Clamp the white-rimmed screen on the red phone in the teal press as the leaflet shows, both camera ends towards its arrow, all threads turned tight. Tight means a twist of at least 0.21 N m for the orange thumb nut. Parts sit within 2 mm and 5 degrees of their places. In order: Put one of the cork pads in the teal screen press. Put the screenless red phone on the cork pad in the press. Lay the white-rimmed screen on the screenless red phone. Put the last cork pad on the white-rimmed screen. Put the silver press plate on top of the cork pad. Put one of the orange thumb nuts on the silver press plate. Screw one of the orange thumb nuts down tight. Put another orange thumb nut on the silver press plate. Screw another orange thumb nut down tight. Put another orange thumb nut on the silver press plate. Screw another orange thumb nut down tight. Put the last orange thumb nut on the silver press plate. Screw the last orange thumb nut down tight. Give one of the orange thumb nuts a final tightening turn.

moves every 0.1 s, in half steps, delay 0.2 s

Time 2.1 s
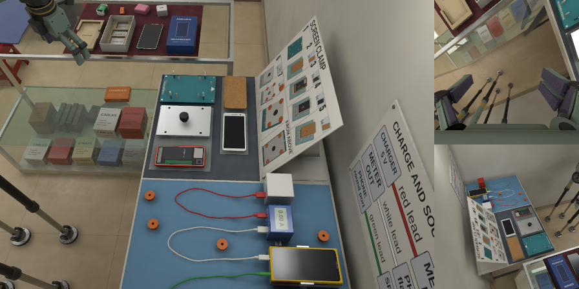C555 R392648433497599513584510447120e312626431

hold
B504501500
B515505500
B529511500
B542516501
B552519501
B558521501
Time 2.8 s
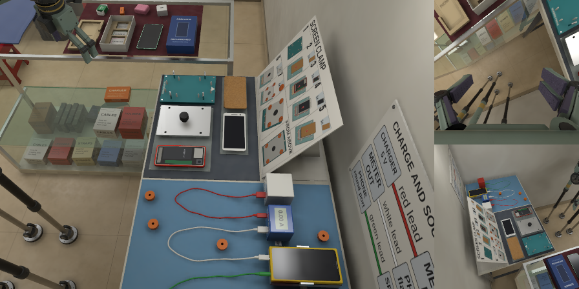C555 R399648436497599513584509447120e317626433

B557521500
B553520501
B545517501
B533512501
B518506500
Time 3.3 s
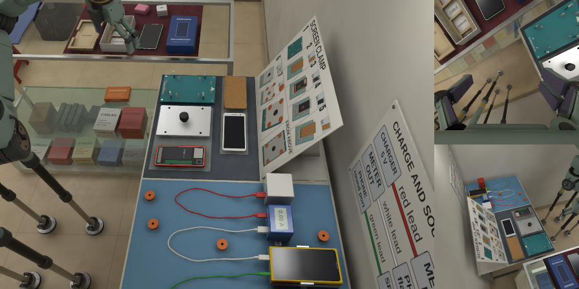C555 R428649447497599513585510447120e345626443

hold
hold
hold
hold
hold
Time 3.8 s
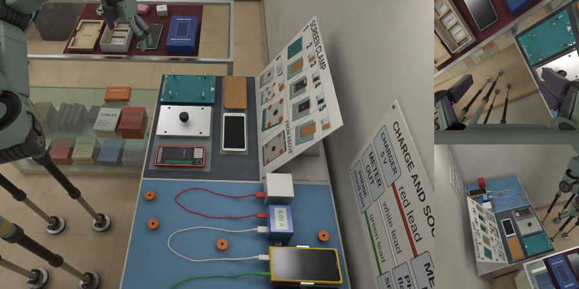C555 R434648449497599513585510447120e354626446

hold
R520508498500500500465
R544516496500498500500
R571526494498494499500e558498509
R587532494498490496500e570498507
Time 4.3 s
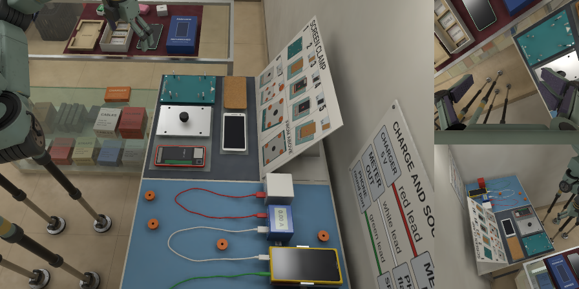C555 R436649449497599513585509447117e355626446

R602538493497484493500e580502506
R610542491497478493500e590508505
R616544490494476494500e595510501
R614542489494474494500e594514495
R616542490494472494500e599518489
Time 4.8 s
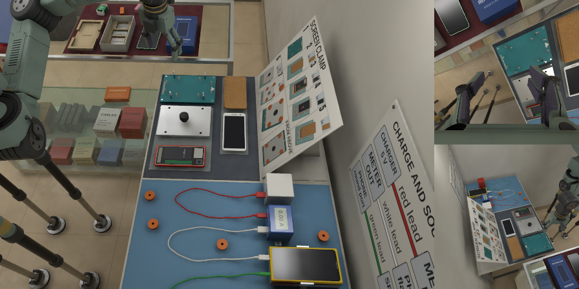C555 R461658447498599510591506459085e375627448

R617544491494472494500e603520484
R617544491494474494500e601522479
R613544490495474497500e599524471
R614546489495476497500e604528462
R610546491497478498500e602528454
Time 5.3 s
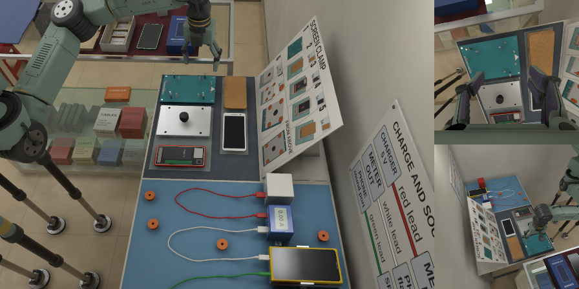C555 R491669444499600503598501482085e401631445

R597544493497484498500e591528452
R578540495499490497500e570522458
R549534496e543520475
R530528497
R512520500
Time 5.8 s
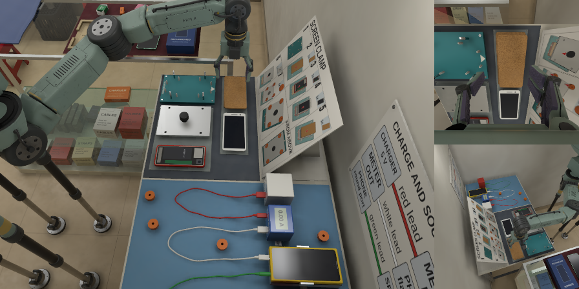C555 R515680442499600500600501496085e426638433

R504514500
hold
hold
hold
hold
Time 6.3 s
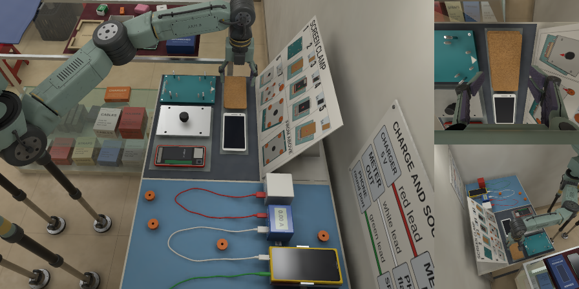C555 R517684442500600500600500496085e429641431

hold
R497520501
R496540502
R496550502
R498546499
R498534499
R499526502e500508504
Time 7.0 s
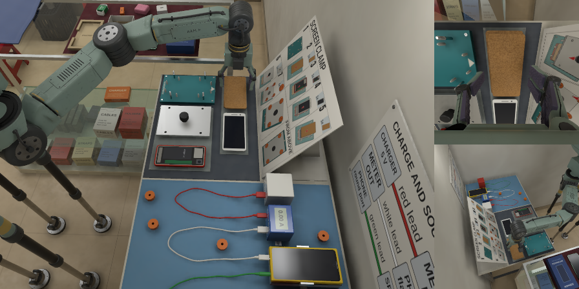C555 R516691442500600500600500496085e427644434

R502516501e497500501
R500508500
hold
R500500500
hold
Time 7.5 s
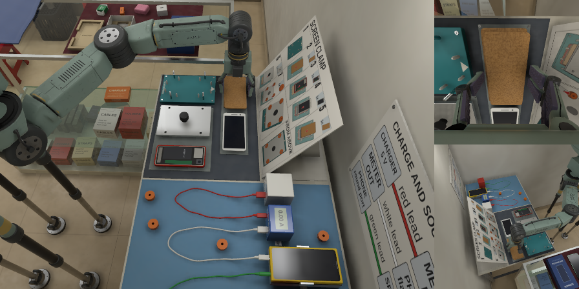C555 R516697442500600500600500496085e427646435

hold
R500500500500500500485
hold
hold
hold
hold
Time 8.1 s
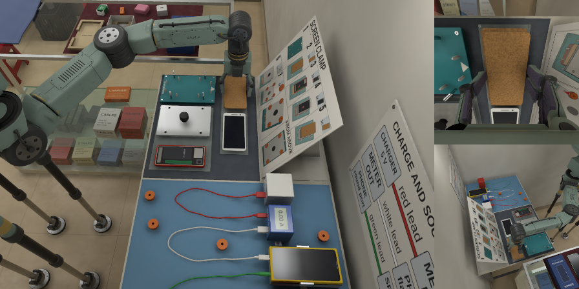C555 R516697442500600500600500496074e427646435

hold
R498488499500498500496
R497468501
R487450502500486500500
R470448503499468502500
R456456507499454502500
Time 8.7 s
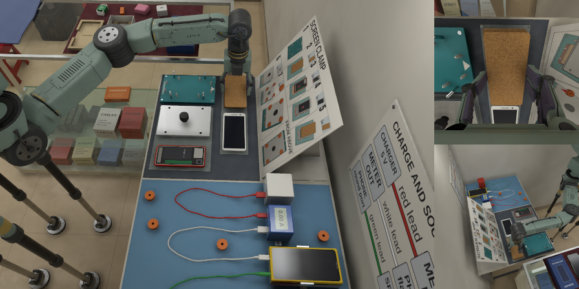C555 R516694442500600500600500497073e427645435

R453472509499446502500e453476523
R454484507498442499500
R453488505500442500500
R452494506499442502500
R452496506499440502500e454486519
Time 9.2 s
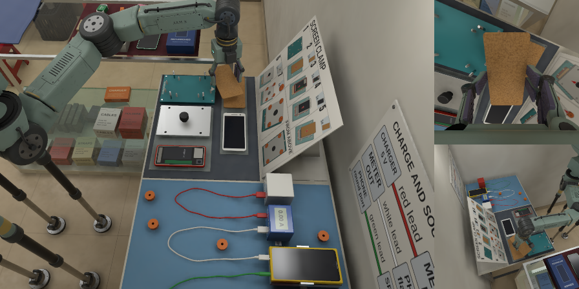C555 R506684444500600500593499536073e417639440

R452498506497440501500e452486518
R452498506499442502500e449486516
R454500507499442502500e451490515
R454502507500442500500e452488513
R452502506500442500500e451490512
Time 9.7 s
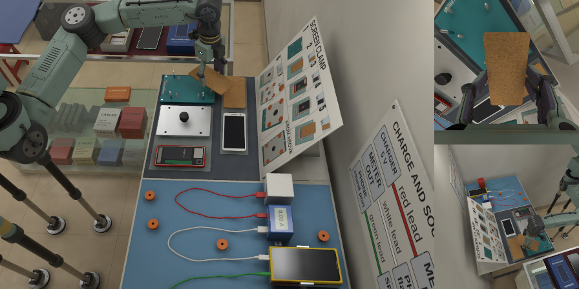C555 R494683445500600500563500578073e404636445

R448504506499442502500e446490512
R445512507497448501500e446492512
R444522508499458502500
R454530507500472500500
R476532505
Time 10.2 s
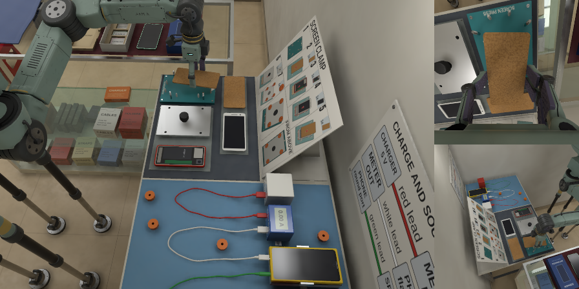C555 R481685447500600500516500599073e391633448

R493528500
R500518500499500502500
R500510500
hold
hold
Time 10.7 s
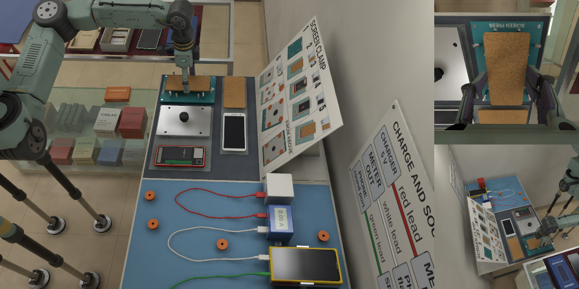C555 R475692448500600500504500600073e384636450

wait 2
R500502500
R500506500
R500508500
R500510500
R500510500
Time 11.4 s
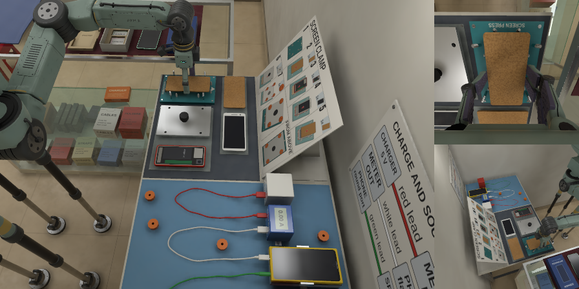C555 R475693448500600500504500600073e385636451

R500510500
R500510500
R498510499e496498500
R500510500
R500510500
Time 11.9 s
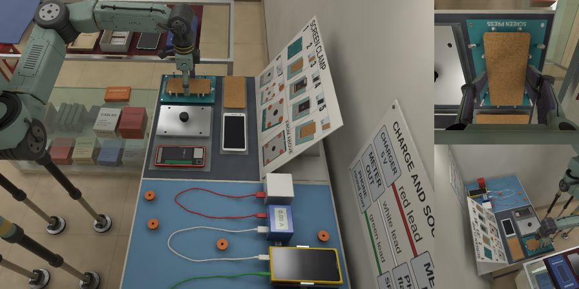C555 R475695448500600500504500600073e385638451

R500510500
R500510500
hold
R500500500
hold
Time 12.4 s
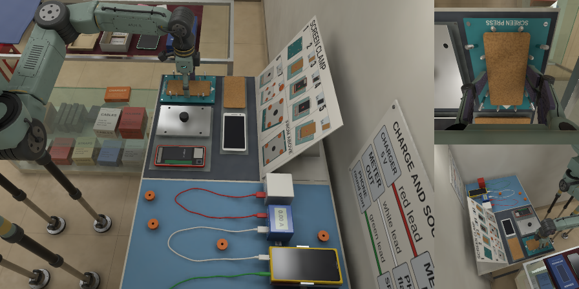C555 R474697448500600500504500600073e384638451

hold
hold
hold
hold
R499500502500500500511
hold
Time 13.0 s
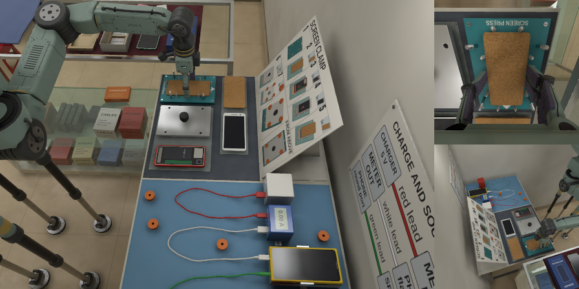C555 R474697448500600500504500600073e384638451

hold
hold
hold
R498482499
R499458497
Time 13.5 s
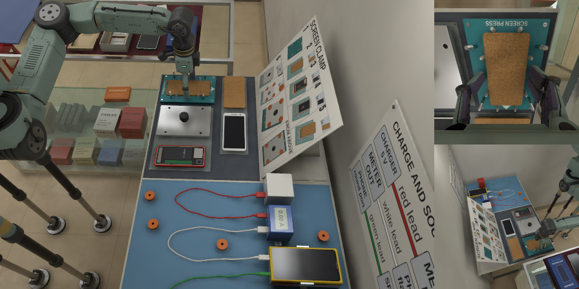C555 R474697448500600500504500600084e384638451

R499440474
R499434443e504460486
R498448410e506460485
R496466386e513468487
R497486372e525502497
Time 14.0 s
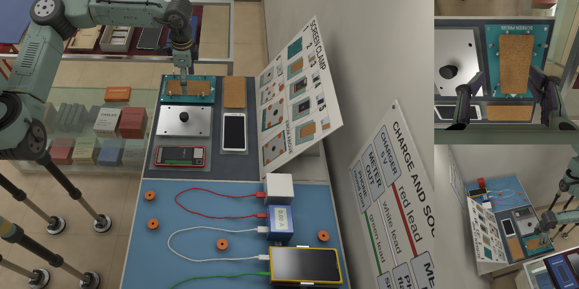C555 R474685440500600500504500600084e384633449

R496494370e534510497
R496500370e540502491
R496500370e544488484
R497502368e561510487
R495504371e568514484
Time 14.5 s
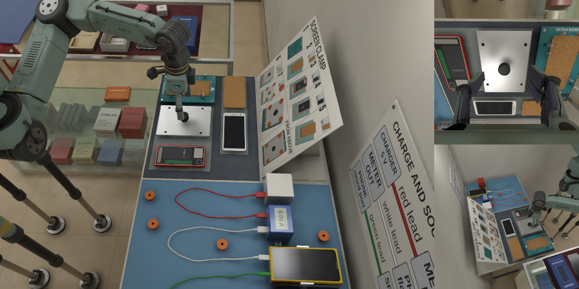C555 R473682408500600501504499600084e391630447

R497510389
R496514405
R498518436
R499522462
R500520484
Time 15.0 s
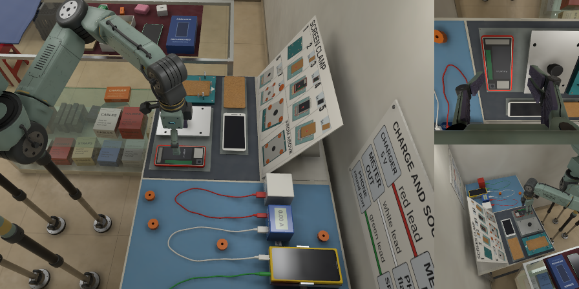C555 R472684379500600500504500600084e406630442

R501514494
hold
hold
R499500502
hold
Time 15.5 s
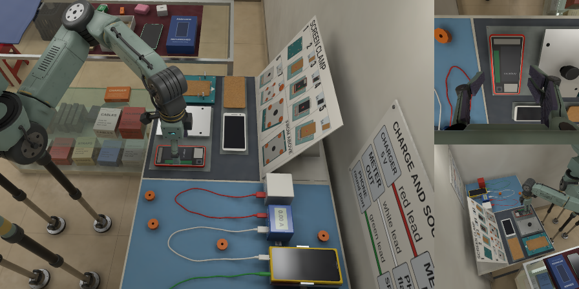C555 R472688376500600500504500600084e409632441

hold
R500518500e499500502
R500536500
R501542498
R501538498
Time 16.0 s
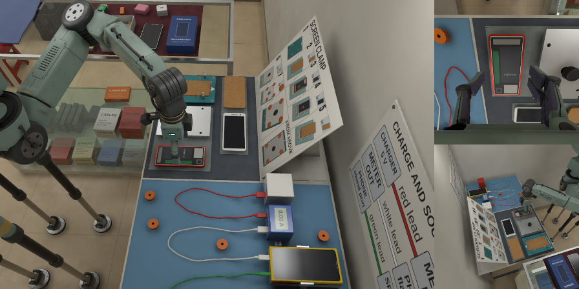C555 R472690376499600500504500600084e409632441

R500528500
R502520501
hold
R500502500
hold
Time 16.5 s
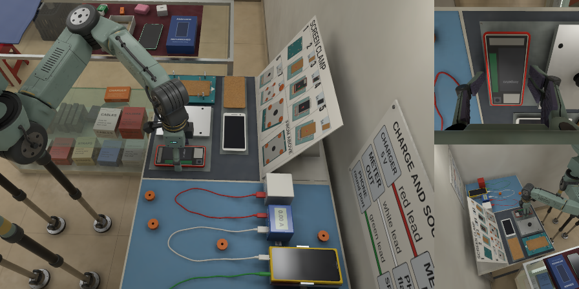C555 R472698376499600500504500600084e410635442

hold
R500500500501500498484
hold
hold
hold
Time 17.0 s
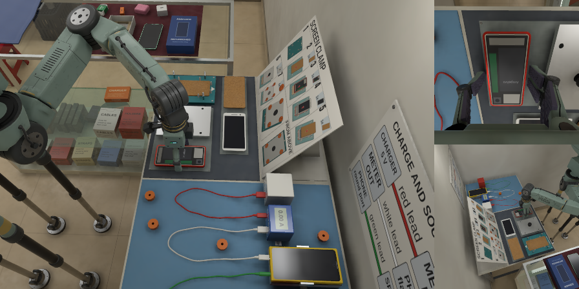C555 R472698376500600500504500600080e410636442

hold
hold
R500496500500500500494
R501476503
R501454510e488478497
R501440538e469476505
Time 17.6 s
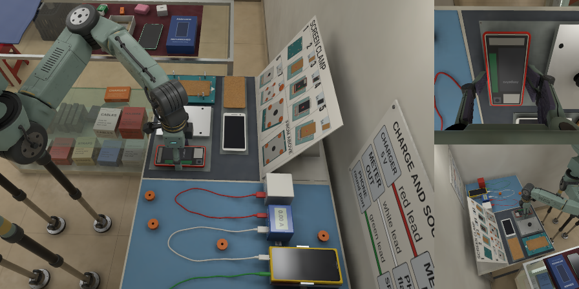C555 R472698376500600500504500600073e410635442

R502438571e454484515
R504452603e442498523
R505474620e441510525
R505490629e443518524
R504496630e448518520
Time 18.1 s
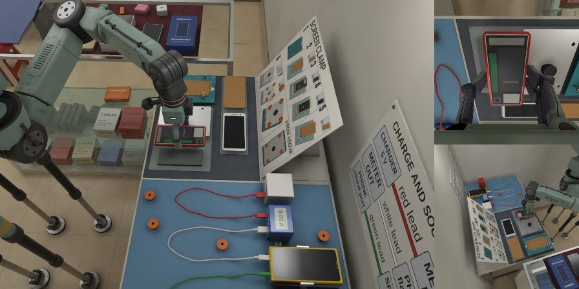C555 R473685389501600500504500600073e401632445

R505500629e455518517
R504502630e464518513
R504504633e471516510
R505508629e479516508
R504518607e487514506
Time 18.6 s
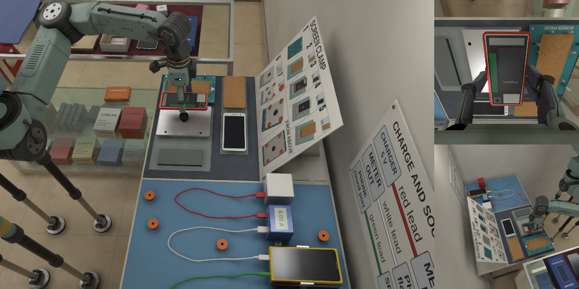C555 R474683423500600499504501600073e389637450

R503526585
R504532549
R502532520
R502524501
R501514498500500500500
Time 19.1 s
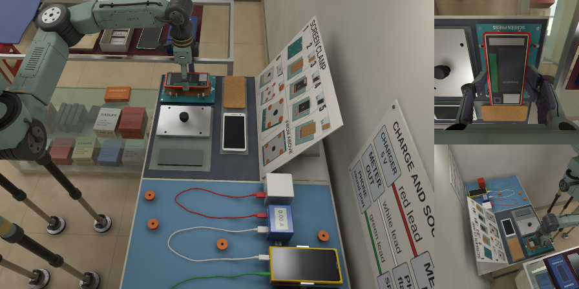C555 R474688448500600500504500600073e385642452

hold
hold
hold
hold
R500502500
R500506500
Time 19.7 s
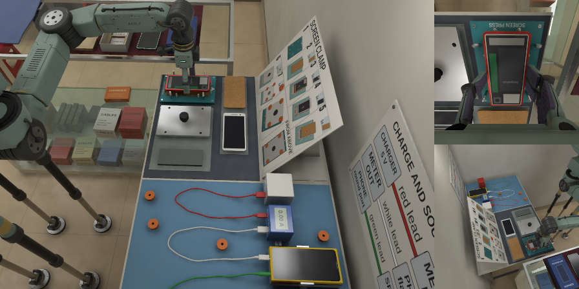C555 R475692448500600500504500600073e385644452

R498508499
R498510499
R500510500
R500510500
R500510500
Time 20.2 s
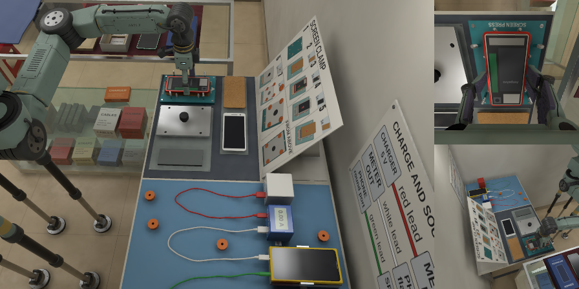C555 R474694448500600500504500600073e385645453

R500510500
R500510500
R500508500
hold
R500500500
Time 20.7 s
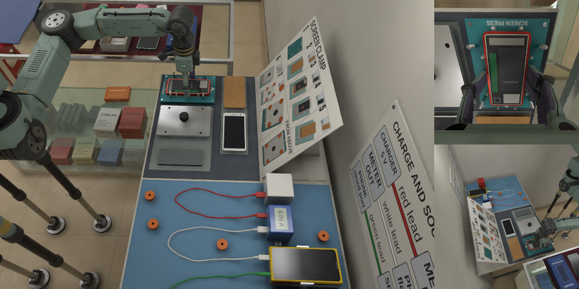C555 R475696448500600500504500600073e385646453

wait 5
R500500500500500500511
hold
hold
hold
hold
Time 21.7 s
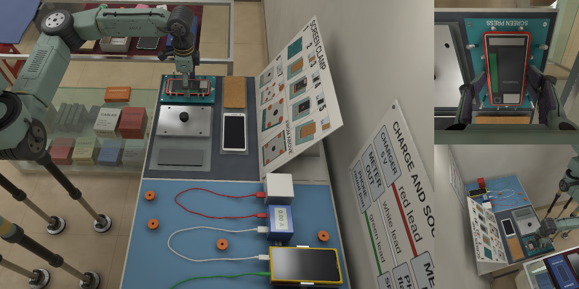C555 R475696448500600500504500600081e385646453

hold
R500492500
R500470500
R508448491500494500500
R526438469500482500500
R542446448500466500500e546460481
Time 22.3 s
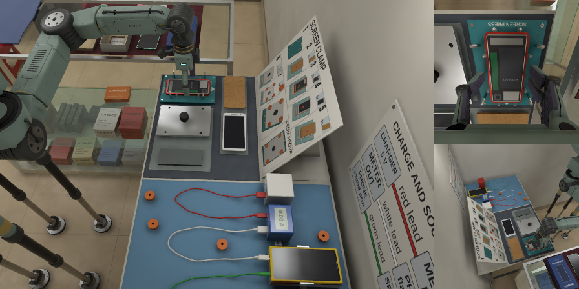C555 R475693448500600500504500600085e385645453

R548464443500452500500e554464479
R545482443499442502500e550470479
R544492445500440500500
R544494445500440500500
R542498448500440500500
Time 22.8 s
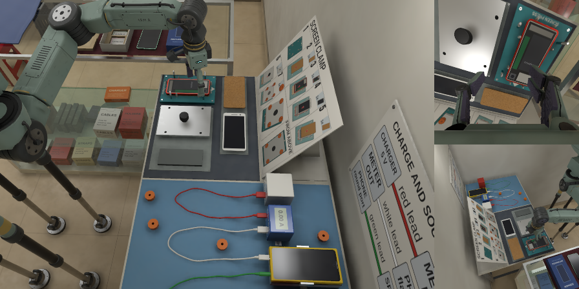C555 R485683435500600500466500594085e396637448

R542500448500438500500
R543500447501438498500e543482475
R543500447499438497500e544482473
R542500448498440499500e545484471
R543502447498440499500
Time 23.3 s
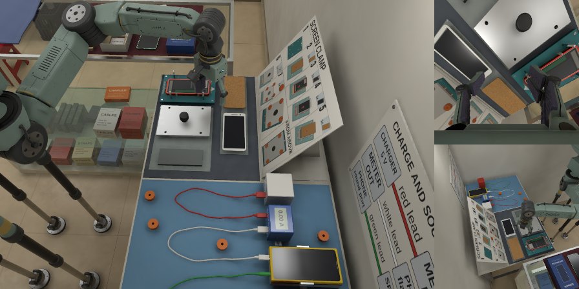C555 R496682421500600501422500563085e408633442

R547504444500440500500
R548508443500444500500
R549512441501454498500
R543518447501468498500e544500466
R529522464501484498500
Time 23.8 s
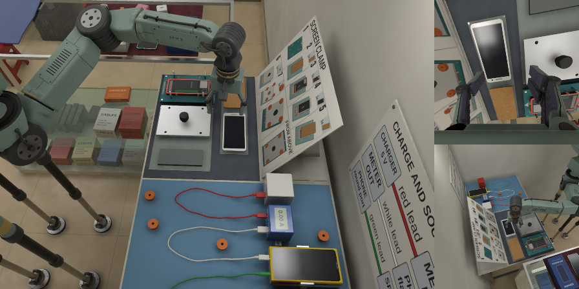C555 R508683407499600500401499515085e421631434

R515522483500494500500
R506516494
R501510498
hold
hold
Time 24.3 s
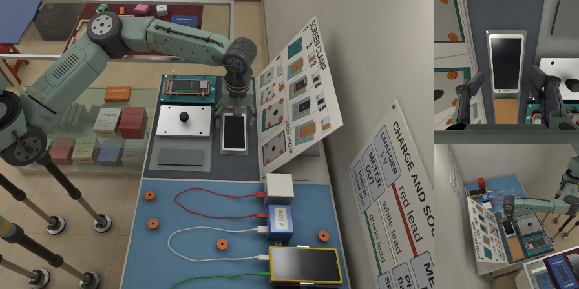C555 R514688400500600500400500504085e428632429

hold
R500518500
R500534500
R500544500
R501538498
R500528500e498508503
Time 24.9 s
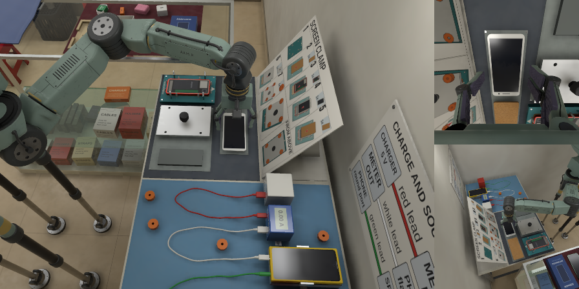C555 R513692400500600500400500504085e428634429

R500518500
hold
hold
R500500500
hold
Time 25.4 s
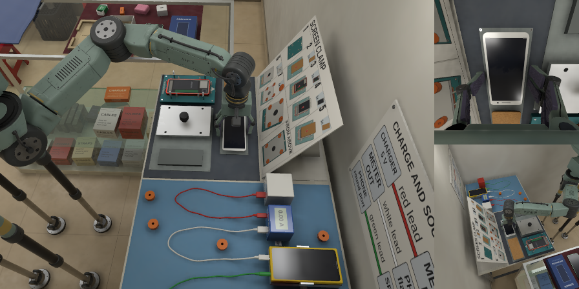C555 R514698400500600500400500504085e429637430

R502500501500498500485
hold
R500500500
hold
hold
hold
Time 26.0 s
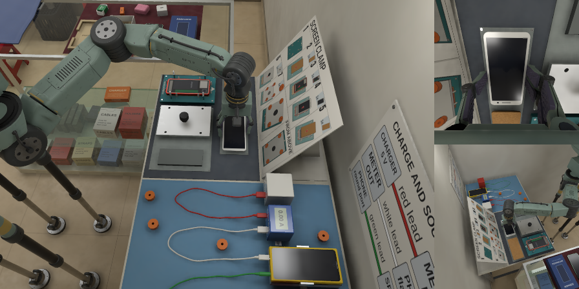C555 R514698400500600500400500503073e429637430

R500496500500502500496
R499478502
R494454506499504497500
R480440525500518500500
R463438546500536500500e459472522
R455454557500550500500e449480530
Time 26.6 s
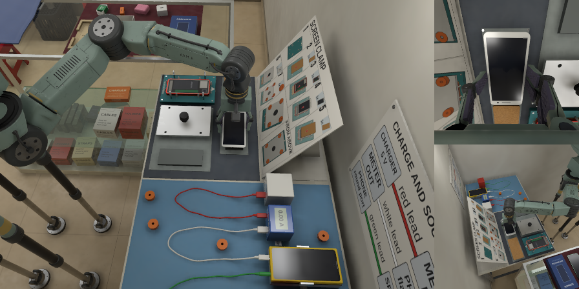C555 R513692401501600500400501506073e428635430

R452472557500558500500e447492534
R453488556501560503500e453506532
R456494555501560503500e454510531
R456498555499562502500e451512531
R456500555500562500500
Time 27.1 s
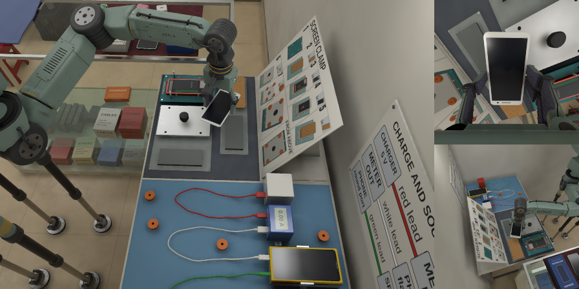C555 R501684415500600500414500551073e416632438

R456500555500562500500
R454500554502562501500
R454500554502560501500e454512522
R456502555502560501500e451510520
R451504562499562502500e448516520
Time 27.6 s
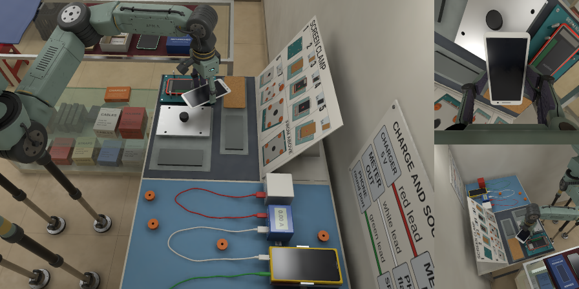C555 R490683429501600500453500588073e403636446

R448510564499560502500e444518520
R449518563500546500500
R453528556502530501500
R472532535502514501500
R489534514
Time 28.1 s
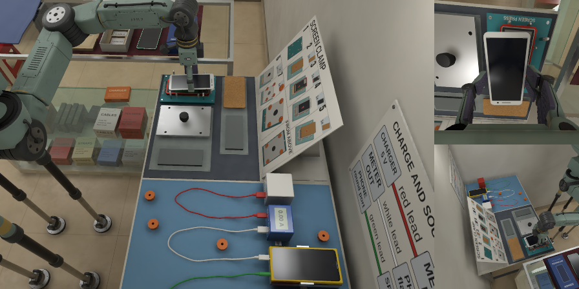C555 R477686445501600500499500600073e389640451

R499524502500502500500
R500514500
R500506500
hold
hold
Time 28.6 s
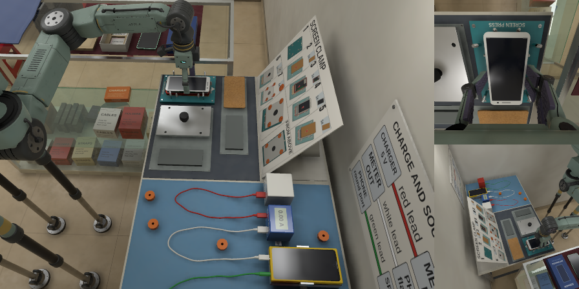C555 R475692448500600500504500600073e385645453

hold
R500502500
R498504499
R498508499
R499510502
R499510502500498500500
R500510500
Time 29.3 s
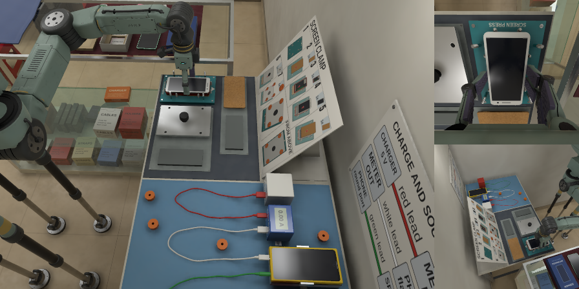C555 R474693447500600500504500600073e385645453

R500508500
R500500500
hold
hold
hold
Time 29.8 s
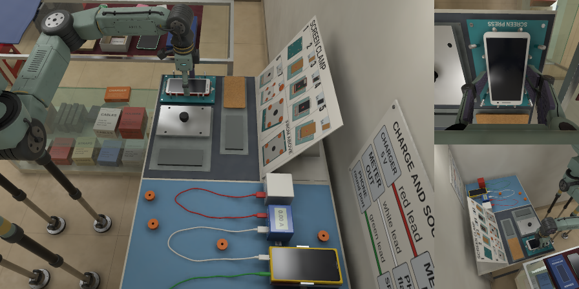C555 R474695448500600500503500600073e385646453

hold
hold
R500500500500500500512
hold
hold
hold
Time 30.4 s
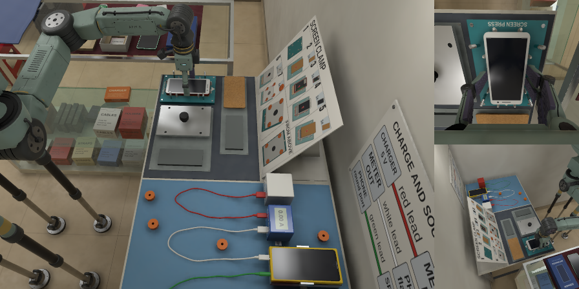C555 R474695448500600500503500600077e385646453

R500498500
R500482500
R503462499
R518448497500486500500
R538446495500470500500
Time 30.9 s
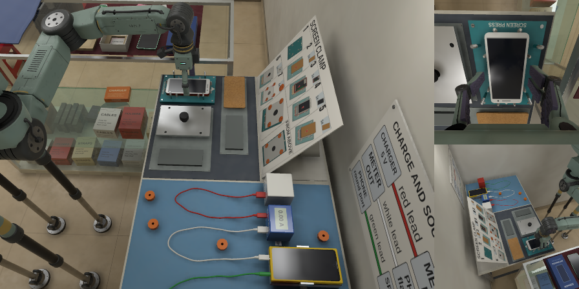C555 R474693448500600500503500600085e385646453

R550462495500456500500e551468481
R549480496500446500500e548474482
R546490497500442500500e547484484
R545494494500442500500e544490484
R545498494500442500500e541490482
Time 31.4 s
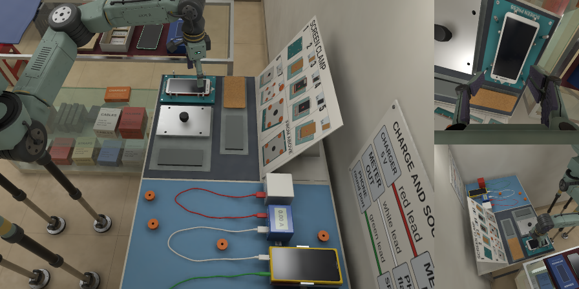C555 R484683447500600500469500595085e394639449

R545498494501442498500
R544498496501442498500
R544500496500442500500
R544502496500442500500
R544502496501442498500e541494478
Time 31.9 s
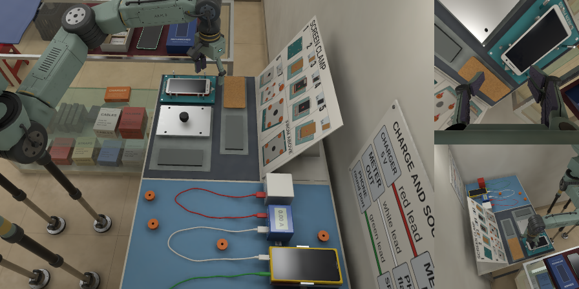C555 R496682445500600500426500567085e406637445

R544502496501442498500e542492476
R545502494500444500500e544496473
R548508494500448500500
R550514495501458498500
R540520496501472498500
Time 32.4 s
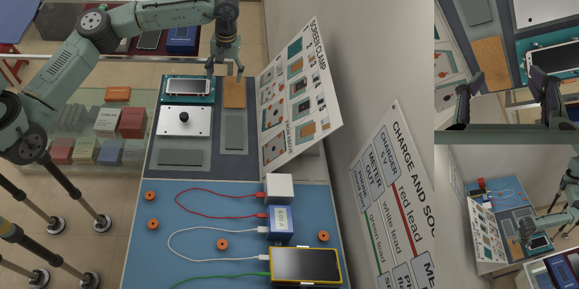C555 R508683444500600499402500522085e418636438

R527524498503488499500
R514520499501496498500
R505512499
R499506502500500500500
hold
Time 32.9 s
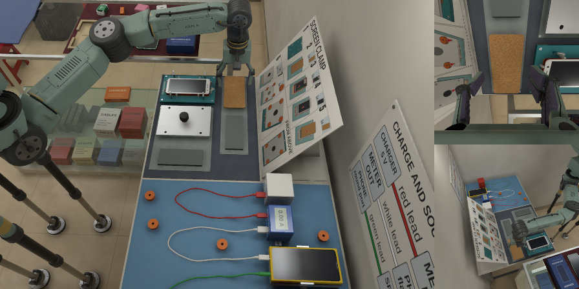C555 R515688443500600500400500504085e426639433

hold
hold
R500516500
R500534500
R500544500500498500500
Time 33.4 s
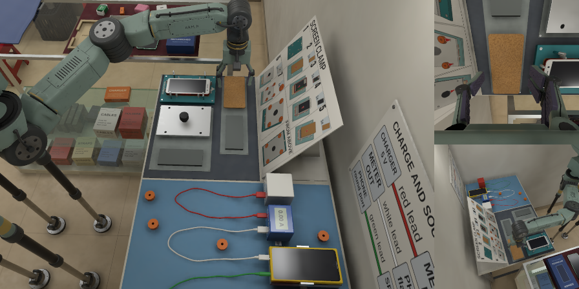C555 R515688443500600500400500504085e426640433

R503540499e497512505
R501528498
R500518500
hold
hold
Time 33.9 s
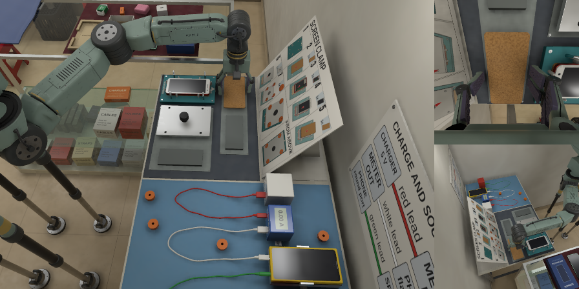C555 R515697443500600500400500503085e426643435

hold
hold
hold
R500500500500500500484
hold
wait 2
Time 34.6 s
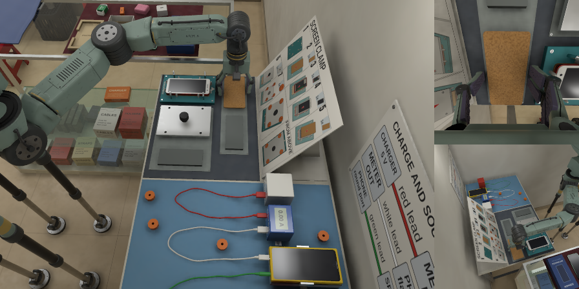C555 R515698444500600500400500503084e425644435

hold
hold
R498488499500502500500
R498468499500504500500
R488450500500514500500
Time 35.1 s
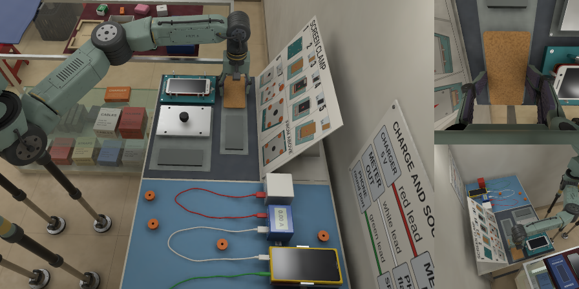C555 R515698444500600500400500503073e425644435

R473446502500530500500
R462452505500546500500
R456466507500554500500e462480521
R455480506499558502500e457484521
R453488505499558502500
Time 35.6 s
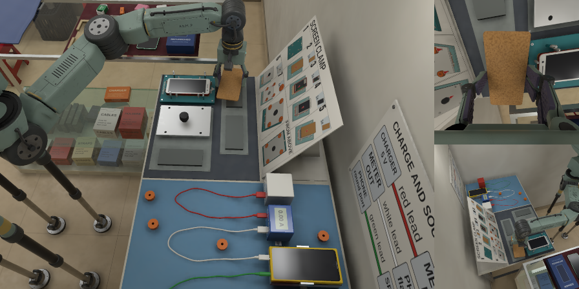C555 R511687444501600500403501523073e421639437

R453492505499558502500
R453496505500558500500
R453498505500558500500
R453498505499558502500e456500518
R452500506499558502500e455498517
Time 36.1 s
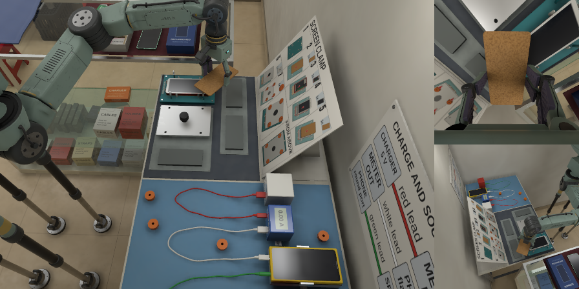C555 R499684445501600500428500569073e409638443

R452500506499558502500
R450504505500558500500
R448506506500558500500
R446514505500554500500e450512517
R446522505501542503500e450512514
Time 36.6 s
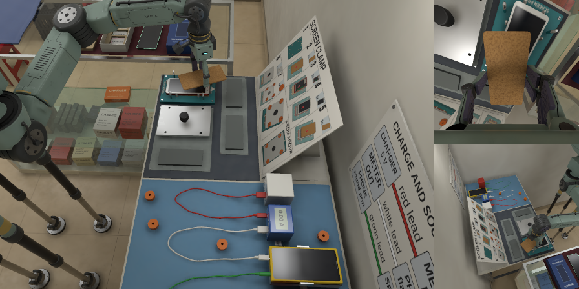C555 R486684446501600500471500596073e397639449

R456530504501526503500e458516512
R475532503499512502500e479518508
R492528502e495514504
R500520500
R501510498
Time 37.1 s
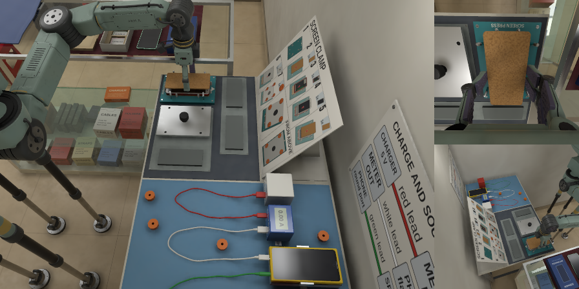C555 R475689448500600500504500600073e385643452

hold
hold
hold
R502502501
R502504501
R500508500
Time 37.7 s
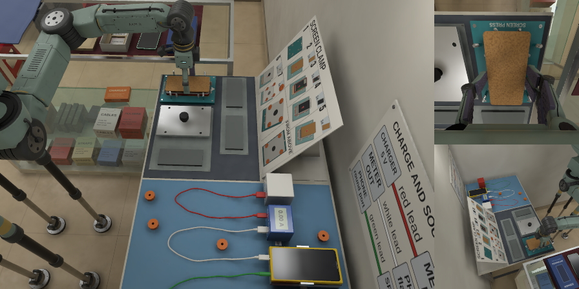C555 R475692448500600500504500600073e385644453

R500508500
R500510500
R500510500
R500508500
R500500500
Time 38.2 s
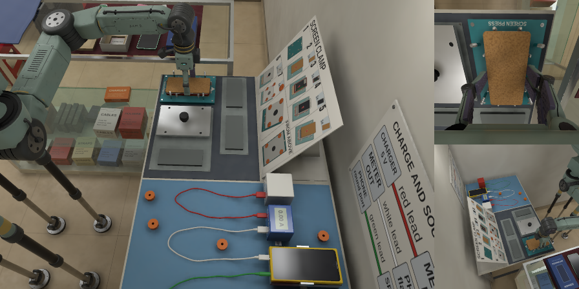C555 R475694448500600500503500600073e386646453

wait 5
R500500500500500500510
hold
hold
hold
R500498500
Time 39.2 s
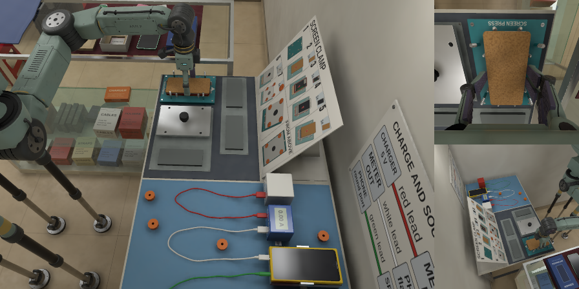C555 R475694448500600500503500600078e385646453

R500480500
R500458500501502498500
R499446490504518498500
R498448480508536495500
R499460474511552493500e488480497
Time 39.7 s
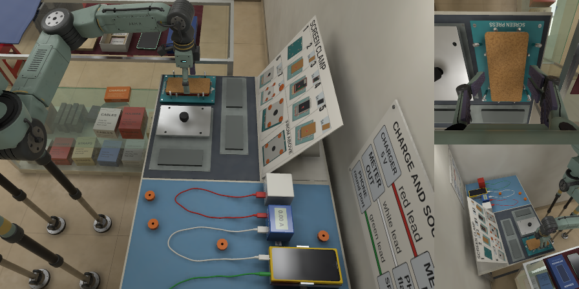C555 R475690448500600500504500600083e386644452

R499474474512556491500e484488500
R499484474514560492500e483496501
R498490476515560495500e485502502
R498494476515560495500e485504502
R499494474516560496500e485502502
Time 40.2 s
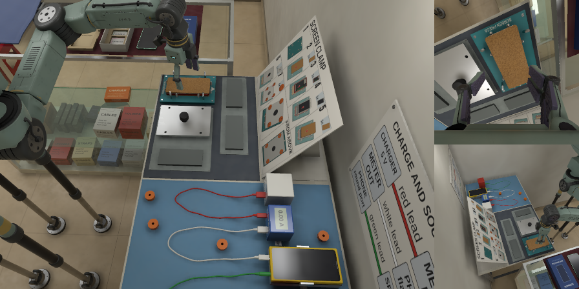C555 R474681442509599508545489588083e383640452

R499496474518558497500e485502502
R499496474518558497500e487502502
R499496474520558498500
R499496474520558498500
R499498474523558497500
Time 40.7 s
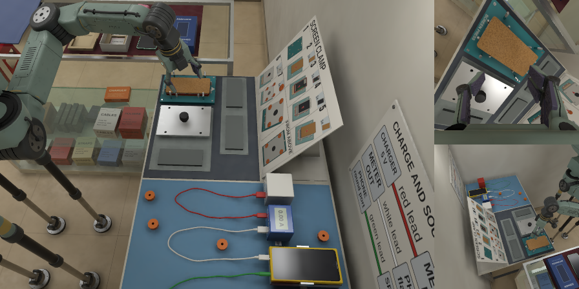C555 R474680435519597516583475550083e379641453

R498500473524558498500e486500501
R498500473525558501500e487494499
R499500474527556502500e491496499
R499500474527556502500e490502501
R499500474527554502500e488496500
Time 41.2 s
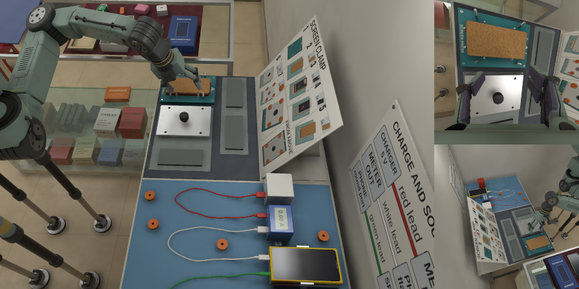C555 R474679428530592523595470497083e376641453

R499500474530554501500
R499500474531554502500
R499500471531554502500
R498500468531552502500
R497502466528544503500
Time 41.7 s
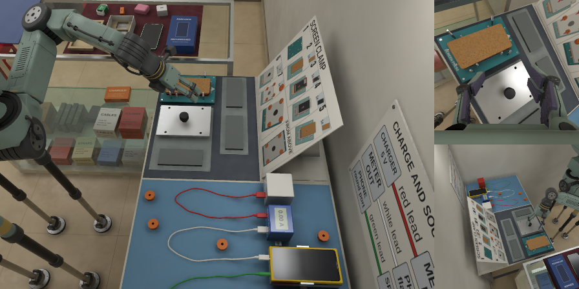C555 R474679421542586529581479445083e373641453

R498504464526538504500e503482495
R499508467518526501500
R499512471511516502500
R500514481
R501512491502502501500
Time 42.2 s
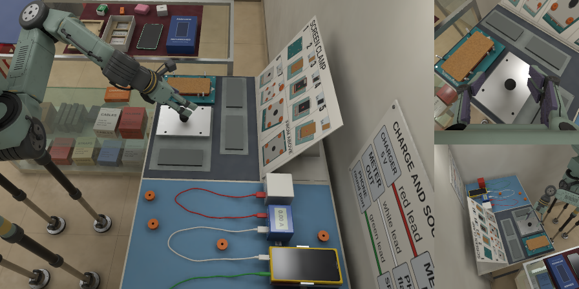C555 R473680413551580532555498416083e373638452

R499508497
hold
hold
hold
R500514500500500500461
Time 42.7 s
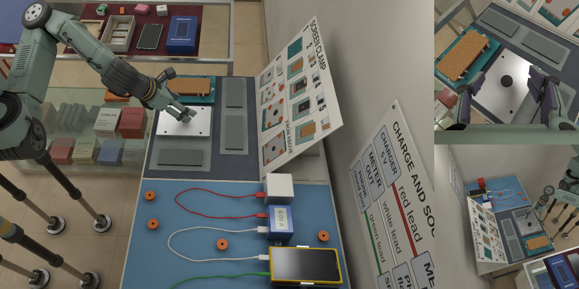C555 R473682410552579532552500415083e375638452

R500530500
R500538500
R500536500
R500530500
R500520500
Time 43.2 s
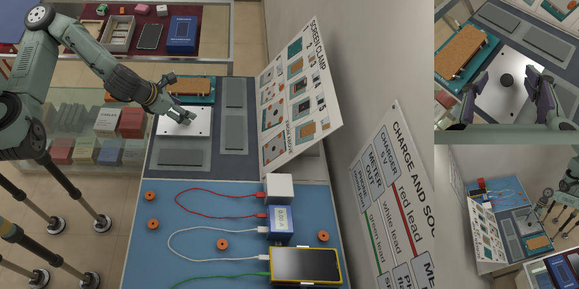C555 R473688410552579532552500415067e375641453

R500510500
R498508499
hold
hold
hold
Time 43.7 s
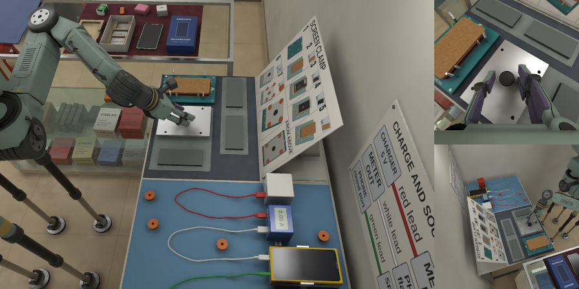C555 R473692410552579532552500415044e376643453

R500498500500500500475
hold
hold
hold
hold
hold
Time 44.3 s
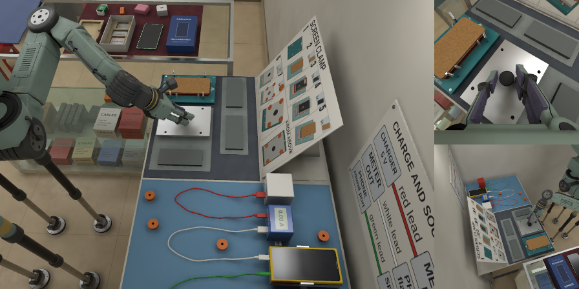C555 R473692410552579532552500415031e376643453

hold
hold
R500490500
R500472500
R502450513
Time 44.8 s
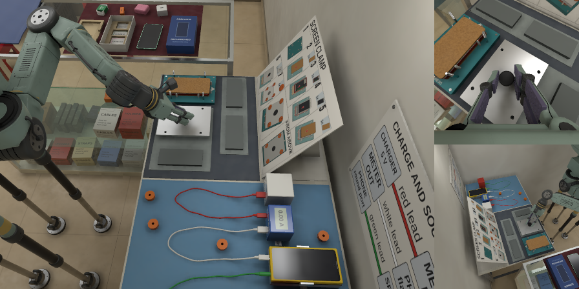C555 R473692410552579532552500415029e376643453

R501436533e470478496
R501442561e453488497
R503460585e443508501
R504480603e445524502
R503492609e448528502
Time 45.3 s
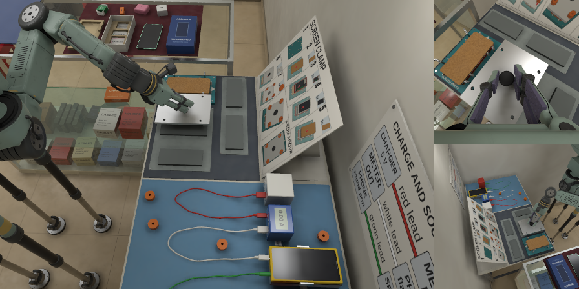C555 R473681417551580532552500415029e370640452

R502500602e458524500
R501504584e469522500
R503506562e481516500
R501510540e488512500
R500510519
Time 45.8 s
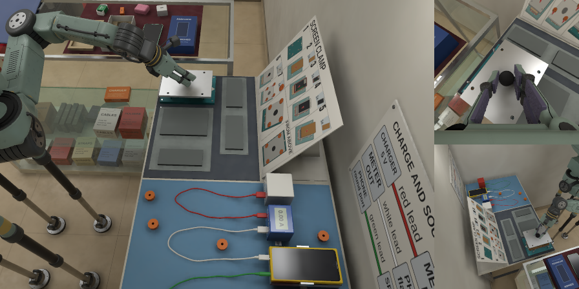C555 R474679442552580531552500414029e359646453

R499506506
R500504500
hold
hold
hold
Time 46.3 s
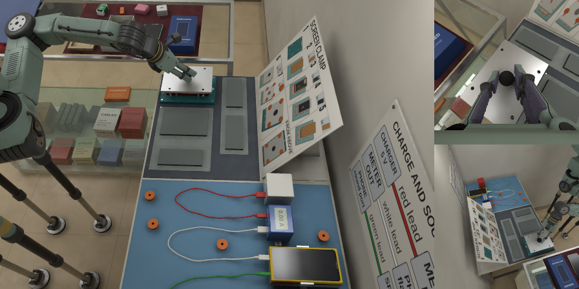C555 R474682448552580532552500415029e357648453

hold
R498498499
R497502498
R497504498
R498506499
R500508500
R500508500
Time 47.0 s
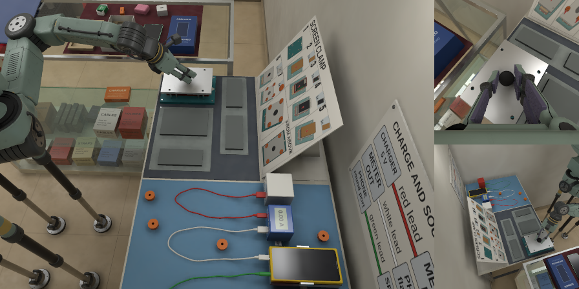C555 R474683447552580532552500415029e357649453

R500506500
R498506499
R498508499
R498508499
R498508499
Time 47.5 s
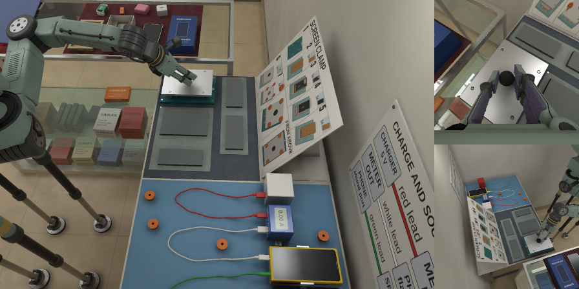C555 R474685447552580532552500415029e357650453

R500506500
R500504500
hold
hold
R500496500
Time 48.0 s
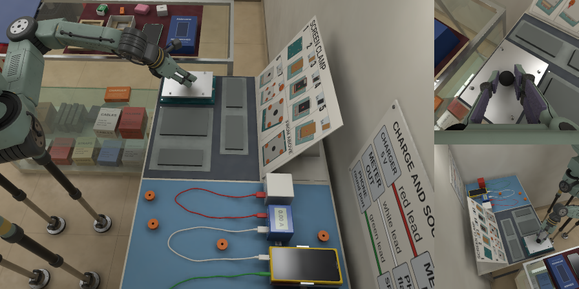C555 R474687447552579532552500415029e357652453

R499492502
R499490502
hold
R500498500
R500504500
R500506500
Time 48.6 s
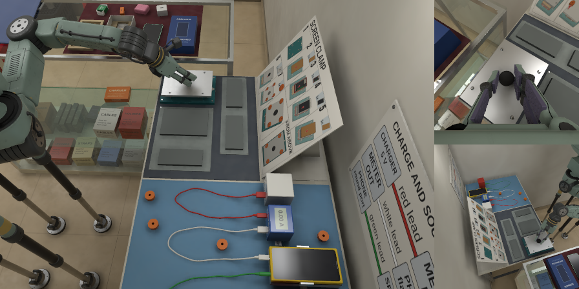C555 R474686447552580532552500415029e357651453

R498506499
hold
hold
hold
R500498500500500500500
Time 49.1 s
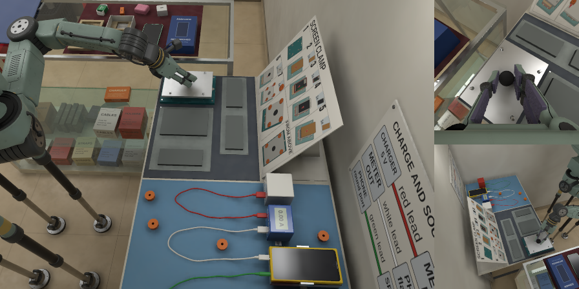C555 R474687448552579532552500415029e357652454

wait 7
R500500500500500500511
hold
hold
hold
hold
hold
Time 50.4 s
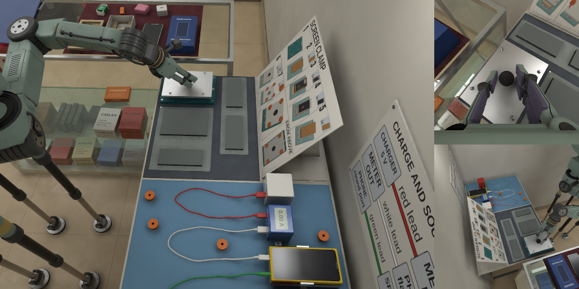C555 R474687448552579532552500415039e357652454

R500496500
R500478500
R499460490
R492454458497498501500
R486462422496498502500
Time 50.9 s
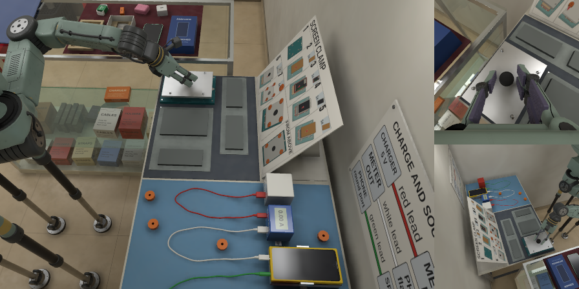C555 R474684448552579532552500415040e357651453

R484476395492496505500e531454495
R482488382490492508500
R482496378489488510500
R483500373488488512500e578452491
R485502377491486511500e587444482
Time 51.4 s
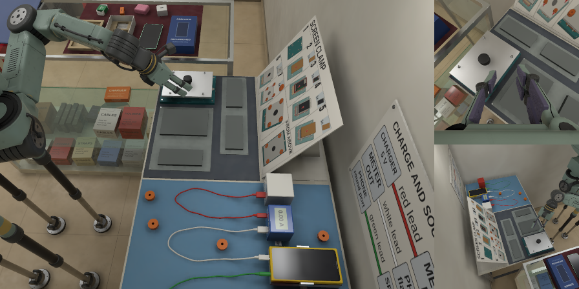C555 R470677425547583530556498417040e363642453

R483502376494486510500e595438473
R483502376498484508500e612454469
R480500377500484507500e629470463
R478502380502484504500e625462447
R478500377504484500500e625450428
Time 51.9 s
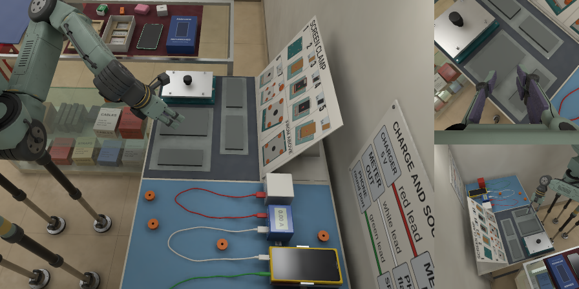C555 R466677393537587531566499425040e386628447

R473500377507484497500e630464415
R471502380508486495500e624464402
R467508383507488492500e623482392
R464512388507492492500e607486387
R465522407503494495500e579488398
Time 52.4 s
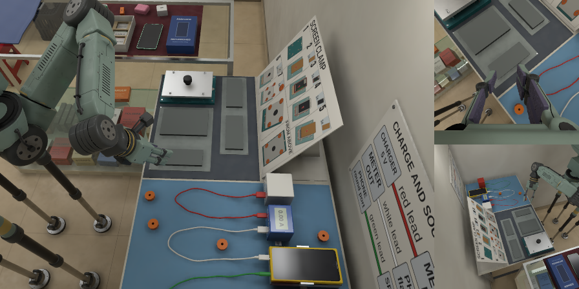C555 R459678362534585541576501435040e419618428

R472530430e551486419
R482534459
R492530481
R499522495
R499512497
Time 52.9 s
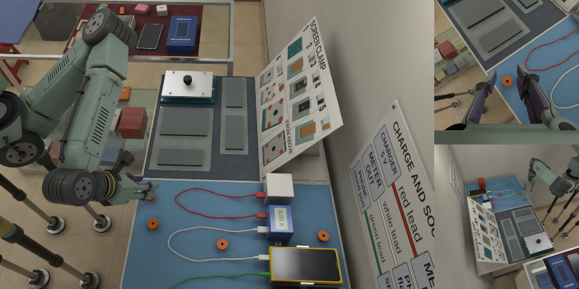C555 R452684343536582545578500438040e438615404

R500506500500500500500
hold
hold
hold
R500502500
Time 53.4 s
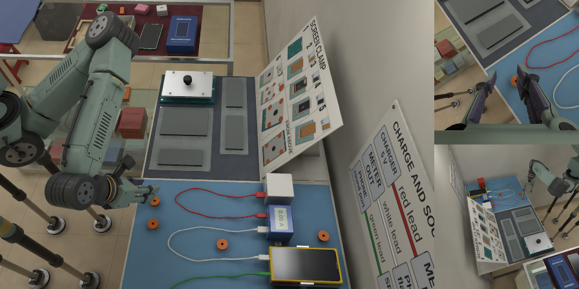C555 R452687343535582545578500438040e439616403

R503516499
R503532499
R503540499
R501540498
R501530498
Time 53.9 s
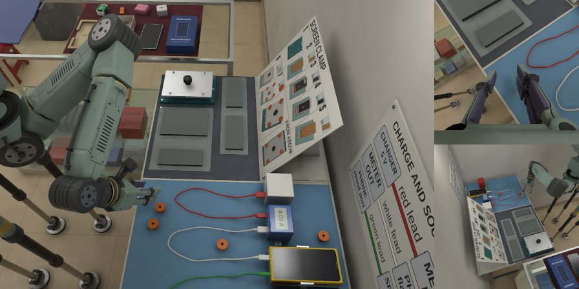C555 R452691343535582545578500438040e441618403

R500518500
R500508500
hold
hold
hold
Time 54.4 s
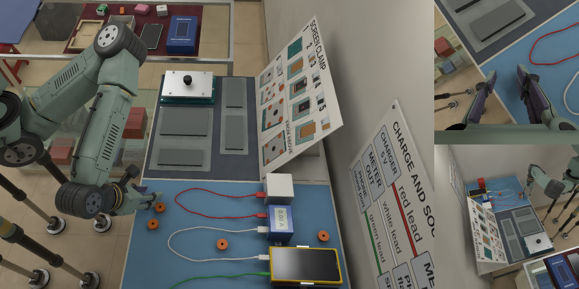C555 R453697343535582545578500438040e443621401

R500484500e491486504
R501466498
R508448491500496500500
R518446481500492500500
R529460466501492498500
R534484462501492498500
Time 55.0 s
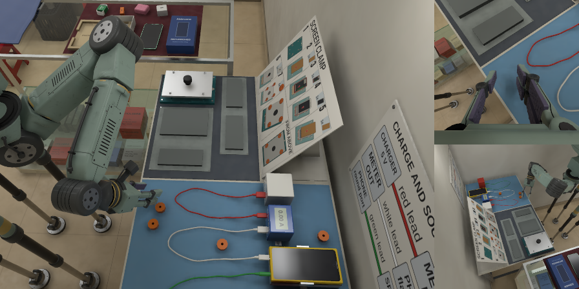C555 R453691342535582545579500439040e441618402

R528498468
R518504481
R508506491
R502506497e500496493
hold
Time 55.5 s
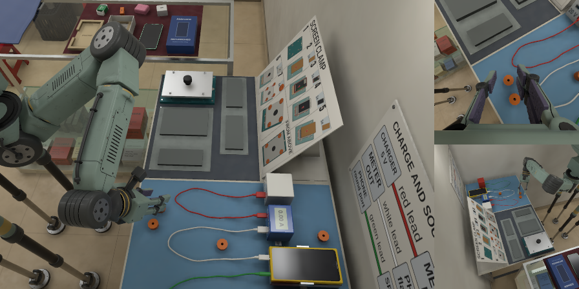C555 R460686334533582547582500443040e444617394

R500502500500500500500
hold
hold
hold
R500516500
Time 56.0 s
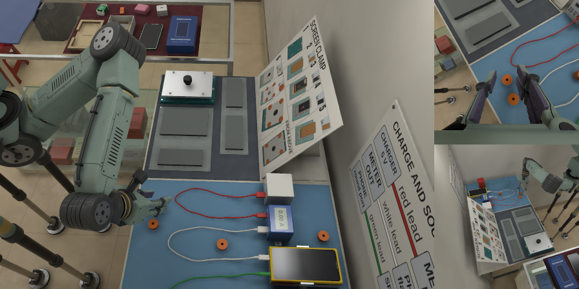C555 R460687334533582547582500443040e444616393

R503534499
R503542499
R500538500
R500530500
R500518500
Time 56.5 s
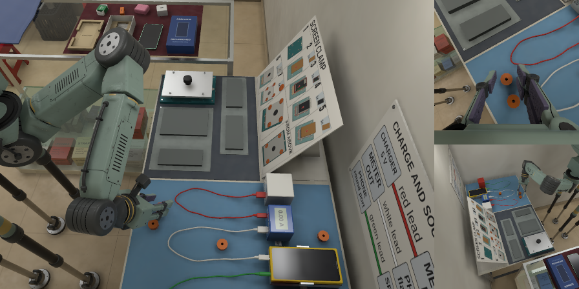C555 R461693334533582547582500443040e446619392

R500510500
hold
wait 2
R500500500500500500481
hold
hold
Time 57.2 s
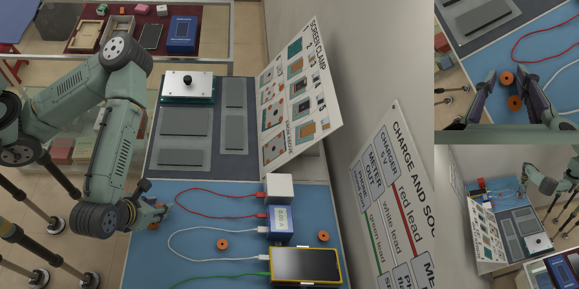C555 R461697334533582547582500443040e448622392

hold
hold
hold
hold
hold
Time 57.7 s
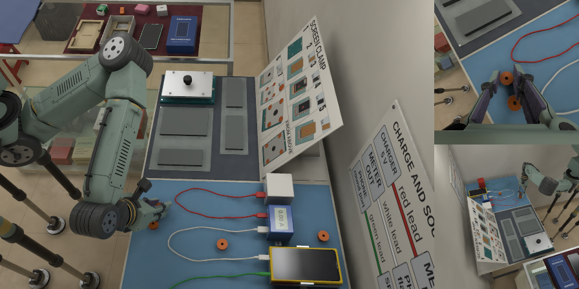C555 R461697334533582547582500443026e448622392

R500488500
R500466500e486478503
R499442509e474468520
R500422528499500502500e461466542
R501420557497502505500e448476576
R502434587495504509500e434492607
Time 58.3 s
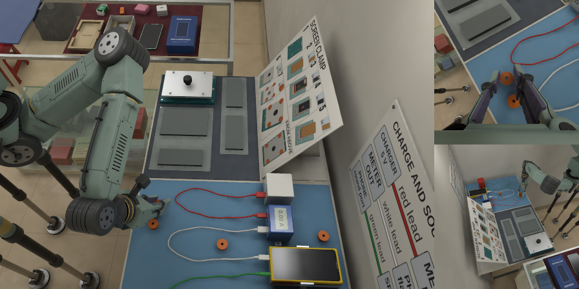C555 R460690334533582547582500443026e445618393

R503458609494508510500e424516627
R506480618493510508500e418538630
R509494622494510506500e411552626
R508500623493512503500e400560617
R508500623495512501500e391562605
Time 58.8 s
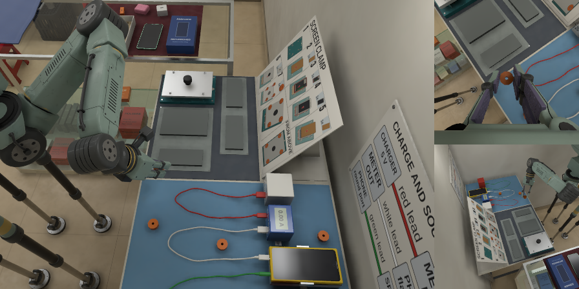C555 R461676356530587540579501438026e428619421

R506500622497512498500e368536584
R506500622500512496500e363528565
R504500621503514495500e372540554
R502500622504514493500e380558545
R498500620508512491500e386558532
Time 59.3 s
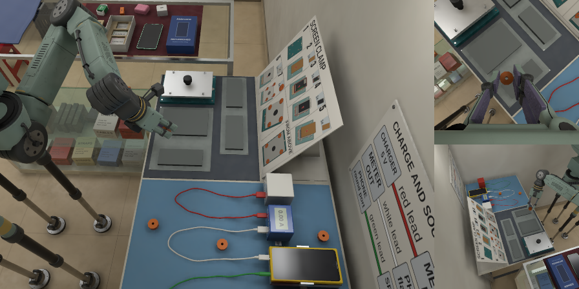C555 R463676388534588533571499430026e397631446

R494502622511510490500e387558521
R488504621511508493500e392556513
R486510613509506493500e403550503
R484518593507502497500
R486524566504500498500
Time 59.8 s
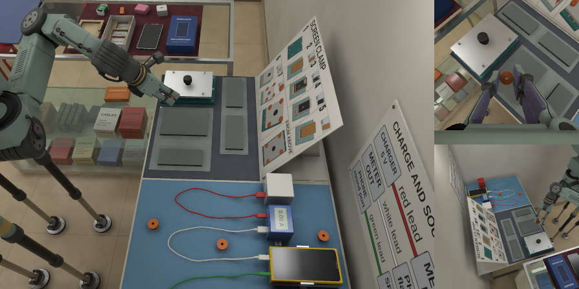C555 R462677420543584534564499423026e367646454

R493528535503500499500
R498524515
R500516504
R500508500
hold
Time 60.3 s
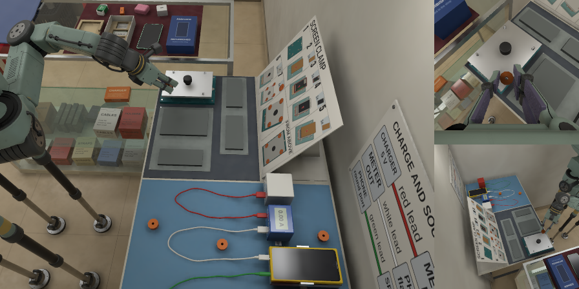C555 R460682435545582536562500422026e355655453

hold
hold
R500502500
R500504500
R500506500
R501508498
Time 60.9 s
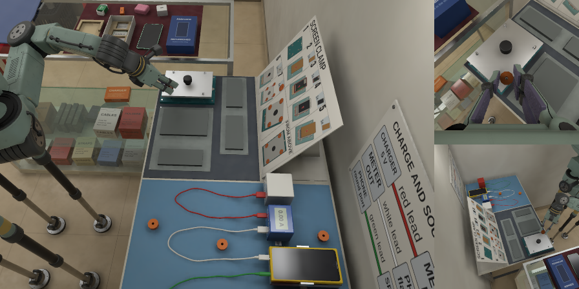C555 R460684435545582536563500422026e355656454

R501510498
R500512500
R498510499
R498510499
R500508500
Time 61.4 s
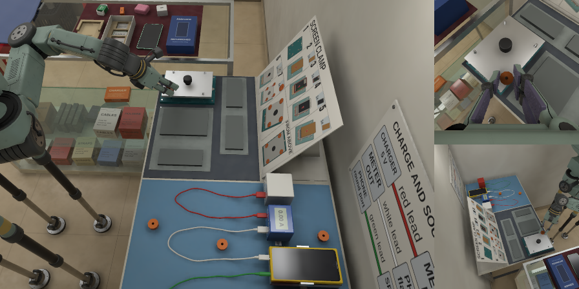C555 R460686435545582536563500422026e355657454

hold
R500500500
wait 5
R498500499500500500510
R498500499500500500509
hold
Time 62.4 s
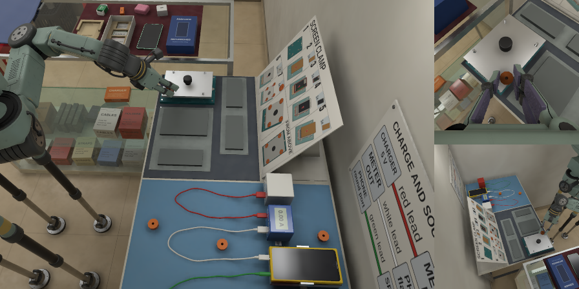C555 R460687435545582536563500422026e354658454

hold
hold
hold
R502500501492496505500
R502500501482490510500
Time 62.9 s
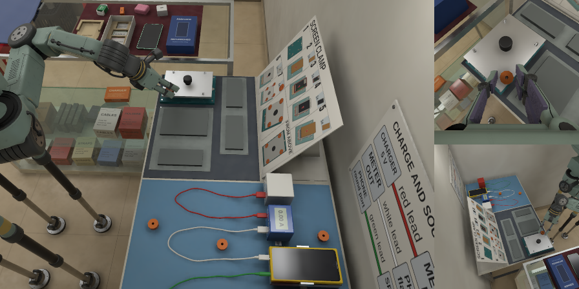C555 R459687435545582536563500422035e354658454

R502502501467470513500
R500502504456446511500
R501502503453428509500e546490504
R499504502455418508500e537472501
R500504500461414511500e532452498
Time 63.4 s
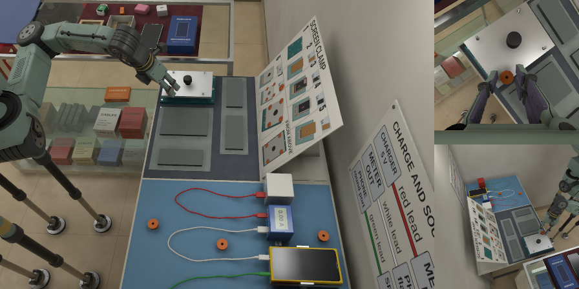C555 R460687435530592524582488443035e361657455

R500504500464412513500e530456497
R503504499468410514500
R503504499475410515500e526452492
R503502499481410512500e516440489
R500500500488408509500
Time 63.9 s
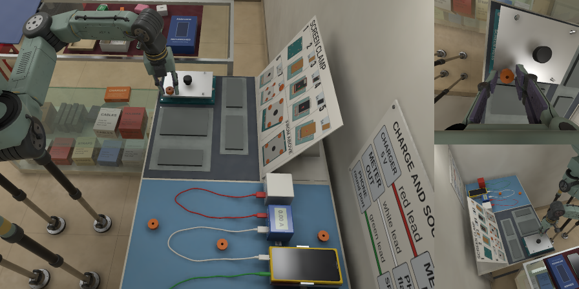C555 R460688435508600506597491522035e369649454

R500500500492414505500e506476494
R500502500499432502500
R500500500500454500500
R500500500500480500500
R500500500500494500500
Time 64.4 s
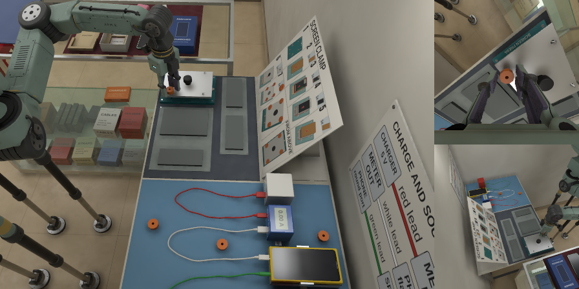C555 R460688435500600500560500580035e372639452

R500500500
hold
R500500500500500500487
hold
hold
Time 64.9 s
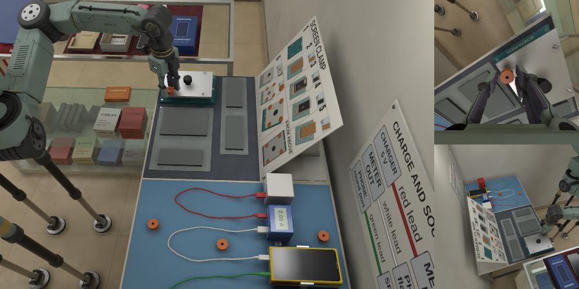C555 R460688435500600500555500584035e372638452

hold
hold
hold
R498500499500524500495
R499500497500564500500e502514504
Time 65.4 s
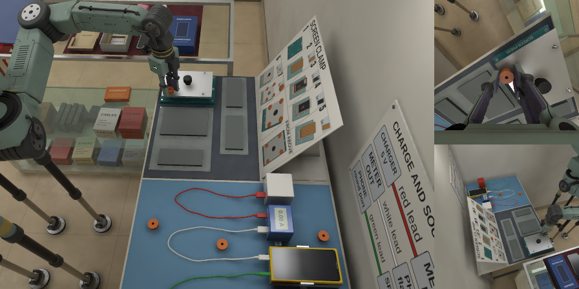C555 R460688436500600500555500584026e372638452

R499500497500596500500
R499500497500606500500e506526506
R498500499500608500500
R498500499500608500500e500500500
R499500497500608500500e497488498
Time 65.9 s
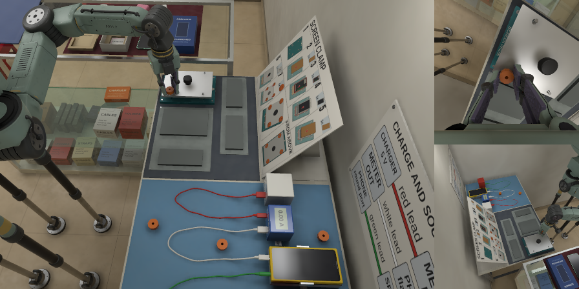C555 R460688436500600500595500532026e373643453

R499500497500612500500
R499500497499610502500e502506501
R498500499499610502500e497490498
R498500499500610500500e498494499
R498500499500608500500
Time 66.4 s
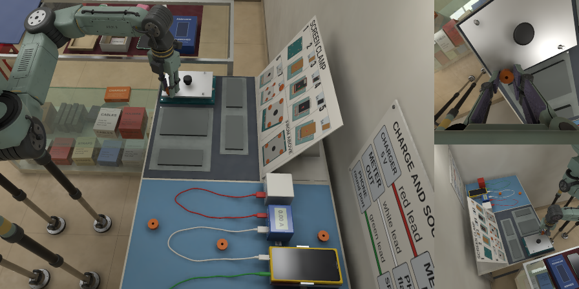C555 R460688436500600500581500441026e373644454

R498500499500596500500e507524504
R498500499500578500500
R498500499500550500500
R498500499500524500500
hold
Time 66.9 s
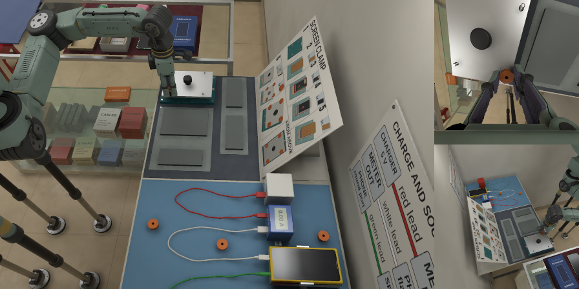C555 R460688436501600500512500401026e374647454

hold
R498500499499476502510e497486498
R498500499499450502508
R498500499500418500500
R500500500500396500500e491474495
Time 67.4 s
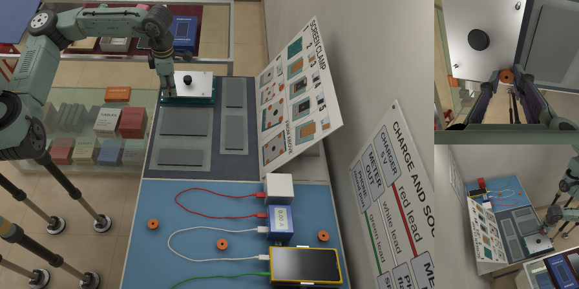C555 R460688435500600500517500401030e374647454

R499500502500386500500
R499498502500382500500e493466491
R500500500500382500500
R500500500500380500500e494462490
R500500500500384500500
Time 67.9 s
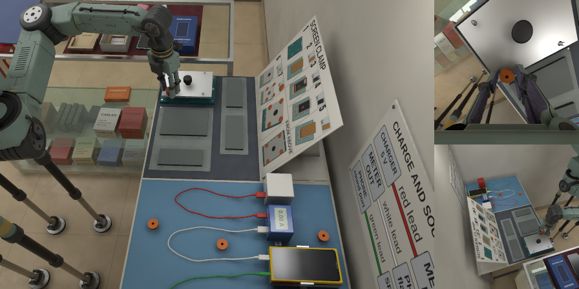C555 R460688435500600500590500456034e372641453

R500498500500380500500e496460488
R500500500500384500500
R500498500500382500500e499492497
R500500500500382500500
R500500500498382499500e501508503
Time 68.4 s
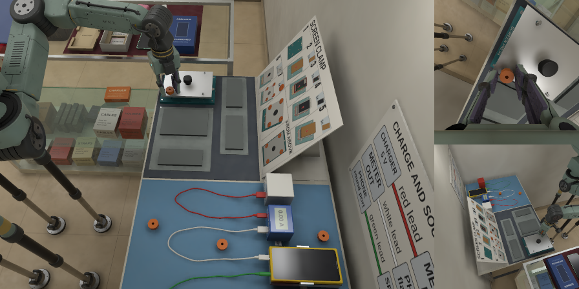C555 R460688435500600500583500555034e371632450

R500500500500380500500
R500500500500384500500e502504501
R500500500500384500500
R500500500498384499500e498500499
R500500500500382500500e501506503
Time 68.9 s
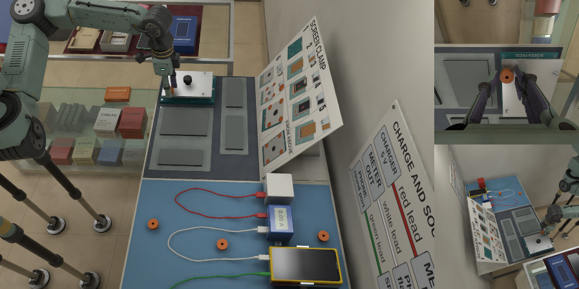C555 R460688435500600500494500600034e371632450

R500500500500380500500
R500500500500382500500e500498500
R500500500500384500500e498500499
R500500500500382500500
R500500500500382500500e500502500
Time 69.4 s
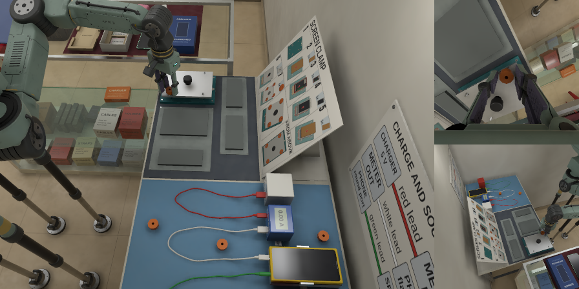C555 R460688435500600500410500544034e371632450

R500500500498382499500
R500502500498382499500e500510504
R499500502500384500500
R500500500500392500500
R500500500500428500500
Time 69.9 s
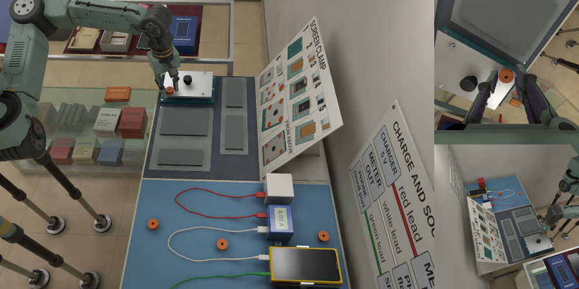C555 R460688435500600500417500445034e371632450

R500500500500470500500
R500500500
hold
R500500500500500500488
hold
hold
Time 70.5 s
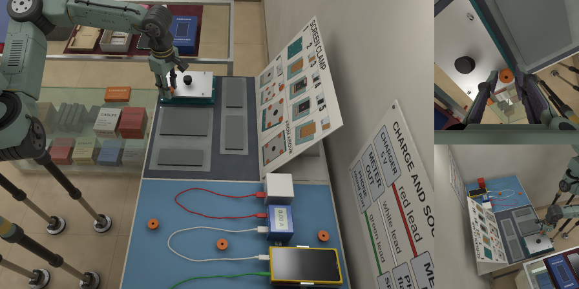C555 R460688435500600500447500415034e371629449

hold
hold
hold
R498500499500508500495
R498500499500548500500
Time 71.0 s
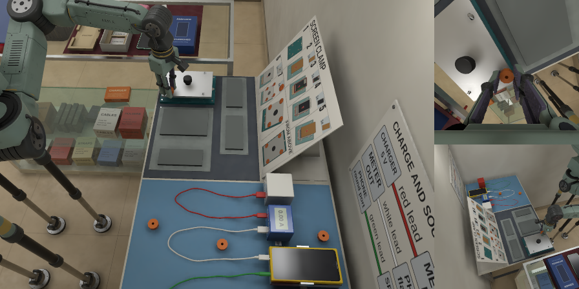C555 R460688436500600500447500415026e371629449

R498500499500590500500
R498500499500612500500e504536512
R498500499500618500500
R498500499500618500500e507532509
R498500499500618500500
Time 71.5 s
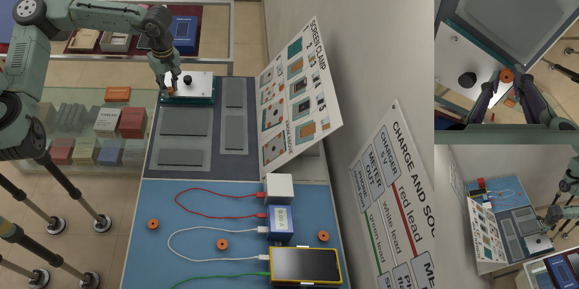C555 R460688436500600500412500452026e371635451

R498500499500618500500e508528507
R498500499500618500500
R498500499500618500500e504520505
R498500499500616500500e498496499
R498500499500620500500e498496499
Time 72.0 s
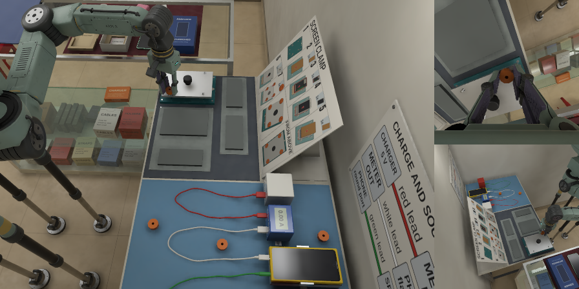C555 R460689436500600500415500552026e373643453

R498500499500620500500
R498500499500618500500e500500500
R498500499500618500500e497490498
R498500499500620500500
R498500499500616500500e498496499
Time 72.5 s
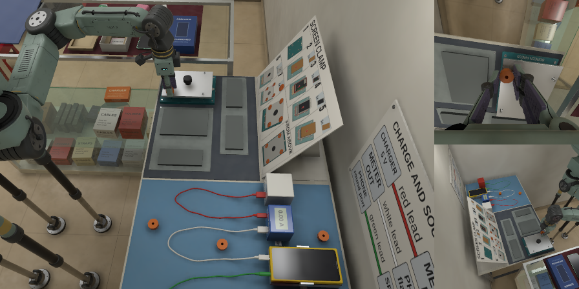C555 R460689436500600500501500600026e373644454

R498500499500618500500e497490498
R498500499500618500500
R498500499500618500500e499504502
R498500499500616500500e497488498
R498500499500618500500
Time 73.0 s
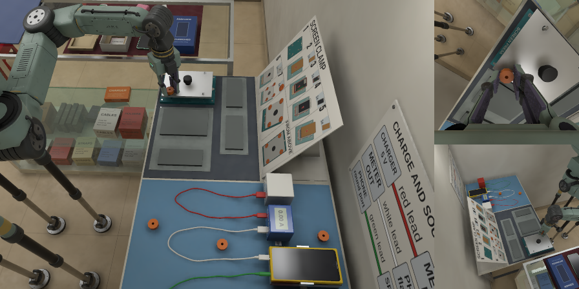C555 R460689435500600500587500549026e373644454

R498500499500618500500e500502500
R498500499500620500500e497490498
R498500499500616500500
R498500499500616500500e504524505
R498500499500616500500e504526505
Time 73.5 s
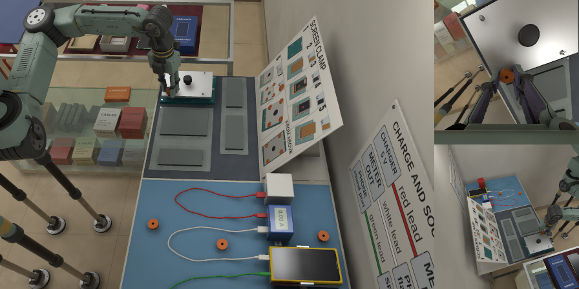C555 R460689435500600500586500449026e373643453

R498500499500594500500
R498500499500568500500
R498500499500538500500e502508501
R498500499500514500500
hold
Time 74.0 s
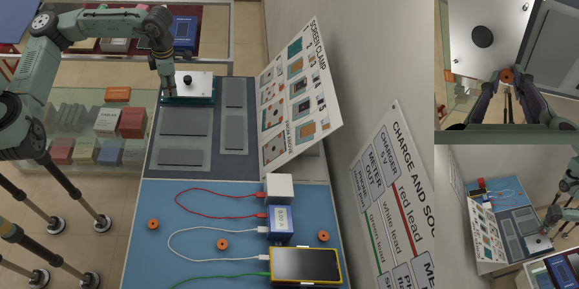C555 R460689436500600500517500401026e374648454

hold
R500500500
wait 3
R500500500500476500510e495482497
R498500499498450499508e486456492
R498498499500418500500e487450490
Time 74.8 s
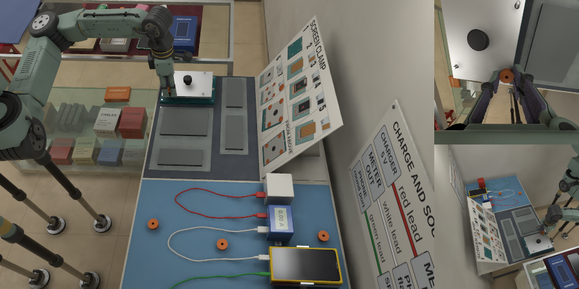C555 R460689436500600500510500401026e374648454

R500498500500396500500e492458490
R500500500500384500500e493466491
R500500500498382499500
R500498500498384499500
R500500500500382500500
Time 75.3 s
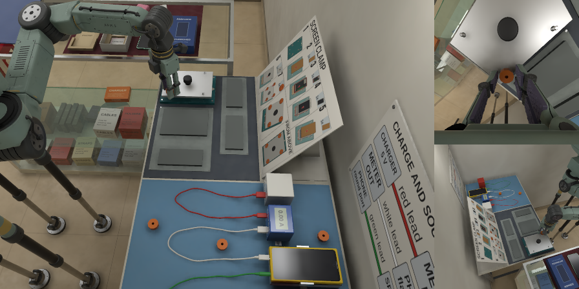C555 R460689435500600500574500433034e372638452

R500500500500382500500e497468489
R500500500500384500500
R500498500500384500500e500488496
R500500500500380500500e502510504
R500500500498382499500
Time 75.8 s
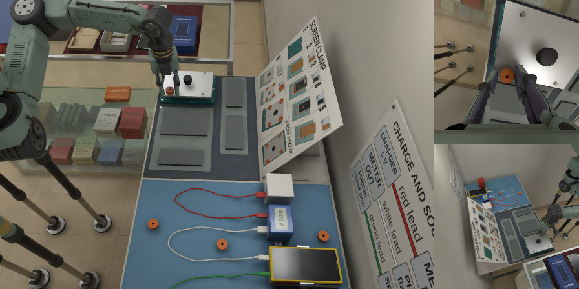C555 R460689435500600500596500529034e371632450

R500500500500382500500e500500500
R500500500500384500500
R500500500500382500500e501496498
R499500502500382500500e501506503
R500500500498384499500
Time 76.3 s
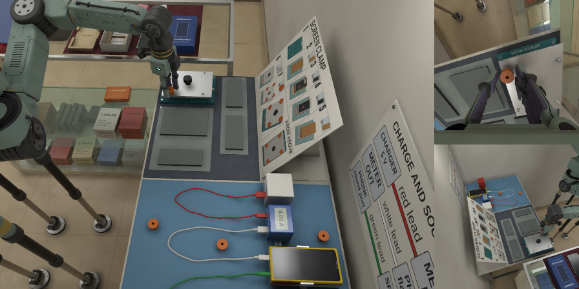C555 R460689435500600500521500598034e371632450

R500502500498382499500e502506501
R500500500500384500500
R500500500500382500500e502502501
R500498500500384500500e502502501
R500500500500380500500
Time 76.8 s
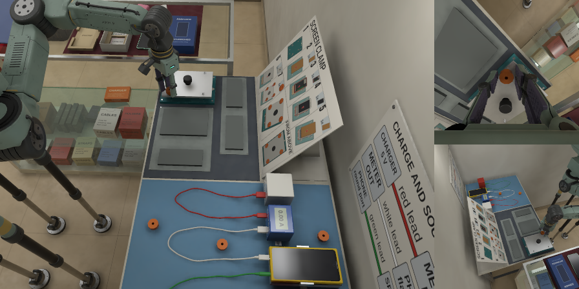C555 R460689435500600500426500567034e371632450

R500500500500382500500e502504501
R500500500500382500500
R500502500498382499500e500502500
R500500500500382500500e498496499
R500500500500392500500
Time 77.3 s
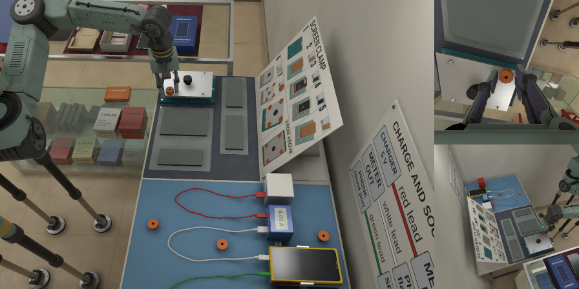C555 R460689435500600500405500470034e371632450

R500500500500430500500
R500500500500472500500
hold
hold
R500500500500502500488
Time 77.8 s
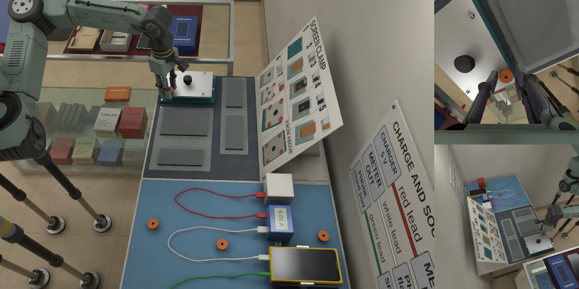C555 R460689435500600500450500413034e371630449

hold
hold
hold
hold
hold
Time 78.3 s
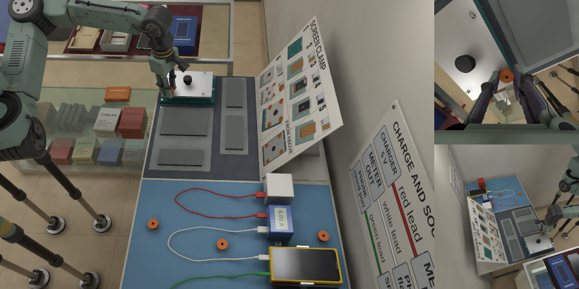C555 R460689436500600500450500414026e371630449

R498500499500506500495
R498500499500542500500
R498500499500584500500e502526508
R499500497500606500500
R499500497500612500500e506534510
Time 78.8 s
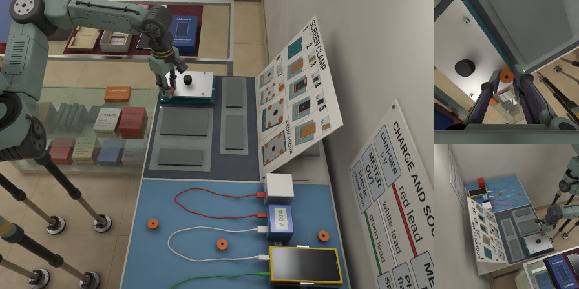C555 R460689436500600500434500424026e371631450

R498500499500612500500
R498500499500610500500e504530509
R498500499500610500500
R498500499500612500500e508530507
R498500499500612500500
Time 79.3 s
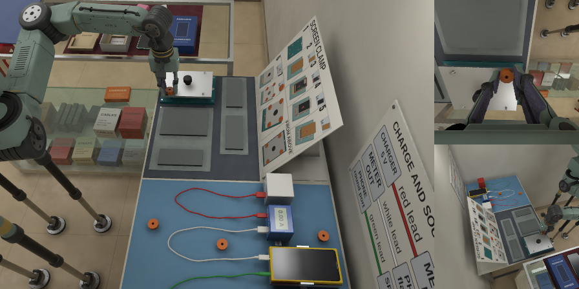C555 R460689436500600500401500511026e372640452

R498500499500610500500e502506501
R498500499500612500500e499488497
R498500499500610500500
R498500499500612500500e502508501
R498500499500610500500e499490497
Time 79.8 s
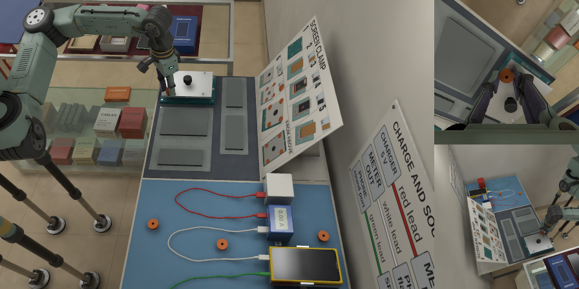C555 R460689436501600500455500589026e373643453

R498500499500610500500e498494499
R498500499502610501500
R498500499502610501500e498494499
R498500499500612500500e497488498
R498500499500612500500
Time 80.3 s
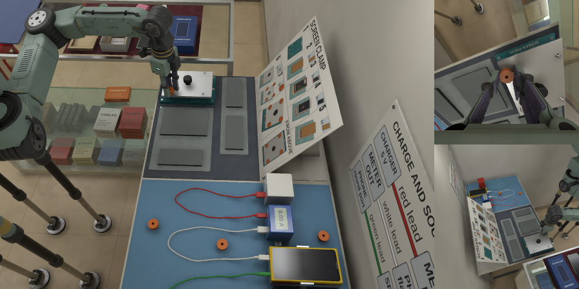C555 R460689435500600500548500588026e373645454

R498500499500610500500e500502500
R498500499500608500500e497490498
R498500499500608500500e497502501
R498500499500610500500e501512503
R498500499500610500500e498496499
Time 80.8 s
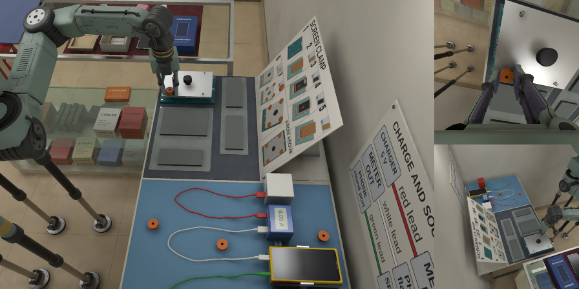C555 R460689435500600500600500509026e373643453

R500500500500610500500e496496500
R500500500500610500500e501512503
R500500500500610500500e498496499
R500500500500606500500e497490498
R500500500500586500500
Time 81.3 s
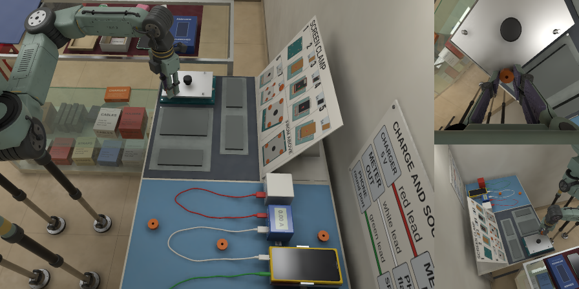C555 R460689435500600500563500422026e373645454

R500500500500564500500e501512503
R498500499500536500500
hold
hold
hold
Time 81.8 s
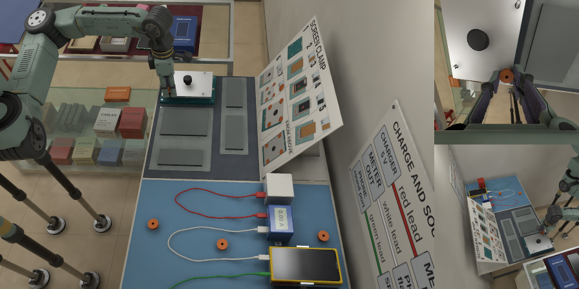C555 R460689436500600500510500400026e373645454

R500500500500476500510
R500500500500450500508e497488498
R500500500500418500500
R500500500500396500500e494474494
R500500500500384500500e491466492
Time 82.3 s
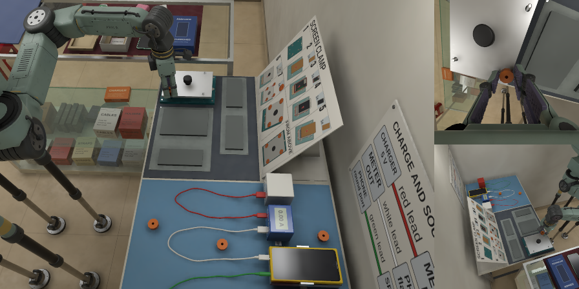C555 R460689435500600500531500405034e373644453

R500498500500382500500
R500498500500382500500e492464490
R500500500498382499500
R500500500500384500500e494462487
R498500499500382500500e499488495
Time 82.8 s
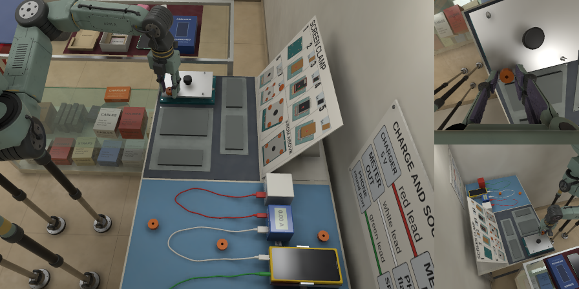C555 R460689436500600500598500478034e372636451

R500500500500382500500
R500500500500382500500e499504502
R500500500500380500500e500498500
R501500498500384500500
R500500500500382500500e501506503
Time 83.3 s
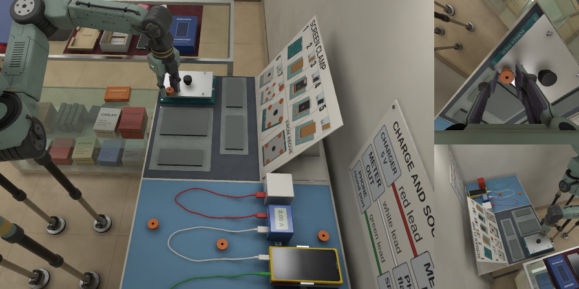C555 R460689435500600500568500573034e371632450

R500500500500382500500
R500500500498384499500e501510503
R499500502500382500500
R500500500500384500500e500502500
R500500500500382500500e502502501
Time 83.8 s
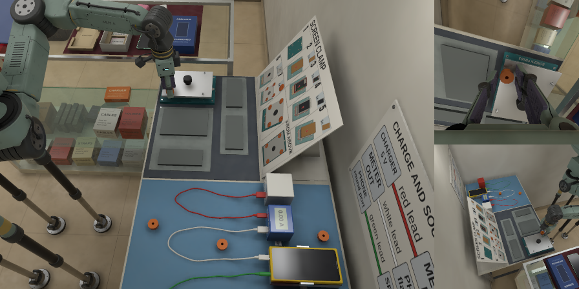C555 R460689435500600500470500595034e371632450

R500500500500380500500
R500500500500384500500e499504502
R500500500500384500500
R500500500498382499500e500502500
R500500500500380500500e500498500
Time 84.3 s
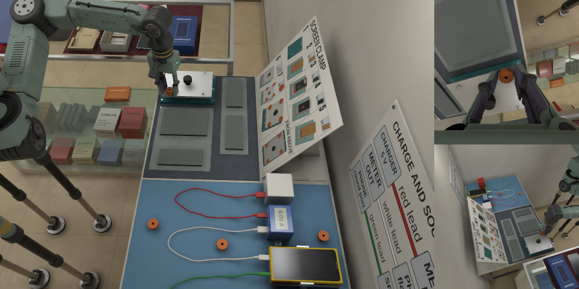C555 R460689435500600500403500522034e371632450

R500500500500380500500
R500500500500384500500e497472489
R500500500500392500500e498490496
R500500500500430500500
hold
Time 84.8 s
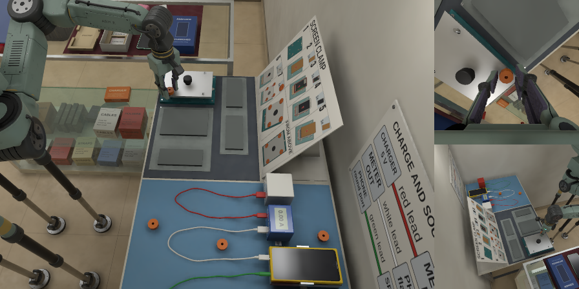C555 R460689435500600500432500427034e371630449

hold
R500498500500500500500
hold
R500500500500500500488
hold
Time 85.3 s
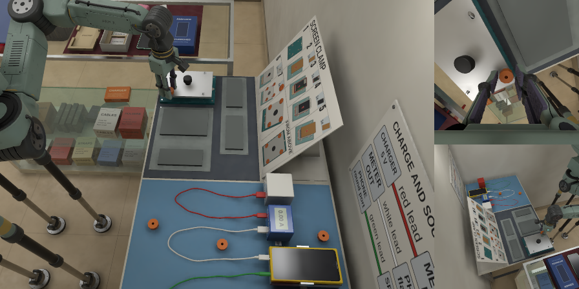C555 R460689435500600500449500414034e371630449

hold
hold
R498500499
hold
R498500499500508500500
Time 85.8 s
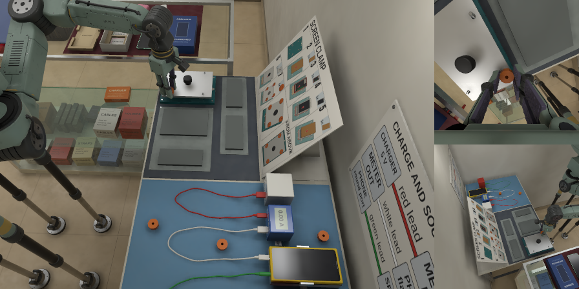C555 R460689436500600500449500414026e371630449

R498500499500546500500
R498500499500590500500
R498500499500612500500
R498500499500618500500e504540512
R498500499500620500500
R498500499500618500500e505530508
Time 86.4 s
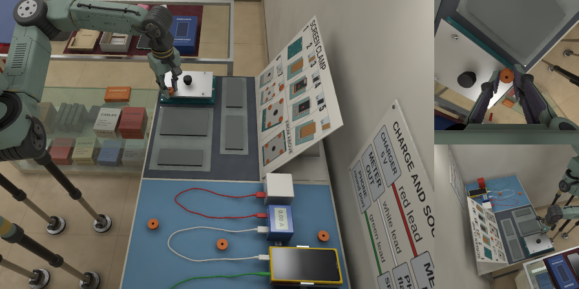C555 R460689436500600500414500450026e372636451

R498500499500616500500
R498500499500618500500e506528506
R498500499500620500500e502506501
R498500499500620500500e497490498
R498500499500618500500
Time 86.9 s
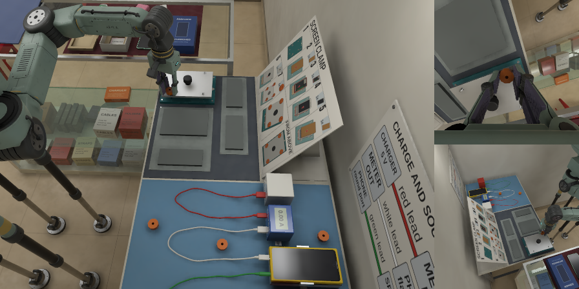C555 R460689435500600500413500550026e373644453

R498500499500620500500e500502500
R498500499500618500500e497490498
R498500499500620500500
R498500499500618500500e503510502
R498500499500618500500e498494499
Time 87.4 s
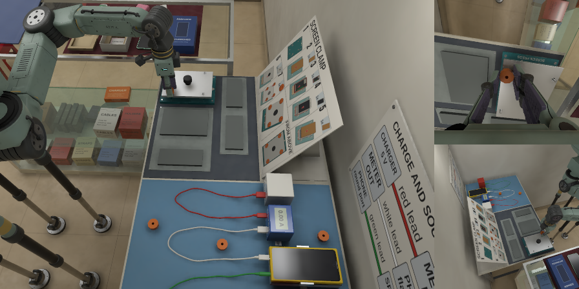C555 R460689435500600500500500600026e373643453

R498500499500618500500e498494499
R498500499500616500500e502506501
R498500499500616500500e498496499
R498500499500618500500e500500500
R498500499500616500500e501512503
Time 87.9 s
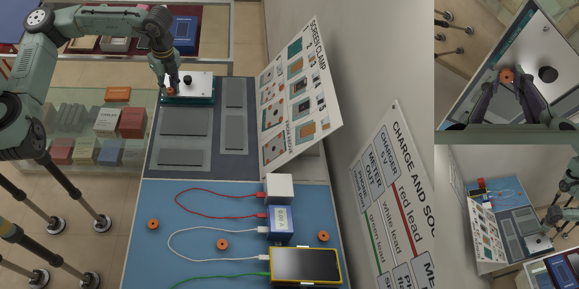C555 R460689436500600500586500550026e373644453

R498500499500618500500e500500500
R498500499500620500500e498494499
R498500499500616500500e499506502
R498500499500618500500e498496499
R498500499500616500500e498496499
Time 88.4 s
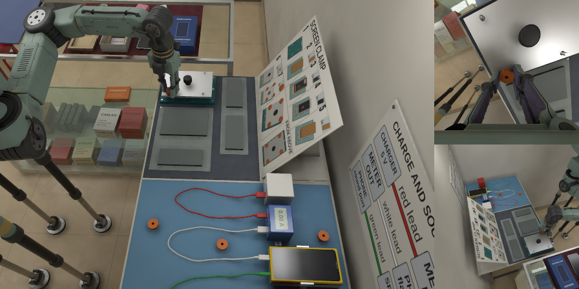C555 R460689436500600500587500450026e373644453

R498500499500594500500e500502500
R498500499500572500500
R498500499500540500500
hold
hold
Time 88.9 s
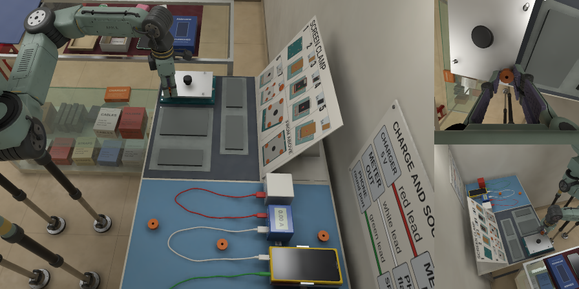C555 R460689436500600500517500401026e373645454

hold
R498500499500476500510
R498500499500448500508e498484496
R498500499499418502500
R498500499499396502500e494472494
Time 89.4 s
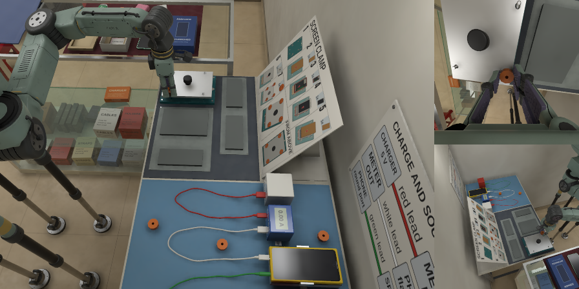C555 R460689436500600500515500401026e373645454

R500500500500384500500e493464491
R500500500500382500500
R500500500500384500500e493468491
R501500498500382500500e494464490
R500498500500382500500
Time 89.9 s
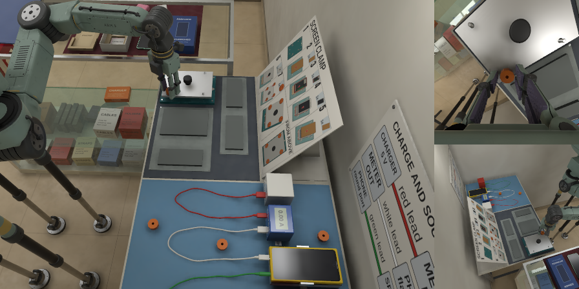C555 R460689435500600500586500450034e372638452

R500500500500382500500e498490496
R500500500500382500500
R500500500500382500500
R500498500500382500500e500500500
R500500500500382500500
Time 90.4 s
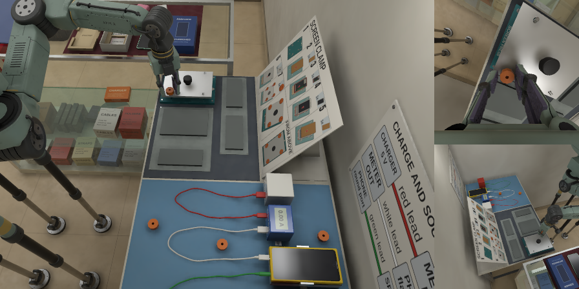C555 R460689435500600500587500549034e371633450

R500502500498380499500e501508503
R500500500500382500500
R500500500500384500500e501506503
R500500500500384500500e501508503
R500500500500382500500
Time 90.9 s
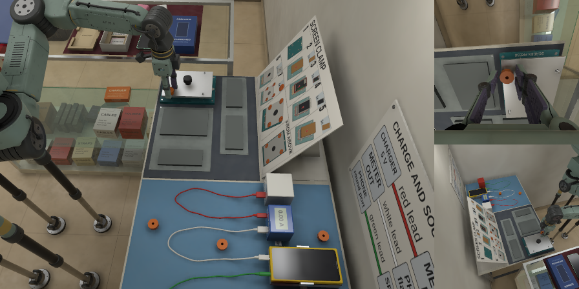C555 R460689435500600500500500600034e371632450

R500500500500384500500e500502500
R500498500500382500500
R500500500500382500500e500512504
R499500502500384500500
R500502500500382500500
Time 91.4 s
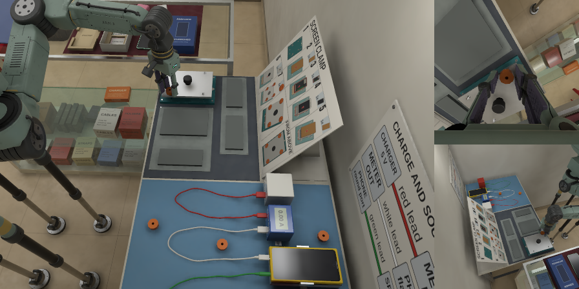C555 R460689435500600500413500550034e371632450

R500500500500382500500e500498500
R501498498500382500500
R500500500498384499500
R500500500500390500500e497466486
R500500500500428500500
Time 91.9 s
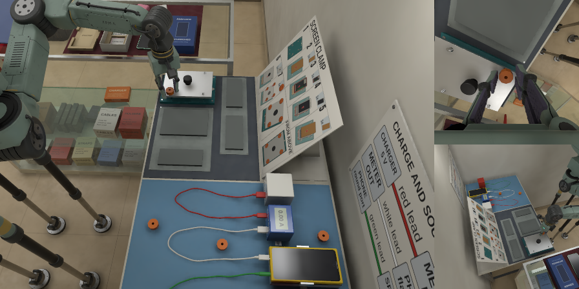C555 R460689435500600500413500451034e371632450

R500500500500472500500
hold
hold
R500500500500502500488
hold
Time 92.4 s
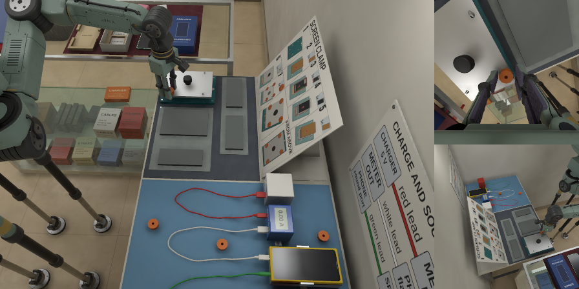C555 R460689435500600500450500413034e371627448

R500500500500500500500
hold
hold
hold
R499500497500508500495
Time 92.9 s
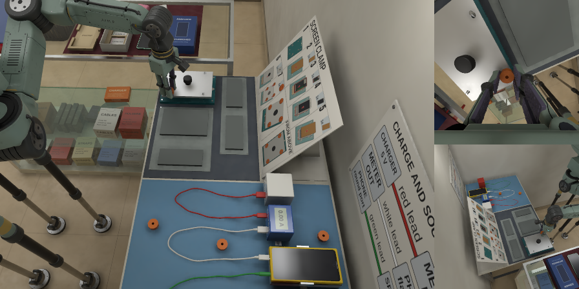C555 R460689436500600500450500413026e371627448

R499500497500544500500
R499500497500586500500e501526510
R499500497500606500500
R499500497500612500500e504534512
R498500499500614500500
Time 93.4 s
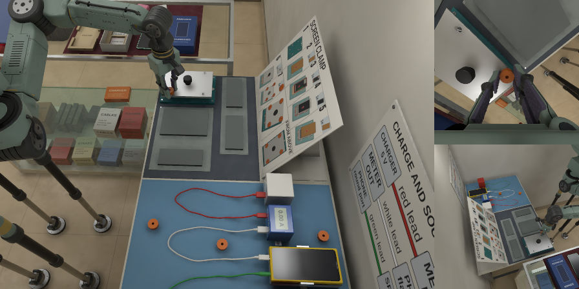C555 R460689436500600500421500439026e371630449

R498500499500616500500e503534511
R497500498500612500500
R497500498500614500500e505530508
R497500498500612500500
R498500499500612500500e506528506
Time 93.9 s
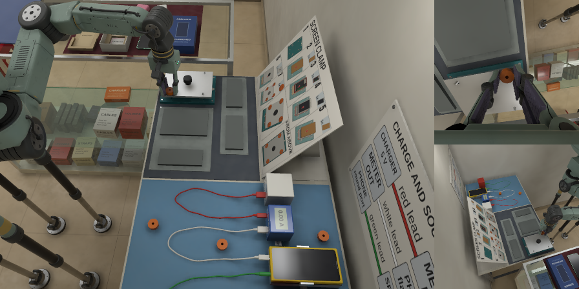C555 R460689436500600500406500533026e372639452

R498500499500612500500
R498500499500614500500e500498500
R497500501500612500500e497488498
R497500501500614500500
R497500501502612501500e500502500
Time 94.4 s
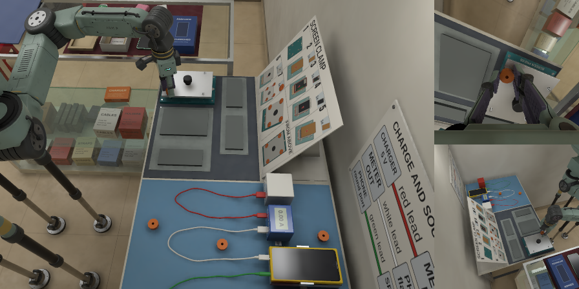C555 R460689435501600500476500597026e373645454

R497500501502610501500e499488497
R497500501502612501500e500498500
R499500502502610501500e503510502
R500500500500612500500e497490498
R500500500500610500500
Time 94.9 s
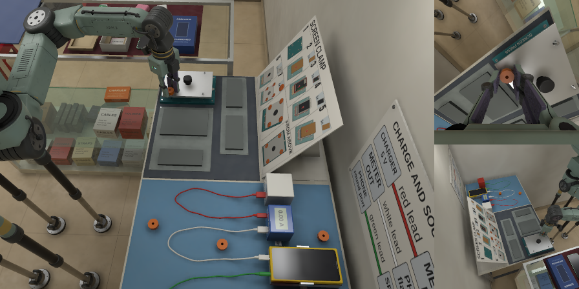C555 R460689435500600500569500573026e373644453

R500500500500612500500e503510502
R500500500500612500500e498496499
R500500500500614500500e497490498
R500500500500610500500
R500500500500612500500e497500501
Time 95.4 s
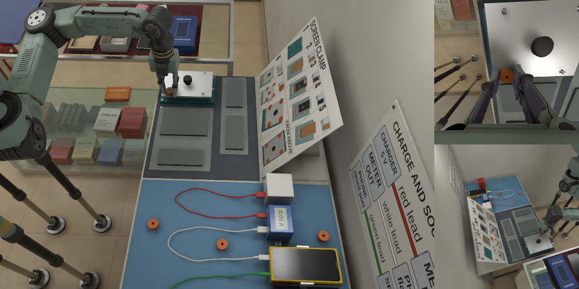C555 R460689435500600500599500483026e373644454

R500500500500608500500e497488498
R500500500500596500500
R500500500500576500500e501512503
R499500497500556500500
R499500497500540500500
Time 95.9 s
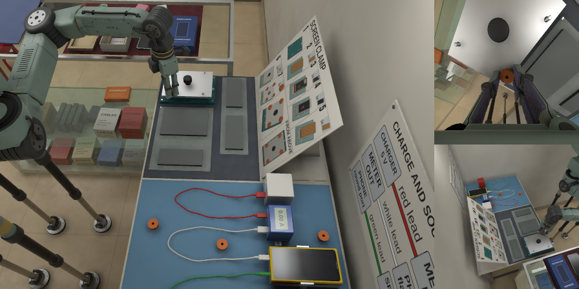C555 R460689436500600500547500411026e373644453

R499500497500522500500
hold
hold
R500500500
hold
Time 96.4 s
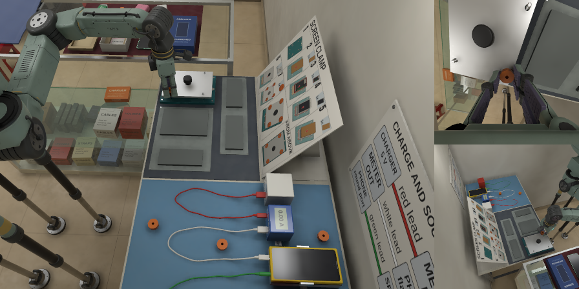C555 R460689436500600500523500403026e374646454

hold
hold
R500500500500500500514
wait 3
R500498500
R499480497
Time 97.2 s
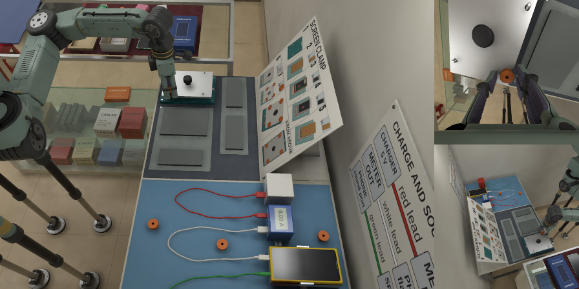C555 R460689436500600500523500403040e374647454

R500458493498498499500
R499448467498488499500e504466493
R498454433498474496500e508462491
R500468414496456495500e508464491
R499484420494446494500e504476493
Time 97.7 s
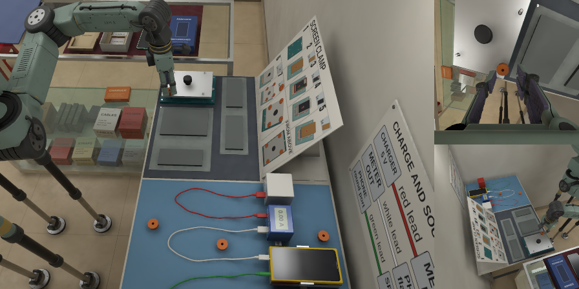C555 R460681431501600499529499404040e374643453

R498494429491438495500e500476493
R498498441490438497500e497478493
R498498448488438497500e495478492
R501498452488438497500e492478493
R499500455487438499500e492478493
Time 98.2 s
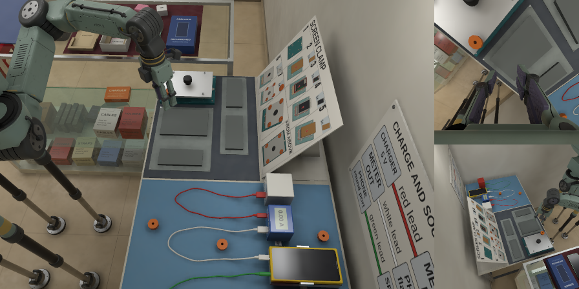C555 R460678413506600496571493430040e375635451

R500500458486438501500e492480493
R500500458486440501500e501506503
R500500458485438502500e504512505
R500500458484440504500e503498499
R498500457483440506500e501496498
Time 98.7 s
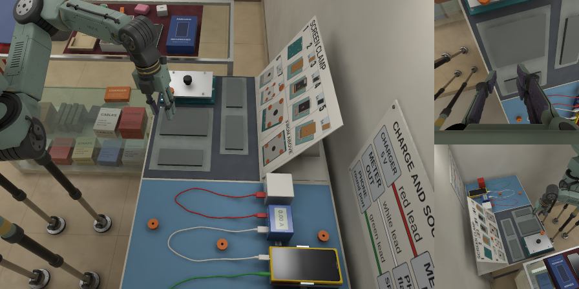C555 R459678401511599489597487479040e374631450

R499500455483440506500e510510503
R500500458483440506500
R500500458482440510500
R499500460481440512500e510502499
R500500458481442512500e512508503
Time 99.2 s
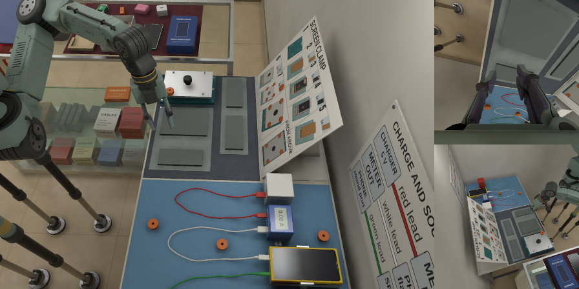C555 R459678390514597481594493534040e375632450

R500500458481442512500
R498498457482442515500e513504501
R498500457481442517500e516508500
R500500458480444518500
R500500458480444518500e514502499
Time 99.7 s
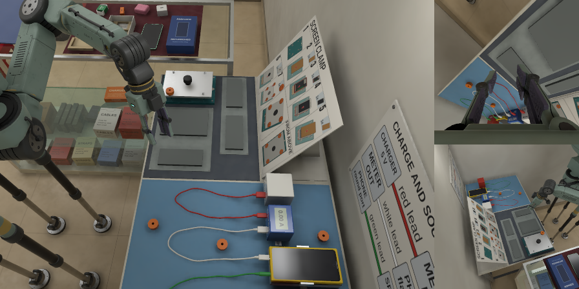C555 R459678379515595473564512576040e378631450

R498500457481444521500e519504500
R501500456479444523500e521506501
R500500458481444524500e523508500
R500500458483446525500e520500498
R497500459482446526500e524508498
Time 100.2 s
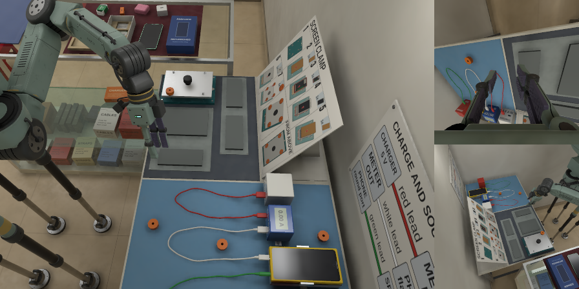C555 R459678368513592464516534593040e383631449

R498498457483446529500e524504498
R500500458483446529500e525504497
R499500460484448530500e525506497
R499500460483450532500e522500494
R499498460484450535500e528506496
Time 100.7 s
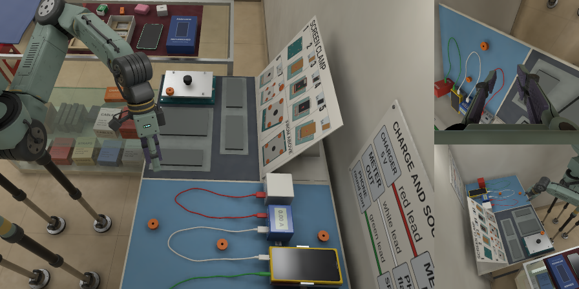C555 R458678357510589456463544582040e389632448

R499498460487450534500e529504494
R498500457488450535500e535514495
R497502454487452537500e534504490
R498502448488452539500e539498486
R498504441490452541500e545498483
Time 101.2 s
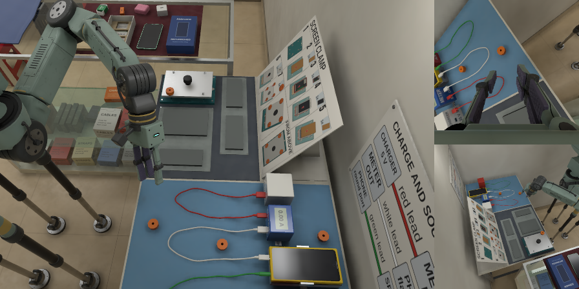C555 R458677346504586449420534550040e397633447

R498508433491454539500e552502480
R498518429492460533500e558510477
R497526431496470526500
R497532447497482517500
R499530471498492508500
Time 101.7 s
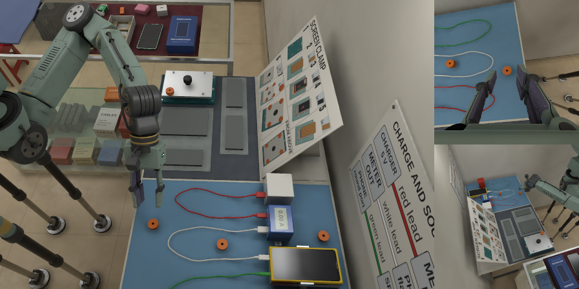C555 R457680329498582442401506512040e409633442

R499522490
hold
hold
hold
R502504501
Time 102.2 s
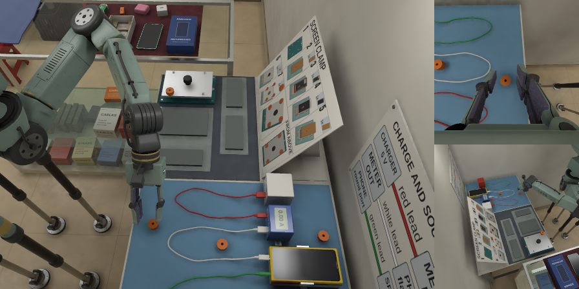C555 R457686324496581441400500506040e415634439

R502506501
R500506500
hold
hold
hold
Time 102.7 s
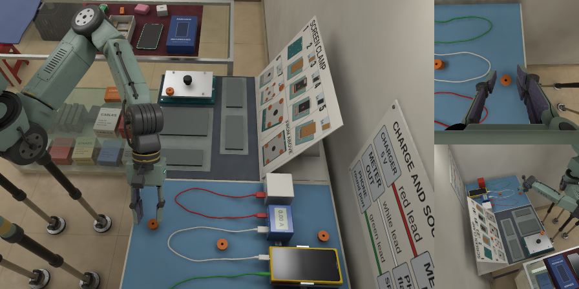C555 R457687324496581441400500506040e415634439

R503518499
R503534499
R503542499
R502538501500498500500
R500530500
R500518500
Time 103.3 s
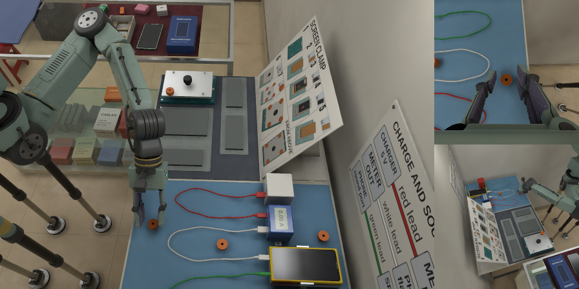C555 R457692324496581441400500506040e417636439

R500510500
hold
hold
hold
R500500500500500500482
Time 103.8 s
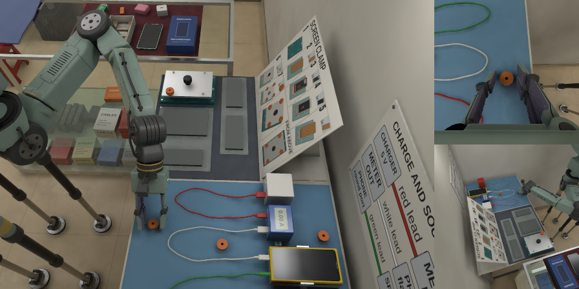C555 R458697324497581441400500506040e417638439

hold
hold
hold
hold
hold
R500486500500500500495
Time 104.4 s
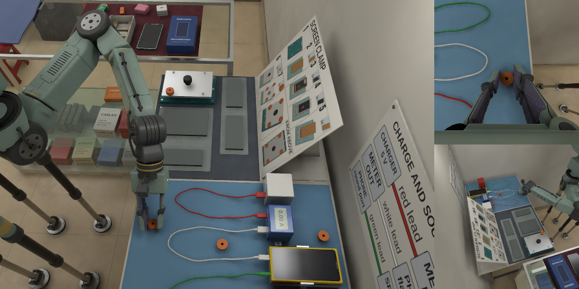C555 R458697324497581441400500506026e417638439

R499464502e491482499
R503438514501504494500e479478504
R507418532502512485500e466486514
R513420557504522474500e453504528
R518440578505532464500e446524535
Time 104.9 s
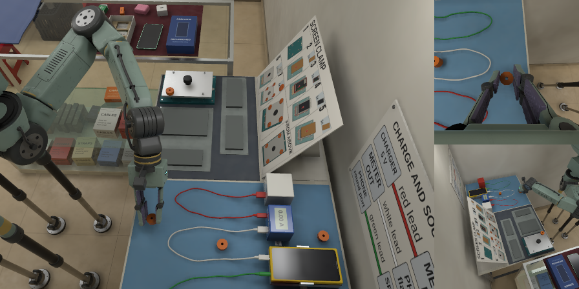C555 R458688325498581442400503507026e415635439

R521464585508540456500e448540536
R519482577509542454500e454542531
R519492570513542454500
R516498563516542454500
R514502559518544455500
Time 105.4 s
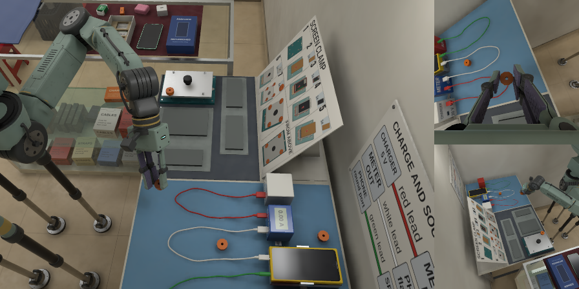C555 R462676344510583445414535537026e402640447

R513502557519544456500
R513502552522542459500
R513500552524542460500e473520510
R514500555525542462500
R512500554527542463500
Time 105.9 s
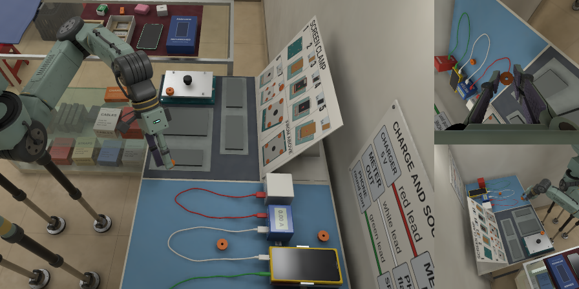C555 R466676359523585453453552571026e395651452

R513500552530542465500
R513502552532542466500
R512500554533542468500e476510505
R512500554534544471500
R512500554537544473500
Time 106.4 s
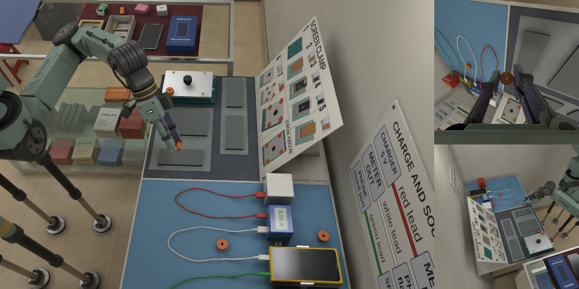C555 R469676373535586463501539592026e388657454

R514502555539544474500
R512500554538544476500
R512500554538544479500e480500502
R514500555542544481500
R512500554544544482500
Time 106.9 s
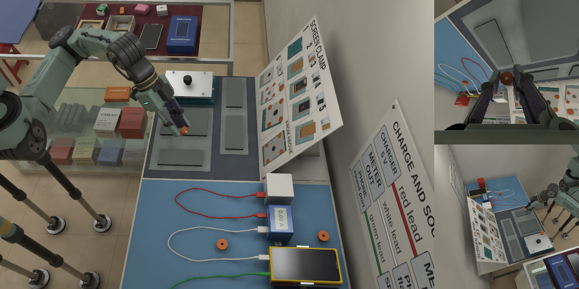C555 R472676387543587476543504590026e383660455

R512500554542544483500
R511500556543544486500
R512500554544542489500
R512500554546542493500e488484500
R512500554547544495500e486480501
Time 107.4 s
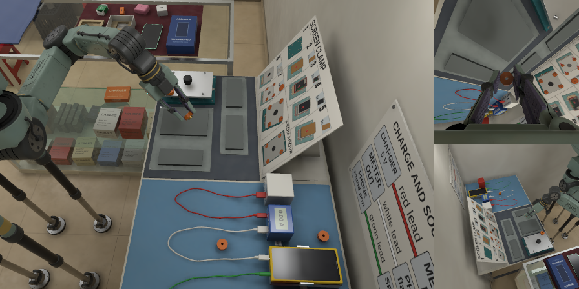C555 R476676401549586490572466561026e379661455

R512498554546544497500e486482501
R512498554545542499500e486484501
R512500554547542500500
R511500556547544503500
R511500556547542507500
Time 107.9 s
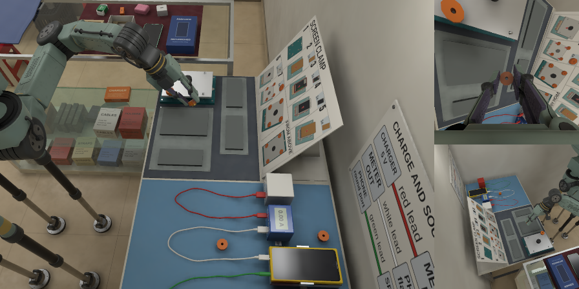C555 R479676415551586506585448511026e376657455

R511500556546542509500
R511500556547542512500e492472498
R512498558546540513500e495472497
R514498567545540515500e496470495
R517502580545542518500e495478497
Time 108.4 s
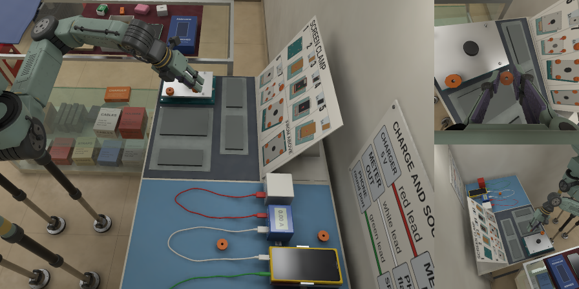C555 R482676429550584521582461459026e374652455

R519504593543540521500e498476496
R520510598537534520500e498490499
R520516591525524513500
R516522570515514506500
R509526543508506502500
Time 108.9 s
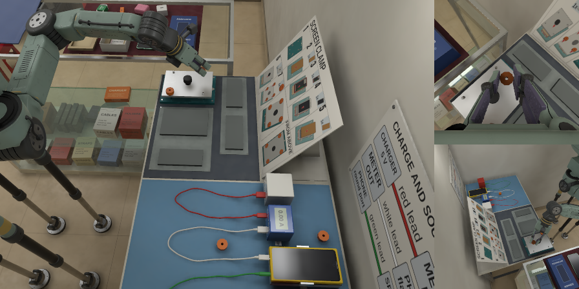C555 R487678452546582535566495425026e373646454

R503522518
hold
R500504500
hold
hold
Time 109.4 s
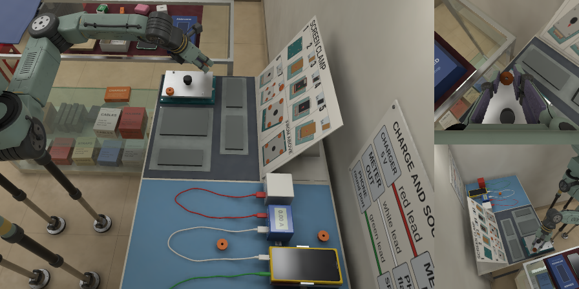C555 R489682460546581537563500422026e373650454

R500504500
R500506500
R500506500
Re498492499
hold
hold
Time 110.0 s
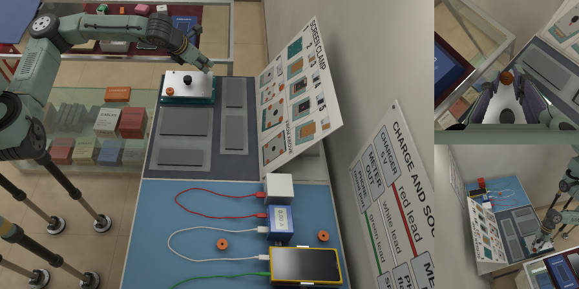C555 R489683460546581537563500422026e373650455

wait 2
R500502500
R501506498
R501508498
R500510500
R500510500
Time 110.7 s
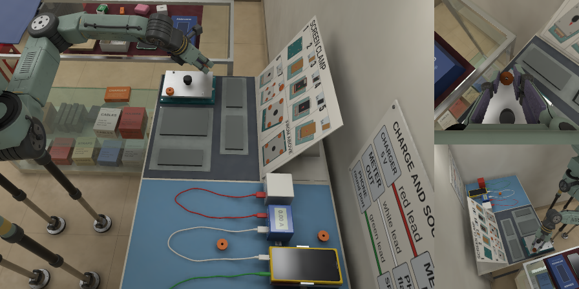C555 R489684460546581537563500422026e373649454

R500510500
R500510500
R500510500
hold
hold
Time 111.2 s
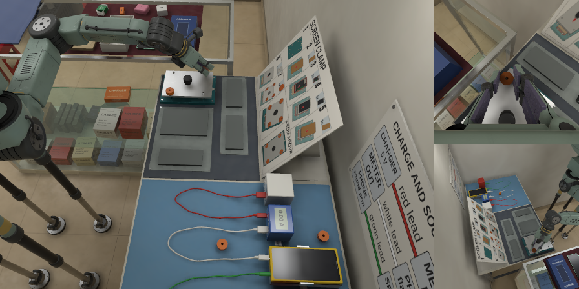C555 R489686459546581537563500422026e373651455

R500500500
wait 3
R500500500500500500510
R500500500500500500509
hold
hold
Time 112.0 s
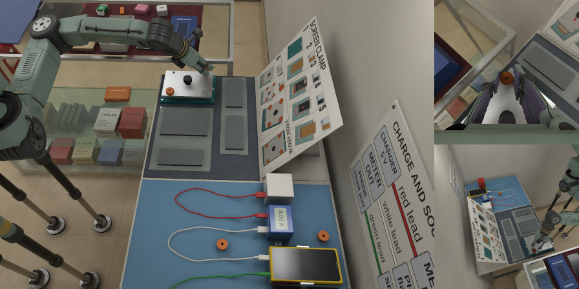C555 R489687459546581537563500422028e373651455

R500500500495496501500
R500504500483486506500
R499504502468466507500
R501504503455440501500
R499502502449418495500e541502497
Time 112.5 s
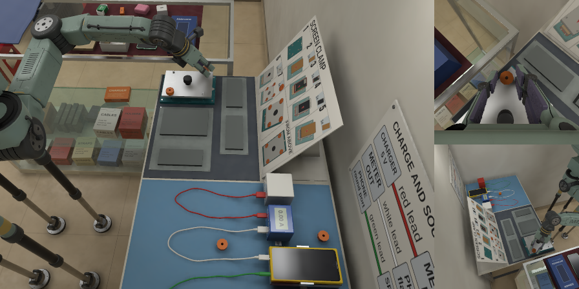C555 R489687460542585533568495427035e374651455

R499502502451406492500
R499500502456402492500
R500502500459398494500e534498494
R500502500464398495500
R500500500467398497500
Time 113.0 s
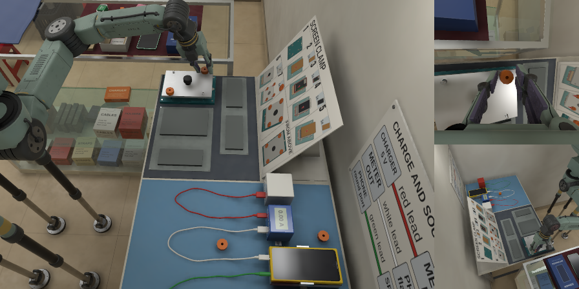C555 R488688460526594520596473501035e384653454

R500502500468396499500e535498493
R501502498470394503500
R501502498474394505500
R503502499478394506500e534496490
R503502499483394506500
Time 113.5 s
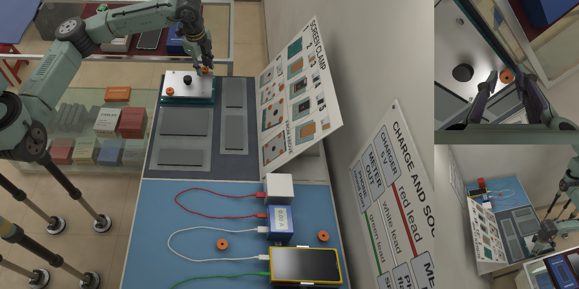C555 R488688460512599509553486583035e393652452

R503500499484392507500e523470488
R502502501489394507500e516466489
R502500501492392505500
R500500500496392502500e509490496
R500500500497390501500
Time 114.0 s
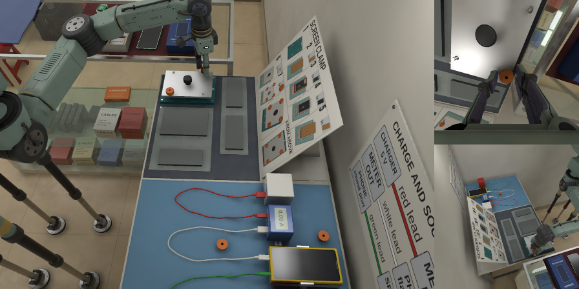C555 R489688460501600501463499593035e400647449

R500500500500400500500
R500500500500418500500e498494499
R500500500500442500500
R500500500500470500500
R500500500
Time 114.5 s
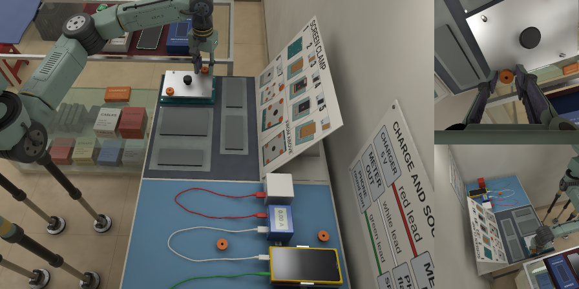C555 R489688460500600500406500534035e401646449

hold
hold
R500500500500500500487
hold
hold
hold
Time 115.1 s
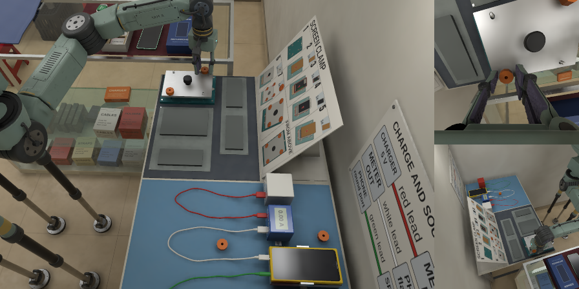C555 R489688460500600500403500526032e401646449

hold
hold
R500500500500516500495
R500500500500556500500
R500500500500592500500e497504501
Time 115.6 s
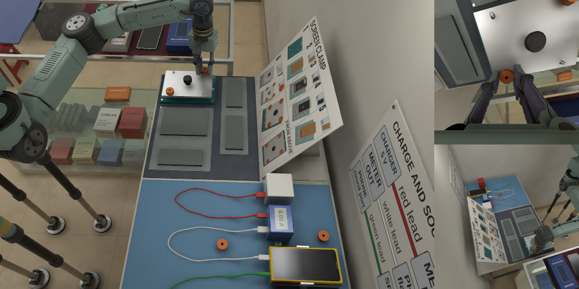C555 R489688460500600500404500526026e401646449

R500500500500608500500
R500500500500608500500
R500500500500608500500e500502500
R500500500500610500500
R500500500500610500500
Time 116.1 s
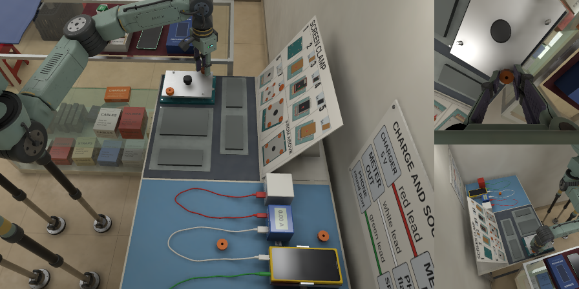C555 R489688460500600500454500589026e402647449

R500500500500610500500e502504501
R500500500500610500500
R500500500500608500500
R500500500500608500500e500502500
R501500498500608500500
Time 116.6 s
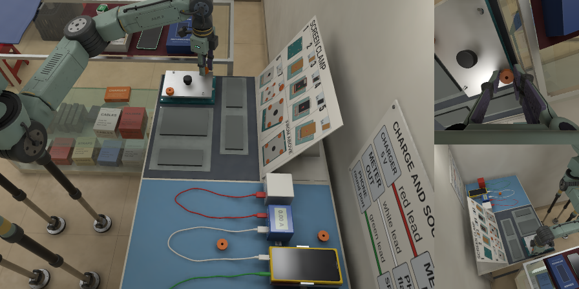C555 R489688460500600500548500588026e402648449

R501500498500608500500
R499500497500608500500e500500500
R499500497500608500500
R499500497500610500500e500496500
R498500499500608500500e496484500
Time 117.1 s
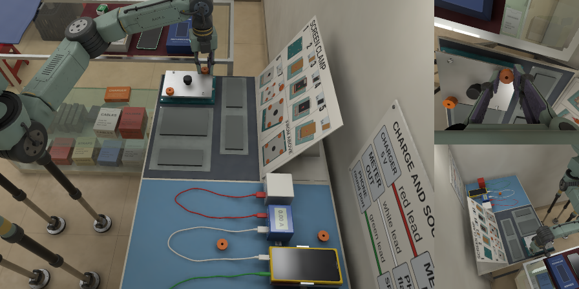C555 R489688460500600500599500510026e402649449

R498500499500610500500e498480499
R498500499500610500500
R498500499500602500500e497502501
R498500499500582500500
R498500499500556500500
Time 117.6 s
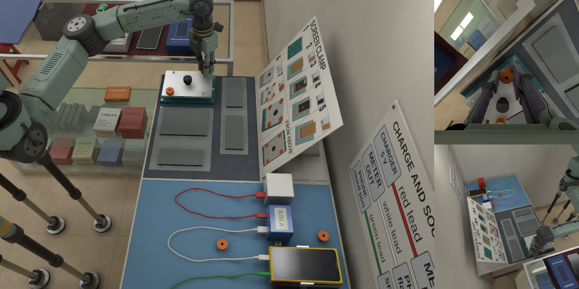C555 R489688460500600500565500424026e402647449

R498500499500528500500
hold
hold
R498500499499476502510
R498500499499450502508e498496499
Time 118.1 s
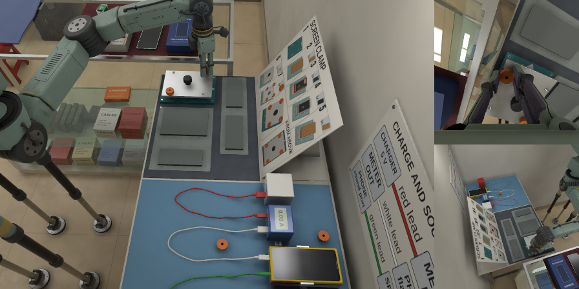C555 R489689460501600500536500407026e402648449

R498500499500418500500
R500498500502396501500e497488498
R500500500500384500500
R500500500500382500500
R500500500500384500500e498494499
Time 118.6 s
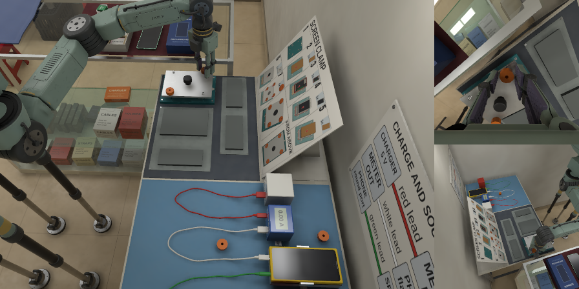C555 R489688460500600500584500446034e402647449

R500500500500384500500
R500500500500384500500e498488499
R500500500500380500500
R499498502500384500500e498490499
R500500500500384500500
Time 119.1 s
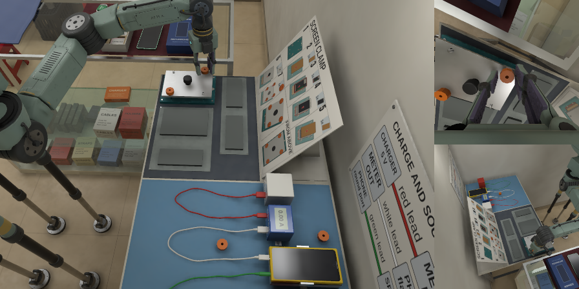C555 R489688460500600500589500546034e401645449

R500500500500382500500e497490498
R500500500498382499500
R500500500500384500500e495486497
R500500500500382500500
R500500500500384500500e499488497
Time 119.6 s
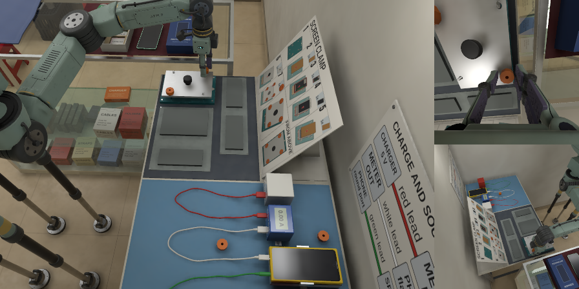C555 R489688460500600500504500600034e401643448

R500500500498382499500
R499500502500380500500e499488497
R500500500500382500500
R500500500500382500500e499486497
R500500500500382500500
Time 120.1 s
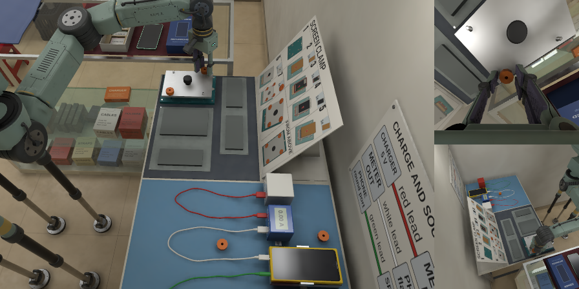C555 R489688460500600500416500554034e400641448

R500500500500384500500e496482495
R500500500498384499500
R500498500500382500500e499482495
R500500500500382500500
R500500500500382500500e499482495
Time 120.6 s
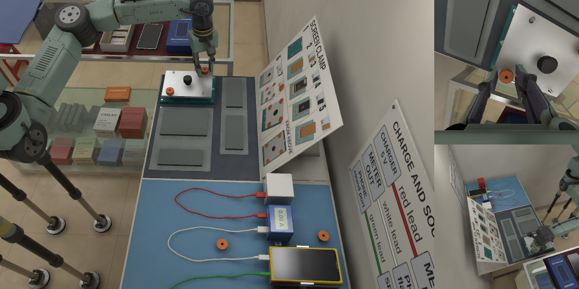C555 R489688460500600500411500454034e400637447

R500500500500388500500
R499498502500428500500
R500500500
R500500500500496500500
hold
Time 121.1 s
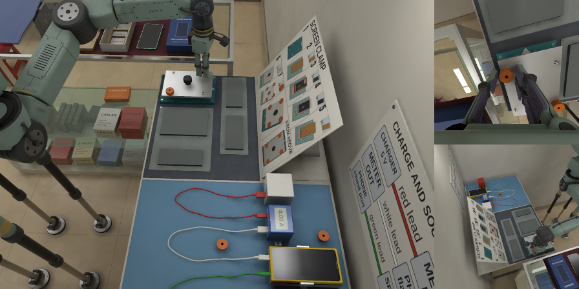C555 R489688460500600500475500403034e400634446

hold
R500500500500500500488
hold
hold
hold
hold
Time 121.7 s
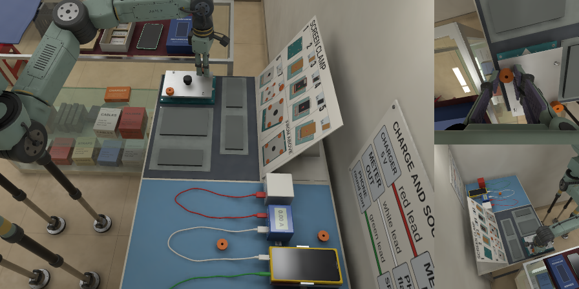C555 R489688460500600500475500403026e400634446

hold
R500500500500508500495
R500500500500546500500e497502501
R500500500500588500500
R500500500500612500500e500514504
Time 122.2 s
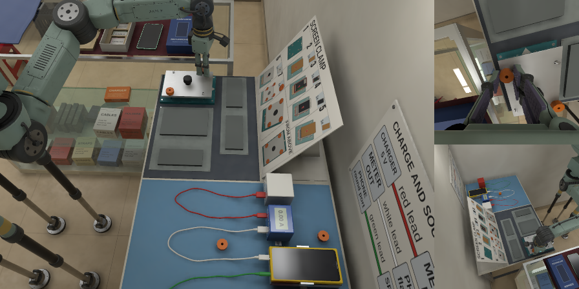C555 R489688460500600500470500405026e400634446

R501500498500616500500
R499500497500616500500e500514504
R499500497500618500500
R498500499500616500500e500512504
R498500499500618500500
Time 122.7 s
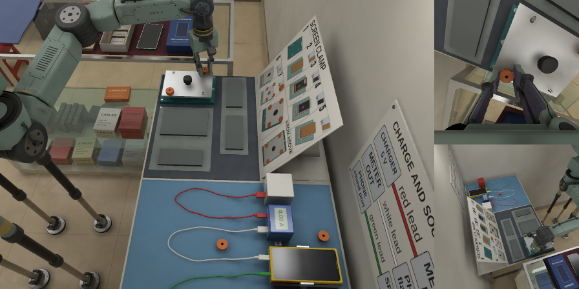C555 R489688460500600500404500472026e400637447

R498500499500618500500e502512504
R498500499500618500500
R498500499500618500500e501510503
R498500499500616500500
R498500499500618500500e501508503
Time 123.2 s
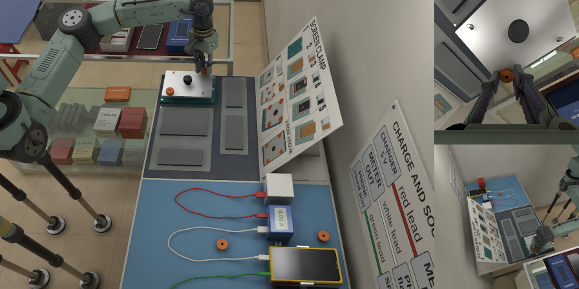C555 R489689460500600500427500568026e401641448

R498500499499616502500
R498500499499618502500e504508500
R498500499500618500500
R498500499500616500500e497504501
R498500499500616500500
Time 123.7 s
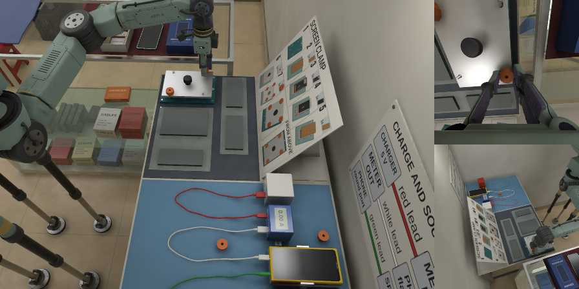C555 R489689460500600500523500597026e401643448

R497500501500618500500
R497500501500618500500e499508502
R497500501500616500500
R498500499500616500500e497504501
R500500500500614500500
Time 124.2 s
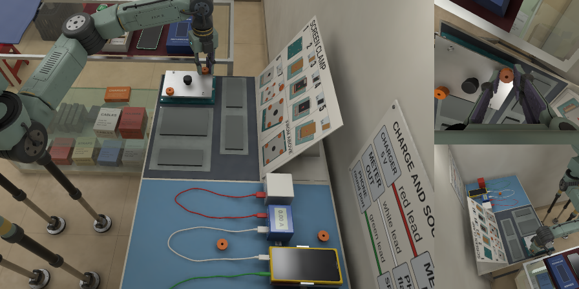C555 R489689460500600500596500529026e401646449

R500500500500618500500e500504500
R500500500500618500500
R500500500500612500500e500504500
R500500500501596498500
R500500500500570500500
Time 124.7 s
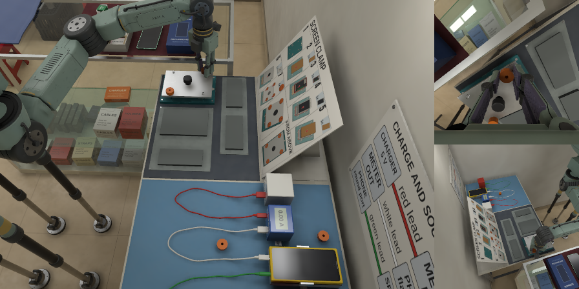C555 R489689460500600500575500433026e402647449

R500500500500538500500
hold
hold
hold
R500500500500476500510e496496500
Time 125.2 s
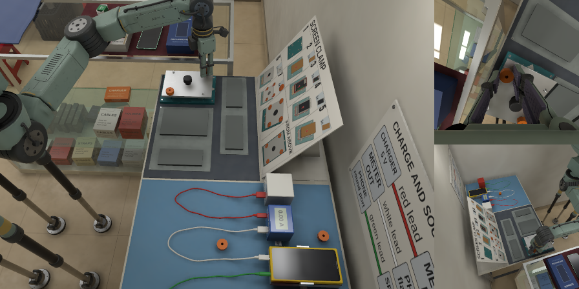C555 R489689460500600500540500408026e402648449

R500500500500450500508
R500500500500420500500e498490499
R500500500500398500500
R499500502500386500500
R500500500500382500500e496496500
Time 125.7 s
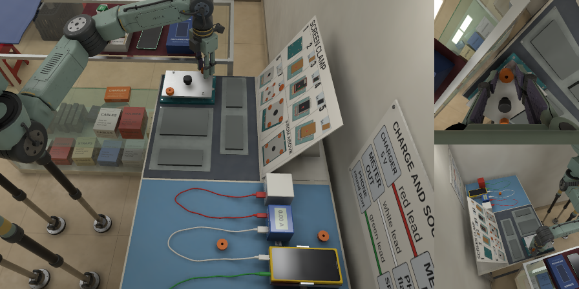C555 R489689460500600500574500432034e402647449

R500500500500380500500
R500500500500382500500e498490499
R500500500500384500500
R500500500500384500500e498490499
R500500500500382500500
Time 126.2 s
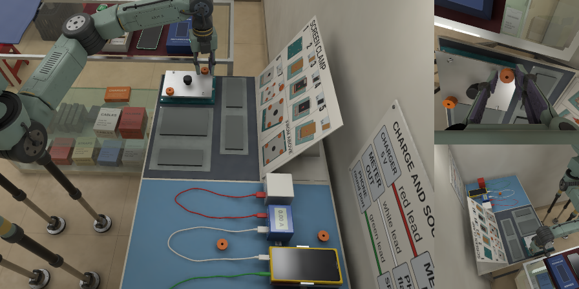C555 R489689460500600500595500530034e401646449

R500500500500382500500e497488498
R500500500500384500500
R500500500500382500500e497490498
R500500500500382500500
R500500500500382500500e497490498
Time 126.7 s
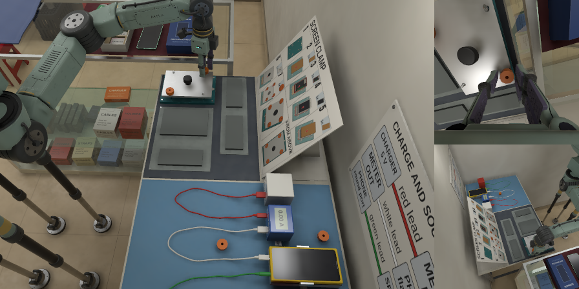C555 R489689460500600500522500598034e401644448

R500498500498380499500
R500498500500382500500e495486497
R499500502500384500500
R500500500500384500500e499486497
R500500500498384499500
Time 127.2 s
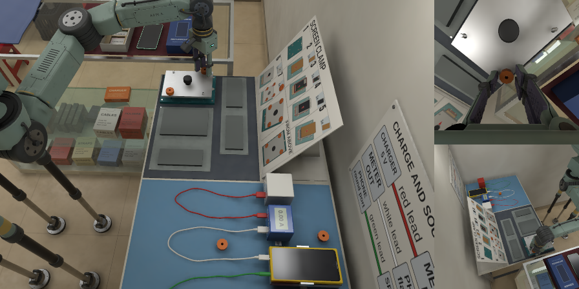C555 R489689460500600500426500567034e400641448

R500500500500384500500e498484496
R500502500500380500500
R500500500500382500500e500484496
R500500500500384500500
R500498500500380500500e499482495
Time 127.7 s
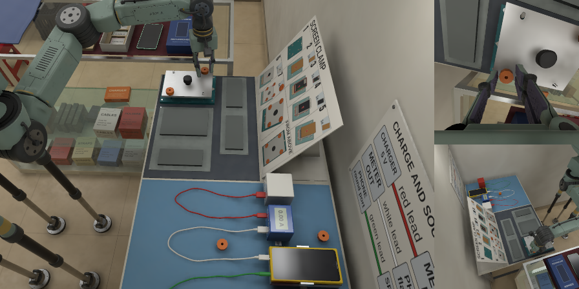C555 R489689460500600500404500470034e400638447

R500500500500382500500
R500500500500390500500e499482495
R500500500500430500500
hold
hold
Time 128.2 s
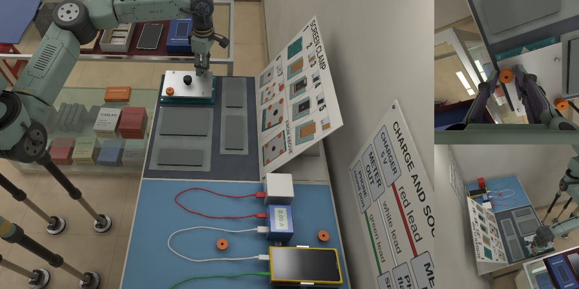C555 R489689460500600500473500404034e400634446

hold
R500500500500500500488
hold
hold
hold
hold
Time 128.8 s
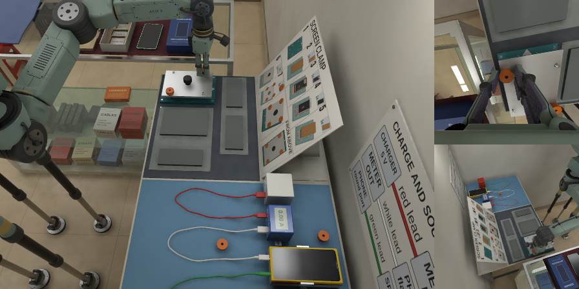C555 R489689460500600500479500402027e400633446

hold
R500500500500526500495
R500500500500570500500
R500500500500604500500e498512503
R500500500500616500500
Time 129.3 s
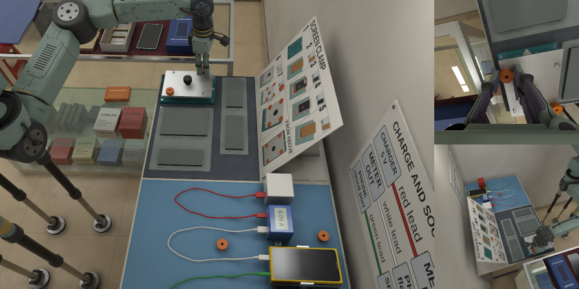C555 R489689460500600500473500404026e400634446

R498500499500618500500e500514504
R498500499500616500500
R498500499500618500500e500512504
R498500499500618500500
R498500499500618500500e501508503
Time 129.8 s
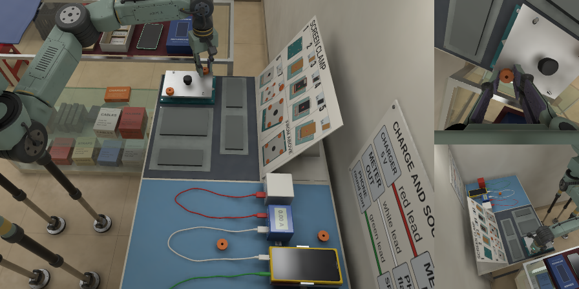C555 R489689460500600500405500469026e400638447

R498500499500616500500
R498500499500618500500
R498500499500618500500e502514504
R498500499500618500500
R498500499500618500500e503508502
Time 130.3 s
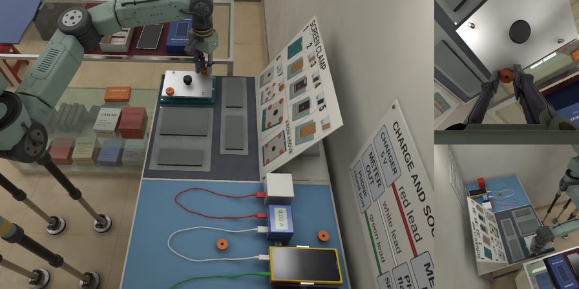C555 R489689460500600500426500567026e400641448

R498500499500616500500
R498500499500618500500e502504501
R498500499500620500500
R498500499502618501500e502506501
R498500499502618501500
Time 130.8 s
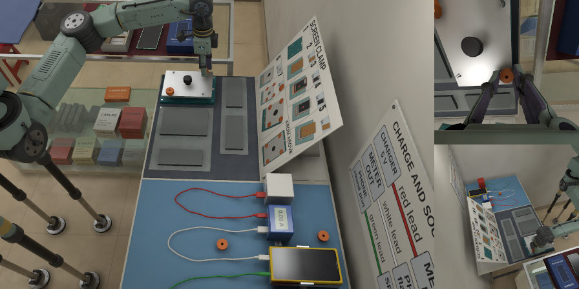C555 R489689460501600500520500598026e401644449

R498500499500618500500e502506501
R498500499500618500500
R498500499500618500500e497504501
R498500499500616500500
R500500500500618500500e500504500
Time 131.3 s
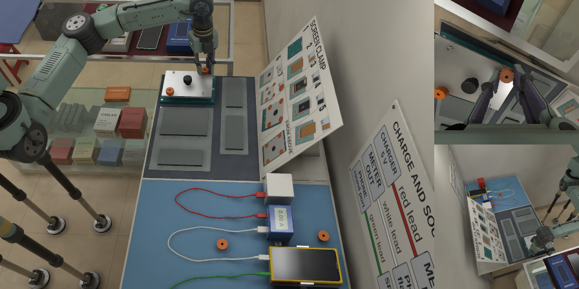C555 R489689460500600500595500530026e401646449

R500500500500616500500
R500500500500620500500e500504500
R500500500500606500500
R500500500500584500500
R500500500500554500500
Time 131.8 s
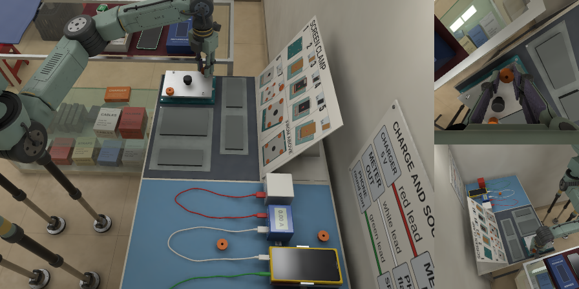C555 R489689460500600500574500433026e402648449

R500500500500526500500
hold
hold
R500500500500476500510e496494500
R500500500500450500508
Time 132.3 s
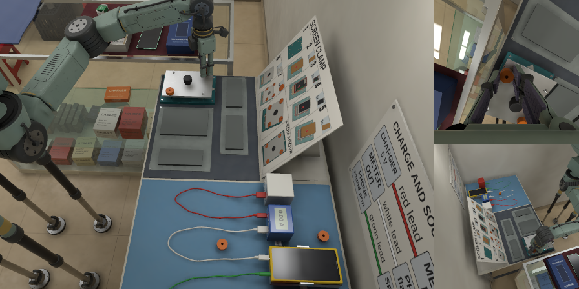C555 R489689460500600500540500408026e402649449

R500500500500420500500e498490499
R500500500500398500500
R500500500500386500500
R500500500500382500500e496496500
R500500500500380500500
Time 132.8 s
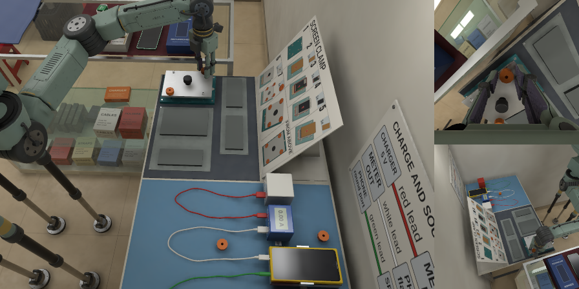C555 R489689460500600500580500441034e402647449

R500500500500384500500e498490499
R500500500500384500500
R500500500500382500500e498490499
R500500500500382500500
R500500500500384500500e498492499
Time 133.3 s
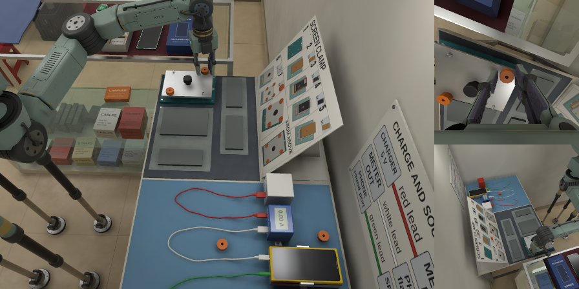C555 R489689460500600500592500540034e401646449

R500500500500382500500
R500500500500384500500e497488498
R500500500498382499500
R500500500500380500500e495486497
R499500502500382500500
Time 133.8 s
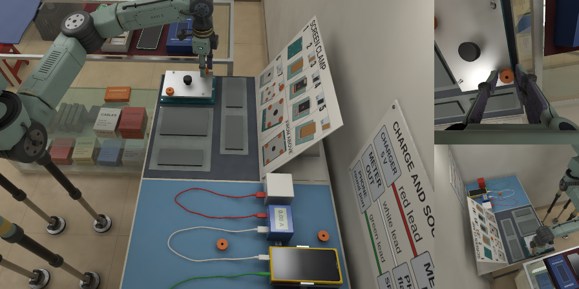C555 R489689460500600500512500599034e401644448

R500498500500384500500e499488497
R500500500498382499500
R500500500500382500500e498486496
R500500500500384500500
R500498500500382500500e498484496
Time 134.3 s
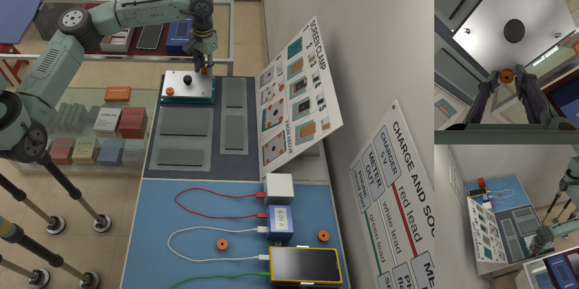C555 R489689460500600500419500559034e401641448

R500500500498382499500
R500500500500380500500e498484496
R500500500500382500500
R500500500500382500500e499482495
R500500500500382500500
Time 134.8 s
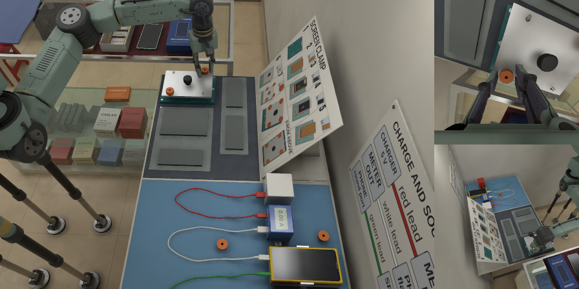C555 R489689460500600500408500461034e400638447

R499500502500390500500e499482495
R500498500500428500500
R497500501500470500500
R501500498
hold
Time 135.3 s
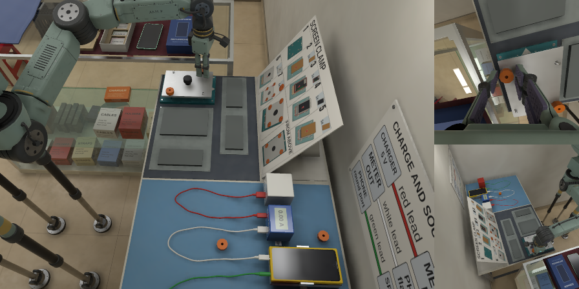C555 R489689460500600500476500403034e400634446

hold
hold
R500500500500500500488
hold
hold
hold
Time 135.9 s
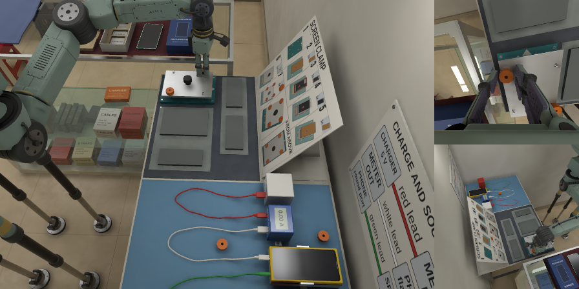C555 R489689460500600500479500402034e400634446

hold
hold
R498500499500524500495
R498500499500564500500
R498500499500596500500e500512504
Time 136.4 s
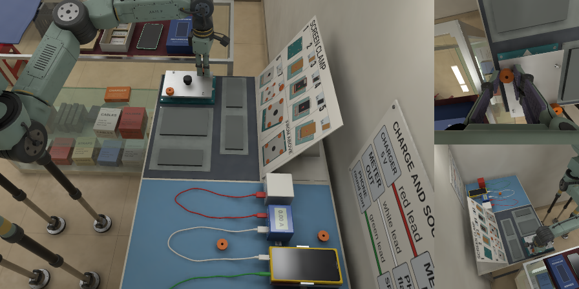C555 R489689460500600500479500402026e400634446

R498500499500608500500
R498500499500612500500e502510504
R498500499500612500500
R498500499500610500500
R498500499500610500500e502512504
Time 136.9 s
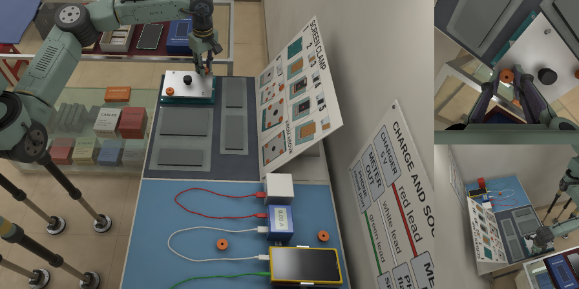C555 R489689460500600500416500445026e400637447

R498500499500610500500
R498500499500610500500
R498500499500610500500e501510503
R498500499500610500500
R498500499500610500500e503508502
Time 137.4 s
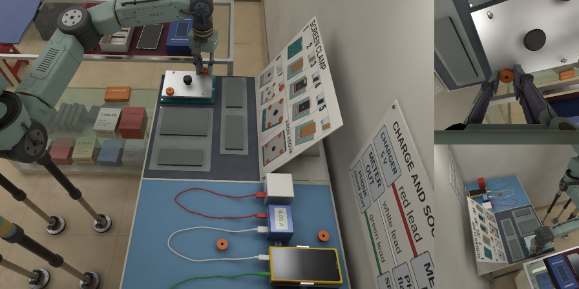C555 R489689460500600500408500538026e400641448

R498500499500612500500
R498500499500612500500e503508502
R498500499500610500500
R498500499500608500500e502506501
R498500499500610500500
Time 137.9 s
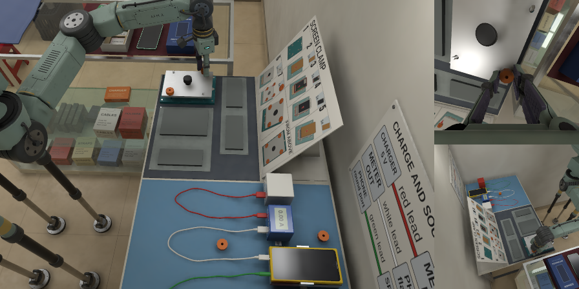C555 R489689460500600500481500598026e401643448

R498500499500612500500e502506501
R498500499500612500500
R498500499500610500500e502504501
R498500499500610500500
R498500499500608500500e497504501
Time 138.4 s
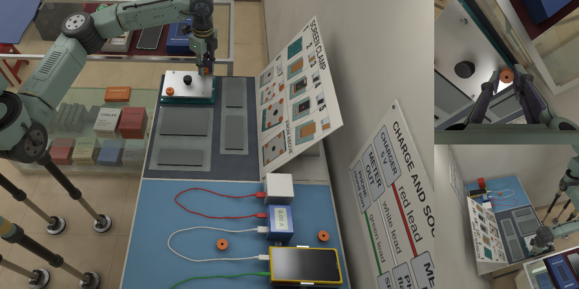C555 R489689460500600500570500571026e401645449

R498500499500612500500
R498500499501612498500
R498500499501610498500e501506503
R500500500500612500500
R500500500500610500500e500502500
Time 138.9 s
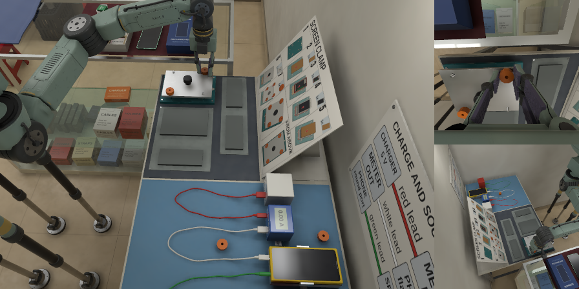C555 R489689460500600500599500483026e402647449

R500500500500598500500
R498500499500578500500
R498500499500550500500
R500500500500524500500
hold
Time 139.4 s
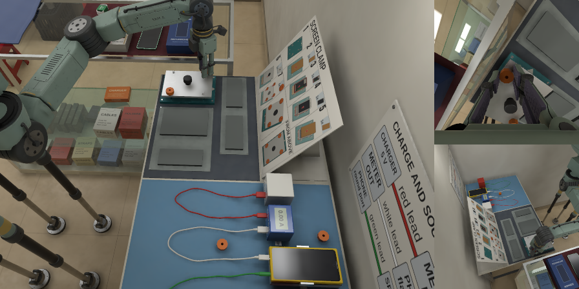C555 R489689460500600500549500413026e402649449

hold
R500500500500476500510e496492500
R500500500500450500508
R500500500500420500500
R500500500500400500500e498494499
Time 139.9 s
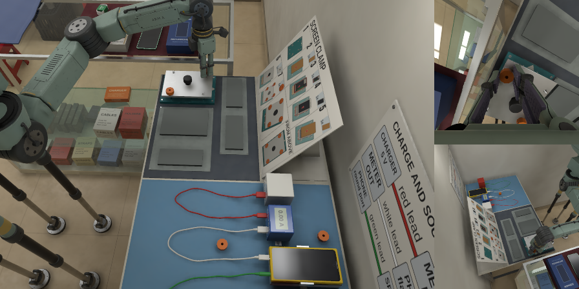C555 R489689460500600500545500411026e402648449

R500500500500388500500
R498498499500384500500e498490499
R500500500500384500500
R500500500500382500500e498492499
R500500500498386499500
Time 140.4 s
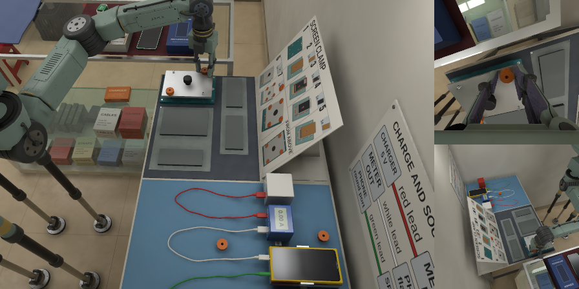C555 R489689460500600500597500476034e401647449

R500500500498386499500e500494500
R500500500500384500500
R500500500500384500500e501486498
R500500500500386500500
R499500502500382500500e501488498
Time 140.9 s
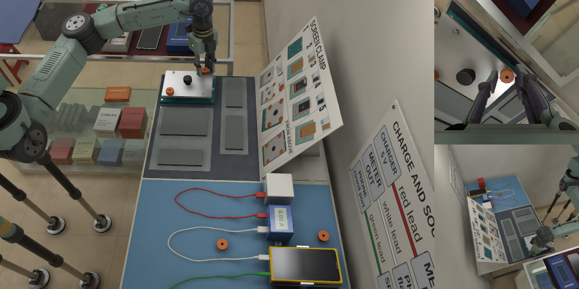C555 R489689460500600500570500572034e401646449

R500500500500384500500
R500500500500386500500e497490498
R500500500498384499500
R500500500498384499500e497488498
R500500500500384500500
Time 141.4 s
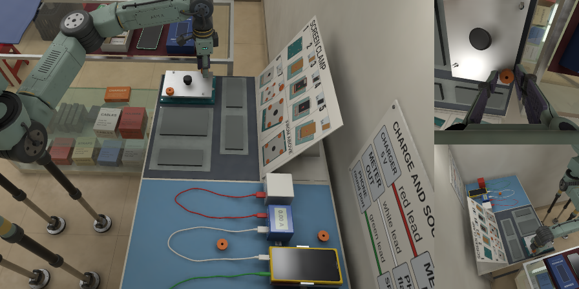C555 R489689460500600500475500597034e401643448

R500498500500384500500e499486497
R500500500500382500500
R500500500500384500500e499486497
R500500500500384500500
R500500500500384500500e498484496
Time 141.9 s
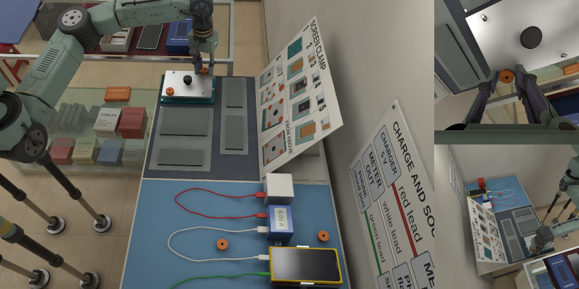C555 R489689460500600500404500528034e400640448

R500500500498384499500
R500500500500392500500e496484495
R499500502500430500500
R500500500500472500500
hold
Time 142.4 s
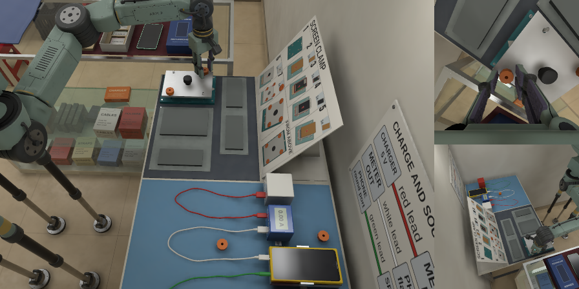C555 R489689460500600500425500434034e400637447

hold
R500498500500500500481
hold
R500500500
hold
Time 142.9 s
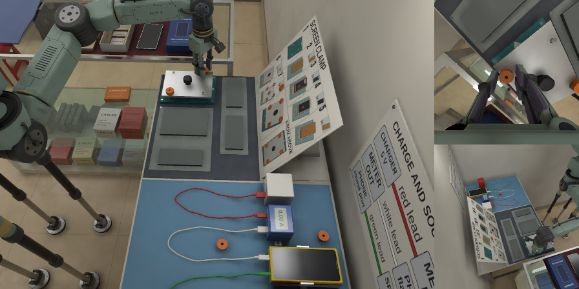C555 R489689460500600500434500425033e400636447

hold
hold
R498500499500508500500
R498500499500546500500
R498500499500586500500e500514504
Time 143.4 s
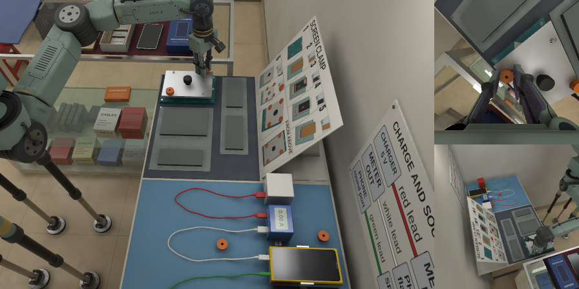C555 R489689460500600500434500425026e400636447

R498500499500606500500
R498500499500614500500e501510503
R498500499500614500500
R498500499500616500500e501510503
R498500499500614500500
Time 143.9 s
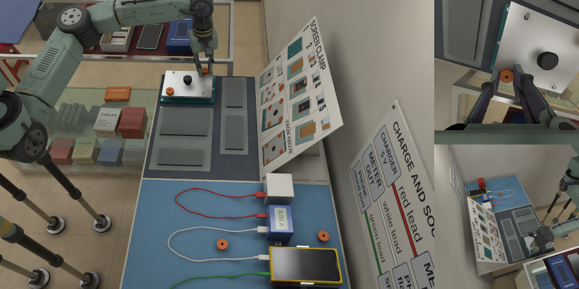C555 R489689460500600500401500483026e400639448

R498500499500614500500e501510503
R498500499500614500500
R498500499500616500500e499508502
R498500499500616500500
R498500499500614500500e499508502
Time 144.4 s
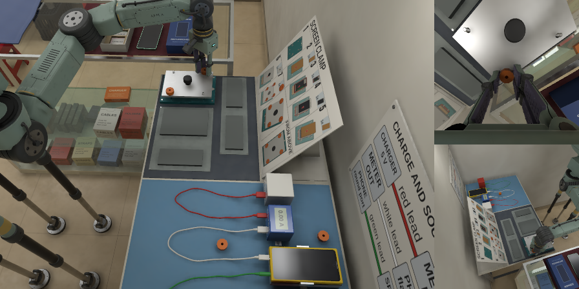C555 R489689460500600500433500574026e401642448

R498500499500614500500
R498500499500612500500e499508502
R498500499500614500500
R498500499500616500500e499506502
R498500499500614500500
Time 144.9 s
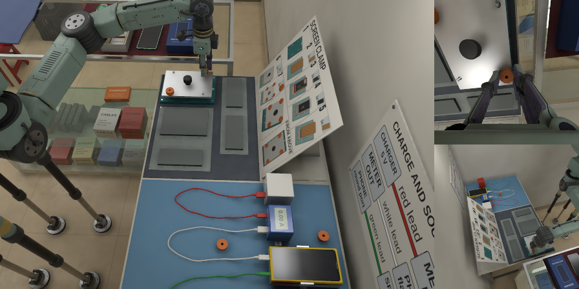C555 R489689460500600500526500597026e401645448

R498500499500614500500e499506502
R498500499500614500500
R498500499500614500500e502504501
R498500499500616500500
R498500499500612500500e502506501
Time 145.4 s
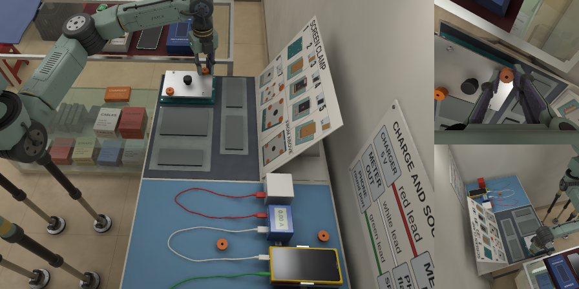C555 R489689460500600500595500531026e401647449

R498500499500596500500
R498500499500576500500e500498500
R498500499500558500500
R498500499500542500500
R498500499500524500500
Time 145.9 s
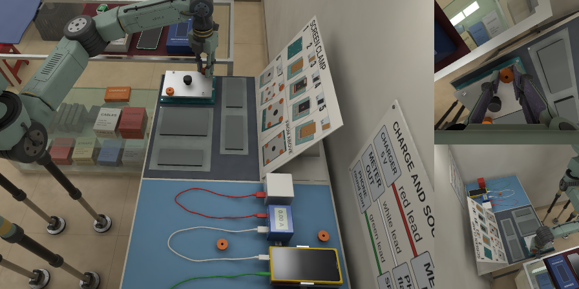C555 R489689460500600500584500446026e402648449

R498500499500510500500
hold
hold
hold
hold
hold
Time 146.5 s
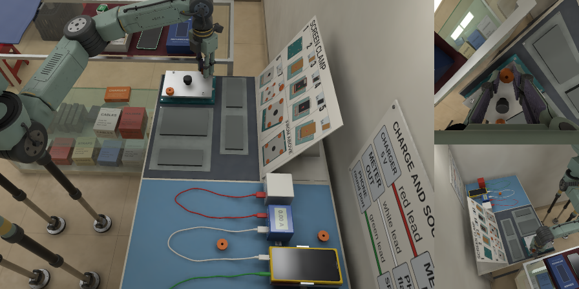C555 R489689460500600500573500431026e402648449

R500500500500502500514
hold
hold
hold
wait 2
R500492500
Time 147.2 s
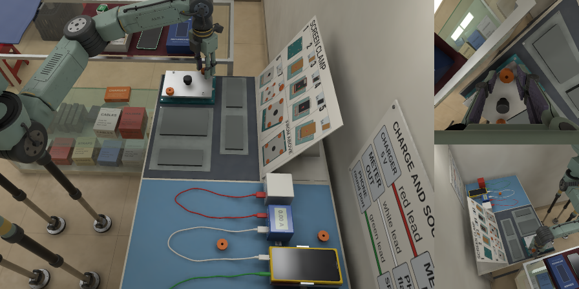C555 R489689460500600500572500431040e402648449

R498472499
R500452484e502464492
R505448449501502498500e497446489
R509458415504506498500e494452490
R509476391505512496500e499476495
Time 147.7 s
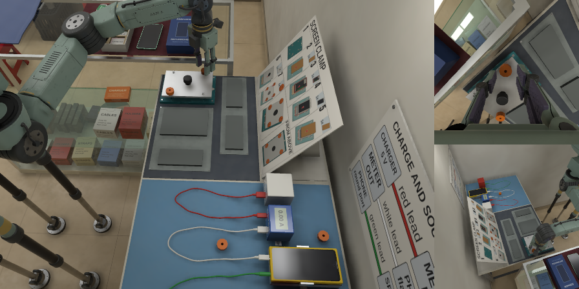C555 R489683458500600500572500431040e402645448

R509488380506518494500e500486496
R509496375506522490500e505492496
R511498372508528486500e510494494
R512500374509530485500e513496494
R513500373509534485500e520494491
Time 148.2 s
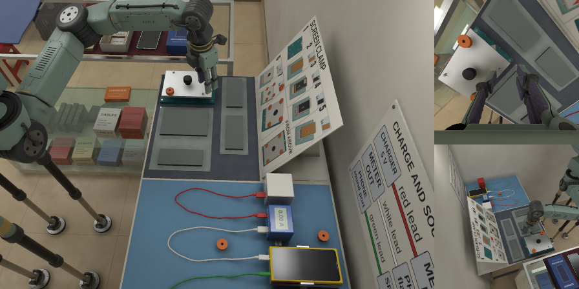C555 R492678428507600506561500421040e402637446

R510498373508534484500e525498489
R511500372507536481500e535512488
R512500374505534480500e541514485
R512500374504534481500e545506480
R511498372504536481500e549498473
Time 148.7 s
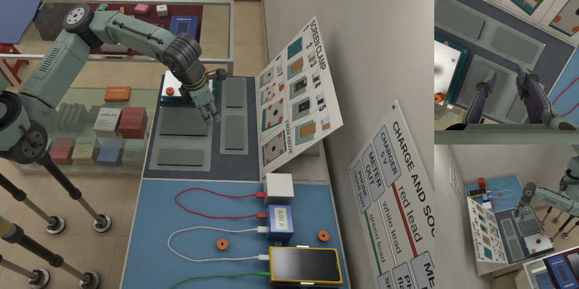C555 R494678395525596509535500406040e408637444

R511500372503536479500e547498472
R512500370502536478500e552502468
R511500369501534479500e554502465
R511498369498534480500e555500458
R511498372498534480500e553502457
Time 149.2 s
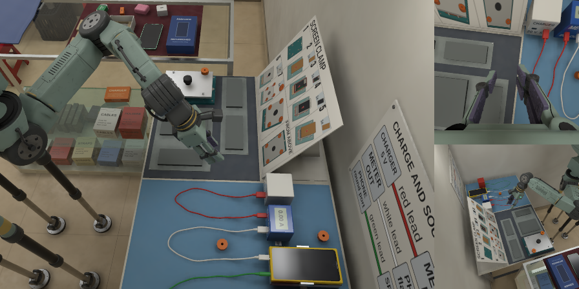C555 R497678363544590502504500400040e420637437

R512498374497532482500e556506452
R511502372496528484500e560504443
R510506371497522486500e561500434
R508514381497516489500e558502430
R507524399497512493500e551508435
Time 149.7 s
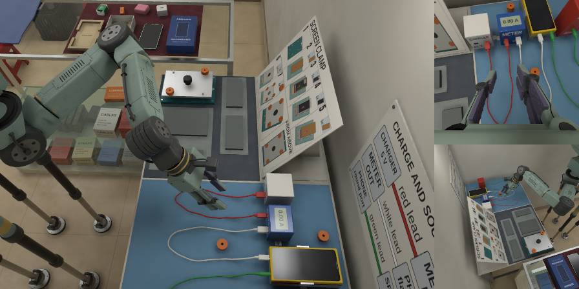C555 R500678329556582487478500403040e435637424

R508532428498506496500e537510450
R505534461
R503528483
R502520497
R502512501
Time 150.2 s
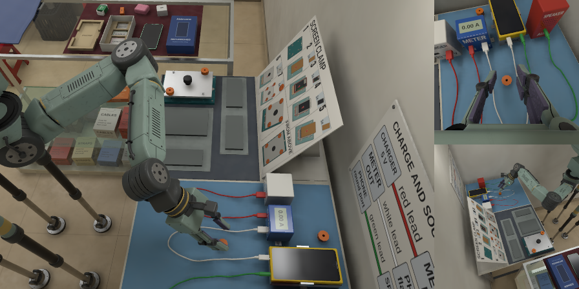C555 R501684309558579483471500404040e447638409

hold
hold
hold
R502518501
R502536504
R501544503
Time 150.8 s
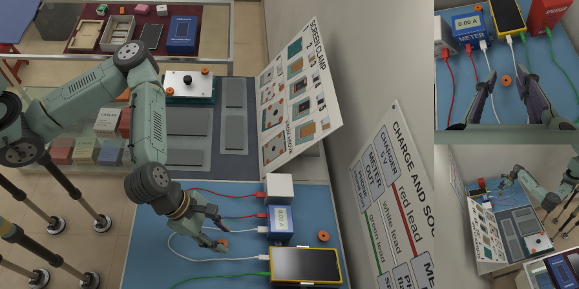C555 R502686309558579482471500404040e447640409

R502538501
R500530500
R500520500
hold
hold
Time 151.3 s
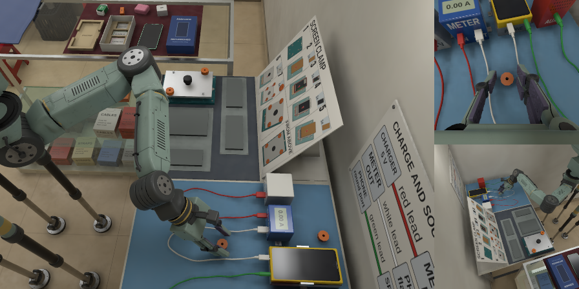C555 R502696310558579482471500404040e448645409

hold
R500500500500500500482
hold
hold
hold
hold
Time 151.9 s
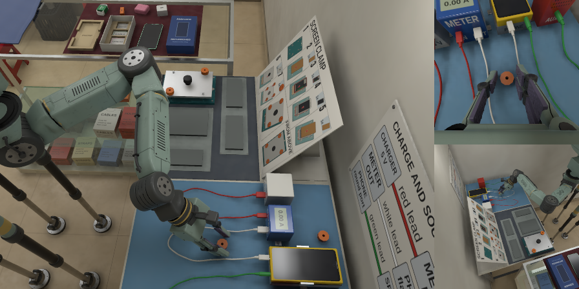C555 R502696310558579482471500404032e448645409

hold
R500488500500500500495
R500464500
R499438513500498500500e486464508
R497418533500496500500e473452521
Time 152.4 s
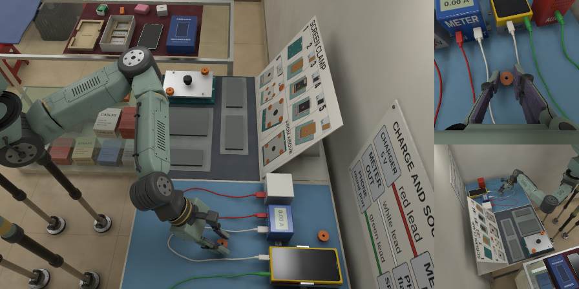C555 R502696310558579482471500404026e448645409

R493420563500492500500
R489438596500486500500
R487460620500480500500
R486482629500474500500e429494576
R486496633502470501500e425496572
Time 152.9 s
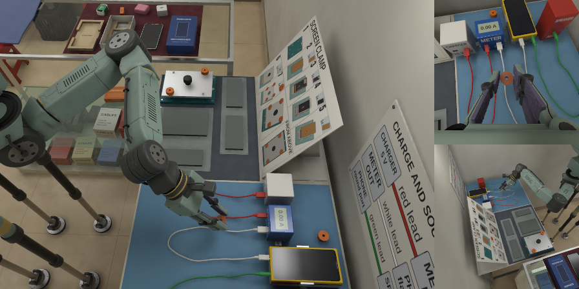C555 R501678322560579485476500403026e440636418

R485500635502468501500e422502568
R485502635501468503500e421506562
R485502635501466503500e420506557
R485502635502466501500e419506550
R484502632500468500500e418510544
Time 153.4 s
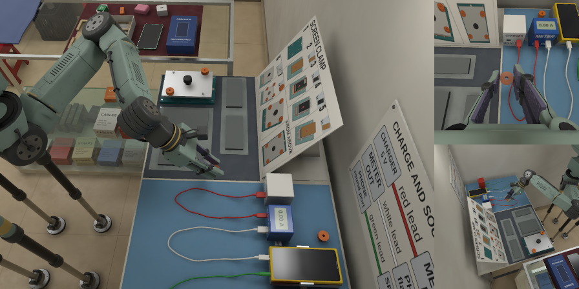C555 R497676355561579500501500400026e421637436

R485500635500468500500e417512541
R484500632500468500500e422510533
R485500631502470501500e426508526
R485502635502470501500e427510521
R484502632502472501500e430514519
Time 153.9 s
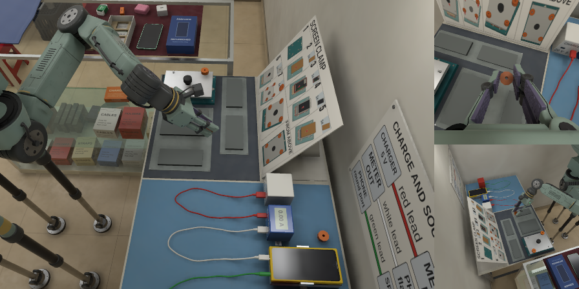C555 R493676390558579517529499404026e399639448

R484504632501476498500e430518516
R485510619501484498500e436522513
R488518602500490500500e447524510
R492524572
R495528544502498501500
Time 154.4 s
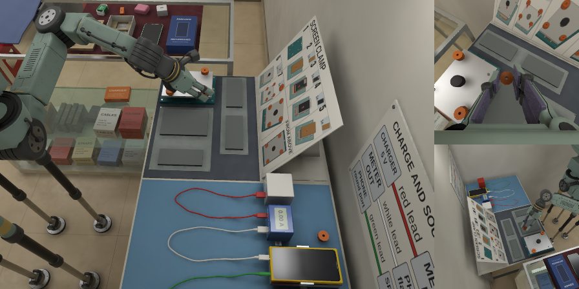C555 R489677424553579529549499413026e381644453

R497524517
R500516504
R500508500
hold
R500502500
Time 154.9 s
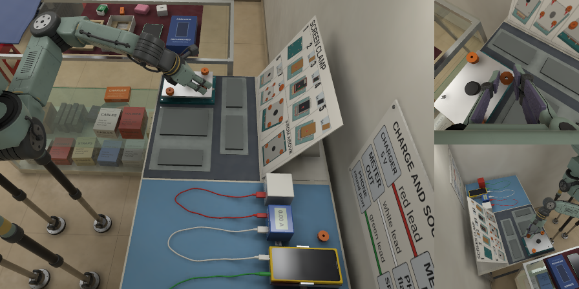C555 R488683434552579531551500414026e375649454

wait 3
R498502499
R499504497
R499506497
R500508500
R500510500
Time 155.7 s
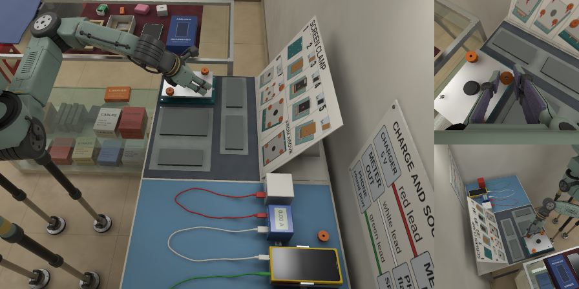C555 R487684434552579531551500414026e375649454

R500510500
R500510500
R500510500
R500508500
hold
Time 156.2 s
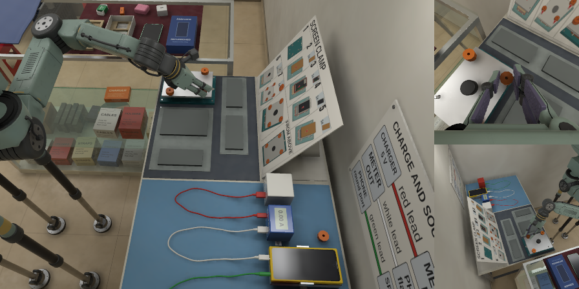C555 R487686434552579531551500414026e375650454

hold
R500500500
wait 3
R500500500500500500510
R500500500500500500509
hold
hold
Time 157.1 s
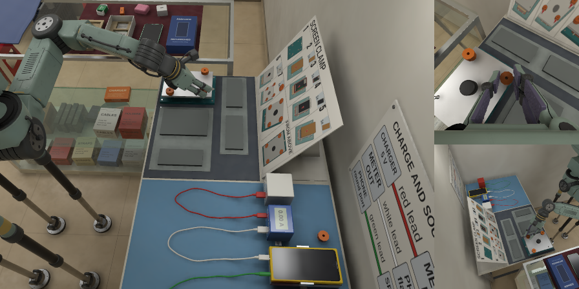C555 R487686434552579531551500414027e375651455

R500502500495496501500
R500504500483486509500
R501504503470466512500
R501502503455440508500
R501502503448418502500e539508497
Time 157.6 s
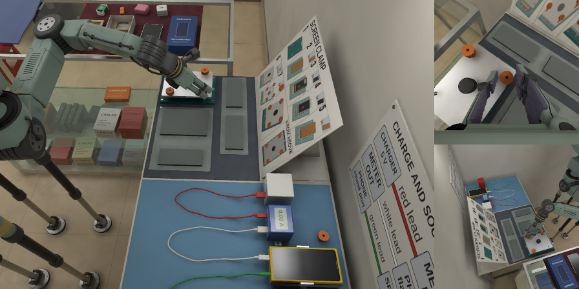C555 R487687434547583528557495418035e376651454

R499500502448406497500
R499500502454404498500e531498495
R500502500456400499500
R500502500461400500500
R500504500464396502500e529500494
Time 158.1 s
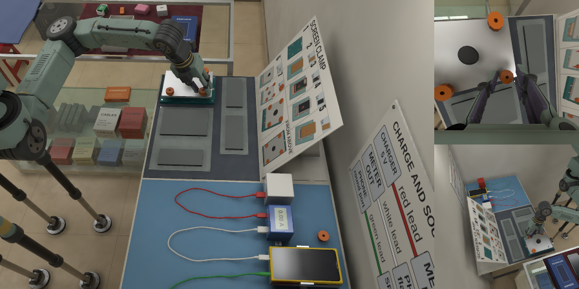C555 R487687435529594518595473487035e386652454

R501504498467398504500
R503502499471396506500e533494492
R503502499474394508500
R503502499478394510500e525470489
R501502498480392509500e519456488
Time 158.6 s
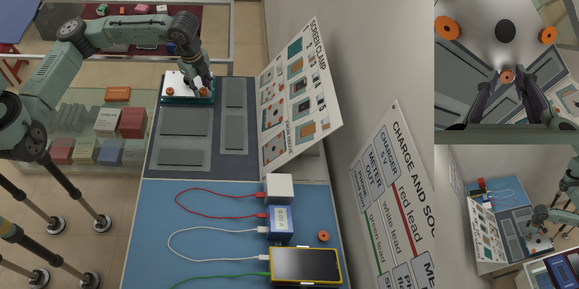C555 R488688435514599508565485574035e394652452

R502500501485392510500
R502500501489392507500e517480491
R502502501491394507500
R500500500495392504500e506482494
R500500500499392502500
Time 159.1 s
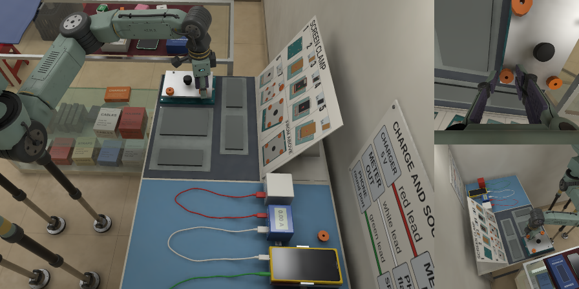C555 R488688434502600501477500597035e399646449

R500500500500398500500
R500500500500418500500e497486498
R500500500500442500500
R500500500500470500500
hold
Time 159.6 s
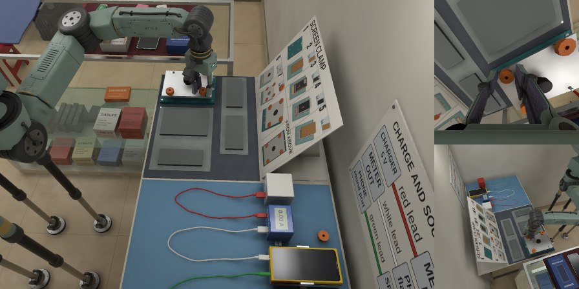C555 R488688434500600500412500547035e400642448

hold
hold
R500498500500500500487
hold
R500500500
hold
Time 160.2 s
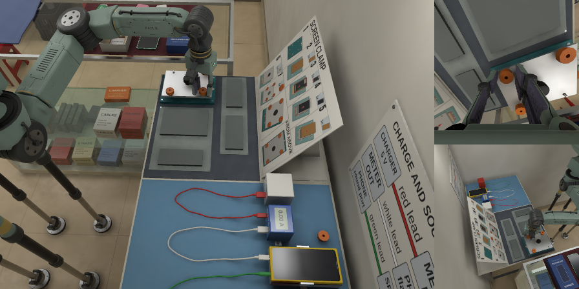C555 R488688434500600500408500539033e400641448

hold
R500500500500500500495
R500500500500518500500
R500500500500558500500
R500502500500594500500e503514502
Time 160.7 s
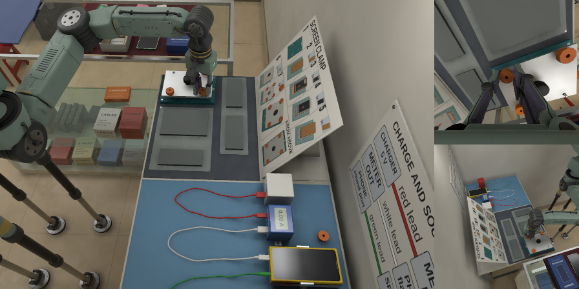C555 R488688434500600500408500539026e400641448

R500500500500612500500
R500500500500612500500e503514502
R500500500500612500500
R500502500500610500500e502510501
R500502500500612500500e500502500
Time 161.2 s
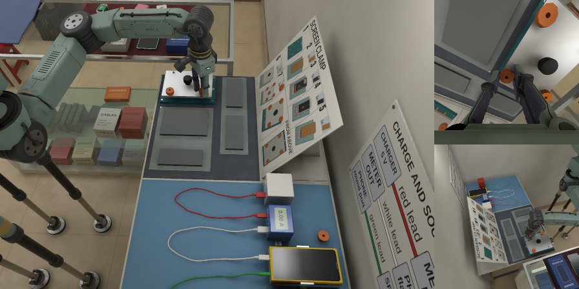C555 R488688434500600500461500592026e401645449

R500502500500612500500e497484498
R500502500500614500500e496490500
R500502500500612500500
R500500500500614500500e502510501
R500500500500612500500
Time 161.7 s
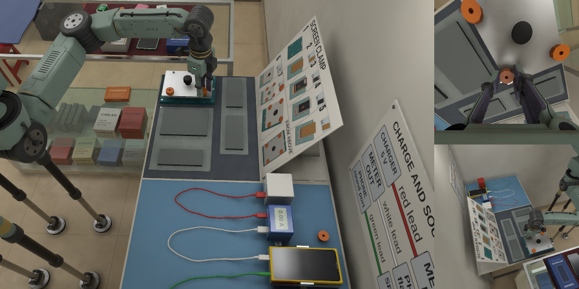C555 R488688435500600500556500583026e401644449

R500500500500612500500e498494499
R500500500500612500500e497482498
R498500499500610500500
R498502499500612500500e499506502
R498502499500614500500
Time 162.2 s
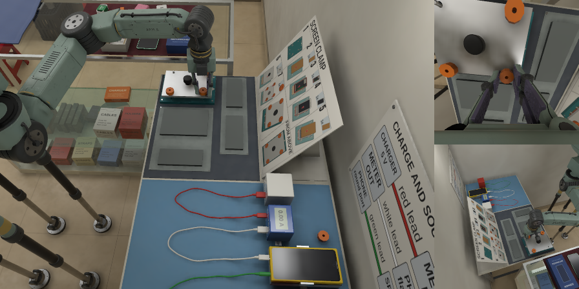C555 R488688435500600500600500496026e401644449

R498502499500612500500e503516502
R498500499500612500500e503516502
R498500499500606500500
R498500499500582500500e502508501
R498500499500558500500
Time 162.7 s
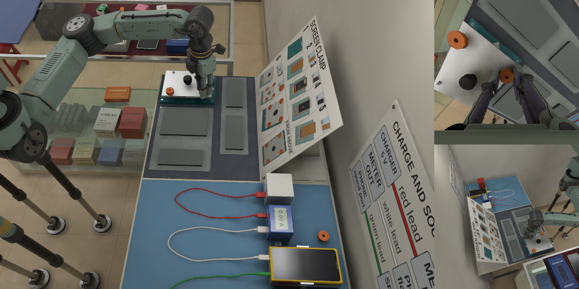C555 R488688435500600500551500414026e401647449

R498500499500530500500
hold
hold
R498500499500476500510
R498500499500448500508e498490499
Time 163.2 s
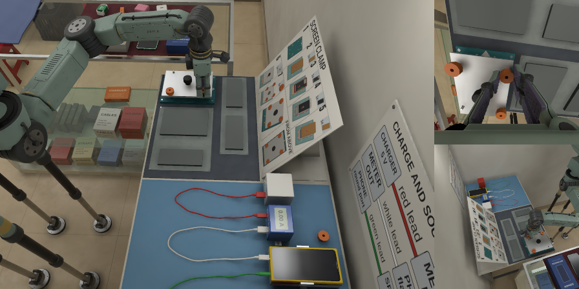C555 R488688435500600500509500400026e402649449

R500500500500418500500e490464497
R500500500500394500500e490452494
R499500502500384500500
R499500502498384499500e495480497
R500500500498384499500
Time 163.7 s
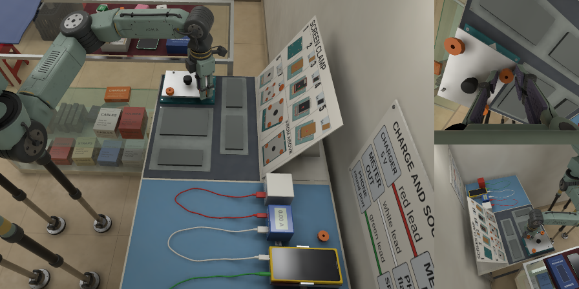C555 R488688434500600500558500419034e400643449

R500500500500382500500e496478495
R501500498499382502500
R500498500500384500500
R500500500500382500500
R500500500500380500500e498484496
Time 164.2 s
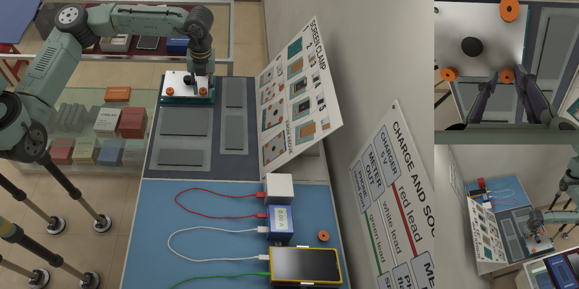C555 R488689434500600500600500509034e399638448

R500500500500384500500
R500500500500384500500e497476493
R500500500498384499500
R500498500500384500500e496472491
R500500500500382500500e499484495
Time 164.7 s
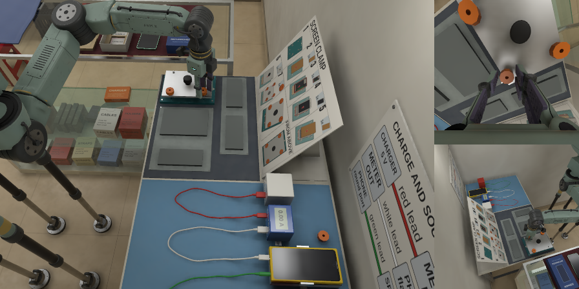C555 R488689434500600500541500591034e399634447

R500500500500384500500e502504501
R500500500498382499500
R500500500500380500500
R500500500500384500500e502502501
R500500500500384500500
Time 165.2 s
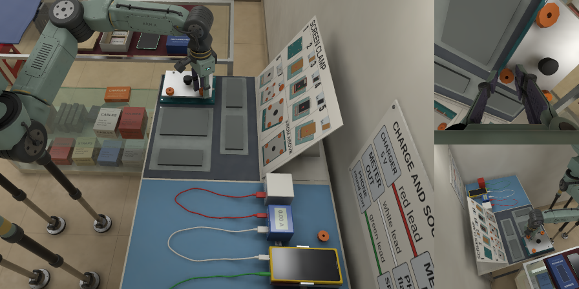C555 R488689434500600500442500582034e398632446

R500500500500384500500
R500500500500382500500e500502500
R500500500500382500500
R500500500498384499500
R500500500500382500500
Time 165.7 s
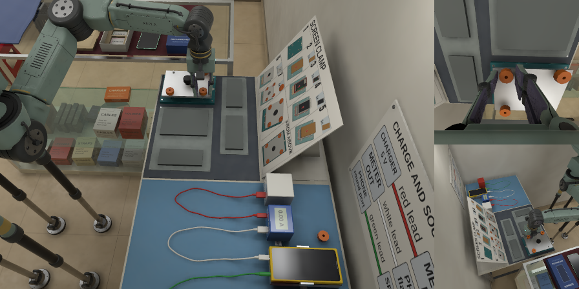C555 R488688434500600500400500491034e399631446

R500500500500390500500
R500500500500430500500
hold
R500500500500496500500
hold
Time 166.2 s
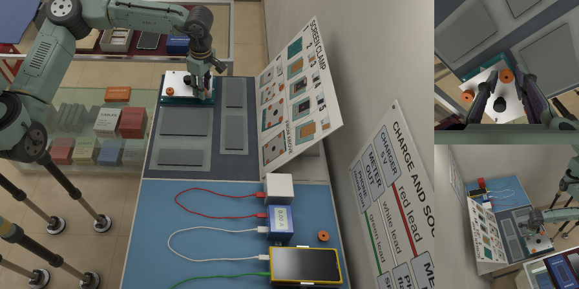C555 R488689434500600500447500415034e398629445

R500500500500500500488
hold
hold
hold
hold
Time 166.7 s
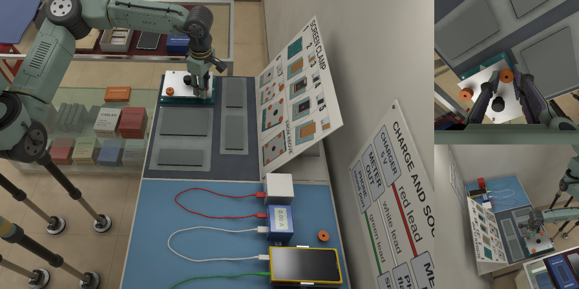C555 R488689435500600500449500414026e398629445

R500500500500500500495
R500500500500508500500
R500500500500546500500e501506503
R500500500500588500500
R500500500500610500500e502524508
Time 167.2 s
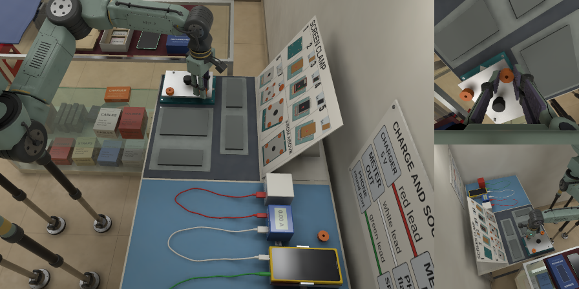C555 R488689435500600500445500417026e398629445

R501500498500616500500
R501500498500616500500e503522507
R499500497500618500500
R498500499500618500500e503522507
R498500499500618500500
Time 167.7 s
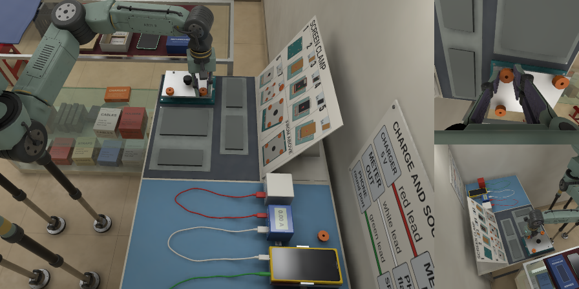C555 R488689435500600500400500499026e399635447

R498500499500616500500e504520505
R498500499500616500500
R498500499500616500500e502516504
R498500499500618500500
R498500499500616500500e503514502
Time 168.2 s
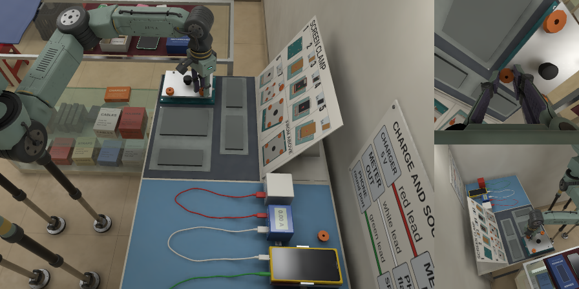C555 R488689435500600500449500586026e400640448

R498500499500616500500
R498500499500616500500e503514502
R497500501500616500500
R497500501500618500500e502508501
R497500501500616500500
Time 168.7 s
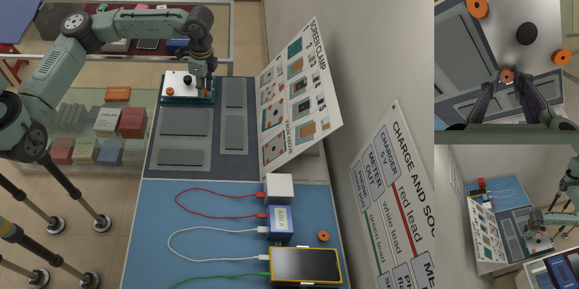C555 R488689434500600500549500587026e401645449

R497500501500616500500e498490499
R499500502500616500500e494482499
R499500502500616500500
R499500502501616498500e503512502
R499500502501616498500
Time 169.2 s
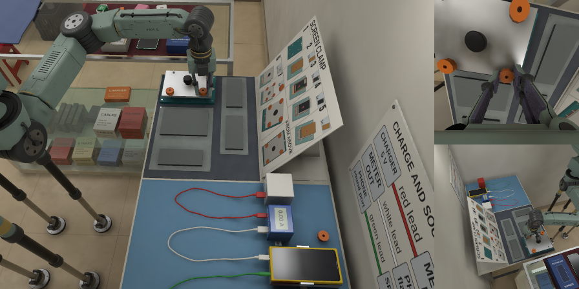C555 R488689434500600499600500503026e401645449

R500500500501616498500e500500500
R500500500501618498500e494482499
R500500500501612498500e496488500
R500500500500594500500
R500500500500570500500e500504500
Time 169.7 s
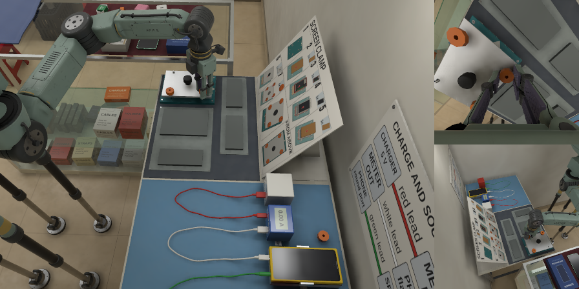C555 R488689434500600500554500416026e401645449

R500500500500538500500
hold
hold
hold
R500500500500476500510
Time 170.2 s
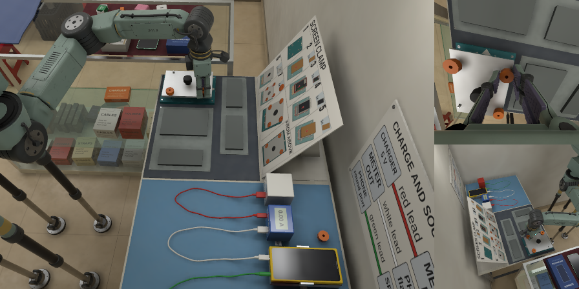C555 R488689434500600500514500401026e401646449

R500500500500450500508
R500500500500418500500e498490499
R500500500500396500500
R500498500500386500500e497484498
R500500500500382500500e495480497
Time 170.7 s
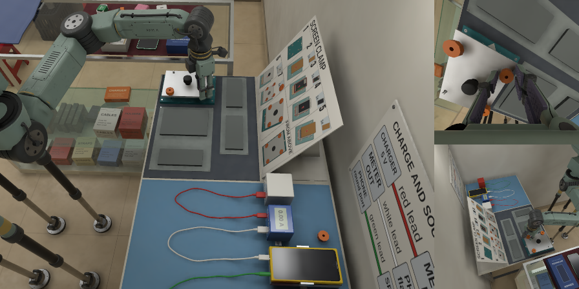C555 R488689434500600500554500416034e401645449

R500500500500382500500
R500500500500384500500e495482497
R500500500500382500500
R500500500500382500500e496478495
R500500500498384499500e494474494
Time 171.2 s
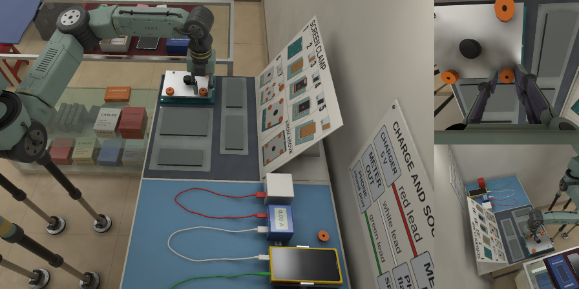C555 R488689434500600500600500504034e400641448

R500500500500380500500
R500498500500382500500e497478493
R500500500500384500500
R500500500500382500500e495474492
R500500500500384500500e498488496
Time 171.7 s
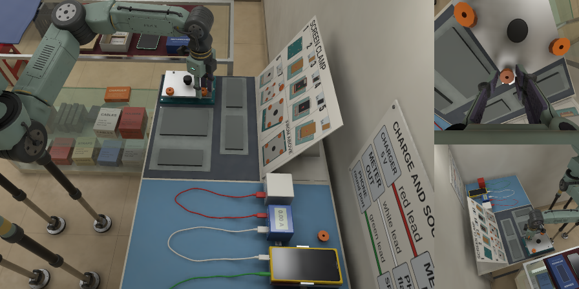C555 R488689434500600500546500589034e399635447

R500498500500382500500
R500500500498382499500
R500500500500380500500e499502502
R500500500500382500500
R500502500500384500500
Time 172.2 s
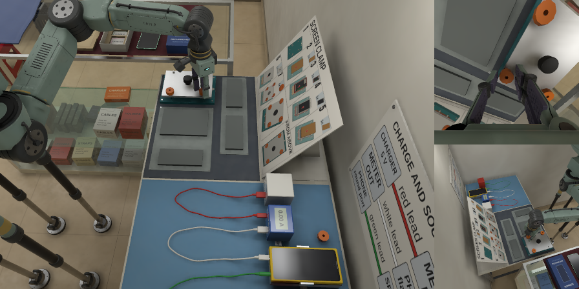C555 R488689435500600500446500584034e398631446

R500500500500384500500e501508503
R500500500500384500500
R502500501500382500500
R500500500500382500500e500502500
R500500500500384500500
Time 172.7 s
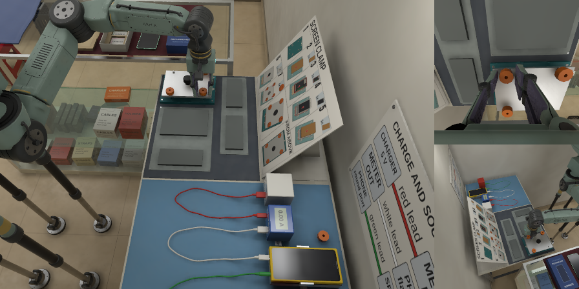C555 R488689435500600500400500496034e399633446

R500502500500384500500
R500498500500388500500
R500498500500428500500
R500500500500472500500
hold
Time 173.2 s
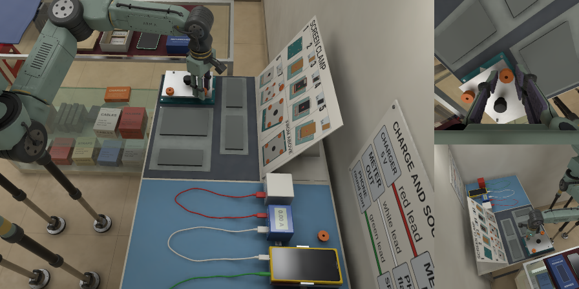C555 R488689434500600500449500414034e399631445

hold
R500498500500502500488
hold
R500500500
hold
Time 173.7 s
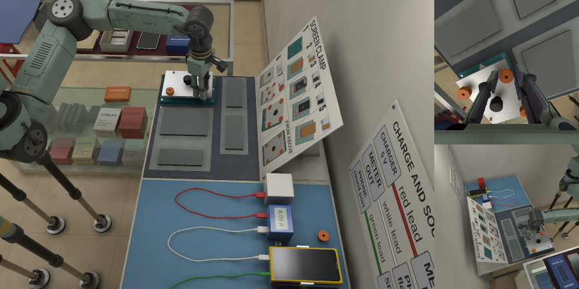C555 R488689434500600500453500412030e399630445

hold
R500500500500500500495
R500500500500506500500
R500500500500542500500e499504502
R500500500500584500500
R500500500500606500500e499524509
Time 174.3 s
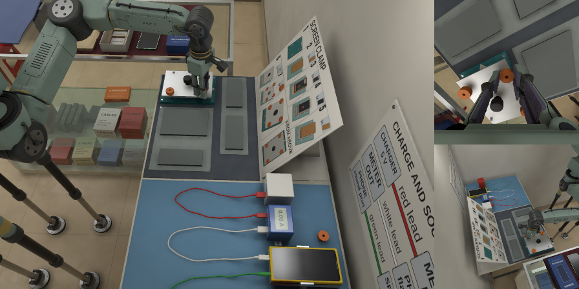C555 R488689435500600500452500412026e399630445

R500500500500608500500e500522507
R500500500500608500500
R498500499500612500500e500522507
R498500499500610500500
R498500499500610500500e501518505
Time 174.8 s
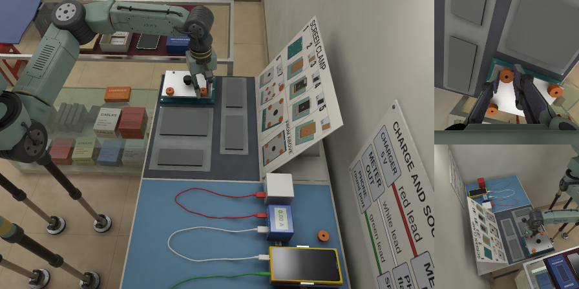C555 R488689435500600500402500479026e399636447

R498500499500610500500
R498500499500608500500e502516504
R498500499500610500500
R498500499500610500500e505518503
R498500499500610500500e503514502
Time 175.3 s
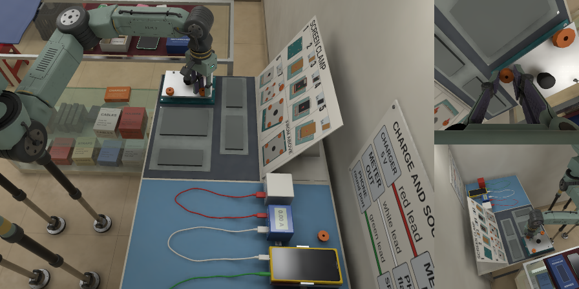C555 R488689435500600500428500569026e400641448

R498500499500610500500
R498500499500612500500e503514502
R498500499500612500500
R498500499500610500500e502508501
R498500499500608500500
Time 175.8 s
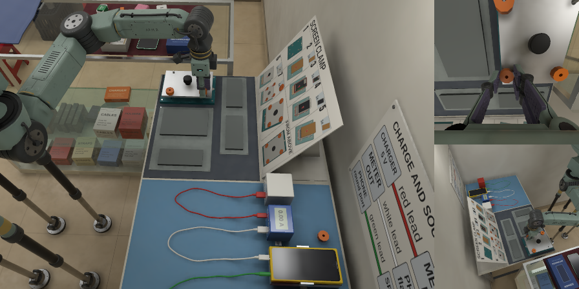C555 R488689434500600500517500598026e400645449

R498500499500610500500e500502500
R500500500500610500500e497484498
R499500502500610500500
R500500500500608500500e500500500
R500500500501610498500
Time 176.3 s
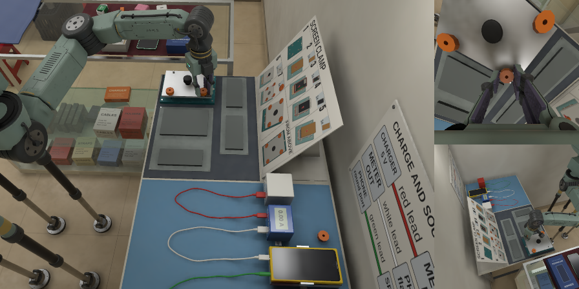C555 R488689434500600499592500540026e401646449

R500500500501608498500e499508502
R500500500501612498500e499506502
R500500500500608500500e494484499
R500500500500608500500e497484498
R500500500500606500500
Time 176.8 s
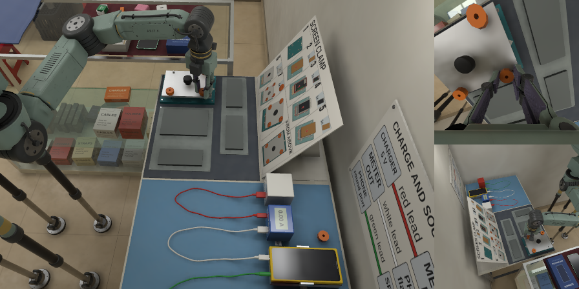C555 R488689434500600500585500447026e401647449

R500500500500588500500
R500500500500564500500e499508502
R500500500500536500500
hold
hold
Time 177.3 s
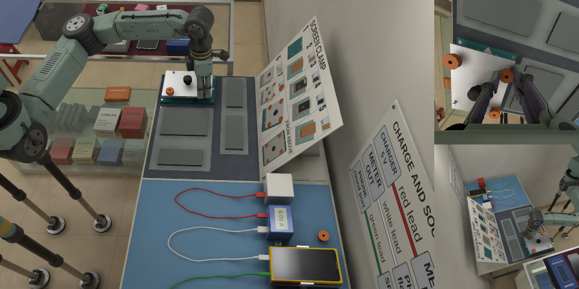C555 R488689434500600500519500402026e401647449

hold
R500500500500478500510
R500500500500450500508e496494500
R500500500500418500500
R500500500500398500500e494486499
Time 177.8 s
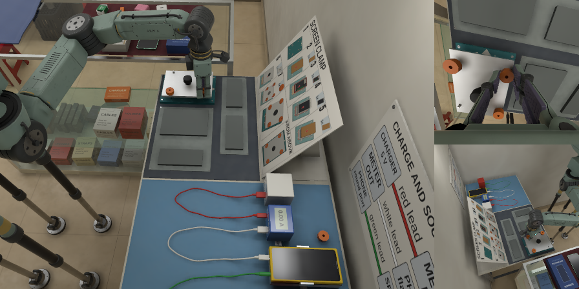C555 R488689434500600500518500402026e401647449

R500500500500386500500
R500500500500382500500e492480498
R500500500500380500500
R500500500500382500500e495480497
R500500500500382500500
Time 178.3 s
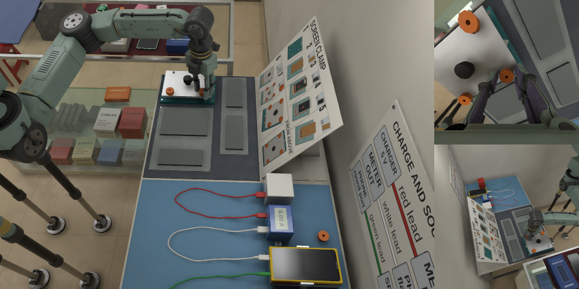C555 R488689434500600500588500452034e400643449

R500500500500382500500e495482497
R500500500500382500500e496478495
R500500500500382500500
R500500500500380500500e497476493
R500500500500382500500
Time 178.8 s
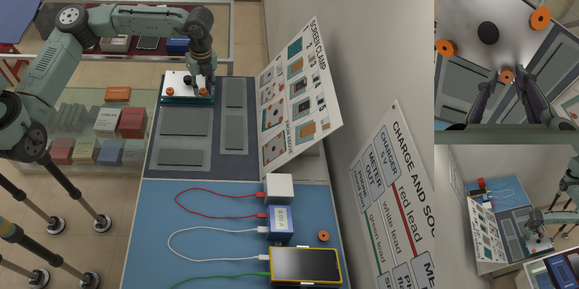C555 R488689434500600500586500551034e399638448

R500498500500384500500e495474492
R500500500498384499500
R500500500500382500500
R500500500500384500500e500500500
R500500500500384500500
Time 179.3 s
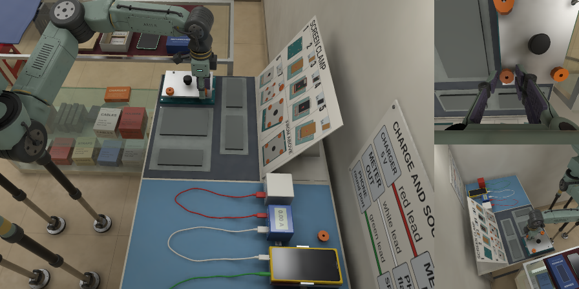C555 R488689434500600500497500600034e399633446

R500500500500384500500e497502501
R500500500500382500500
R500500500500382500500
R500500500500382500500e499502502
R500498500500384500500
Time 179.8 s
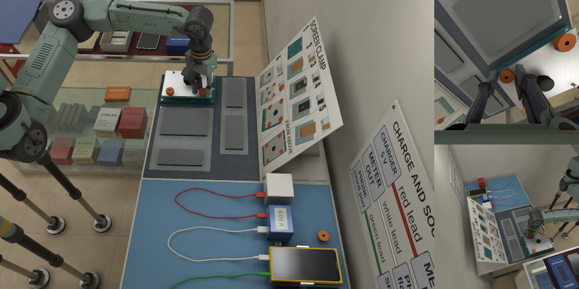C555 R488689434500600500412500548034e399632446

R500500500498384499500
R500500500500384500500e497502501
R500500500500382500500e501510503
R500500500500392500500
R500500500500430500500
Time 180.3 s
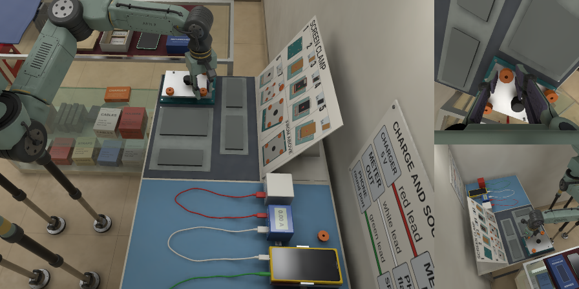C555 R488689435500600500415500448034e398631446

R500500500500472500500
hold
R500500500500500500500
R500500500
R500500500500500500488
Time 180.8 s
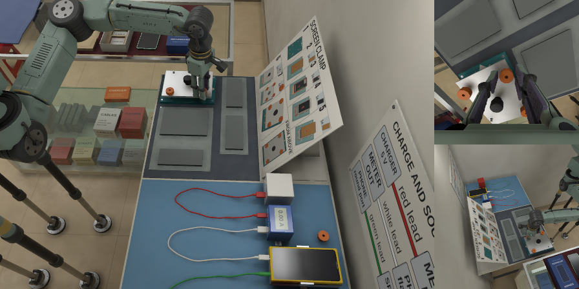C555 R488689434500600500452500412034e398631446

hold
hold
hold
hold
R500500500500500500495
R500500500500508500500
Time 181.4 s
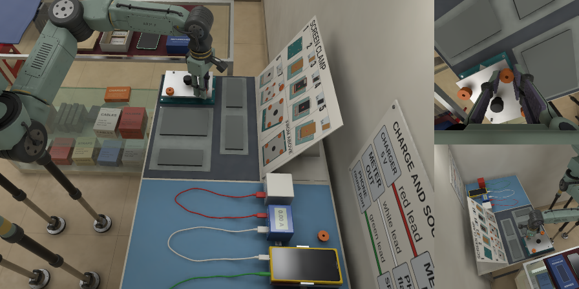C555 R488689435500600500453500412026e398631446

R500500500500546500500e501506503
R500500500500588500500
R498500499500614500500e500522507
R498500499500618500500
R498500499500618500500e503522507
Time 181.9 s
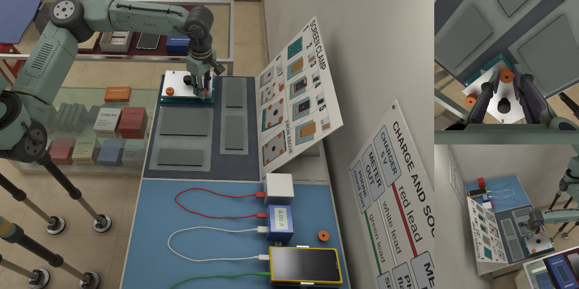C555 R488689435500600500428500431026e399633446

R498500499500618500500
R498500499500616500500e501522505
R498500499500618500500
R498500499500618500500e502518504
R498500499500618500500
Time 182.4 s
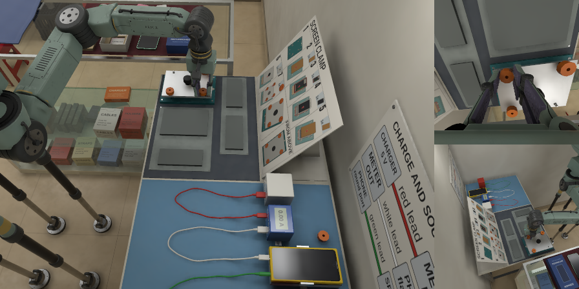C555 R488689435500600500404500528026e400639448

R498500499500618500500e501514503
R498500499500616500500
R498500499500616500500e501514503
R498500499500618500500
R497500501500616500500e503514502
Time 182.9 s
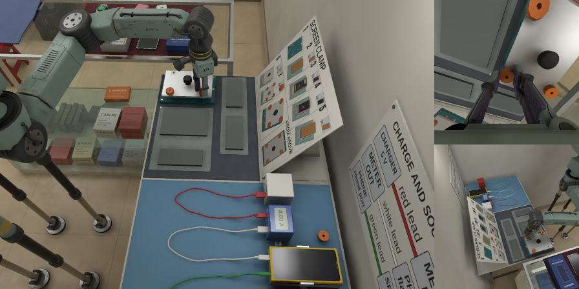C555 R488689434500600500476500597026e400644449

R497500501500620500500e502508501
R500500500500618500500e500502500
R500500500500616500500e497486498
R500500500500616500500e498490499
R499500502500616500500e500500500
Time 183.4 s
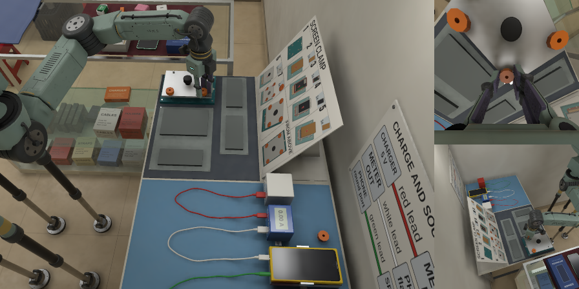C555 R488689434500600500572500569026e401647449

R500500500500616500500
R500500500500620500500e502512501
R500500500500616500500e498492499
R500500500500618500500e497482498
R500500500500620500500
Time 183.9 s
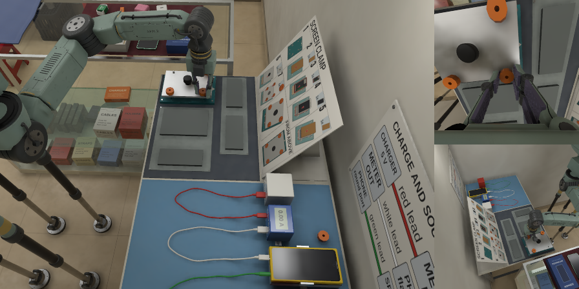C555 R488689434500600500596500473026e401647449

R500500500500614500500e499508502
R500500500500594500500
R500500500500568500500
R500500500500540500500
hold
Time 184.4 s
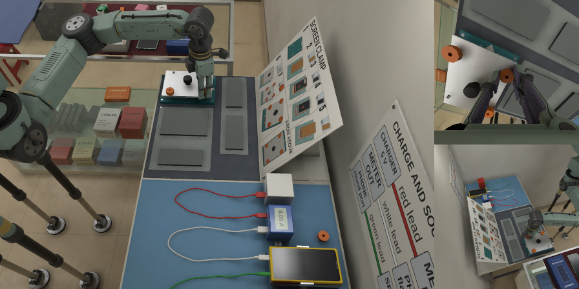C555 R488689435500600500531500405026e401647449

hold
hold
R500500500500476500510e496490500
R500500500500450500508
R500500500500420500500e494486499
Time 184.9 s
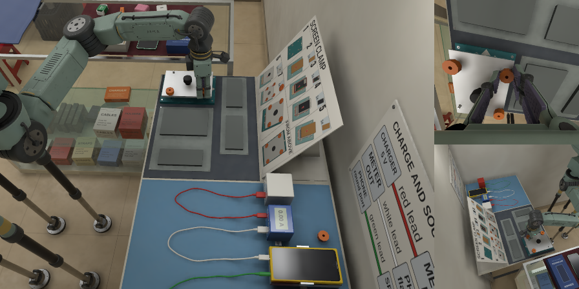C555 R488689435500600500514500401026e401648449

R500500500500398500500
R500500500500388500500e497484498
R500500500500382500500
R500500500500382500500e494484499
R500500500500384500500
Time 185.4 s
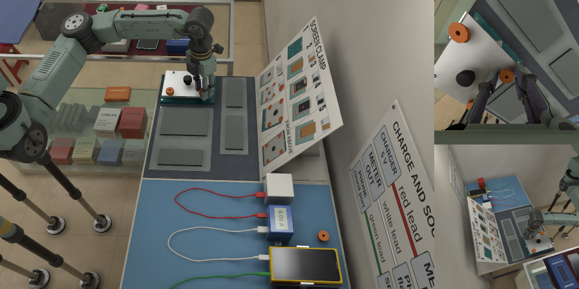C555 R488689434500600500575500434034e401645449

R500498500500384500500e495480497
R500500500500382500500
R500500500500384500500e496480495
R500500500500384500500
R500498500500384500500e497474493
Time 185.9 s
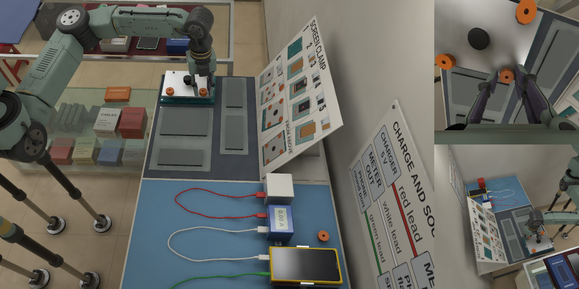C555 R488689434500600500595500532034e400640448

R500500500500384500500
R500500500500384500500e497476493
R500500500498384499500
R500498500500384500500e495474492
R500500500500384500500e498488496
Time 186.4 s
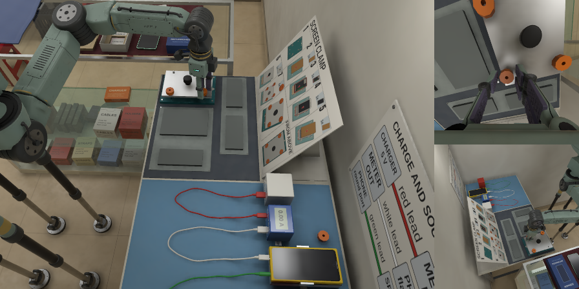C555 R488689434500600500521500598034e399635447

R500500500500382500500
R500502500498382499500
R500500500500382500500e500500500
R500500500500384500500e502510504
R500500500500384500500
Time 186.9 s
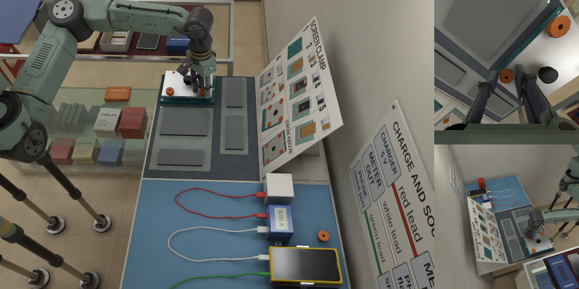C555 R488689435500600500427500568034e398631446

R500500500500384500500e500500500
R500500500500386500500
R500500500498392499500
R500500500500428500500
hold
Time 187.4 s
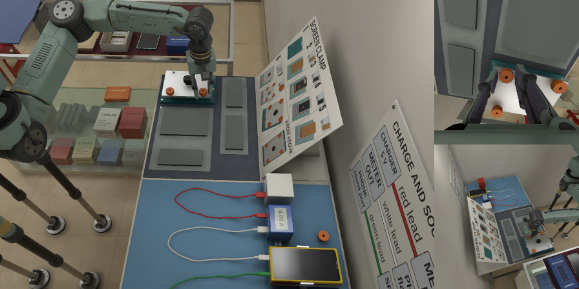C555 R488689434500600500404500472034e399632446

R501500498500496500500
R500500500
hold
R500500500500500500481
R500500500
hold
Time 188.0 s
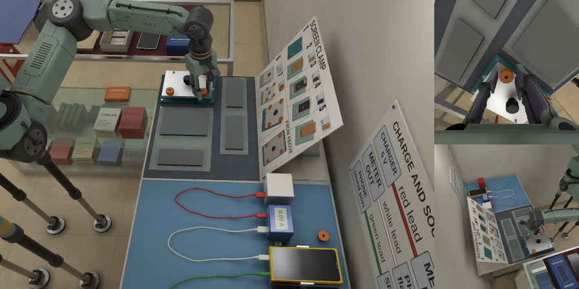C555 R488689434500600500418500443034e398631445

hold
hold
hold
hold
hold
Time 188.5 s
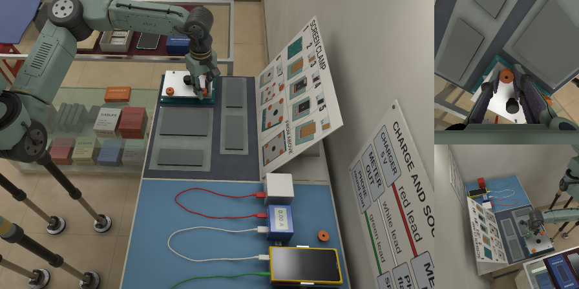C555 R488689435500600500418500443026e398631445

R500500500500508500500
R500500500500544500500
R500500500500584500500
R498500499500604500500e503522507
R498500499500610500500
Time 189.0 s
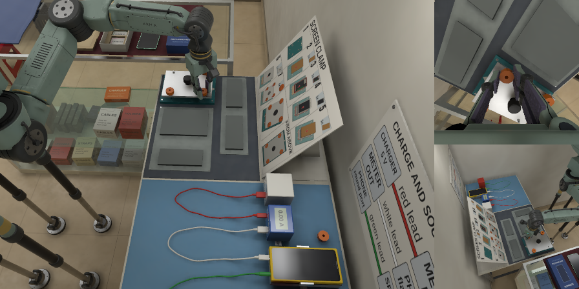C555 R488689434500600500412500453025e398632446

R498500499500610500500e501520505
R500500500500608500500
R500500500500610500500e504520505
R500500500500608500500
R498500499500610500500e502516504
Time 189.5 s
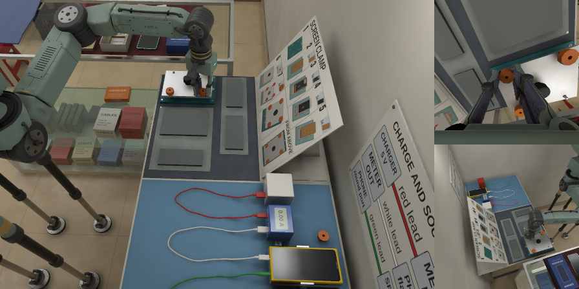C555 R488689434500600500411500546025e399638447

R498500499500608500500
R500500500500610500500e501514503
R500500500500610500500
R500500500500610500500e501514503
R500500500500610500500
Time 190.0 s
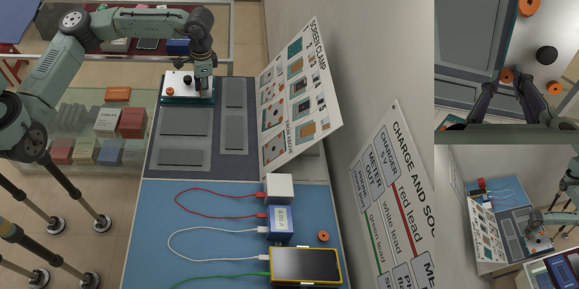C555 R488689434500600500488500599025e400643448

R500500500500610500500e499510502
R500500500500610500500
R500500500500610500500e499510502
R500500500500610500500
R500500500500608500500e496490500
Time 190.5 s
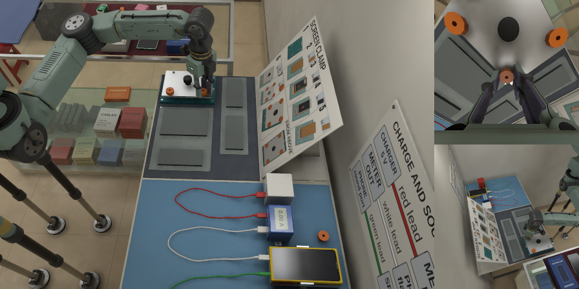C555 R488689434500600500575500566025e401646449

R500500500500608500500e494482499
R500500500500610500500
R500500500500608500500e499510502
R500500500500594500500
R500500500500574500500e500502500
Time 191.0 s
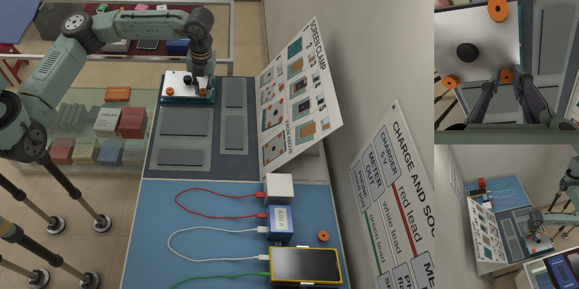C555 R488689434500600500597500475025e401646449

R500500500500558500500
R500500500500540500500
R500500500500522500500
hold
hold
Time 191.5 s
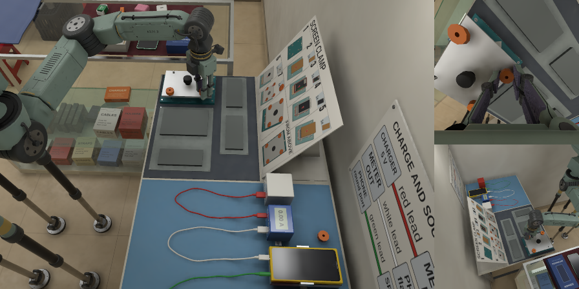C555 R488689435500600500565500424025e401647449

R498500499500504500500
hold
hold
R500500500500502500510
R500500500500502500509
hold
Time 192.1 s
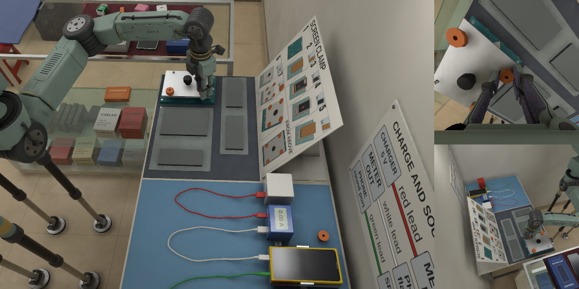C555 R488689435500600500562500422025e401648449

hold
R500496500
R500476500e496470495
R503454495e497446489
R514438476500502500500e516446481
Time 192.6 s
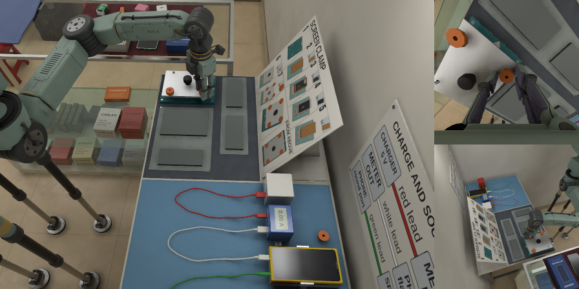C555 R488689434500600500561500421035e401648449

R531436451501504498500e536458475
R549450422502508497500e554468467
R557470404504510493500e561478464
R564488394506516490500e562486462
R564496394507520488500e560490461
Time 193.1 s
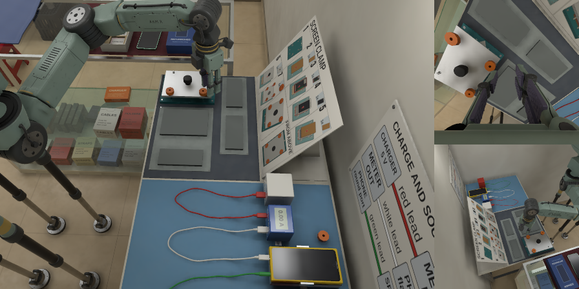C555 R495675423502600501558500419035e407636444

R561500394508522486500e559494460
R560498391508524484500e557498459
R560500391506526482500e560510459
R560500391506526482500
R563500391506526482500
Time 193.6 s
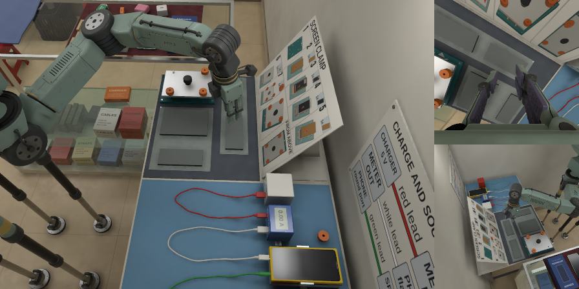C555 R511674395514599507542500409035e424634433

R563500391504526481500
R562500392504526481500e550500444
R564500394502526480500e546498442
R566498393503526479500e546502439
R567500396502526480500e545510436
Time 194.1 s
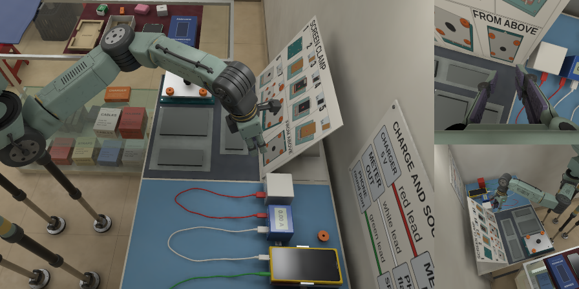C555 R528674366530595506520500402035e439636419

R570500395501526479500e542510434
R572500399500526481500e539514430
R576500401500524481500e538516425
R580500401499522483500e540520414
R580506405499518486500e536518405
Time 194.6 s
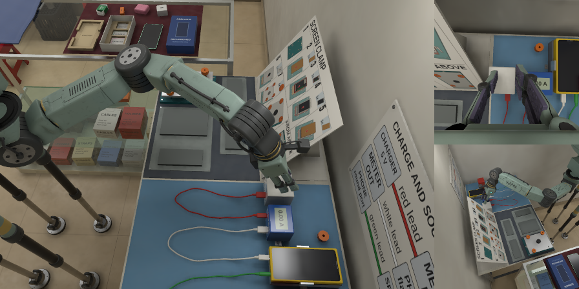C555 R545674339546589498497500400035e450637401

R578516412498514487500e534522397
R570528425e523526402
R558538446499504495500
R535538472
R518534490
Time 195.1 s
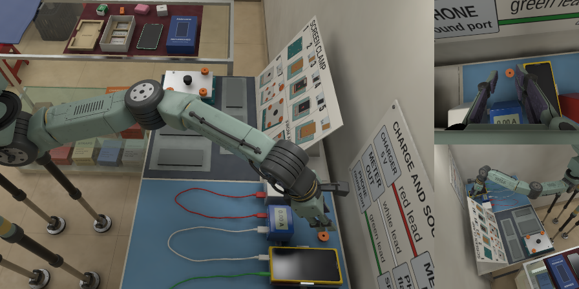C555 R564678316552585492484500401035e459642375

R507524500499500497500
R501512503
R501506503
hold
hold
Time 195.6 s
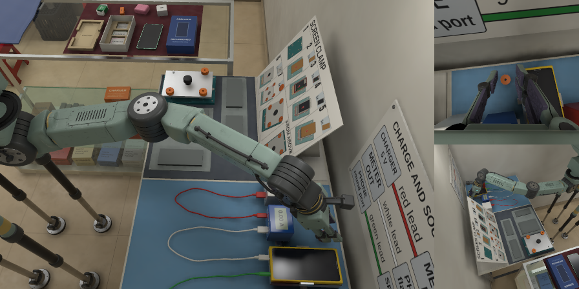C555 R567684314554584491484500401035e461647369

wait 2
R500502500
R501506503
R501510505
R501512505
R501512503
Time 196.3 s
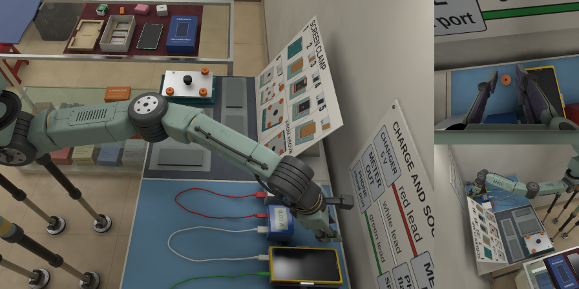C555 R568685314554584491484500401035e461647370

R500512500
R500512500
R500512500
R500512500
R498512499
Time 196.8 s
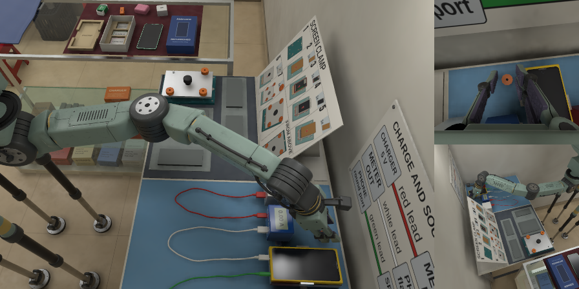C555 R568688315554584491484500401035e461649371

R500512500
R500512500
R502512501
R500512500
R500512500
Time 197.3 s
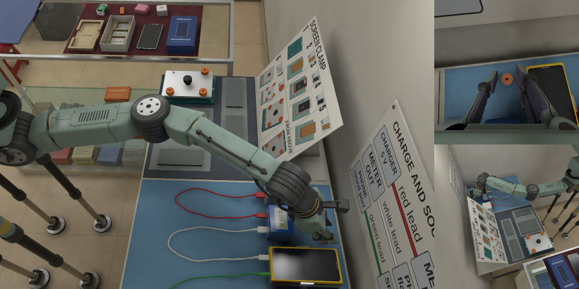C555 R568691315554584491484500401035e461651371

R500512500
R500512500
R500512500
R500512500
R500512500
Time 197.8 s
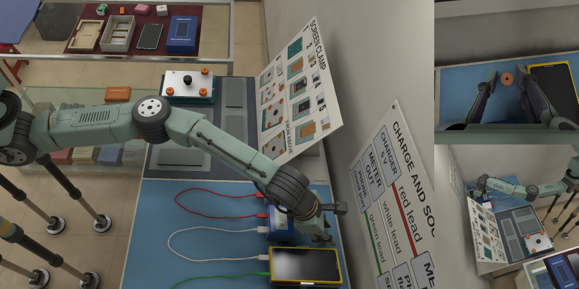C555 R568694315554584491484500401035e461652372

R500512500e499498502
R500508500
hold
hold
R500500500500500500487
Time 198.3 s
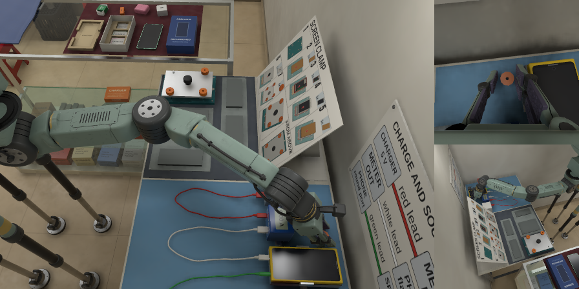C555 R568697315554584491484500401035e461653372

hold
hold
hold
hold
R500500500500500500495
R500490500
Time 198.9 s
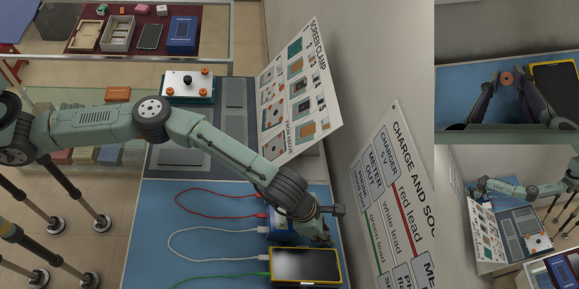C555 R568697315554584491484500401026e461653372

R500468500
R499440502
R495414504
R487400518500498500500
R467404543500496500500e485446549
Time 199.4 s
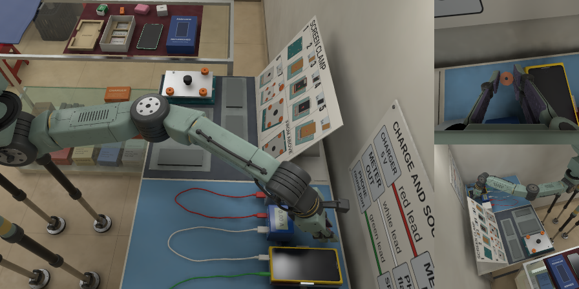C555 R568688315554584491484500401026e461650372

R448422571500492500500e475450592
R432452594502490501500e464460618
R426478605501486503500
R422494607501482503500
R422500607499480502500
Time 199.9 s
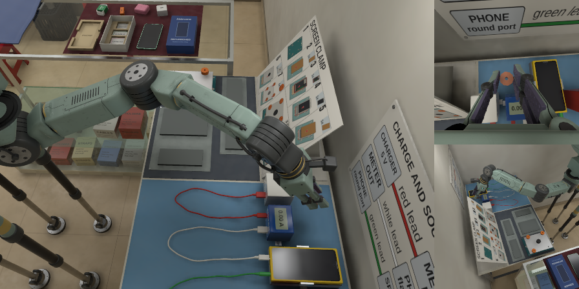C555 R556669331555583495490500401026e456638388

R422502607499478502500e441486600
R421504609500474504500e434482591
R421502609500474504500e430480582
R421502609501474503500
R421502609501474503500
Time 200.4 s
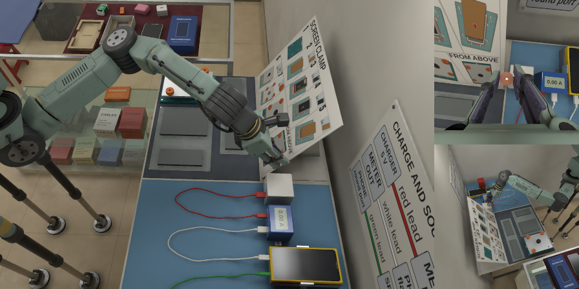C555 R536668358555583505509500400026e441634416

R420504611499472502500
R422502607499474502500e416494562
R422502607501474503500e412492557
R422502607501474503500e411496552
R421502609499474502500e409504548
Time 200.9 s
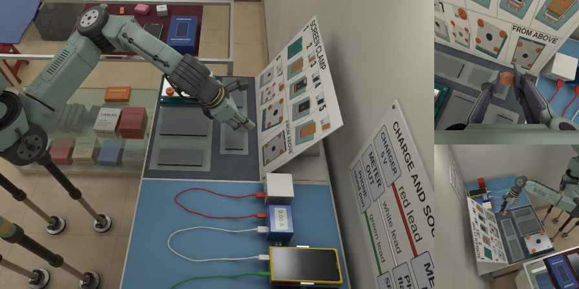C555 R516668386553583517531500405026e420633435

R419504612499472502500e402504544
R419502608499474502500e404506536
R421502604501474503500e405506530
R422502607502474501500e404508524
R421502609500474500500e403510519
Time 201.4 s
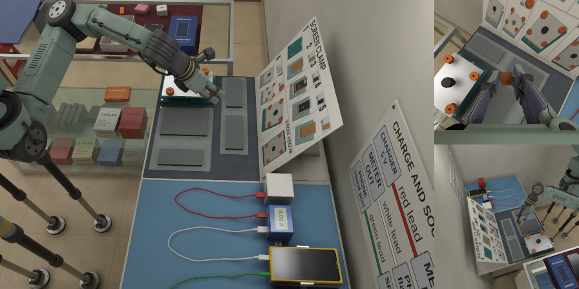C555 R495669414547584528552499414026e396633447

R419502608499476502500
R419502608499478502500
R423506605502482501500e406522505
R423518605502486501500e407528500
R430532593500490500500e416532496
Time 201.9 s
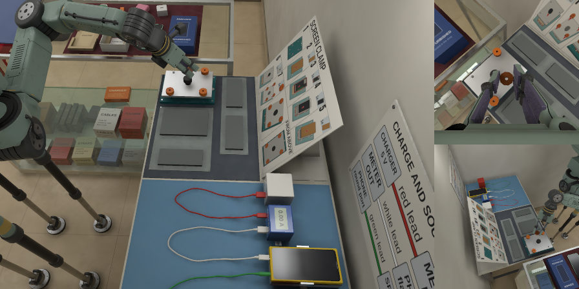C555 R475669441540584537568499427026e371637452

R447548573500494500500
R468554546
R484548523502498501500
R493534508
R497520501
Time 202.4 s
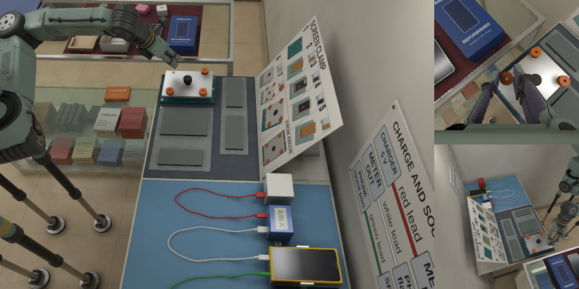C555 R461679460538584539573500431026e352646452

R500512500
R500506500
hold
hold
hold
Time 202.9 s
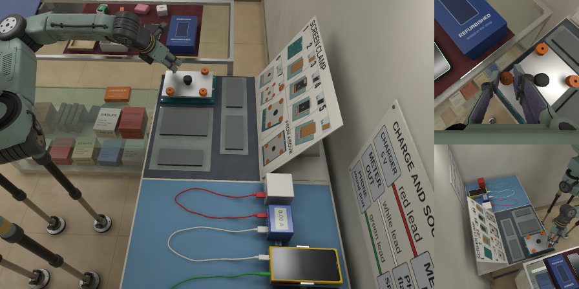C555 R461683461537584540573500432026e351649452

hold
R501502498
R501506498
R500510500
R500510500
R500510500
R500510500
R500510500
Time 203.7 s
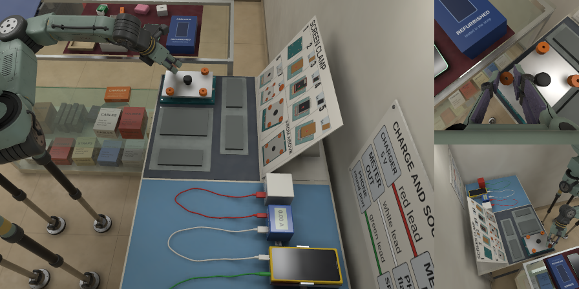C555 R461685461537584540573500432026e350650452

R500508500
hold
hold
R500500500
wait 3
R500500500500500500510
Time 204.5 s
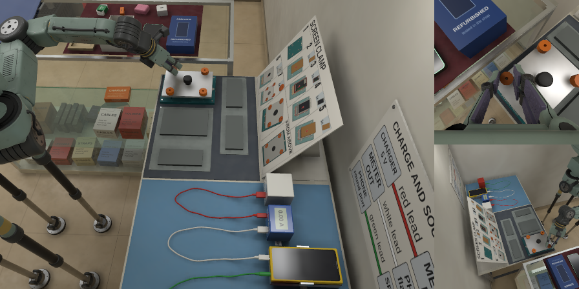C555 R461687461537584540573500432026e350651452

R500500500500500500509
hold
hold
R500500500497498501500
R500502500485488502500
R499504502473470502500
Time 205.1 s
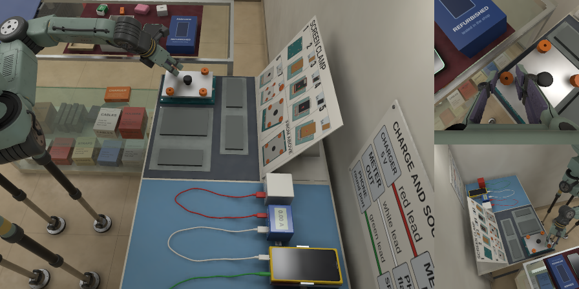C555 R461687461537584540573500432035e350651452

R499506502460444497500
R499504502455420489500e535504507
R499502502456408488500
R497498501461402488500e530496504
R498500499465400488500
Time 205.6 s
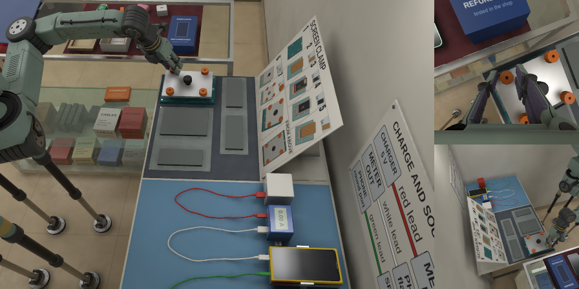C555 R461688461527592529592484464035e357652454

R500500500468400490500e524498503
R500504500467398492500
R500504500471398494500e525492501
R501502498473396498500
R503500499477396500500e528488500
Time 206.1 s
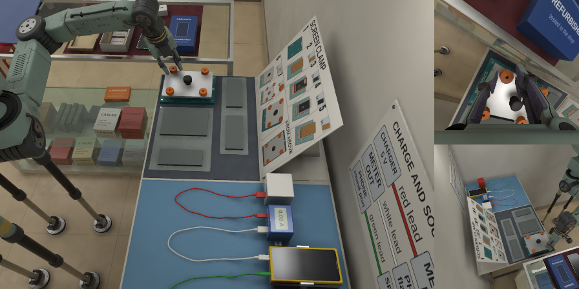C555 R460688461516597517581478554035e364652454

R503502499477396503500e524478498
R502502501481394505500e516456493
R502500501485394505500e516458493
R502500501489394503500
R502500501492394502500e509484496
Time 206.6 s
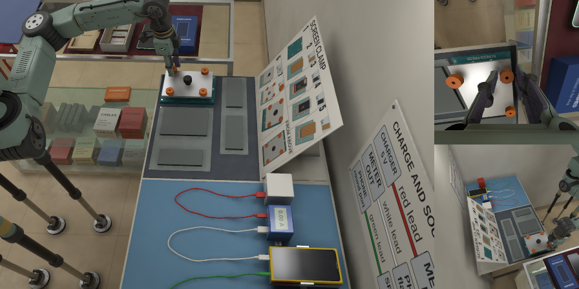C555 R461688461505600505504495600035e370647454

R500502500495394501500
R500500500496394502500e503480495
R500500500499398502500
R500498500500414500500
R500500500500436500500e498486496
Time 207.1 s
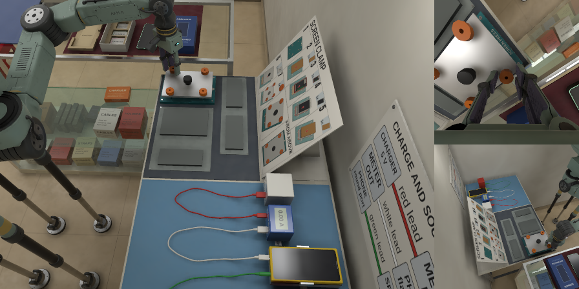C555 R461688461500600500421500562035e372641453

R500500500500466500500
hold
hold
R500500500500500500487
hold
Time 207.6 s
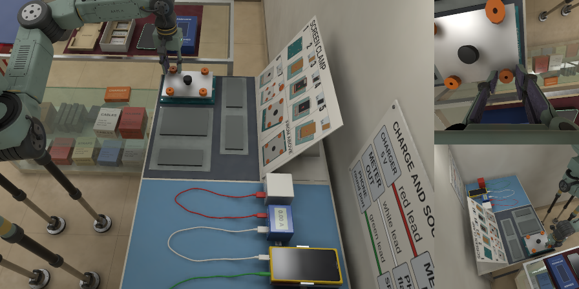C555 R461688461500600500402500519035e372638452

hold
hold
hold
hold
R500500500500500500495
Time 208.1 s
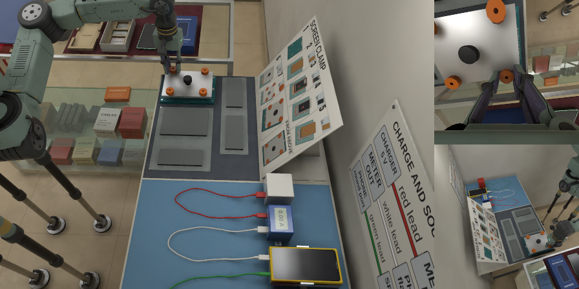C555 R461688461500600500402500519026e372638452

R500500500500528500500
R500500500500570500500
R500500500500602500500e500518504
R500500500500608500500
R500500500500612500500e498516503
R500500500500614500500
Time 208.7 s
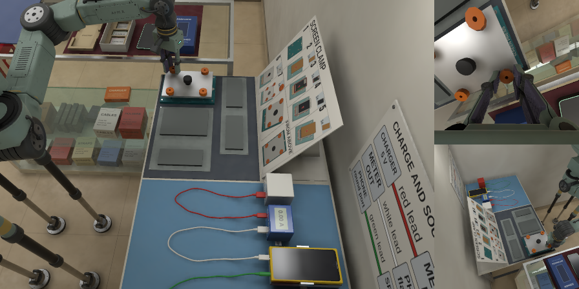C555 R461688461500600500417500556026e372641453

R500500500500614500500e502518504
R500500500500610500500
R500500500500612500500e500498500
R500500500500610500500e495482497
R500500500500610500500e497490498
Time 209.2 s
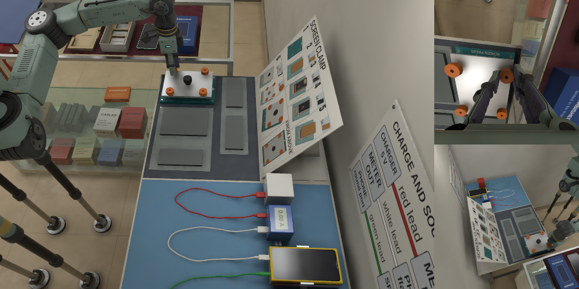C555 R461688461500600500503500600026e373646454

R500500500500612500500
R500500500500612500500e501516503
R499500497500612500500e498496499
R499500497500610500500e499484497
R498500499500610500500e498492499
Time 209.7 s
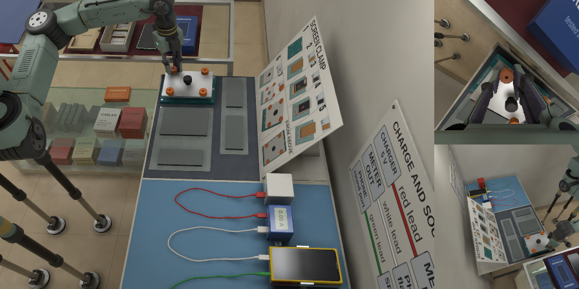C555 R461688461500600500585500552026e373646454

R498500499500610500500
R498500499500612500500e505514503
R498500499500612500500e500500500
R498500499500612500500e499484497
R498500499500596500500
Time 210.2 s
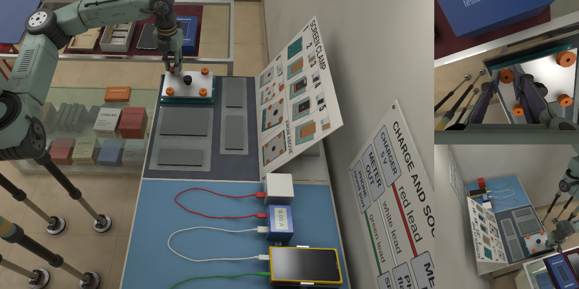C555 R461688461500600500591500458026e373646454

R498500499500576500500e500502500
R498500499499548502500
R498500499499520502500
hold
R498500499500500500500
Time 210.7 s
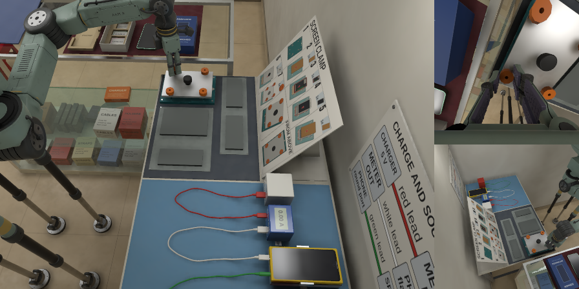C555 R461688461500600500537500407026e373645454

hold
R498500499500498500510
R498500499500484500508
R498500499500462500500
R500500500499432502500e499486497
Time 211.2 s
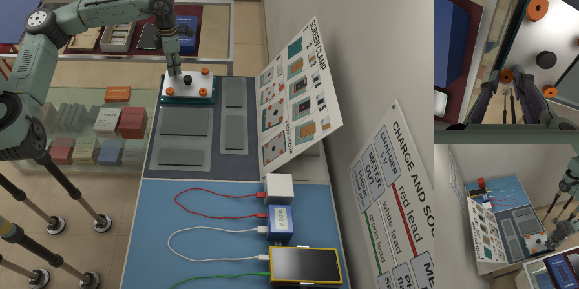C555 R461688461500600500535500406030e373645454

R500500500499404502500
R500498500500388500500e496478495
R500500500500386500500
R499500502500382500500e494476494
R500502500500384500500
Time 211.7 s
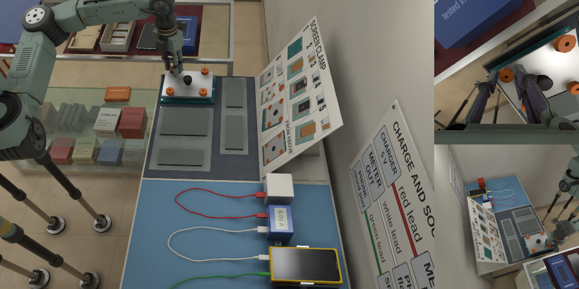C555 R461688461500600500590500456034e372642453

R500500500500382500500e497474493
R501500498500382500500
R500500500500384500500e498472492
R500500500500384500500
R500498500500380500500e499470490
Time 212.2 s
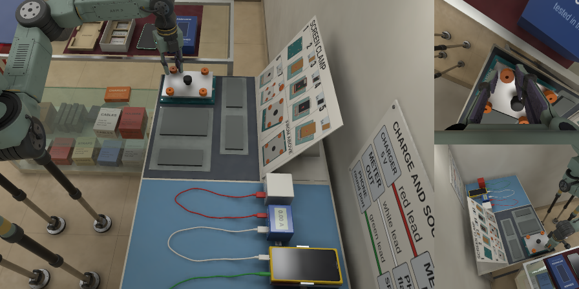C555 R461689461500600500584500555034e372637452

R500498500500382500500e499486495
R500500500500380500500e498498499
R500500500500382500500
R500500500500384500500e499504502
R500500500500384500500
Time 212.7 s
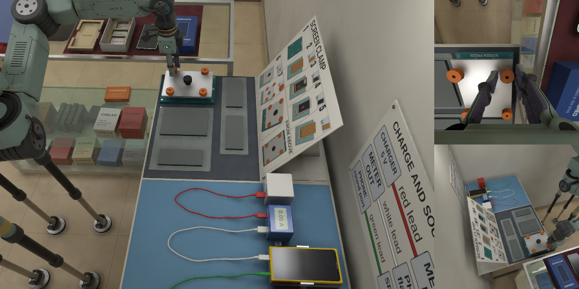C555 R461688461500600500493500600034e372632450

R500502500500380500500
R500500500500382500500e499506502
R500498500500384500500
R500500500500382500500
R500500500500382500500e500500500
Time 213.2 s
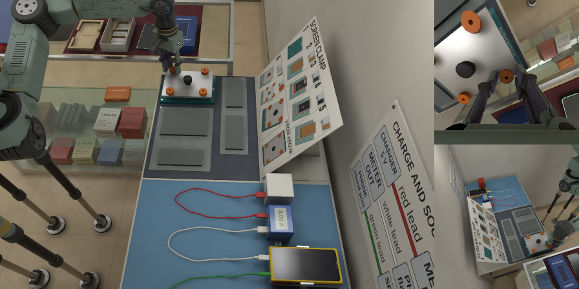C555 R461688461500600500411500545034e372632450

R500500500500382500500
R500500500500382500500e499504502
R500500500500380500500e499504502
R500500500500380500500
R499500502500382500500
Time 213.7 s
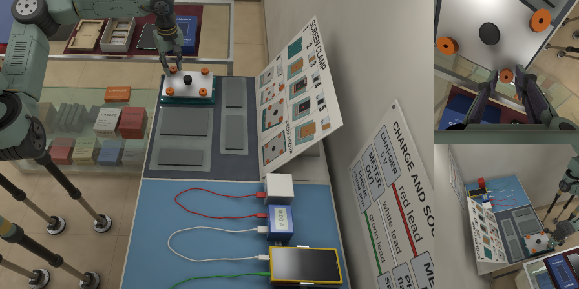C555 R461688461500600500416500445034e372632450

R500500500500410500500e498478492
R500500500500460500500
hold
R500500500500500500500
hold
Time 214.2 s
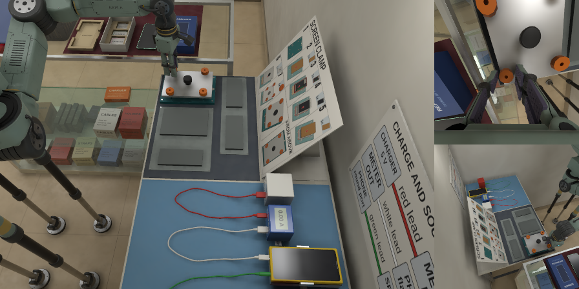C555 R461688461500600500473500404034e372629449

R500500500500500500488
hold
hold
hold
hold
hold
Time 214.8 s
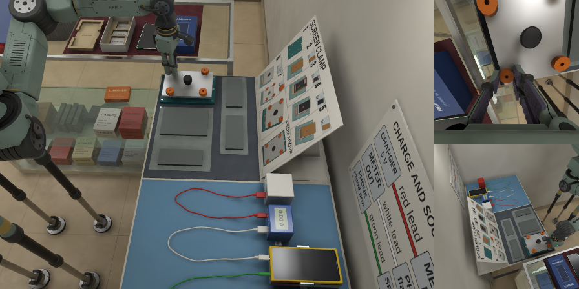C555 R461688461500600500473500404026e372629449

R500500500500500500495
R500500500500528500500
R500500500500574500500
R500500500500606500500e499526509
R500500500500616500500
R499500497500616500500e500522507
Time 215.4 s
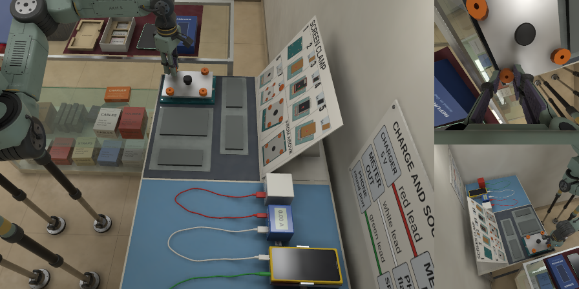C555 R461688461500600500452500412026e372632450

R499500497500616500500
R498500499500616500500e499522506
R498500499500618500500
R498500499500618500500e501520505
R498500499500616500500
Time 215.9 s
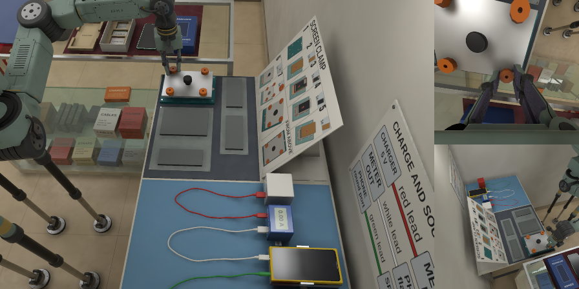C555 R461688461500600500400500497026e372638452

R498500499500616500500e502518504
R498500499500616500500
R498500499500616500500e502518504
R498500499500618500500
R498500499500618500500e501512503
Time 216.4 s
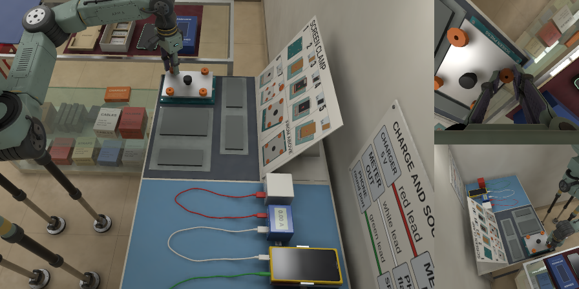C555 R461688461500600500446500584026e373644453

R498500499500616500500e497488498
R498500499500616500500e495484497
R498500499500618500500e498498499
R498500499500618500500
R498500499500618500500e503508502
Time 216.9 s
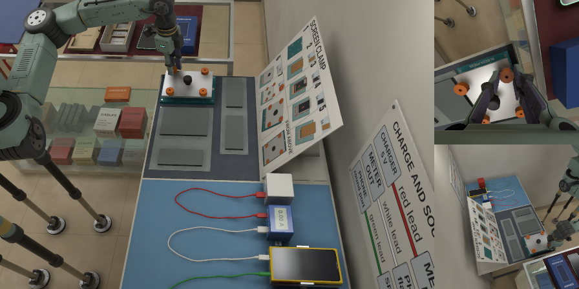C555 R461689461500600500546500589026e373644454

R498500499500618500500e497486498
R498500499500618500500e497486498
R500500500500616500500
R500500500500616500500e503514502
R500500500500616500500e498496499
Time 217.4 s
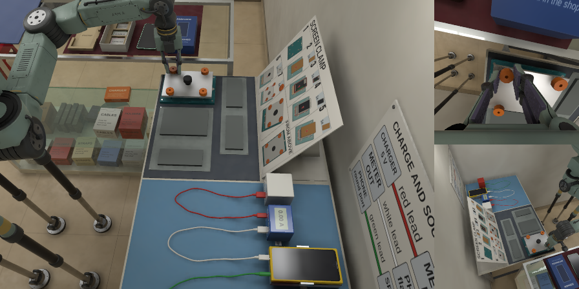C555 R461689461500600500600500505026e373644454

R500500500500618500500e495486497
R500500500500602500500e497492498
R500500500500580500500
R500500500500550500500
hold
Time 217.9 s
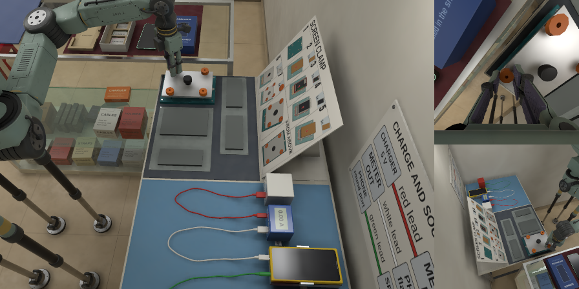C555 R461689461500600500558500418026e373644454

R500500500500506500500
hold
hold
R500500500500496500510
R500500500500476500508e498492499
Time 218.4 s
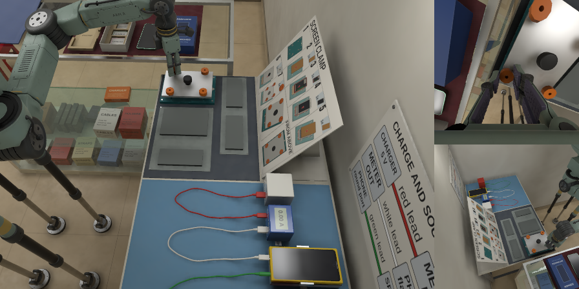C555 R461689461500600500538500407026e373646454

R500500500500450500500
R500500500500420500500e495484497
R500500500500398500500
R500500500500384500500e494476494
R500500500500382500500
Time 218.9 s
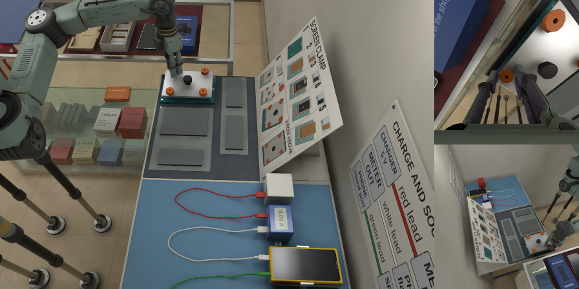C555 R461689461500600500565500424034e373644454

R498498499500382500500e496480495
R500500500500384500500e499478495
R500500500500384500500
R500500500500380500500e498474492
R500500500500382500500
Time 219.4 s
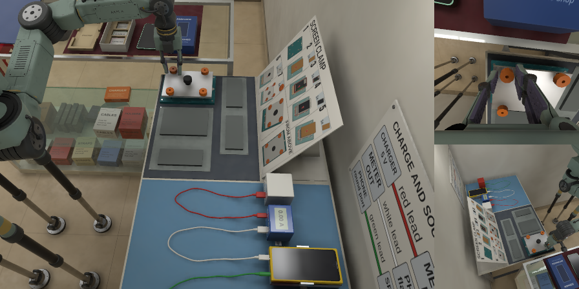C555 R461689461500600500599500517034e372639452

R500500500500384500500e498472492
R500500500500384500500
R500500500500382500500e501494498
R500500500500382500500
R500500500500384500500
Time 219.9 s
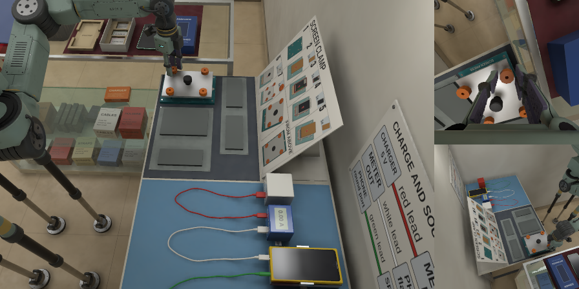C555 R461689461500600500534500594034e371632450

R500498500500380500500e499504502
R500500500500382500500
R500502500498380499500
R500500500500382500500e500502500
R500498500500382500500
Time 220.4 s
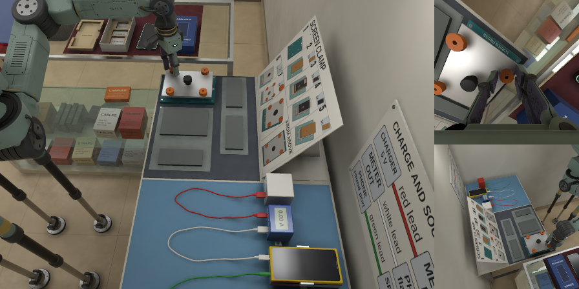C555 R461689461500600500435500576034e372633450

R500500500500382500500e499506502
R500500500500384500500
R500500500500382500500
R500500500500380500500e500498500
R500500500500382500500e498510503
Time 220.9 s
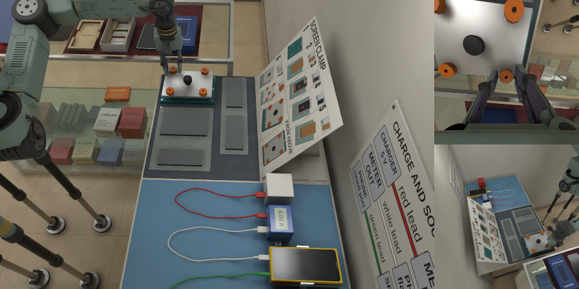C555 R461689461500600500401500483034e371633450

R500500500500382500500
R500500500500390500500e500480493
R500500500500428500500
hold
R500500500500496500500
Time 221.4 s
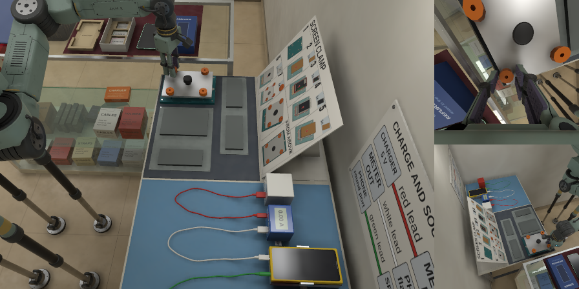C555 R461689461500600500465500406034e372631450

hold
hold
R500500500500500500488
hold
hold
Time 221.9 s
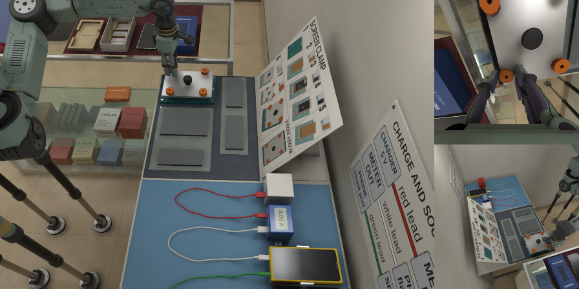C555 R461689461500600500476500403034e371630449

hold
hold
hold
R500500500500508500495
R500500500500544500500
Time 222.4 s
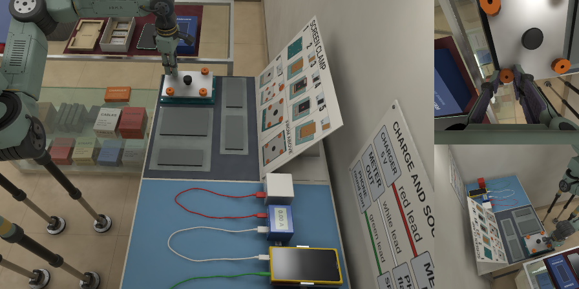C555 R461689461500600500477500403026e371630449

R500500500500582500500e499520506
R498500499500604500500
R498500499500610500500e502524508
R498500499500608500500
R498500499500610500500e505522508
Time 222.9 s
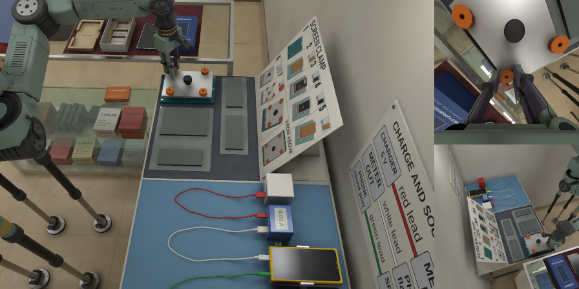C555 R461689461500600500433500425026e371634451

R498500499500610500500
R498500499500610500500e501520505
R498500499500612500500
R498500499500610500500e504518505
R498500499500608500500
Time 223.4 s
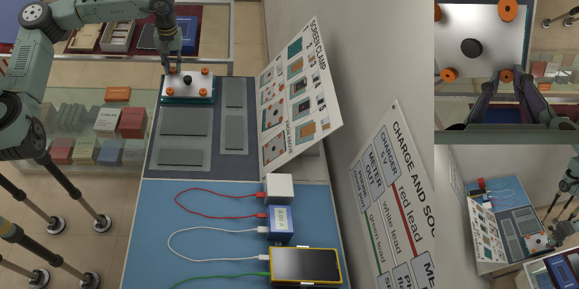C555 R461689461500600500401500513026e372640452

R498500499500610500500e502516504
R498500499500608500500
R498500499500608500500e501514503
R498500499500610500500
R498500499500612500500e502506501
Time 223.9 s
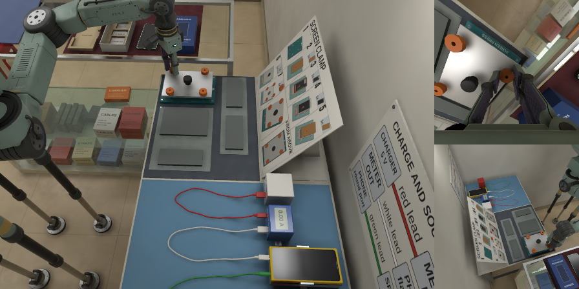C555 R461689461500600500455500589026e373644454

R498500499500612500500e495486497
R498500499500610500500e495484497
R498500499500610500500
R498500499500610500500e501514503
R498500499500610500500e502506501
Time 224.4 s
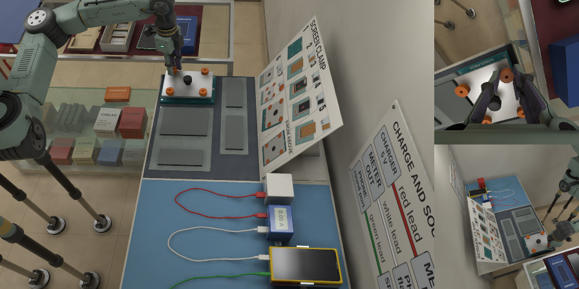C555 R461689461500600500548500588026e373644454

R498500499500610500500e495484497
R498500499500608500500e497488498
R498500499500610500500
R498500499500610500500e501516503
R498500499500610500500e499512502
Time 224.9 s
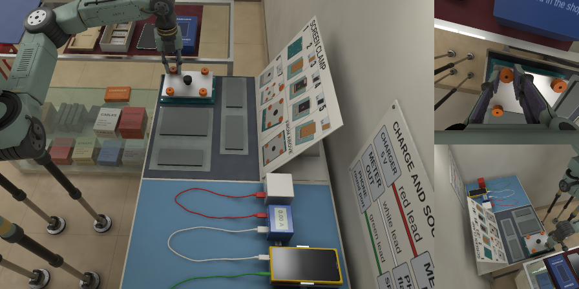C555 R461689461500600500600500508026e373644454

R498500499500610500500e495486497
R500500500500606500500e493480496
R500500500500586500500
R500500500500564500500
R498500499500536500500
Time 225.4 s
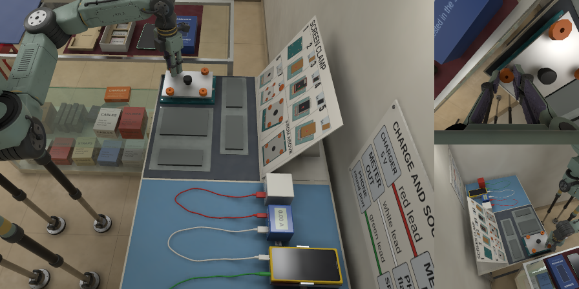C555 R461689461500600500563500423026e373644454

hold
hold
hold
R500500500500476500510e497492498
R500500500500448500508
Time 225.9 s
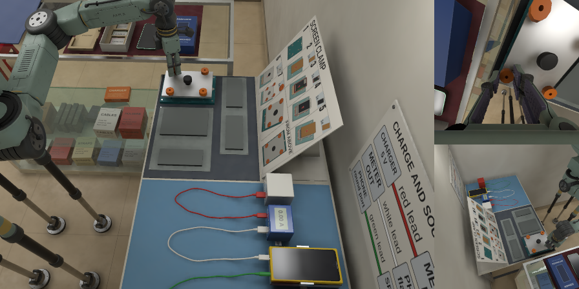C555 R461689461500600500537500407026e373646454

R500500500500416500500e495486497
R500500500500396500500
R500500500500384500500e496478495
R500500500500384500500
R500500500500382500500e494476494
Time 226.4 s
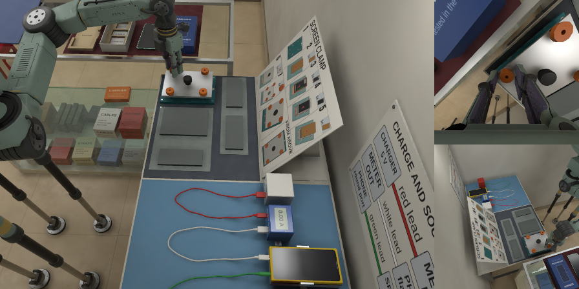C555 R461689461500600500579500438034e373643453

R500500500500382500500
R500500500500382500500e497476493
R500500500500382500500
R500500500500382500500e496472491
R500500500500384500500
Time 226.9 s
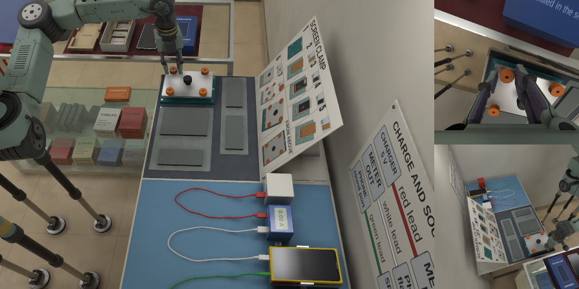C555 R461689461500600500593500537034e372638452

R500500500500384500500e499470490
R500500500500384500500e498496499
R500498500500384500500
R500500500500382500500
R500500500500382500500e500500500
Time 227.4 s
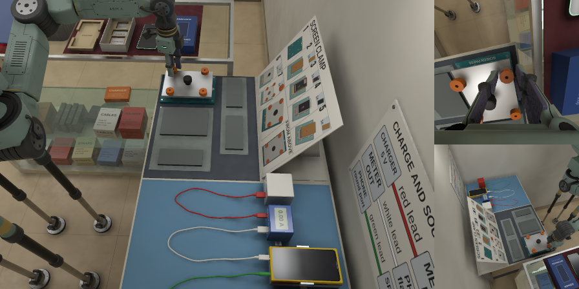C555 R461689461500600500514500599034e372632450

R500500500500384500500
R500500500500382500500
R500500500500382500500e496500500
R500500500500384500500
R500500500500384500500
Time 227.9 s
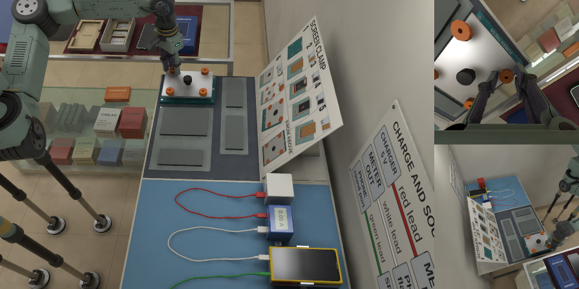C555 R461689461500600500421500561034e372632450

R500500500500382500500e499506502
R500500500500380500500
R500502500500382500500e498508503
R500498500500382500500e499502502
R500500500500384500500
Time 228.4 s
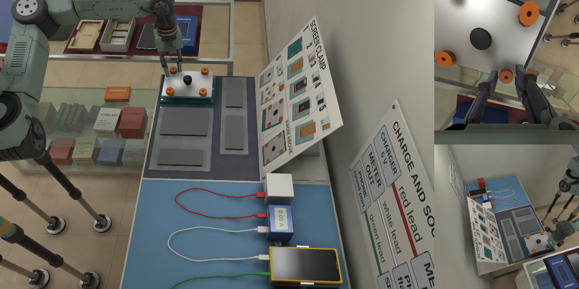C555 R461689461500600500407500463034e372632450

R500500500500390500500
R500500500500428500500
R500500500500472500500
hold
hold
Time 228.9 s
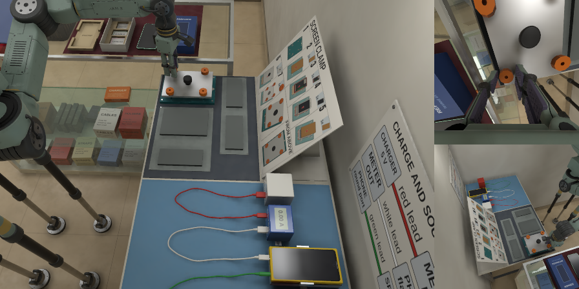C555 R461689461500600500474500404034e371631450

R500500500500500500488
hold
hold
hold
hold
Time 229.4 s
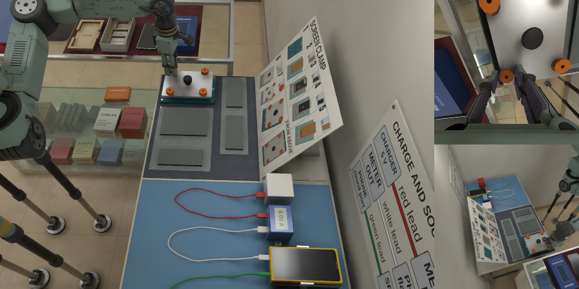C555 R461689461500600500476500403028e372631450

hold
R500500500500508500495
R500500500500544500500e497504501
R500500500500582500500
R498500499500604500500
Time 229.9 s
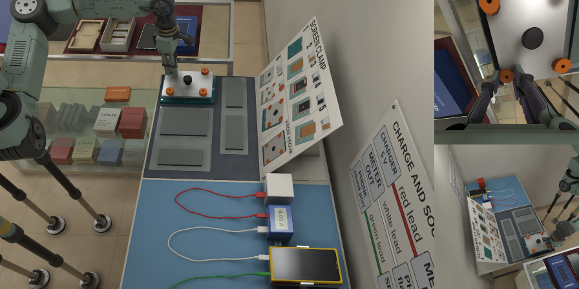C555 R461689461500600500474500403026e372631450

R499500497500610500500e500522507
R499500497500608500500
R498500499500610500500
R498500499500612500500e500524507
R498500499500608500500
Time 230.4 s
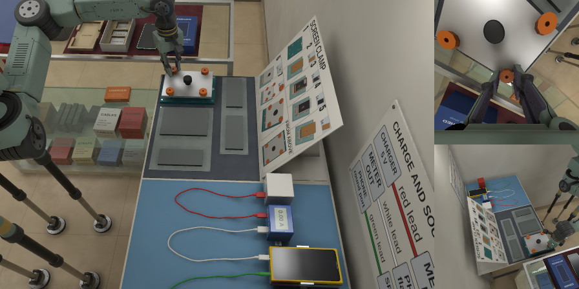C555 R461689461500600500411500455026e372636451

R498500499500610500500e500518504
R498500499500610500500
R498500499500612500500e502516504
R498500499500608500500
R498500499500608500500e501514503
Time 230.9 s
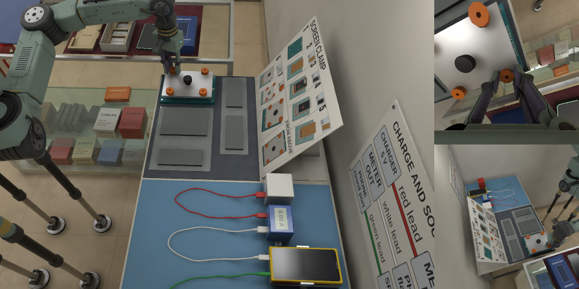C555 R461689461500600500414500550026e372642453

R498500499500610500500
R498500499500608500500e501514503
R498500499500610500500e502504501
R498500499500610500500e495484497
R498500499500612500500
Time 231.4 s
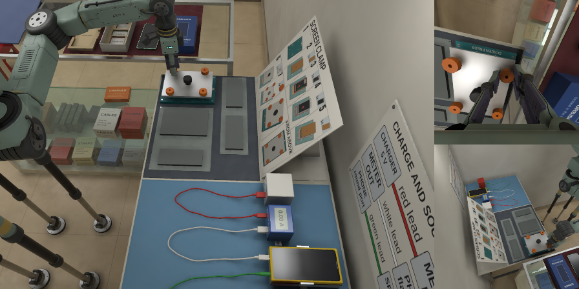C555 R461689461500600500493500600026e373646454

R498500499500610500500e502504501
R498500499500610500500
R498500499502610501500e500502500
R498500499502608501500e498482496
R500500500500610500500e495484497
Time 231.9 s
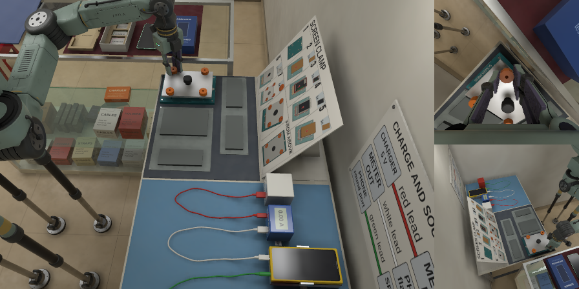C555 R461689461500600500579500561026e373646454

R500500500500608500500
R500500500500610500500e501514503
R500500500500608500500
R500500500500612500500e497488498
R500500500500606500500e493480496
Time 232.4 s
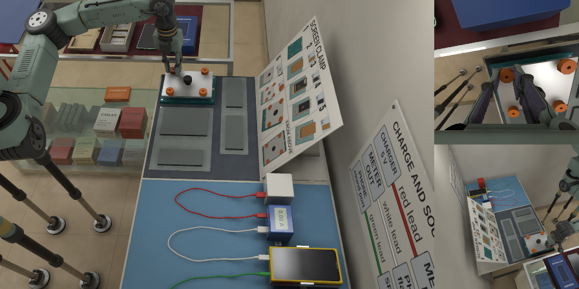C555 R461689461500600500595500470026e373646454

R500500500500588500500
R500500500500564500500
R500500500500536500500
hold
hold
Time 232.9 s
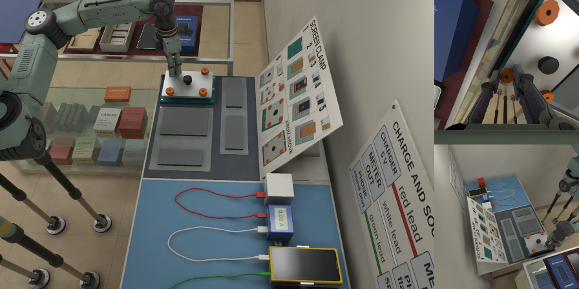C555 R461689461500600500542500409026e373646454

hold
R500500500500476500510e497490498
R500500500500450500508
R500500500500420500500e499484497
R500500500500398500500
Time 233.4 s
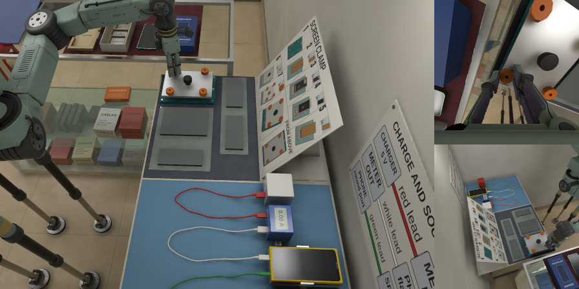C555 R461689461500600500542500409026e373646454

R500498500500388500500e496480495
R500500500500384500500
R500500500500382500500e499476495
R500500500500386500500
R500498500500384500500e497474493
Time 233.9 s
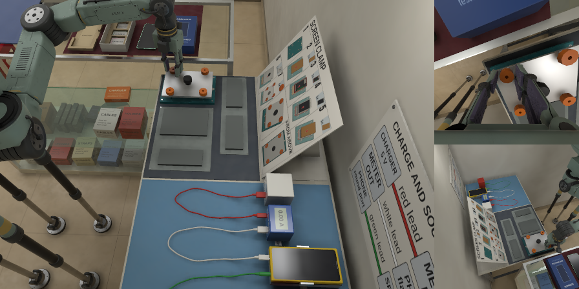C555 R461689461500600500597500474034e372641453

R500500500500384500500
R500500500500384500500e498474492
R500500500500384500500e496472491
R500500500500386500500
R500500500498382499500
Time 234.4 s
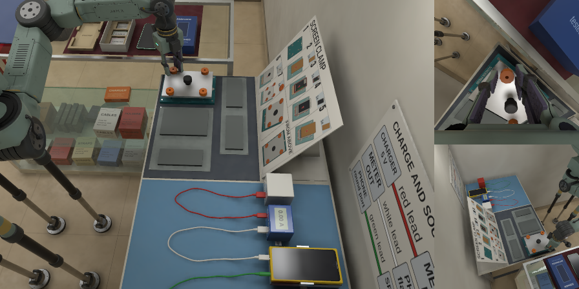C555 R461689461500600500571500570034e372636451

R500500500498384499500e500500500
R500498500500384500500
R500500500500382500500e500500500
R500500500500384500500e502502501
R500500500500384500500
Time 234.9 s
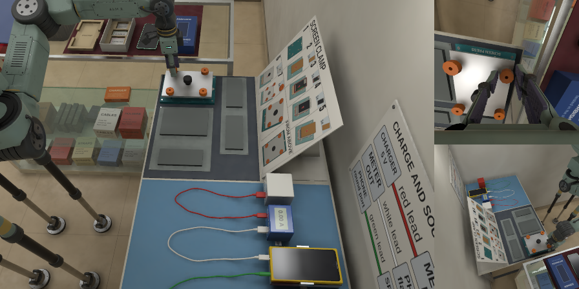C555 R461689461500600500477500597034e371632450

R500500500500384500500e501506503
R498500499500384500500
R500502500500386500500
R500500500500384500500e500502500
R500498500500384500500
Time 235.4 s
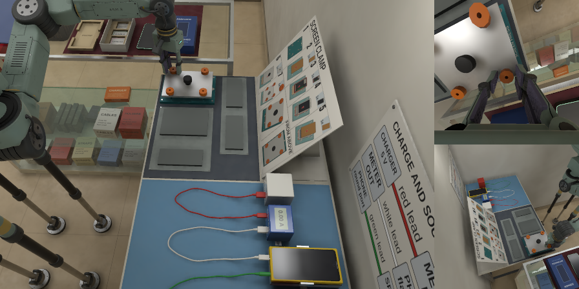C555 R461689461500600500405500531034e371633451

R500500500500384500500
R500500500500394500500e497502501
R500500500500430500500
R500500500500472500500
R500500500
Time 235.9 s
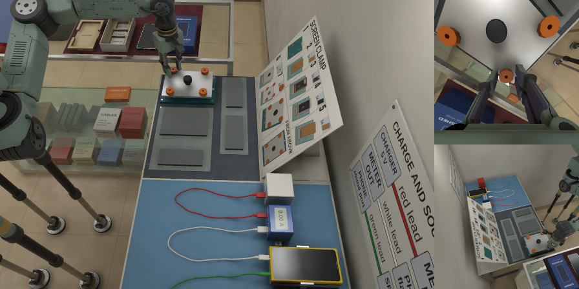C555 R461689461500600500424500435034e371632450

hold
R500500500500500500481
hold
R500500500
hold
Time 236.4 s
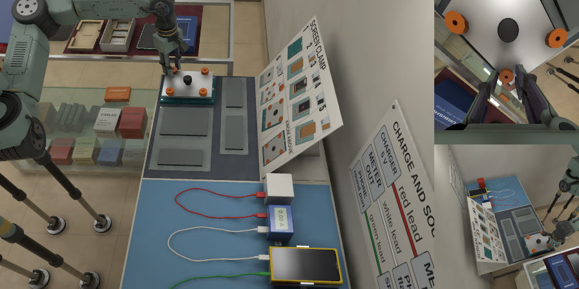C555 R461689461500600500433500426034e371633450

hold
hold
hold
hold
R498500499500508500500
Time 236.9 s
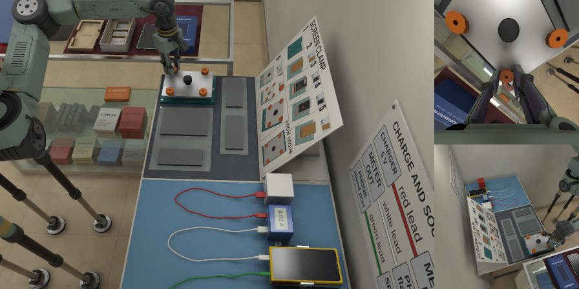C555 R461689461500600500433500426026e372633450

R498500499500544500500
R498500499500584500500
R498500499500606500500
R498500499500610500500e500524507
R498500499500612500500
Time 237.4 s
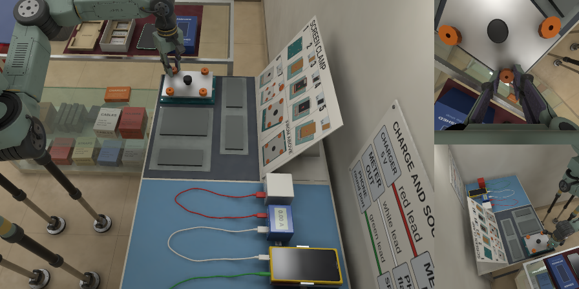C555 R461689461500600500414500449026e371635451

R498500499500612500500e501520505
R498500499500610500500
R498500499500614500500e502518504
R498500499500612500500
R498500499500612500500e502516504
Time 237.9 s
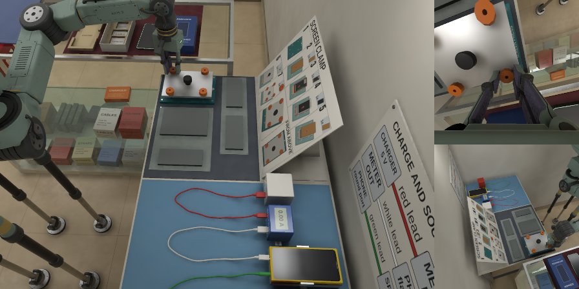C555 R461689461500600500409500542026e372641453

R498500499500612500500
R498500499500612500500e505514503
R498500499500612500500
R498500499500612500500e498496499
R498500499500610500500e499482497
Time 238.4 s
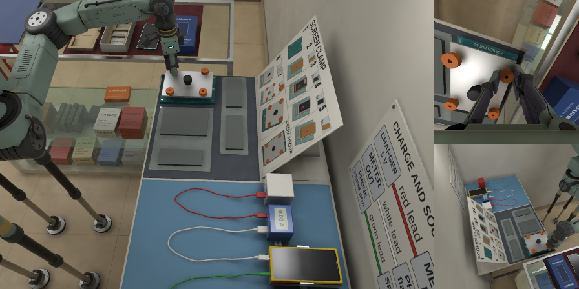C555 R461689461500600500484500599026e373646454

R498500499500612500500
R498500499500612500500e503510502
R498500499500612500500e503512502
R498500499500610500500e497490498
R498500499500612500500e495484497
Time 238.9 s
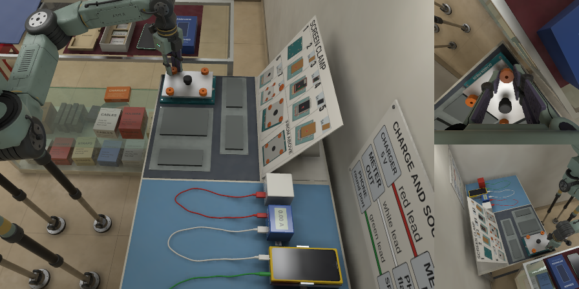C555 R461689461500600500574500568026e373646454

R498500499500612500500e498494499
R498500499500608500500
R498500499501596498500e501512503
R498500499501574498500
R498500499500558500500
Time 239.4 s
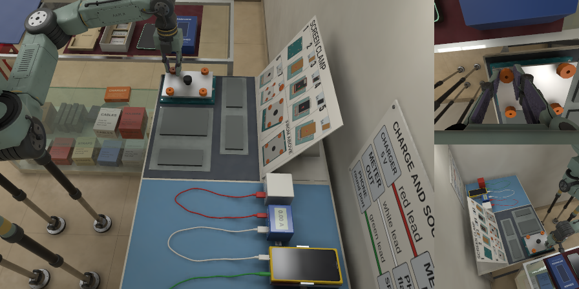C555 R461689461500600500597500477026e373646454

R498500499500542500500
R498500499500524500500
hold
hold
hold
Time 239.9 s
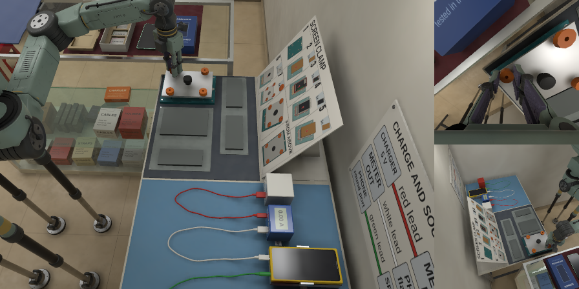C555 R461689461500600500578500438025e373648454

hold
hold
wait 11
R498500499500502500512
hold
hold
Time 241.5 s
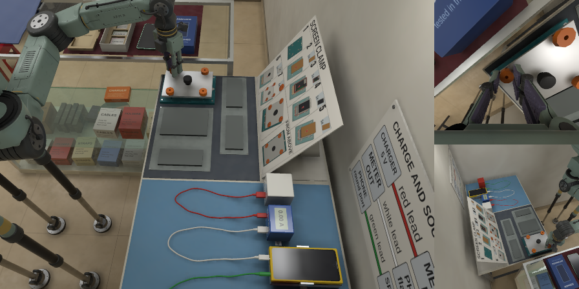C555 R461689461500600500578500437026e373648454

hold
R502494501e499486497
R501476498e500462493
R500464488500490500500e497448489
R499464467500468500500e494454490
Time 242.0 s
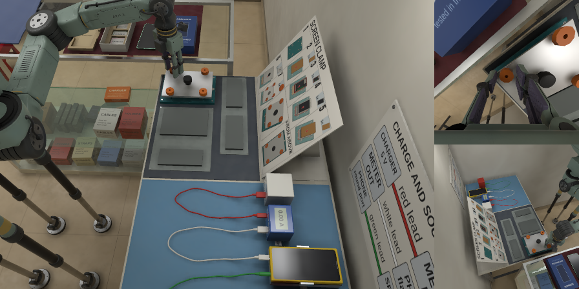C555 R461688461500600500577500436038e373647454

R498476452500450500500e495470492
R497486450500442500500e497476493
R498494452498438499500e497478493
R500500453498438499500e497478493
R499502455497438501500e499490497
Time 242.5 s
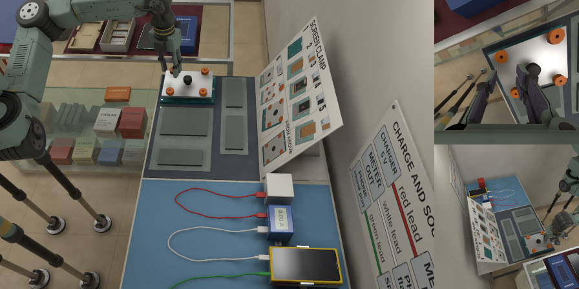C555 R461682451500600501595500468038e372637452

R497502454499438502500e501496498
R497506454500442500500e501496498
R499512455500454500500e499492497
R499520462498468499500e501494498
R501528479498484499500
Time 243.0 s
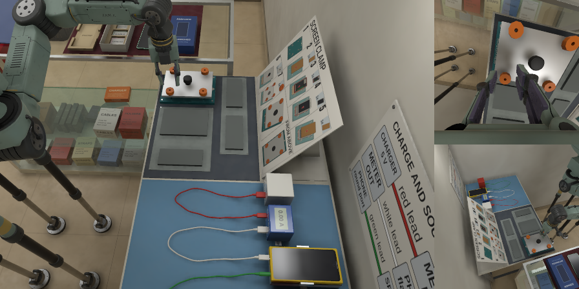C555 R460683439500600501598500520038e371634451

R500530493
R500524500499498502500
R500514500
R500504500500500500500
hold
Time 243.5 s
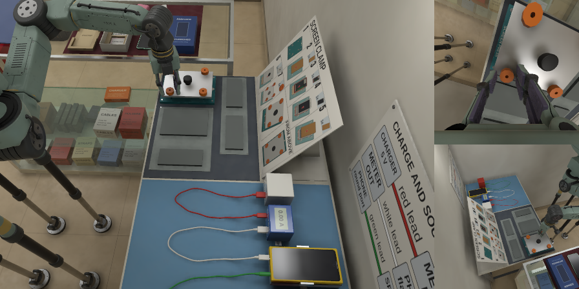C555 R460689436500600500595500531038e371635451

hold
hold
R500500500500500500477
hold
hold
hold
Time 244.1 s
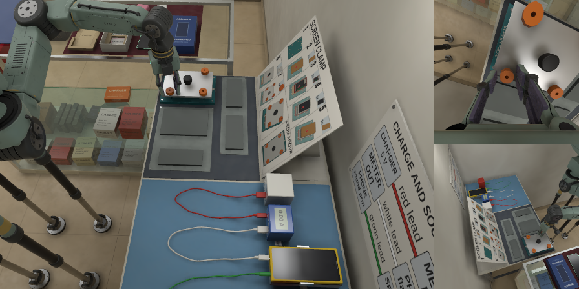C555 R460689436500600500595500531036e371635451

hold
hold
hold
hold
R500500500500516500500
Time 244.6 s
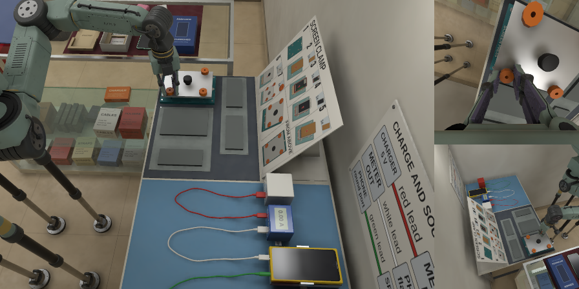C555 R460689436500600500595500531026e371635451

R500500500500552500500e502514504
R500500500500584500500
R500500500500600500500e505526508
R500500500500596500500
R500500500500582500500e504520505
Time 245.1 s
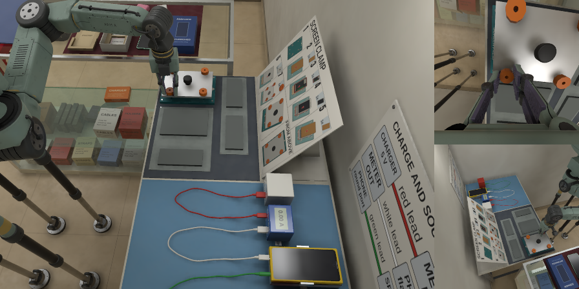C555 R460689436500600500600500499025e372638452

R498500499500564500500
R498500499500546500500
R498500499500534500500
hold
hold
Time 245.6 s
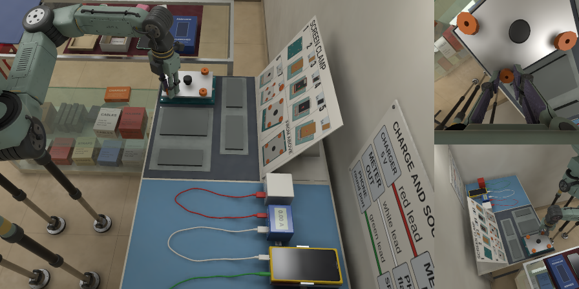C555 R460689436500600500579500438025e373643453

hold
R498500499500502500524
hold
hold
hold
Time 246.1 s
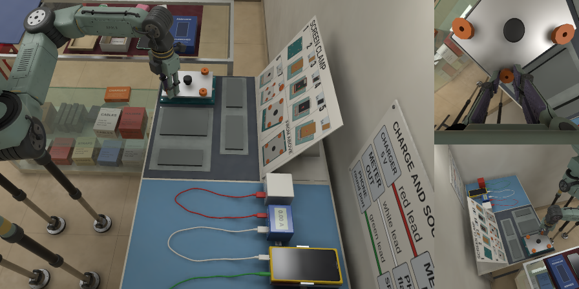C555 R460689435500600500574500433027e373644454

hold
hold
R502494501e499488497
R502480501
R500462500501500498500
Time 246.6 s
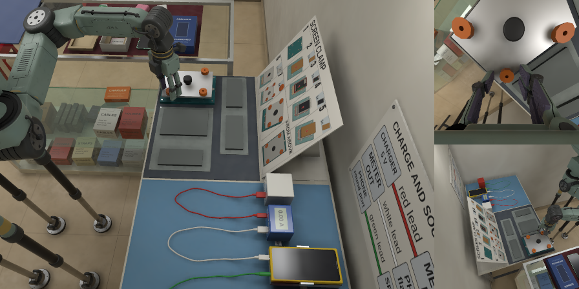C555 R460689435500600500574500433050e373644454

R500444500507504492500
R500436500515506483500
R502436501525510470500e454472491
R502442501531512463500
R499440502537514461500
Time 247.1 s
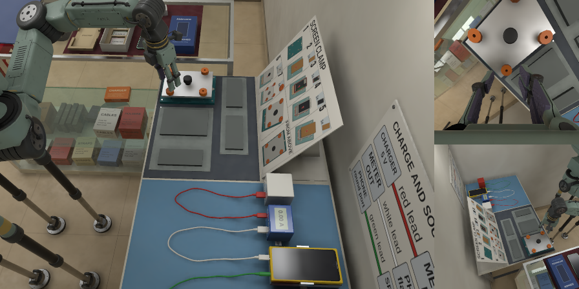C555 R460677436508599507572499430050e371639452

R498444499536512463500
R498450496531510467500e448494490
R492464493523508477500
R487480490514506485500
R487494490506502494500
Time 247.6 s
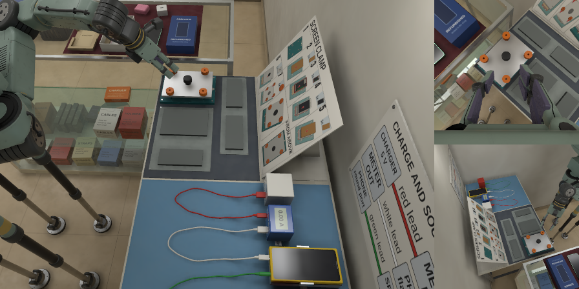C555 R460663435540586532564499423050e356635450

R491498492
R494500494500500500500
hold
R500500500500500500500
R500500500
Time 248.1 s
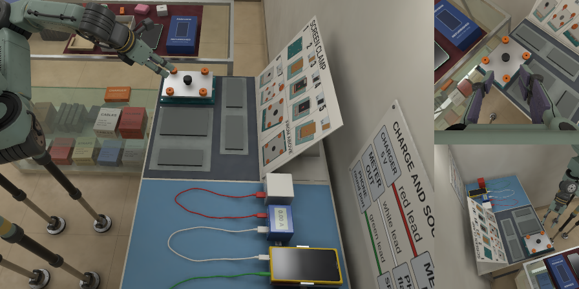C555 R457661433545582536562500422050e352636449

hold
hold
hold
hold
hold
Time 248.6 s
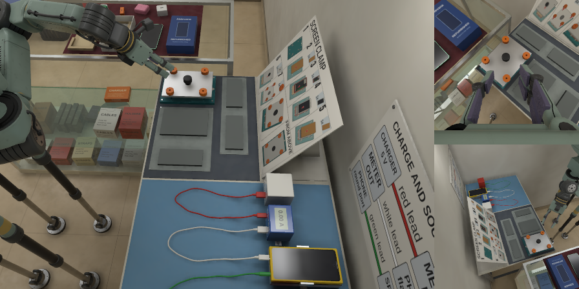C555 R457661433545582536562500422050e351636449

hold
hold
hold
hold
hold
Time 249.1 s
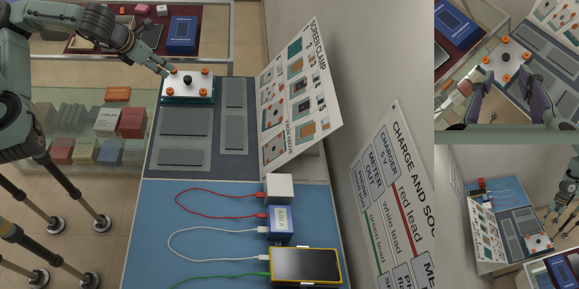C555 R457661433545582536562500422050e351636449

done
